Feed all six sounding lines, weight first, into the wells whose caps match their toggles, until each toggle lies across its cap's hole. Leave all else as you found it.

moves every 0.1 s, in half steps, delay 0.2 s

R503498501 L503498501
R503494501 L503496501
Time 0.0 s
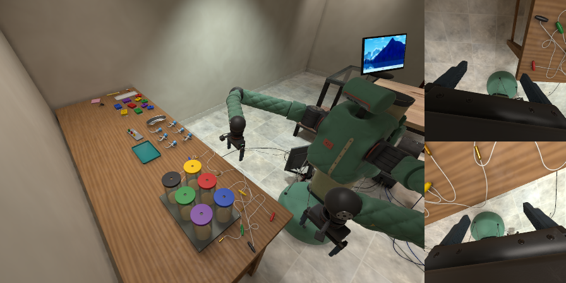C540 R533701459500600500451500587110e549665582 L589677326500600500451500587110e710639292

R503488501e495496491 L503490501e488496502
R500480500e495486491 L501480502e488486502
R501472502e495476491 L501470502e487476500
R503464501e495468491 L503462501e487468500
R503458501e495464491 L503458501e488464499
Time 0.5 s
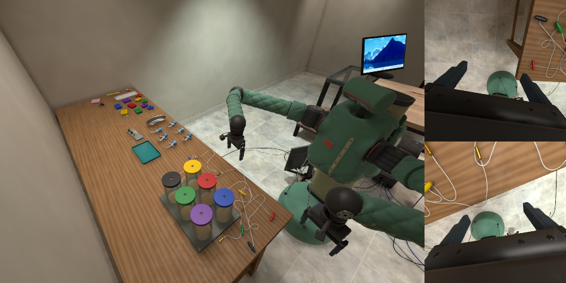C540 R533700459500600500451500587110e549663582 L589675326500600500451500587110e710637292

R503450501e494460489 L503452501e488460502
R503442501e494458489 L503444501e486458503
R502448499e494460489 L503448501e486458503
R500450500e494460489 L501450502e486460503
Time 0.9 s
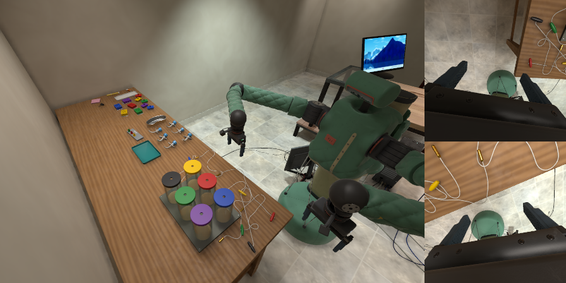C540 R533691459500600500451500587110e549655582 L589667326500600500451500587110e710629292

R501458502e495464491 L500458500e487466500
R503456501e495462491 L502456499e487462500
R503456501e495460491 L503456501e489460501
R503456501e495462491 L504456503e488462502
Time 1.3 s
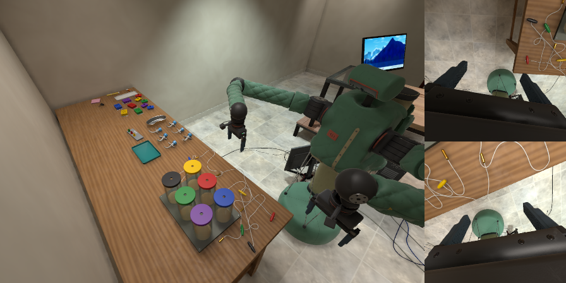C540 R533681459500600500451500587110e549646582 L589656326500600500451500587110e710620293

R503458501e495466491 L503458501e487466500
R503456501e494462489 L503454501e487462500
R502452499e494458489 L503452501e487456500
R503454501e495460491 L503456501e488458502
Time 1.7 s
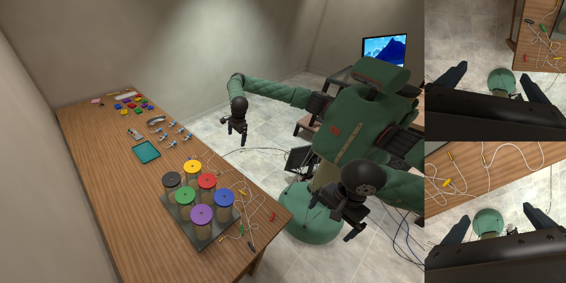C540 R533672459500600500451500587110e549637582 L589648326500600500451500587110e710611292

R503456501e495462491 L503456501e485462501
R501454502e494462489 L501454502e485462501
R501450502e494458489 L501450502e485458501
R503452501e494458489 L503452501e486458503
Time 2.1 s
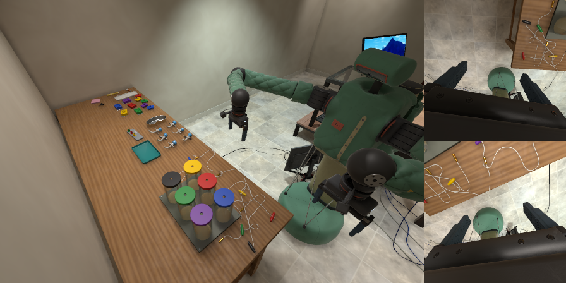C540 R533664459500600500451500587110e549628582 L589640326500600500451500587110e710602292

R503458501e494462489 L503458501e488462502
R503458501e494464489 L503458501e485464501
R503456501e494462489 L503456501e485462501
R503456501e494462489 L503456501e487462500
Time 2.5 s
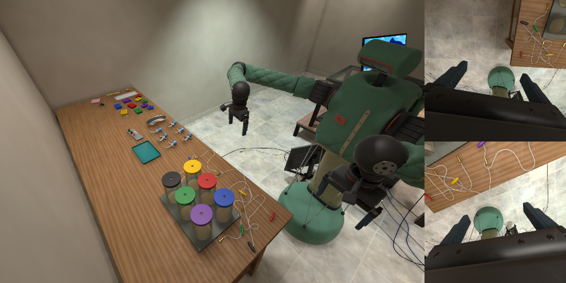C540 R533654459500600500451500587110e549619582 L589629326500600500451500587110e710593292

R503454501e494460489 L503456501e485460501
R503452501e494458489 L503452501e485458501
R503450501e494458489 L503450501e486456503
R503454501e494462489 L503454501e485460501
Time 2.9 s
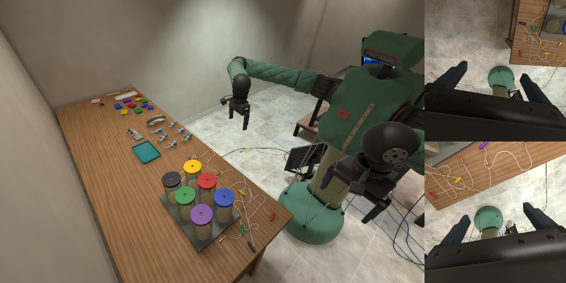C540 R533646459500600500451500587110e549610583 L589622326500600500451500587110e710584292

R503454501e494460489 L503454501e485460501
R503454501e494458489 L501454502e485458501
R503454501e494458489 L503454501e485458501
R503460501e494462489 L503460501e485460501
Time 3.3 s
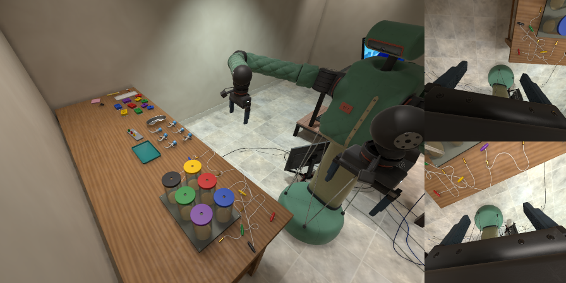C540 R533636459500600500451500587110e549600583 L589611325500600500451500587110e710574292

R501468502e494468489 L503468501e485466501
R501476502e494478489 L503476501e485478501
R503486501e494490489 L503486501e485492501
hold
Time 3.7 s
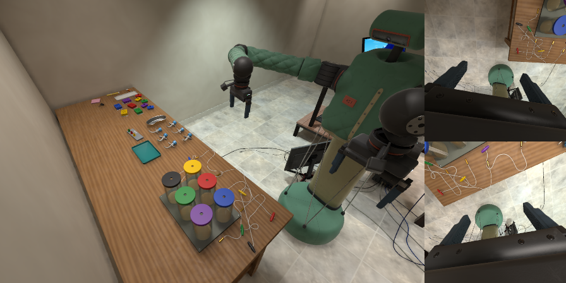C540 R533628459500600500451500587110e549591583 L589603325500600500451500587110e710565292

hold
hold
hold
R504512491500498500460
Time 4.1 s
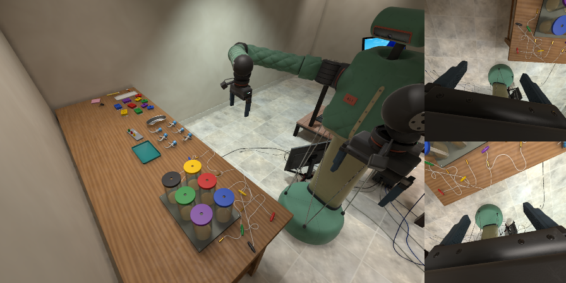C540 R533627459500600500451500587110e549590583 L589602325500600500451500587110e710564292

R505534479501494497460
R507562462504490495460
R510582450503488494460
R511596443503486494480e471536432
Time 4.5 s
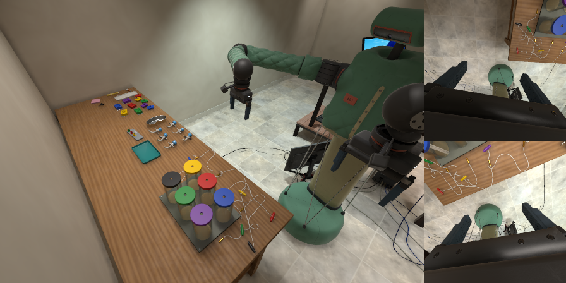C540 R533632456501600501448500586095e548591581 L589602326500600500451500587110e711564292

R511604438503486494500e471538423
R514608436504486495500
R512608437504486495500
R512606437504486495500
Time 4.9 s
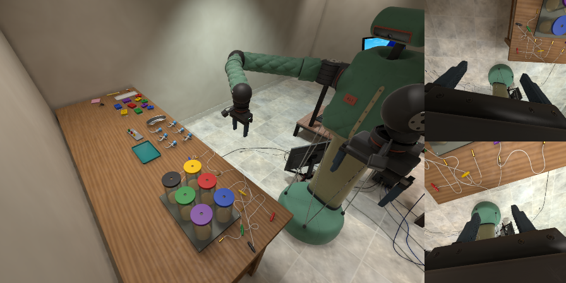C540 R535653443506600505440500580064e543598569 L588602325500600500451500587110e710564292

R511612435503486494500
R510610436504488495500e485556411
R510610436504488495500e489552409
R511606438503486496500e493556404
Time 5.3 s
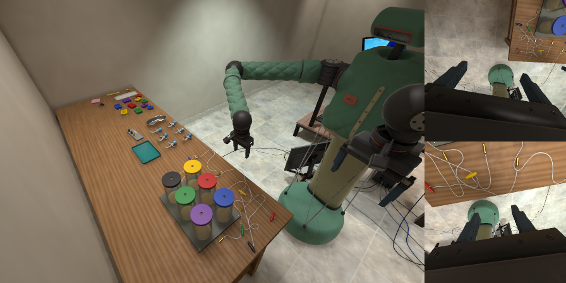C540 R537677429510599509432500574064e539609552 L589602325500600500451500587110e711564292

R511606438503486496500e498560404
R511600443504486495500e501556402
R509590448504486495500
R507570461504490498500
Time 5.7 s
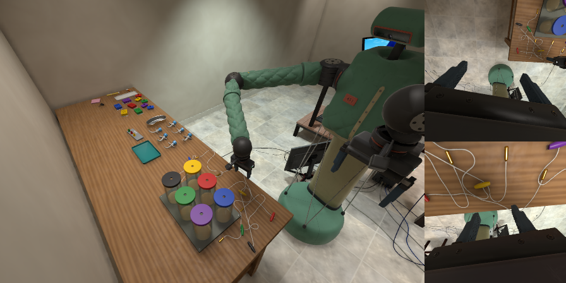C540 R539700415512598514425500567064e537619535 L589602325500600500451500587110e711564292

R505548475502492499500
R502518490
R502504499
L501496506
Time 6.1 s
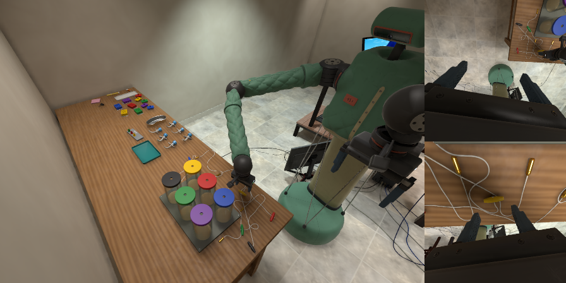C540 R540714407514597518421500561064e538627521 L589602325500600500451500587110e711564292

R501498502500500500500
hold
R501500502
R501510502500502500500
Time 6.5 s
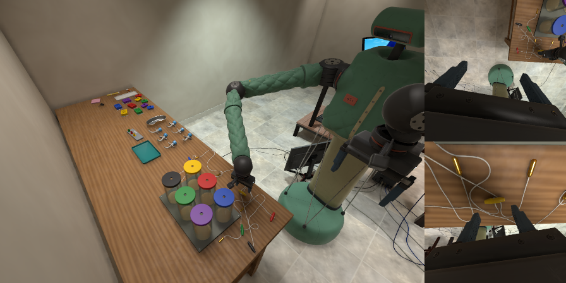C540 R540714407513598518421500561064e538628521 L589602325500600500451500587110e711564292

R501526502500504500500 L502496504
R499540503
R499544503
R499540503
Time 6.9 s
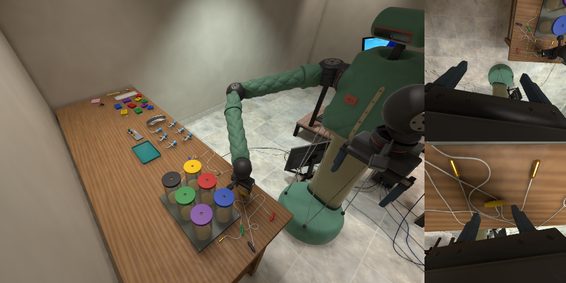C540 R540719407514597518422500562064e538630520 L589602325500600500451500587110e711564292

R501528502
R501512502
hold
hold
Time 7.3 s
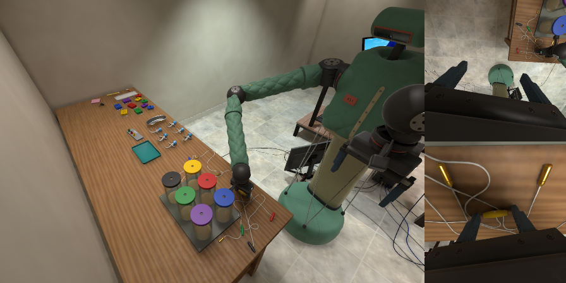C540 R540727407514597518422500562064e539634519 L589602325500600500451500587110e711564292

R500498504500500500476
hold
hold
hold
hold
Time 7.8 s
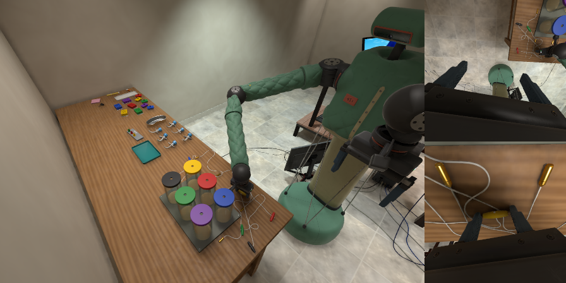C540 R540727407514597518422500562050e539634519 L589602325500600500451500587110e711564292

hold
R501480502
R500460500
R495436491496502502500
R492422484493502504500
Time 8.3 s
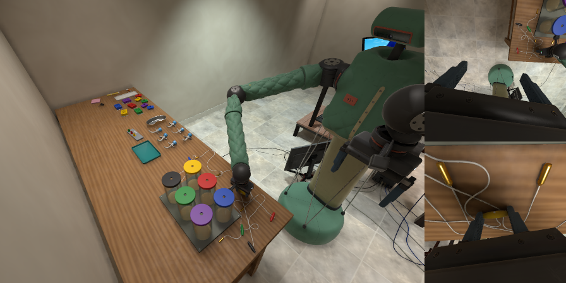C540 R540724407514597518422500562049e539634519 L589602325500600500451500587110e711564292

R483406468491502505500
R476396454492504506500
R471392441492504506500
R471396436492504506500e499458446
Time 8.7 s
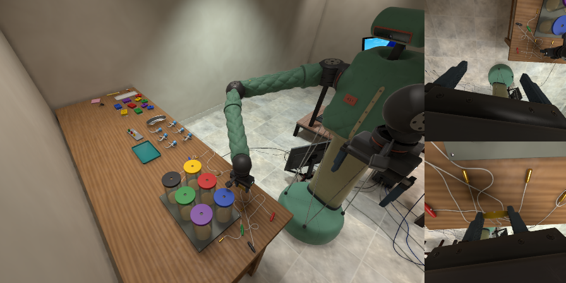C540 R537708402511599513423501564049e538627520 L589602325500600500451500587110e711564292

R477398433492504506500e501454441
R480392431491504509500
R485394433491504509500
R485392433490506507500
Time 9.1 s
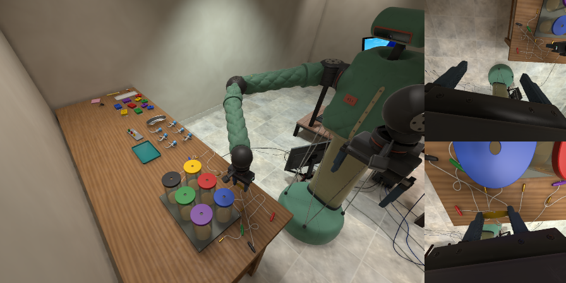C540 R531686388507599507425500566049e537616511 L589602325500600500451500587110e711564292

R482398431492506506500
R472402429492504506500
R467406424496504505500
R460410428
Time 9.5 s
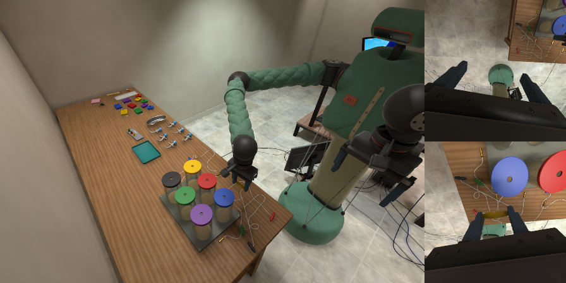C540 R527665373502600501427501569049e538606501 L589602325500600500451500587110e711564292

R456408428499504503500
R453404432498504501500
R454402438498504501500
R454402447499504503500
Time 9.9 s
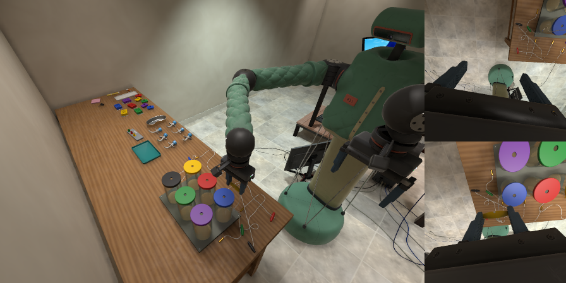C540 R519648358501600500429501570049e543597484 L589602325500600500451500587110e711564292

R456396455499504503500
R460392462499506503500
R469396475
R483410489501504502500
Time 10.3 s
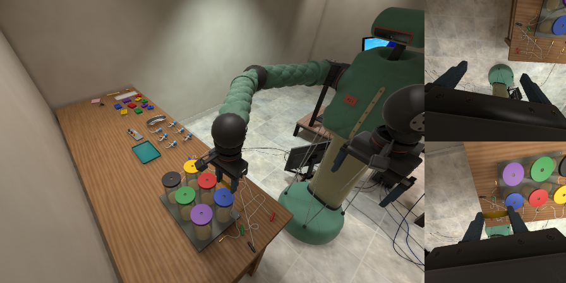C540 R508625345501600500431501573049e551586467 L589602325500600500451500587110e711564292

R490428498500504500500
R498446501
R501474506
hold
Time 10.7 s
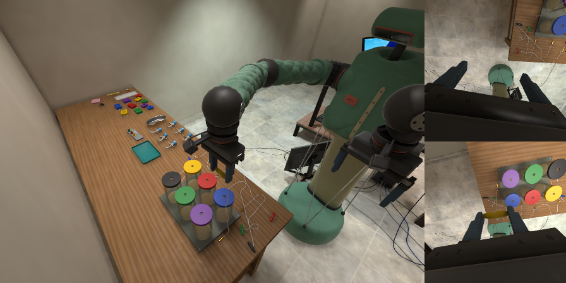C540 R505608341501600500434501575049e559576456 L589602325500600500451500587110e710564292

hold
hold
L502496504
hold
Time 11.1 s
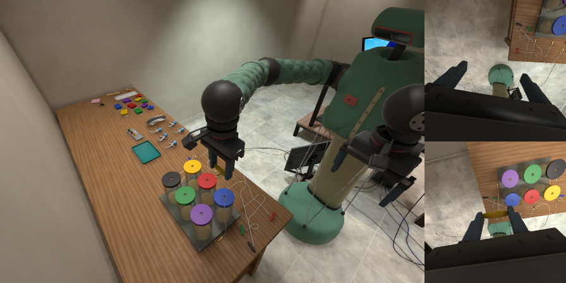C540 R504606341501600500434501575049e559575455 L589602325500600500451500587110e710564292

hold
hold
hold
R498492505
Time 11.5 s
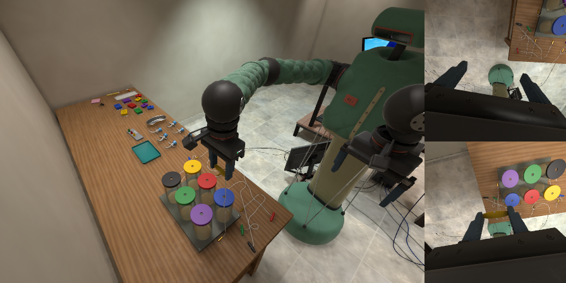C540 R505606341501600500434500575049e559575455 L589602325500600500451500587110e710564292

R493484508501500502500
R492480511
R493478513
R497480511
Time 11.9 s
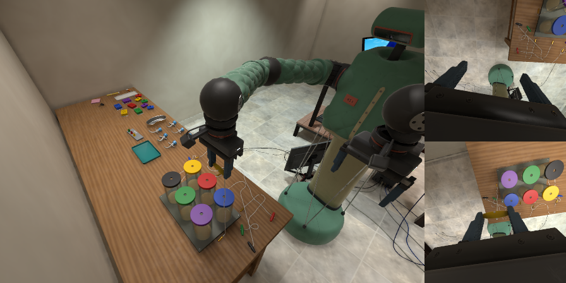C540 R503604342500600500434500575049e560574454 L589602325500600500451500587110e710564292

R499480507
R503482505
R505480504
R505482504
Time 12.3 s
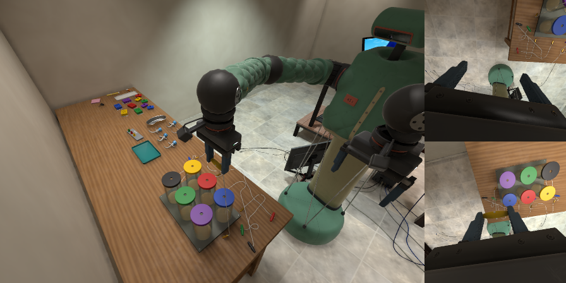C540 R502601342500600500434500575049e561572454 L589602325500600500451500587110e710564292

R504482507
R504482507498500501500
R504480507
R503476505496500502500
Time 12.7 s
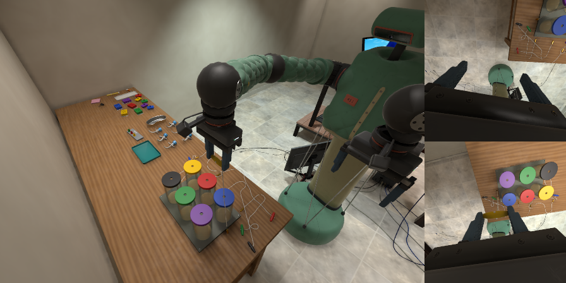C540 R502597342500600500434500575049e562570453 L589602325500600500451500587110e710564292

R503466505495500503500
R504446507494500505500
R505426506493500508500
R505400509489500510500
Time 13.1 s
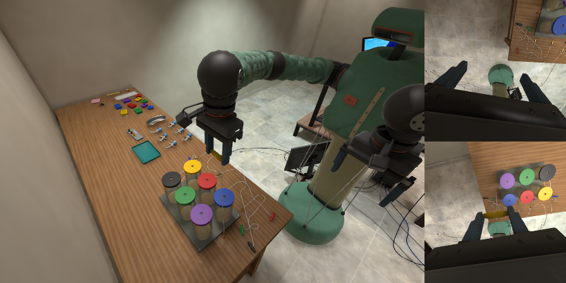C540 R502593342498600498434500575049e563568453 L589602325500600500451500587110e710564292

R502384512488498511500
R498378522487498514500
R496380527487500514500
R490396537489500510500
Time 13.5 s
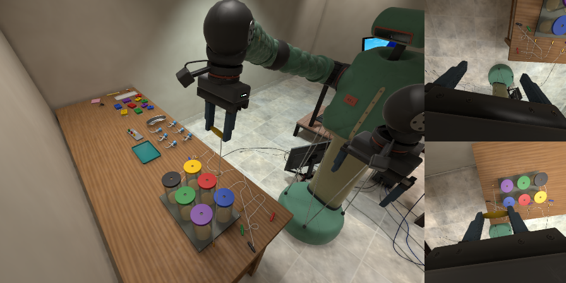C540 R502571343491599490433501574049e565558456 L589602325500600500451500587110e710564292

R488418542494500505500
R483446549
R483470554504502498500
R479488563506502495500
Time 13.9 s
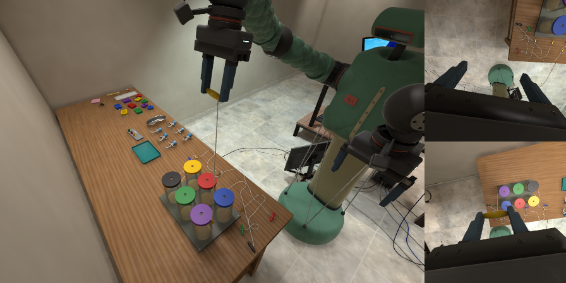C540 R499551350484598484433501574049e567547461 L589602325500600500451500587110e710564292

R477494573510502493500
R473500582509502491500
R472498589511504490500
R467498596507504492500
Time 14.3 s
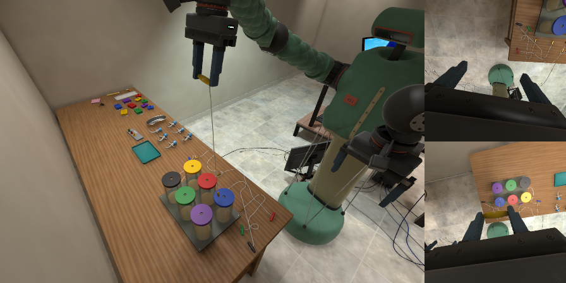C540 R495548361487598488434500575049e564545467 L589602325500600500451500587110e710564292

R466498599504504498500
R463498603500506500500
R464498600500506500500
R466498594500504500500 L502496504
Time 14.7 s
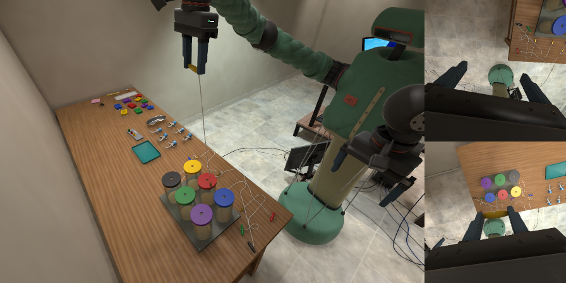C540 R486548382491599494436499577049e558546480 L589602325500600500451500587110e710564292

R470498585500502500500
R473498577500504500500
R474498572
R478500566502502499500
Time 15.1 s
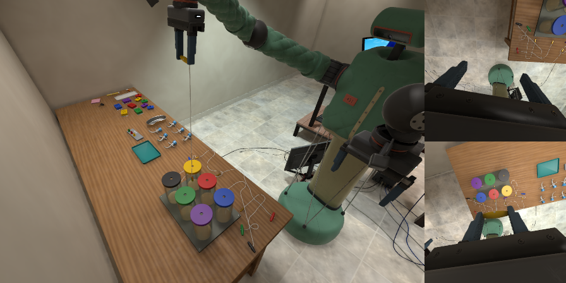C540 R479548400491599494439499579049e552548497 L589602325500600500451500587110e711564292

R481502559
R485508549
R485512544502500499500
R491512534
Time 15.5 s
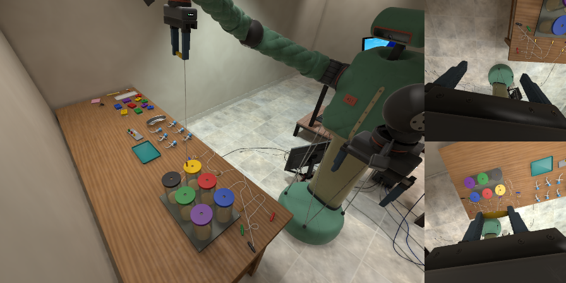C540 R474549413491599495440499580049e549549507 L589602325500600500451500587110e711564292

R492512529
R497508520
R499504512502500499500
R502500508
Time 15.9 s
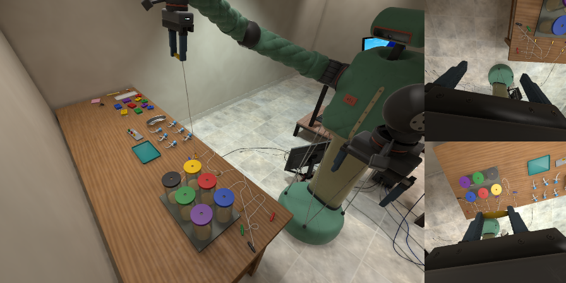C540 R471552419491600495440498580049e547551513 L589602325500600500451500587110e711564292

hold
hold
R500498504
L500496504
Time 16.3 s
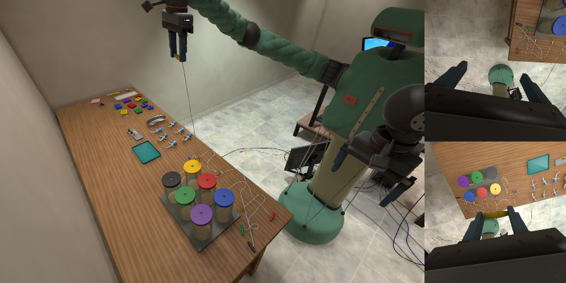C540 R471553420492600496440498580049e547551514 L589602325500600500451500587110e711564292

hold
hold
hold
hold
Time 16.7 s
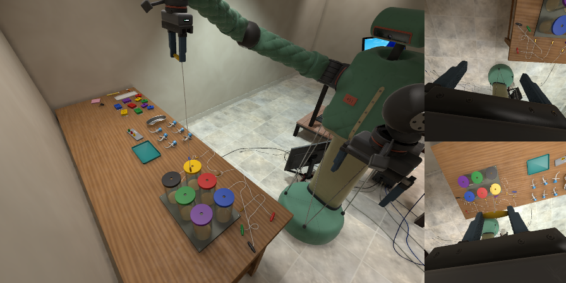C540 R471553420492600496440498580049e547551513 L589602325500600500451500587110e711564292

hold
hold
hold
hold
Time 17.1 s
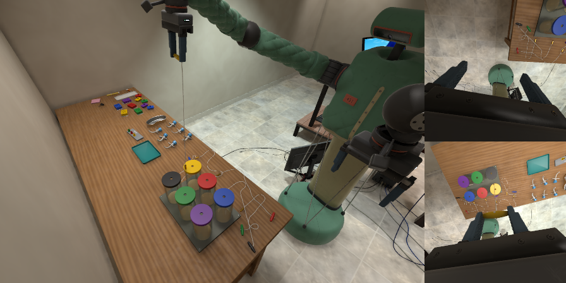C540 R471553420492600496440498580049e547551513 L589602325500600500451500587110e711564292

hold
hold
hold
hold
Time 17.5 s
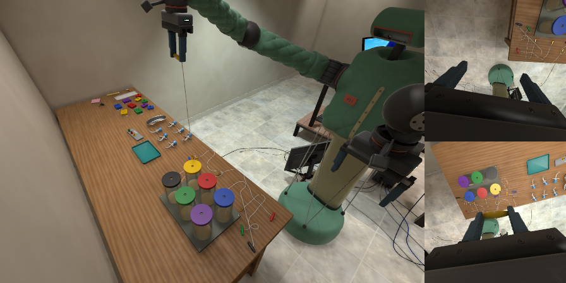C540 R471553420492600496440498580049e547551513 L589602325500600500451500587110e711564292

hold
hold
R502502504499500498500
R500506504
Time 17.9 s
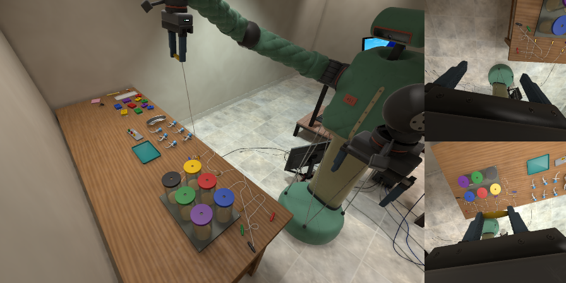C540 R471553420492600496440498580049e547551513 L589602325500600500451500587110e711564292

R500508504499500498500
R500510504
R502512504501500497500
R503512505
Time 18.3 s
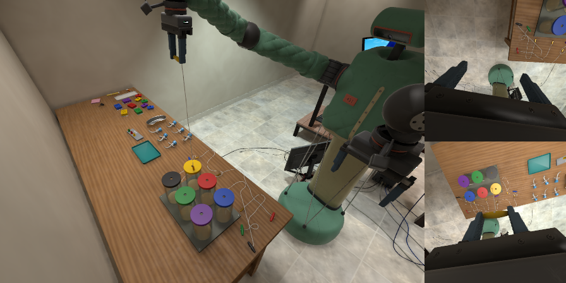C540 R471555420493600496440499580049e547552514 L589602325500600500451500587110e711564292

R502514504501500497500
R502518504
R502520504501500497500
R503518505
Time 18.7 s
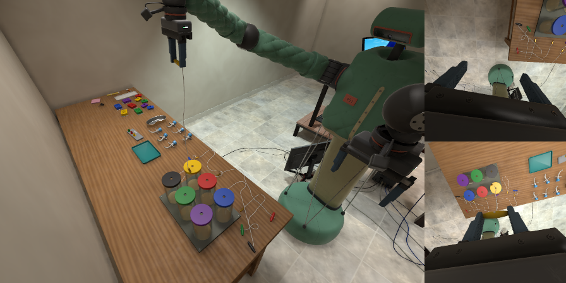C540 R471558419494600497440499580049e546554514 L589602325500600500451500587110e711564292

R503512505
hold
hold
hold
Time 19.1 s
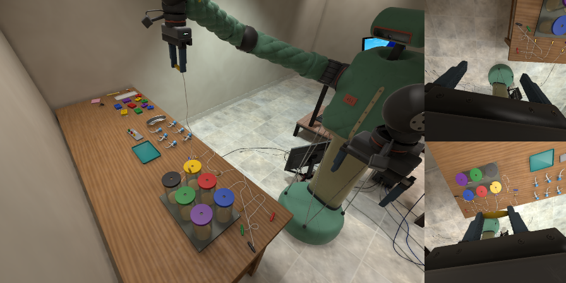C540 R471562420495600497440499580049e545556515 L589602325500600500451500587110e711564292

hold
hold
R503496505
R504496507
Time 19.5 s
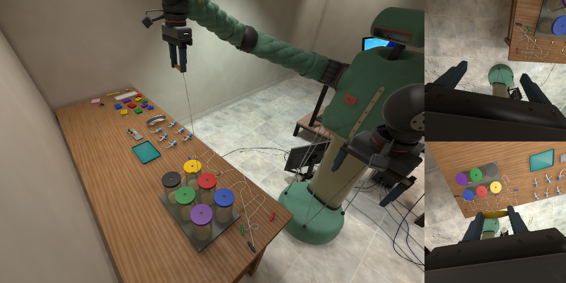C540 R471562420495600497440499580049e545556515 L589602325500600500451500587110e711564292

hold
hold
hold
hold
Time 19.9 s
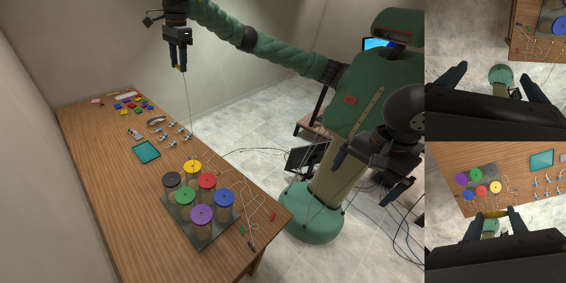C540 R471561420495600497440499580049e545556515 L589602325500600500451500587110e711564292

hold
hold
hold
hold
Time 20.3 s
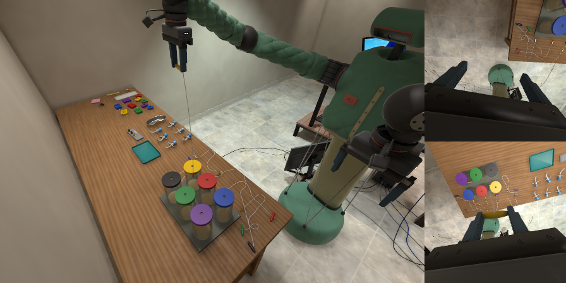C540 R471561420495600497440499580049e545556515 L589602325500600500451500587110e711564292

hold
R502514504501500497500
R501536502502500495500
R500558500503500494500e492530475
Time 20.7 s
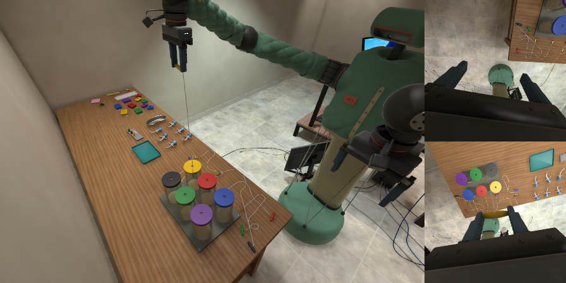C540 R471561420495600497440499580049e545556515 L589602325500600500451500587110e711564292

R499572503503500494500e488538481
R500582504e485546492
R503588505501500497500
R503580505
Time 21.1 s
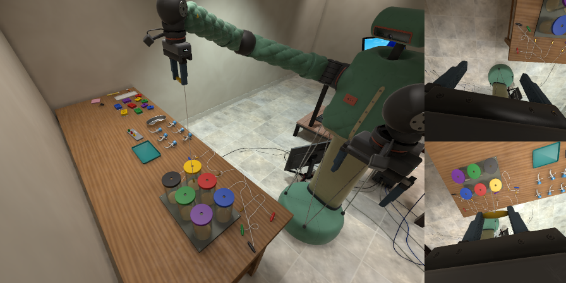C540 R471575419500600500440500580049e543561516 L589602325500600500451500587110e711564292

R505570504
R503552505
R502538504498504501500
R500520504498522501500
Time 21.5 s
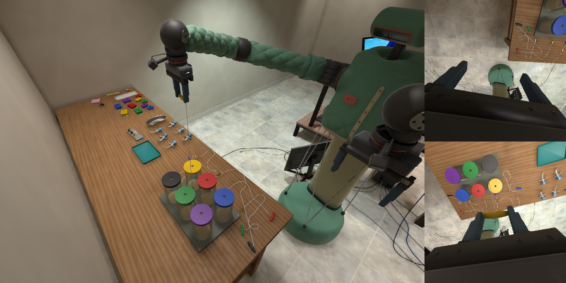C540 R471592420500600500440500580049e540570521 L589602325500600500451500587110e711564292

R499510507500546500500
R498506513500576500500
R498506514500598500500
R499506516499606498500
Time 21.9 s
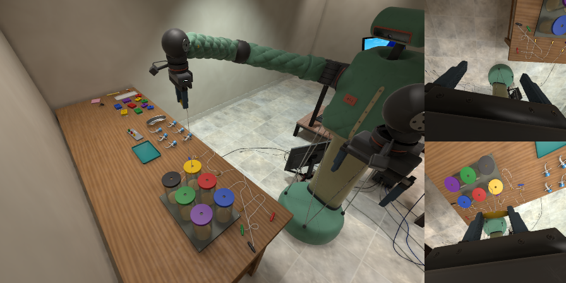C540 R470596420500600500460500592049e539573523 L589602325500600500451500587110e711564292

R502506517500612500500e502496490
R507506517500612500500e505478497
R510504515498612501500e505476497
R510502515498612501500
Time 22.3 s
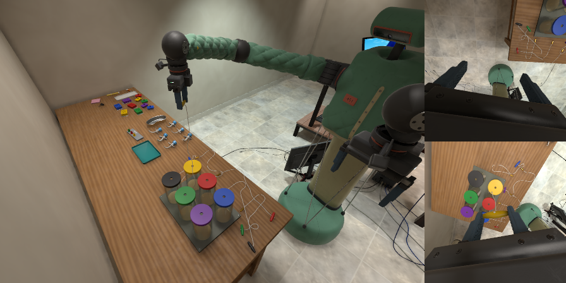C540 R470599423500600500537500593049e540573526 L589602325500600500451500587110e711564292

R511504512500610500500
R514506509500612500500
R514508506500612500500
R515506503500610500500e499498485
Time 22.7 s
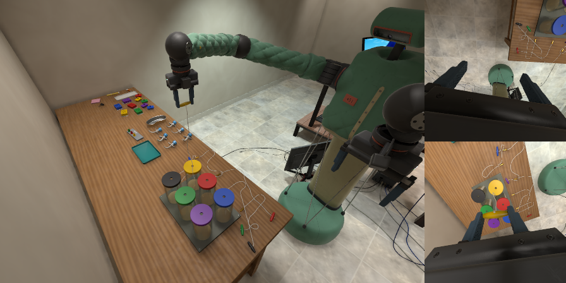C540 R472600425500600500593500537049e541568531 L589602325500600500451500587110e711564292

R514504502500610500500e500496482
R515504499500614500500e501498479
R514504497498614501500e499500476 L504498503
R511504494500612500500
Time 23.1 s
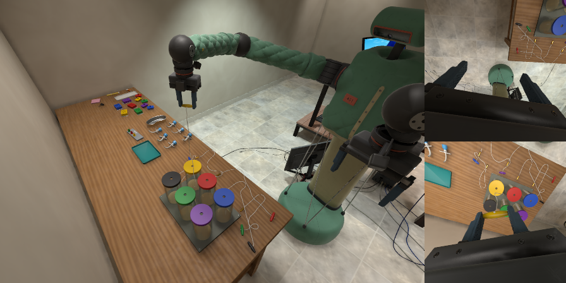C540 R475602425500600500591500459049e541567533 L589602325500600500451500587110e711564292

R509504491500612500500
R508506489500610500500
R506506490500610500500
R502506490500610500500e499498464
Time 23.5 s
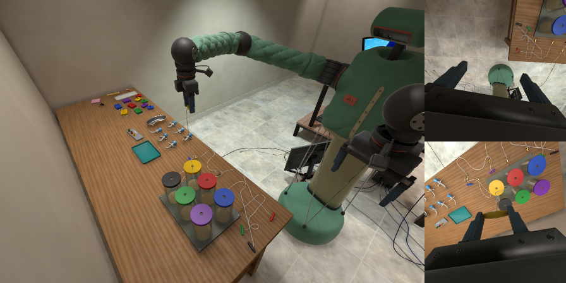C540 R477603423500600500541500409049e542565532 L589602325500600500451500587110e711564292

R500504491500610500500e500494462
R497504490500612500500e501494459
R495506491500610500500
R493506495501612502500
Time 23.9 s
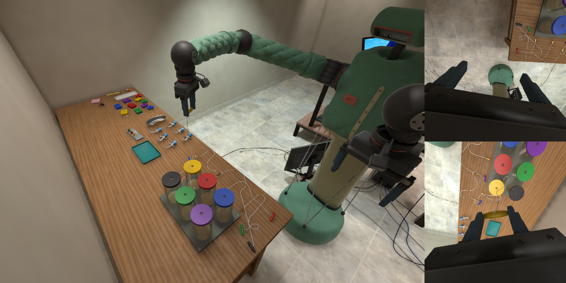C540 R477605420501600500453501412049e542563530 L589602325500600500451500587110e711564292

R490506498501610502500
R488506499500610500500
R489504501498608501500
R491504505498588501500
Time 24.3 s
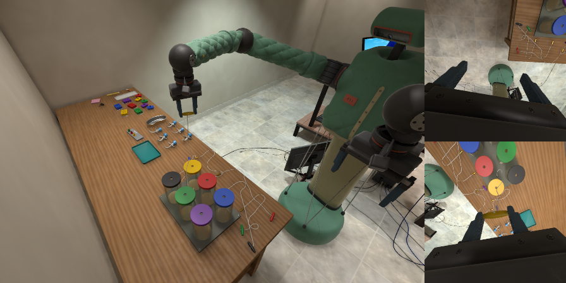C540 R475607419500600501404501473049e543561527 L589602325500600500451500587110e711564292

R494504505500566500500
R497512504500536500500
R501518502
R502522504
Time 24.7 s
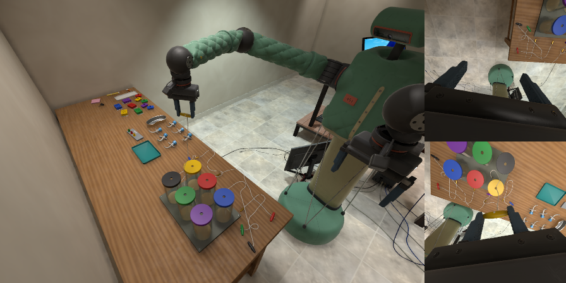C540 R473609418501600500405500530049e543560526 L589602325500600500451500587110e711564292

R501522506
R501522506
R502522504e496516475
R503522501
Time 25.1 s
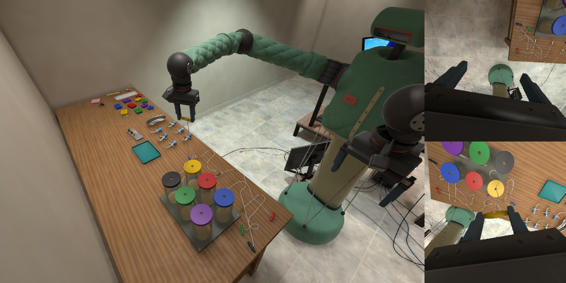C540 R472614419500600500405500532049e543562526 L589602325500600500451500587110e711564292

R503522501
R502522504
R500522504
R500522504
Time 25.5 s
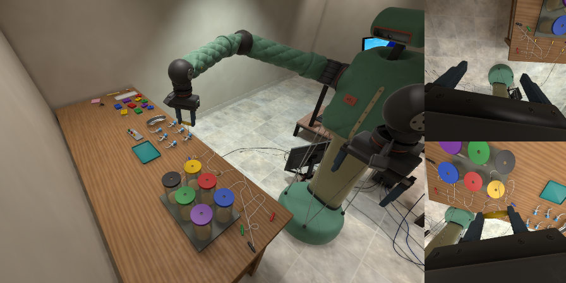C540 R473619418500600500405500532049e542563526 L589602325500600500451500587110e711564292

R502522504
R502522504
R502520504
R502520504
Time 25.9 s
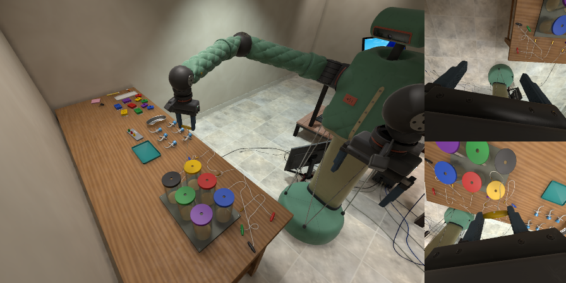C540 R472624418500600500405500532049e542565527 L589602325500600500451500587110e711564292

R504522503
R502522504
R502520504
R502510504
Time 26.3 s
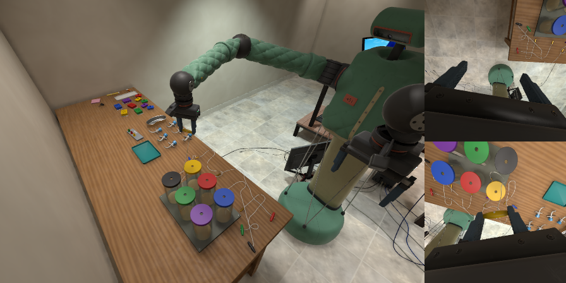C540 R473630418500600500405500532049e541567527 L589602325500600500451500587110e711564292

hold
hold
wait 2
R501508502500496500500
R502520499500490500500
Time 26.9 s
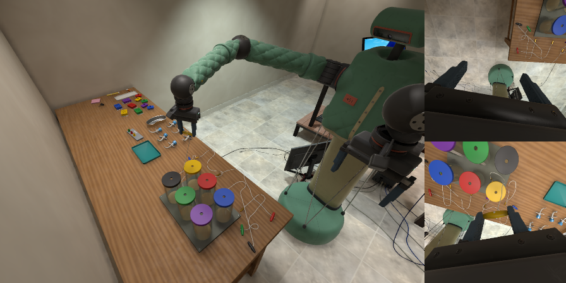C540 R473632419500600500405500532049e541569527 L589602325500600500451500587110e711564292

R502528499500486500500
R503528501498486501500
R504526503498488501500
R503524505500486500500
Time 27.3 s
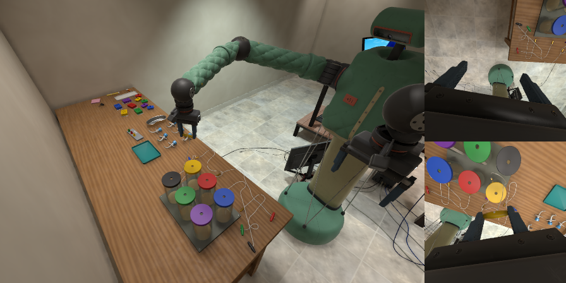C540 R473636418500600500404500526049e540571527 L589602325500600500451500587110e711564292

R505524504500486500500
R504524503500484500500
R505518502500468500500
R508512503500446500500
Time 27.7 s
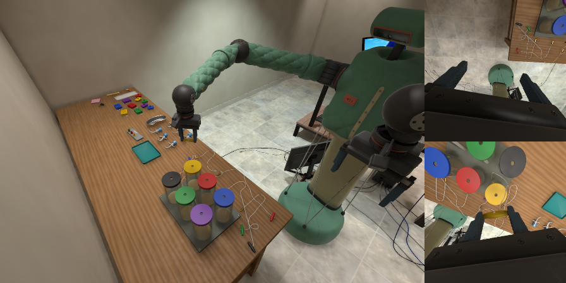C540 R473642418500600500401500517049e539574528 L589602325500600500451500587110e711564292

R510508506500420500500
R514508509500398500500e494522485
R514506510500388500500
R513506511500386500500
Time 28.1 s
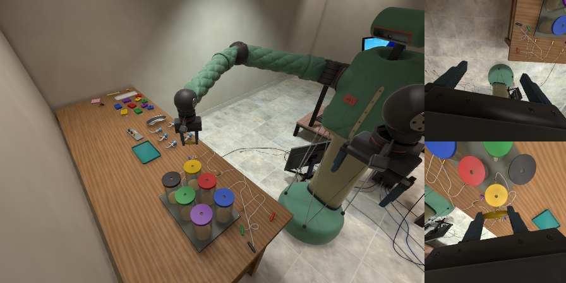C540 R474645418500600500402500478049e539577529 L589602325500600500451500587110e711564292

R509508513499384498500
R506508515499384498500
R504508516500388500500e496522493
R502508517500388500500
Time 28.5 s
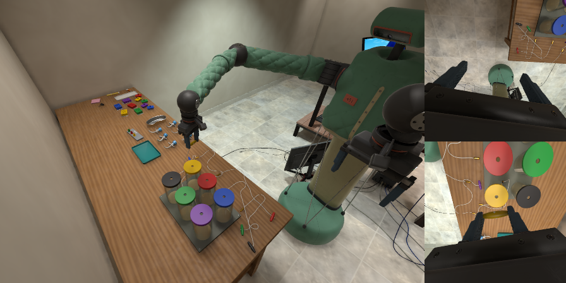C540 R477647420500600500451500413049e538580532 L589602325500600500451500587110e711564292

R499506516500392500500
R497506515500390500500
R496506513498388501500
R492508511498388501500e495520482
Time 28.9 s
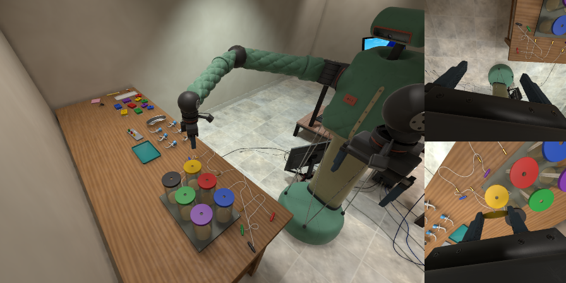C540 R477650423500600501528501404049e538583535 L589602325500600500451500587110e711564292

R489508510500392500500
R489506506500390500500
R489506506500390500500
R490506503500390500500
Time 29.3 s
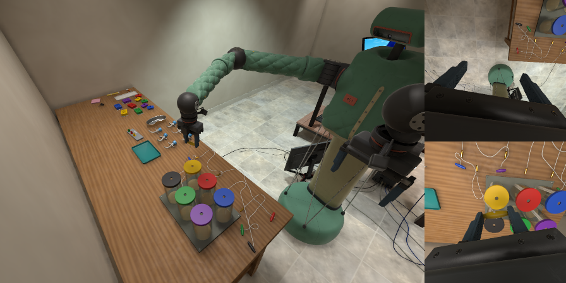C540 R475652425500600500589500454049e537586536 L589602325500600500451500587110e711564292

R489506501500390500500
R489508497500388500500e496522466
R490506494500390500500e498518465
R494506492500390500500e496520462
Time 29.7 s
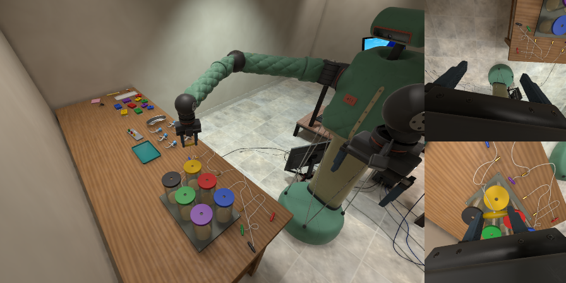C540 R472654425500600500595500532049e537590535 L589602325500600500451500587110e711564292

R495508491500390500500e498520461
R497506490500400500500
R501508493500416500500
R502510495500440500500
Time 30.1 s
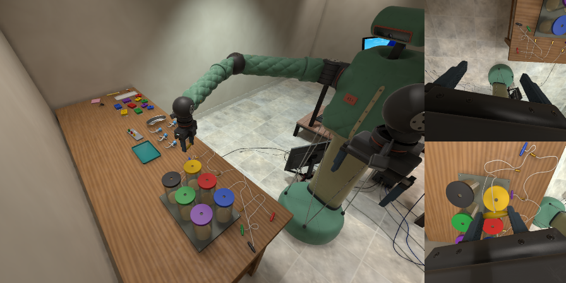C540 R470656423500600500542500591049e537591532 L589602325500600500451500587110e711564292

R503518501500470500500
R502526504
R502530504
R501530502
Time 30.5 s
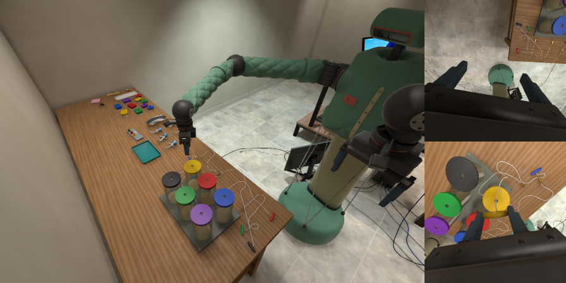C540 R470659421500600500499500600049e536594531 L589602325500600500451500587110e711564292

R501530502
R501530502
R502528504
R502528504
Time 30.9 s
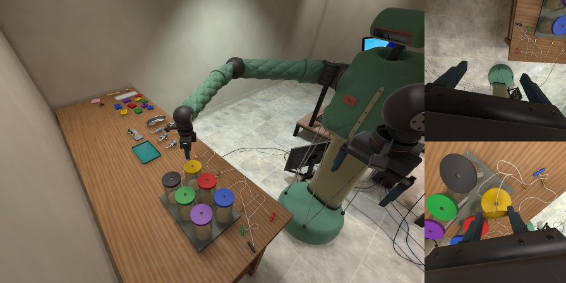C540 R470666421500600500499500600049e536597530 L589602325500600500451500587110e711564292

R502530504
R501530502
R501528502
R504528503499498507500
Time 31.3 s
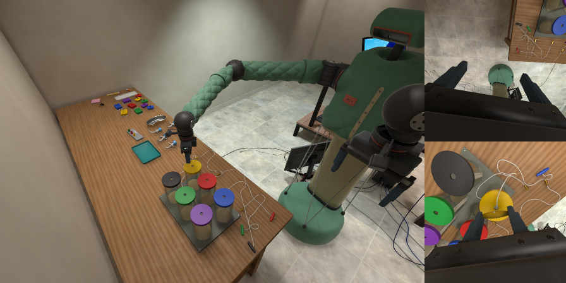C540 R470673421500600500499500600049e536601530 L589602325500600500451500587110e711564292

R507526505499498521500
R509522504499500532500
R511518503498500539500
R510516502498500539500e500494504
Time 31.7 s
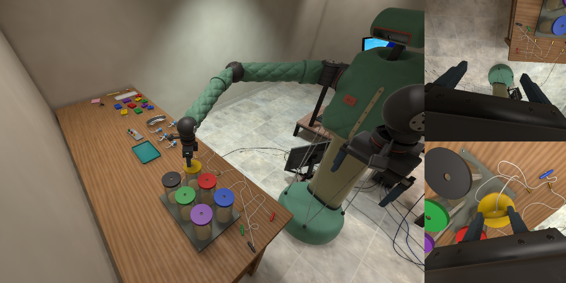C540 R470679421494600500498500600049e536603532 L589602325500600500451500587110e711564292

R508512503499500537500
R507506501499500532500
R505508502499500523500
R504502503499500512500
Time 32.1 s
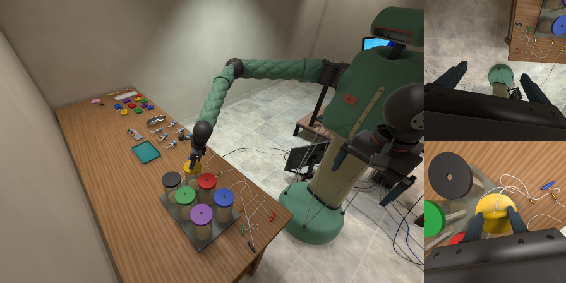C540 R472683422470595499498500600049e536600537 L589602325500600500451500587110e711564292

R502500504500500504500
hold
hold
hold
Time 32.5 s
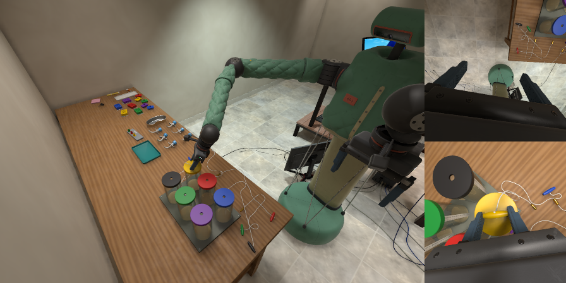C540 R473684421456590499498500600049e537599539 L589602325500600500451500587110e711564292

hold
hold
hold
R501482502502496490500
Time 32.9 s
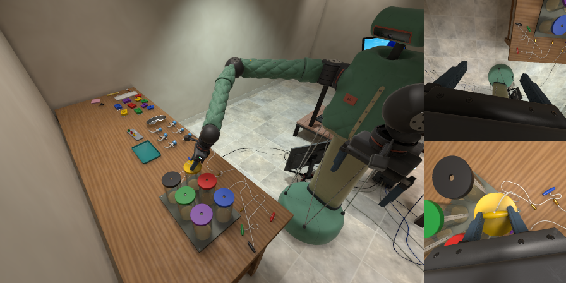C540 R473684422456590499498500600049e537600539 L589602325500600500451500587110e711564292

R498464501505490479500
R496436497507486474500
R496420493507482474500
R498404488505480475500
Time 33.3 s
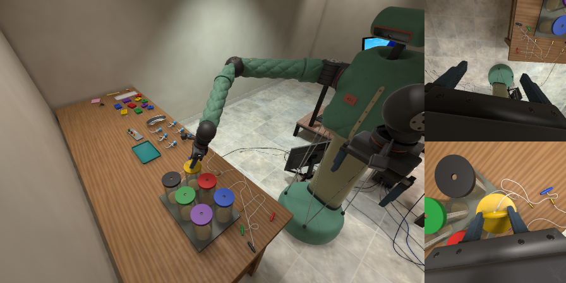C540 R472680421465594499493498600049e537598538 L589602325500600500451500587110e711564292

R500398482506480477500
R499392476506478477500
R497396472505478475500
R498394470502478474500
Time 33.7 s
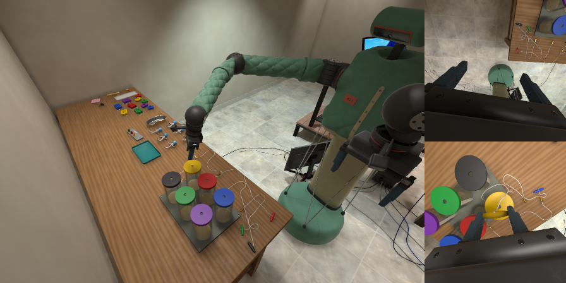C540 R471663419480598499480497598049e537592534 L589602325500600500451500587110e711564292

R499394471501478477500
R501392472502478486500e508466419
R502396474502480495500
R502390478500480500500
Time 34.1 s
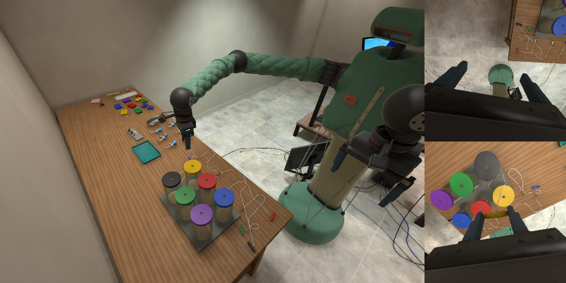C540 R471639411500600499463500593049e537586523 L589602325500600500451500587110e711564292

R503392485501478502500
R503398492501478502500
R503412496500480500500
R501430502500484500500
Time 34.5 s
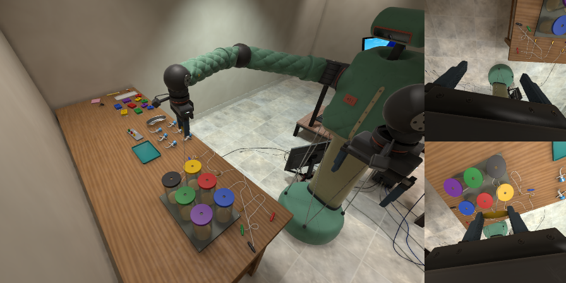C540 R471616406500600500448500586049e539576515 L589602325500600500451500587110e711564292

R503448501500488500500
R502474504500494500500
R502490504
hold
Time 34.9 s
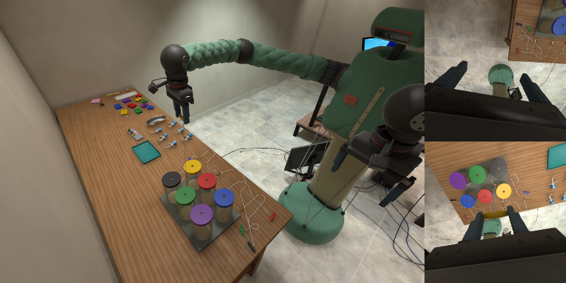C540 R471603406500600500439500580049e541569511 L589602325500600500451500587110e711564292

hold
hold
hold
hold
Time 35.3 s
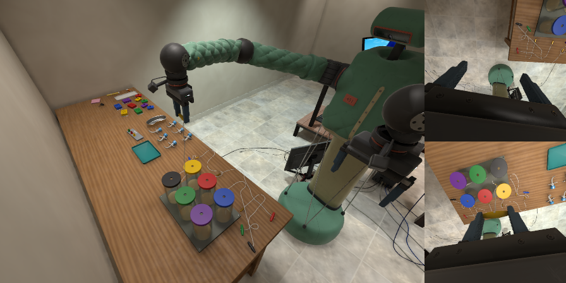C540 R471603406500600500439500579049e541569511 L589602325500600500451500587110e711564292

hold
R500486504
R498474505498500501500
R499464507
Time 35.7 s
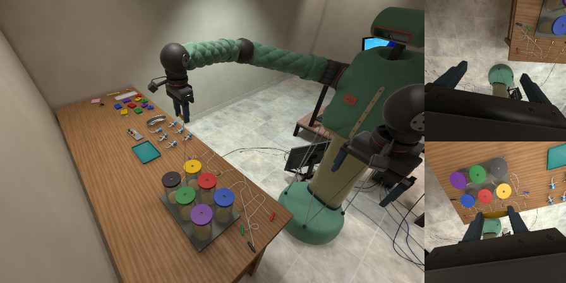C540 R471603406500600500439500579049e541569511 L589602325500600500451500587110e711564292

R497464508
R499470507
R500478504
R502482504
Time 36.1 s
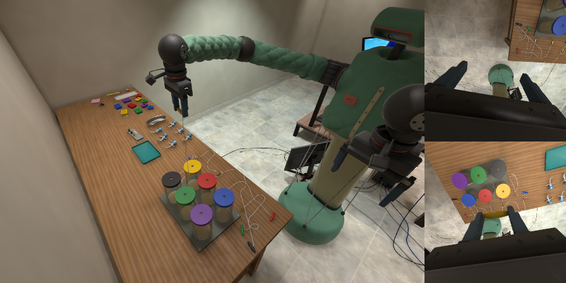C540 R470596406500600500439500579049e542566510 L589602325500600500451500587110e711564292

R501482502
R502478504
R502470504
R504460503
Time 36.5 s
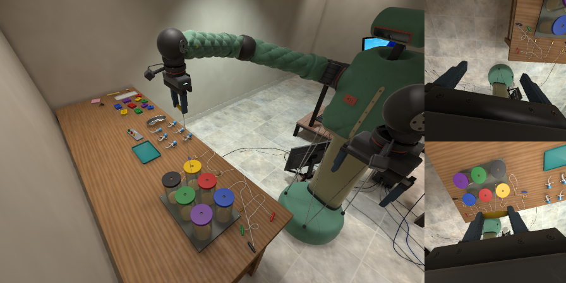C540 R470593406500600500439500579049e543565509 L589602325500600500451500587110e711564292

R503452501
R501450502
R503452501e515482447
R503454501
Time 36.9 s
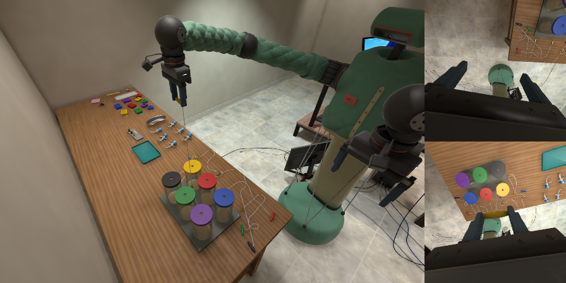C540 R470585406500600500439500579049e544561507 L589602325500600500451500587110e711564292

R501450502
R502452504
R504452503499500503500
R503450501497500504500
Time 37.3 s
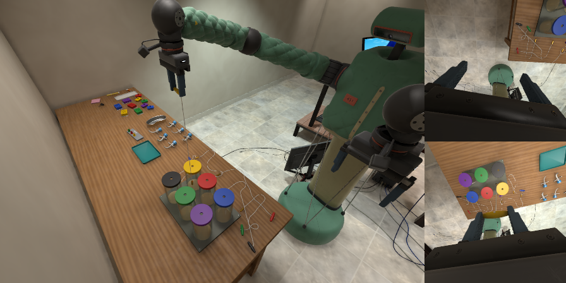C540 R470575405500600500439500579049e547556503 L589602325500600500451500587110e711564292

R501450502496500505500
R502452504497500506500
R504452503497500506500
R504452503498500505500
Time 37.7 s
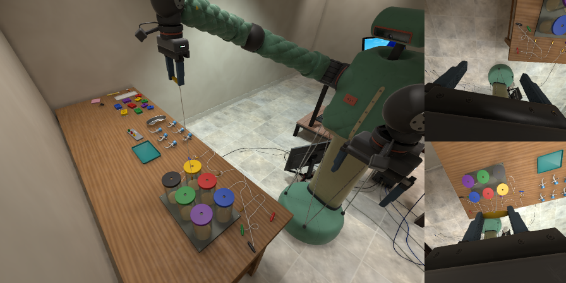C540 R470565405497600498439500579049e549551500 L589602325500600500451500587110e711564292

R504454503498500505500
R502458504497500504500
R501460506496500505500
R502470508
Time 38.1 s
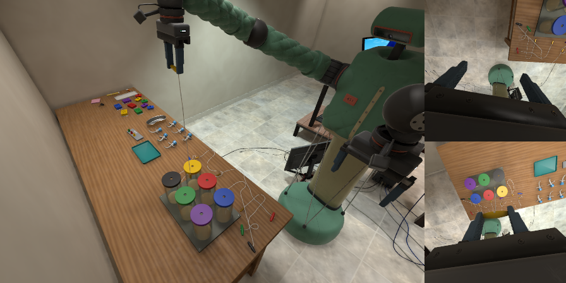C540 R470556404493600496439499579049e552547498 L589602325500600500451500587110e711564292

R503480510
R504490512
R504496512
R503498514
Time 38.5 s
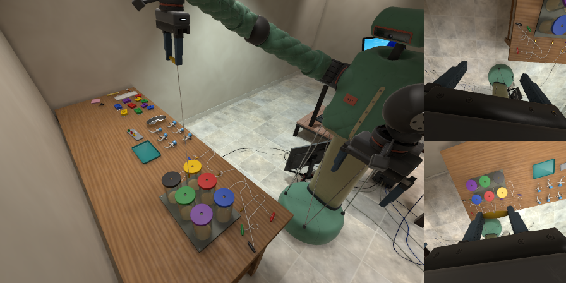C540 R470550405492600495439499579049e553544497 L589602325500600500451500587110e711564292

R503498514
R504498516
R505498518
R504498521
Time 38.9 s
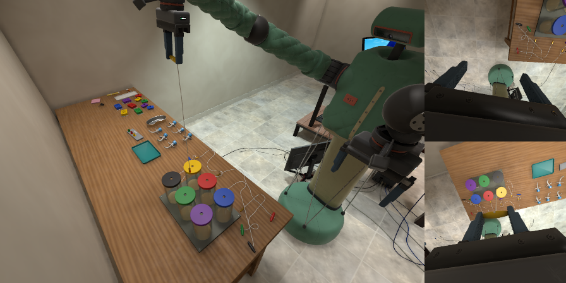C540 R470550407492600495439499579049e553544499 L589602325500600500451500587110e711564292

R504496521
R502498521
R503498523
R503498523
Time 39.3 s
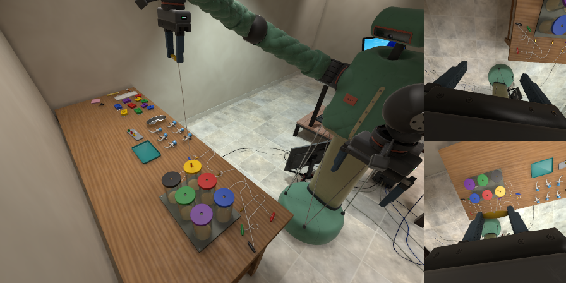C540 R470550410492600495439499579049e552544503 L589602325500600500451500587110e711564292

R505496522
R505496522
R503498523
R503498519
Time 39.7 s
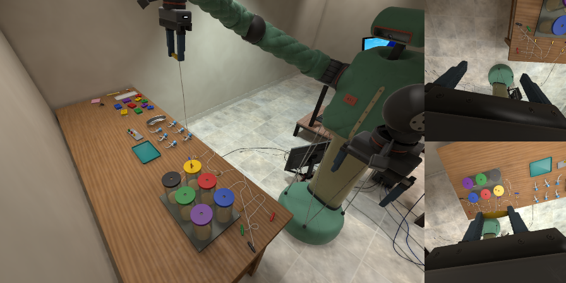C540 R471550414492600495439499579049e551544508 L589602325500600500451500587110e711564292

R502498517
R502498517
R501500515
R503502514
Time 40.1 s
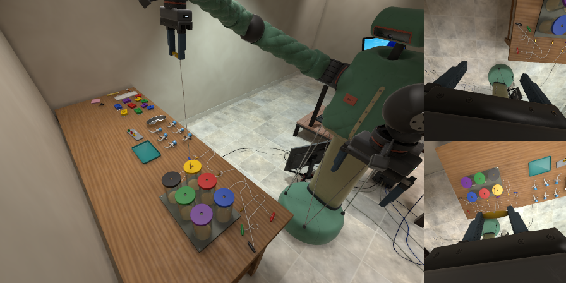C540 R471550417492600495439499579049e550545511 L589602325500600500451500587110e711564292

R504506512
R503506510502500499500
R503506510
R504504507
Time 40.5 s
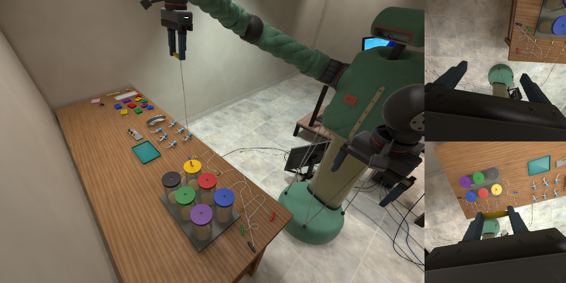C540 R471552419492600495439499579049e550545514 L589602325500600500451500587110e711564292

R501502506
hold
hold
hold
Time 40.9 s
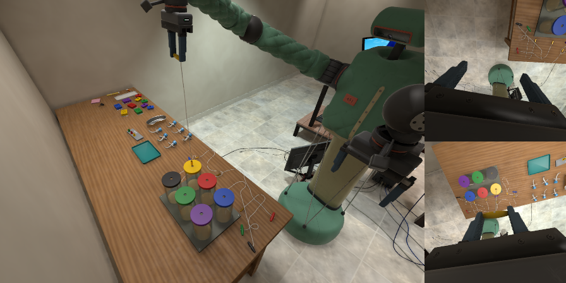C540 R471553419492600496439499579049e549546515 L589602325500600500451500587110e711564292

R503498505
hold
hold
hold
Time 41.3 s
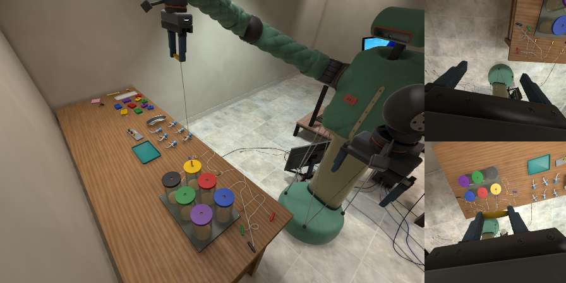C540 R471553420492600496439499579049e549546515 L589602325500600500451500587110e711564292

hold
R505500504
R506502503
R506506503
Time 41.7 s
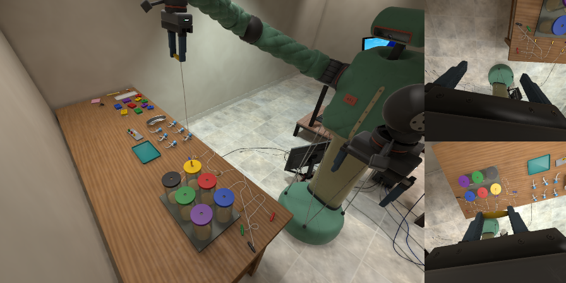C540 R471553420492600496439499579049e549546515 L589602325500600500451500587110e711564292

R505508504501500497500
R503510505
R502512504
R500516504
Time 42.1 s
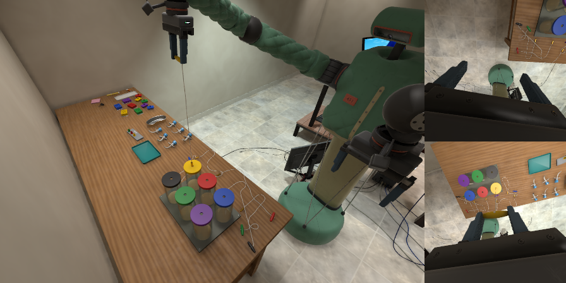C540 R472555419493600496439499579049e549547516 L589602325500600500451500587110e711564292

R501518506501500497500
R503518505
R504518503501500497500
R502510504
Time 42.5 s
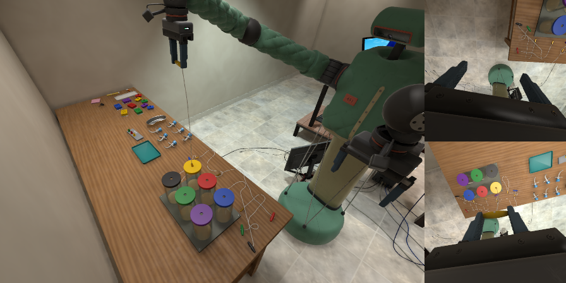C540 R471559420494600497439499579049e548548516 L589602325500600500451500587110e711564292

R502502504
hold
hold
hold
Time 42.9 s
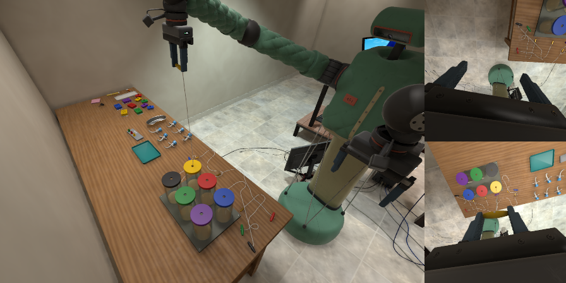C540 R472561419495600497439499579049e547550517 L589602325500600500451500587110e711564292

hold
hold
hold
hold
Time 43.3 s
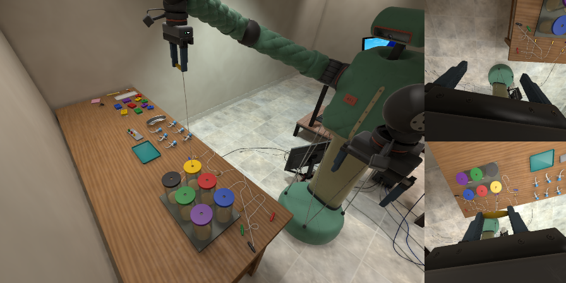C540 R472561419495600497439499579049e547550517 L589602325500600500451500587110e711564292

hold
hold
hold
hold
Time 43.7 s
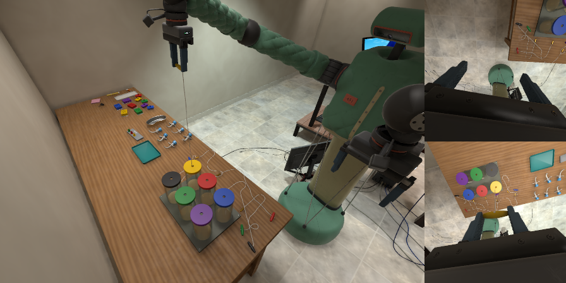C540 R472561419495600497439499579049e547550517 L589602325500600500451500587110e711564292

hold
hold
hold
hold
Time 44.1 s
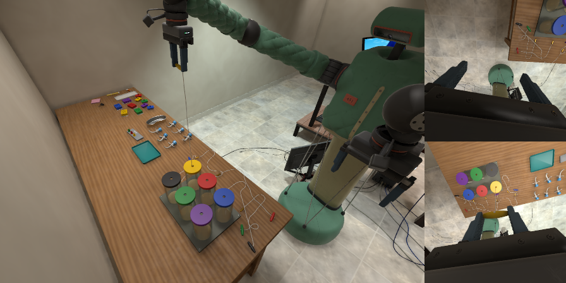C540 R472561419495600497439499579049e547550517 L589602325500600500451500587110e711564292

hold
hold
hold
hold
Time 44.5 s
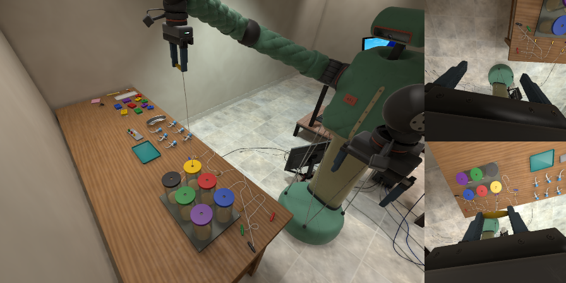C540 R472561419495600497439499579049e547550517 L589602325500600500451500587110e711564292

hold
hold
hold
hold
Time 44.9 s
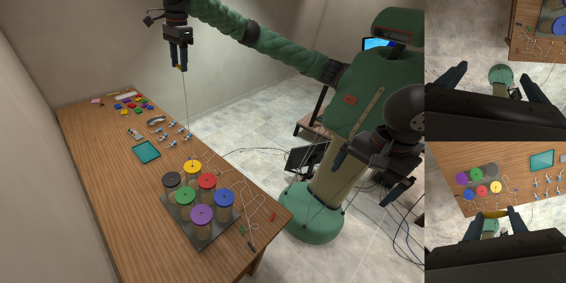C540 R472561419495600497439499579049e547550517 L589602325500600500451500587110e711564292

hold
hold
hold
R503516505501500497500
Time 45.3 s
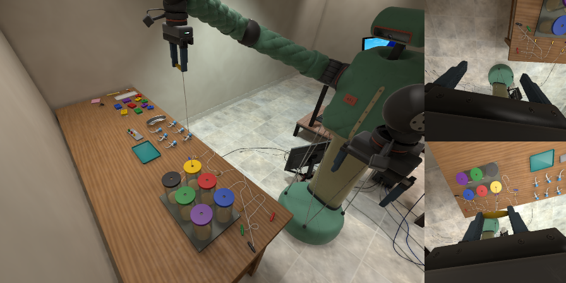C540 R472561419495600497439499579049e547550517 L589602325500600500451500587110e711564292

R501536506503500496500e492520472
R500558504503500494500e489532474
R502570504503500494500e486538478
R502584504502500495500e483548489
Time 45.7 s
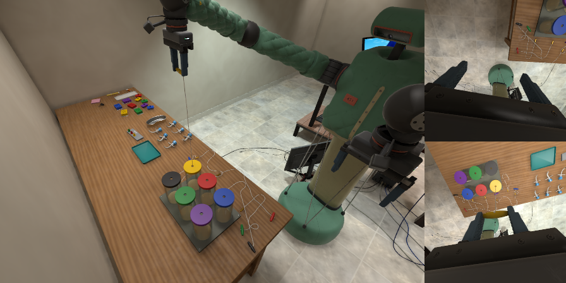C540 R472566420497600499439499579049e547551517 L589602325500600500451500587110e711564292

R500586504e482550496
R503580505
R503568505
R503552505
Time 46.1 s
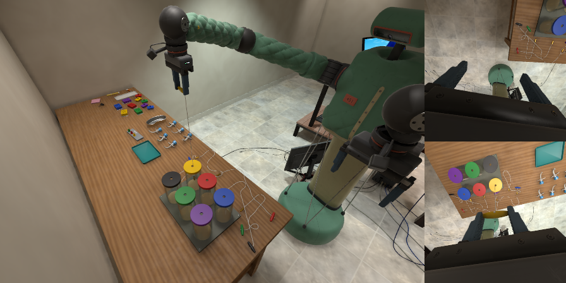C540 R471584419500600500439500579049e544559521 L589602325500600500451500587110e711564292

R502536504500504500500
R502522504500522500500
R498512505500546500500
R498506510500576500500
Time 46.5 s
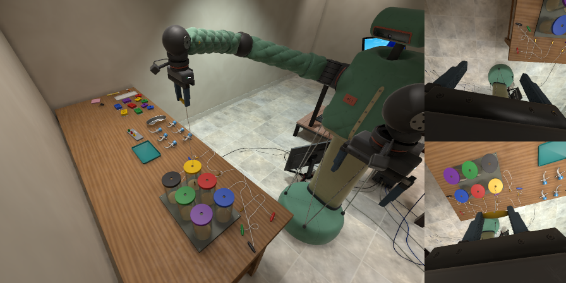C540 R471595420500600500441500581049e542564524 L589602325500600500451500587110e711564292

R498504514500598500500e500500482
R499504516498610501500e500498487
R501504515498610501500e500500487
R503508514500610500500
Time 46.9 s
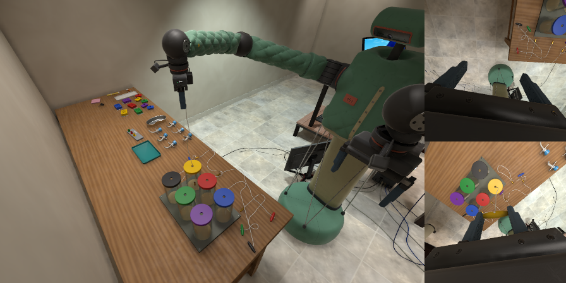C540 R471597421500600500497500600049e542564525 L589602325500600500451500587110e711564292

R506504512500610500500
R508504511500610500500
R510504511500612500500
R512504510500610500500e502496486
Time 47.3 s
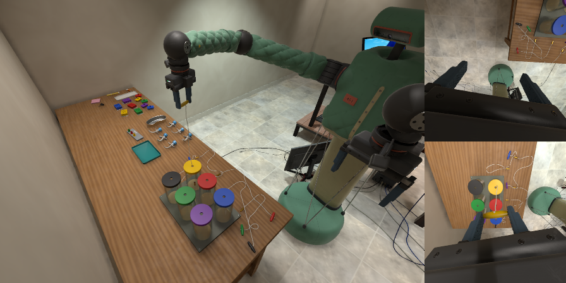C540 R471599424500600500570500571049e542563528 L589602325500600500451500587110e711564292

R514506509498612501500e500494487
R513506504498614501500e501496484
R513506502500610500500e501498479
R511504499500612500500
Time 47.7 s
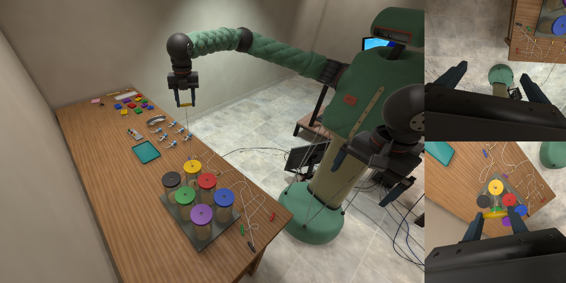C540 R473600425500600500600500498049e543561531 L589602325500600500451500587110e711564292

R512506498500612500500
R512506496500610500500
R509506495500612500500e500496470
R507504492500610500500e502492465
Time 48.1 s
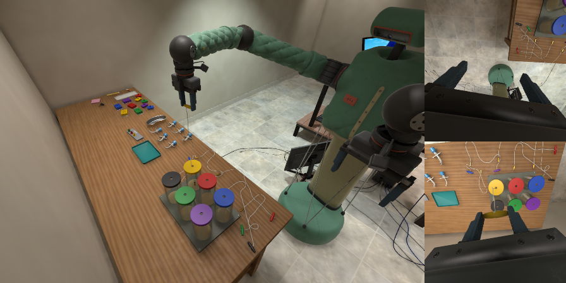C540 R476602424500600500567500426049e544558532 L589602325500600500451500587110e711564292

R507504492500612500500e501492463
R503504492500612500500e501496463
R499504494500612500500
R499504494500612500500
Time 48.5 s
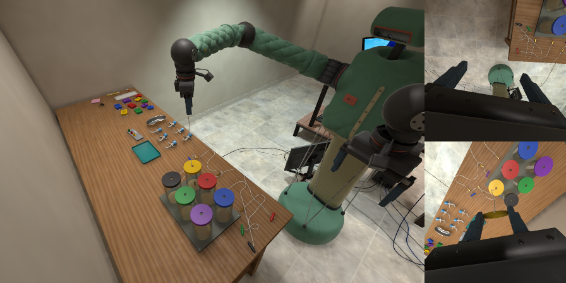C540 R477604422500600500502500400049e545555530 L589602325500600500451500587110e711564292

R496506493500612500500
R493506495501612502500e504494455
R492506497500612500500e505494457
R493504499498610501500
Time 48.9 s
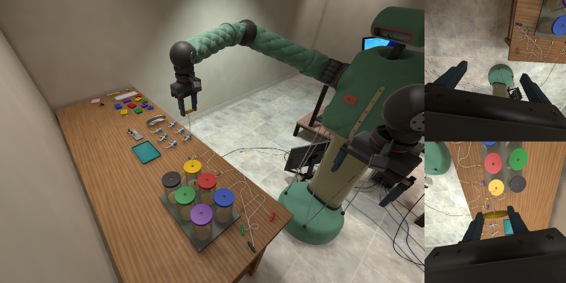C540 R476605420500600500429500430049e546552527 L589602325500600500451500587110e711564292

R492504502500606500500
R493506504500588500500
R495506503500564500500
R497512504500536500500
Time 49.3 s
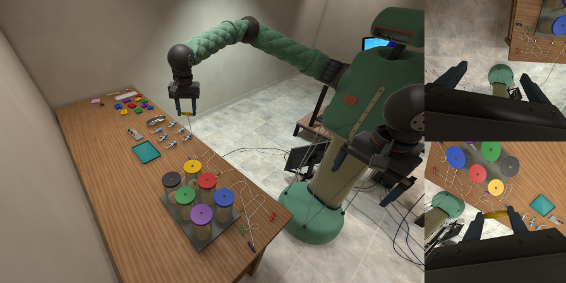C540 R474607419500600500401500511049e548548524 L589602325500600500451500587110e711564292

R500518504
R503522505500502500500
R502522504
R502522504
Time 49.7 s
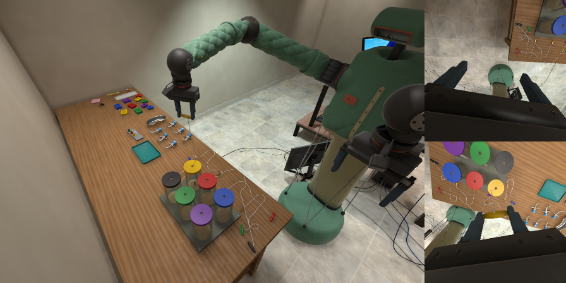C540 R473611419500600500406500533049e548548523 L589602325500600500451500587110e711564292

R502522504
R502522504
R500522504
R500522504
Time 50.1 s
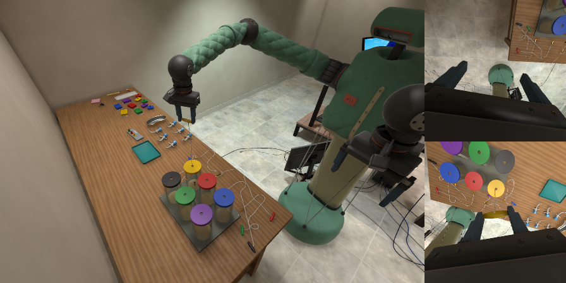C540 R473616419500600500406500533049e547550524 L589602325500600500451500587110e711564292

R502520504
R503522505
R503522505
R502522504
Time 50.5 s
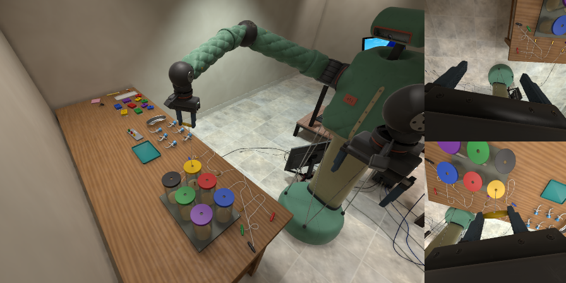C540 R473621419500600500406500533049e546552524 L589602325500600500451500587110e711564292

R502522504
R500522504
R500520504e493520474
R502520504
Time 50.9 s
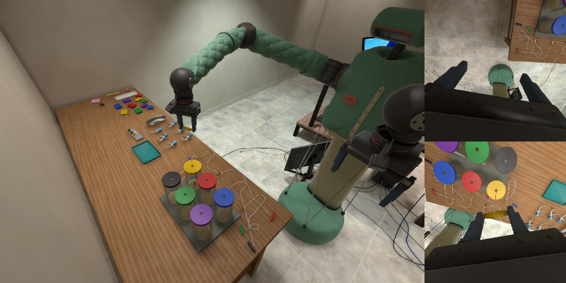C540 R473626419500600500406500533049e545554524 L589602325500600500451500587110e711564292

R503518501
R502512504
hold
hold
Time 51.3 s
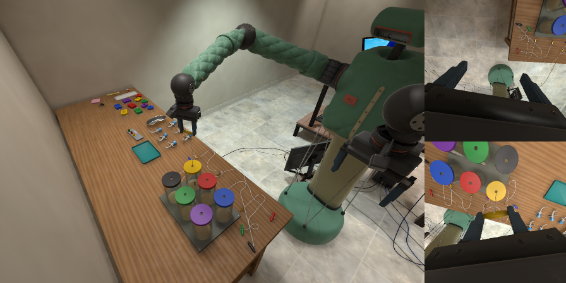C540 R473631419500600500406500533049e545556524 L589602325500600500451500587110e711564292

hold
R501508502498496501500
R501520502498490501500
R501528502500486500500
R503526501500486500500
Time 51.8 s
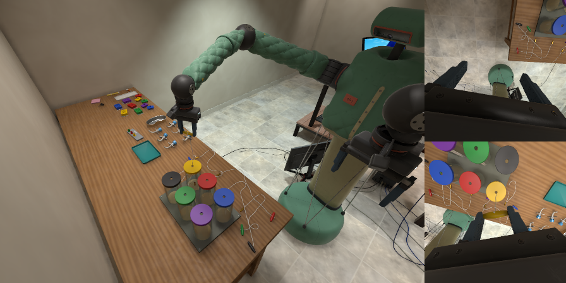C540 R473633419500600500405500531049e545556524 L589602325500600500451500587110e711564292

R504524503500486500500
R504524503498486501500
R504526503498486501500
R505524504500484500500
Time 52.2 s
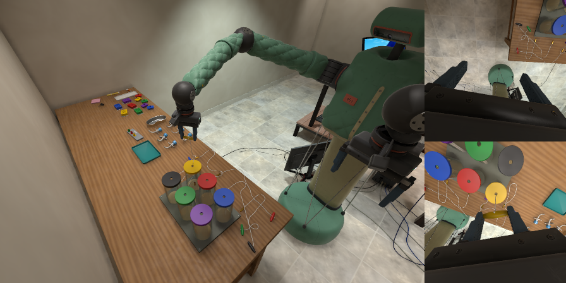C540 R473639419500600500402500521049e543559524 L589602325500600500451500587110e711564292

R505518504500468500500
R506510503500446500500
R509508504500420500500
R511508508500398500500e490534489
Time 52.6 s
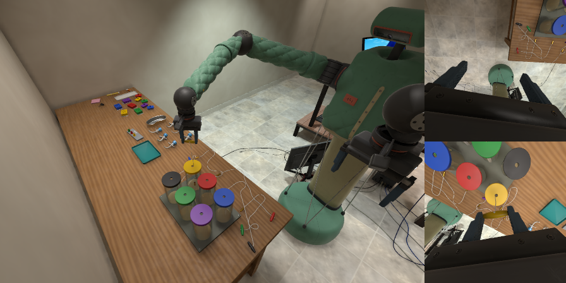C540 R474644418500600499400500502049e542563525 L589602325500600500451500587110e711564292

R511508512500390500500e492530493
R511506512500384500500e490540498
R508506511500386500500e485562501
R505510513500386500500e485566501
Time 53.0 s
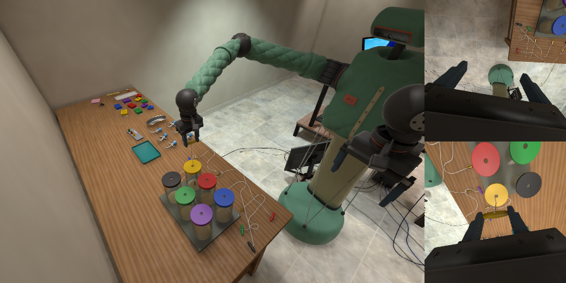C540 R476646420500600500425500434049e541566528 L589602325500600500451500587110e711564292

R501510515500386500500e485572501
R500508513500388500500e488564499
R498508514499390498500e492546493
R498506513500390500500e494528485
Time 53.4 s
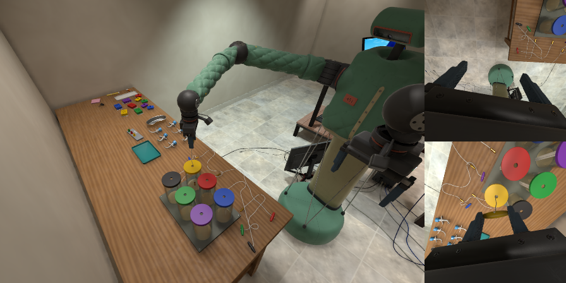C540 R476648421500600500489500401049e539577532 L589602325500600500451500587110e711564292

R497506511500392500500
R494506510500390500500
R491506509500390500500
R490508507498388501500
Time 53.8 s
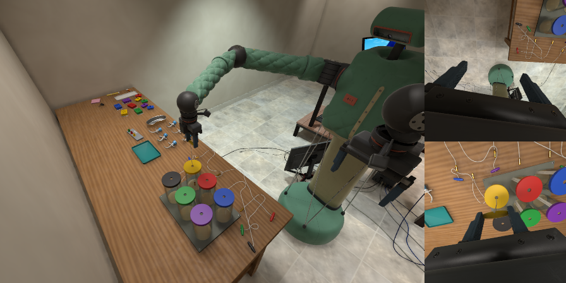C540 R475650424501600501570500429049e538583535 L589602325500600500451500587110e711564292

R491508505500390500500e495524473
R491506500500388500500e496522471
R492506497500390500500e496518466
R492508497500390500500
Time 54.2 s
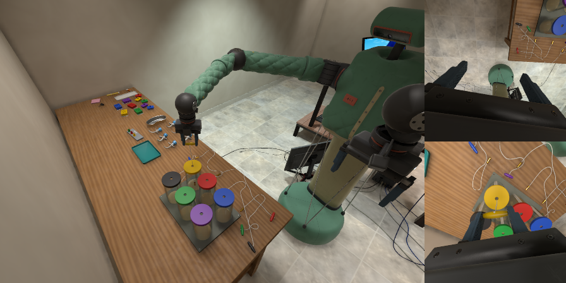C540 R473652425500600501600500502049e537586535 L589602325500600500451500587110e711564292

R494506497500392500500
R495506494500390500500
R496506493500390500500
R498508492500398500500
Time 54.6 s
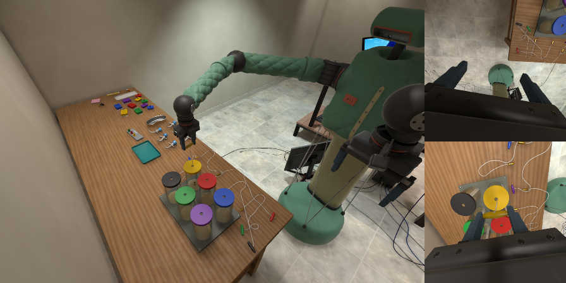C540 R471654423500600501568500573049e537589533 L589602325500600500451500587110e711564292

R501508493500416500500e498514465
R503510496500442500500
R503516501500470500500
R502528504
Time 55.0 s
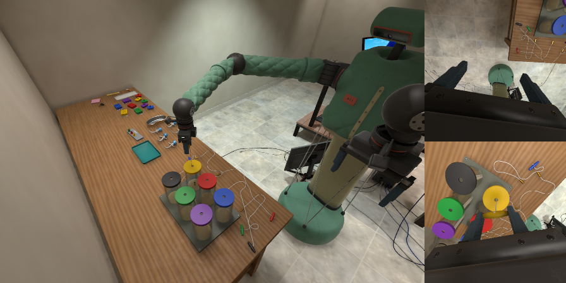C540 R470657421499600500507500600049e537591531 L589602325500600500451500587110e711564292

R501532502
R501530502
R502530504
R502532504
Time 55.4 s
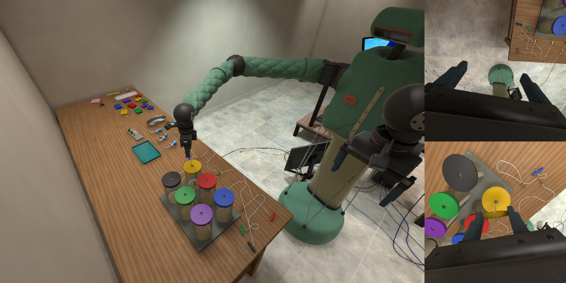C540 R471662421500600500499500600049e536594531 L589602325500600500451500587110e711564292

R502532504
R501530502
R502530504
R504530503
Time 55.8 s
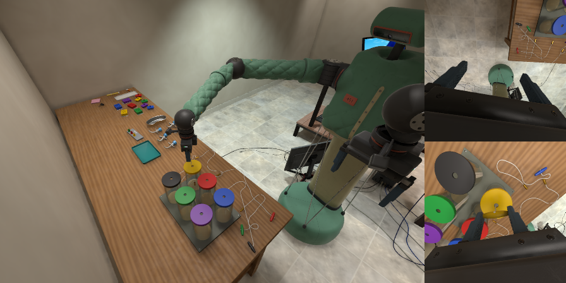C540 R470670421500600500499500600049e536597530 L589602325500600500451500587110e711564292

R502530504
R502530504499500507500
R505526504499500521500
R506522503499500532500
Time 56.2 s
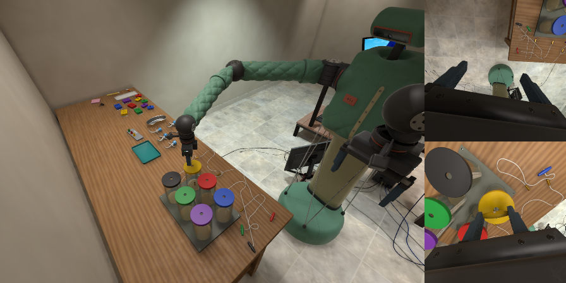C540 R470677421499600500499500600049e536601530 L589602325500600500451500587110e711564292

R506516503500498538500
R508514503500498538500
R508512503499500537500
R507510501499500532500
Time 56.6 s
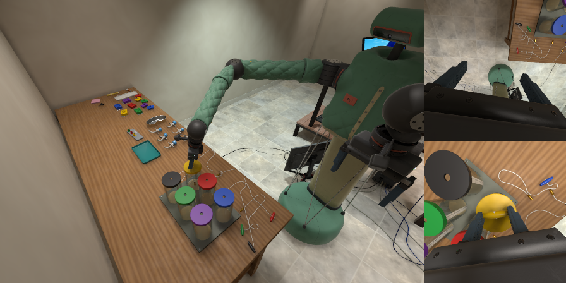C540 R471682422476597500499499600049e536600535 L589602325500600500451500587110e711564292

R505506502499500523500
R504502503500500513500e499504485
R502500504500500504500
hold
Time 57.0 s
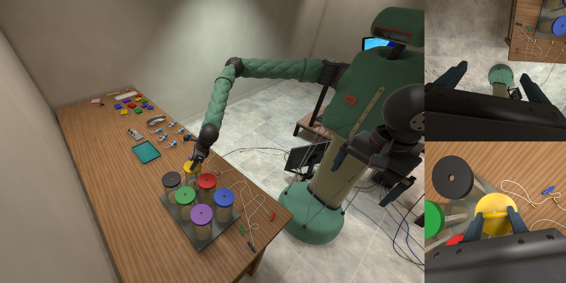C540 R473684421457590500499500600049e537599538 L589602325500600500451500587110e711564292

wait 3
R503498501500500500515
hold
hold
R502498504
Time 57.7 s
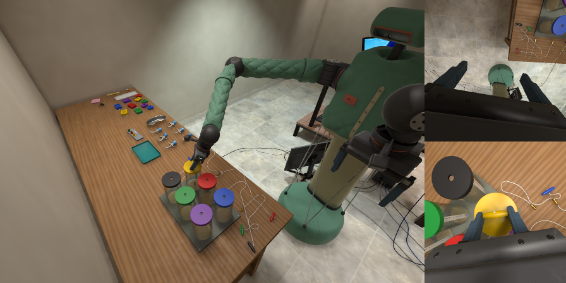C540 R473684421456590500499500600049e537598538 L589602325500600500451500587110e711564292

R500490504
R499472507
R496456522499498498500
R489456557499496494500
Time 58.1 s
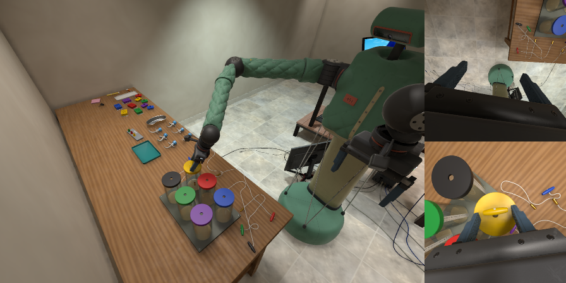C540 R473684422456590500499500600064e537598538 L589602325500600500451500587110e711564292

R483474592500492487500
R478502613501486481500
R475530617501482477500e511520560 L500496504
R478562609502480474500 L499498503
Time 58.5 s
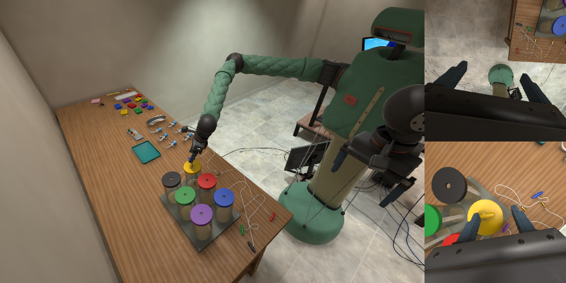C540 R470677432460592498496500600064e538595549 L589602325500600500451500587110e711564292

R482586595505480475500
R488600581505480475500
R490602573506480477500
R492598572506480477500
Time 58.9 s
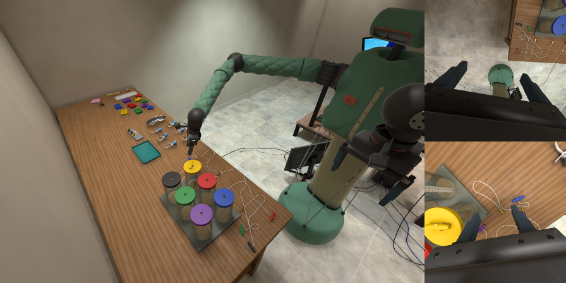C540 R466689454477597496482500598064e541601562 L589602326500600500451500587110e711565292

R495580559507482478500
R497560547507486483500
R499538528505490488500
R500514513
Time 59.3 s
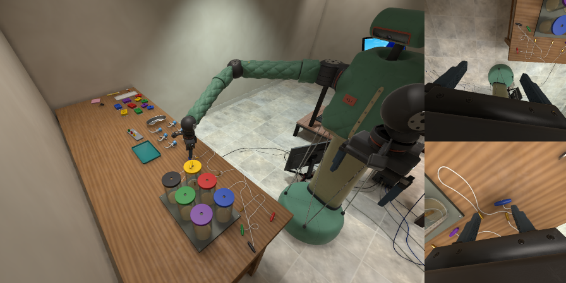C540 R463710469495600498468500595064e542611564 L588602326500600500451500587110e711565292

R502502504
hold
hold
hold
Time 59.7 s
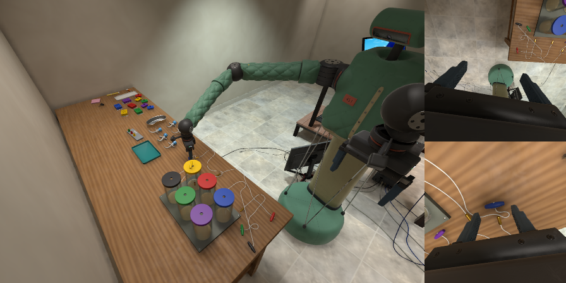C540 R463715473500600500464500593064e542614563 L589602326500600500451500587110e711565292

hold
R503496496
hold
hold
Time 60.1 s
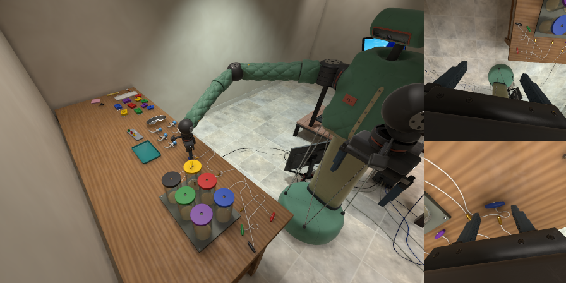C540 R463715472500600500464500593064e541614563 L589602326500600500451500587110e711565292

hold
R504508503509502477500e483522428
R507524505516502458500e477538386
R506538499513502464500
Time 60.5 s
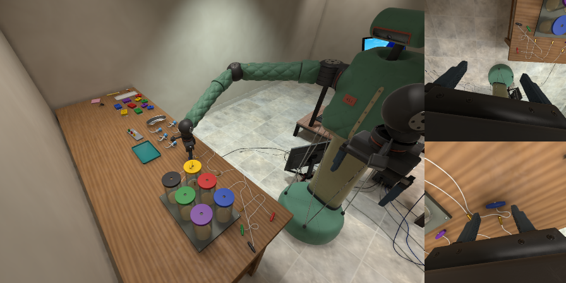C540 R463715472501600501464500593064e541614563 L589602326500600500451500587110e711565292

R503544501
R501536502 L504496503
R504524503500500500476
R504508503
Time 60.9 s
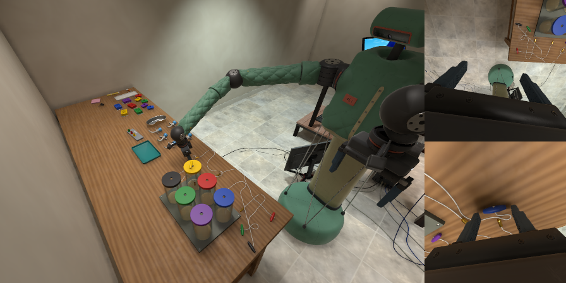C540 R463724472522597508465500594064e539620549 L588602325500600500451500587110e710564292

hold
R500498500 L502498499
hold
hold
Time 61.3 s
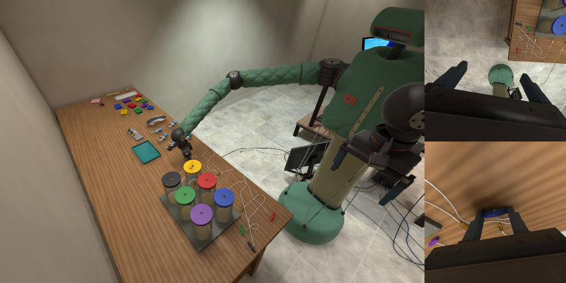C540 R463726473522597508465500594049e539622548 L589602326500600500451500587110e711564292

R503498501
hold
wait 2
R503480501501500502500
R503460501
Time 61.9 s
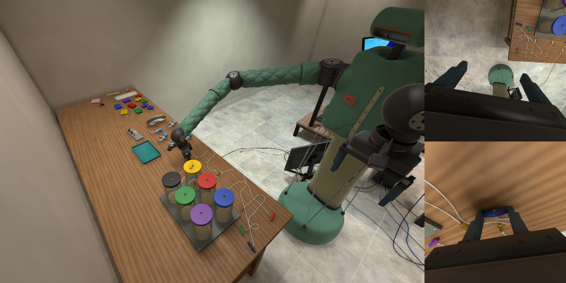C540 R463726472522597508465500594049e539622547 L589602326500600500451500587110e711564292

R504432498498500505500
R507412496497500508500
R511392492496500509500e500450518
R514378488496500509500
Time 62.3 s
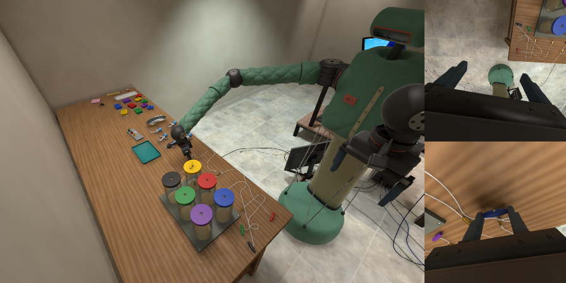C540 R463719472520598508465500594049e539618551 L588602325500600500451500587110e711564292

R516370483496500509500
R518372479497500508500
R518372479497500508500
R518372479497500508500e504450503
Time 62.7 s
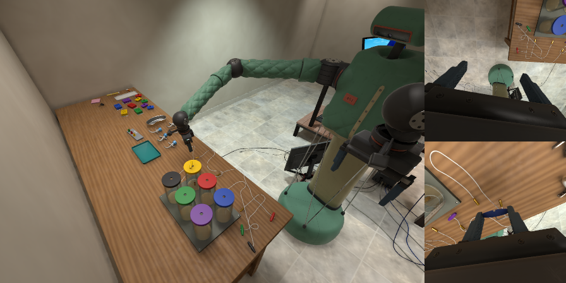C540 R466695470512599505465500594049e540606560 L589602326500600500451500587110e711564292

R519370481496500509500e502450499
R519370481497500511500e503450496
R519368481497500511500
R519370481497500508500
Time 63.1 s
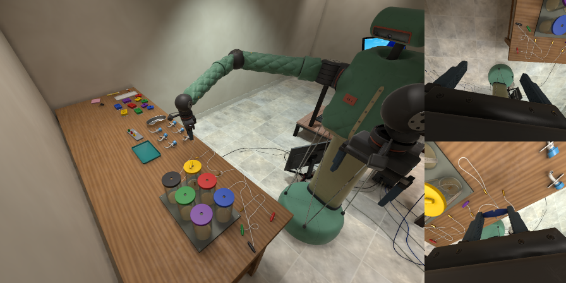C540 R469669465506600502465500594049e542594565 L589602326500600500451500587110e711564292

R518370479498500505500
R517376480e498456470
R517374480e497454463
R517376485e498452462
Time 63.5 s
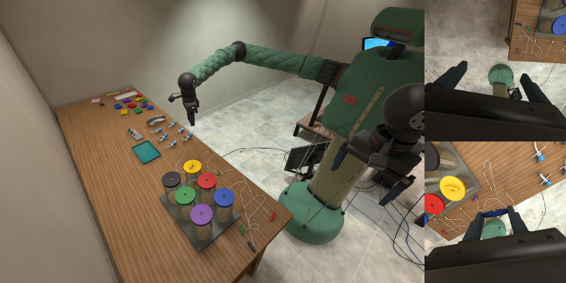C540 R472642461499600500465500594049e544584567 L589602326500600500451500587110e711564292

R512388489
R509398495
R506424499
R504448500
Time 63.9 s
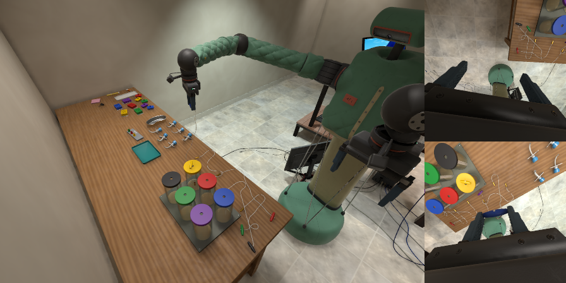C540 R475620458499600500465499594049e545573564 L589602325500600500451500587110e711564292

R503472501
R501488502 L501498502
hold
hold
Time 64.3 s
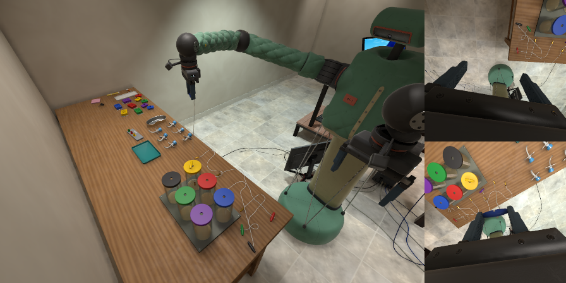C540 R476606457499600500465499594049e546569563 L589602325500600500451500587110e711564292

hold
hold
hold
R504498503
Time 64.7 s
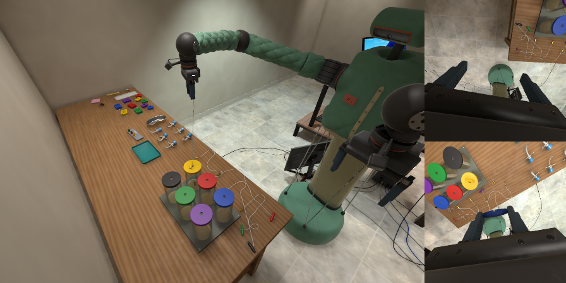C540 R475606457499600500465499594049e546569563 L589602326500600500451500587110e711564292

hold
hold
hold
hold
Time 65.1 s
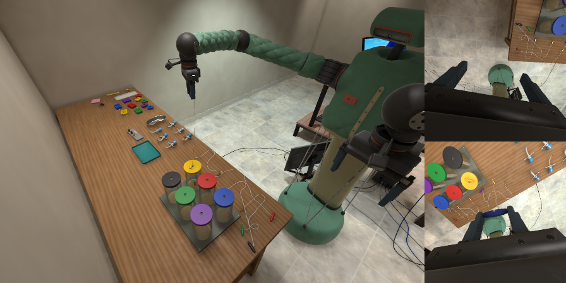C540 R476606458499600500465499594049e546569563 L589602326500600500451500587110e711564292

hold
hold
hold
hold
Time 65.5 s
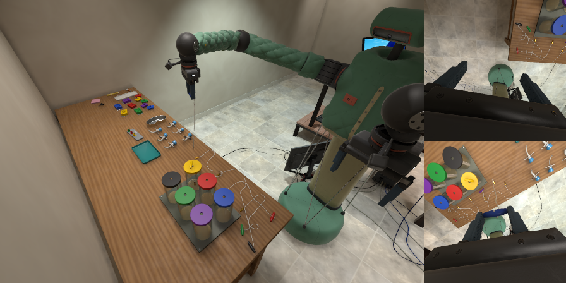C540 R475606458499600500465499594049e546569563 L589602326500600500451500587110e711564292

hold
R502488499499500498500
R504480498
R504478498
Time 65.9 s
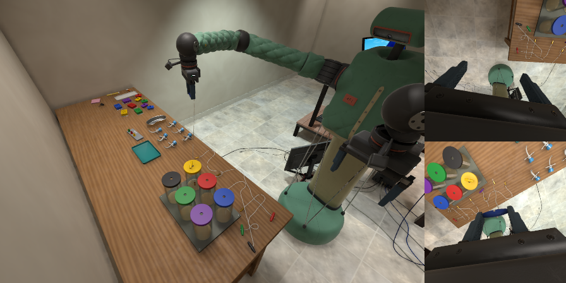C540 R476606458499600500465499594049e546569563 L589602326500600500451500587110e711564292

R504478498
R502478499
R503478501
R503480501
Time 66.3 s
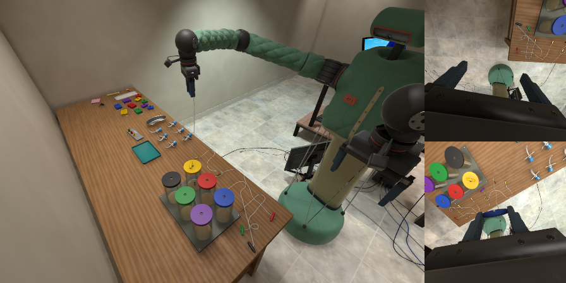C540 R475602457500600500465500594049e546568562 L589602326500600500451500587110e711564292

R503480501e497490477
R503480501
R503480501
R503482501
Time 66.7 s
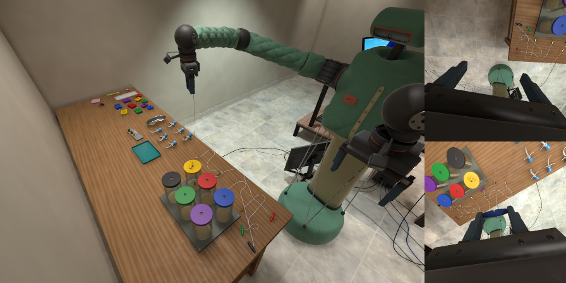C540 R475599457500600500465500594049e546566561 L589602326500600500451500587110e711564292

R503480501
R503474501
R504464500
R505446497500498500500
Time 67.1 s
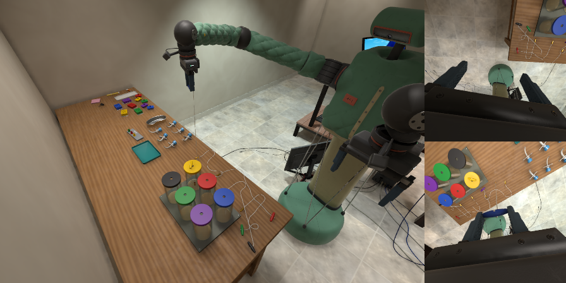C540 R475595457500600500465500594049e547564561 L589602326500600500451500587110e711564292

R506426495500496500500
R510404486499492503500
R513386477499490503500e503452437
R517378468497490508500e507444435
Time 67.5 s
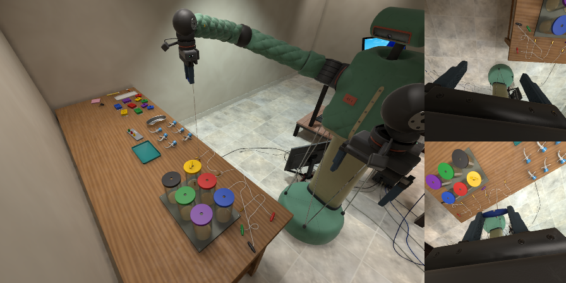C540 R476585456500600500464500593049e547560558 L589602326500600500451500587110e711564292

R520380460496490513500e510448436
R522396452496488513500e509456435
R526416446497488511500
R529444438497488508500
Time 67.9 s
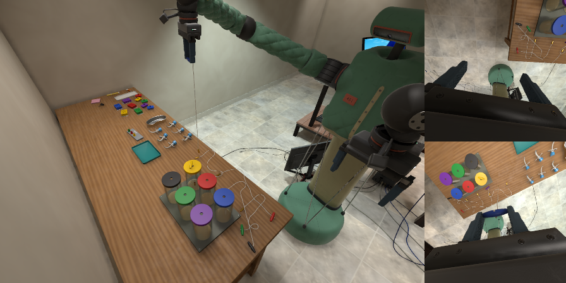C540 R478564451497600498458500591049e550549550 L589602326500600500451500587110e711564292

R530470432498486505500 L501498502
R534488422498484501500
R536494414500484500500
R541498406500484500500e499494408
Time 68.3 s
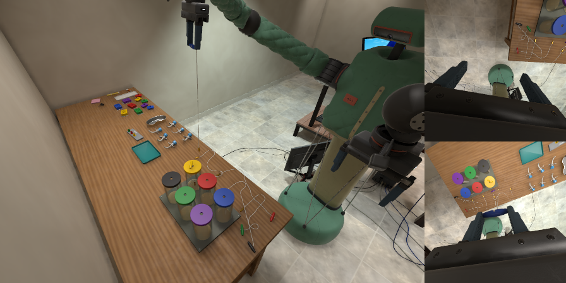C540 R484548437489599495449499586049e551542540 L589602325500600500451500587110e710564292

R547496399500484500500e503492402
R547494399500484500500e505496396
R547496399500484500500e505502393
R542498408498486501500e508504399
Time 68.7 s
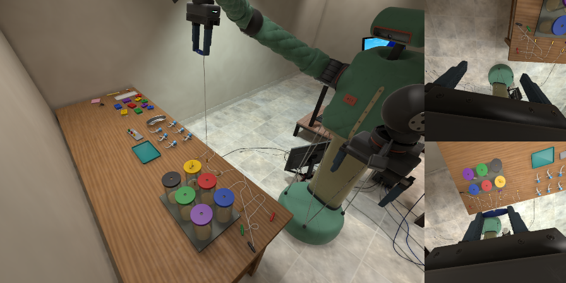C540 R492548416490599494439499579049e552540525 L589602325500600500451500587110e711564292

R539500414498486501500e510504402
R533498424500486500500
R533498429500484500500
R529500438500486500500
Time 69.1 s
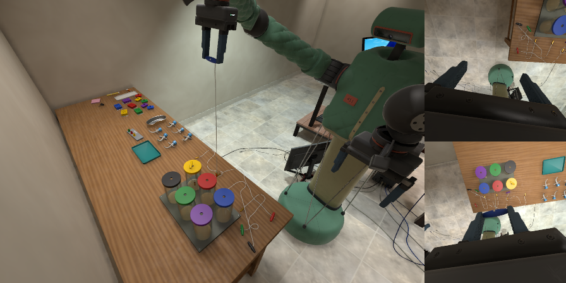C540 R500548395491599493431498572049e554538509 L589602325500600500451500587110e711564292

R526502446500488500500
R523506454500488500500
R520510465500488500500
R517512471502490499500
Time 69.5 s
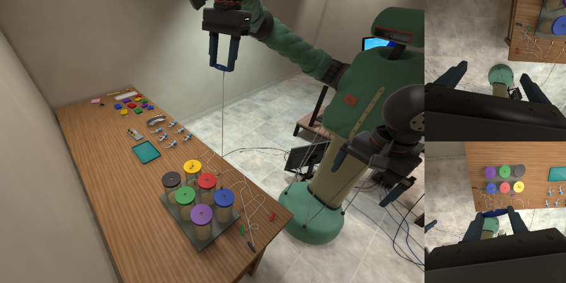C540 R506548381492599493424498565049e557538495 L589602325500600500451500587110e710564292

R512512480502490499500
R509510486500492500500
R506506495500494500500
R503500501
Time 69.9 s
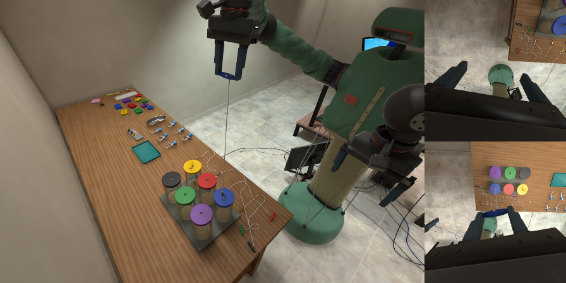C540 R509551373493600494419498558049e558540489 L589602325500600500451500587110e710564292

hold
hold
hold
hold
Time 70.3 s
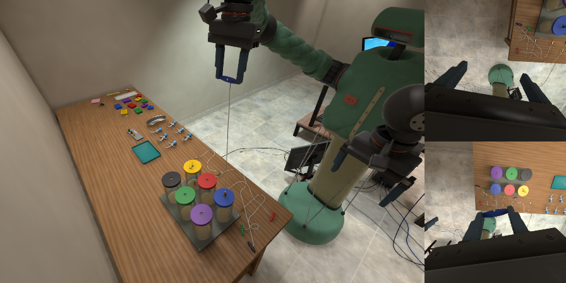C540 R510552372493600494417498556049e558540488 L589602325500600500451500587110e710564292

R501498506
R499498507
hold
hold
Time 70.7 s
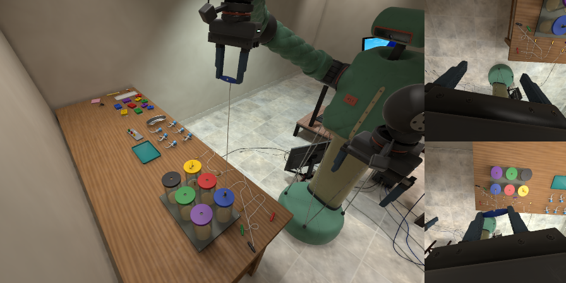C540 R510552372493600494417498556049e558540488 L589602325500600500451500587110e710564292

hold
hold
hold
hold
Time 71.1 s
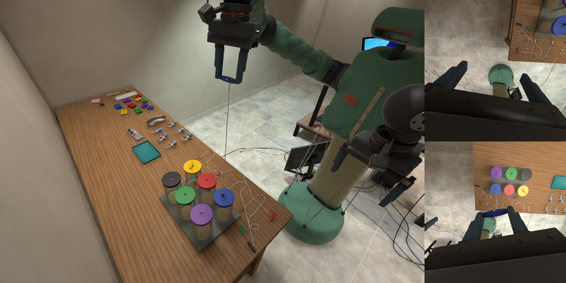C540 R510552372493600494417498556049e558540488 L589602325500600500451500587110e710564292

hold
hold
hold
hold
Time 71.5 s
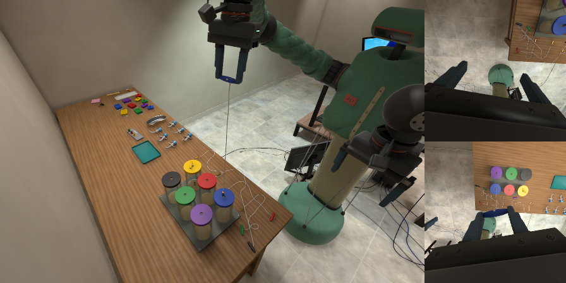C540 R510552372493600494417498556049e558540488 L589602325500600500451500587110e710564292

hold
hold
hold
hold
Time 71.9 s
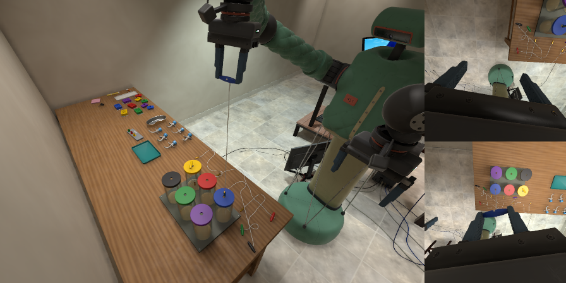C540 R510552372493600494417498556049e558540488 L589602325500600500451500587110e710564292

hold
hold
hold
hold
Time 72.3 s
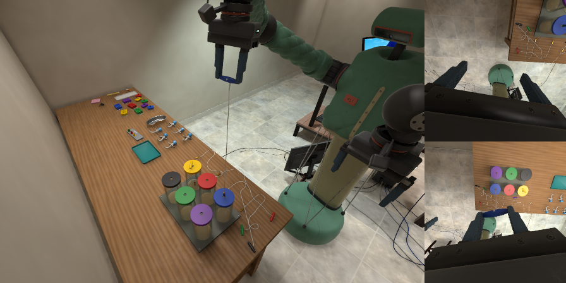C540 R510552372493600494417498556049e558540488 L589602325500600500451500587110e710564292

hold
hold
R505500504499500498500
R505502506
R504504507
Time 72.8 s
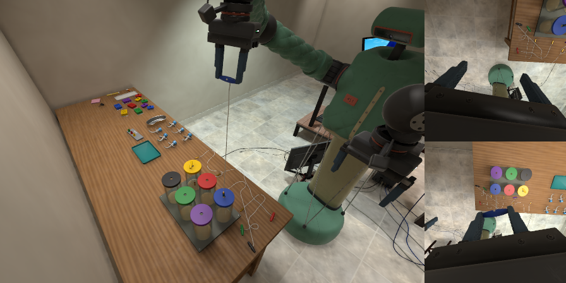C540 R510552372493600494417498556049e558540488 L589602325500600500451500587110e710564292

R503504505502500499500
R504506503
R504510503
R502514504501500497500
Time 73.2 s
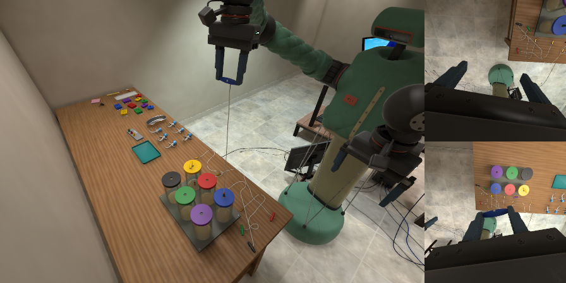C540 R510554373494600494417499556049e557541489 L589602325500600500451500587110e710564292

R500518504
R502520504501500497500
R503520505502500499500
R503512505
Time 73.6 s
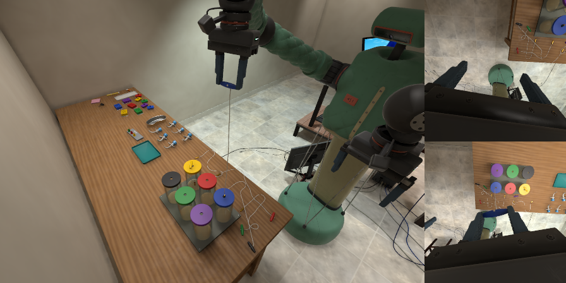C540 R510557372496600495417499556049e556543489 L589602325500600500451500587110e710564292

hold
hold
hold
hold
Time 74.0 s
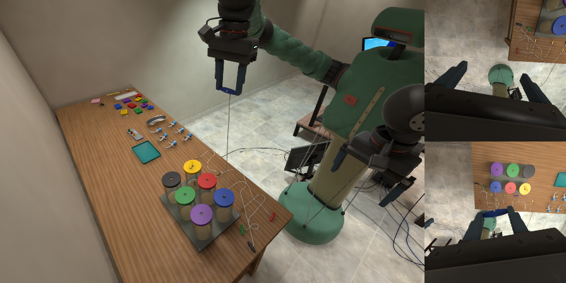C540 R510560373496600496417499556049e555544489 L589602325500600500451500587110e710564292

hold
hold
hold
hold
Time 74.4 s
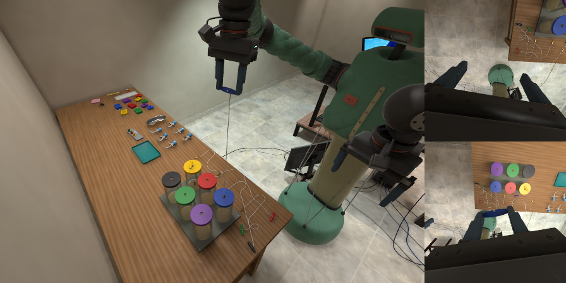C540 R510560373496600496417499556049e555544489 L589602325500600500451500587110e710564292

hold
hold
hold
hold
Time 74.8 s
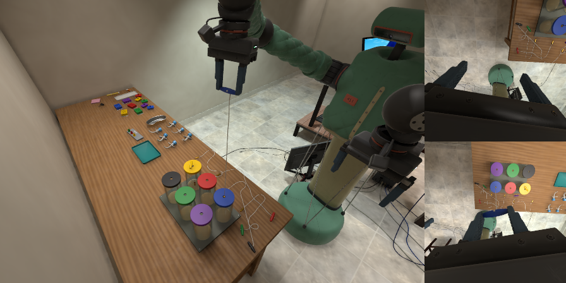C540 R510560373496600496417499556049e555544489 L589602325500600500451500587110e710564292

hold
hold
hold
hold
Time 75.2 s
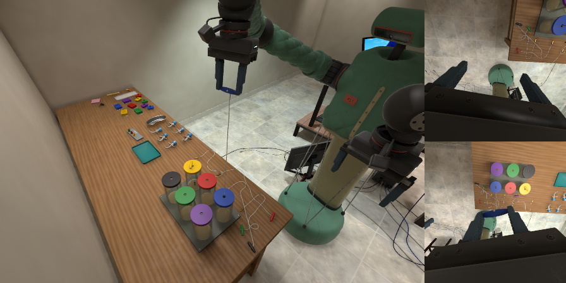C540 R510560373496600496417499556049e555544489 L589602325500600500451500587110e710564292

hold
hold
hold
R500514504501500497500
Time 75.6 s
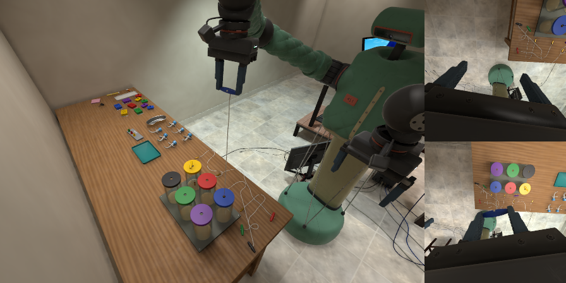C540 R510560373496600496417499556049e555544489 L589602325500600500451500587110e710564292

R499534503503500496500
R499558503506500495500e494532471
R500570504506500495500
R502582504504500495500
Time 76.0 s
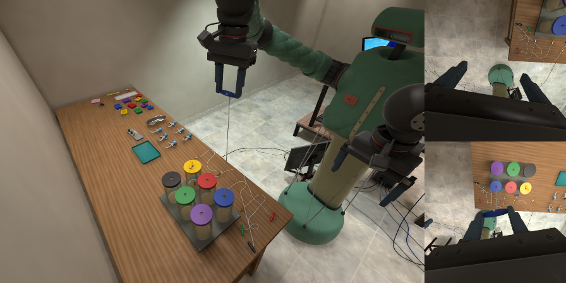C540 R510564372497600497417500556049e554546489 L589602325500600500451500587110e710564292

R501586506
R503582505
R503568505
R502550504
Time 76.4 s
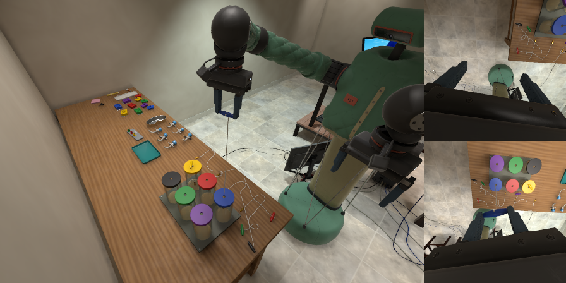C540 R510581372500600500417500556049e551553491 L589602325500600500451500587110e710564292

R500536504500504500500
R500520504500522500500
R498512505498546501500e501510481
R496506509498578501500e505500484
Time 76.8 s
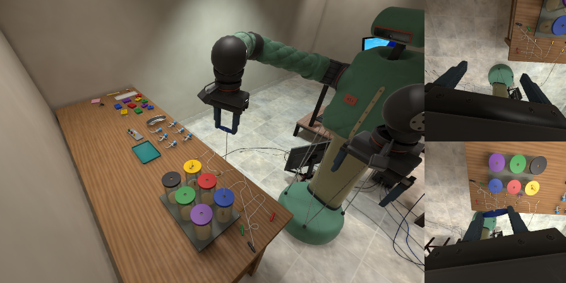C540 R510593373500600500418500557049e548559493 L589602325500600500451500587110e711564292

R496504513500600500500e505498484
R497502515500608500500e504498487
R498504514498612501500e502498487
R499506516498612501500e503498489
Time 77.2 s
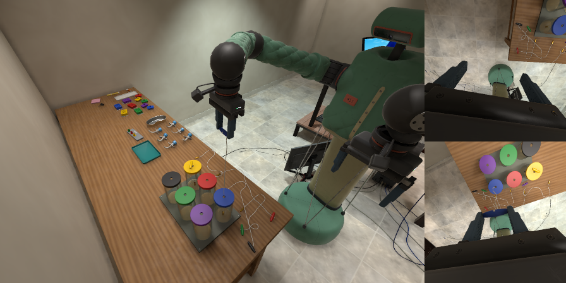C540 R509596374500600500456500590049e548558495 L589602325500600500451500587110e710564292

R501506515499614498500e505498488
R506502515499612498500
R507504514500612500500
R509506513500614500500
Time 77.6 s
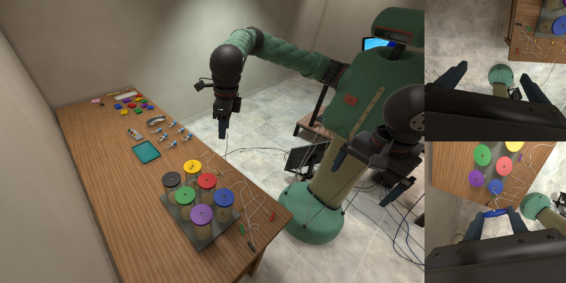C540 R508598376500600500536500593049e549554497 L589602325500600500451500587110e710564292

R510506511500610500500e508490485
R511504508500612500500e510484481
R514504506500612500500
R515504503500612500500
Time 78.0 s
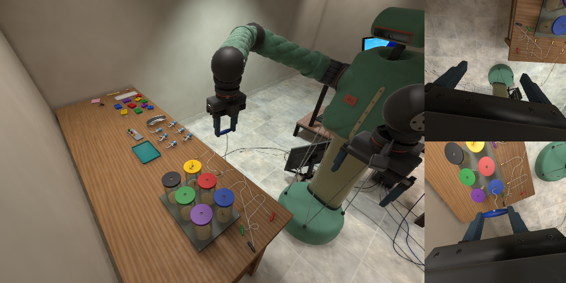C540 R510599378500600500593500538049e550550500 L589602325500600500451500587110e710564292

R513504502501612502500
R511504499500612500500e515486468
R510504497500612500500
R509506495500614500500
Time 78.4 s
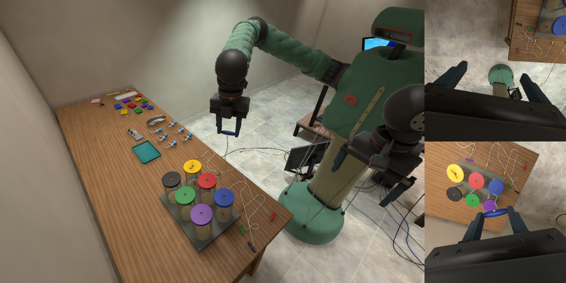C540 R512601378500600500591500458049e552545500 L589602325500600500451500587110e711564292

R509506495501612502500
R506506495501614502500e519486459
R503504492498614501500e520486456
R501502493498614501500
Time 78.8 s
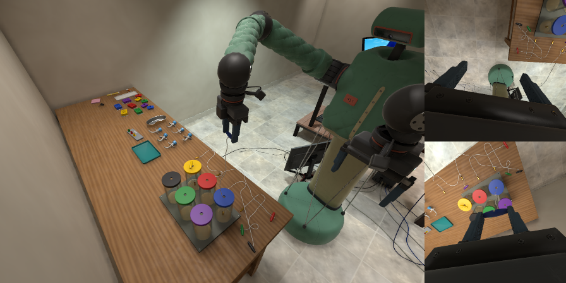C540 R514603376500600501532501405049e556539498 L589602325500600500451500587110e710564292

R501506493500612500500
R496504493500610500500
R493506495500612500500
R492504497500612500500e521494449
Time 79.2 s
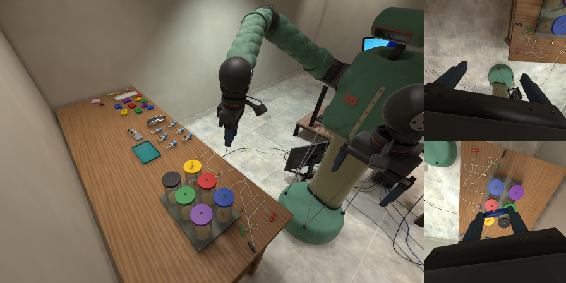C540 R514604374500600500451500413049e561533493 L589602325500600500451500587110e710564292

R493504499500608500500
R493504499498590501500e501516463
R495506503498566501500e487532475
R496512505500536500500
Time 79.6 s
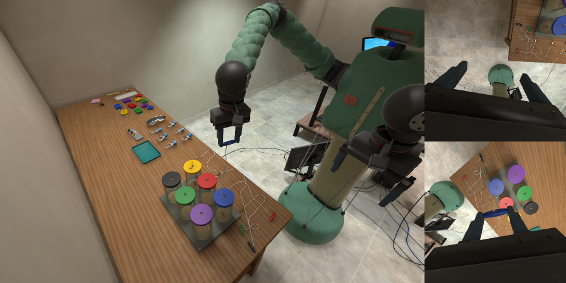C540 R512606372501600500403501475049e566528488 L589602325500600500451500587110e710564292

R498518505
R502522504
R504522503
R502520504
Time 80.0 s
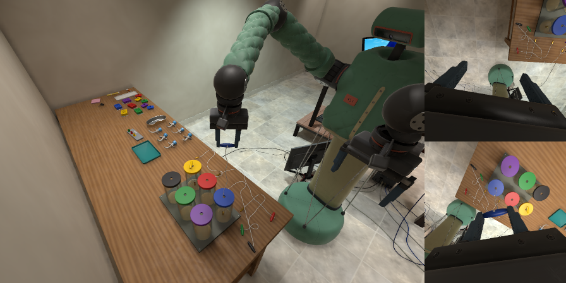C540 R511609372500600500400500506049e565530487 L589602325500600500451500587110e710564292

R502520504
R502522504
R502522504
R500522504
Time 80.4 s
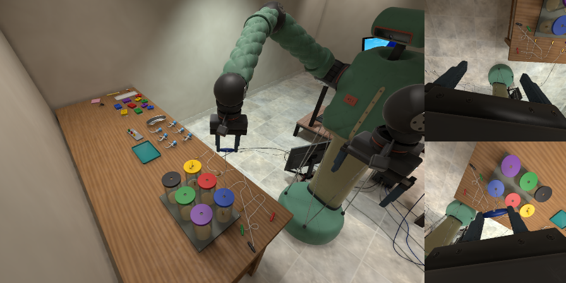C540 R511614372500600500400500506049e564531487 L589602325500600500451500587110e710564292

R500520504
R502520504
R502522504
R502522504
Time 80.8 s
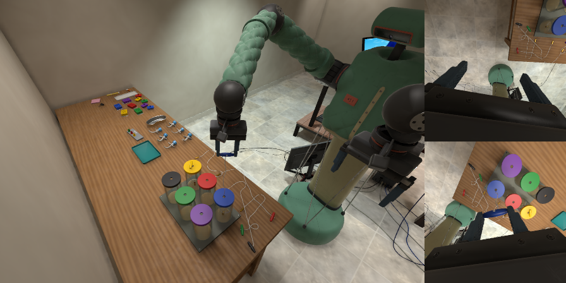C540 R511620372500600500400500505049e563533486 L589602325500600500451500587110e710564292

R502522504
R500520504
R501520506
R501520506
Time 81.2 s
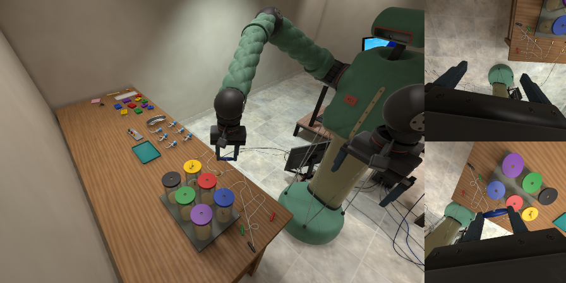C540 R512625372500600500400500505049e562535486 L589602325500600500451500587110e710564292

R502520504
R501512502
hold
hold
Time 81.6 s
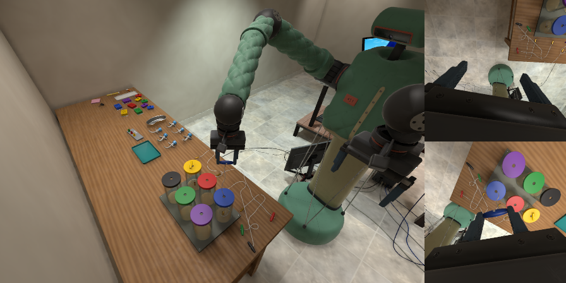C540 R512630372500600500400500505049e561537486 L589602325500600500451500587110e710564292

hold
hold
R503508505500496500500
R503520505498490501500
R502526504498488501500
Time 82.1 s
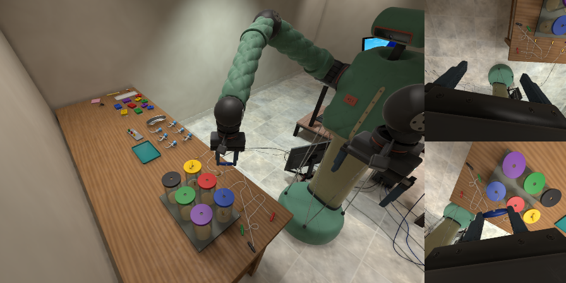C540 R512630372500600500400500505049e560537485 L589602325500600500451500587110e710564292

R502526504500486500500
R502524504500486500500
R502526504500486500500
R503526505500488500500
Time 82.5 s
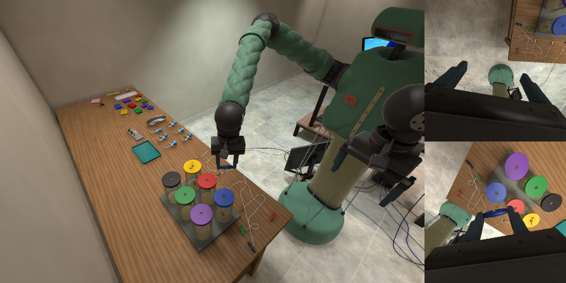C540 R512636372500600500400500497049e559540485 L589602325500600500451500587110e710564292

R505524504500484500500
R505516504498466501500
R507510505498444501500e468562503
R509508509500416500500e461574511
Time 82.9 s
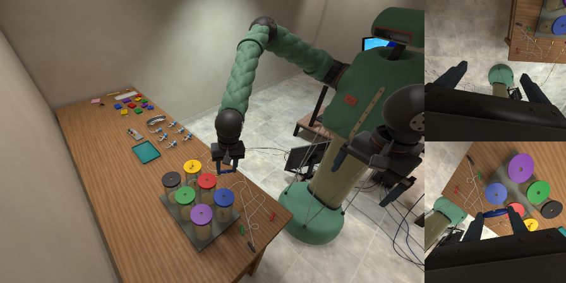C540 R512642372500600500401500487049e557544485 L589602325500600500451500587110e710564292

R509510513500394500500e466568509
R509508513500382500500
R509508513500380500500
R505508513500382500500
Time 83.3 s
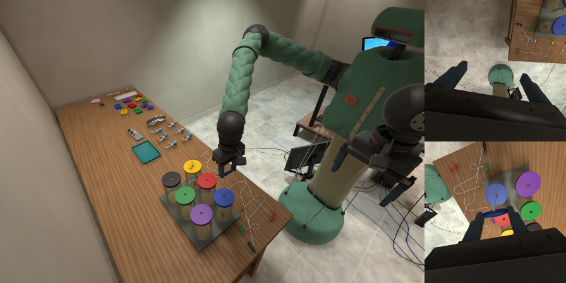C540 R514644373500600500424500435049e551552491 L589602325500600500451500587110e710564292

R501508515500384500500
R499508516500384500500e483548498
R498508514500386500500e487544496
R495506512500386500500e487548496
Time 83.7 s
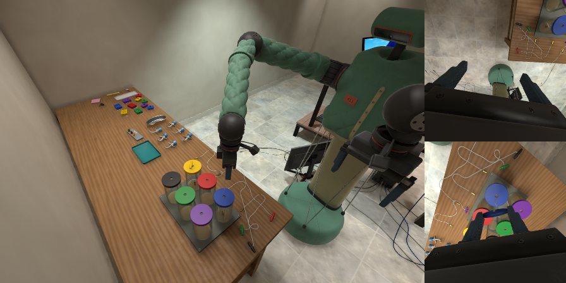C540 R514647376500600500500500400049e547560496 L589602325500600500451500587110e711564292

R493508513499386498500e486552494
R491506509499386498500e488548490
R490506507500388500500e491544487
R491508505500392500500e493542483
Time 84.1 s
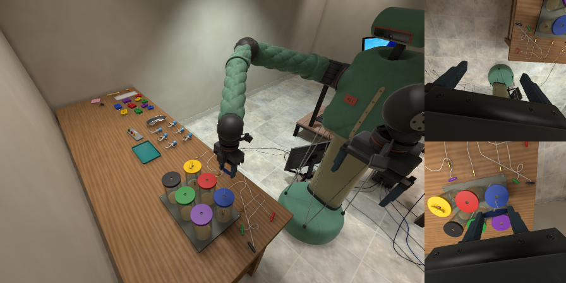C540 R513649378500600500574500433049e544566499 L589602325500600500451500587110e710564292

R490506503498390501500
R491506500500390500500
R491506500500388500500
R492508497500390500500e498536474
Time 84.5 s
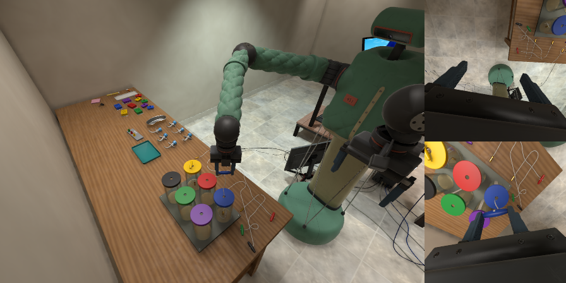C540 R511651378500600500600500507049e542572500 L589602325500600500451500587110e711564292

R493508495500388500500e498542474
R496506493500390500500e494564476
R498508492500390500500e495566478
R498508492500392500500e500548473
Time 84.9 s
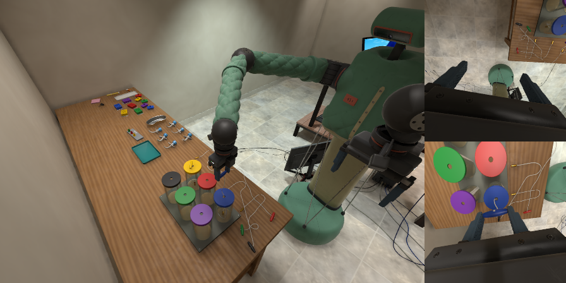C540 R509653377500600500564500577049e541578499 L589602325500600500451500587110e710564292

R501506493500404500500e502532470
R504508495500426500500
R504514498500452500500
R503522501
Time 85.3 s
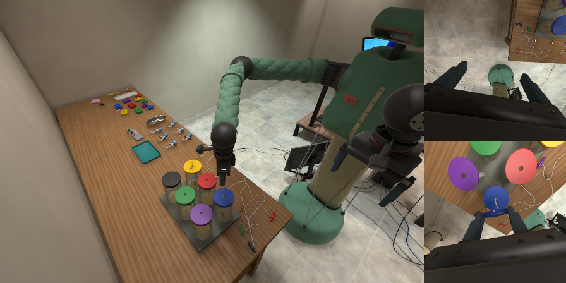C540 R508655375500600500493500600049e540586498 L589602325500600500451500587110e711564292

R502530504
R500532504
R500532504
R502530504
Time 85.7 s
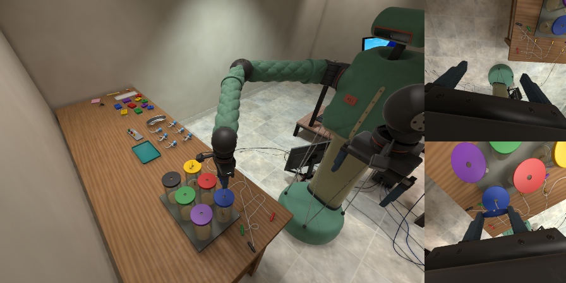C540 R509660374500600500472499596049e540590497 L589602325500600500451500587110e711564292

R502530504
R502530504
R501530502
R501530502498498501500
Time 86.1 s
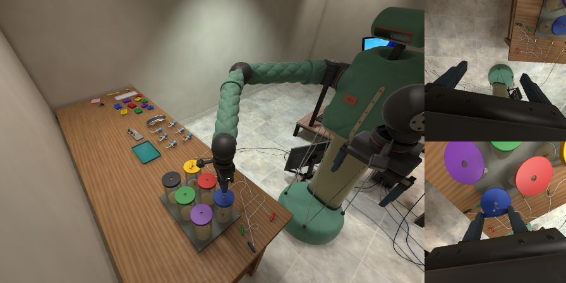C540 R509667374500600501472499596049e539593497 L589602325500600500451500587110e711564292

R502530504
R500530504
R503528505497500511500e502512487
R505524506492500524500
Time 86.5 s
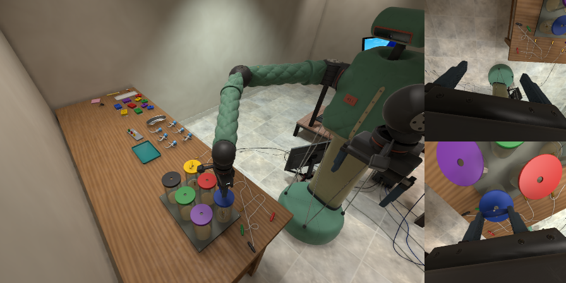C540 R509674374499600500471500596049e539597497 L589602325500600500451500587110e711564292

R508520507489500535500
R510518506488500538500
R507512505488500538500
R505510504489500535500
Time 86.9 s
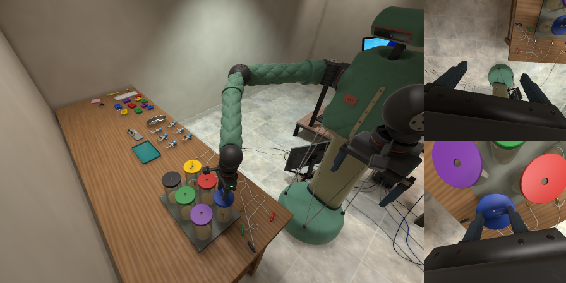C540 R509681375485599496471500596049e539596500 L589602325500600500451500587110e711564292

R506510503491500527500
R506506503495500516500
hold
hold
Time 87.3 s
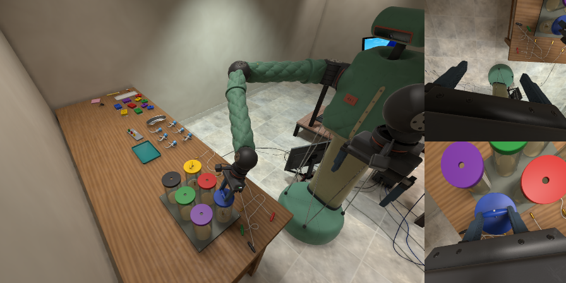C540 R511684375461591488471500596049e538593503 L589602325500600500451500587110e710564292

hold
R502496504498500501500
R502496504498500501515
hold
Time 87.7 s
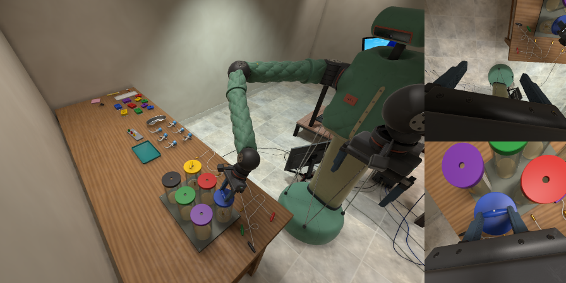C540 R511684375458590488471500596049e538593503 L589602325500600500451500587110e710564292

hold
R501498502
R501492502
R501474506
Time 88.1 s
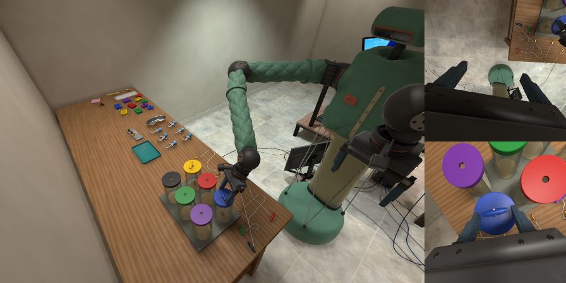C540 R511684375458590487471500596064e538593503 L589602325500600500451500587110e710564292

R495458521
R486458555501494497500
R473470591502488495500
R464484613503482492500
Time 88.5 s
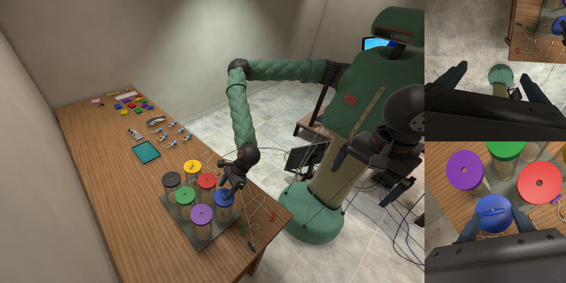C540 R510679378458590487471500596064e538591505 L589602325500600500451500587110e710564292

R462494626504478491500e496506610 L498496505
R463502628504474491500e502506607
R464516622504474491500 L501498502
R467542614506474490500
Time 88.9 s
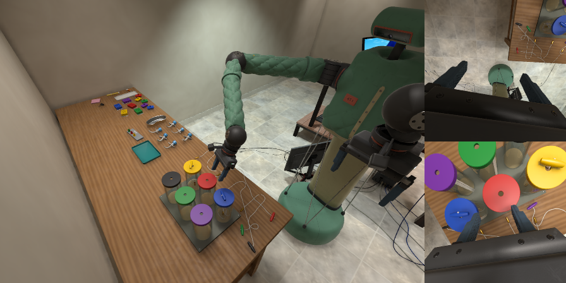C540 R503676401465592483458500591064e537589528 L589602326500600500451500587110e710564292

R474570597506476490500
R478600579507476492500
R484612556507476492500e498560510 L501498502
R493612542507476492500e495558491
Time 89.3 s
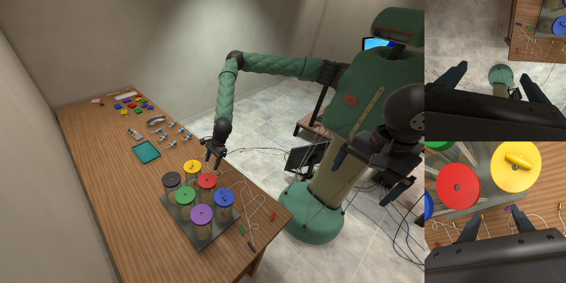C540 R496687423475595481442500581064e538593549 L589602325500600500451500587110e711565292

R495598534505476493500e496550484
R498574526504480495500 L505498502
R498544517504486498500
R500518509 L504494503
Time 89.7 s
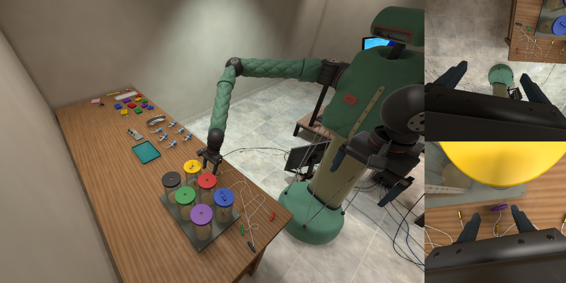C540 R494710432483597482428501569064e539604553 L588602325500600500451500587110e710564292

hold
hold
R503498501
hold
hold
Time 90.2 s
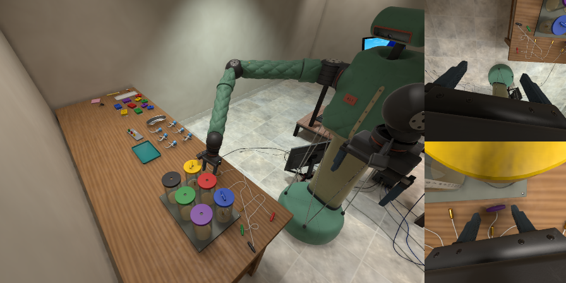C540 R494715433485597483425500566064e539606552 L589602326500600500451500587110e711564292

R502498499
R504498498
R504496498
hold
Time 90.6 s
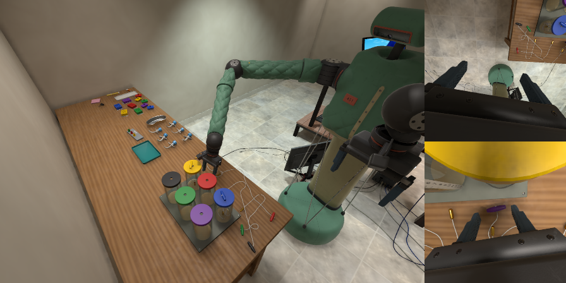C540 R494715433485597483425500567064e538607552 L589602325500600500451500587110e710564292

hold
R501500502
R499512503502502499500
R500526504
R500540504
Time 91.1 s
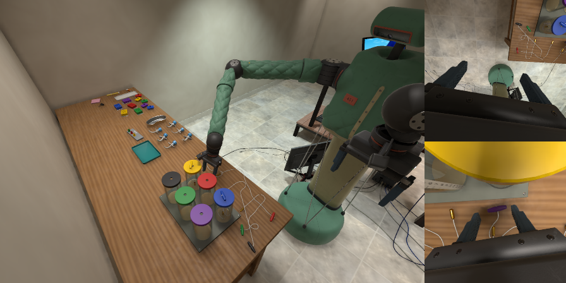C540 R494715432485597483425500567064e538607552 L589602325500600500451500587110e710564292

R499546503
R501538502
R501526502
R501512502
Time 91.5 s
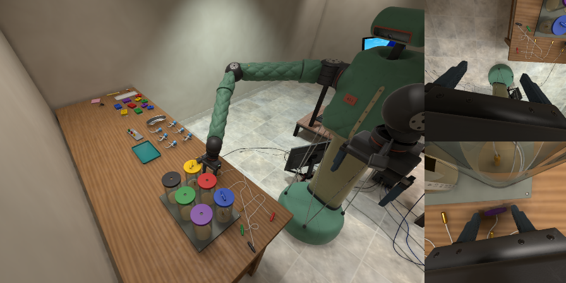C540 R493723433485598484426500567064e538611550 L589602325500600500451500587110e710564292

hold
hold
R501498502500502500476
hold
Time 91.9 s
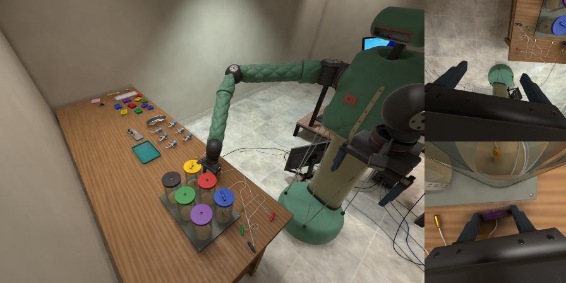C540 R493727433485597484426500567064e538613549 L589602325500600500451500587110e710564292

hold
hold
hold
hold
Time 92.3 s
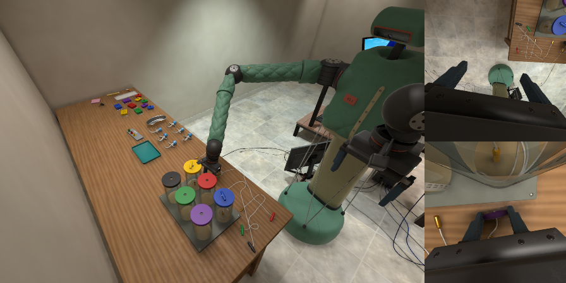C540 R493727433485598484427500568049e538613548 L589602325500600500451500587110e710564292

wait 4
R501488502e498496483 L503488501e484490504
R501474502e498482483 L503474501e484476504
R503456501e498470483 L502456504e483464502
R504446503e497464486 L503448505e481458503
R501444502e497464486 L504446503e481458503
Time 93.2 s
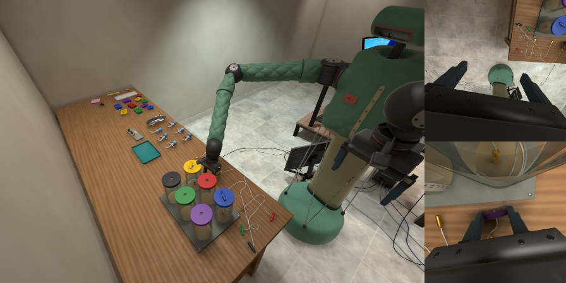C540 R493726433485598484427500568049e538610548 L589601325500600500451500587110e711562292

R501450502e499468485 L503450501e481462503
R503458501e498472483 L501456502e480464501
R503458501e498468483 L501456502e480460501
R501454502e498466483 L501454502e483458502
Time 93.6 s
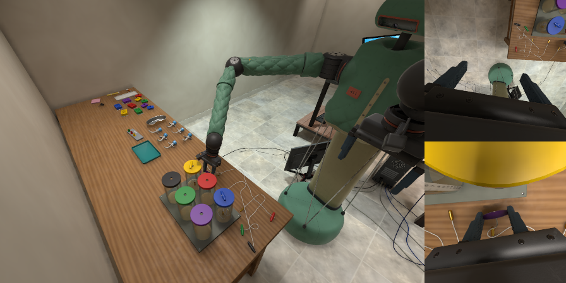C540 R493714433485597484427500568049e538601549 L589589325500600500451500587110e711553292

R501456502e498470483 L503456501e481462503
R501460502e498472483 L502460504e480466501
R504476503e498482479 L502474504e482472500
hold
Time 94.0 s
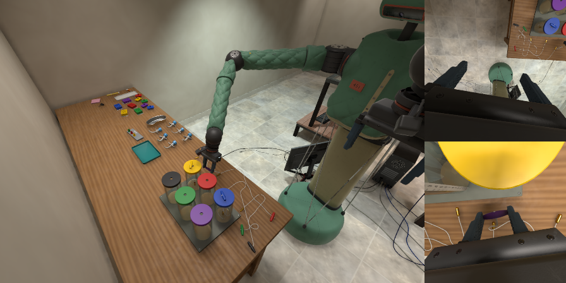C540 R493705433485598484427500568049e538592549 L589580325500600500451500587110e711543292

hold
hold
hold
R501494502 L504496503
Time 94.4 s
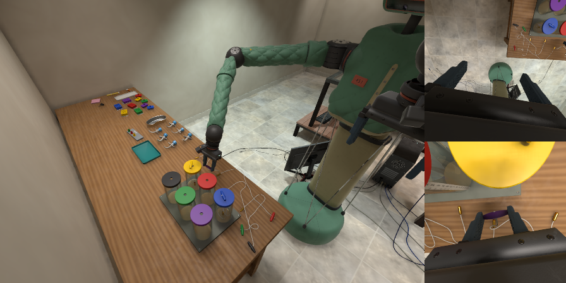C540 R494703433485598484426500568049e538588548 L589578325500600500451500587110e711539292

hold
R501482502
R502466504
R499442507501500497500
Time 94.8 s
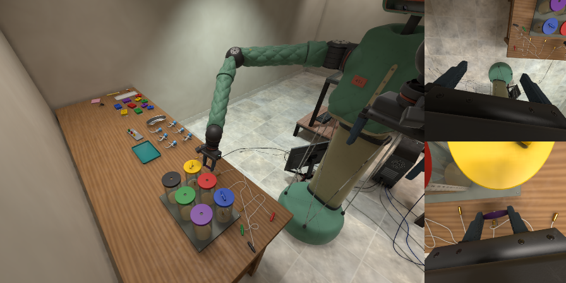C540 R493703433485598484427500568049e538588548 L589578325500600500451500587110e711539292

R496426513503502494500
R485406528507506492500
R474396545510510493500e503456514 Le480506501
R466390556507512492500e506454520 Le480506501
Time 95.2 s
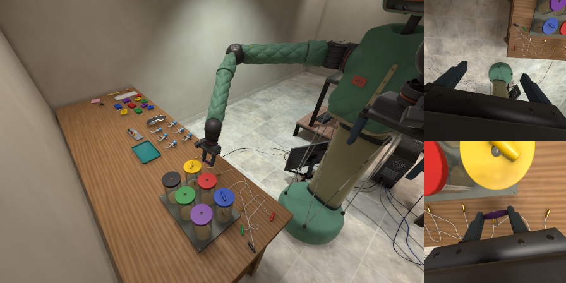C540 R493694434486598484427500568049e538583552 L589578325500600500451500587110e711539292

R464392561507512492500e507458521
R463392567507510492500
R462390565507510492500
R463392564507510492500
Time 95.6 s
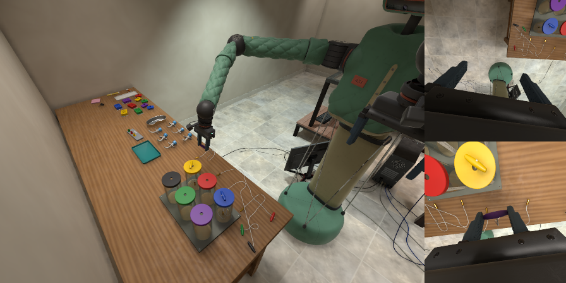C540 R486671444491599491432501574049e540573560 L589578325500600500451500587110e711540292

R463390564507512492500e506462508
R463392564507512492500
R464392561507510492500
R464388561506510495500
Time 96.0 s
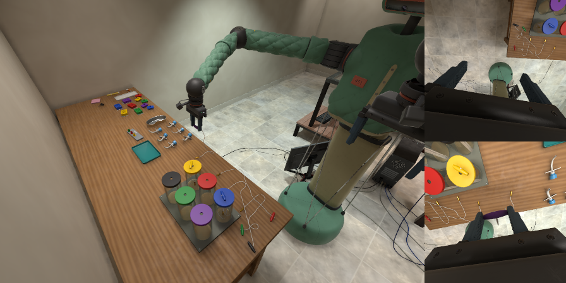C540 R478648458496600496438501579049e544564568 L589578326500600500451500587110e711540292

R468390555504510498500
R476392544502512499500e503466494
R486398530500512500500e503462489
R496418513501510502500e496476479
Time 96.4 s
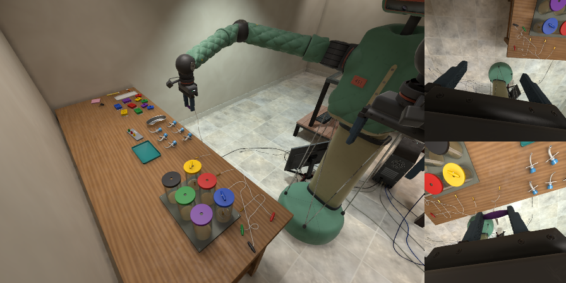C540 R470626470500600499444501583049e547557573 L589578326500600500451500587110e711540292

R500438504e495484478
R500464500502504499500
R502482499
R503496501
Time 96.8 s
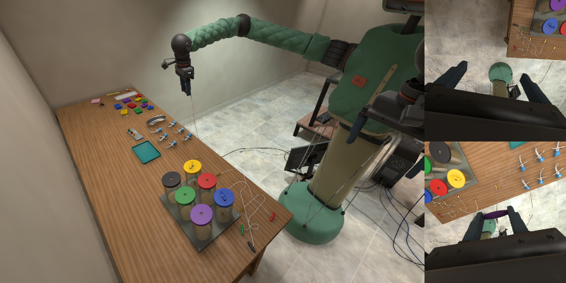C540 R468610475500600499450501587049e548551575 L589578326500600500451500587110e711540292

hold
hold
hold
hold
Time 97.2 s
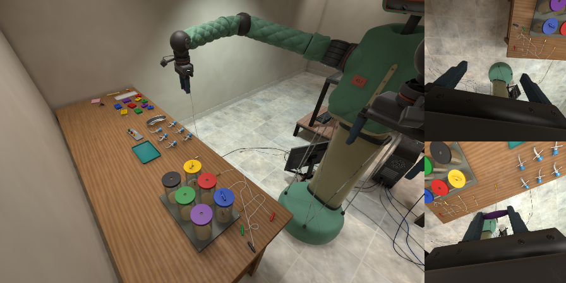C540 R467607475501600500451500587049e548550574 L588578325500600500451500587110e711540292

R506494499
hold
hold
hold
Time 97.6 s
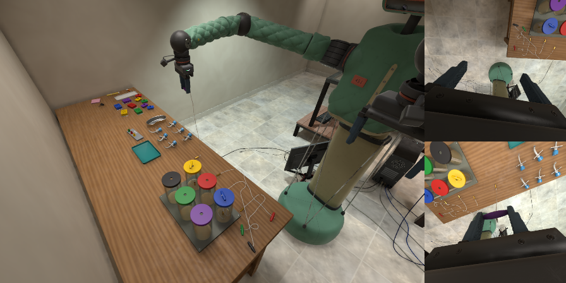C540 R468607475501600500451500587049e549550574 L589578326500600500451500587110e711540292

hold
hold
hold
hold
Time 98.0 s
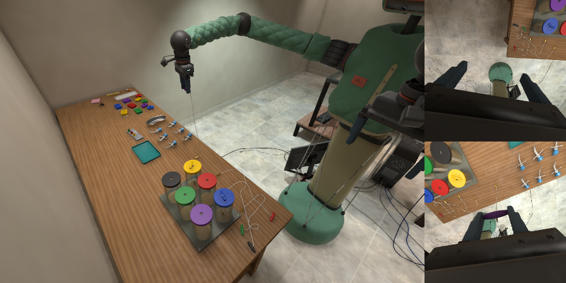C540 R468607475501600500451500587049e549550574 L589578325500600500451500587110e711540292

R504492498
R503486496499500503500
R503482496
R504480498
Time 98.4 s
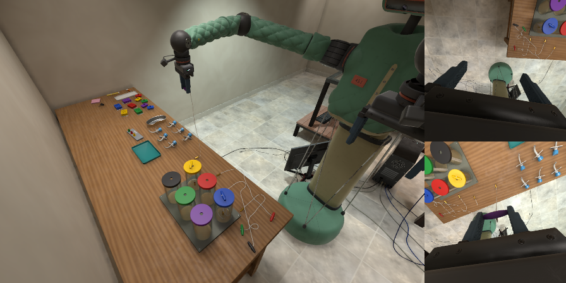C540 R468607475501600500451500587049e549550574 L589578326500600500451500587110e711540292

R504478498
R502478499
R503478501
R504478500
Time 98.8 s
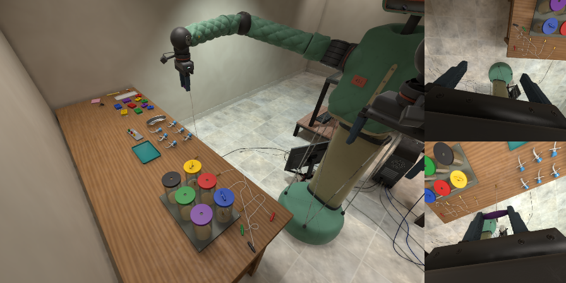C540 R468603474499600499451500587049e549549574 L589578326500600500451500587110e711540292

R504480500
R504480500
R503480501
R502478499
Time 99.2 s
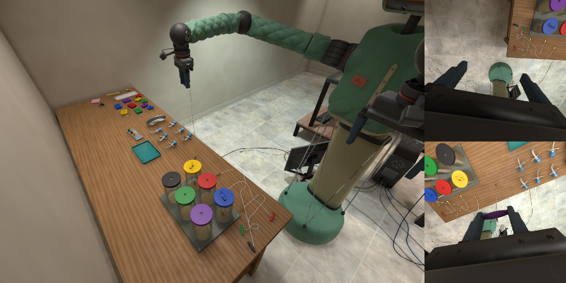C540 R468600474499600499451500587049e549547574 L589578326500600500451500587110e711540292

R504474498
R504464500
R504446500
R504426498500502500500e495472464
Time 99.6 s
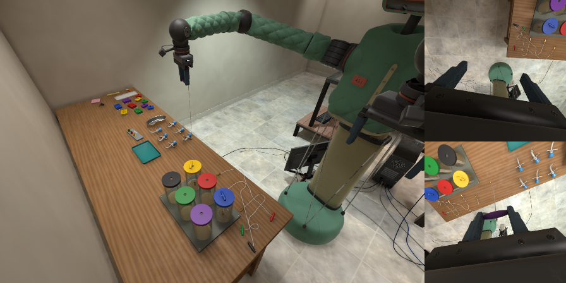C540 R467596474499600499451500587049e549546573 L589578326500600500451500587110e711540292

R504402495502504499500e497458456
R505386493502506499500
R505376488500506500500
R507382483500506500500
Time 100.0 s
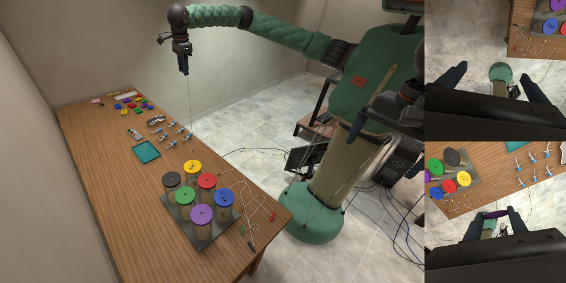C540 R467582474500600500452500588049e550540571 L588578326500600500451500587110e711540292

R507398474501506502500e494458433
R508416464501506502500e494460429
R510446454500506500500e491474426
R512466444500506500500e487484423
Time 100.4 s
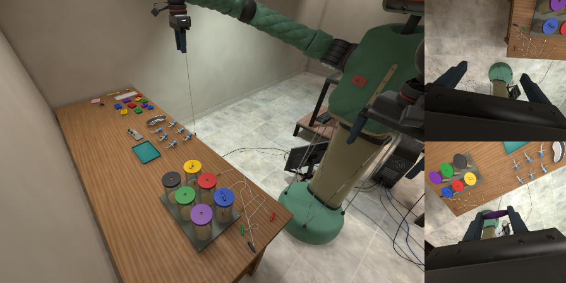C540 R468560471500600499456501590049e551531564 L589578326500600500451500587110e711540292

R511484431500504500500e484492418
R513492421500504500500e484494413
R515498411500504500500e486496404
R519498402500506500500
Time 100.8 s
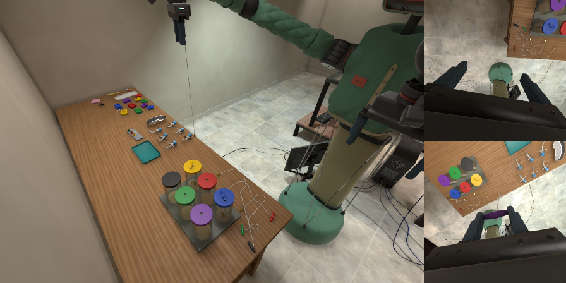C540 R469550458500600500460500592049e550525553 L589578325500600500451500587110e711540292

R520496391
R520496382499504503500
R520498374499504503500
R521498372498504501500e501504351
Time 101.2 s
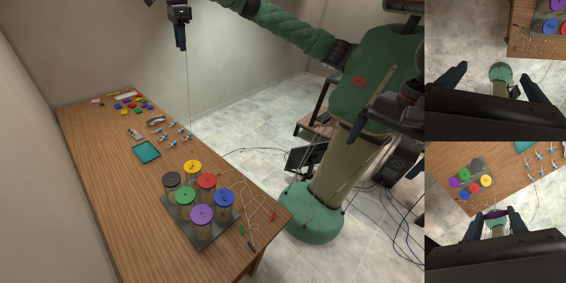C540 R472550437500600500463500593049e549523536 L589578325500600500451500587110e711540292

R522498369500504500500e511506339
R522496369500504500500e520514330
R522496374498506501500e526522329
R520498382
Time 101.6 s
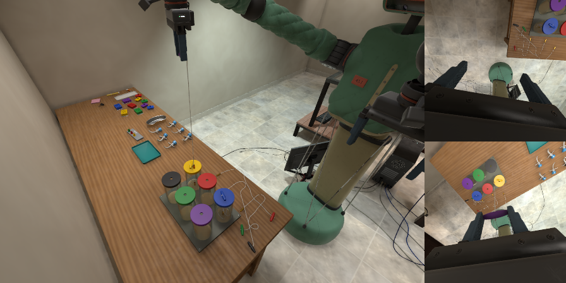C540 R476550409500600500466500594049e550522511 L589578325500600500451500587110e711540292

R519498393499504503500
R519498402498504505500
R517498415492506511500
R514498427487506514500
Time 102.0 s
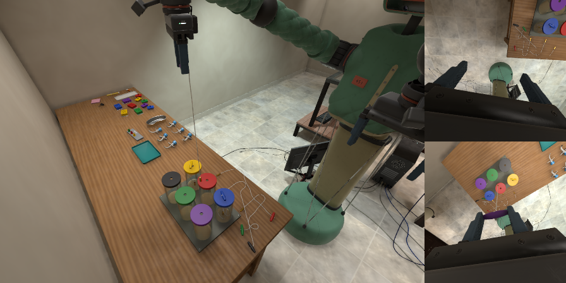C540 R480550382500600500469500595049e556524483 L589578325500600500451500587110e711540292

R512496440485504515500
R511496447487504514500 L500494509
R509498457489506510500
R508502464492506506500 L501498502
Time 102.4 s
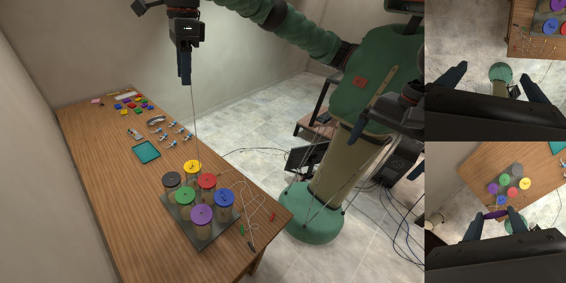C540 R482550365492599493473504596049e560525471 L589578325500600500451500587110e711540292

R509508473494506505500
R507512483495506503500
R504512495496506500500
R503512501497504499500
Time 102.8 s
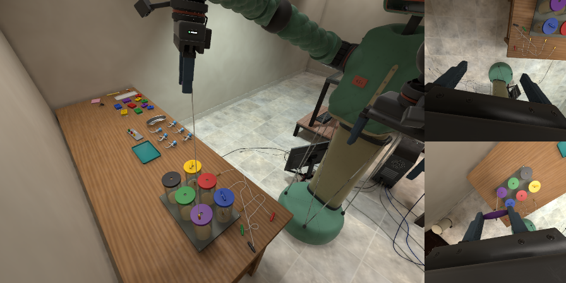C540 R483551356486598488476508597049e562526466 L589578325500600500451500587110e711540292

R503508505500504500500
R505506504500504500500
hold
hold
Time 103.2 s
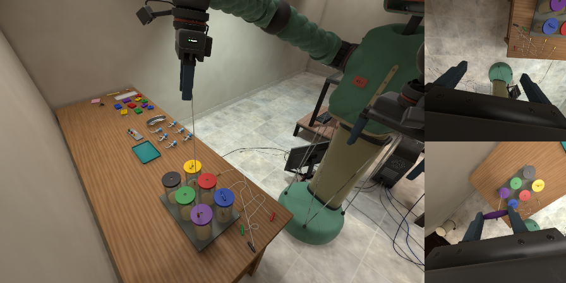C540 R483553354485598487480510597049e562527466 L589578325500600500451500587110e711540292

R504498507
hold
hold
hold
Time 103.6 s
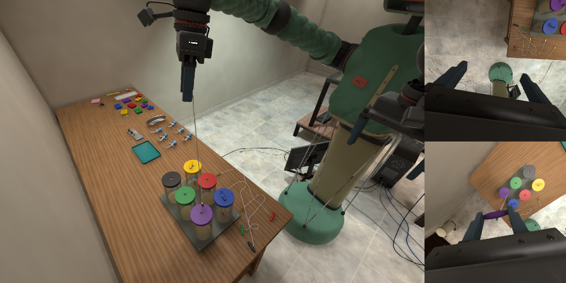C540 R484554354485598487481510598049e562527466 L589578325500600500451500587110e711540292

hold
R503496505
hold
hold
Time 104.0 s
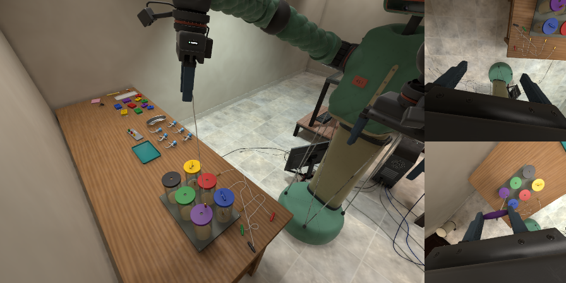C540 R484554354485598487481510598049e562527466 L589578325500600500451500587110e711540292

hold
hold
hold
hold
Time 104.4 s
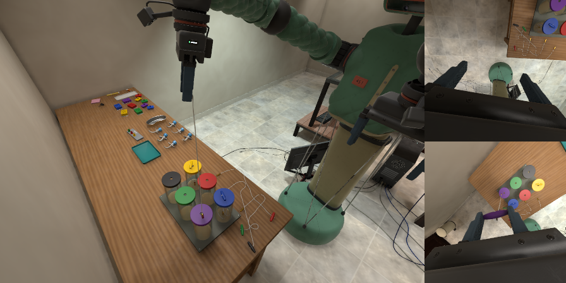C540 R484554354485598487481510598049e562527466 L589578325500600500451500587110e711540292

hold
hold
hold
hold
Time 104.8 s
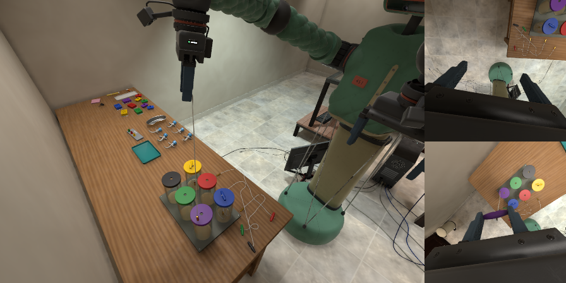C540 R483554354485598487481510598049e562527466 L589578325500600500451500587110e711540292

hold
hold
hold
hold
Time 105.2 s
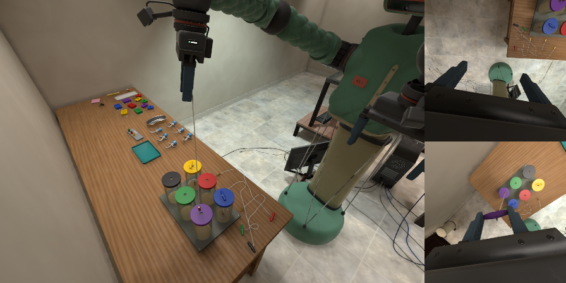C540 R484554354485598487481510598049e562527466 L589578325500600500451500587110e711540292

hold
hold
hold
hold
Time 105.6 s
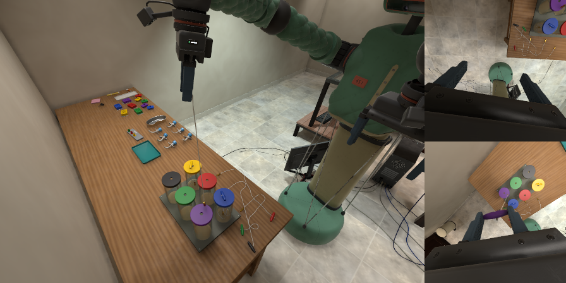C540 R484554354485598487481510598049e562527466 L589578325500600500451500587110e711540292

hold
hold
hold
hold
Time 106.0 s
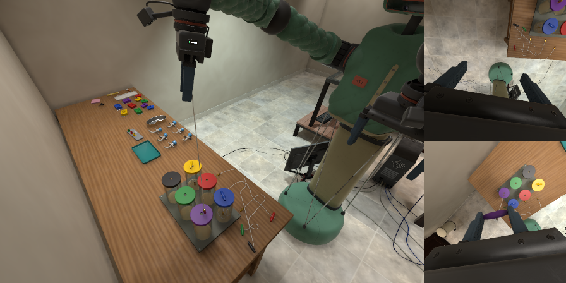C540 R484554354485598487481510598049e562527466 L589578325500600500451500587110e711540292

hold
hold
hold
hold
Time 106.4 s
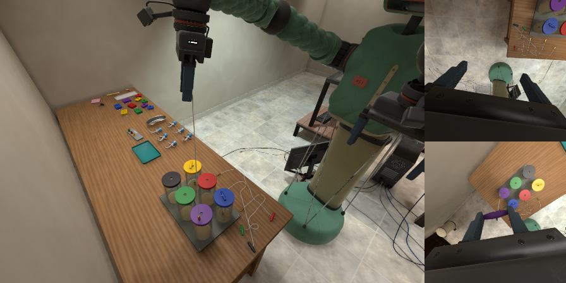C540 R484554354485598487481510598049e562527466 L589578325500600500451500587110e711540292

hold
hold
hold
hold
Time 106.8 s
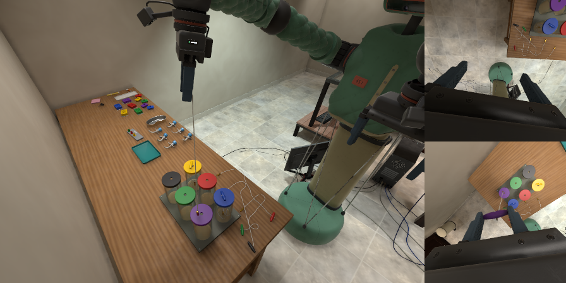C540 R484554354485598487481510598049e562527466 L589578325500600500451500587110e711540292

hold
hold
hold
hold
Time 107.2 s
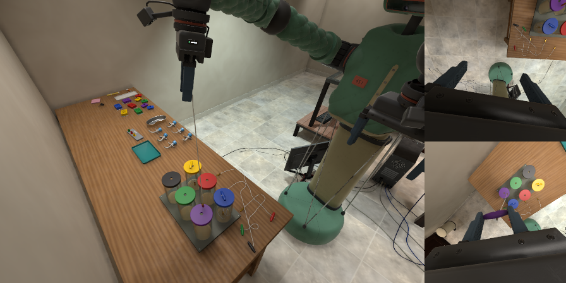C540 R484554354485598487481510598049e562527466 L589578325500600500451500587110e711540292

hold
hold
hold
hold
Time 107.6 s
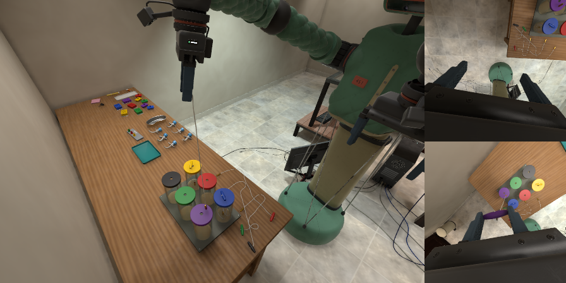C540 R484554354485598487481510598049e562527466 L589578325500600500451500587110e711540292

hold
hold
hold
R504502507501500497500
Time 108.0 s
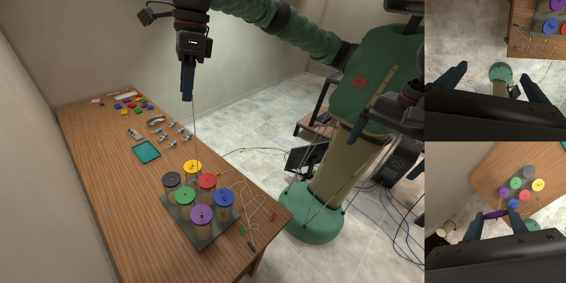C540 R484554354485598487481510598049e562527466 L589578325500600500451500587110e711540292

R504508507502500495500
R504508507503500496500
R504506507
R505502506502500499500
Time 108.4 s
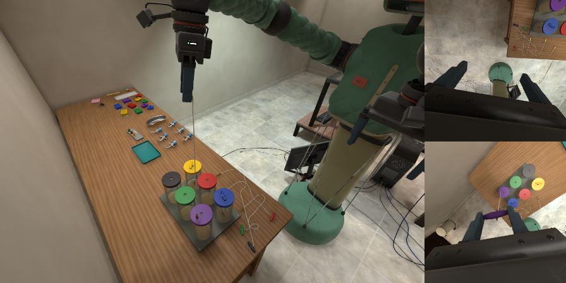C540 R484555354487598488481510598049e562528465 L589578325500600500451500587110e711540292

hold
hold
R504498507
hold
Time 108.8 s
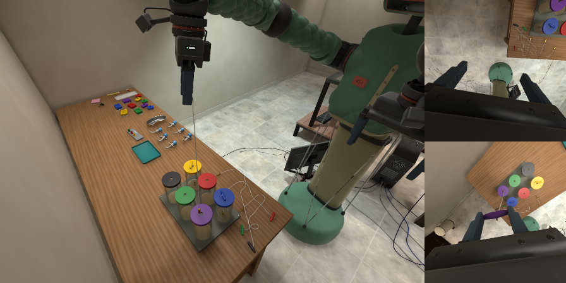C540 R484556354488599489481509598049e562529463 L589578325500600500451500587110e711540292

L500496504
R504500507
hold
hold
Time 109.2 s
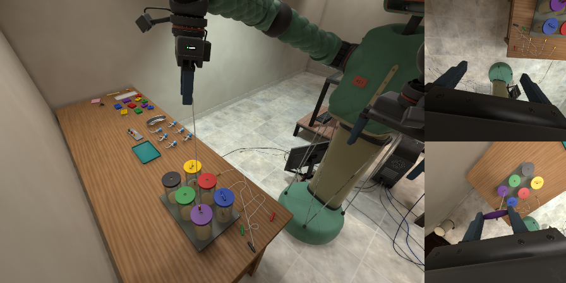C540 R484556354488599489481509598049e562529463 L589578325500600500451500587110e711540292

hold
hold
R504500507
hold
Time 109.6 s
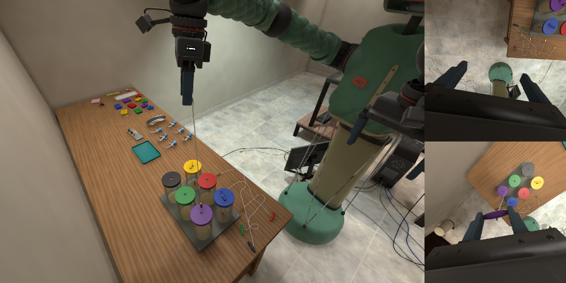C540 R483556354488599489481508598049e562529463 L589578325500600500451500587110e710540292

R504500507
hold
hold
hold
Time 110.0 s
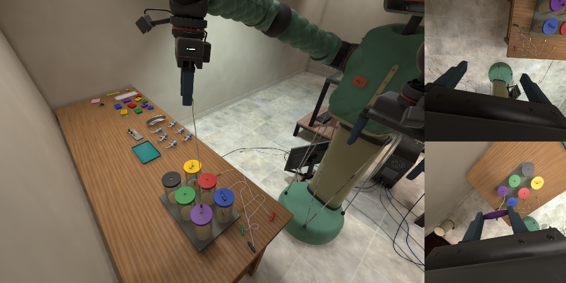C540 R483556354488599489481508598049e562529464 L589578325500600500451500587110e710540292

hold
hold
R503500510
R501500511
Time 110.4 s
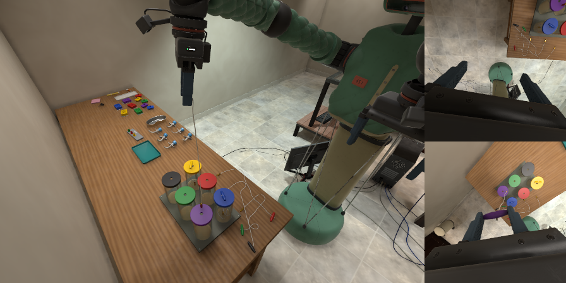C540 R483556354488599489481508598049e562529464 L589578325500600500451500587110e710540292

hold
hold
hold
hold
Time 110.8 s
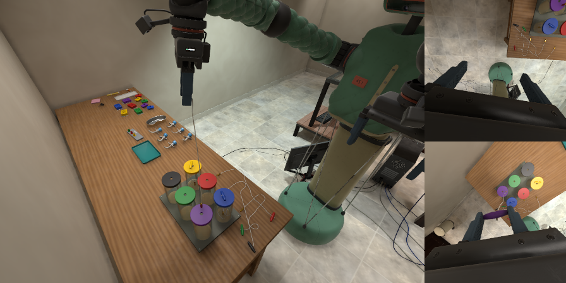C540 R483557354488599489481509598049e562529464 L589578325500600500451500587110e710540292

hold
R504496516501500497500
R503496528504500495500
R502496539506500495500
R503498546507500492500
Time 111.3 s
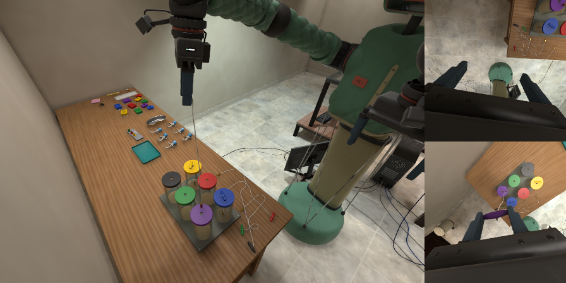C540 R483556355489599490481508598049e562529464 L589578325500600500451500587110e710540292

R502498535505500493500
R503500519
R505498506
R505496504
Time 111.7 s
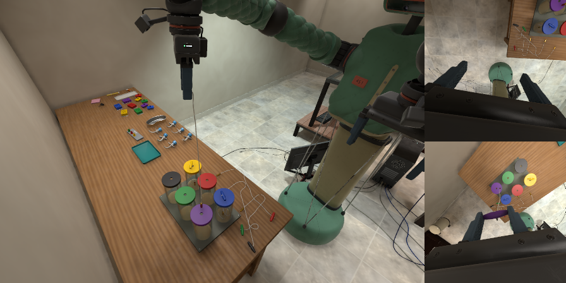C540 R483556362494600494481505598049e560529468 L589578325500600500451500587110e711540292

R505492504
R504492507
R504490507499500503500
R502490504497500504500
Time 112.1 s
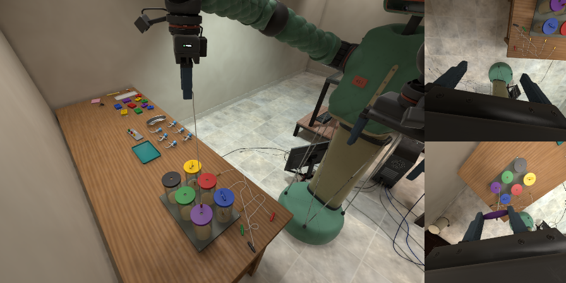C540 R483556361494600494481505598049e560529467 L589578325500600500451500587110e711540292

R504492500
R505498497496500502500
R504500495
R503498496497500504500
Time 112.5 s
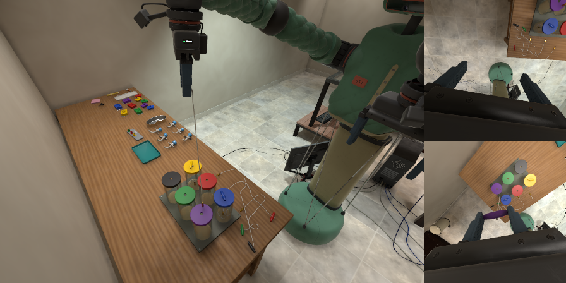C540 R483554361492599493481505598049e561528467 L589578325500600500451500587110e710540292

R504498495497500504500
R504498498497500504500
R504498498496500502500
R504496498
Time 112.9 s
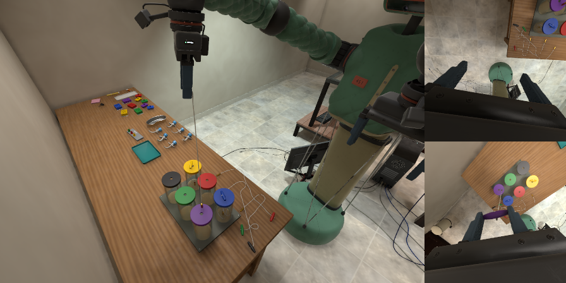C540 R483554358490599492481507598049e561528466 L589578325500600500451500587110e711540292

R504498498496500502500
R505498497497500504500
R504498498
R505496497498500501500
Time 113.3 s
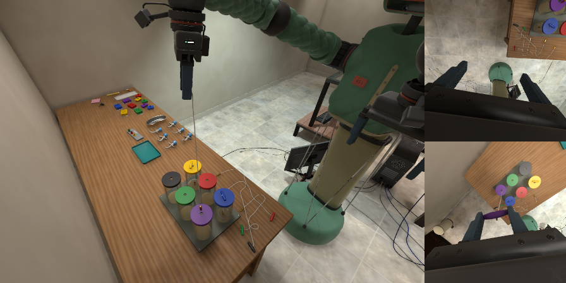C540 R483554357489599490481508598049e561528466 L589578325500600500451500587110e710540292

R504498498498500501500
R504498500497500504500
hold
hold
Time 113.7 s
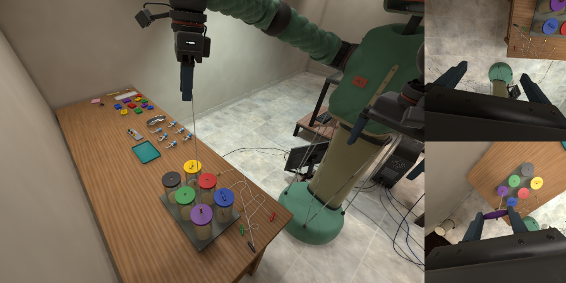C540 R483554355488599489481509598049e562528464 L589578325500600500451500587110e710540292

hold
hold
R503498505
hold
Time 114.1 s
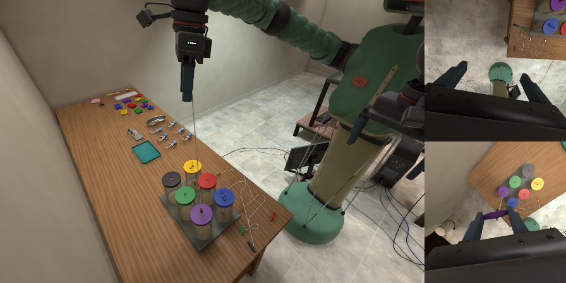C540 R483554354487598488481510598049e562528465 L589578325500600500451500587110e710540292

hold
R504500507
R504502507502500499500
R503504505
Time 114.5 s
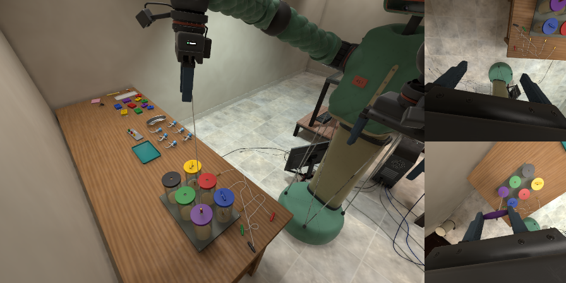C540 R483554354487598488481509598049e562528465 L589578325500600500451500587110e710540292

R505508504
R505510506502500499500
R504512507501500497500
R504514507501500497500
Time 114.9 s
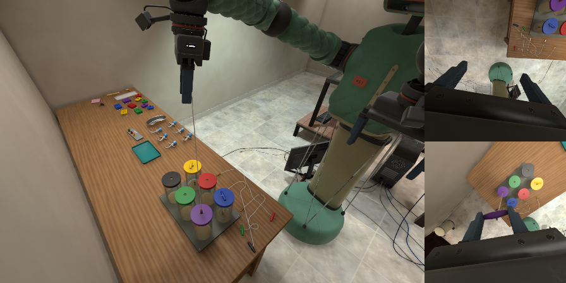C540 R483556354487599489481509598049e562529464 L589578325500600500451500587110e710540292

R504518507501500497500
R504520507
R504520507504500498500
R504514507
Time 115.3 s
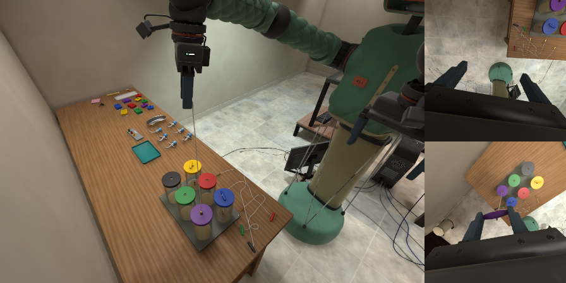C540 R483559354489599490481508598049e561531464 L589578325500600500451500587110e710540292

hold
hold
hold
hold
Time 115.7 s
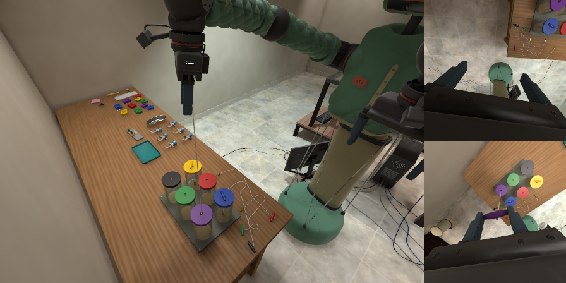C540 R483562354490599492481506598049e561532463 L589578325500600500451500587110e710540292

hold
R504498507
hold
hold
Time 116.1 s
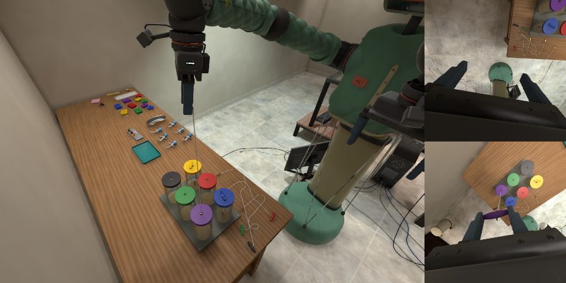C540 R483562354490599491481507598049e561532463 L589578325500600500451500587110e710540292

hold
hold
hold
hold
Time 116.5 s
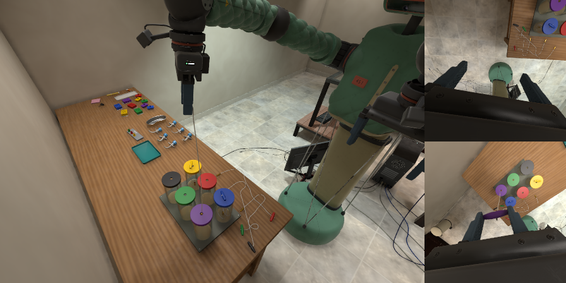C540 R483562354490599492481506598049e561532463 L589578325500600500451500587110e710540292

hold
hold
hold
hold
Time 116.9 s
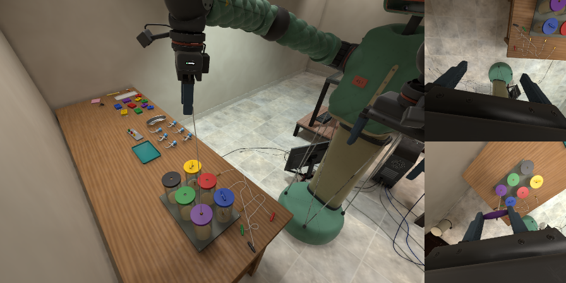C540 R483562354490599492481507598049e561532463 L589578325500600500451500587110e710540292

hold
hold
hold
hold
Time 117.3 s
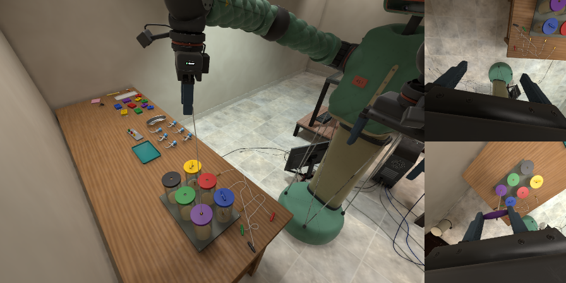C540 R483562354490599492481506598049e561532463 L589578325500600500451500587110e710540292

hold
hold
hold
hold
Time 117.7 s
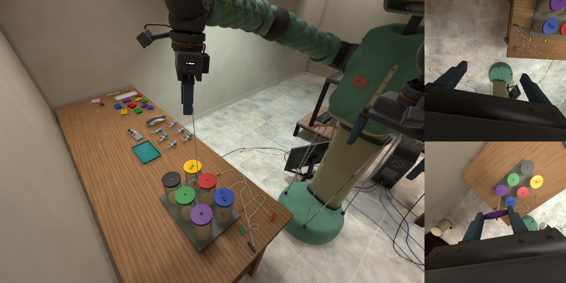C540 R483562354490599492481506598049e561532463 L589578325500600500451500587110e710540292

hold
hold
hold
hold
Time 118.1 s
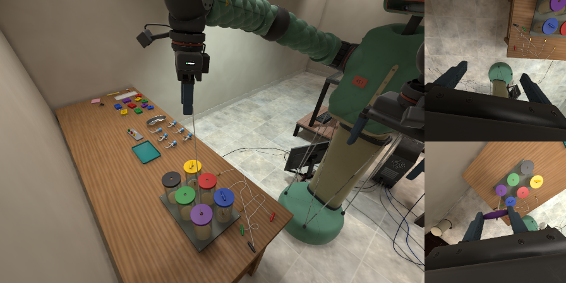C540 R483562354490599492481506598049e561532463 L589578325500600500451500587110e710540292

hold
hold
hold
R504500507500498500500
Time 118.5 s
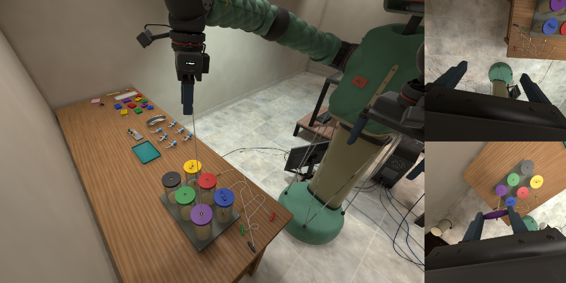C540 R483562354490599492481506598049e561532463 L589578325500600500451500587110e710540292

R505516506502486499500
R507534505504472498500
R508556503505454497500
R507570501508442498500
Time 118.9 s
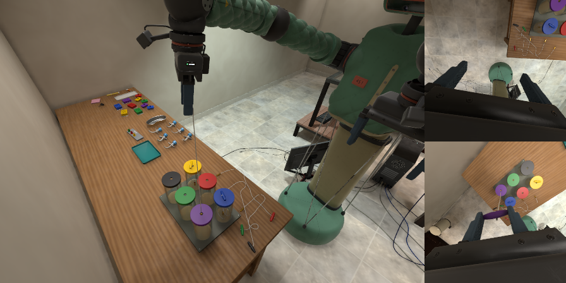C540 R483563354491599492477506597049e561533463 L589578325500600500451500587110e710540292

R505584502509448495500e514564436
R505588502508460494500
R506582503506478495500
R505568506505494497500
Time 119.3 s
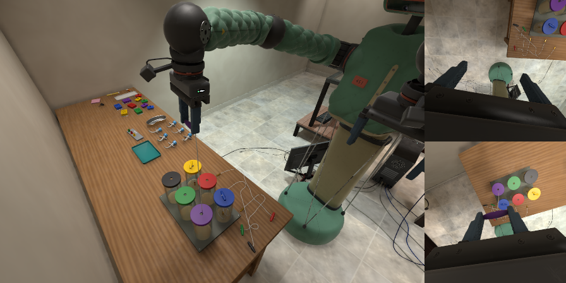C540 R484578353496600495444502583049e559540462 L589578325500600500451500587110e710540292

R505550509504500498500
R505536509503504496500
R501522511501522497500
R501512511502546499500
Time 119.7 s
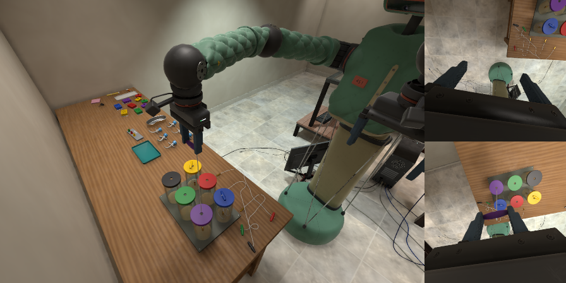C540 R485593353499600499437501577049e557547461 L589578325500600500451500587110e711540292

R498506514500574500500
R499506516500596500500
R499504519500604500500
R501504520500608500500
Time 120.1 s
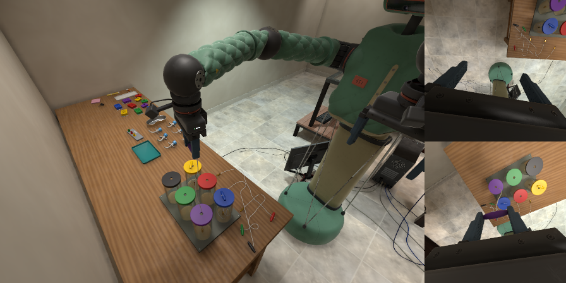C540 R484597354500600500465501594049e556549461 L589578325500600500451500587110e711540292

R503504519498608501500
R507504517498604501500e509510475
R510504515500606500500
R512502514500606500500
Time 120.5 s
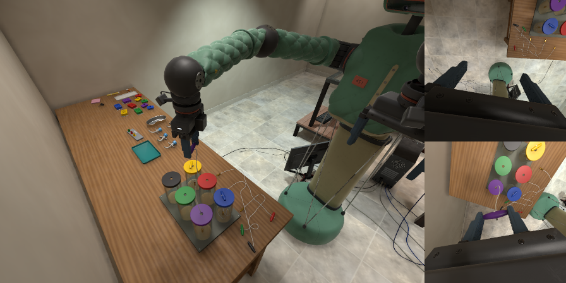C540 R484599357500600499540501592049e554548466 L589578325500600500451500587110e711540292

R514506510500608500500
R514506510500606500500
R515506508500606500500
R514504506500608500500
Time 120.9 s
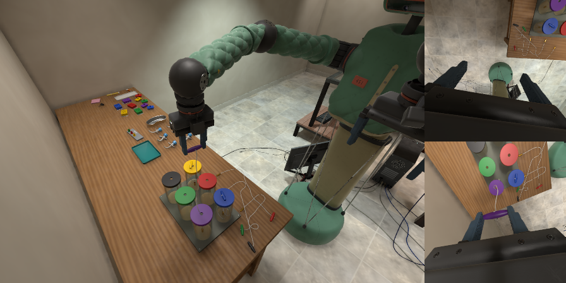C540 R486600358499600500593501537049e554544469 L589578325500600500451500587110e711540292

R514502502500610500500
R513504500500610500500e519512454
R514506497500608500500
R513504495501612502500
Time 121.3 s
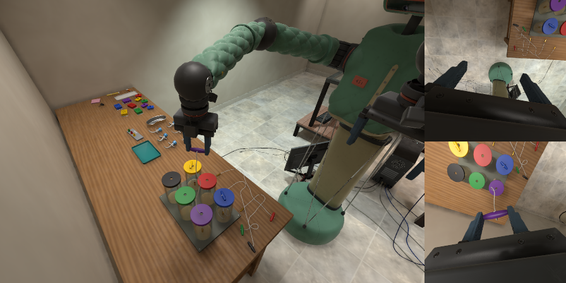C540 R488602359500600501592501460049e554542470 L589578325500600500451500587110e711540292

R510504493501614502500
R507504492500614500500
R503506492500614500500
R501506493500610500500
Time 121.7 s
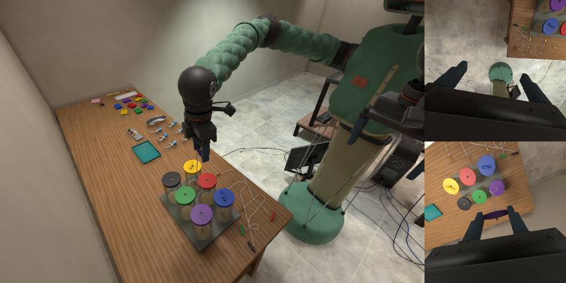C540 R490604357500600501536501407049e556539467 L589578325500600500451500587110e711540292

R500504491500610500500
R496504493501612502500e526538437
R495504494501614502500e527540434
R494504497499612503500e520542440
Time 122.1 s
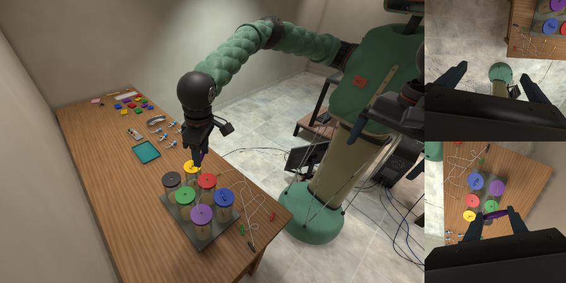C540 R490606354501600501456501410049e558540463 L589578325500600500451500587110e710540292

R491506500498612501500
R490506503500612500500
R489506506500600500500
R492504506500580500500e510560454
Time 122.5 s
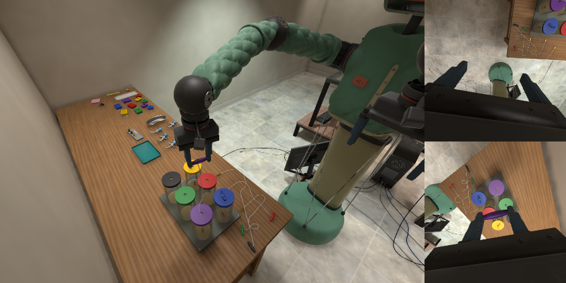C540 R488608352501600500404501473049e560540459 L589578325500600500451500587110e710540292

R495508507500552500500
R497516508500526500500
R501520506
R503522505
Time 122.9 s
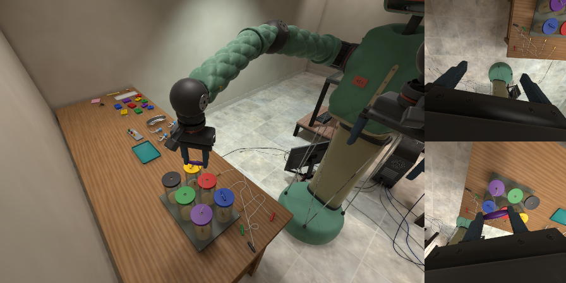C540 R486609352501600500405501530049e560543457 L589578325500600500451500587110e710540292

R503522505
R503520505
R503520505
R503522505
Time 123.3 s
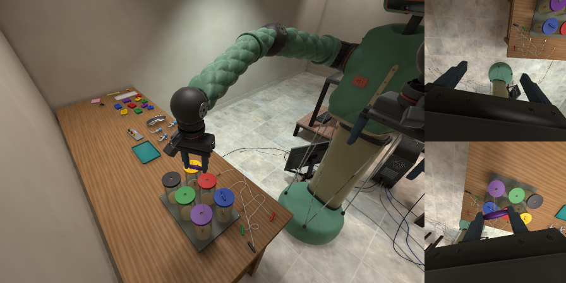C540 R486615352501600500406501533049e560545457 L589578325500600500451500587110e710540292

R503522505
R504522507
R503522505
R501522506
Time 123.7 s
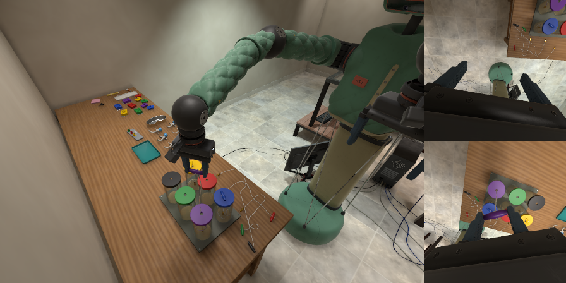C540 R486620352501600500406501533049e559547457 L589578325500600500451500587110e710540292

R503520505
R503520505
R503520505
R503522505
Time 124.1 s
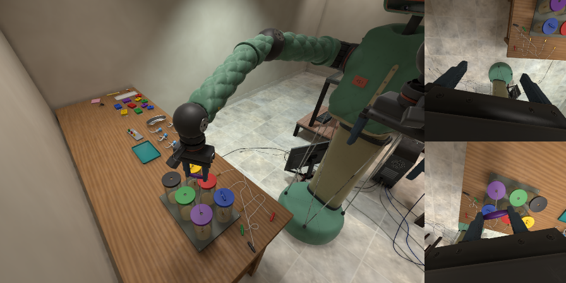C540 R486625352501600500406501533049e558549457 L589578325500600500451500587110e710540292

R503520505
R503522505
R503516505
hold
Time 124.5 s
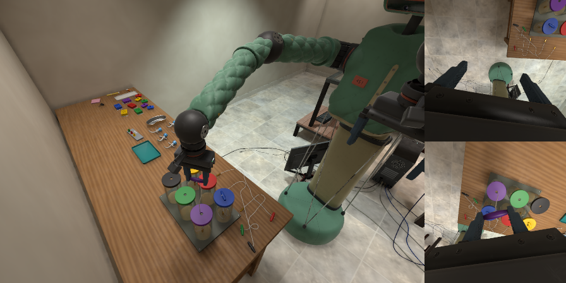C540 R486630352501600500406501533049e558552457 L589578325500600500451500587110e710540292

hold
hold
hold
R502508504499496503500
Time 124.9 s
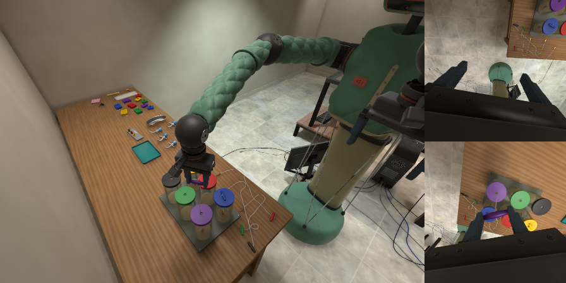C540 R486633352501600500406501533049e557553457 L589578325500600500451500587110e710540292

R501522502499490503500
R501528502499486503500
R502526504501486502500
R503526505501486502500
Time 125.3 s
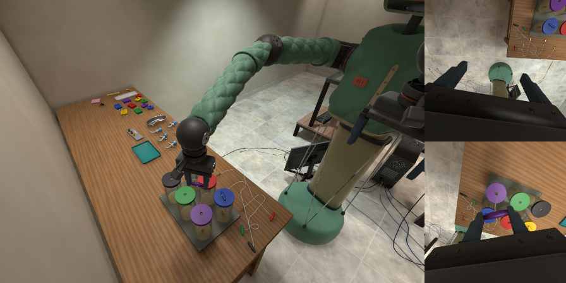C540 R486636351500600500404500529049e557554457 L589578325500600500451500587110e710540292

R505526506500488500500
R505524506498488501500
R505522504498484501500
R506518503500466500500
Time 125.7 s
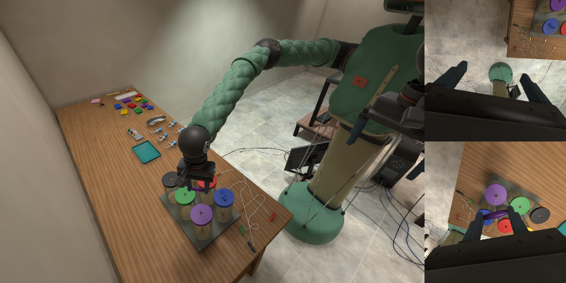C540 R486642351500600500402500520049e557557457 L589578325500600500451500587110e710540292

R509512504500444500500
R513510507500416500500e502560483
R514508510500394500500
R512508514500384500500
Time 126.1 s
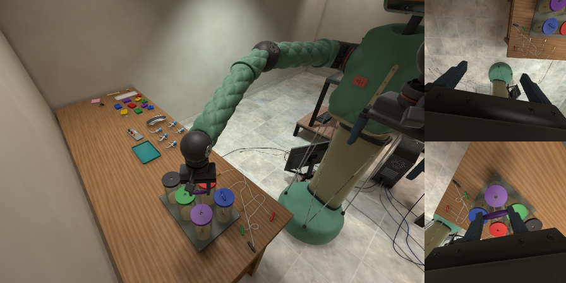C540 R488646351500600499401500488049e556560457 L589578325500600500451500587110e710540292

R512506514500380500500
R511508517500382500500
R509508518500382500500
R505506518500386500500e500554491
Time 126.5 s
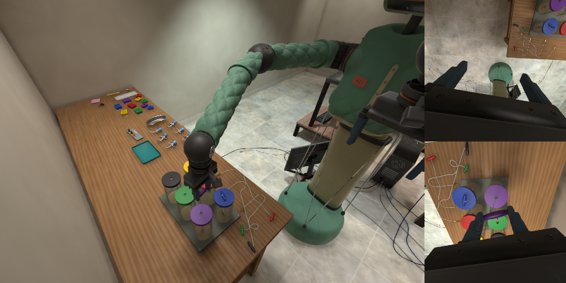C540 R490648353500600500444500417049e553563462 L589578325500600500451500587110e710540292

R502506517500384500500e500562491
R497508520499386498500e500568491
R495506516499390498500e506558486
R492508515498390501500
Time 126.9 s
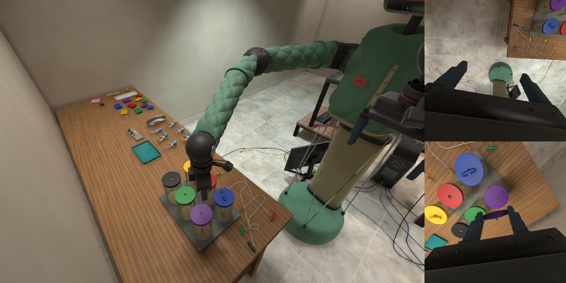C540 R491650356501600500523500403049e550568467 L589578325500600500451500587110e711540292

R493506513498388501500
R492508511500388500500
R490504507500392500500
R489506506500392500500 L502496504
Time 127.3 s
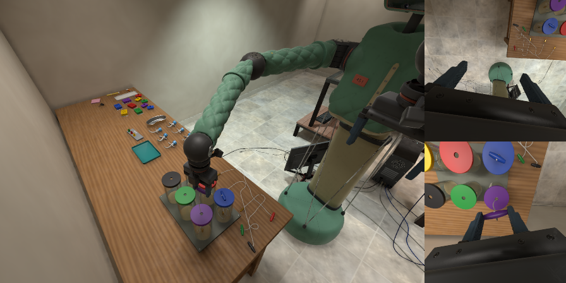C540 R489653358501600500587499450049e548574471 L589578325500600500451500587110e711539292

R490506503500392500500
R489506501498392501500
R490506498498394501500
R490504498500394500500
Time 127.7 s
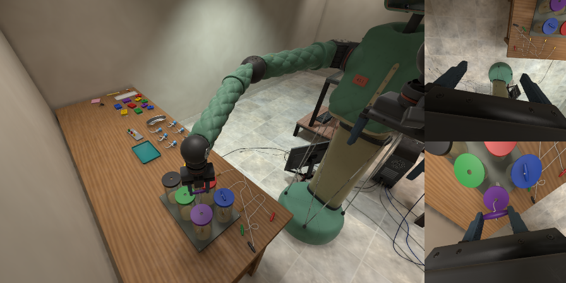C540 R486655358501600501597499526049e548577469 L589578325500600500451500587110e711539292

R493504495500394500500
R496506493500394500500
R499508494501402502500
R502506495501418502500
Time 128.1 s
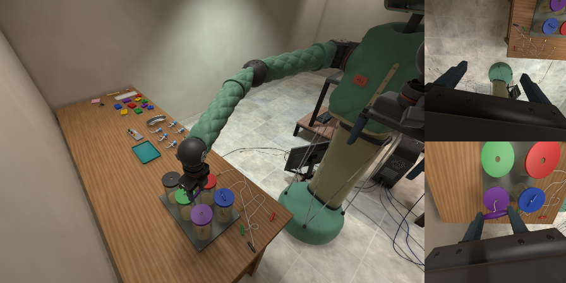C540 R484656357500600501551499586049e550581466 L589578325500600500451500587110e711539292

R500508500498444501500
R503516501500472500500
R503524505
R505528504500498500500
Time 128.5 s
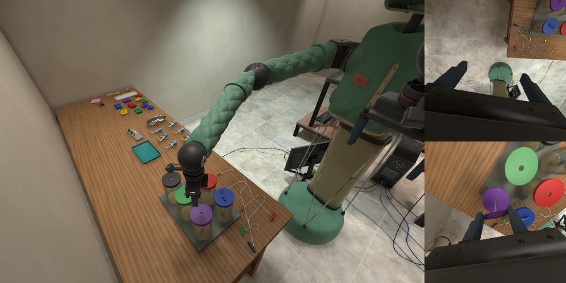C540 R483659355499600500501500600049e551583463 L589578325500600500451500587110e711539292

R503528505
R504526503
R505526504
R503528505
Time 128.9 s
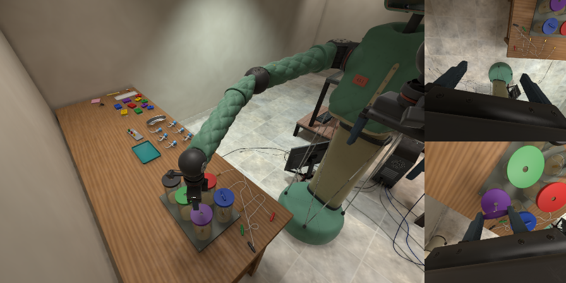C540 R483665355500600501499499600049e552587462 L589578325500600500451500587110e711539292

R502528508
R503526505
R503526505
R505526504498500501500
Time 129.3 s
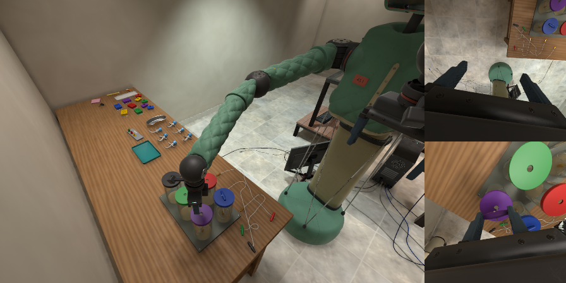C540 R483672355500600501499499600049e553591460 L589578325500600500451500587110e711539292

R505526506499500507500
R507524505499500521500
R507520505500500534500
R507516505498500539500e495494503
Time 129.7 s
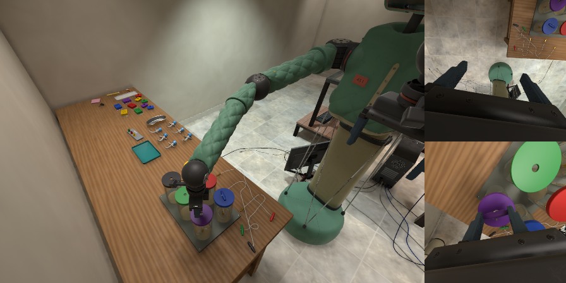C540 R484679355496600501500499600049e554594460 L589578325500600500451500587110e711539292

R508514503498500539500e502490490
R508510503499500537500
R507504501501500531500
R505506504500500522500
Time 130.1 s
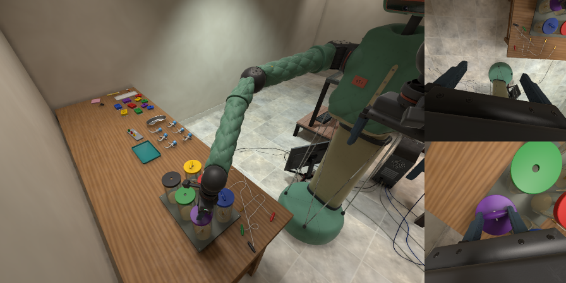C540 R485683355469595500500500600049e549588467 L589578325500600500451500587110e711540292

R502502504499500512500
hold
hold
hold
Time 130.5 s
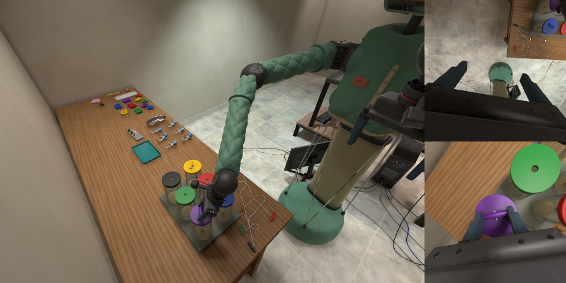C540 R485684355456590500500500600049e549585467 L589578325500600500451500587110e710540292

hold
hold
R502498504500500500515
hold
hold
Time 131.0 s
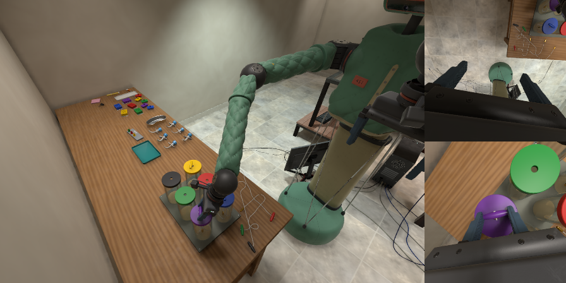C540 R485684355456590500500500600049e549585467 L589578325500600500451500587110e710540292

R502498504
R501496502
R503482501
R507462501
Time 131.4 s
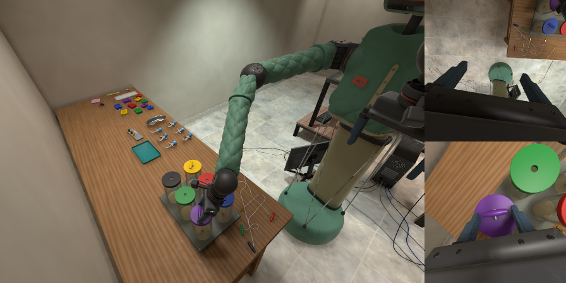C540 R485684355456590500500500600064e549585467 L589578325500600500451500587110e710540292

R534458491500496496500
R569472480500490487500
R593508472501482477500
R603548469504476469500
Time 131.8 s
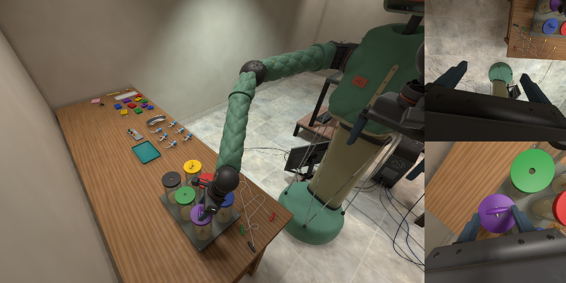C540 R488679354457590500499500600064e549581468 L589578325500600500451500587110e711540292

R606578470506474463500
R603584469506474463500
R604586471507474462500
R602582474510474463500
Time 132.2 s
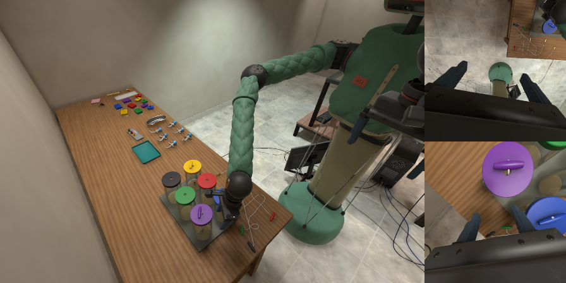C540 R509687347477597497483499599064e550588466 L589578325500600500451500587110e710540292

R598574476511474465500
R591568480512474467500
R570552486512478471500
R552536491510484479500
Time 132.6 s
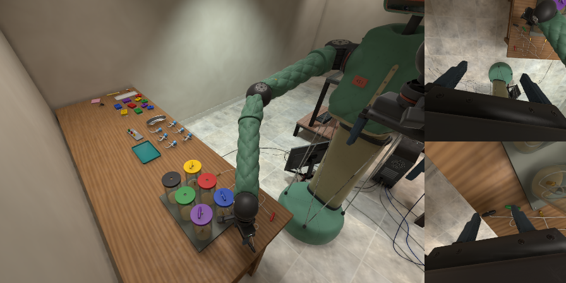C540 R530706341504600502464499593064e558605456 L589578325500600500451500587110e710540292

R530520498505490488500
hold
R501496506
R502494504500500500500
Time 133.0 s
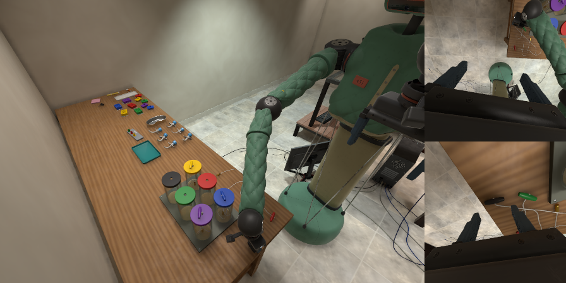C540 R541715338519598510453500588064e567615447 L589578325500600500451500587110e710540292

R502496504
hold
R502496504
hold
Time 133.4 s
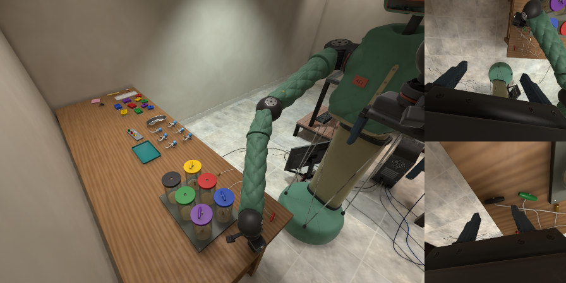C540 R541715338520597511452500588064e567615446 L589578325500600500451500587110e710540292

hold
R499496503
hold
hold
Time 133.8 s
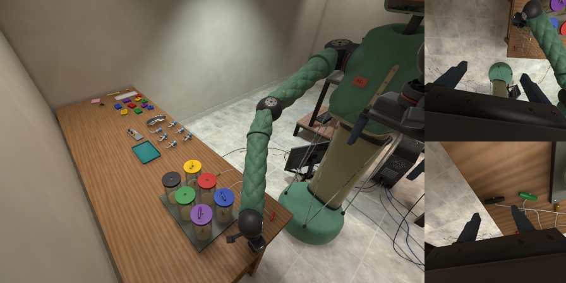C540 R541715338520597511452500588064e567615446 L589578325500600500451500587110e710540292

hold
R503510505500502500500
R503524505
R505538506500502500500
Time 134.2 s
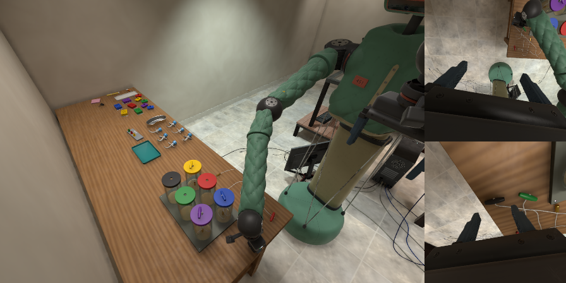C540 R541715338520597511452500588064e568615446 L589578325500600500451500587110e710540292

R504542507
R504536507
R503524505
hold
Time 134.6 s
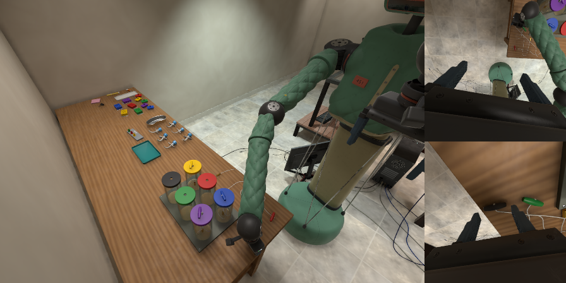C540 R541723338520597511454500589064e571620444 L589578325500600500451500587110e710540292

R501500506
R501496506
R503496505500500500476
hold
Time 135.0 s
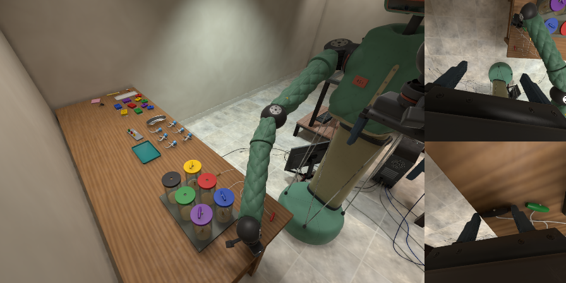C540 R541726338520597511454500589064e573622443 L589578325500600500451500587110e710540292

hold
hold
hold
hold
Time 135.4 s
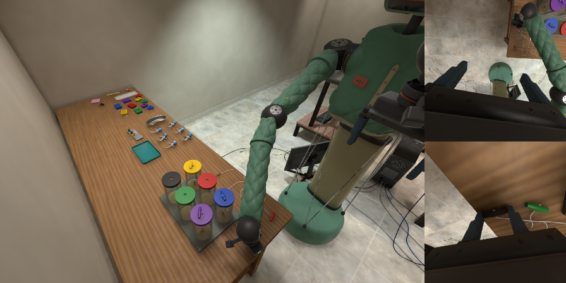C540 R541726338520597511454500589049e573623442 L589578325500600500451500587110e710540292

hold
hold
R501480506498500501500
R499460507
R495436512497500504500
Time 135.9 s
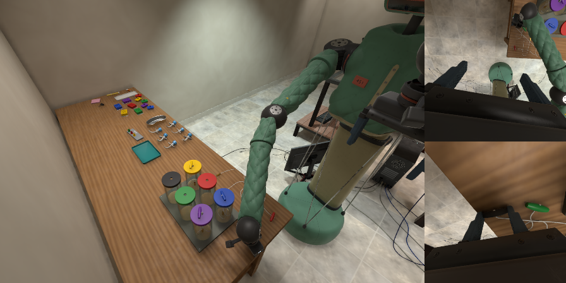C540 R541726338520597511454500589049e573623442 L589578325500600500451500587110e710540292

R494420519495500507500
R484404538494500510500
R477394555496500509500e444432561
R472392567495500507500e445430567
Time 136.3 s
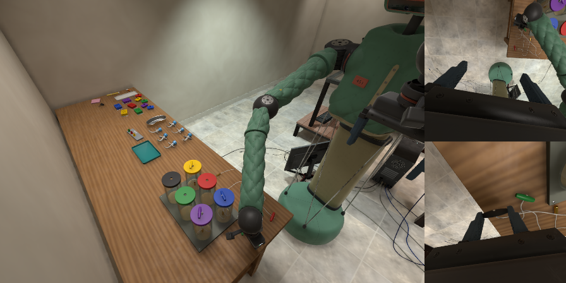C540 R540713341516598508454500589049e564614450 L589578325500600500451500587110e710540292

R472396571495500507500
R473396575497500508500
R477398573497500508500
R476394576496500509500
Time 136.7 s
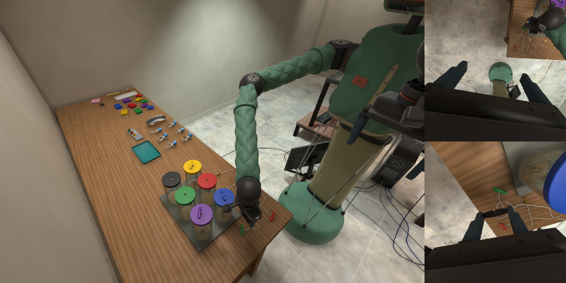C540 R534692354509600504453501589049e549597469 L589578325500600500451500587110e710540292

R479398576495500507500 L502496504
R475394578496500509500
R475400578497500508500e484444569
R471400578e489446569
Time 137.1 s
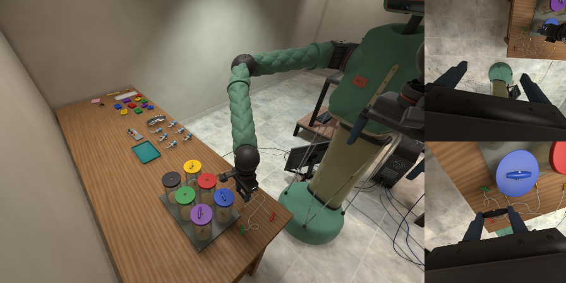C540 R529671369502600500454501589049e541581489 L589578325500600500451500587110e710540292

R467402580e491458565
R464404578e495464559
R461402577e498460562
R461400572
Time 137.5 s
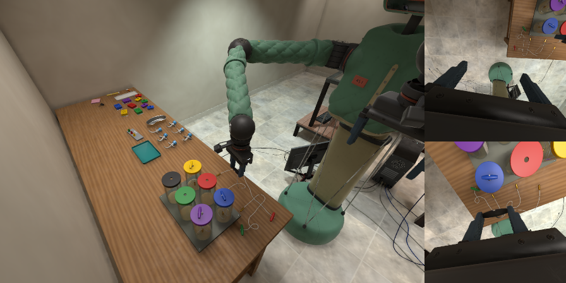C540 R523651385499600499454500589049e538568507 L589578325500600500451500587110e711540292

R464400569
R463396562
R466394556
R476398540e507468517
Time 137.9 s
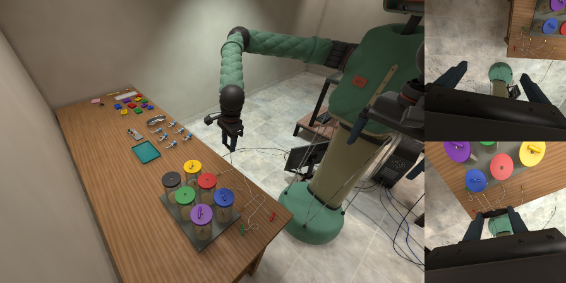C540 R514630399499600499454500589049e538559523 L589578325500600500451500587110e711540292

R484410526e506468499
R493432513e505476488
R497448506
R502474504
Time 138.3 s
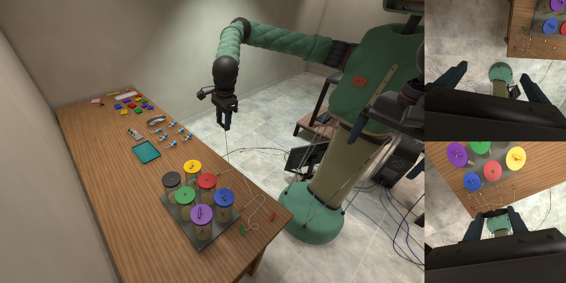C540 R510611407499600500454500589049e539550531 L589578325500600500451500587110e711540292

R502488504
hold
R500496504
hold
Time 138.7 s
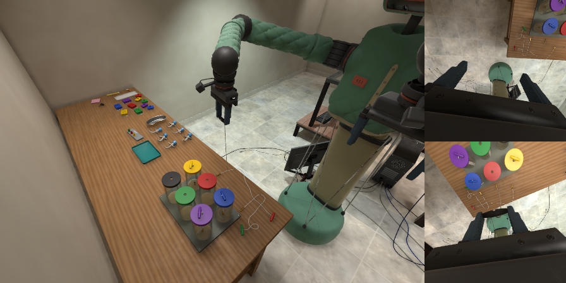C540 R509606407500600500454500589049e540547531 L589578325500600500451500587110e711540292

hold
hold
R504498503
hold
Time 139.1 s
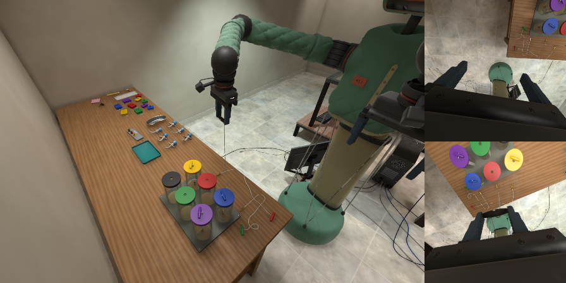C540 R509606407500600500454500589049e540547531 L589578325500600500451500587110e711540292

hold
hold
hold
hold
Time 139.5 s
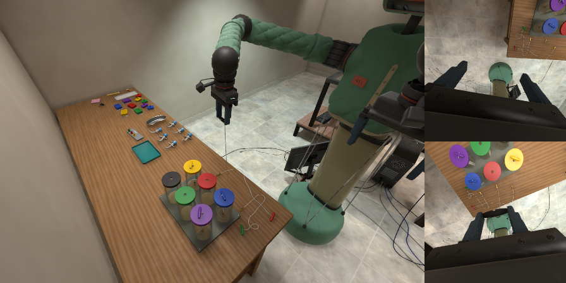C540 R510606407500600500454500589049e540547531 L589578325500600500451500587110e711540292

hold
hold
R501490506
R501484506
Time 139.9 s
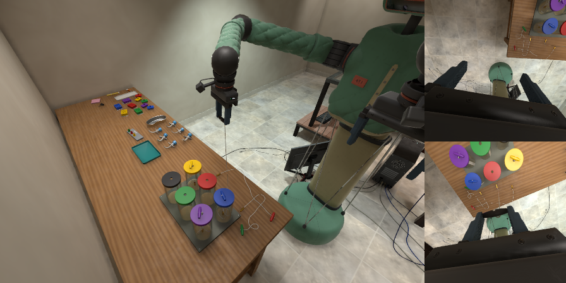C540 R510606407500600500454500589049e540547531 L589578325500600500451500587110e711540292

R501478506
R501478506
R501478506
R502482504
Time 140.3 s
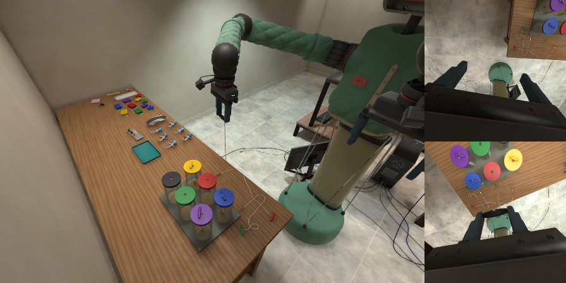C540 R509603407499600500453500589049e540546532 L589578325500600500451500587110e711540292

R502482504
R502482504
R502480504
R502480504
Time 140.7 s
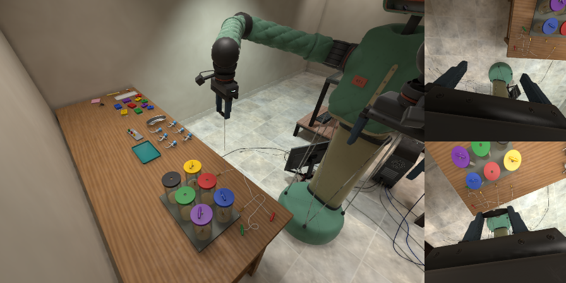C540 R510599407499600500453500589049e541545532 L589578325500600500451500587110e711540292

R502480504
R500480504
R500474504
R502466504
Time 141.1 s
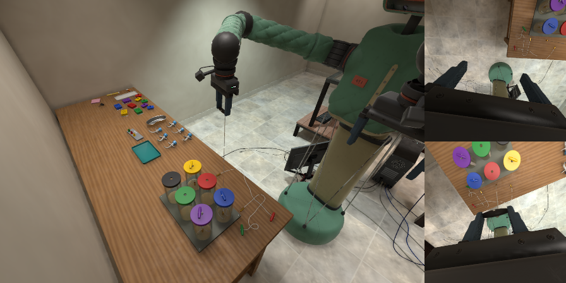C540 R510596407500600500453500589049e541543532 L589578325500600500451500587110e711540292

R501448502e505480475
R501426502
R499400503
R497386504
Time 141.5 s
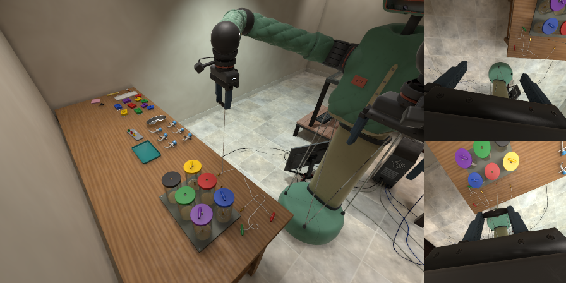C540 R509588407500600500454500589049e542540531 L589578325500600500451500587110e711540292

R491380505499502498500e514460461
R484380504e514458454
R476394501500504500500e514464450
R473422500501508502500
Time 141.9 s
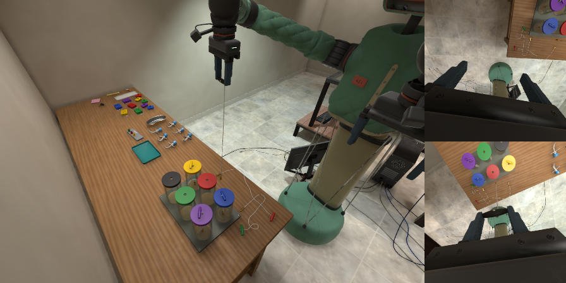C540 R508564407500600499454501589049e545531529 L589578325500600500451500587110e711540292

R466448500501510502500
R460468501500510500500
R452486503500512500500
R446494501500514500500
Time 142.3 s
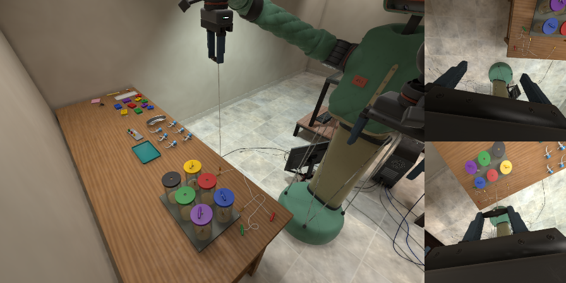C540 R501549406500600500459500591049e548524523 L589578325500600500451500587110e711540292

R441498499501516502500
R436498499499516503500
R431496498498518501500
R427496498498522501500
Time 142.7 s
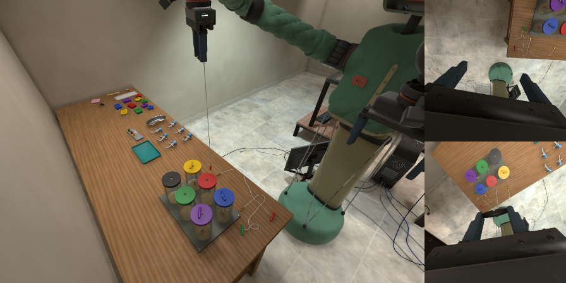C540 R489549405500600500469500595049e548524516 L589578325500600500451500587110e711540292

R424498497501522502500
R422498498501522502500
R429500498499520503500
R437498501497518506500
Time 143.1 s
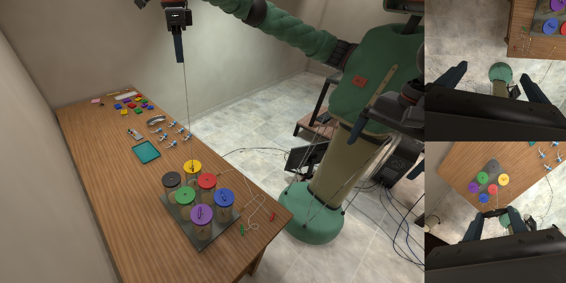C540 R473548404501600500484500599049e549526504 L589578325500600500451500587110e711540292

R444498504493516513500
R450496503490514519500
R455498505488512520500
R460502505489512517500 L501496506
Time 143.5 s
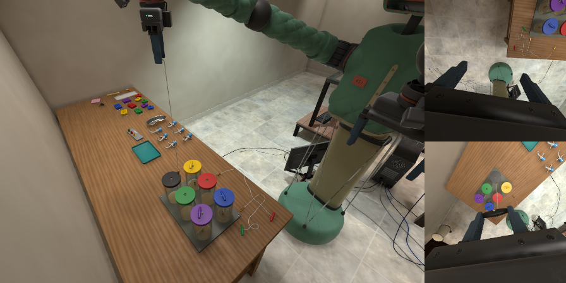C540 R459549403496600497496503600049e551528491 L589578325500600500451500587110e711540292

R465508502491510514500
R470512500493508513500
R479514499496504509500
R486512503497504506500
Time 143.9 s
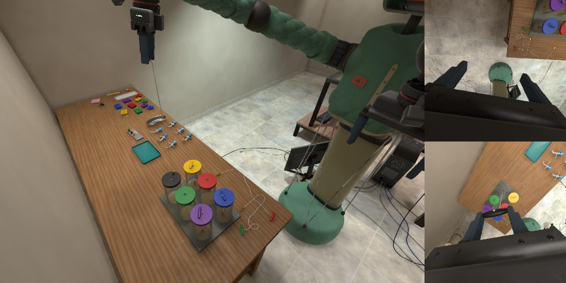C540 R450550402484598491503510599049e550529492 L589578325500600500451500587110e711540292

R492508506
R497504508 L503494505
R502500508498500501500
hold
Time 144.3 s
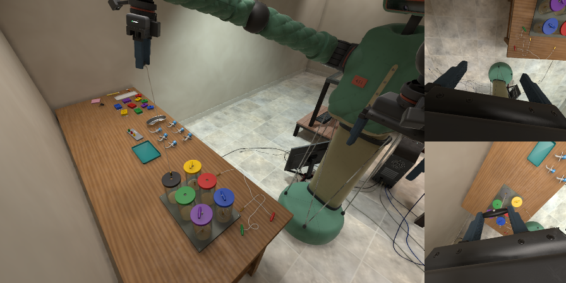C540 R446552402480597489505512599049e549531493 L589578325500600500451500587110e711540292

hold
R505500504
hold
hold
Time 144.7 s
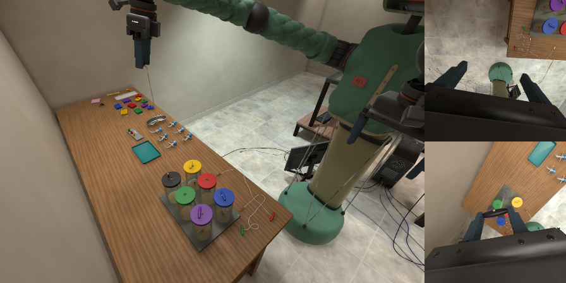C540 R446552402480597489505513599049e549531493 L589578325500600500451500587110e711540292

hold
hold
hold
hold
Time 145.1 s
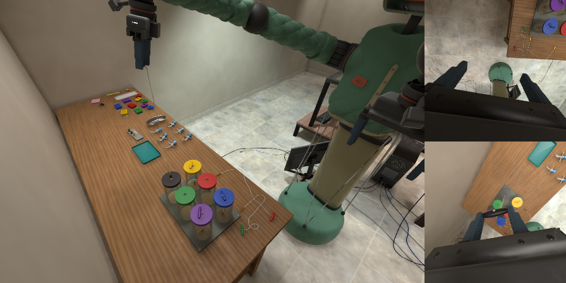C540 R446553402480597489505512599049e549531493 L589578325500600500451500587110e711540292

hold
R505498504
hold
hold
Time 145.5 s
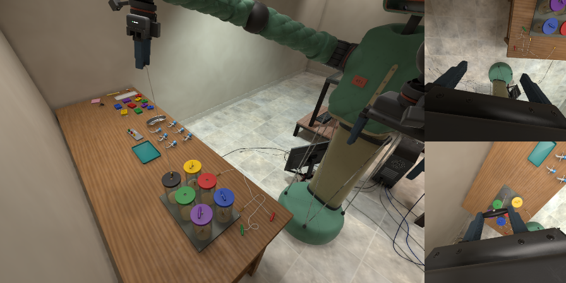C540 R446553402480597489505513599049e549531493 L589578325500600500451500587110e711540292

hold
hold
hold
hold
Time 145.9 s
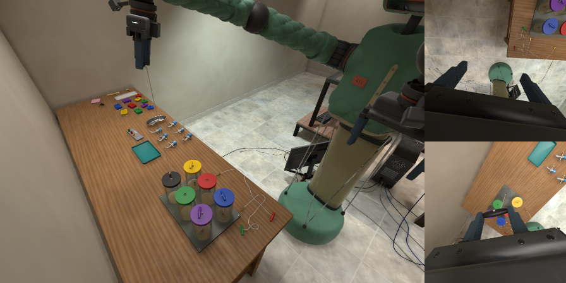C540 R446553402480597489505512599049e549531493 L589578325500600500451500587110e711540292

hold
hold
hold
hold
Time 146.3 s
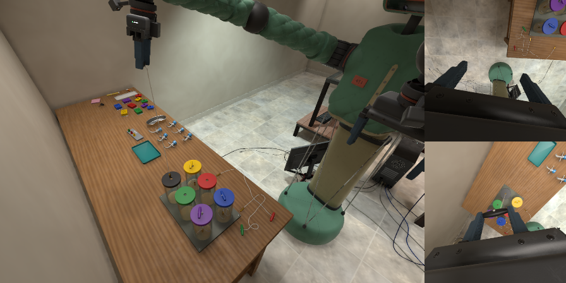C540 R446553402480597489505513599049e549531493 L589578325500600500451500587110e711540292

hold
hold
hold
hold
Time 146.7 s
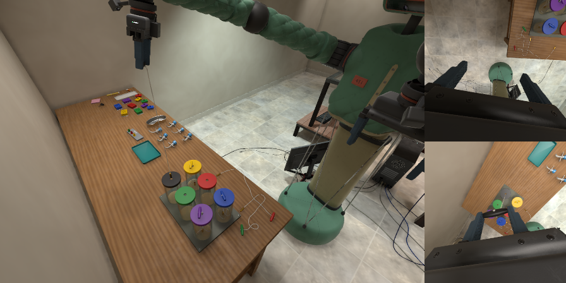C540 R446553402480597489505512599049e549531493 L589578325500600500451500587110e711540292

R504500503
R503502501
R504504503
R505508504502500499500
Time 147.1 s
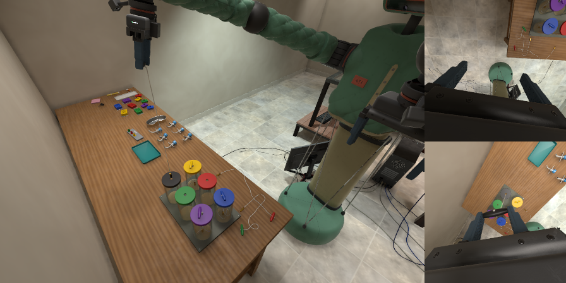C540 R446553401480597489505513599049e549531493 L589578325500600500451500587110e711540292

R505510506
R505512506
R504516507499500498500
R504520507501500497500
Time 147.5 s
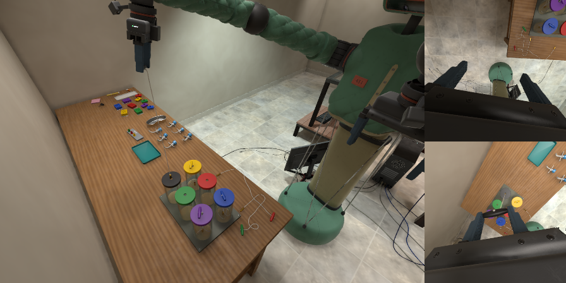C540 R446555401480597490505512599049e549532492 L589578325500600500451500587110e711540292

R503520505503500496500
R505520504
R505512504
hold
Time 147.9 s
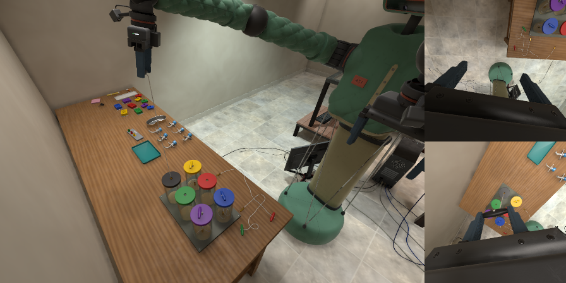C540 R446559401482598491505510599049e548534492 L589578325500600500451500587110e711540292

R505496506499500498500
hold
hold
R503498505
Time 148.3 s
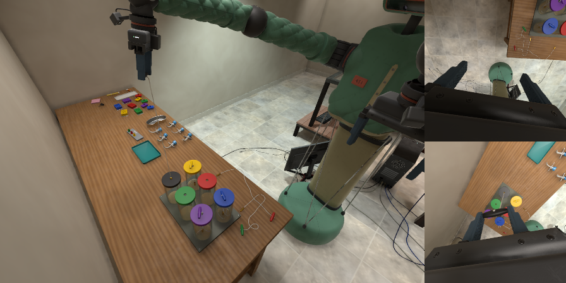C540 R446561401483598491506510599049e548535492 L589578325500600500451500587110e711540292

hold
hold
hold
hold
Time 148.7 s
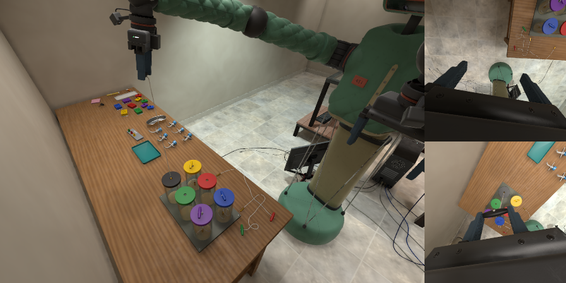C540 R446561401483598491506510599049e548535492 L589578325500600500451500587110e711540292

hold
hold
hold
hold
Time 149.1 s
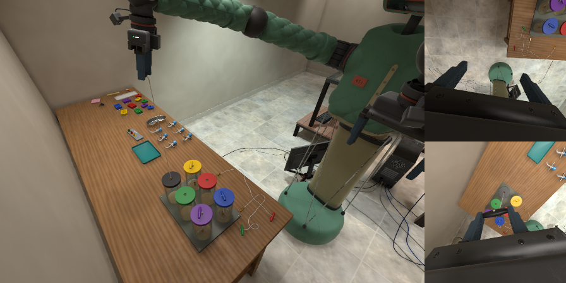C540 R446561401483598491506510599049e548535492 L589578325500600500451500587110e711540292

hold
R503516505504486500500
R503536505506468499500
R504558503510450497500
R504570500512440498500
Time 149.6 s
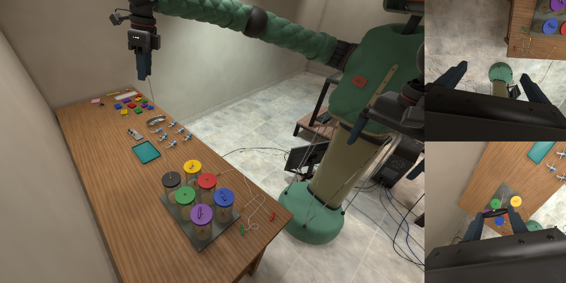C540 R446562401483598491502509600049e548535491 L589578325500600500451500587110e711540292

R506584499512444496500
R505588502510458493500
R505582504505478493500e505556436
R506572503504492495500
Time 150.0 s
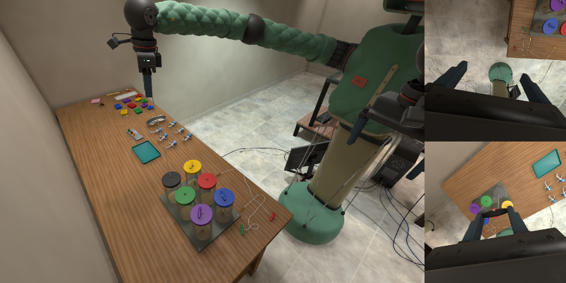C540 R446576400488599494464502593049e546543491 L589578325500600500451500587110e711540292

R506548508503500496500
R506536508503504496500
R503520510499524498500
R503512510497548499500
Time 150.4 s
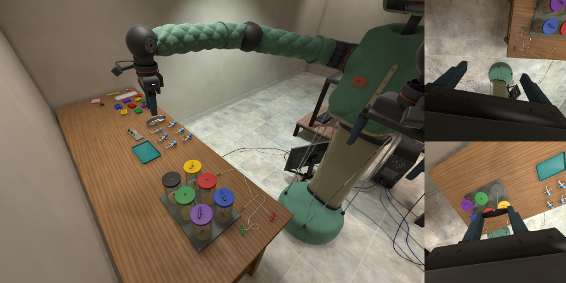C540 R446592400493600497455500589049e544549490 L589578325500600500451500587110e711540292

R500506513496576497500
R501506515495600496500
R504506516495612494500
R507506517497614495500
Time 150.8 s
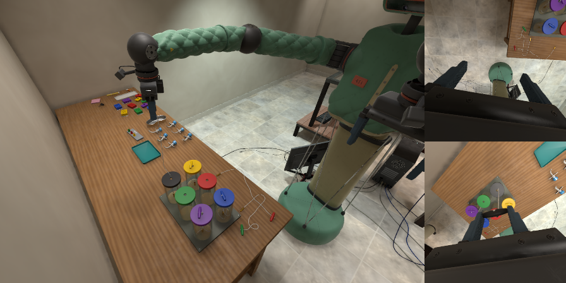C540 R446596401494600497486502599049e544551490 L589578325500600500451500587110e711540292

R510506515499614494500
R512506514499614494500
R512506514500610496500
R513506511500610496500
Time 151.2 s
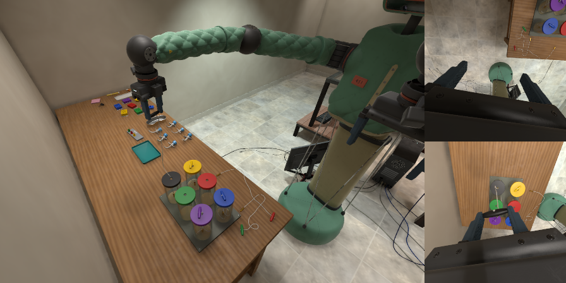C540 R447598403497600499564502577049e544552490 L589578325500600500451500587110e711540292

R514506509501608497500
R514506506500606500500e507516458
R515506503500606500500e510510459
R513502502500608500500
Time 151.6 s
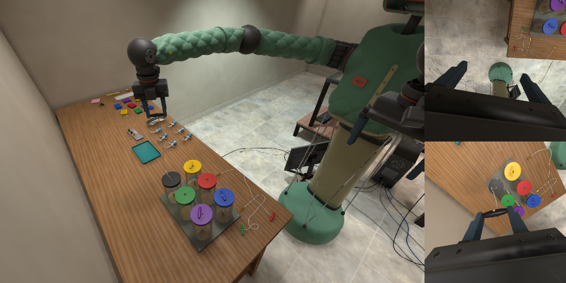C540 R448599404500600500598500517049e543552492 L589578325500600500451500587110e711540292

R512502501500608500500
R512506498500608500500
R510508497500610500500
R509506495500612500500
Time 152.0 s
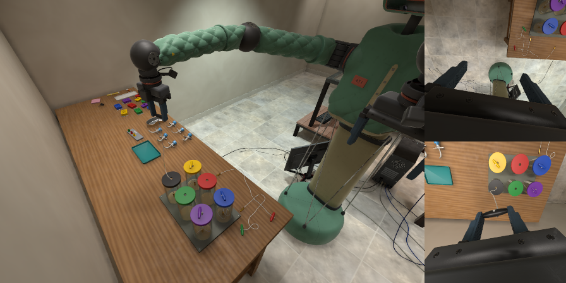C540 R450601404501600501582500443049e543550493 L589578325500600500451500587110e711540292

R507506496501614502500
R506506495501614502500
R503506494500614500500
R501504493500612500500
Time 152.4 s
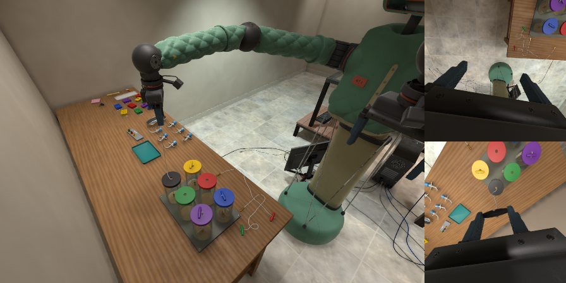C540 R452603402501600500506500400049e543549493 L589578325500600500451500587110e711540292

R498506496500612500500
R496506497501616502500
R494506501501614502500
R494504501498614501500e517530428
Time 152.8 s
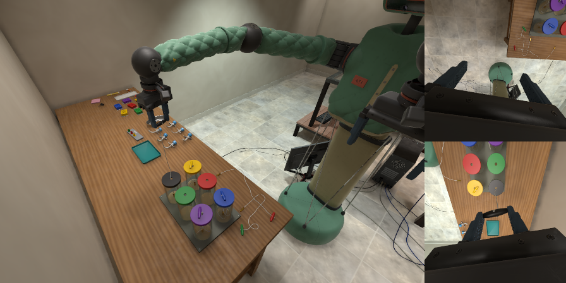C540 R451604400501600500430501429049e544550489 L589578325500600500451500587110e711540292

R493506504496616502500
R493502504496614505500
R495504507497598504500
R496504509496576502500
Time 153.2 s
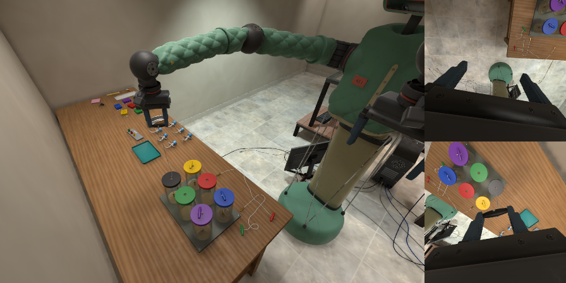C540 R449606399500600499400500504049e545550486 L589578325500600500451500587110e711540292

R499510507498548501500
R502518508500522500500
R505522504
R503522505
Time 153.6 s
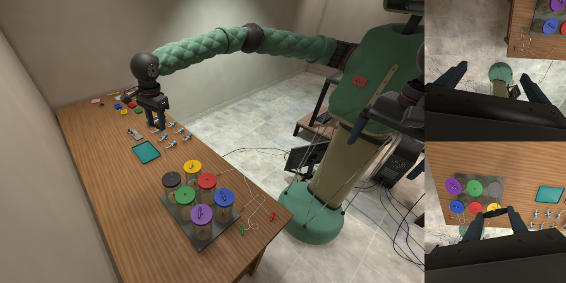C540 R447608399497600498418499557049e545550487 L589578325500600500451500587110e711540292

R504522507499500498500
R504522507
R504520507502500499500
R505520504
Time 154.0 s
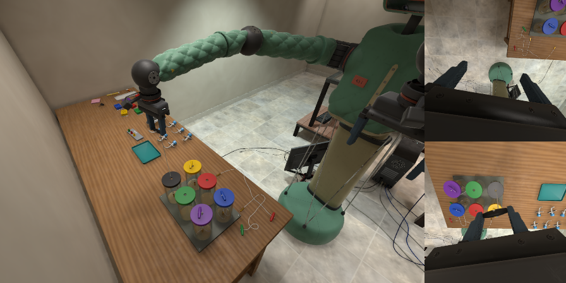C540 R447613399498600499420499559049e544552487 L589578325500600500451500587110e711540292

R505522504
R505522506
R504522507
R504520507499500498500
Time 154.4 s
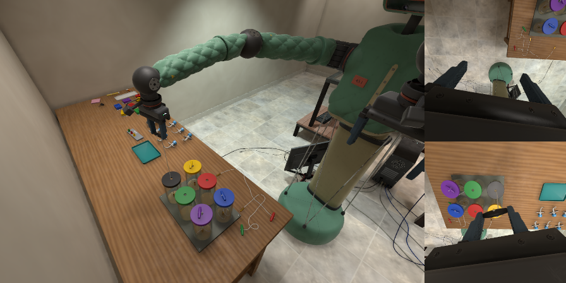C540 R447618399499600499420499559049e544555486 L589578325500600500451500587110e711540292

R503522505
R503520505
R505522504
R505522506
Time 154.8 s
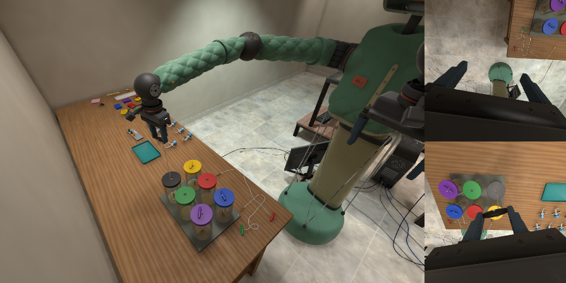C540 R447624399500600499420500559049e544558486 L589578325500600500451500587110e711540292

R505522506
R504520507
R503514505
hold
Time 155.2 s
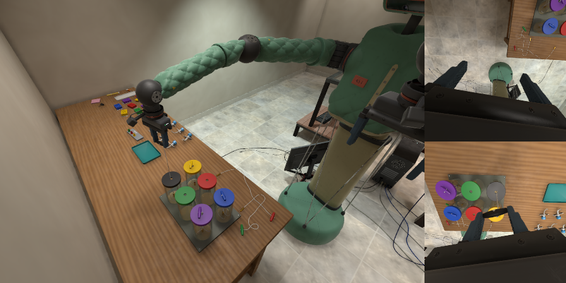C540 R448629399500600499420500559049e543560486 L589578325500600500451500587110e711540292

hold
hold
hold
R505508506502494499500
R507520505502490499500
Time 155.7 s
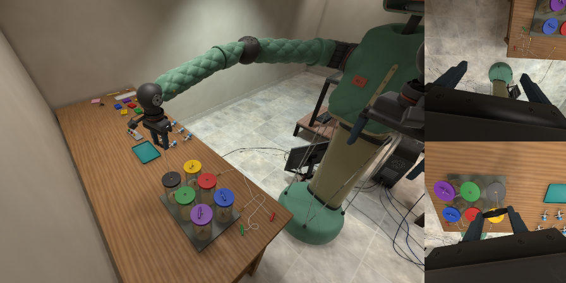C540 R448631399500600499420500559049e543561486 L589578325500600500451500587110e711540292

R506526503502488499500
R503526505501486502500
R505526504501486502500
R505524506500486500500
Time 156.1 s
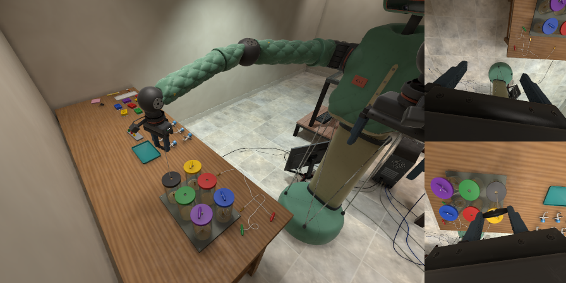C540 R448634399500600500417500556049e543564485 L589578325500600500451500587110e711540292

R507524505500486500500 L503496505
R505522506500484500500
R507518505500468500500
R509512504500446500500
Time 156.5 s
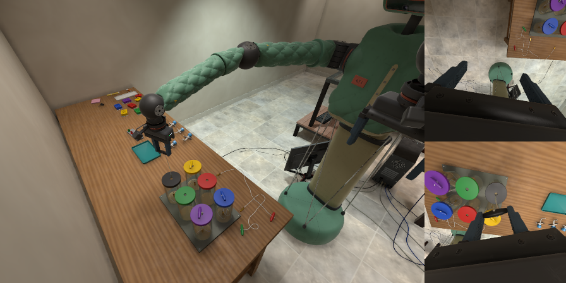C540 R448641399500600501411500545049e543567485 L589578325500600500451500587110e711540292

R512508505498416501500
R513506507498392501500
R514506509500382500500
R514506509500382500500e508530467
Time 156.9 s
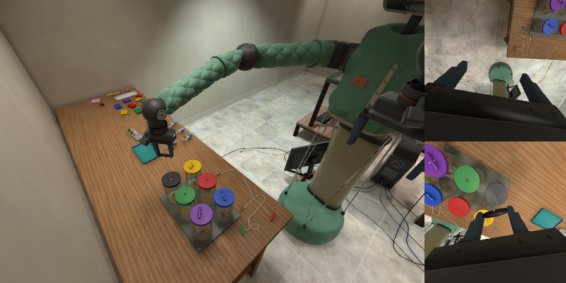C540 R449645399500600500400500508049e542569486 L589578325500600500451500587110e711540292

R511508512500382500500
R509506513500384500500
R507506514500384500500
R506508515500386500500
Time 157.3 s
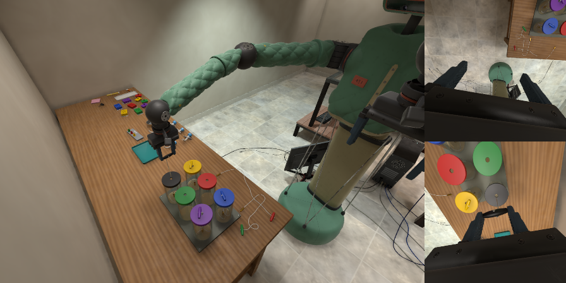C540 R451647400500600500422500438049e541569490 L589578325500600500451500587110e711540292

R501506515500386500500
R499508516500386500500
R498506514500388500500
R498508513499390498500
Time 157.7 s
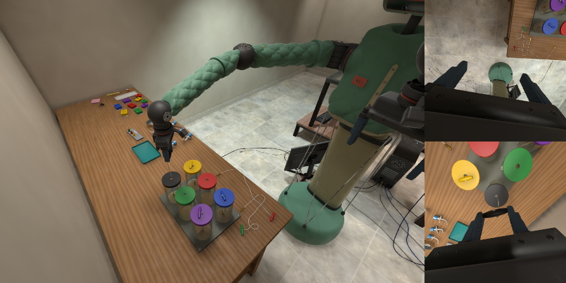C540 R452649402500600500504500400049e540571494 L589578325500600500451500587110e711540292

R495506512499388498500
R494506510498390501500
R493506508498390501500
R492506506500394500500
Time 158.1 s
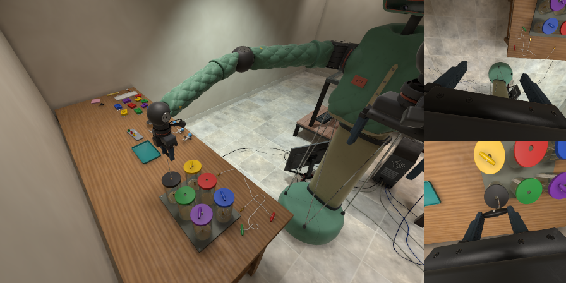C540 R451651404501600500575499434049e539574495 L589578325500600500451500587110e711540292

R493506504500396500500
R494506501500394500500e520534431
R494506501500394500500 Le479498504
R495504498500394500500
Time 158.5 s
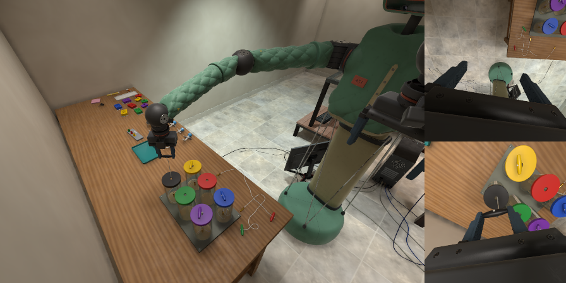C540 R449653404501600500600499506049e540578493 L589578325500600500451500587110e711540292

R497506499499390503500
R499508498499398503500
R499504498499418503500
R504510498499446503500
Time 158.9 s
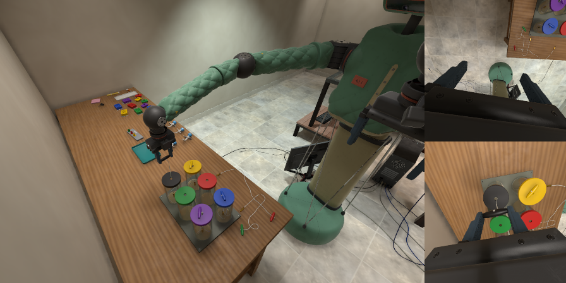C540 R447655403501600500573499568049e541580490 L589578325500600500451500587110e711539292

R504520503499474503500
R503528505
R505530504
R503528505499500503500
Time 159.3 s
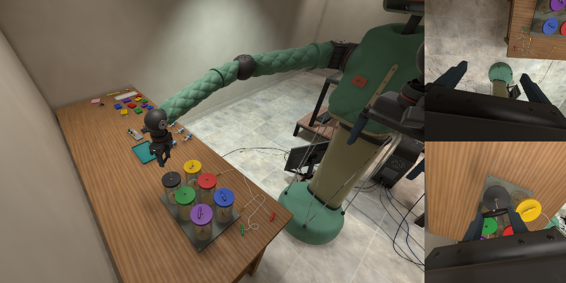C540 R446657402499600500530501595049e541582489 L589578325500600500451500587110e711539292

R503528505
R504528507499500503500
R505530506499500503500
R505530504497500504500
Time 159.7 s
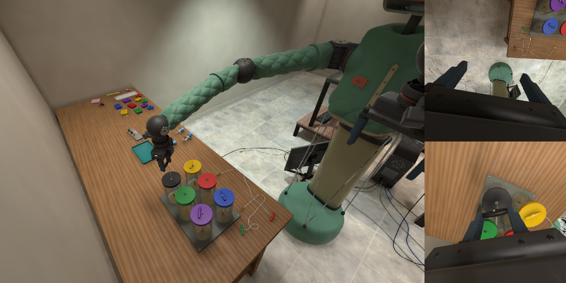C540 R446665402498600499528501596049e541586488 L589578325500600500451500587110e711539292

R504528503
R503528505
R505528504499500503500
R505528504500500509500
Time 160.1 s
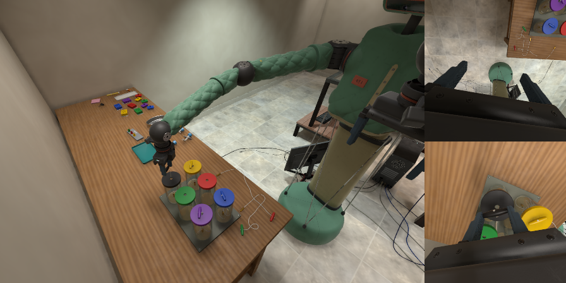C540 R446672402496600498528503596049e541589488 L589578325500600500451500587110e711539292

R507524505507500521500
R509522504511502530500
R510518502513502534500
R510516502512500532500
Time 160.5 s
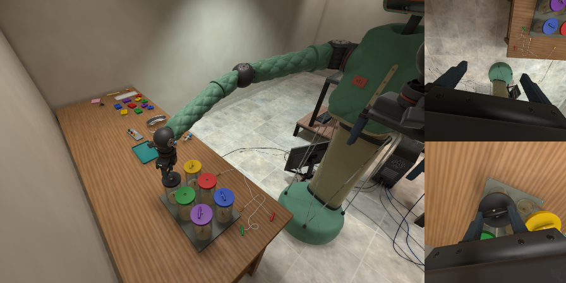C540 R447679402489599500528503596049e541591491 L589578325500600500451500587110e711539292

R509510500512500532500e508498464
R507508501511500526500
R507504501507500519500
R505502504
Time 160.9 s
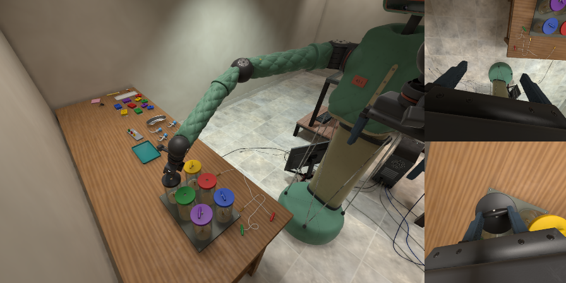C540 R448683402466594509528501596049e540586493 L589578325500600500451500587110e711540292

R503500505501500502500
hold
hold
hold
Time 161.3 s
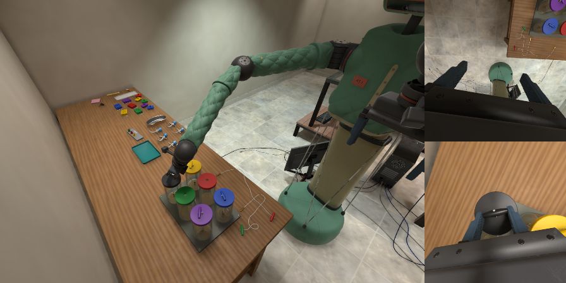C540 R449684402458590512528500596049e540584492 L589578325500600500451500587110e711540292

hold
R504498503500500500515
hold
hold
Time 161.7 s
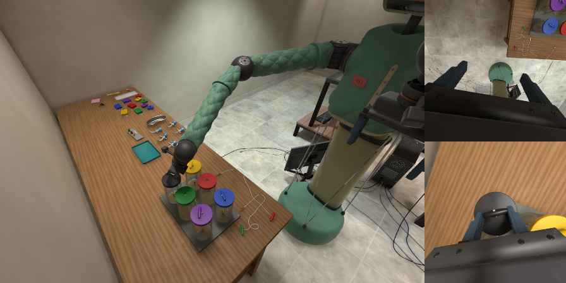C540 R449684402458590512528500596049e540584492 L589578325500600500451500587110e711540292

R502498504
R501496502
R503480501
R510462502
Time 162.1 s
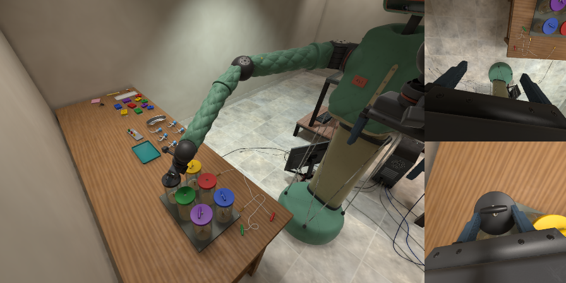C540 R449684402458590512528500596064e540584492 L589578325500600500451500587110e711540292

R538454496498502496500
R575460488497504490500
R606476479496504484500
R622490475494506480500
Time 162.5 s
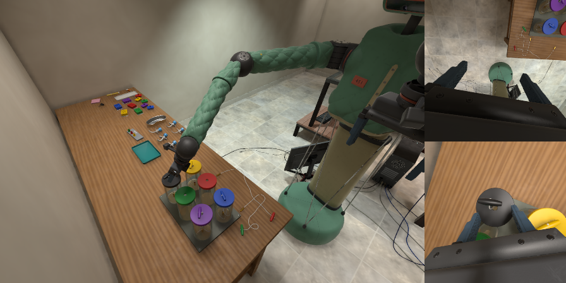C540 R454678400460591512529500596064e540579494 L589578325500600500451500587110e711540292

R630498473492508477500
R632502472492508475500e501510493
R631502470492508475500
R634500471492508475500
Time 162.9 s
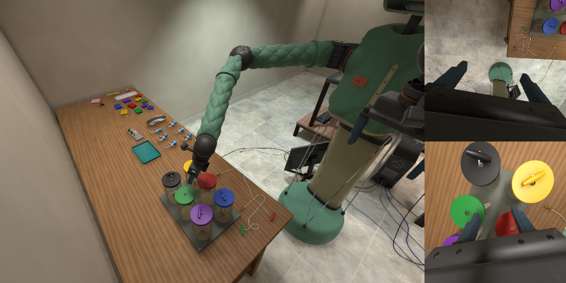C540 R479676395474596509534500594064e538574499 L589578325500600500451500587110e711540292

R635500473492506475500
R634498471489506474500
R632508472489508474500
R634522471489508474500e501540481
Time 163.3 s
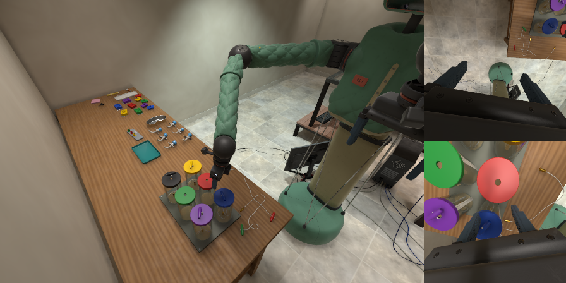C540 R507677388490599504538500593064e538574502 L589578325500600500451500587110e711539292

R625538471490506476500
R620554471490506476500
R611568474488508477500
R605578477488508477500
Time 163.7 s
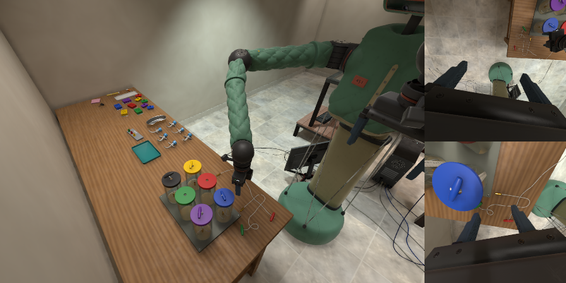C540 R533683382507600497543500590064e538579502 L589578325500600500451500587110e711540292

R599580478488508477500
R597580479488508477500e515590481
R594578481486506478500e517588485
R585566481486506478500
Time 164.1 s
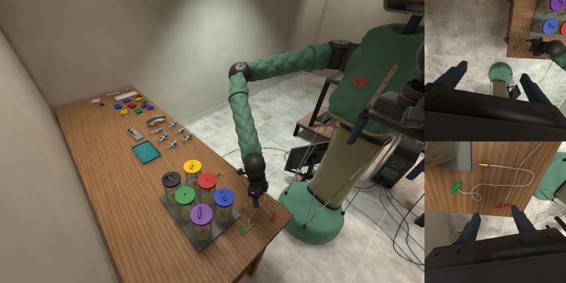C540 R555699376523597488548499588064e539594500 L589578325500600500451500587110e711540292

R566550484489506483500
R546536489491506487500
R523516497
hold
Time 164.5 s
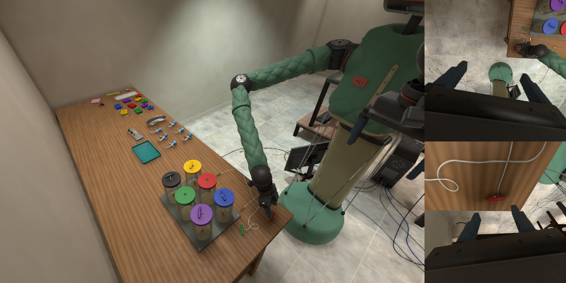C540 R571713372535591479552500586064e542609499 L589578325500600500451500587110e711540292

hold
R501496502
hold
hold
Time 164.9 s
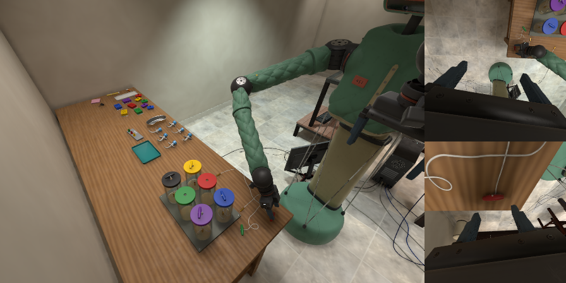C540 R573714371537590477552500585064e542612500 L589578325500600500451500587110e711540292

hold
hold
hold
hold
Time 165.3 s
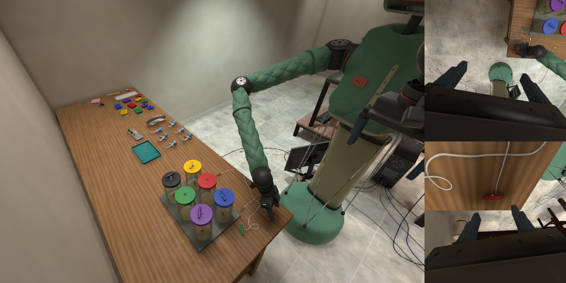C540 R573714371537590477552500585064e542612499 L589578325500600500451500587110e711540292

hold
hold
hold
hold
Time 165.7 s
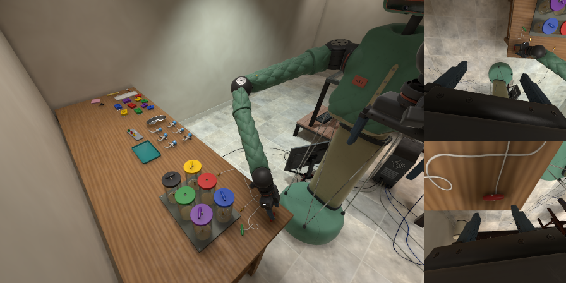C540 R573714371537590477552500585064e542612500 L589578325500600500451500587110e710540292

hold
hold
hold
hold
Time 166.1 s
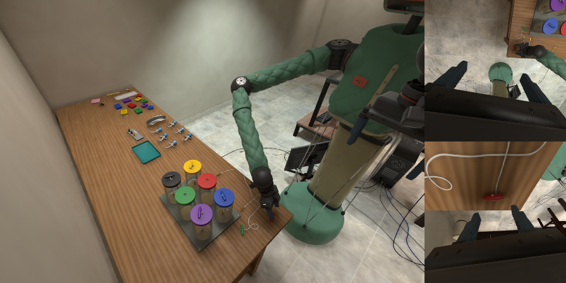C540 R573714371537590477552500585064e542612500 L589578325500600500451500587110e711540292

hold
hold
hold
hold
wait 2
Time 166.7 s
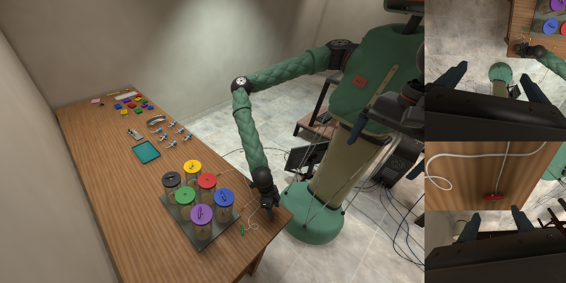C540 R573714371537590477552500585064e542612500 L589578325500600500451500587110e711540292

hold
hold
hold
hold
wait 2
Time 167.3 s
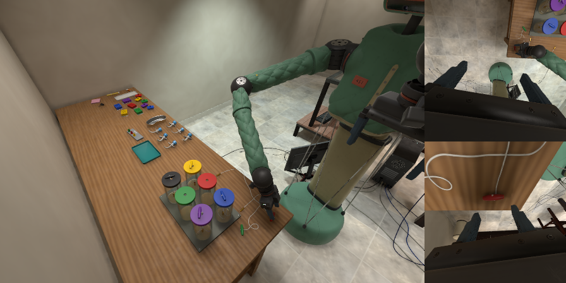C540 R573714371537590477552500585064e542612500 L589578325500600500451500587110e711540292

R502512504499504498500
R503528505499506498500
R501542506
R502544504
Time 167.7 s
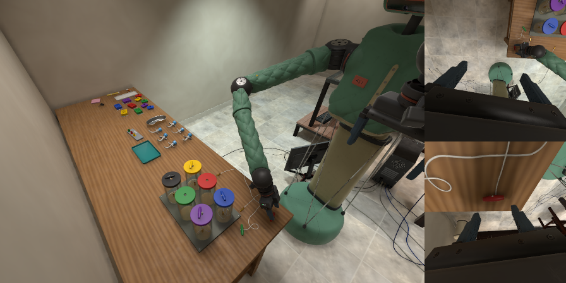C540 R573716371537590477554499584064e543613500 L589578325500600500451500587110e710540292

R502538504
R502526504
R502512504
hold
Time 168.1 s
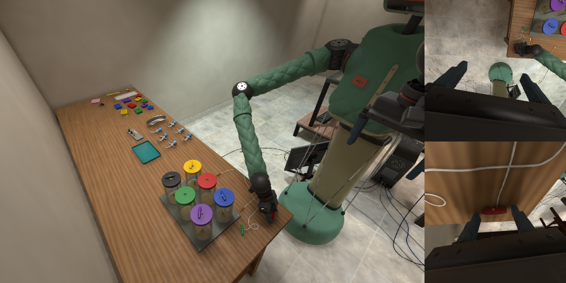C540 R573725372537590476555499584064e544619499 L589578325500600500451500587110e710540292

R501498502498502501476
hold
R501498502500500500500
hold
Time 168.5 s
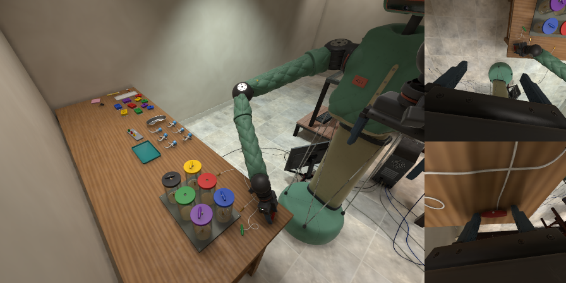C540 R573726372537590475555500583064e545620499 L589578325500600500451500587110e710540292

R501498502
hold
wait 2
R500482504
R498462505501500502500
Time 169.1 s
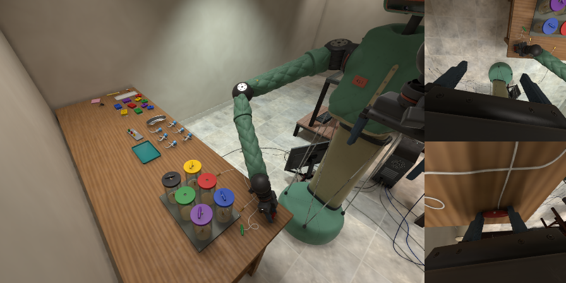C540 R573726372537590476555500583049e545620499 L589578325500600500451500587110e710540292

R492438511504500507500e488454490
R483422520509500513500
R467406533511500517500
R455402548514500518500
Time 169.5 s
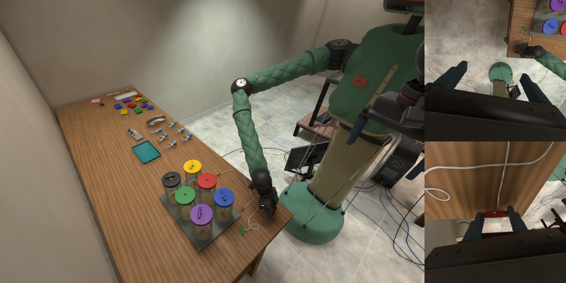C540 R572718373534591477555500583049e543614500 L589578325500600500451500587110e710540292

R446404560513500516500
R438406564513500516500
R436408567514500518500e490424532
R436408567514498518500e492424533
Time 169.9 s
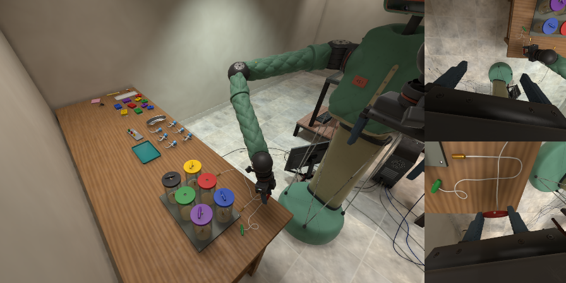C540 R562698383522596485555500583049e538595506 L589578325500600500451500587110e711540292

R435408565512498519500e495426534 Le483504502
R437410565512500519500e499432532
R437408565514500518500
R436410567513500516500
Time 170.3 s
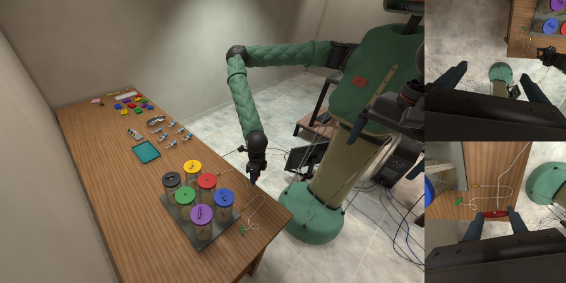C540 R548680396509599493555501584049e536578516 L589578325500600500451500587110e711540292

R438410566507500510500
R436410567
R436410567e506468560
R435410565e509464556
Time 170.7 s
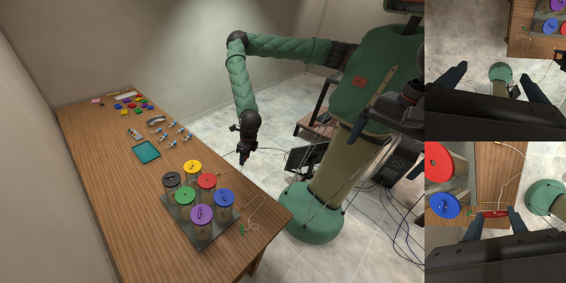C540 R535661410500600500555500584049e537564528 L589578325500600500451500587110e711540292

R437412565
R437412565
R438412566
R438412564
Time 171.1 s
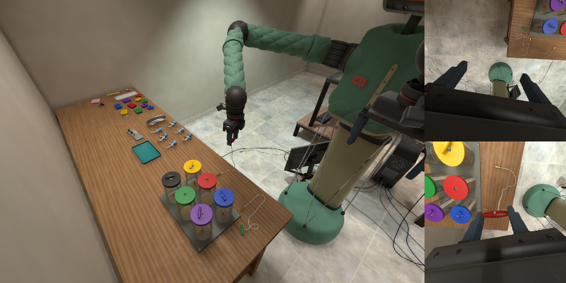C540 R521643423500600500555500584049e539555543 L589578325500600500451500587110e711540292

R442408562e512476532
R447402555e512472523
R464406539e508476511
R479416524e505476497
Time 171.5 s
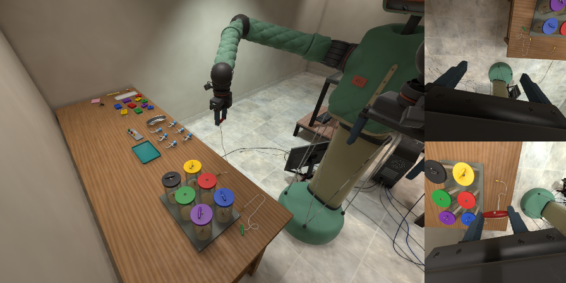C540 R508624436500600500555500584049e543550556 L589578325500600500451500587110e711540292

R490428512
R498448505
R501470502
hold
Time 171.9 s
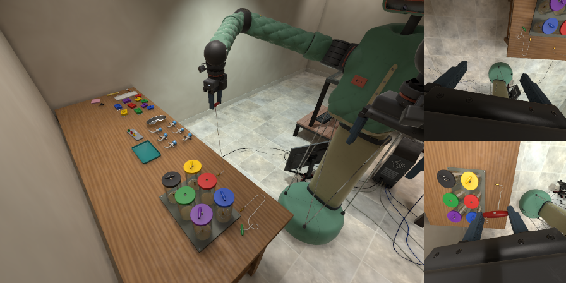C540 R503608440500600500555500584049e546544561 L589578326500600500451500587110e711540292

hold
hold
hold
hold
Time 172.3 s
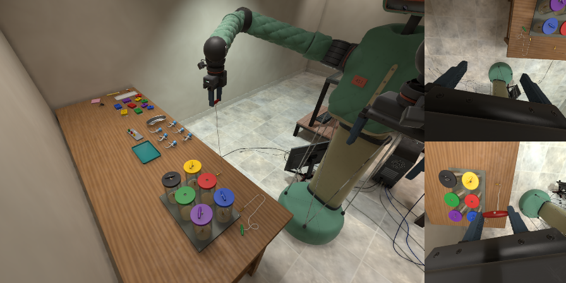C540 R503606440500600500555500584049e546542561 L589578325500600500451500587110e711540292

hold
hold
hold
R503498501
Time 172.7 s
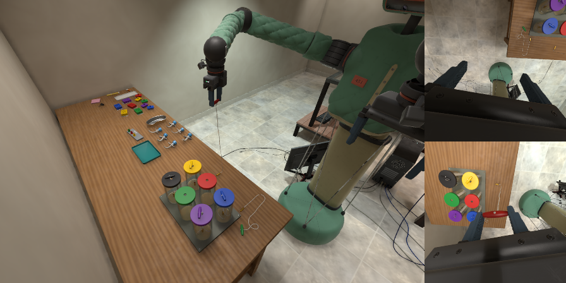C540 R503606440500600500555500584049e546542561 L589578325500600500451500587110e711540292

hold
hold
R504488503
R504480503
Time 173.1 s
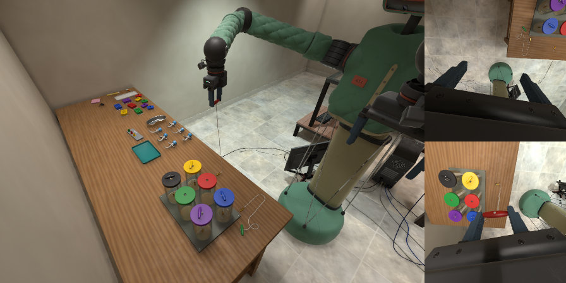C540 R503606440500600500555500584049e546543561 L589578325500600500451500587110e711540292

R503476501
R503478501
R503480501
R503480501
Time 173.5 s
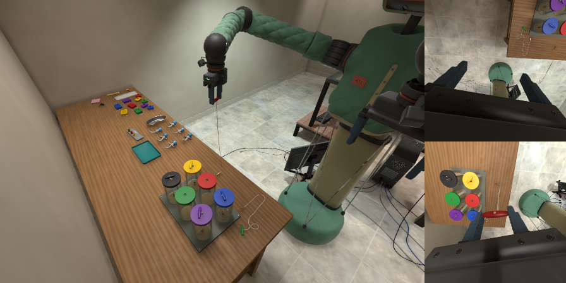C540 R503603440500600500555500584049e546542561 L589578325500600500451500587110e711540292

R503480501
R504480503
R504480503
R504480503
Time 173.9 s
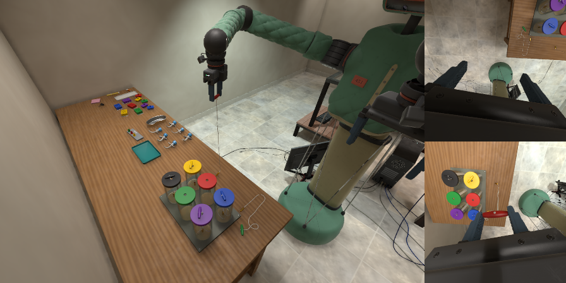C540 R503599440500600500555500584049e546540560 L589578325500600500451500587110e711540292

R501480502
R501480502
R501476502e496494479
R503466501e499488480
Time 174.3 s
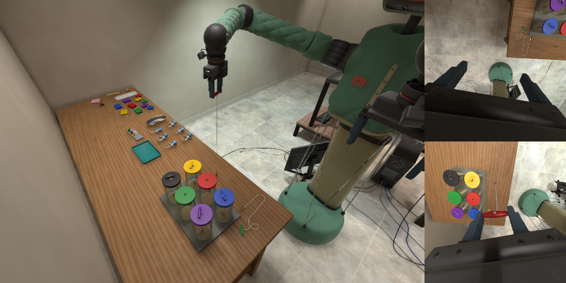C540 R503595440500600500555500584049e547539560 L589578325500600500451500587110e711540292

R503446501500494500500e500482478
R501426497500486500500e500482473
R499404494500478500500e500472462
R498386488500472500500e502466456
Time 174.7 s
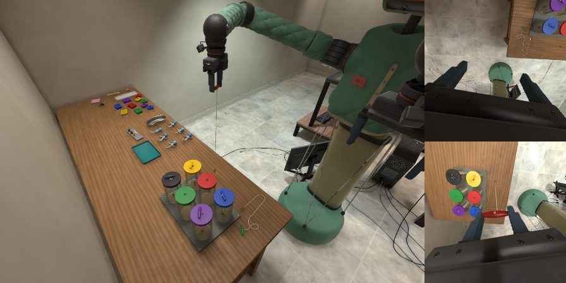C540 R503587440500600500552500585049e548536560 L589578325500600500451500587110e711540292

R497374481500468500500e503464449
R496382479500468500500e503464440
R494398476500468500500e501468436
R492418472501470502500
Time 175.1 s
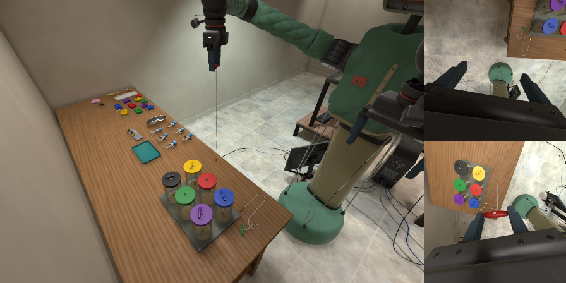C540 R502564437500600500534500594049e549528555 L589578325500600500451500587110e711539292

R492446468501470502500
R491468466500470500500
R490486463500470500500
R488494459500472500500
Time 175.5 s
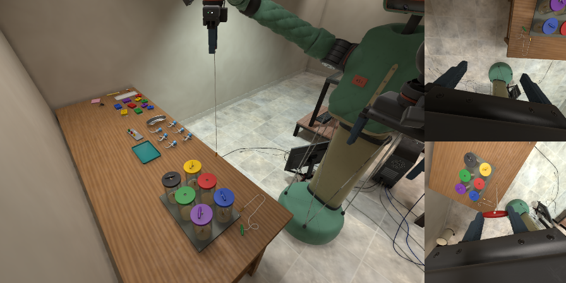C540 R500549430500600500511500599049e550522546 L589578325500600500451500587110e711539292

R487498457500472500500
R487498453498472501500
R488498450498472501500
R488496450498472501500
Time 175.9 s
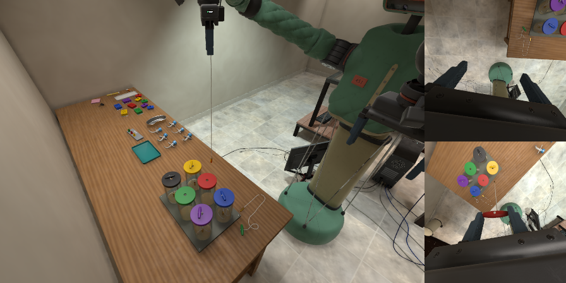C540 R498548422501600501493499600049e549522535 L589578325500600500451500587110e711539292

R488498452500472500500e500506417
R489498458501472502500
R490496463499470503500
R491498469498470501500
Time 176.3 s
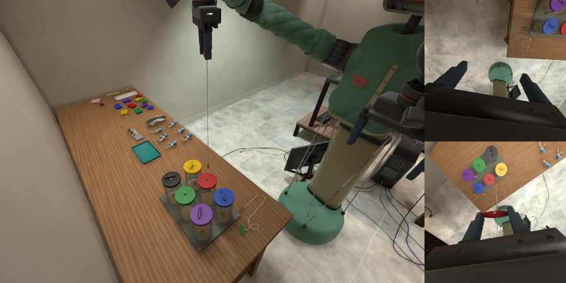C540 R494548409501600500470500595049e548523523 L589578325500600500451500587110e711539292

R492500472500472500500
R493504474500470500500
R495508478500468500500
R497510481498468501500
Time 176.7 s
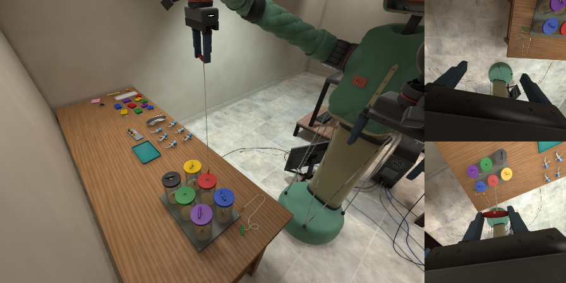C540 R492548401500600500450500587049e549523514 L589578325500600500451500587110e711539292

R500510487498470501500
R500512491500470500500
R502510495500474500500
R502504499500482500500
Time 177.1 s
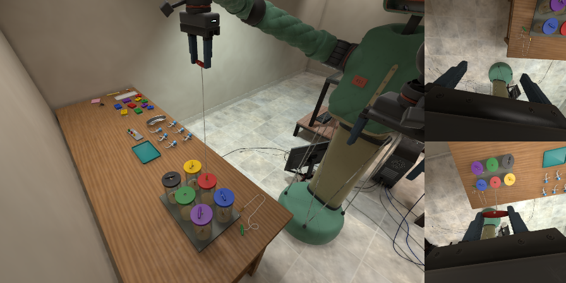C540 R491551397500600500431500573049e548526509 L589578325500600500451500587110e711539292

R503500501500490500500
R502498504
hold
hold
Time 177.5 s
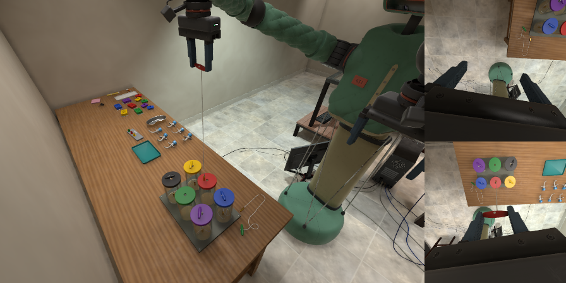C540 R491553396500600500423500564049e548527507 L589578325500600500451500587110e711539292

hold
hold
hold
R501496506
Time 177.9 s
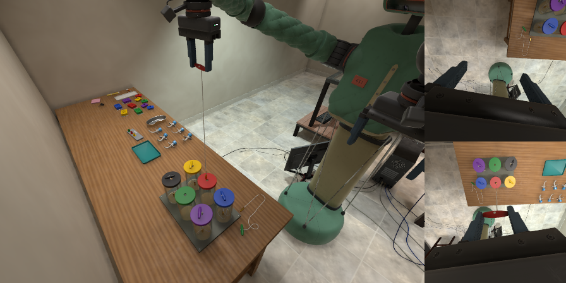C540 R491553396500600500423500564049e548527507 L589578325500600500451500587110e711539292

hold
hold
hold
hold
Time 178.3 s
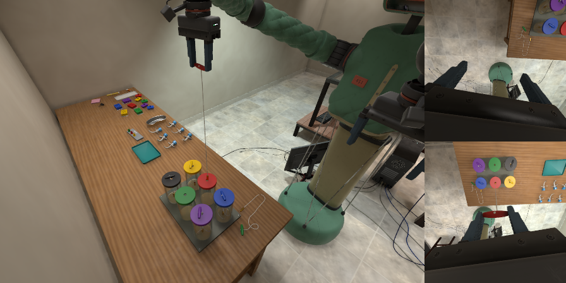C540 R491553396500600500423500564049e548527507 L589578325500600500451500587110e711539292

hold
hold
hold
hold
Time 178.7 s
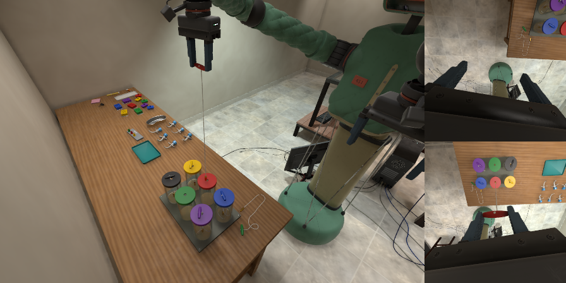C540 R491553396500600500423500564049e548527507 L589578325500600500451500587110e711539292

hold
hold
hold
hold
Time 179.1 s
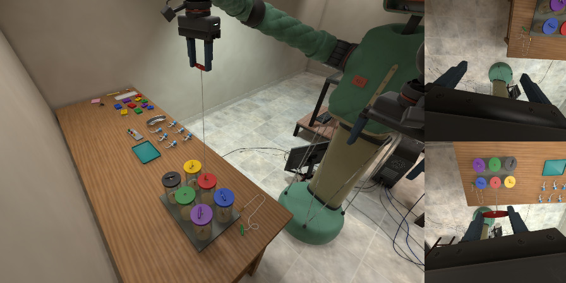C540 R491553396500600500423500564049e548527507 L589578325500600500451500587110e711539292

hold
hold
hold
hold
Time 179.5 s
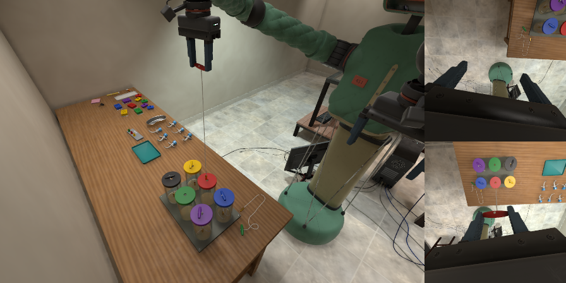C540 R491553396500600500423500564049e548527507 L589578325500600500451500587110e711539292

hold
R502500504498500501500
R502502504
R502504504
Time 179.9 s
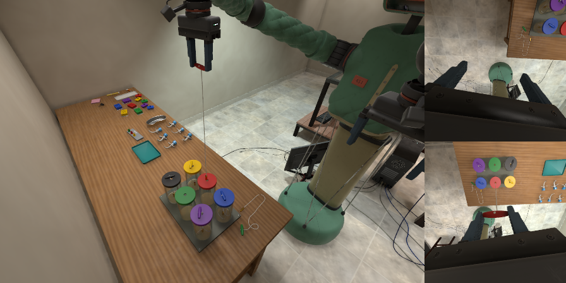C540 R491553396500600500423500564049e548527507 L589578325500600500451500587110e711539292

R502508504
R503510505
R503512505
R502514504
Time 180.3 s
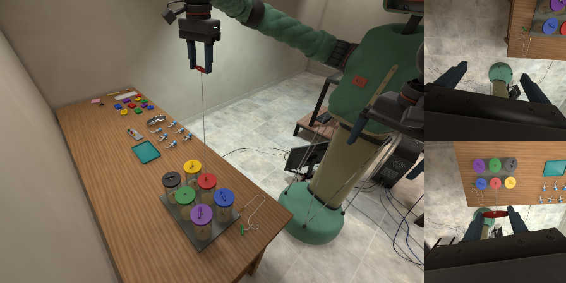C540 R491555396500600500423500564049e547528508 L589578325500600500451500587110e711539292

R502518504
R501520506
R501518506
R500510504
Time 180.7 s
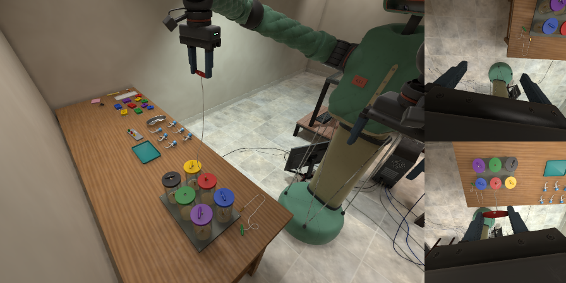C540 R491558396500600500423500564049e546530509 L589578325500600500451500587110e711539292

R502502504
hold
hold
hold
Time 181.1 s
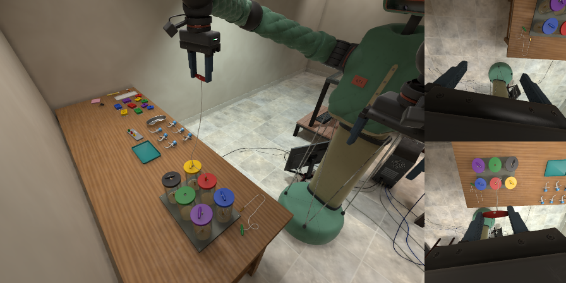C540 R491561396500600500423500564049e546531510 L589578325500600500451500587110e711539292

hold
hold
R503484505e505500470
R505470506e508492467
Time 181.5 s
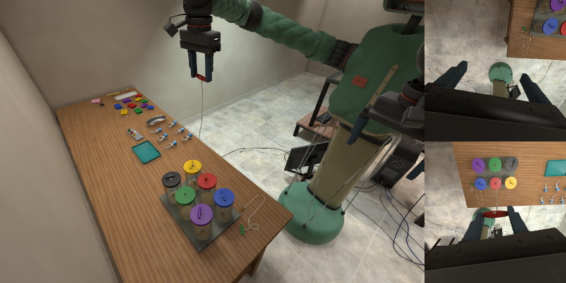C540 R491561396500600500423500564049e546531510 L589578325500600500451500587110e711539292

R505468506
R505480504
R502486504
R500488504
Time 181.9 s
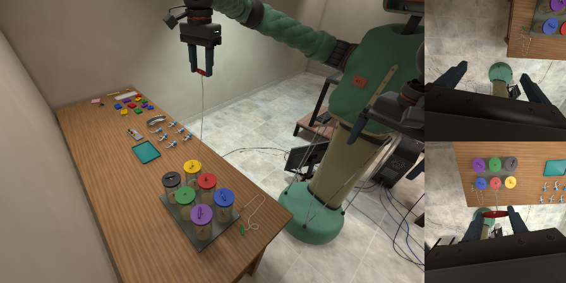C540 R492556396500600500423500564049e547529509 L589578325500600500451500587110e711540292

R500492504
R501492506
R503492505
R503492505
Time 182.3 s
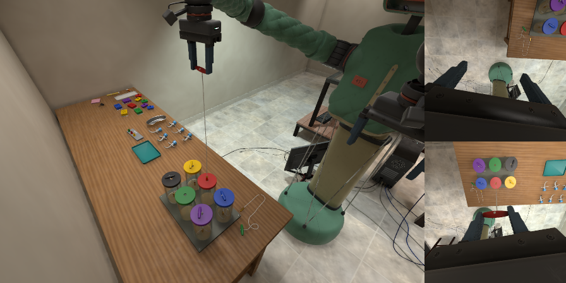C540 R491555396500600500423500564049e547528509 L589578325500600500451500587110e711540292

hold
R502496504
R502498504
R502502504
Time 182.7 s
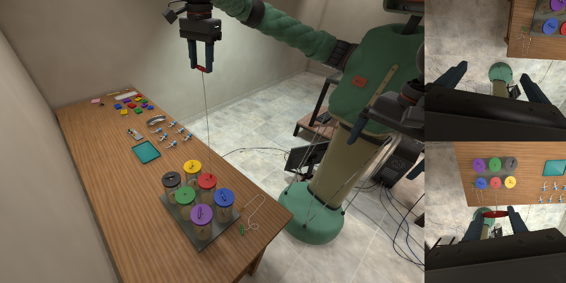C540 R492554396500600500423500564049e547528509 L589578325500600500451500587110e711540292

R502506504
R500510504
R501514506
R503518505
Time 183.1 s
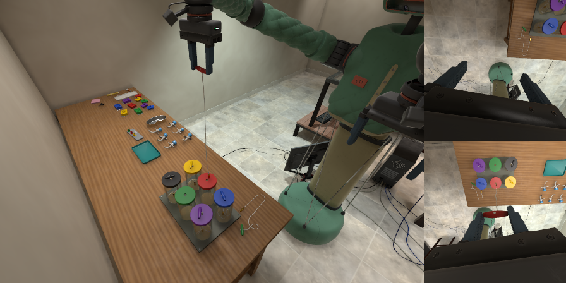C540 R492555396500600500423500564049e547528509 L589578325500600500451500587110e711540292

R503520505
R502518504
R502510504
hold
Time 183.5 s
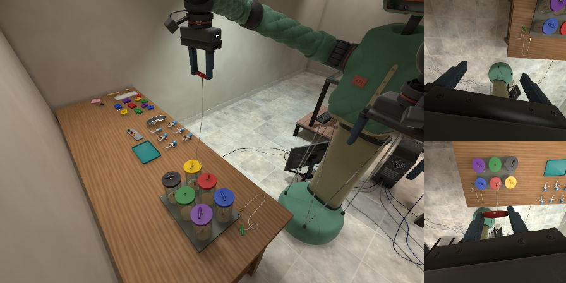C540 R492559396500600500423500564049e546530510 L589578325500600500451500587110e711540292

hold
hold
hold
R500498504
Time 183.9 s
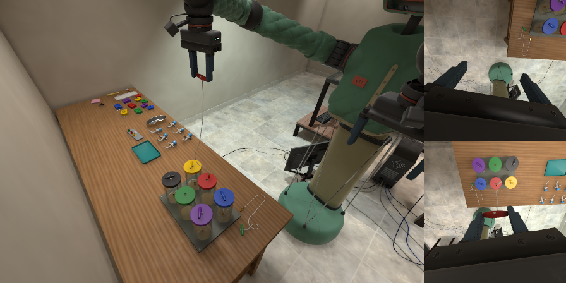C540 R492560396500600500423500564049e546531510 L589578325500600500451500587110e711540292

hold
R503490505
R504480507502500499500
R506476511
R508482511
R509486513
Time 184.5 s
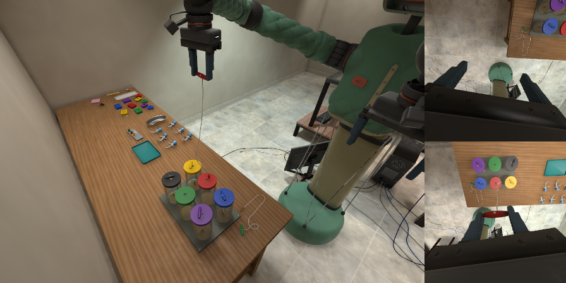C540 R492559396500600500423500564049e546530510 L589578325500600500451500587110e711540292

R506488512
R506490512
R506492512
R507494510
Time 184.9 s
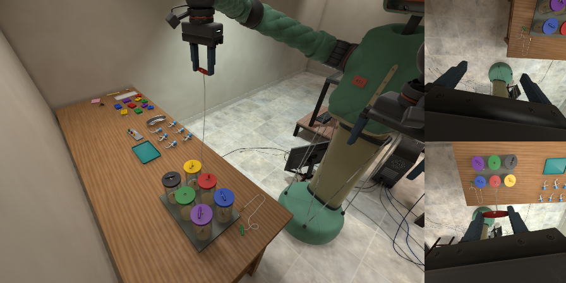C540 R493556398500600501423500564049e547529511 L589578325500600500451500587110e711540292

R506494508
hold
R503494505
R500494504
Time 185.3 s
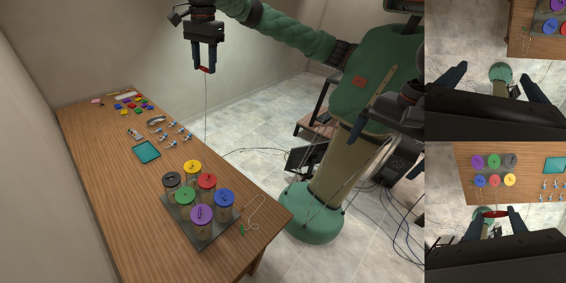C540 R494556399500600501423500564049e547528513 L589578325500600500451500587110e711540292

R500492504
R502492504
R502490504
R502490504
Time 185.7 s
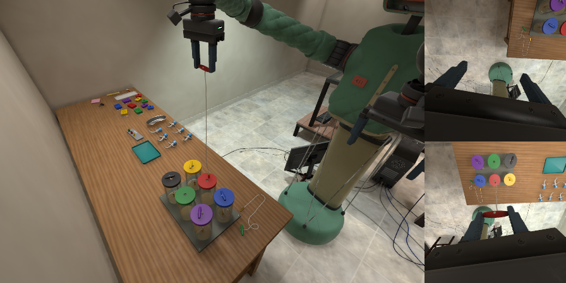C540 R494555399500600501423500564049e547528513 L589578325500600500451500587110e711540292

R501490502
R500492500
R498494501
R498498501
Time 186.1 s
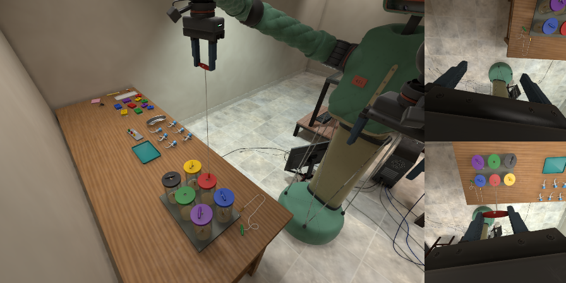C540 R494553399500600501423500564049e547528512 L589578325500600500451500587110e711540292

R498498501
R498498501
R498496501
R500496500
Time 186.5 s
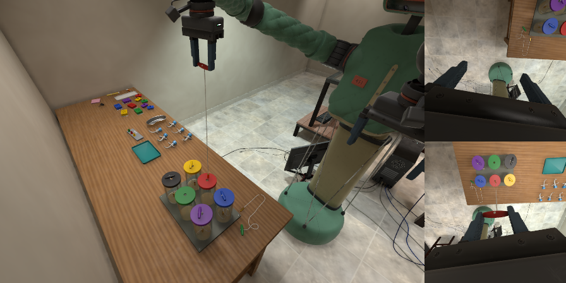C540 R493553398500600501423500564049e547528511 L589578325500600500451500587110e711540292

R500496500
R498498501
R497498499
hold
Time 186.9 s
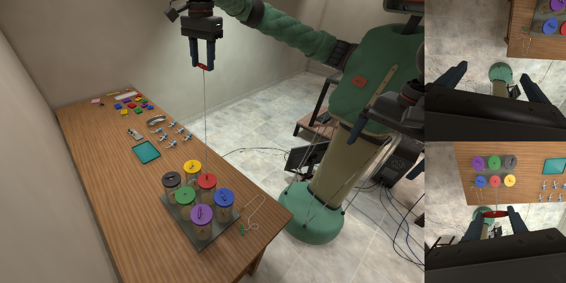C540 R492553398500600501423500564049e547528510 L589578325500600500451500587110e711540292

R500496500
R498496501
hold
R501498502
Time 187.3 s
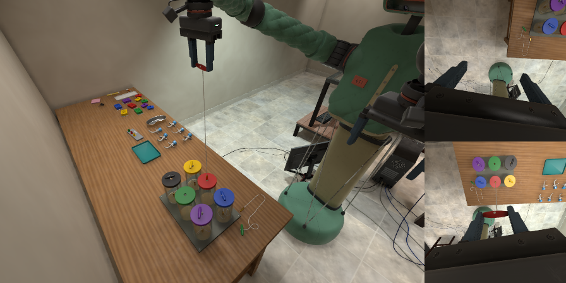C540 R492553397500600501423500564049e547528508 L589578325500600500451500587110e711540292

hold
hold
hold
hold
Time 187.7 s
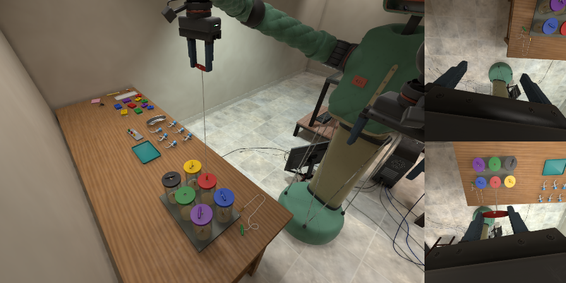C540 R491553396500600501423500564049e548528508 L589578325500600500451500587110e711540292

hold
hold
hold
R503498505497500499500
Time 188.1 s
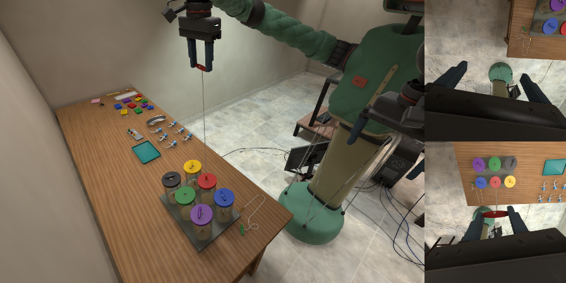C540 R491553396500600501423500564049e548528508 L589578325500600500451500587110e711540292

R505500504
R505504504
R502506504
R500508504e500508475
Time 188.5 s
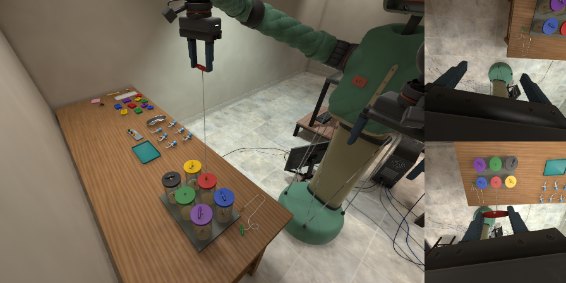C540 R492553396501600500423501564049e547528508 L589578325500600500451500587110e711540292

R502510504
R503514505
R501518506
R500520504
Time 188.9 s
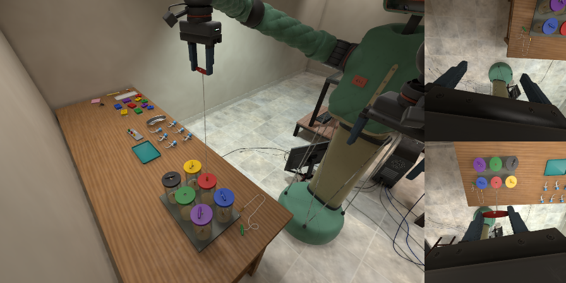C540 R492556396501600500423501564049e547528509 L589578325500600500451500587110e711539292

R502518504
R502512504
hold
hold
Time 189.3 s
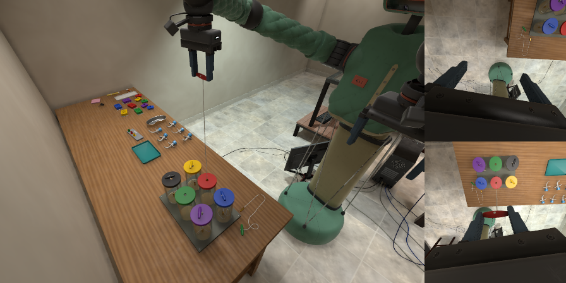C540 R492560396501600500423501564049e546530510 L589578325500600500451500587110e711539292

hold
hold
hold
hold
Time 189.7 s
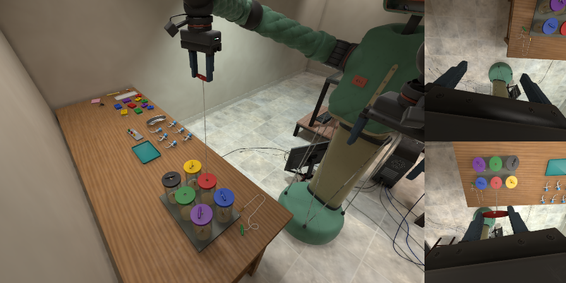C540 R492561396501600500423501564049e546530510 L589578325500600500451500587110e711539292

hold
hold
hold
hold
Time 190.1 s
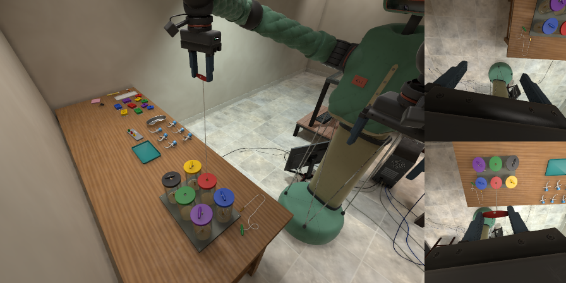C540 R492561396501600500423501564049e546530510 L589578325500600500451500587110e711539292

hold
hold
hold
R501516506
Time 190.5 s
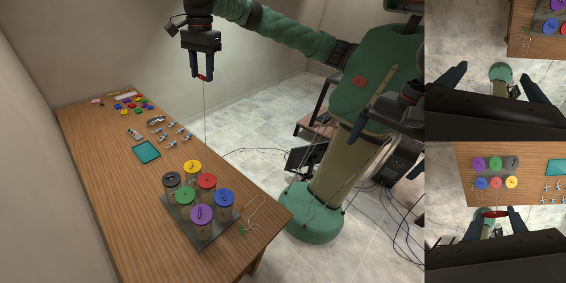C540 R492561396501600500423501564049e546530510 L589578325500600500451500587110e711539292

R501536506501500502500
R500558504
R502568504
R502584504
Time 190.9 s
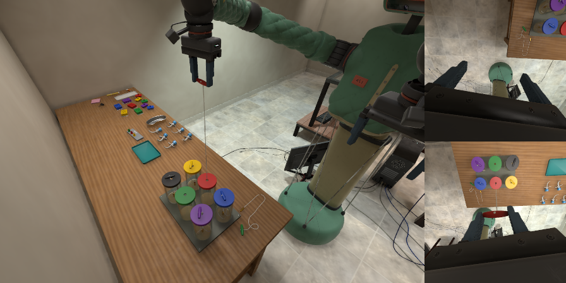C540 R492566396500600500423500564049e545532511 L589578325500600500451500587110e711539292

R502586504e487546489
R502580504
R502570504
R505552504
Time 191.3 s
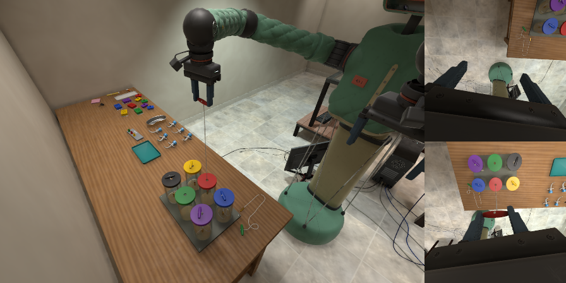C540 R492584396500600500423500564049e542539513 L589578325500600500451500587110e711539292

R503536505498504501500
R500520504498524501500
R497510506500548500500
R497504506500576500500e502502474
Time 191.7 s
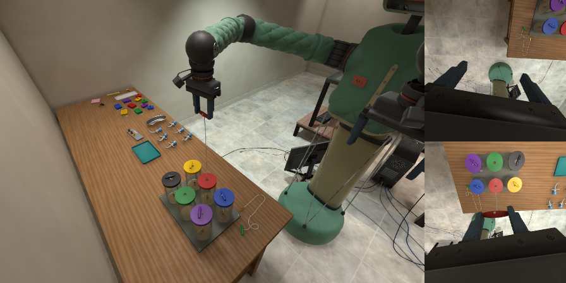C540 R492594396499600500425500566049e541545515 L589578325500600500451500587110e711539292

R496504509500598500500
R497504511500610500500
R498506513498612501500e502500483
R498506514498612501500e503496485
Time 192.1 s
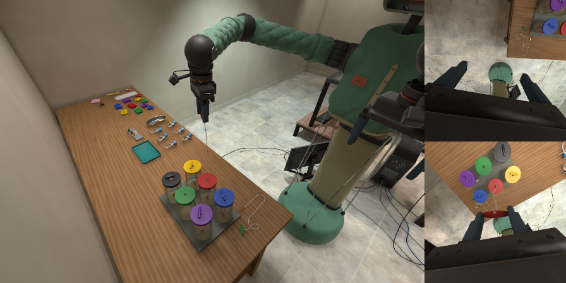C540 R491596397500600501475499597049e541544515 L589578325500600500451500587110e711539292

R501504515500612500500e503496480
R502504512500614500500e502498478
R506504511498614501500e501498481
R507506510500612500500e502498478
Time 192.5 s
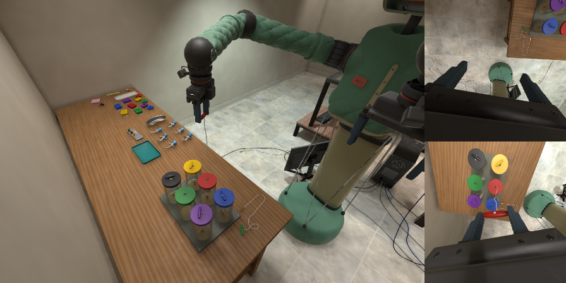C540 R490598399500600501555500584049e542541517 L589578325500600500451500587110e711540292

R508504511500614500500e503496480
R509504509500612500500e502496478
R511506508498612501500e502494478
R511506503498612501500e503494476
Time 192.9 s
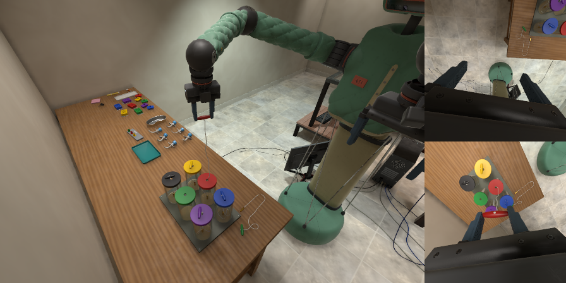C540 R492600400500600501599500517049e543537518 L589578325500600500451500587110e711540292

R511504503500612500500e504496473
R510504502500614500500e504494469
R509506500500614500500e506492468
R508504498500612500500e507490465
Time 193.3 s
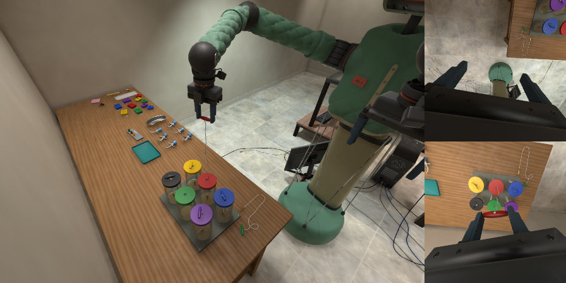C540 R493602401500600500580500439049e544533518 L589578325500600500451500587110e711540292

R507504496500612500500e507492462
R504506495500612500500e507494461
R504504495500612500500
R503504496500612500500
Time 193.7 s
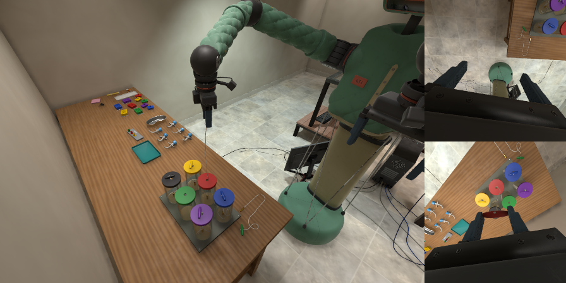C540 R495604399501600500509500400049e546528516 L589578325500600500451500587110e711540292

R500506496500612500500
R497504495500612500500e511492452
R496506497500612500500
R496504497501614502500
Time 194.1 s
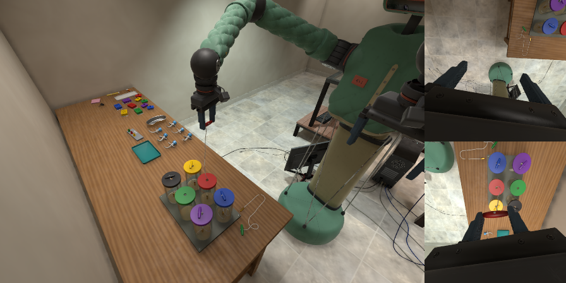C540 R495605398501600500434500425049e549523512 L589578325500600500451500587110e711539292

R495504498501608502500
R496504500500590500500e498518465
R495506503498566501500
R497512506498536501500e488530477
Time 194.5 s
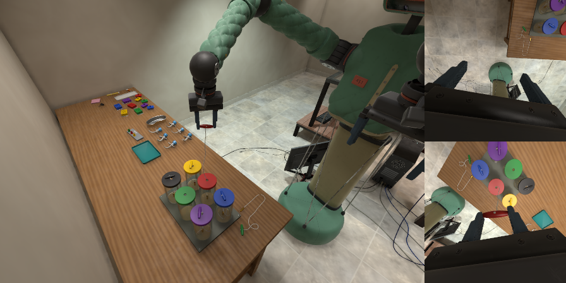C540 R494607396500600500400500495049e552518506 L589578325500600500451500587110e711540292

R500518504e487534475
R502522504
R502522504500500500500
R502520504
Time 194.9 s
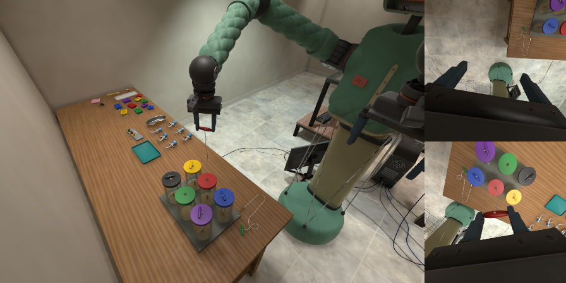C540 R493610396500600500402500518049e552519506 L589578325500600500451500587110e711540292

R502522504
R502522504
R502522504
R502522504
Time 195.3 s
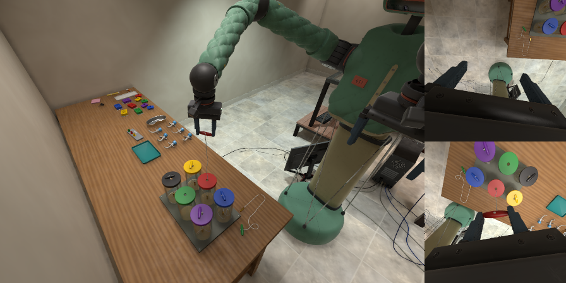C540 R493616396500600500402500518049e551522506 L589578325500600500451500587110e711540292

R502522504
R500522504
R500520504
R502520504
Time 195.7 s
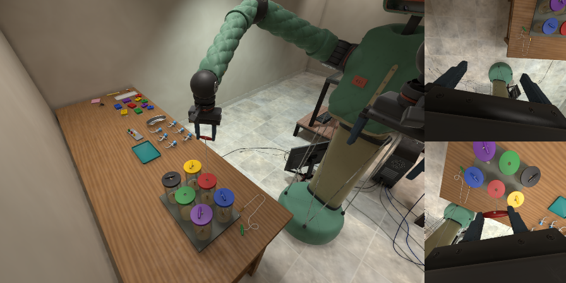C540 R493621396500600500402500518049e550524505 L589578325500600500451500587110e711540292

R502520504
R502522504
R502522504
R502522504
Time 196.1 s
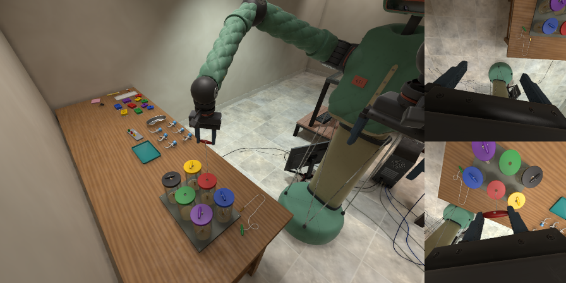C540 R493625396500600500402500518049e549526504 L589578325500600500451500587110e711540292

R500520504
R501512506
hold
R502496504
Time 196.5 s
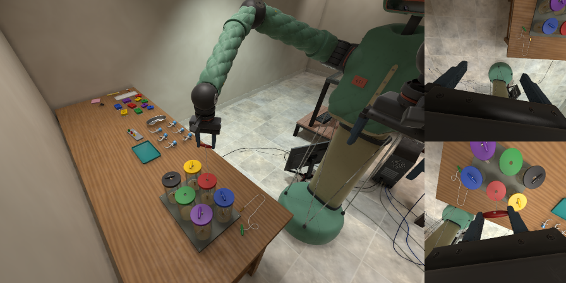C540 R493630396500600500402500518049e548529504 L589578325500600500451500587110e711540292

hold
hold
hold
hold
hold
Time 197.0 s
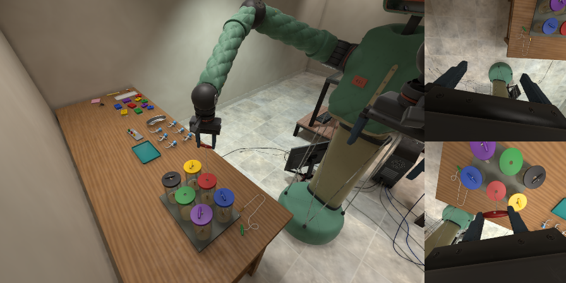C540 R493631396500600500402500518049e548529504 L589578325500600500451500587110e711540292

R501498502
hold
R502496504
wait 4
R500508504500496500500
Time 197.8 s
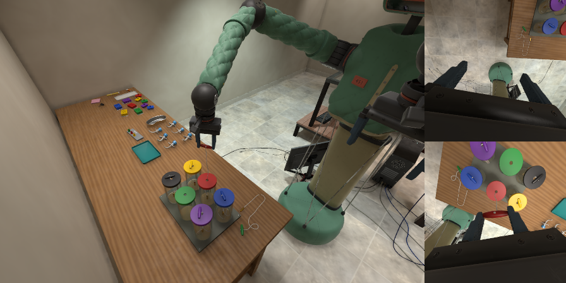C540 R493631396500600500402500518049e548529504 L589578325500600500451500587110e711540292

R500520504500490500500
R503526505500486500500
R503526505500486500500
R502526504500486500500
R502524504500486500500
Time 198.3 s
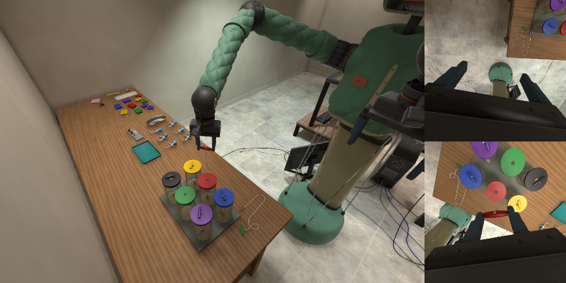C540 R493635396500600500401500512049e547531503 L589578325500600500451500587110e711540292

R504524503500488500500
R505524504500484500500
R505520504500466500500e485552488
R505510504500446500500e477572508
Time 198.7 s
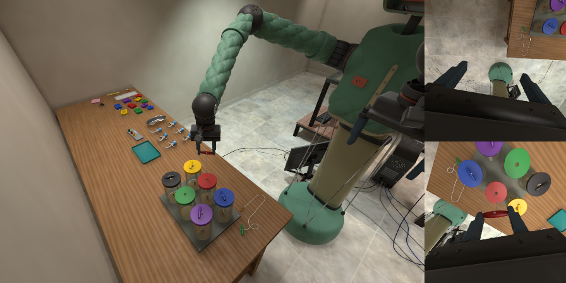C540 R493641396500600500400500502049e545535503 L589578325500600500451500587110e711540292

R506510508500418500500e466608526
R505508513500400500500e471604526
R503508514499390498500e483574511
R506506511497386499500e490548498
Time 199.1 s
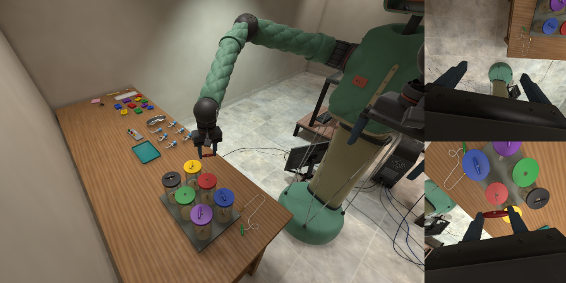C540 R494644396500600501407500464049e541546508 L589578325500600500451500587110e711540292

R506508508500384500500e487580505
R505506509500384500500e485598506
R498510514500388500500
R496508513498390501500
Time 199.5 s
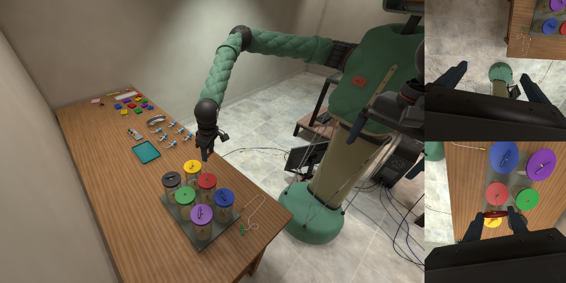C540 R495646398500600500464500407049e538558515 L589578325500600500451500587110e711540292

R495506512498392501500
R496508509500392500500
R495508507500392500500
R494506505500388500500
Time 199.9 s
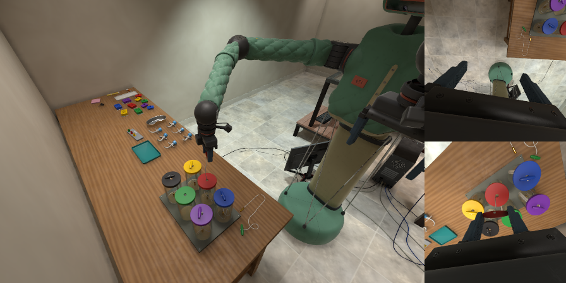C540 R494648400500600500534500406049e537568519 L589578325500600500451500587110e711540292

R493506504500388500500e500520473
R494508501500392500500
R494506501500392500500
R494508501500390500500
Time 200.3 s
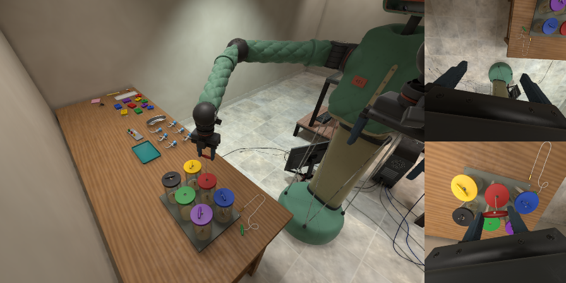C540 R492651401500600500595500469049e536571519 L589578325500600500451500587110e711540292

R493506499500390500500
R495506496500392500500
R497506495500390500500e502524470
R498506496500392500500
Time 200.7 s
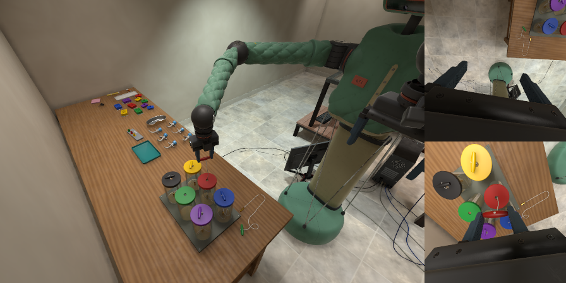C540 R491653400500600501589500546049e536574518 L589578325500600500451500587110e711540292

R500506496500390500500
R502508495499398498500e503520467
R503508496499414498500
R504510498500440500500
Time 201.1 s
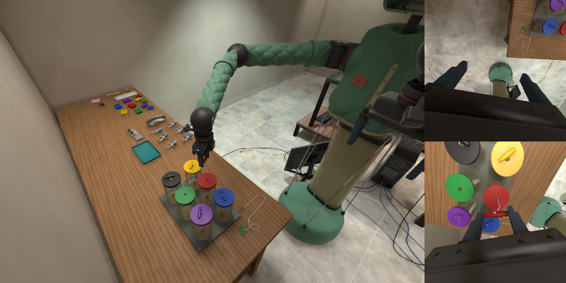C540 R490655398500600500529500596049e536576516 L589578325500600500451500587110e711539292

R503518501500472500500
R501528502498490501500
R502532504
R502530504
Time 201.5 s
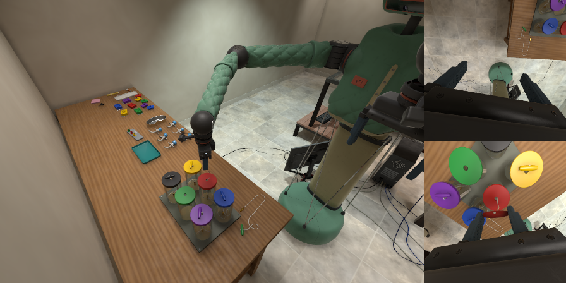C540 R490658397500600500484500599049e536578515 L589578325500600500451500587110e711540292

R502530504
R502532504
R502532504
R499530503
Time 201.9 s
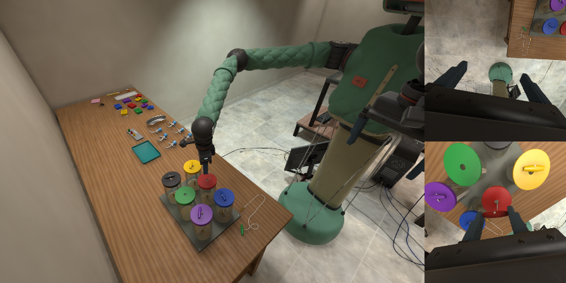C540 R490665397500600500484500599049e536582514 L589578325500600500451500587110e711540292

R500530504
R502530504
R502530504
R502530504498500505500
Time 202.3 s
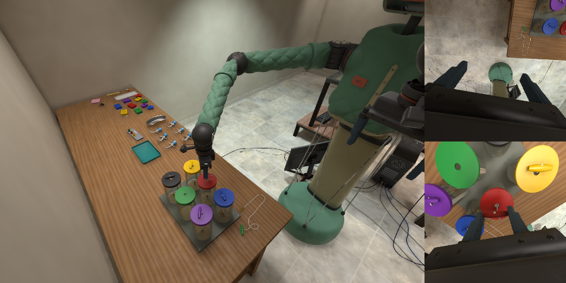C540 R490672397500600500484500599049e537586513 L589578325500600500451500587110e711540292

R501526506497500520500
R502524508495500534500
R504516507493500539500
R507514505493500538500
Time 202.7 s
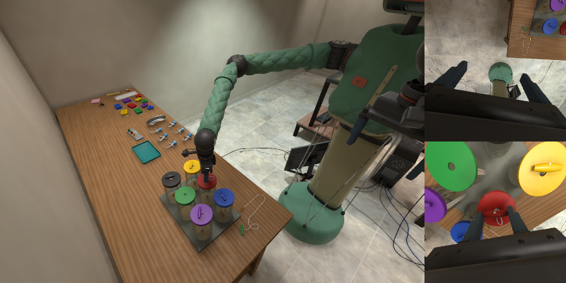C540 R490679397497600499484500599049e537588514 L589578325500600500451500587110e711540292

R507512505494500537500e501494493
R507512505494500532500
R506506503496500522500
R504504503498500513500
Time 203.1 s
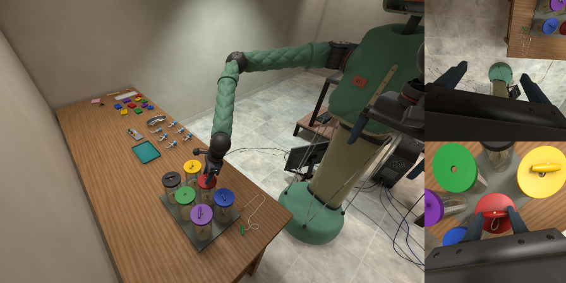C540 R491683398470595495484500599049e536585518 L589578325500600500451500587110e711540292

R504500503
hold
hold
hold
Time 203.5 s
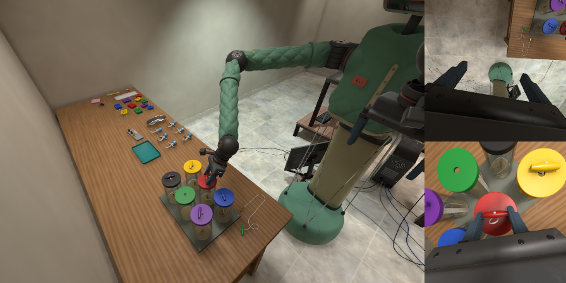C540 R492684398456590493484500599049e536585518 L589578325500600500451500587110e711540292

R502498504
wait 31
R501484502504494487500
R498466501509488475500
R497444499511482469500
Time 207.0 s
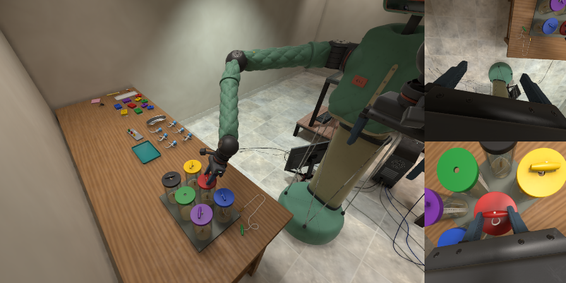C540 R492684398456590493484500599049e536585518 L589578325500600500451500587110e711540292

R499430498511476469500
R499420498511474469500
R499412498511472469500
R499412498509472470500
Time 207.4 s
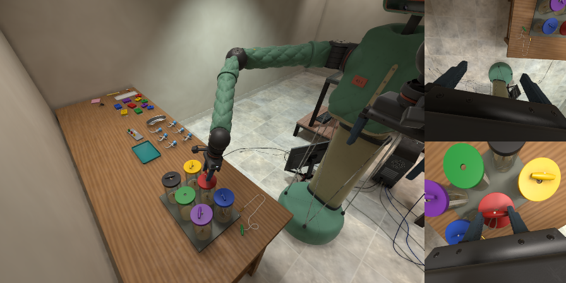C540 R492675398476597495471497596049e536581518 L589578325500600500451500587110e711540292

R499410498508472471500
R502412499504472482500
R503412501501472493500
R504410503500472500500
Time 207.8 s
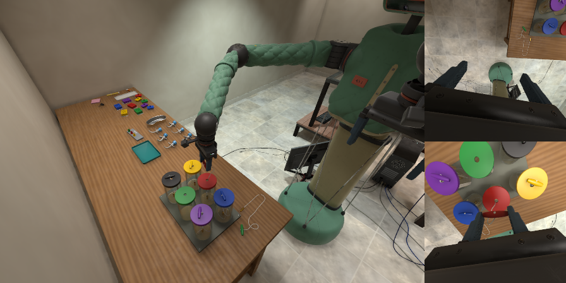C540 R491659397495600499454499589049e536576515 L589578325500600500451500587110e711540292

R505410504500472500500e503466476
R504408503500472500500
R504412503500474500500
R503414501500474500500
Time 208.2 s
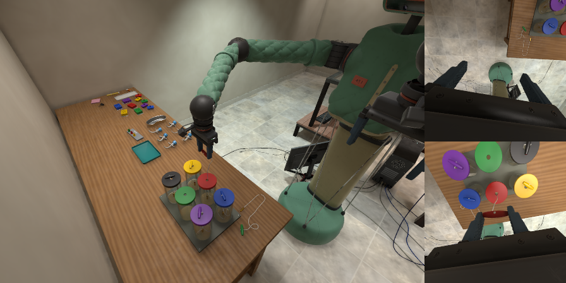C540 R491639396501600500434501575049e537567516 L589578325500600500451500587110e711540292

R501410502500472500500
R502410504500472500500
R504416503500474500500
R505434504500478500500
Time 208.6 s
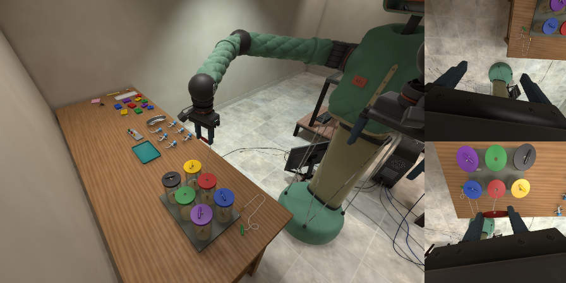C540 R492620396501600500421501561049e538560516 L589578325500600500451500587110e711540292

R504454503500484500500
R502464504500490500500
R506466499500490500500e498526470
R503468501500490500500e490580463
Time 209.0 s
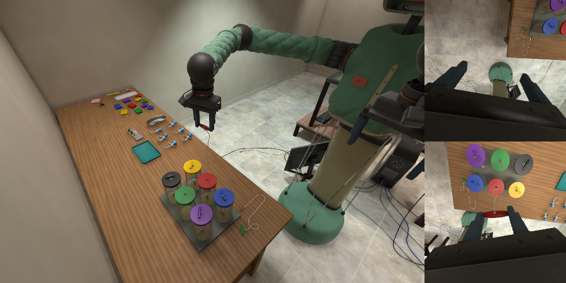C540 R492607396501600500412501547049e539554516 L589578325500600500451500587110e711540292

R498480505e491588469
Re496552471
hold
hold
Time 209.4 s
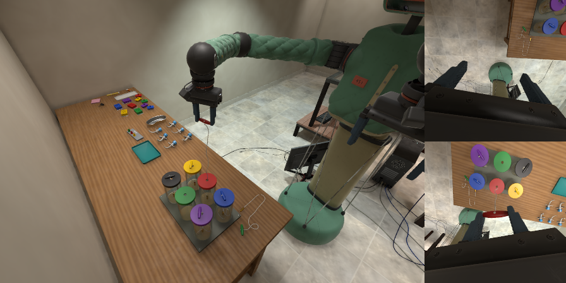C540 R492601396501600500409501542049e537564514 L589578325500600500451500587110e711540292

hold
hold
R502498504
R500498504
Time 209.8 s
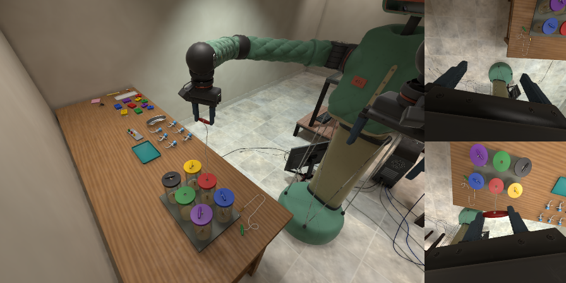C540 R492601396501600500409501542049e537565514 L589578325500600500451500587110e711540292

R498494505
R498486505e500514475
R498484505e501510477
Re501504472
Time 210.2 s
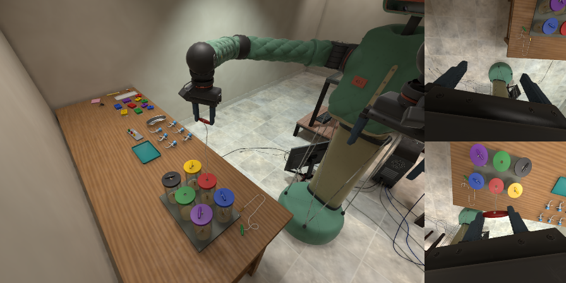C540 R492600396501600500409501542049e537565514 L589578325500600500451500587110e711540292

hold
hold
hold
hold
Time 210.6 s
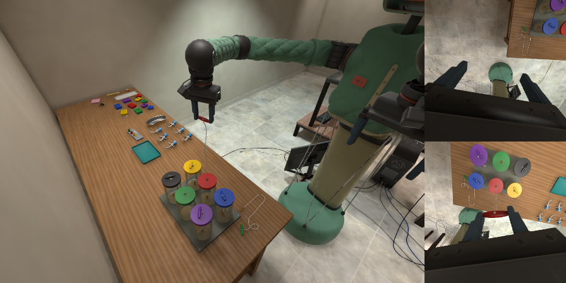C540 R492599396501600500409501542049e537565514 L589578325500600500451500587110e711540292

R502510504499500503500
R501522502
R501528502
R501526502
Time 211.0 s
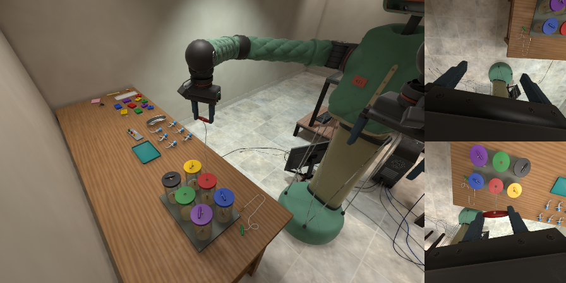C540 R492600396500600500409500542049e537566514 L589578325500600500451500587110e711540292

R502528504
R502526504
R502526504
R502526504500502500500
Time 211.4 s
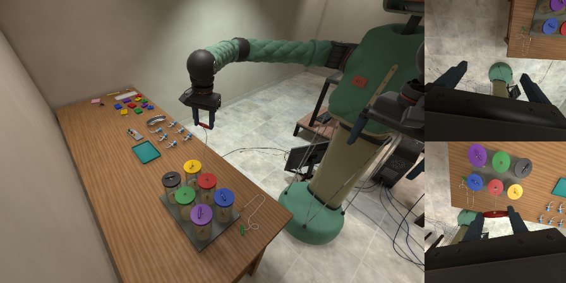C540 R492606396500600500409500542049e537569515 L589578325500600500451500587110e711540292

R502526504
R502528504
R502528504
R502526504
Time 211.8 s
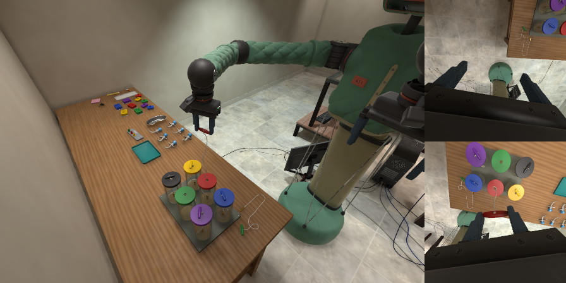C540 R492612396500600500410500543049e537572515 L589578325500600500451500587110e711540292

R502526504
R502526504
R502528504
R502526504
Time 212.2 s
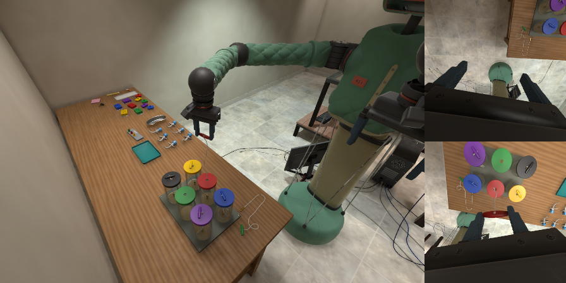C540 R492619396500600500410500543049e536575515 L589578325500600500451500587110e711540292

R500526504
R500526504
R502526504
R502528504
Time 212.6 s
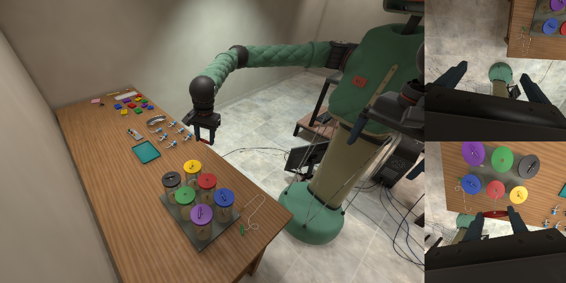C540 R492625396500600500410500543049e536578516 L589578325500600500451500587110e711540292

R502526504
R502526504
R502524504
R502526504
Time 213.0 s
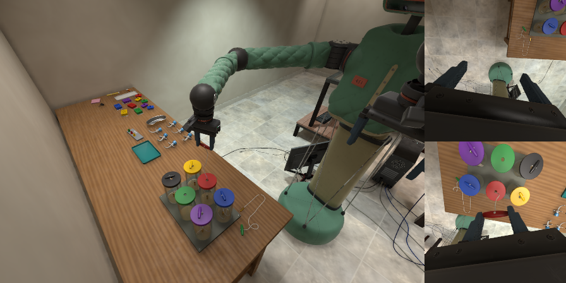C540 R492632396500600500410500543049e536581516 L589578325500600500451500587110e711540292

R500528504
R500528504
R502528504500502500500
R502526504
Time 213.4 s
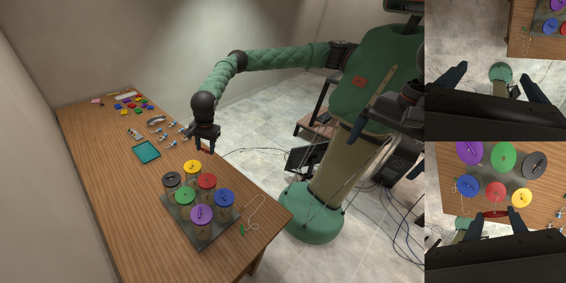C540 R492638396500600500410500543049e536584516 L589578325500600500451500587110e711540292

R501528502498506501500
R499528503498514501500
R500528504500522500500
R498528505500526500500
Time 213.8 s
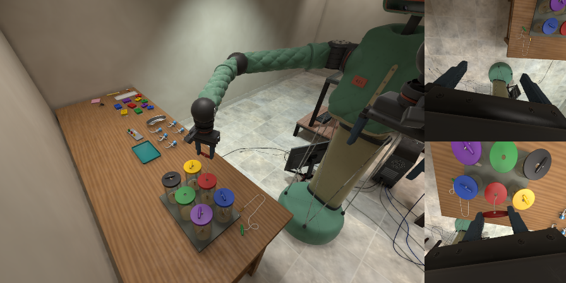C540 R492644396500600500411500545049e536587516 L589578325500600500451500587110e711540292

R500530504500530500500
R500530504500530500500
R500528504500524500500
R500528504500516500500
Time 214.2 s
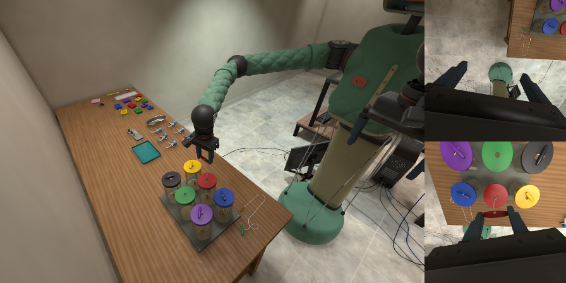C540 R491651396500600500420500561049e537590516 L589578325500600500451500587110e711540292

R501528502498508501500
R501530502
R502532504
R502530504500500500500
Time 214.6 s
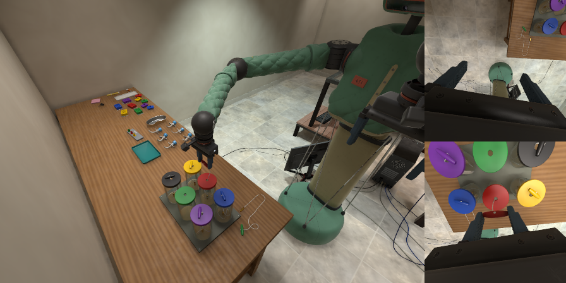C540 R491657396500600500429500570049e537594516 L589578325500600500451500587110e711540292

R502530504
R501530502
R501530502
R502530504
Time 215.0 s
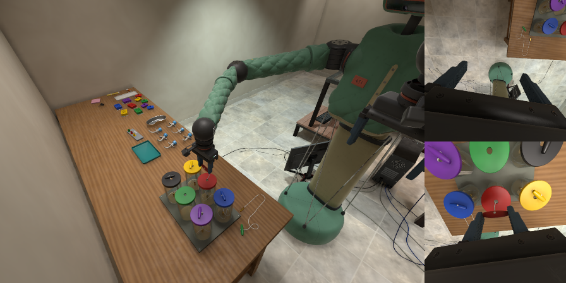C540 R491664396500600500429500570049e537597515 L589578325500600500451500587110e711540292

R502532504
R502532504
R502530504
R500528504499500503500
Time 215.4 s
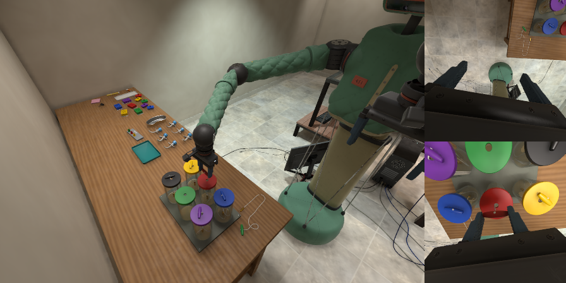C540 R491672396500600500429500570049e538601515 L589578325500600500451500587110e711540292

R500528504489500513500
R501524506477500521500
R501522511471500526500
R503516510472500528500
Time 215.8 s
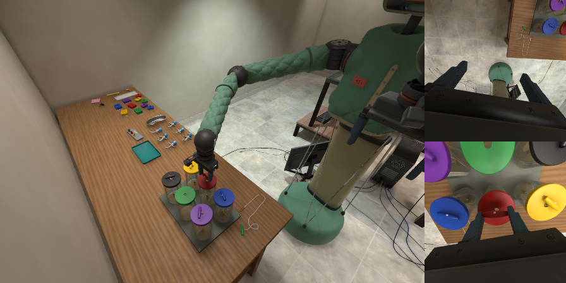C540 R491679396496600498429499570049e538604516 L589578325500600500451500587110e711540292

R506514508474500527500
R507510505474500525500
R506506503480500517500
R505504504488500511500
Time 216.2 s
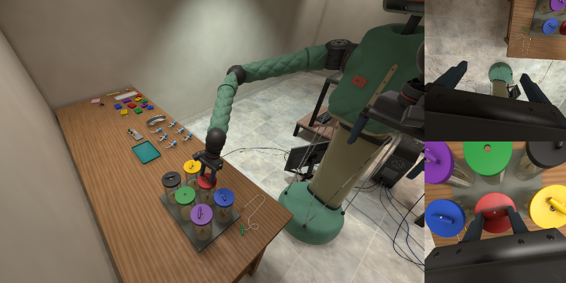C540 R491683398477595478429499571049e539608530 L589578325500600500451500587110e711540292

R502500504
hold
hold
R502500504500500500515
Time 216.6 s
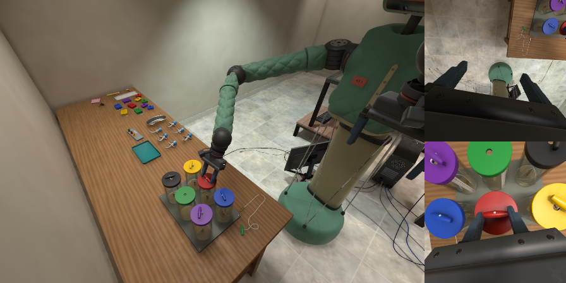C540 R492684398468590469429499571049e540610536 L589578325500600500451500587110e711540292

hold
hold
hold
R503496501
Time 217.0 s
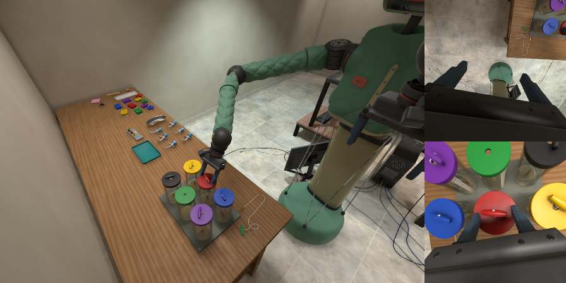C540 R492684398468590469429499571064e540610537 L589578325500600500451500587110e711540292

R504480500
R508464494499502498500
R527456475501510497500
R551464451504520495500
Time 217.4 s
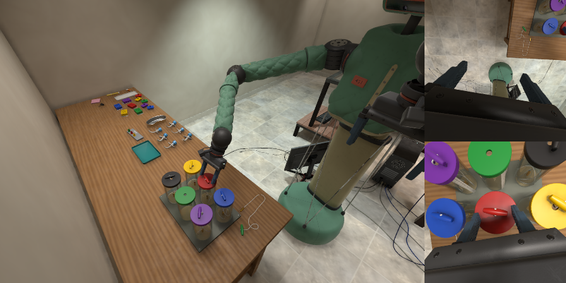C540 R492682398468590469429500571064e540610537 L589578325500600500451500587110e711540292

R569478428505532493500
R581492417507542492500
R585498413506546490500 L501498502
R587498412506546490500
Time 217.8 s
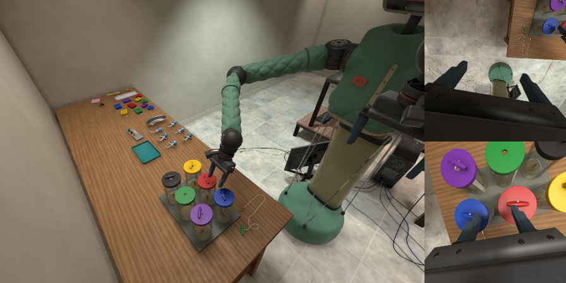C540 R503677386468592477443501582064e539608527 L589578325500600500451500587110e711540292

R586500415505548488500
R585506417504548487500
R574534430502546487500
R566566441501546488500
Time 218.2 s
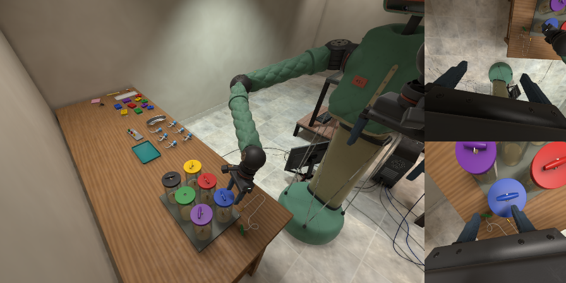C540 R521677367470595492474500597064e542611501 L589578325500600500451500587110e711540292

R538596469500538491500
R517612489499526494500 L498496505
R504612503498514496500
R502598504
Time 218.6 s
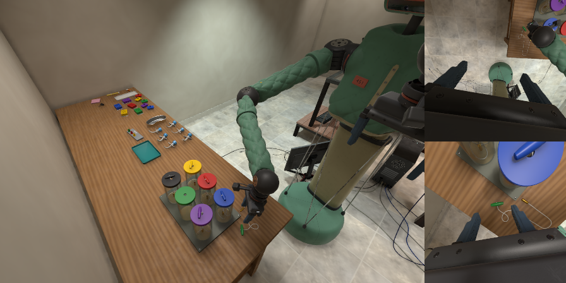C540 R532693357477597501505500600064e549620483 L589578325500600500451500587110e710540292

R502576504
R501548502
R502524504 L504496503
R501504502
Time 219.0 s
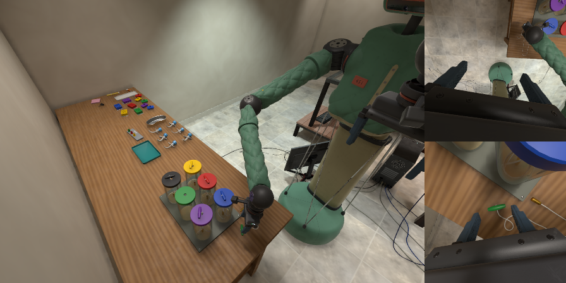C540 R532713356478598502508500600064e554630480 L589578325500600500451500587110e710540292

hold
hold
R500510504e515516481
R501526506e519526476
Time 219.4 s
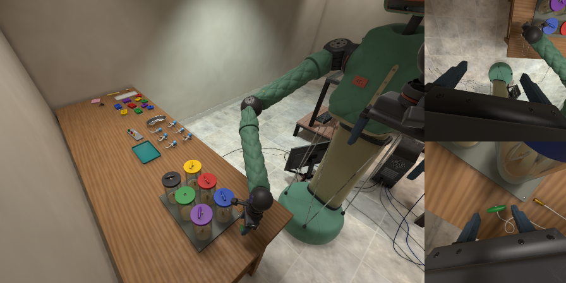C540 R532715356478597502508500600064e555631479 L589578325500600500451500587110e710540292

R503540505e523530475
R502542504
R502536504
R500524504
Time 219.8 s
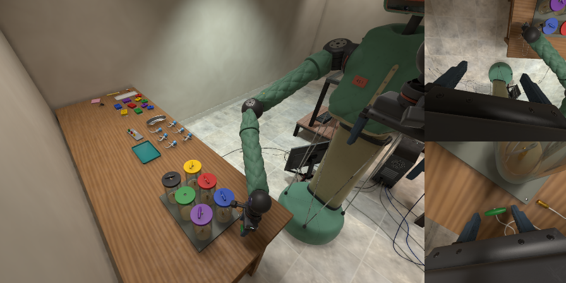C540 R532722357478598502508500600064e556634479 L589578325500600500451500587110e710540292

R502512504
hold
hold
R499496503501500502476
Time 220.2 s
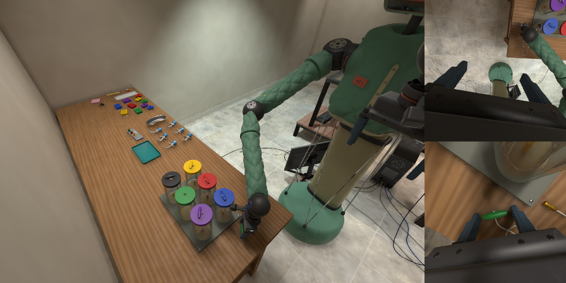C540 R532727357478598502508500600064e558637478 L589578325500600500451500587110e710540292

hold
hold
hold
R502496504
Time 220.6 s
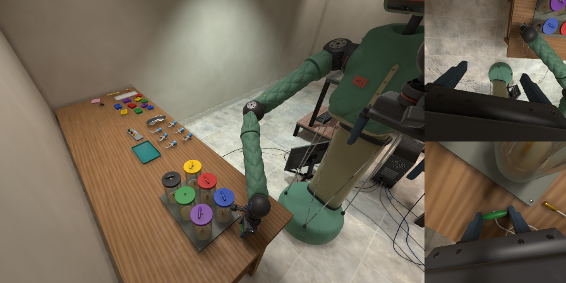C540 R532727357477597502508500600049e558637478 L589578325500600500451500587110e710540292

hold
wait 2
R501480502
R501458502
R502434504
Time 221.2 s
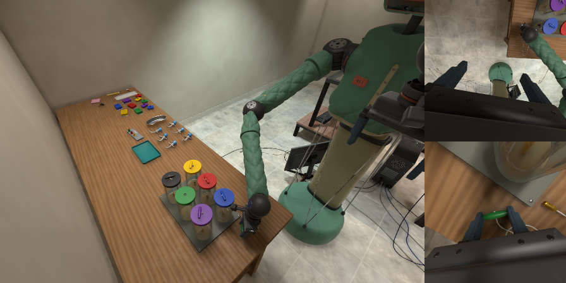C540 R532726357477597502508500600049e558637478 L589578325500600500451500587110e710540292

R501414506499500498500
R500394509499500494500
R498378514500500491500e480460508
R499374523501500488500
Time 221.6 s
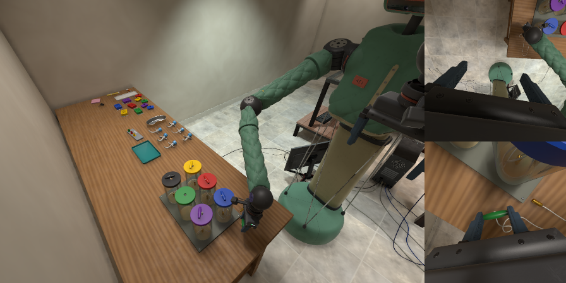C540 R532712357478597502508500600049e555631480 L589578325500600500451500587110e710540292

R499376532501500488500
R496372536499500489500
R497374538499500489500
R500374538501500488500
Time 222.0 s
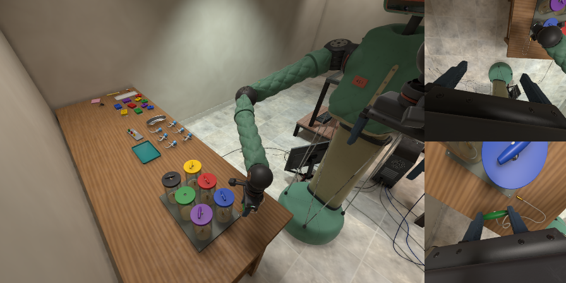C540 R532686362485599501508500600049e548621487 L589578325500600500451500587110e710540292

R497374538500500487500
R497372538500500487500e487460518
R497376538499500489500
R497376538499500489500
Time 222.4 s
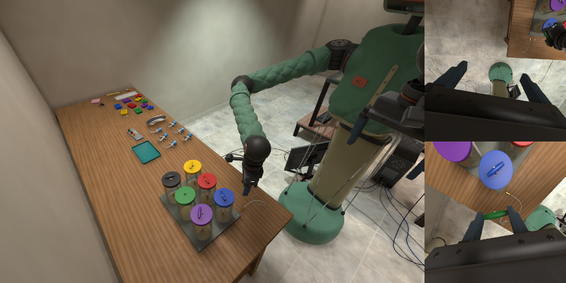C540 R531660370493600500508500600049e543610496 L589578325500600500451500587110e711540292

R497374538499500489500
R499374537501500493500
R499376532
R499384523e494422497
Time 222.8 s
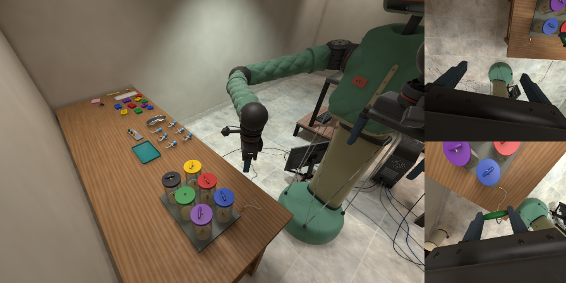C540 R530634377500600499508501600049e539600502 L589578325500600500451500587110e711540292

R499402516e495404498
R500420509e497410495 Le480508501
R501444506e502446490
R502468504e503480485
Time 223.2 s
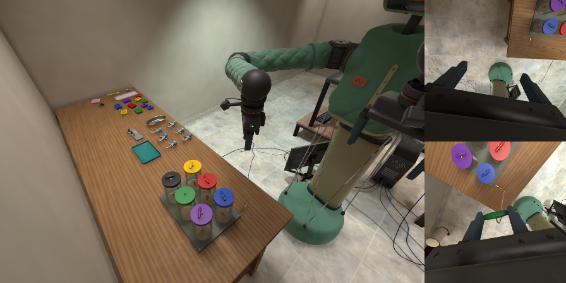C540 R530614381500600500508500600049e537583506 L589578325500600500451500587110e711540292

Le484500504
R499498503
R499492503
hold
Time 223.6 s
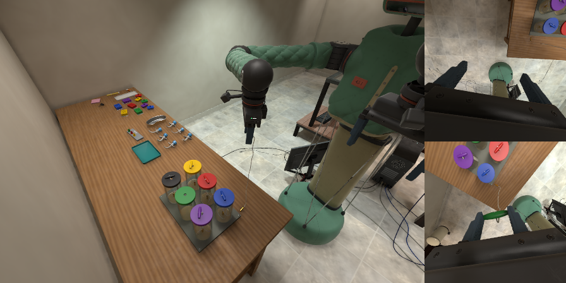C540 R530608381501600500508500600049e537575506 L589578325500600500451500587110e711541292

hold
hold
hold
hold
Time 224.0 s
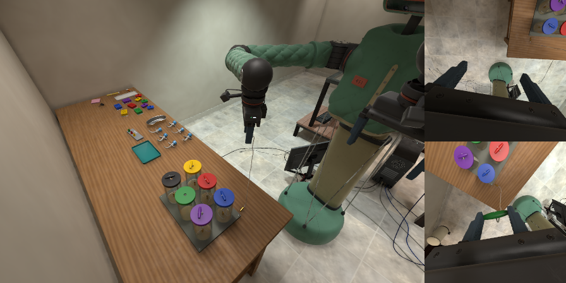C540 R530607381501600500508500600049e537575506 L589578325500600500451500587110e711539292

R501490502
R500484500498500501500
R499478498
R500478500
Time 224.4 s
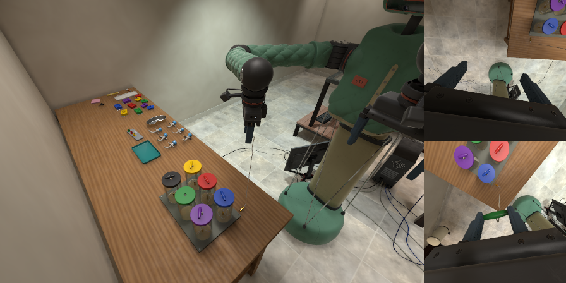C540 R530606381501600500508500600049e537574506 L589578325500600500451500587110e711539292

R503478501
R502480504
R502480504
R500480504e503482485
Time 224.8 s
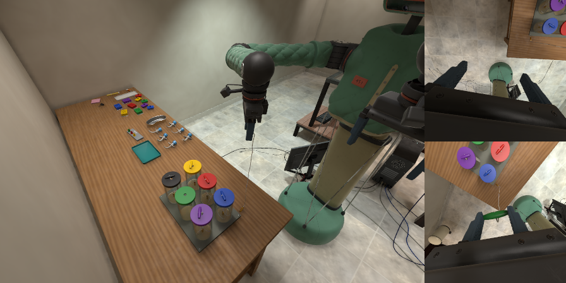C540 R530603380500600500508500600049e538572505 L589578325500600500451500587110e711539292

R502480504e504474487
R502478504e504474487
R502480504e504484482
R502476504e504488482
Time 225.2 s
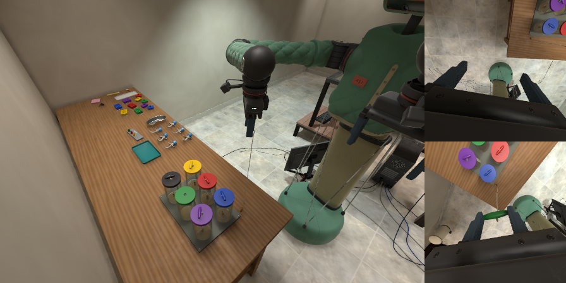C540 R529599380500600500508500600049e538568505 L589578325500600500451500587110e711539292

R502476504e503500480
R500466504e503496480 L500496504
R500448504500496500500e506480477
R501426502500494500500e512446480
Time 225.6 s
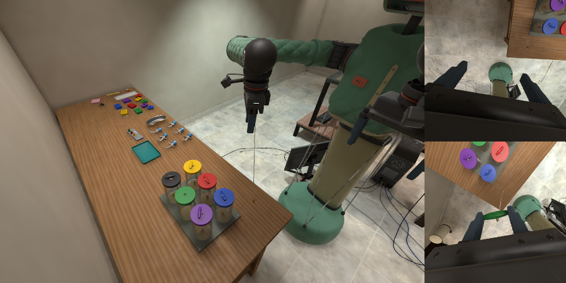C540 R530594380500600500508500600049e538564505 L589578325500600500451500587110e711539292

R501400502500490500500e518424477
R496386502501488502500e524410472
R490378503500488500500e528410472
R485380501498490501500e532412470
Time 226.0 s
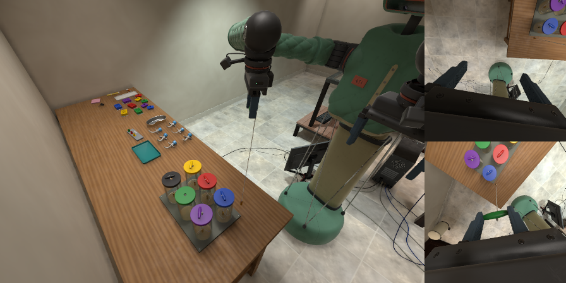C540 R529578380500600500502500600049e540553504 L589578325500600500451500587110e711539292

R477398503498492501500e530426466
R470414502500492500500e526448464
R463446503500494500500
R456468503
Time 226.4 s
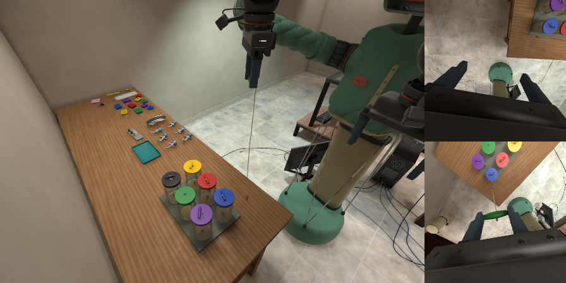C540 R525555380500600500495500600049e546533502 L589578325500600500451500587110e711539292

R450488503
R447494503
R441496504500502500500
R437496504499506503500
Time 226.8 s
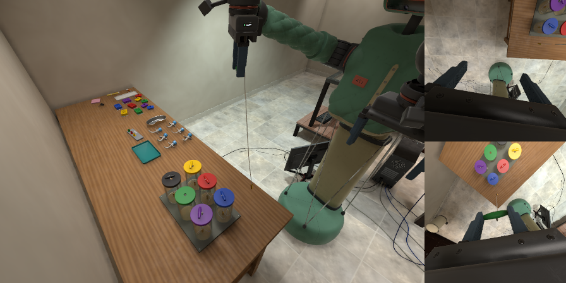C540 R515550379500600500493500600049e548529499 L589578325500600500451500587110e710539292

R429496503499508503500
R423498504500508500500
R420498503500508500500
R420500503499508503500
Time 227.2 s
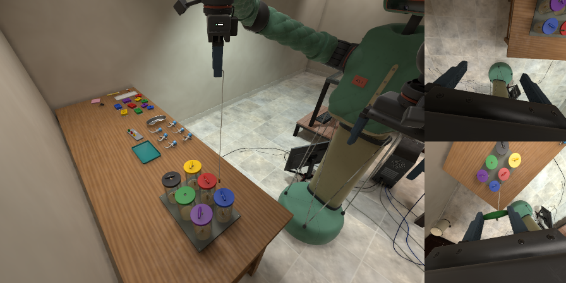C540 R501549379500600500497500600049e549530493 L589578325500600500451500587110e711539292

R426498505499508503500
R433498506499506503500
R442498505497504506500
R448498504493500513500
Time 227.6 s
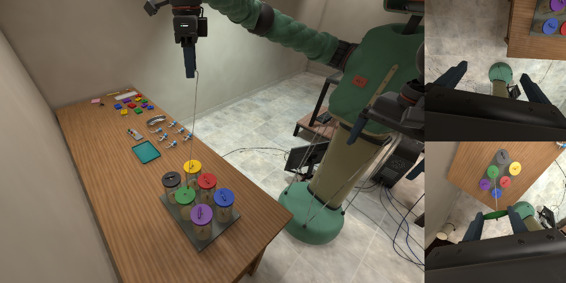C540 R484550379500600500503500600049e552531483 L589578325500600500451500587110e711539292

R454498506490498514500
R458500506490498514500
R464506505491496514500
R470512502493494513500
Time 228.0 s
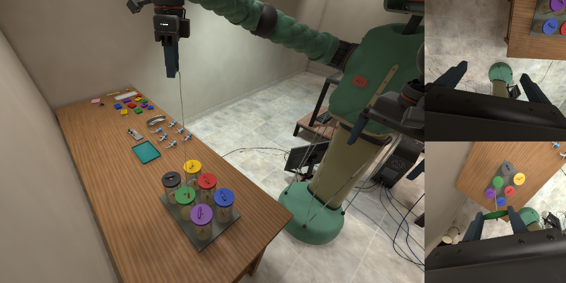C540 R472550379493600495503506600049e554532478 L589578325500600500451500587110e711539292

R479514502496492509500
R485512501497492506500
R490508503497492504500
R497506506499494503500
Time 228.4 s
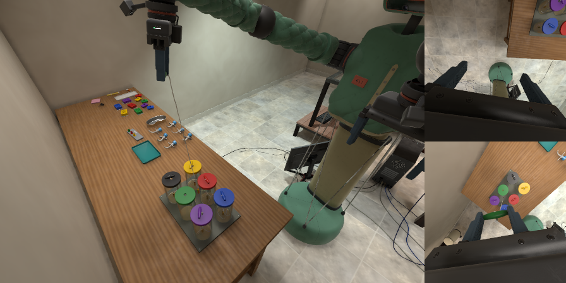C540 R466552378486598490497510599049e553533479 L589578325500600500451500587110e711539292

hold
R504498507500498500500
R503498505
hold
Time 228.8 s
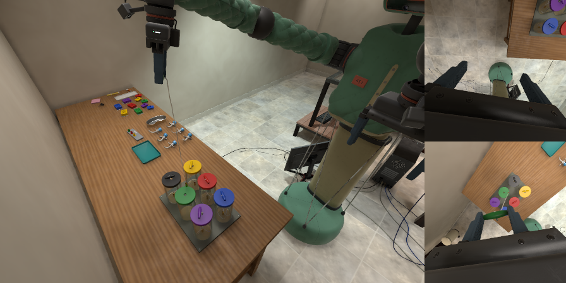C540 R464554378485598489494510599049e552534480 L589578325500600500451500587110e711539292

hold
hold
hold
hold
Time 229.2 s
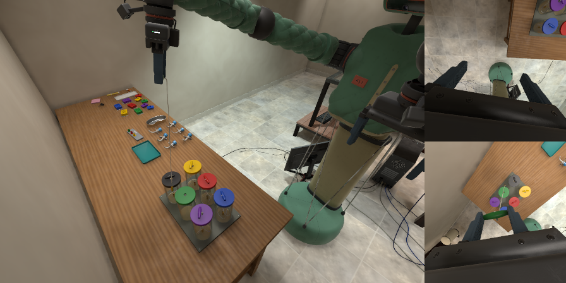C540 R464554378485598489493510599049e552534479 L589578325500600500451500587110e711539292

hold
hold
hold
hold
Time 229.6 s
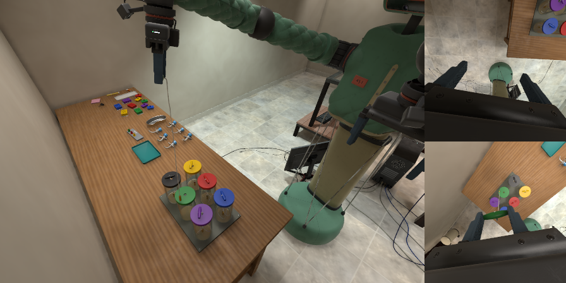C540 R464554378485598489493510599049e552534479 L589578325500600500451500587110e711539292

hold
hold
hold
hold
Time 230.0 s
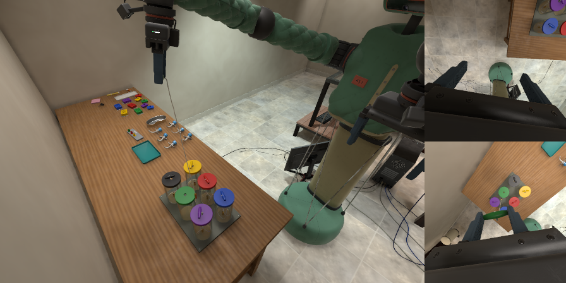C540 R464554378485598489493510599049e552534479 L589578325500600500451500587110e711539292

hold
hold
hold
hold
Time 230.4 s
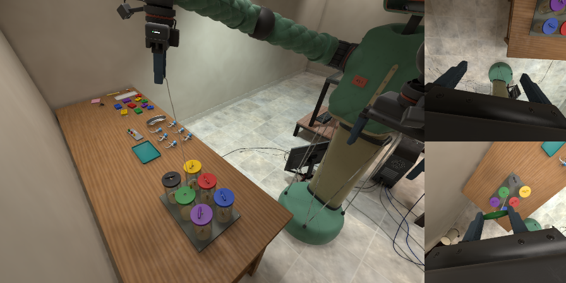C540 R464554378485598489493510599049e552534479 L589578325500600500451500587110e711539292

hold
hold
hold
hold
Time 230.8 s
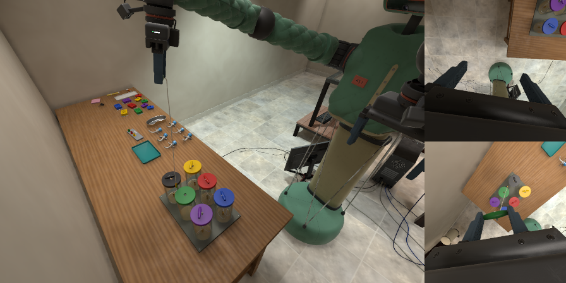C540 R464554378485598489493510599049e552534479 L589578325500600500451500587110e711539292

hold
hold
hold
hold
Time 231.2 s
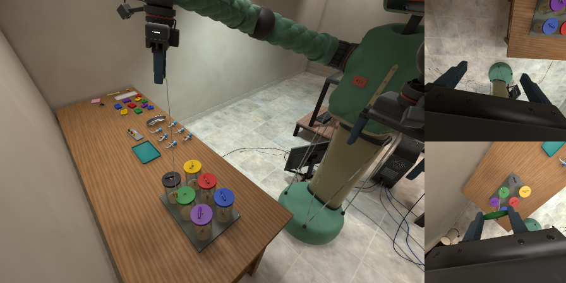C540 R464554378485598489493510599049e552534479 L589578325500600500451500587110e711539292

hold
hold
hold
hold
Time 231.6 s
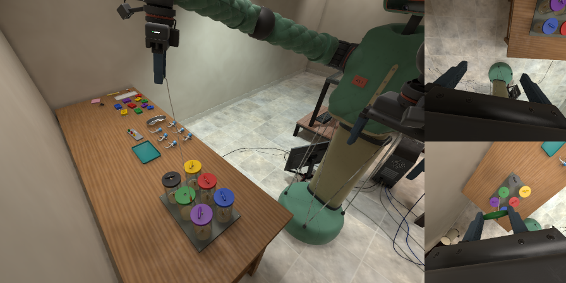C540 R464554378485598489493510599049e552534479 L589578325500600500451500587110e711539292

hold
hold
hold
hold
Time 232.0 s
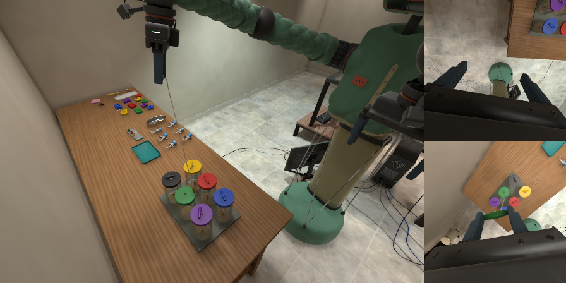C540 R464554378485598489493510599049e552534479 L589578325500600500451500587110e711539292

hold
hold
hold
hold
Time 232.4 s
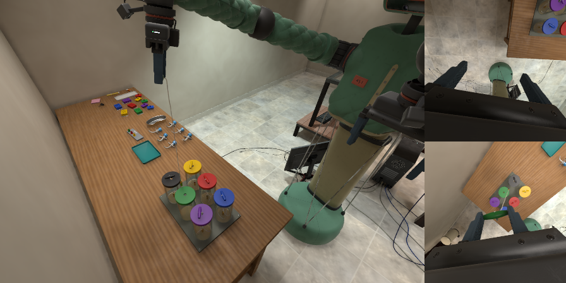C540 R464554378485598489493510599049e552534479 L589578325500600500451500587110e711539292

hold
hold
hold
hold
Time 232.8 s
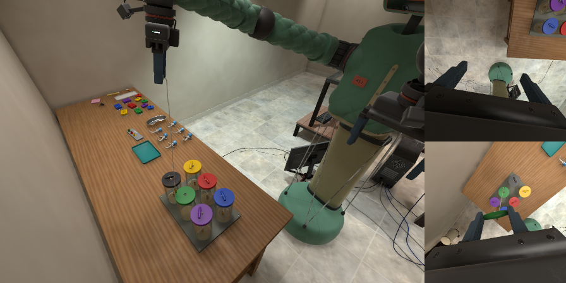C540 R464554378485598489493510599049e552534479 L589578325500600500451500587110e711539292

hold
hold
hold
hold
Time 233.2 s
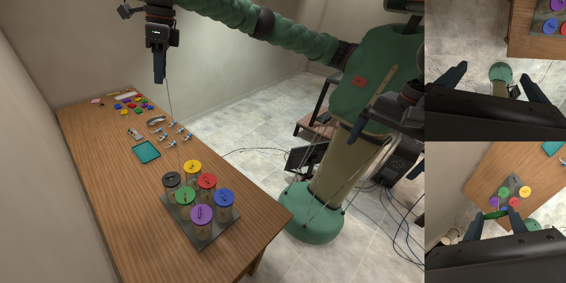C540 R464554378485598489493510599049e552534479 L589578325500600500451500587110e711539292

hold
hold
hold
hold
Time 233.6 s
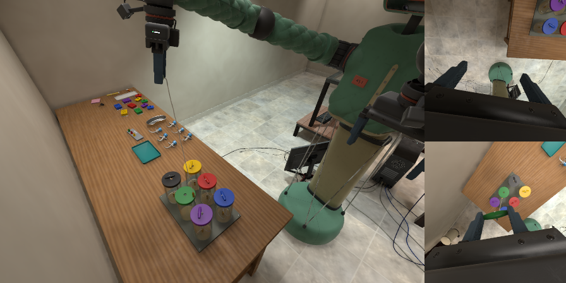C540 R464554378485598489493510599049e552534479 L589578325500600500451500587110e711539292

hold
hold
hold
hold
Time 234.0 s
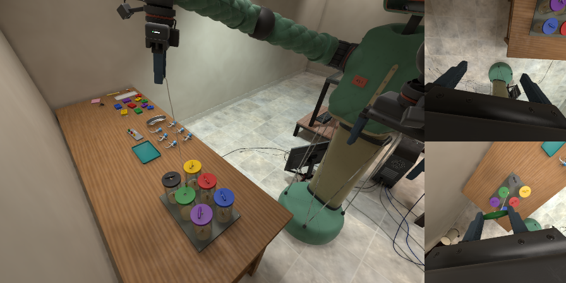C540 R464554378485598489493510599049e552534479 L589578325500600500451500587110e711539292

hold
hold
hold
hold
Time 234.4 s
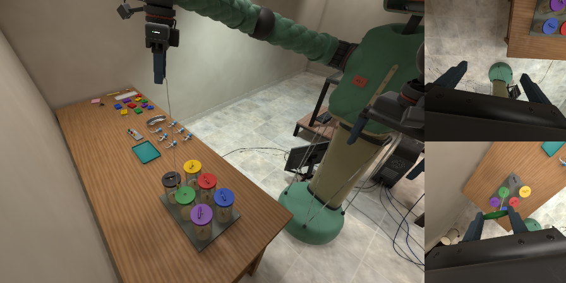C540 R464554378485598489493510599049e552534479 L589578325500600500451500587110e711539292

hold
hold
hold
hold
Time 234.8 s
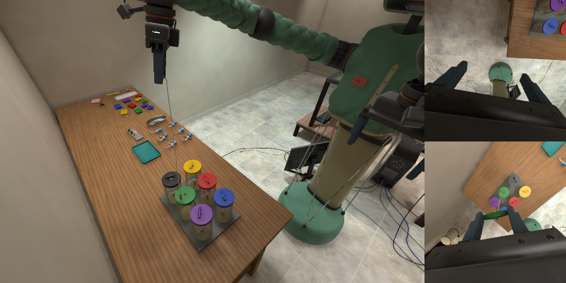C540 R464554378485598489493510599049e552534479 L589578325500600500451500587110e711539292

hold
hold
hold
hold
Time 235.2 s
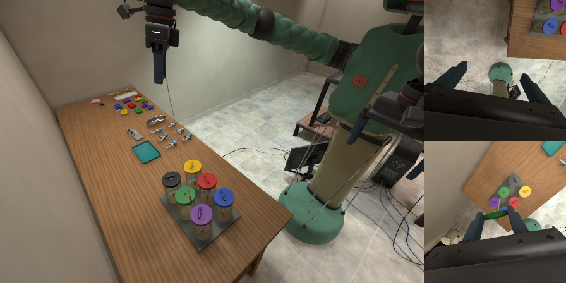C540 R464554378485598489493510599049e552534479 L589578325500600500451500587110e711539292

hold
hold
hold
hold
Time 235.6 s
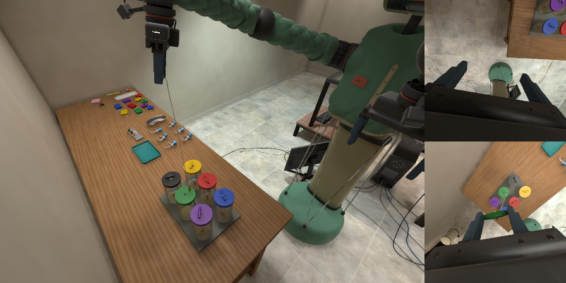C540 R464554378485598489493510599049e552534479 L589578325500600500451500587110e711539292

hold
hold
hold
hold
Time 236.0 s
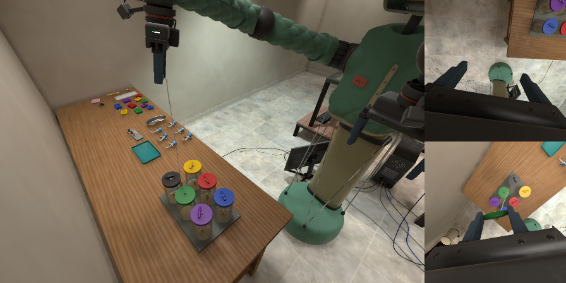C540 R464554378485598489493510599049e552534479 L589578325500600500451500587110e711539292

hold
hold
hold
hold
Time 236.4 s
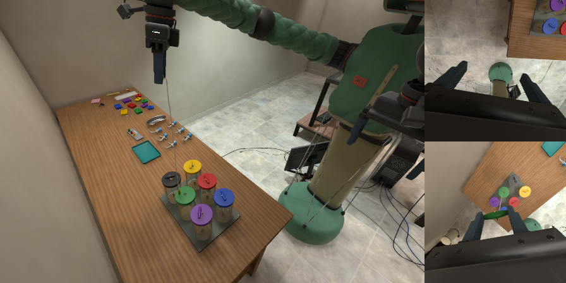C540 R464554378485598489493510599049e552534479 L589578325500600500451500587110e711539292

hold
hold
hold
hold
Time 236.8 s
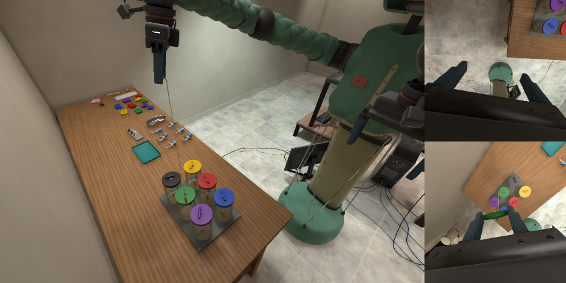C540 R464554378485598489493510599049e552534479 L589578325500600500451500587110e711539292

hold
hold
hold
hold
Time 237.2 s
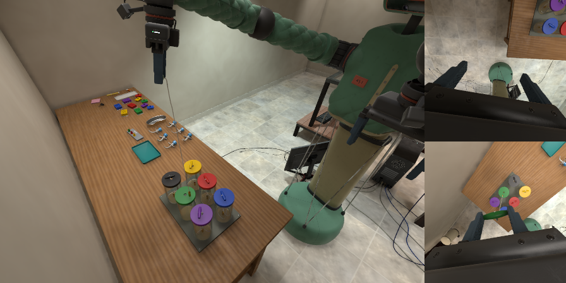C540 R464554378485598489493510599049e552534479 L589578325500600500451500587110e711539292

hold
hold
hold
hold
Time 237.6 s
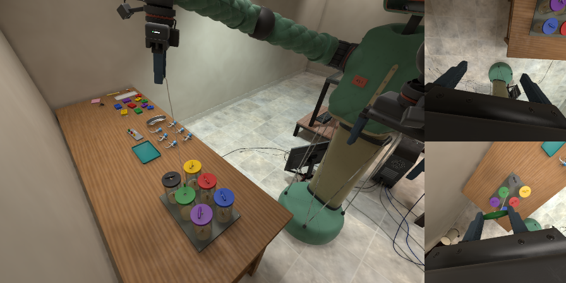C540 R464554378485598489493510599049e552534479 L589578325500600500451500587110e711539292

hold
hold
hold
hold
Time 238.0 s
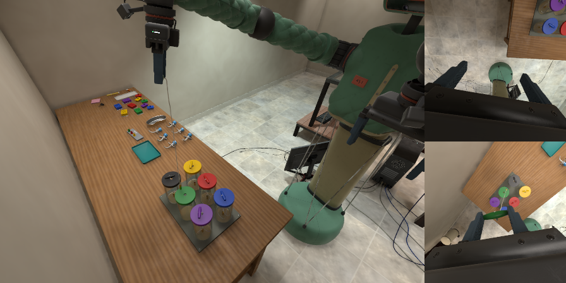C540 R464554378485598489493510599049e552534479 L589578325500600500451500587110e711539292

hold
hold
hold
hold
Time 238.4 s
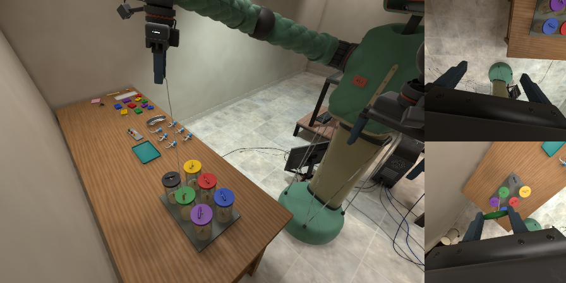C540 R464554378485598489493510599049e552534479 L589578325500600500451500587110e711539292

hold
hold
hold
hold
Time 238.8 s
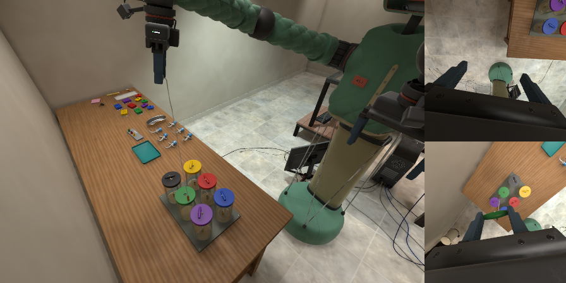C540 R464554378485598489493510599049e552534479 L589578325500600500451500587110e711539292

hold
hold
hold
hold
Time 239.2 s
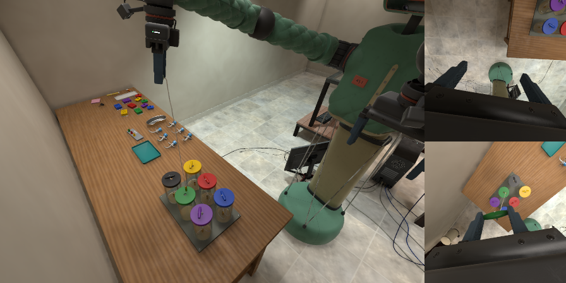C540 R464554378485598489493510599049e552534479 L589578325500600500451500587110e711539292

hold
hold
R505502506
R505506506502500499500
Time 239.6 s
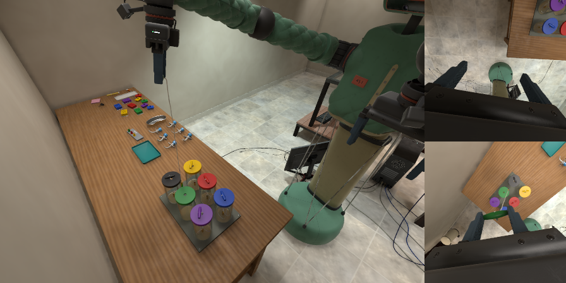C540 R464554378485598489493510599049e552534479 L589578325500600500451500587110e711539292

R504508507
hold
R504502507
hold
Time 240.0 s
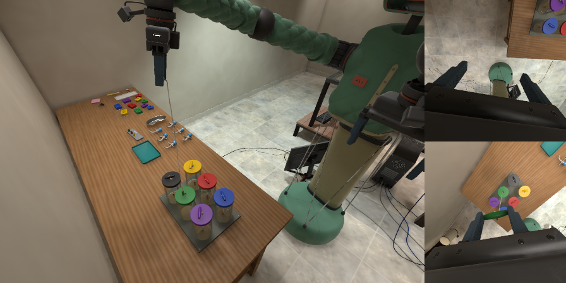C540 R464555378485598490493509599049e552535479 L589578325500600500451500587110e711539292

hold
R503498505499500498500
hold
R505500504500500500500
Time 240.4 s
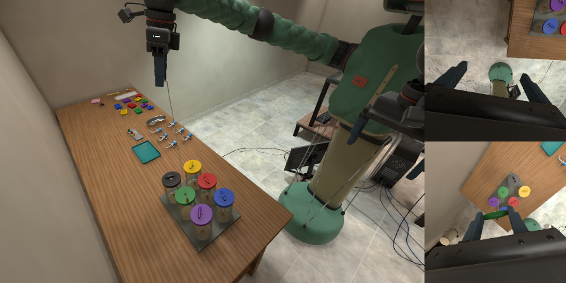C540 R464556378485598490493509599049e552535479 L589578325500600500451500587110e711539292

hold
hold
hold
R504498507
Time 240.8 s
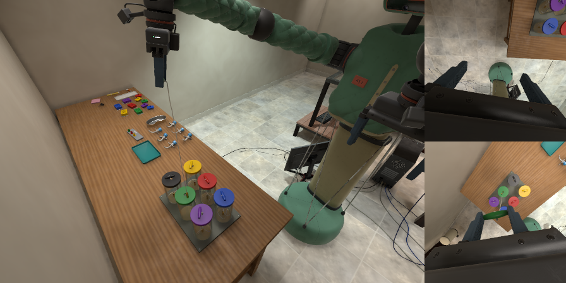C540 R464556378486598490493509599049e552535479 L589578325500600500451500587110e711539292

hold
hold
hold
R505500504
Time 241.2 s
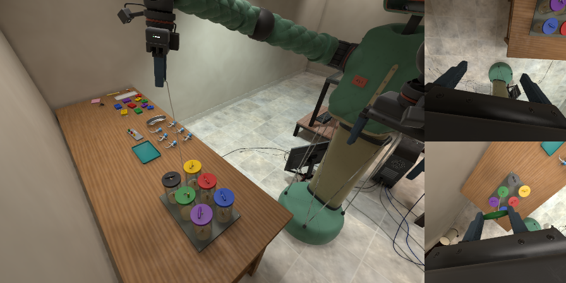C540 R464556378486598490493509599049e552535479 L589578325500600500451500587110e711539292

hold
hold
R504498507
hold
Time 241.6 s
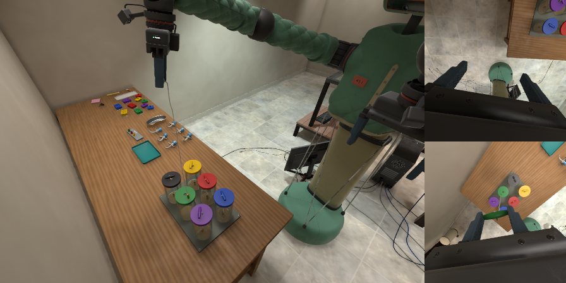C540 R464556378486598490493509599049e552536479 L589578325500600500451500587110e711539292

hold
hold
hold
hold
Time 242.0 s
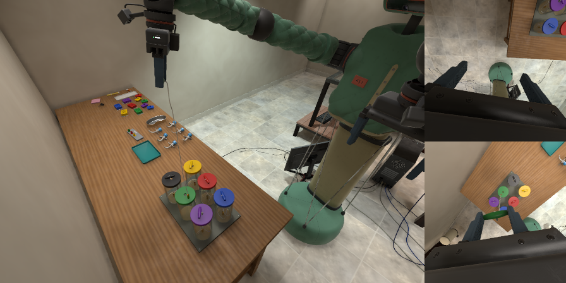C540 R464556378486598490493509599049e552536479 L589578325500600500451500587110e711539292

R504500507
hold
hold
R511496499501500497500
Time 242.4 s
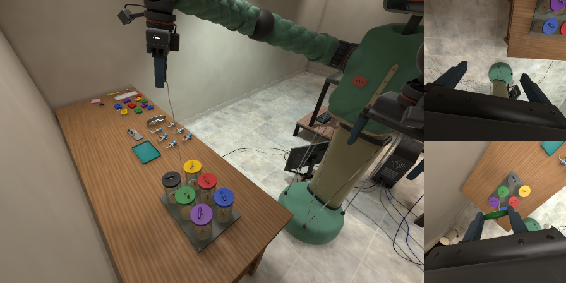C540 R464557378486598490493509599049e552536479 L589578325500600500451500587110e711539292

R517496493503500496500
R526498484
R528498481501500497500
R521498489
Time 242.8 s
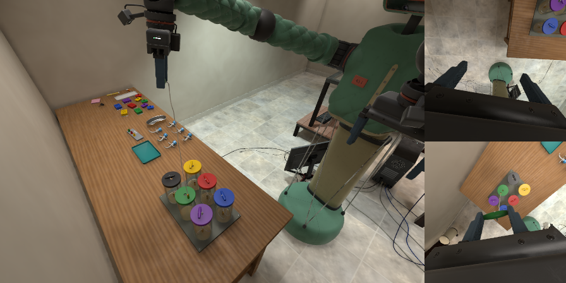C540 R466556376487599491494508599049e553536477 L589578325500600500451500587110e711539292

hold
R504498507
R502496508498500501500
R504492507
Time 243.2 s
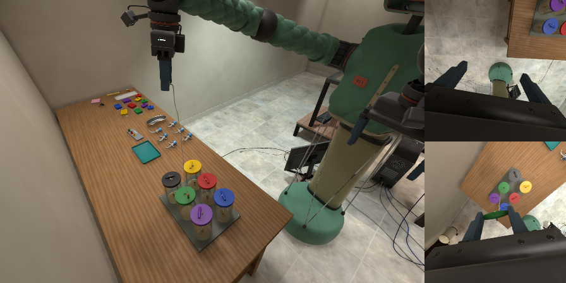C540 R469556373488599492494508599049e554535475 L589578325500600500451500587110e711539292

R504490507
R505490504
R504492507499500503500
R501494511
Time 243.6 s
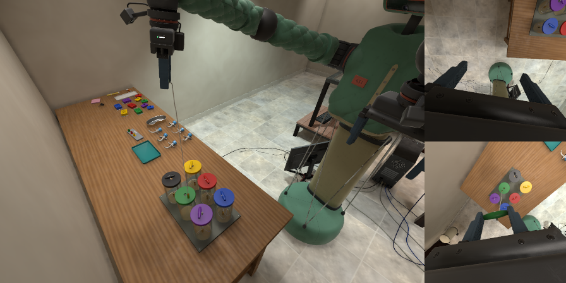C540 R468555374488599491494508599049e554535475 L589578325500600500451500587110e711539292

R497496515
R496498513
R498498513
R499498512
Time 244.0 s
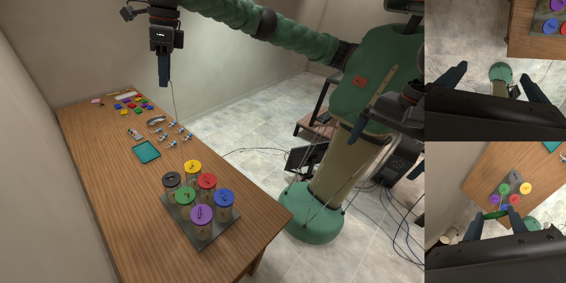C540 R468554374487599491493509599049e554534475 L589578325500600500451500587110e711539292

R499498512
R499498512
R500498513498500501500
R498498514
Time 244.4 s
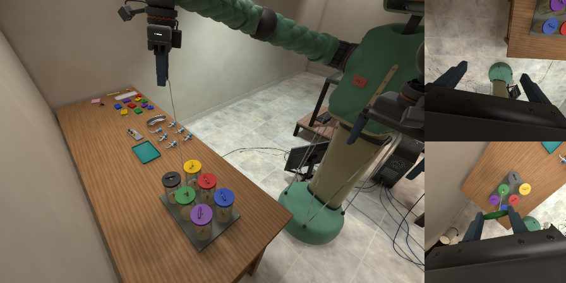C540 R466554376487599491493508599049e554534476 L589578325500600500451500587110e711539292

R498498514
R499500512
R498500510501500502500
R500498509
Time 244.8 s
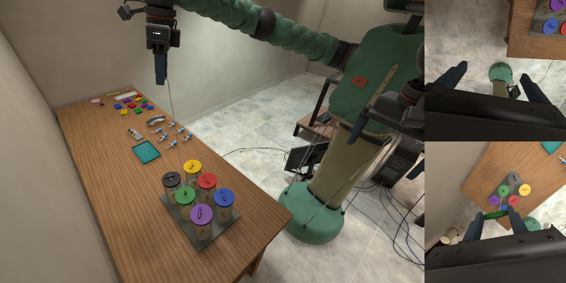C540 R465554377487599490493509599049e553535477 L589578325500600500451500587110e711539292

R502496508
hold
hold
hold
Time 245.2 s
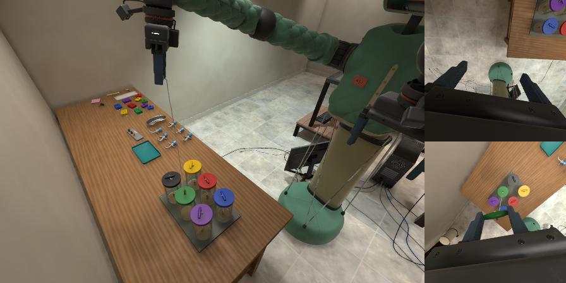C540 R464554378486599491493509599049e553535477 L589578325500600500451500587110e711539292

hold
hold
R505500506
R505500506498500501500
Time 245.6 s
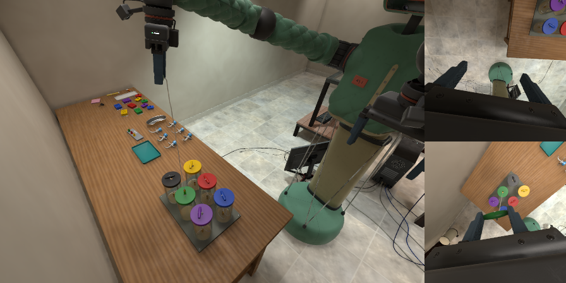C540 R464554378486599491493509599049e553535477 L589578325500600500451500587110e711539292

R503500505
R501502506498500501500
R503506505
R503510505
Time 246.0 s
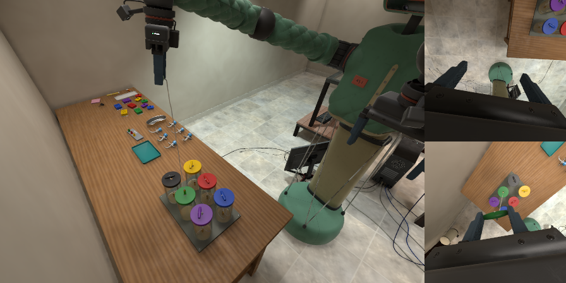C540 R464555378486598490493509599049e553535478 L589578325500600500451500587110e711539292

R504512507499500498500
R504512507501500497500
R504514507
R505518504501500497500
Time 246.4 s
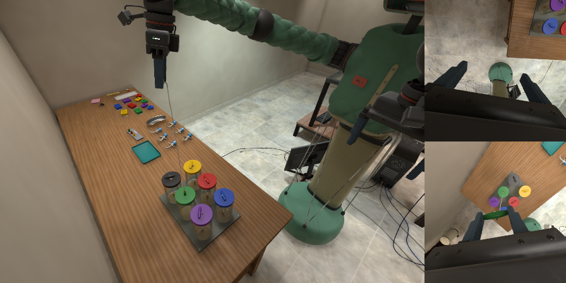C540 R464557378486599490493509599049e552536479 L589578325500600500451500587110e711539292

R504522507501500497500
R505518504501500497500
R504510507502500499500
hold
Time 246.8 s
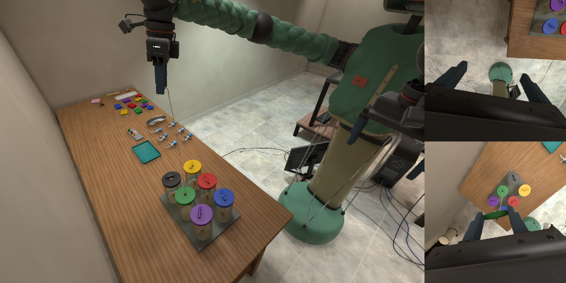C540 R464561378488599491493508599049e551538479 L589578325500600500451500587110e711539292

hold
hold
hold
hold
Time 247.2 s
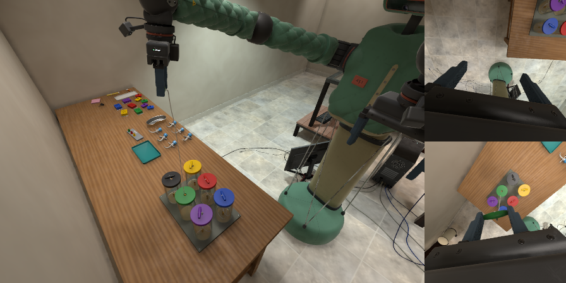C540 R464562378488599492493508599049e551539479 L589578325500600500451500587110e711539292

R503498505
hold
hold
hold
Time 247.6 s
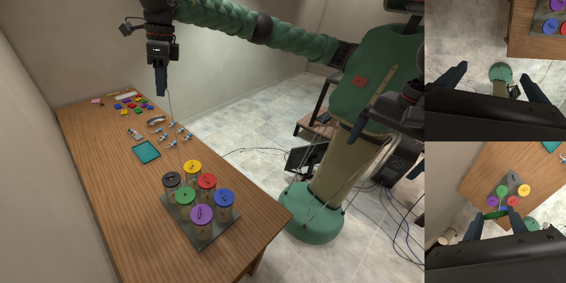C540 R464562378488599492493508599049e551539478 L589578325500600500451500587110e711539292

hold
hold
hold
hold
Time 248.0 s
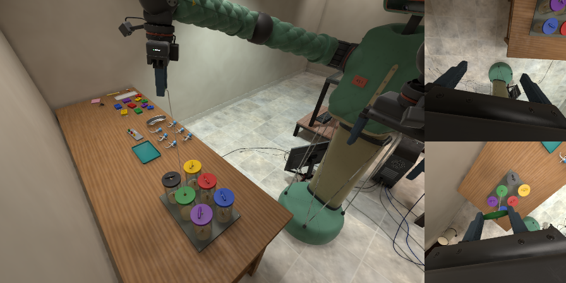C540 R464562378488599492493508599049e551539478 L589578325500600500451500587110e711539292

hold
hold
hold
hold
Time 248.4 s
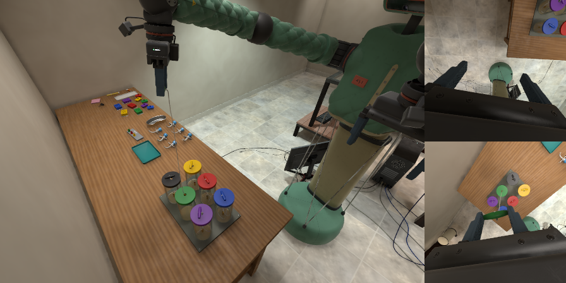C540 R464562378488599492493508599049e551539478 L589578325500600500451500587110e711539292

hold
hold
hold
hold
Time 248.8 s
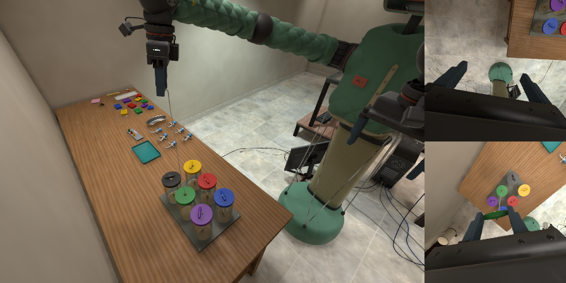C540 R464562378488599492493508599049e551539478 L589578325500600500451500587110e711539292

hold
hold
hold
hold
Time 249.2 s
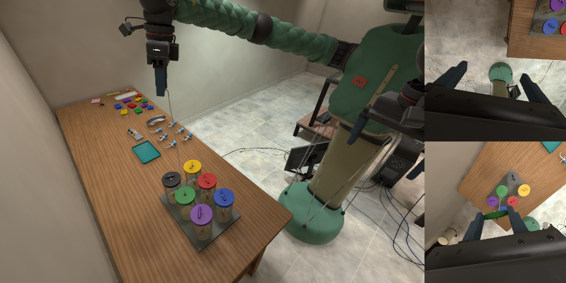C540 R464562378488599492493508599049e551539478 L589578325500600500451500587110e711539292

hold
hold
R504516503502486499500
R504536500505468497500
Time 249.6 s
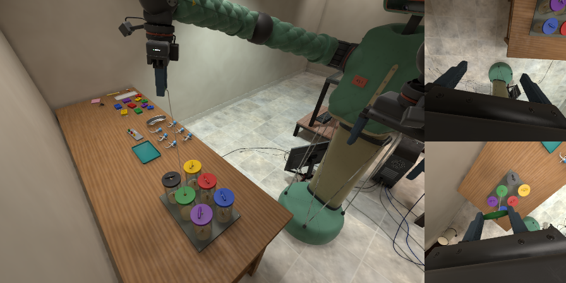C540 R464562378488599492493508599049e551539478 L589578325500600500451500587110e711539292

R505558497510450497500
R507570496510438497500
R508584498511444494500
R508588503508458494500
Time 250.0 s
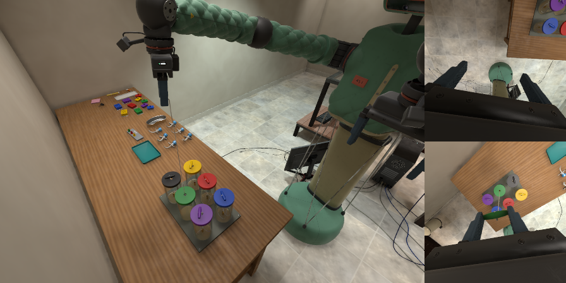C540 R464571377492599494467503594049e551542476 L589578325500600500451500587110e711539292

R509582504506478495500
R504568507504492495500
R505550506
R505536506501504497500
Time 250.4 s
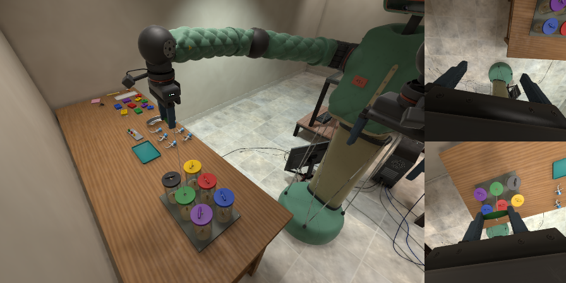C540 R465588376497600498444500583049e549551475 L589578325500600500451500587110e711539292

R503522510499524498500
R501512511499548498500
R499506516501576497500
R500506518501598497500
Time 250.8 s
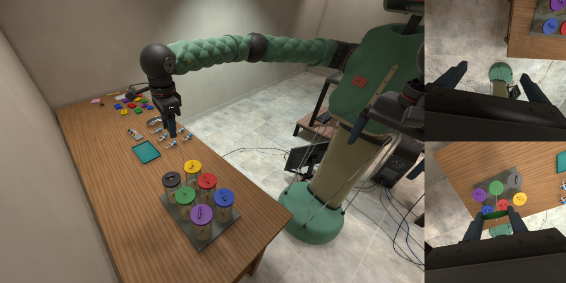C540 R465597376499600499454500589049e548556475 L589578325500600500451500587110e711539292

R501506520499606498500
R504504521500606500500
R507504521500606500500
R509504518500602500500e510506472
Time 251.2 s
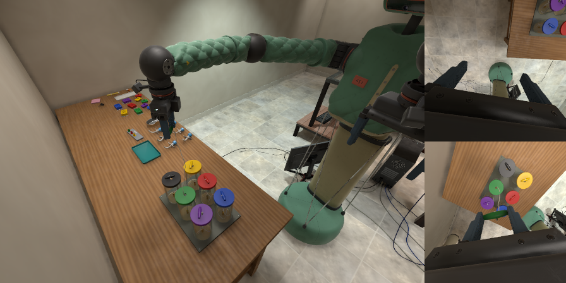C540 R464599379500600500522500597049e547557477 L589578325500600500451500587110e711539292

R513504516500602500500
R514502513498604501500
R514506510498604501500
R516506510500606500500
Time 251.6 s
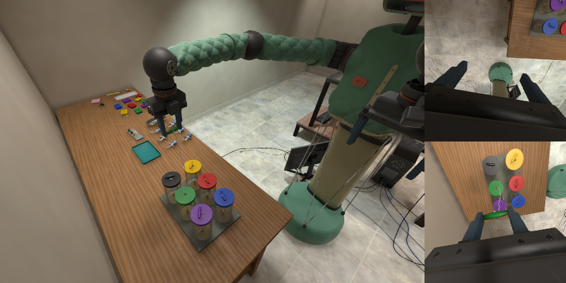C540 R466600382500600500583500556049e545555482 L589578325500600500451500587110e711539292

R517506507500606500500
R515504503500606500500
R516506501500606500500
R517504498500608500500
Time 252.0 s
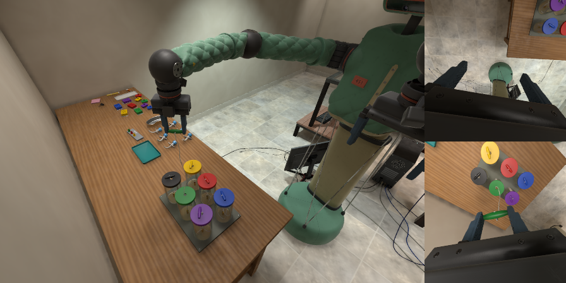C540 R468602382499600500598501482049e544555487 L589578325500600500451500587110e711539292

R516506496500608500500
R514504493500610500500
R509506491500610500500
R508504489498614501500
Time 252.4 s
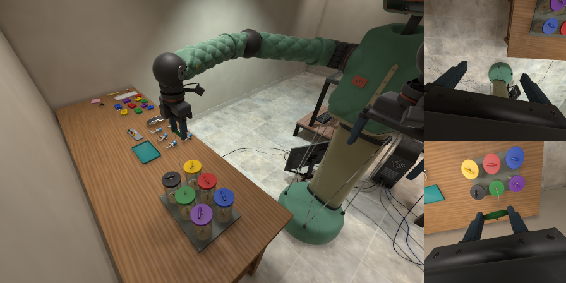C540 R471604381500600501557501418049e544555487 L589578325500600500451500587110e711539292

R503506489500614500500
R500506491500612500500
R499506489500612500500
R495504491501612502500
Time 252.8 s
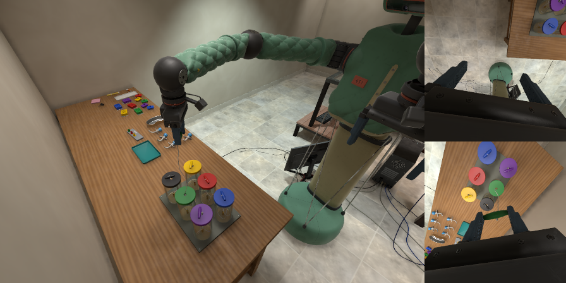C540 R472605378501600501478501402049e545555484 L589578325500600500451500587110e711539292

R494506492500614500500e525518431
R491506496500612500500e526518428
R488504499501612502500
R489504501501612502500
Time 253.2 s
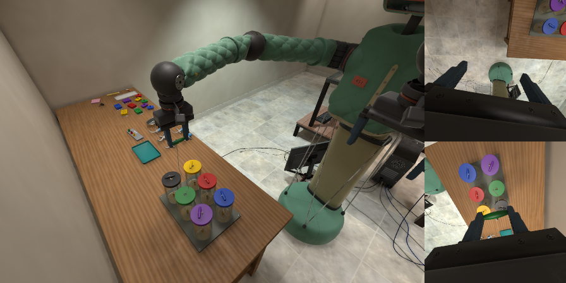C540 R470607375501600500414501449049e546555479 L589578325500600500451500587110e711539292

R488504506498608501500
R492506506498586501500
R495508507500560500500
R499514507500530500500
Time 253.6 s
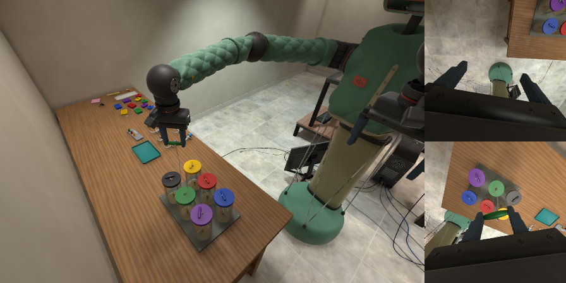C540 R467609374501600500403501525049e548556476 L589578325500600500451500587110e711539292

R503520505
R503522505
R505522504500500500500
R503520505
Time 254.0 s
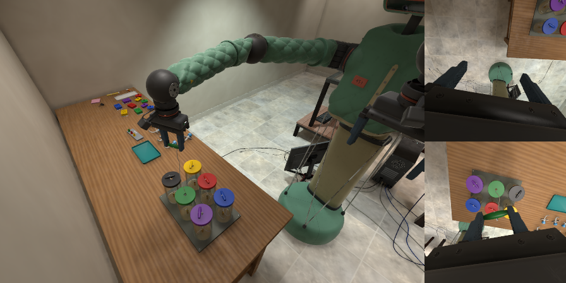C540 R467613374501600500410501543049e548557475 L589578325500600500451500587110e711539292

R503520505
R503520505
R503522505
R503522505
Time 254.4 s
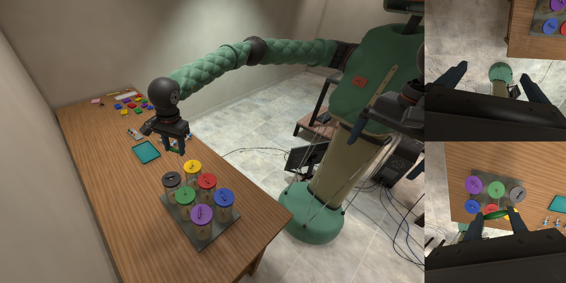C540 R467618374501600500410501543049e547560475 L589578325500600500451500587110e711539292

R503522505
R503522505
R503520505
R503520505
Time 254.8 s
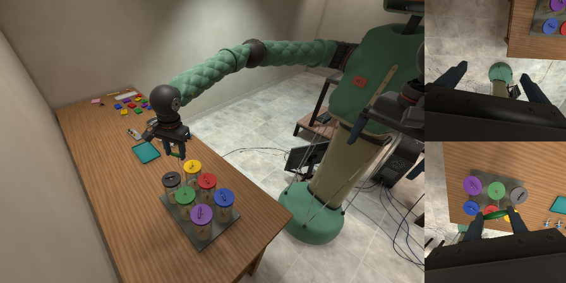C540 R467623374501600500410501543049e547562476 L589578325500600500451500587110e711539292

R503522505
R503522505
R503520505
R503520505
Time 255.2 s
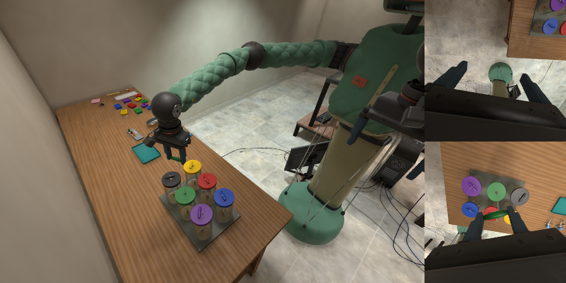C540 R466628374501600500410501543049e546565476 L589578325500600500451500587110e711539292

R503518505
R503508505
hold
hold
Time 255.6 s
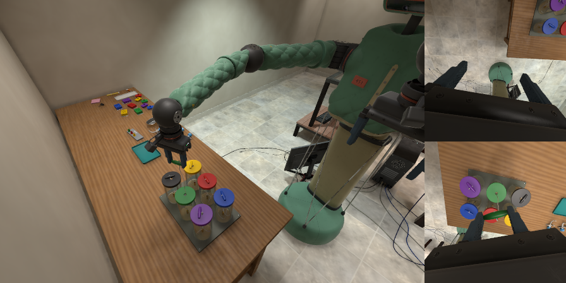C540 R466633374501600500410501543049e546567476 L589578325500600500451500587110e711539292

hold
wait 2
R505510504500496500500
R505522504501490502500
R505526504499486503500
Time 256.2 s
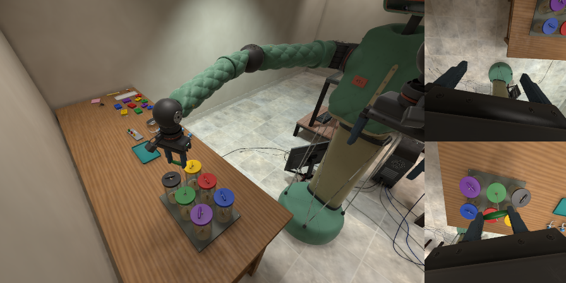C540 R467633374501600500410501543049e546567476 L589578325500600500451500587110e711539292

R505524504498486501500
R505526504500488500500
R506526503500486500500
R505524504500486500500
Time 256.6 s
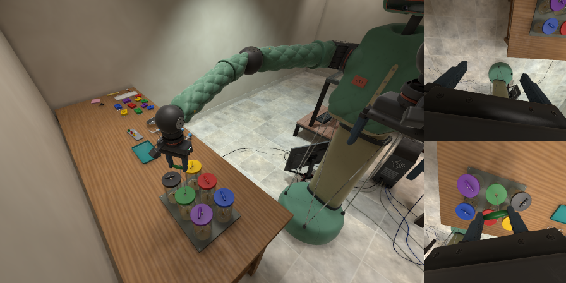C540 R467639374500600500406500534049e545570477 L589578325500600500451500587110e711539292

R503522505500484500500
R506518503500468500500
R511512503500446500500
R514508506500416500500
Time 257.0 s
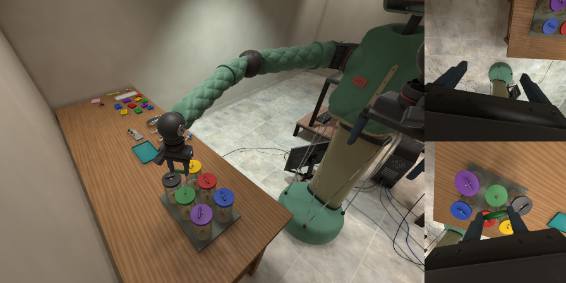C540 R467644374500600500403500525049e545573476 L589578325500600500451500587110e711539292

R518506509498392501500
R518506513498382501500
R515506515500382500500
R513508516500380500500
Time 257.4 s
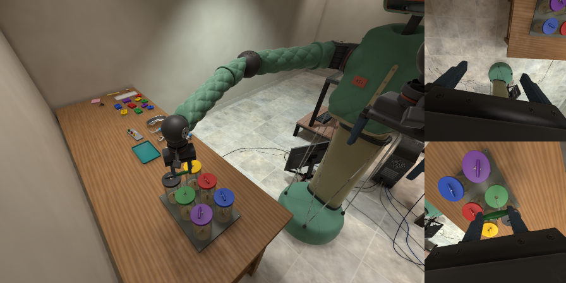C540 R470647375500600500409500459049e544575479 L589578325500600500451500587110e711539292

R510508515500382500500
R506508520500384500500
R502506521500386500500
R499506521500384500500
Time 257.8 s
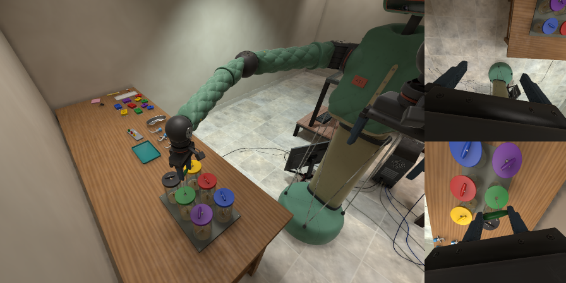C540 R472649377500600500462500408049e542576484 L589578325500600500451500587110e711539292

R498506517500388500500e509520473
R493506517500392500500
R490506516500390500500
R489508513500390500500
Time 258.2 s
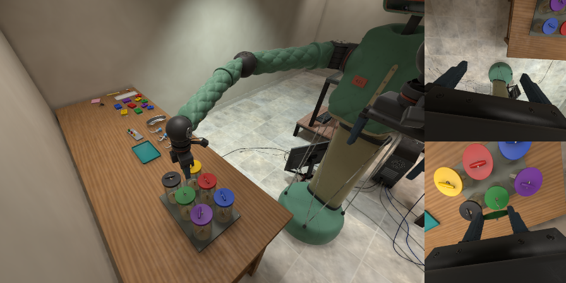C540 R471652381500600500551500414049e541578487 L589578325500600500451500587110e711539292

R487506509500392500500
R488504506500394500500
R489506506500394500500
R490506503500394500500
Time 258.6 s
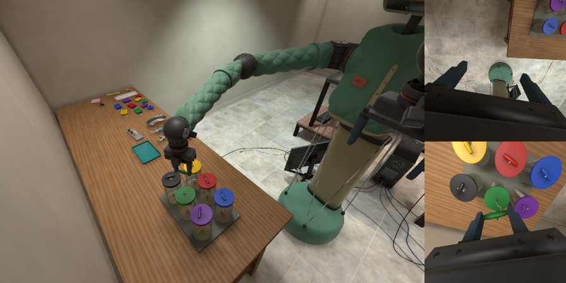C540 R469653382500600501597500475049e541580487 L589578325500600500451500587110e711539292

R490506498500396500500
R489506497500396500500
R493506495500396500500
R495506494500396500500
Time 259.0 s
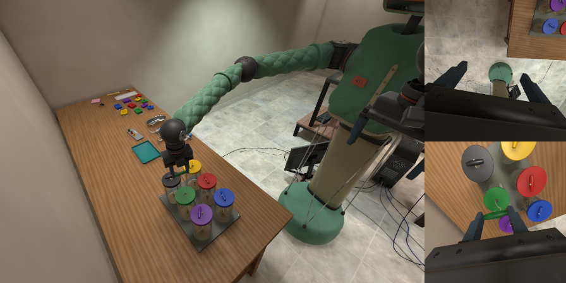C540 R466655382500600501587500550049e542582484 L589578325500600500451500587110e711539292

R498506492500400500500
R501506493500414500500
R501508497500440500500
R503516501498468501500
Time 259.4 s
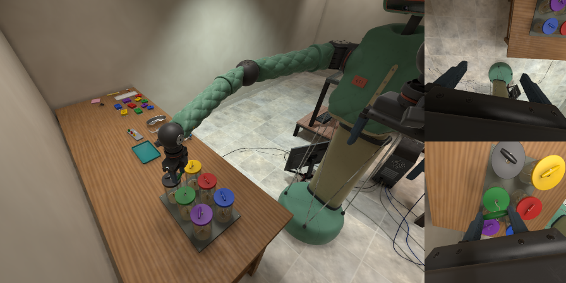C540 R464657379500600501531499595049e544585479 L589578325500600500451500587110e711539292

R502524504
R503528505500498500500
R504528503
R504526503
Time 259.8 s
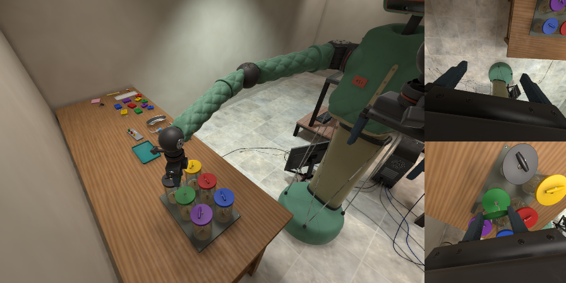C540 R464662379500600500511500599049e545587478 L589578325500600500451500587110e711539292

R503526505
R503526505
R503526505
R503526505498500501500
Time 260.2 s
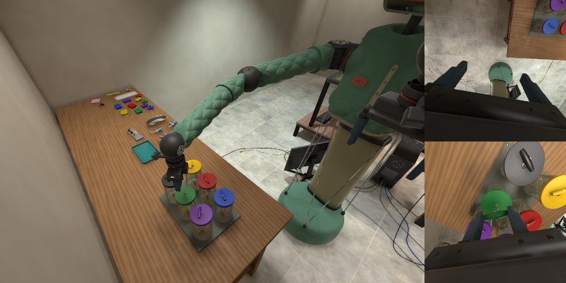C540 R464668378500600501510499599049e546591476 L589578325500600500451500587110e711539292

R504528507497500504500
R503526505
R505524504499500507500
R510522502501500520500
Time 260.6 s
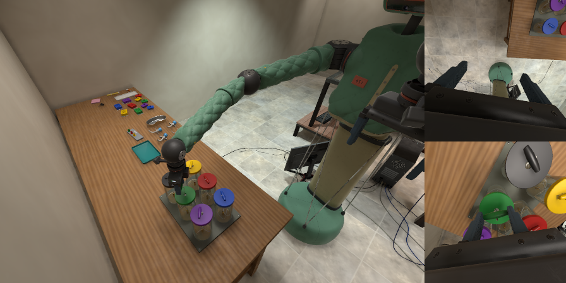C540 R464674379499600500510500599049e546595476 L589578325500600500451500587110e711539292

R513522504503500532500
R513518504503500537500e496494502
R509514504503500537500
R507510501503500537500
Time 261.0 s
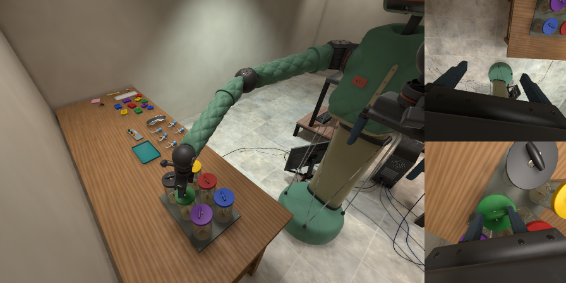C540 R466681379483598501510500599049e544595481 L589578325500600500451500587110e711539292

R505508502503500532500
R504506503502500521500
R502504504502500512500
hold
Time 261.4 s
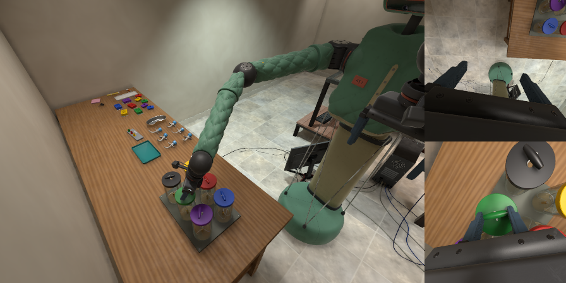C540 R467684378459591504510501599049e542589485 L589578325500600500451500587110e711539292

hold
hold
R502496504
hold
hold
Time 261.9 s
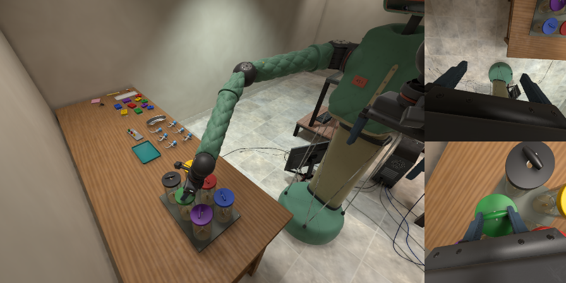C540 R467684378456590504510500599049e542589485 L589578325500600500451500587110e711539292

hold
R502496504
hold
hold
R502496504500500500515
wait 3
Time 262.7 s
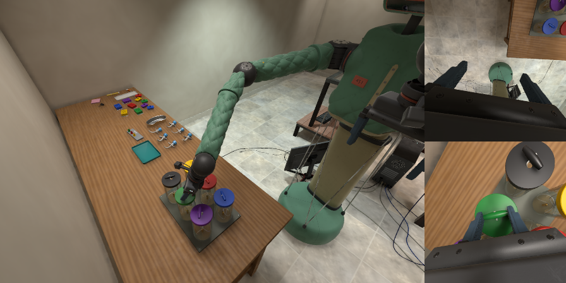C540 R467684378456590504510500599049e542589485 L589578325500600500451500587110e711539292

R502492504
R500482504
R497468508499506498500
R490460521499518489500
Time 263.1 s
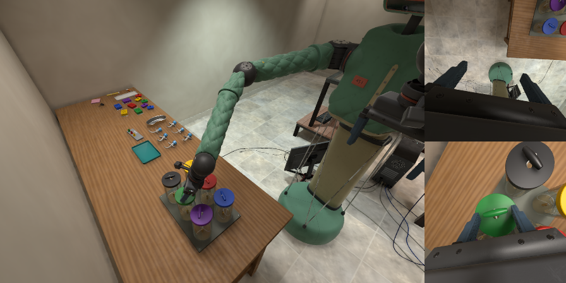C540 R467684378456590504510500599064e542589485 L589578325500600500451500587110e711539292

R481462537495534478500
R465470559490554467500
R457482570484568461500
R452488572479574459500
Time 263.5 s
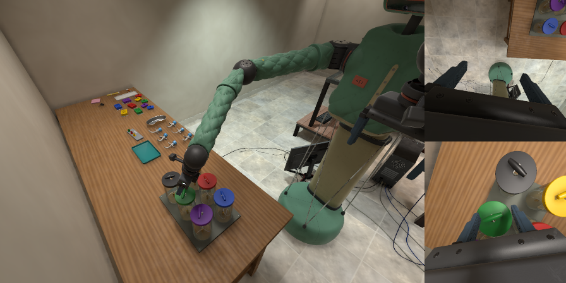C540 R463676383468594509528500596064e542587486 L589578325500600500451500587110e711539292

R453488570471574461500
R462490558467572467500
R468488546466568475500
R477490534472554481500
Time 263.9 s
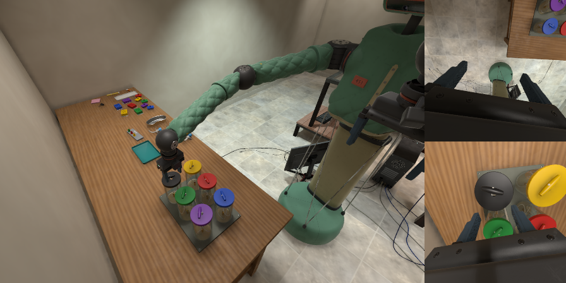C540 R453674397500600500573500568064e542593486 L589578325500600500451500587110e711539292

R483490524478540489500
R497496511488520495500
hold
L501498502
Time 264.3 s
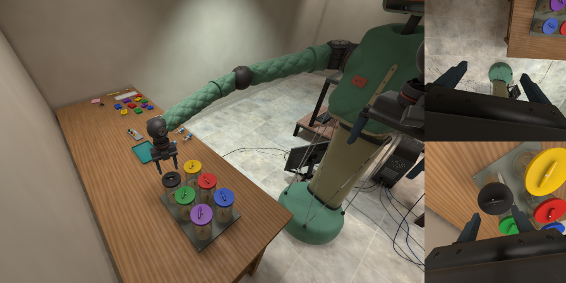C540 R448673403509598480593499538064e541597494 L589578325500600500451500587110e711539292

R504494503
R504500503
R505518504
R507534505499502503500
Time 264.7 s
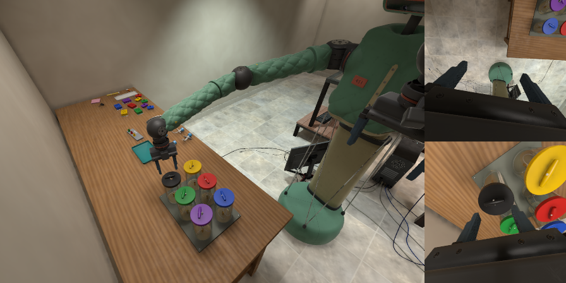C540 R447674403509598480593499537064e541597495 L589578325500600500451500587110e711540292

R507538505
R505534506 L500496504
R505526502
R505514504500500500476
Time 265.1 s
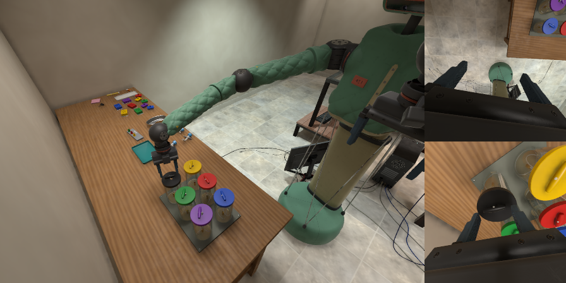C540 R448681403508598479593500536064e541600494 L589578325500600500451500587110e711540292

hold
R506498508
hold
R505494506
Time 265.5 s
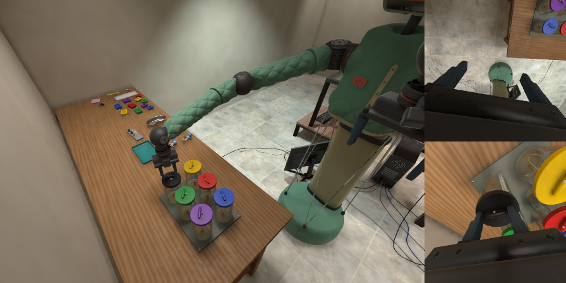C540 R448684402508598480593500537049e542603492 L589578325500600500451500587110e711540292

R505490506
R506486503506498503500
R506490503526490516500
R508494503545482526500
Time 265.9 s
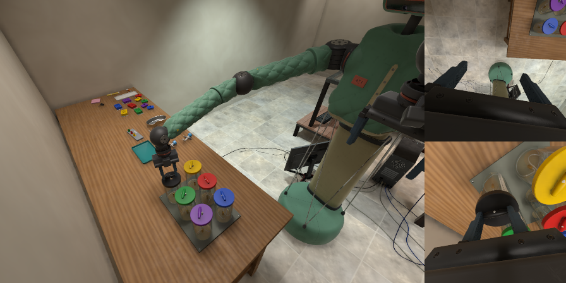C540 R448684403508598480593500537049e542603492 L589578325500600500451500587110e711540292

R510494502554478530500
R508494503556478530500 L504498503
R507490501556478530500
R508492503551480528500 L500496504
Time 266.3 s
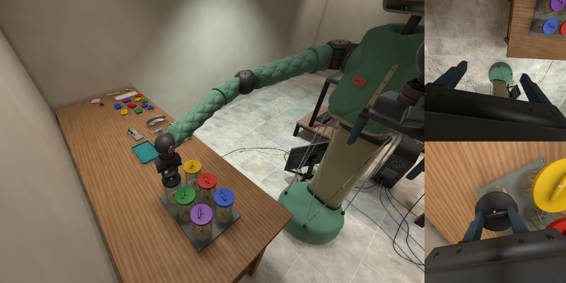C540 R448684402492599510587502549049e544598484 L589578325500600500451500587110e711540292

R506492503530490518500
R505498506
L502496508
hold
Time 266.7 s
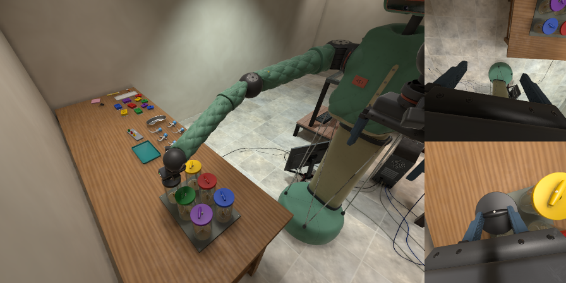C540 R449684402474590536582500558049e548597472 L589578325500600500451500587110e711539292

hold
R506494503 L501496502
hold
R507496505500500500515
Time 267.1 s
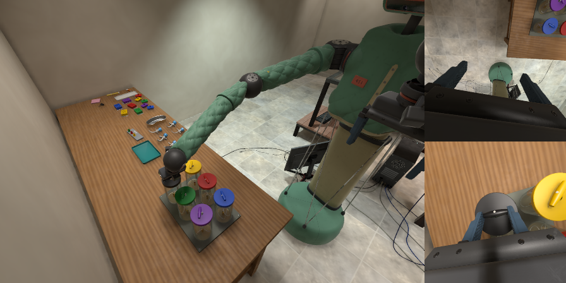C540 R449684402474590536582500558049e548597471 L589578325500600500451500587110e711540292

hold
hold
hold
R505490506
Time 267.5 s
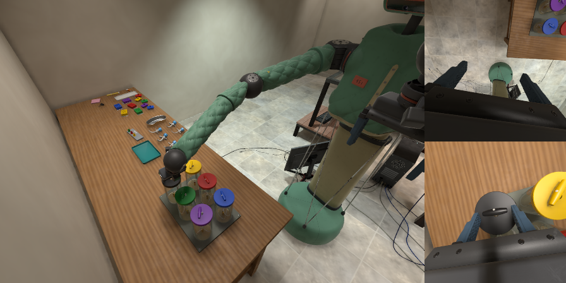C540 R449684402475590536582500558064e548597471 L589578325500600500451500587110e711540292

R505476506
R507466510497496499500
R516466519494486497500
R525470530491478491500
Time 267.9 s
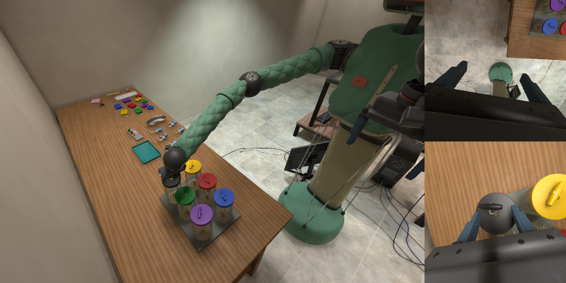C540 R449681402474590536581500558064e548596472 L589578325500600500451500587110e711540292

R534472539486466487500e470470581
R549480547483452480500e471468605
R563484555480440474500e473482622
R568486557481430467500e484502621
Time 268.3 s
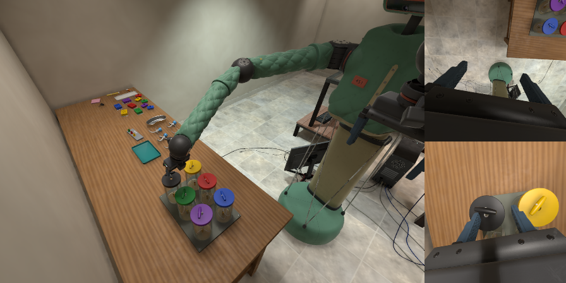C540 R453677406474593527572500570064e540586491 L589578325500600500451500587110e711540292

R565490556482424462500e491518595
R553492545486434464500e496526558
R539496532492452472500e499528521 L501498502
R523500518498474483500e501528497
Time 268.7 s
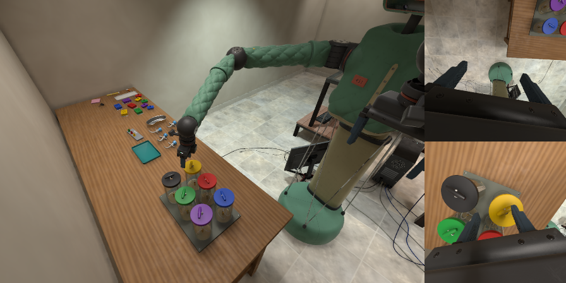C540 R468674419491600502524500597064e536581521 L589577325500600500451500587110e711539292

R510496506499490494500 L502496499e481504503
Le481500503
R501492502
R504500507 L505500506
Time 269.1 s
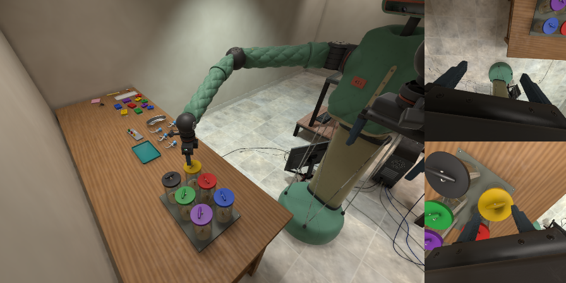C540 R472674421500600500507500600064e536583527 L588578325500600500451500587110e711541292

hold
L500496504
hold
hold
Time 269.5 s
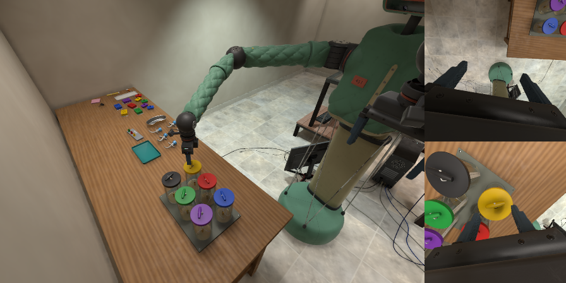C540 R472673422500600500508500600064e536582528 L589578325500600500451500587110e711540292

hold
hold
hold
hold
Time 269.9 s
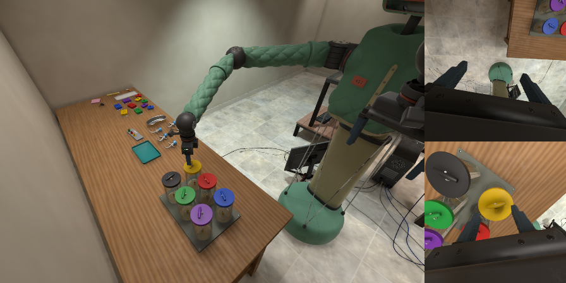C540 R472674422500600500508500600064e536582527 L589578325500600500451500587110e711540292

hold
hold
R501518506500498500500
R502536508
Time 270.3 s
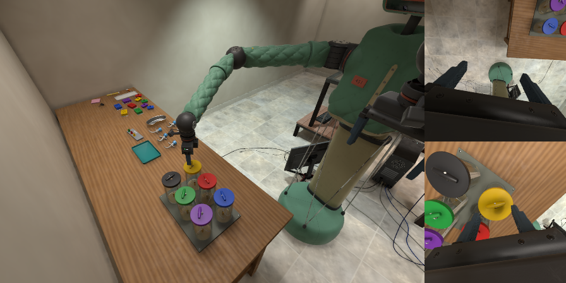C540 R472673422500600500508500600064e536582527 L589578325500600500451500587110e711540292

R504542507502498499500
R502536504
R502528504
R502520504498500501476
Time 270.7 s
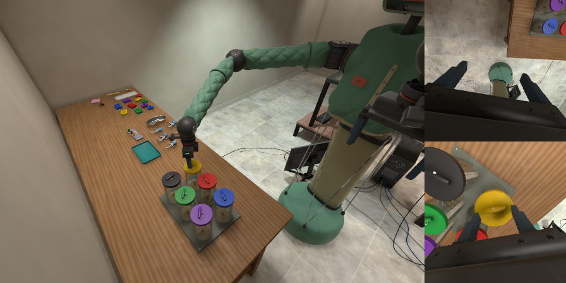C540 R472681422501600500506500600064e536585527 L589578325500600500451500587110e711540292

R502506504
hold
hold
hold
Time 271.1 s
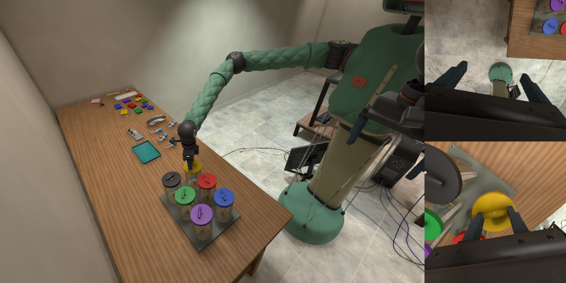C540 R472685423500600500506500600049e536588526 L589578325500600500451500587110e711540292

R501492502
R501488502502500504500
R503490501502500517500
R506496499501500533500
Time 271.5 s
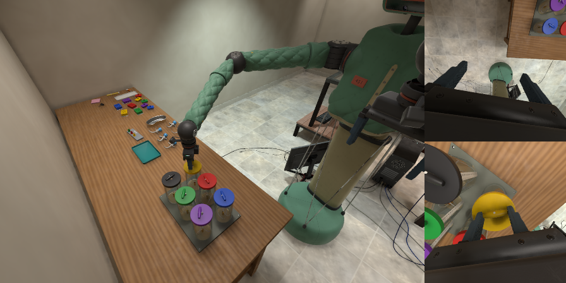C540 R472684422500600500506500600049e536588526 L589578325500600500451500587110e711540292

R509498500502500542500
R509496500502500539500
R506498499502500526500
R503502501
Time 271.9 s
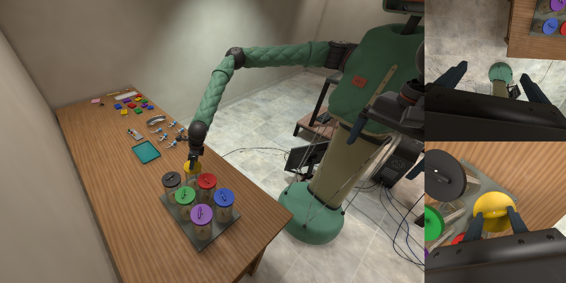C540 R473684422477597501506500600049e536583529 L589578325500600500451500587110e711540292

R501502502
hold
R502498504
hold
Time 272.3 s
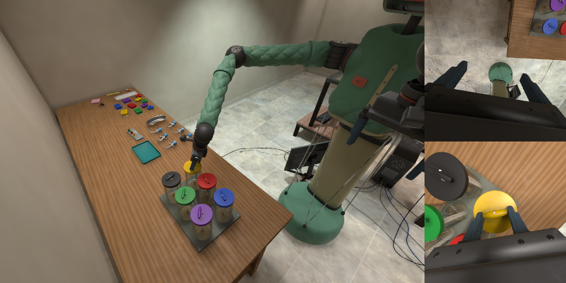C540 R473684422469595502506499600049e536582529 L589578325500600500451500587110e711540292

hold
hold
R502496504500500500527
hold
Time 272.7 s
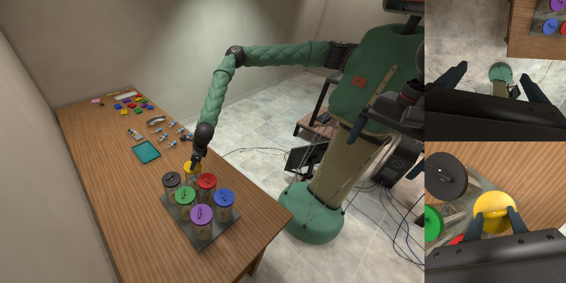C540 R473684422469595502506500600049e536581529 L589578325500600500451500587110e711540292

R501498502
hold
R501486502498500501534
R502468504
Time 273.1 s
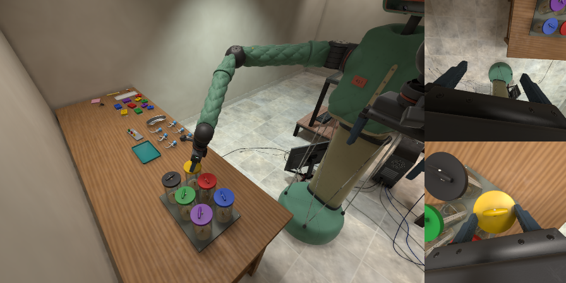C540 R473684422469595502506499600076e536581529 L589578325500600500451500587110e711540292

R502442504
R504418503
R507398496501494497500
R513384486499484494500
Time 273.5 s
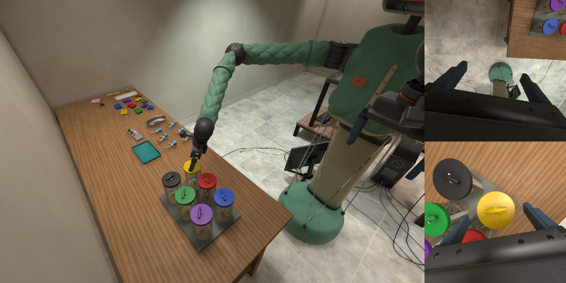C540 R473676422469595502506500600110e536579531 L589578325500600500451500587110e711540292

R520380474500474487500
R528386467501462481500
R536386456503454480500e501468463
R539390453505452479500e501468445
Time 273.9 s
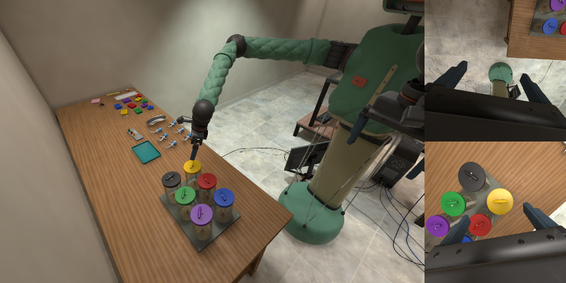C540 R476653417475597498492500600110e537569534 L589578325500600500451500587110e711540292

R539396453507452478500
R539406457508452480500
R532418465509456482500
R525440478509466486500
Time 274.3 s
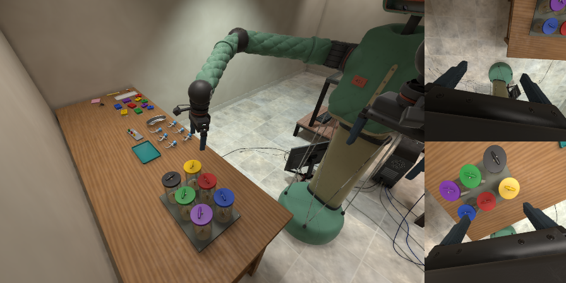C540 R484631408491600496458500591110e537561529 L589578325500600500451500587110e711540292

R515462490505478493500
R506482499
hold
hold
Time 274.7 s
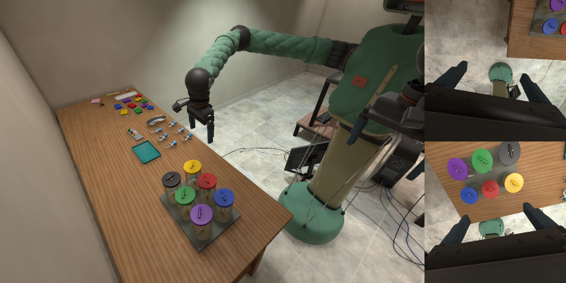C540 R488620403500600499439500579110e538557522 L589578325500600500451500587110e711539292

hold
hold
hold
R502496504
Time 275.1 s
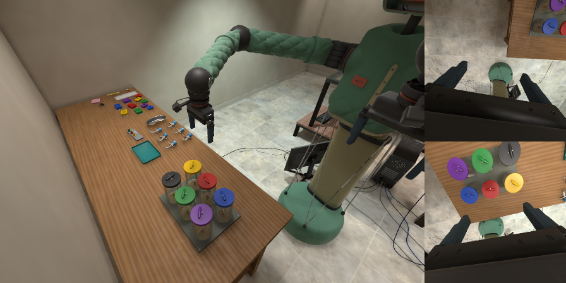C540 R488620403500600499439500579110e538557521 L589578325500600500451500587110e711539292

R502496504
R502496504499500498500
hold
R500498504500500500500
L502496504
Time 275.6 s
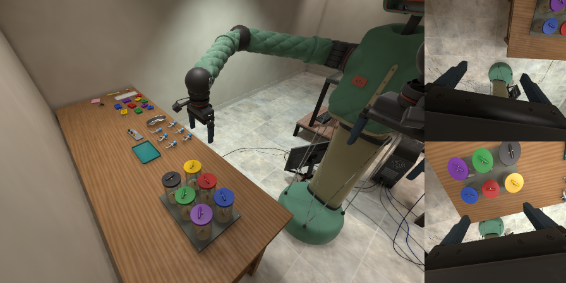C540 R488620403500600499439501579110e538557521 L589578325500600500451500587110e711539292

hold
hold
hold
hold
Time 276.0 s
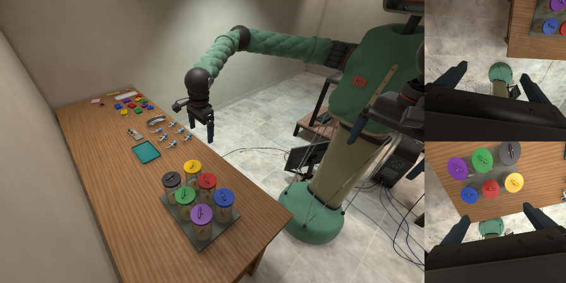C540 R488620403500600499439501579110e538557521 L589578325500600500451500587110e711540292

hold
hold
hold
hold
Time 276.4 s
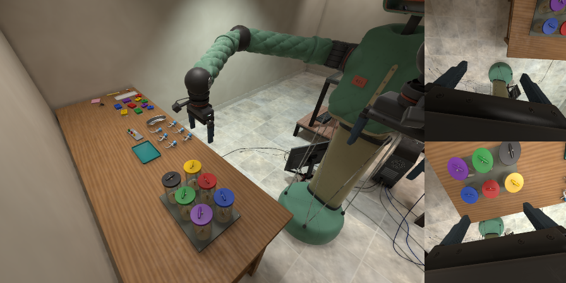C540 R488620403500600500439500579110e538557521 L589578325500600500451500587110e711539292

done
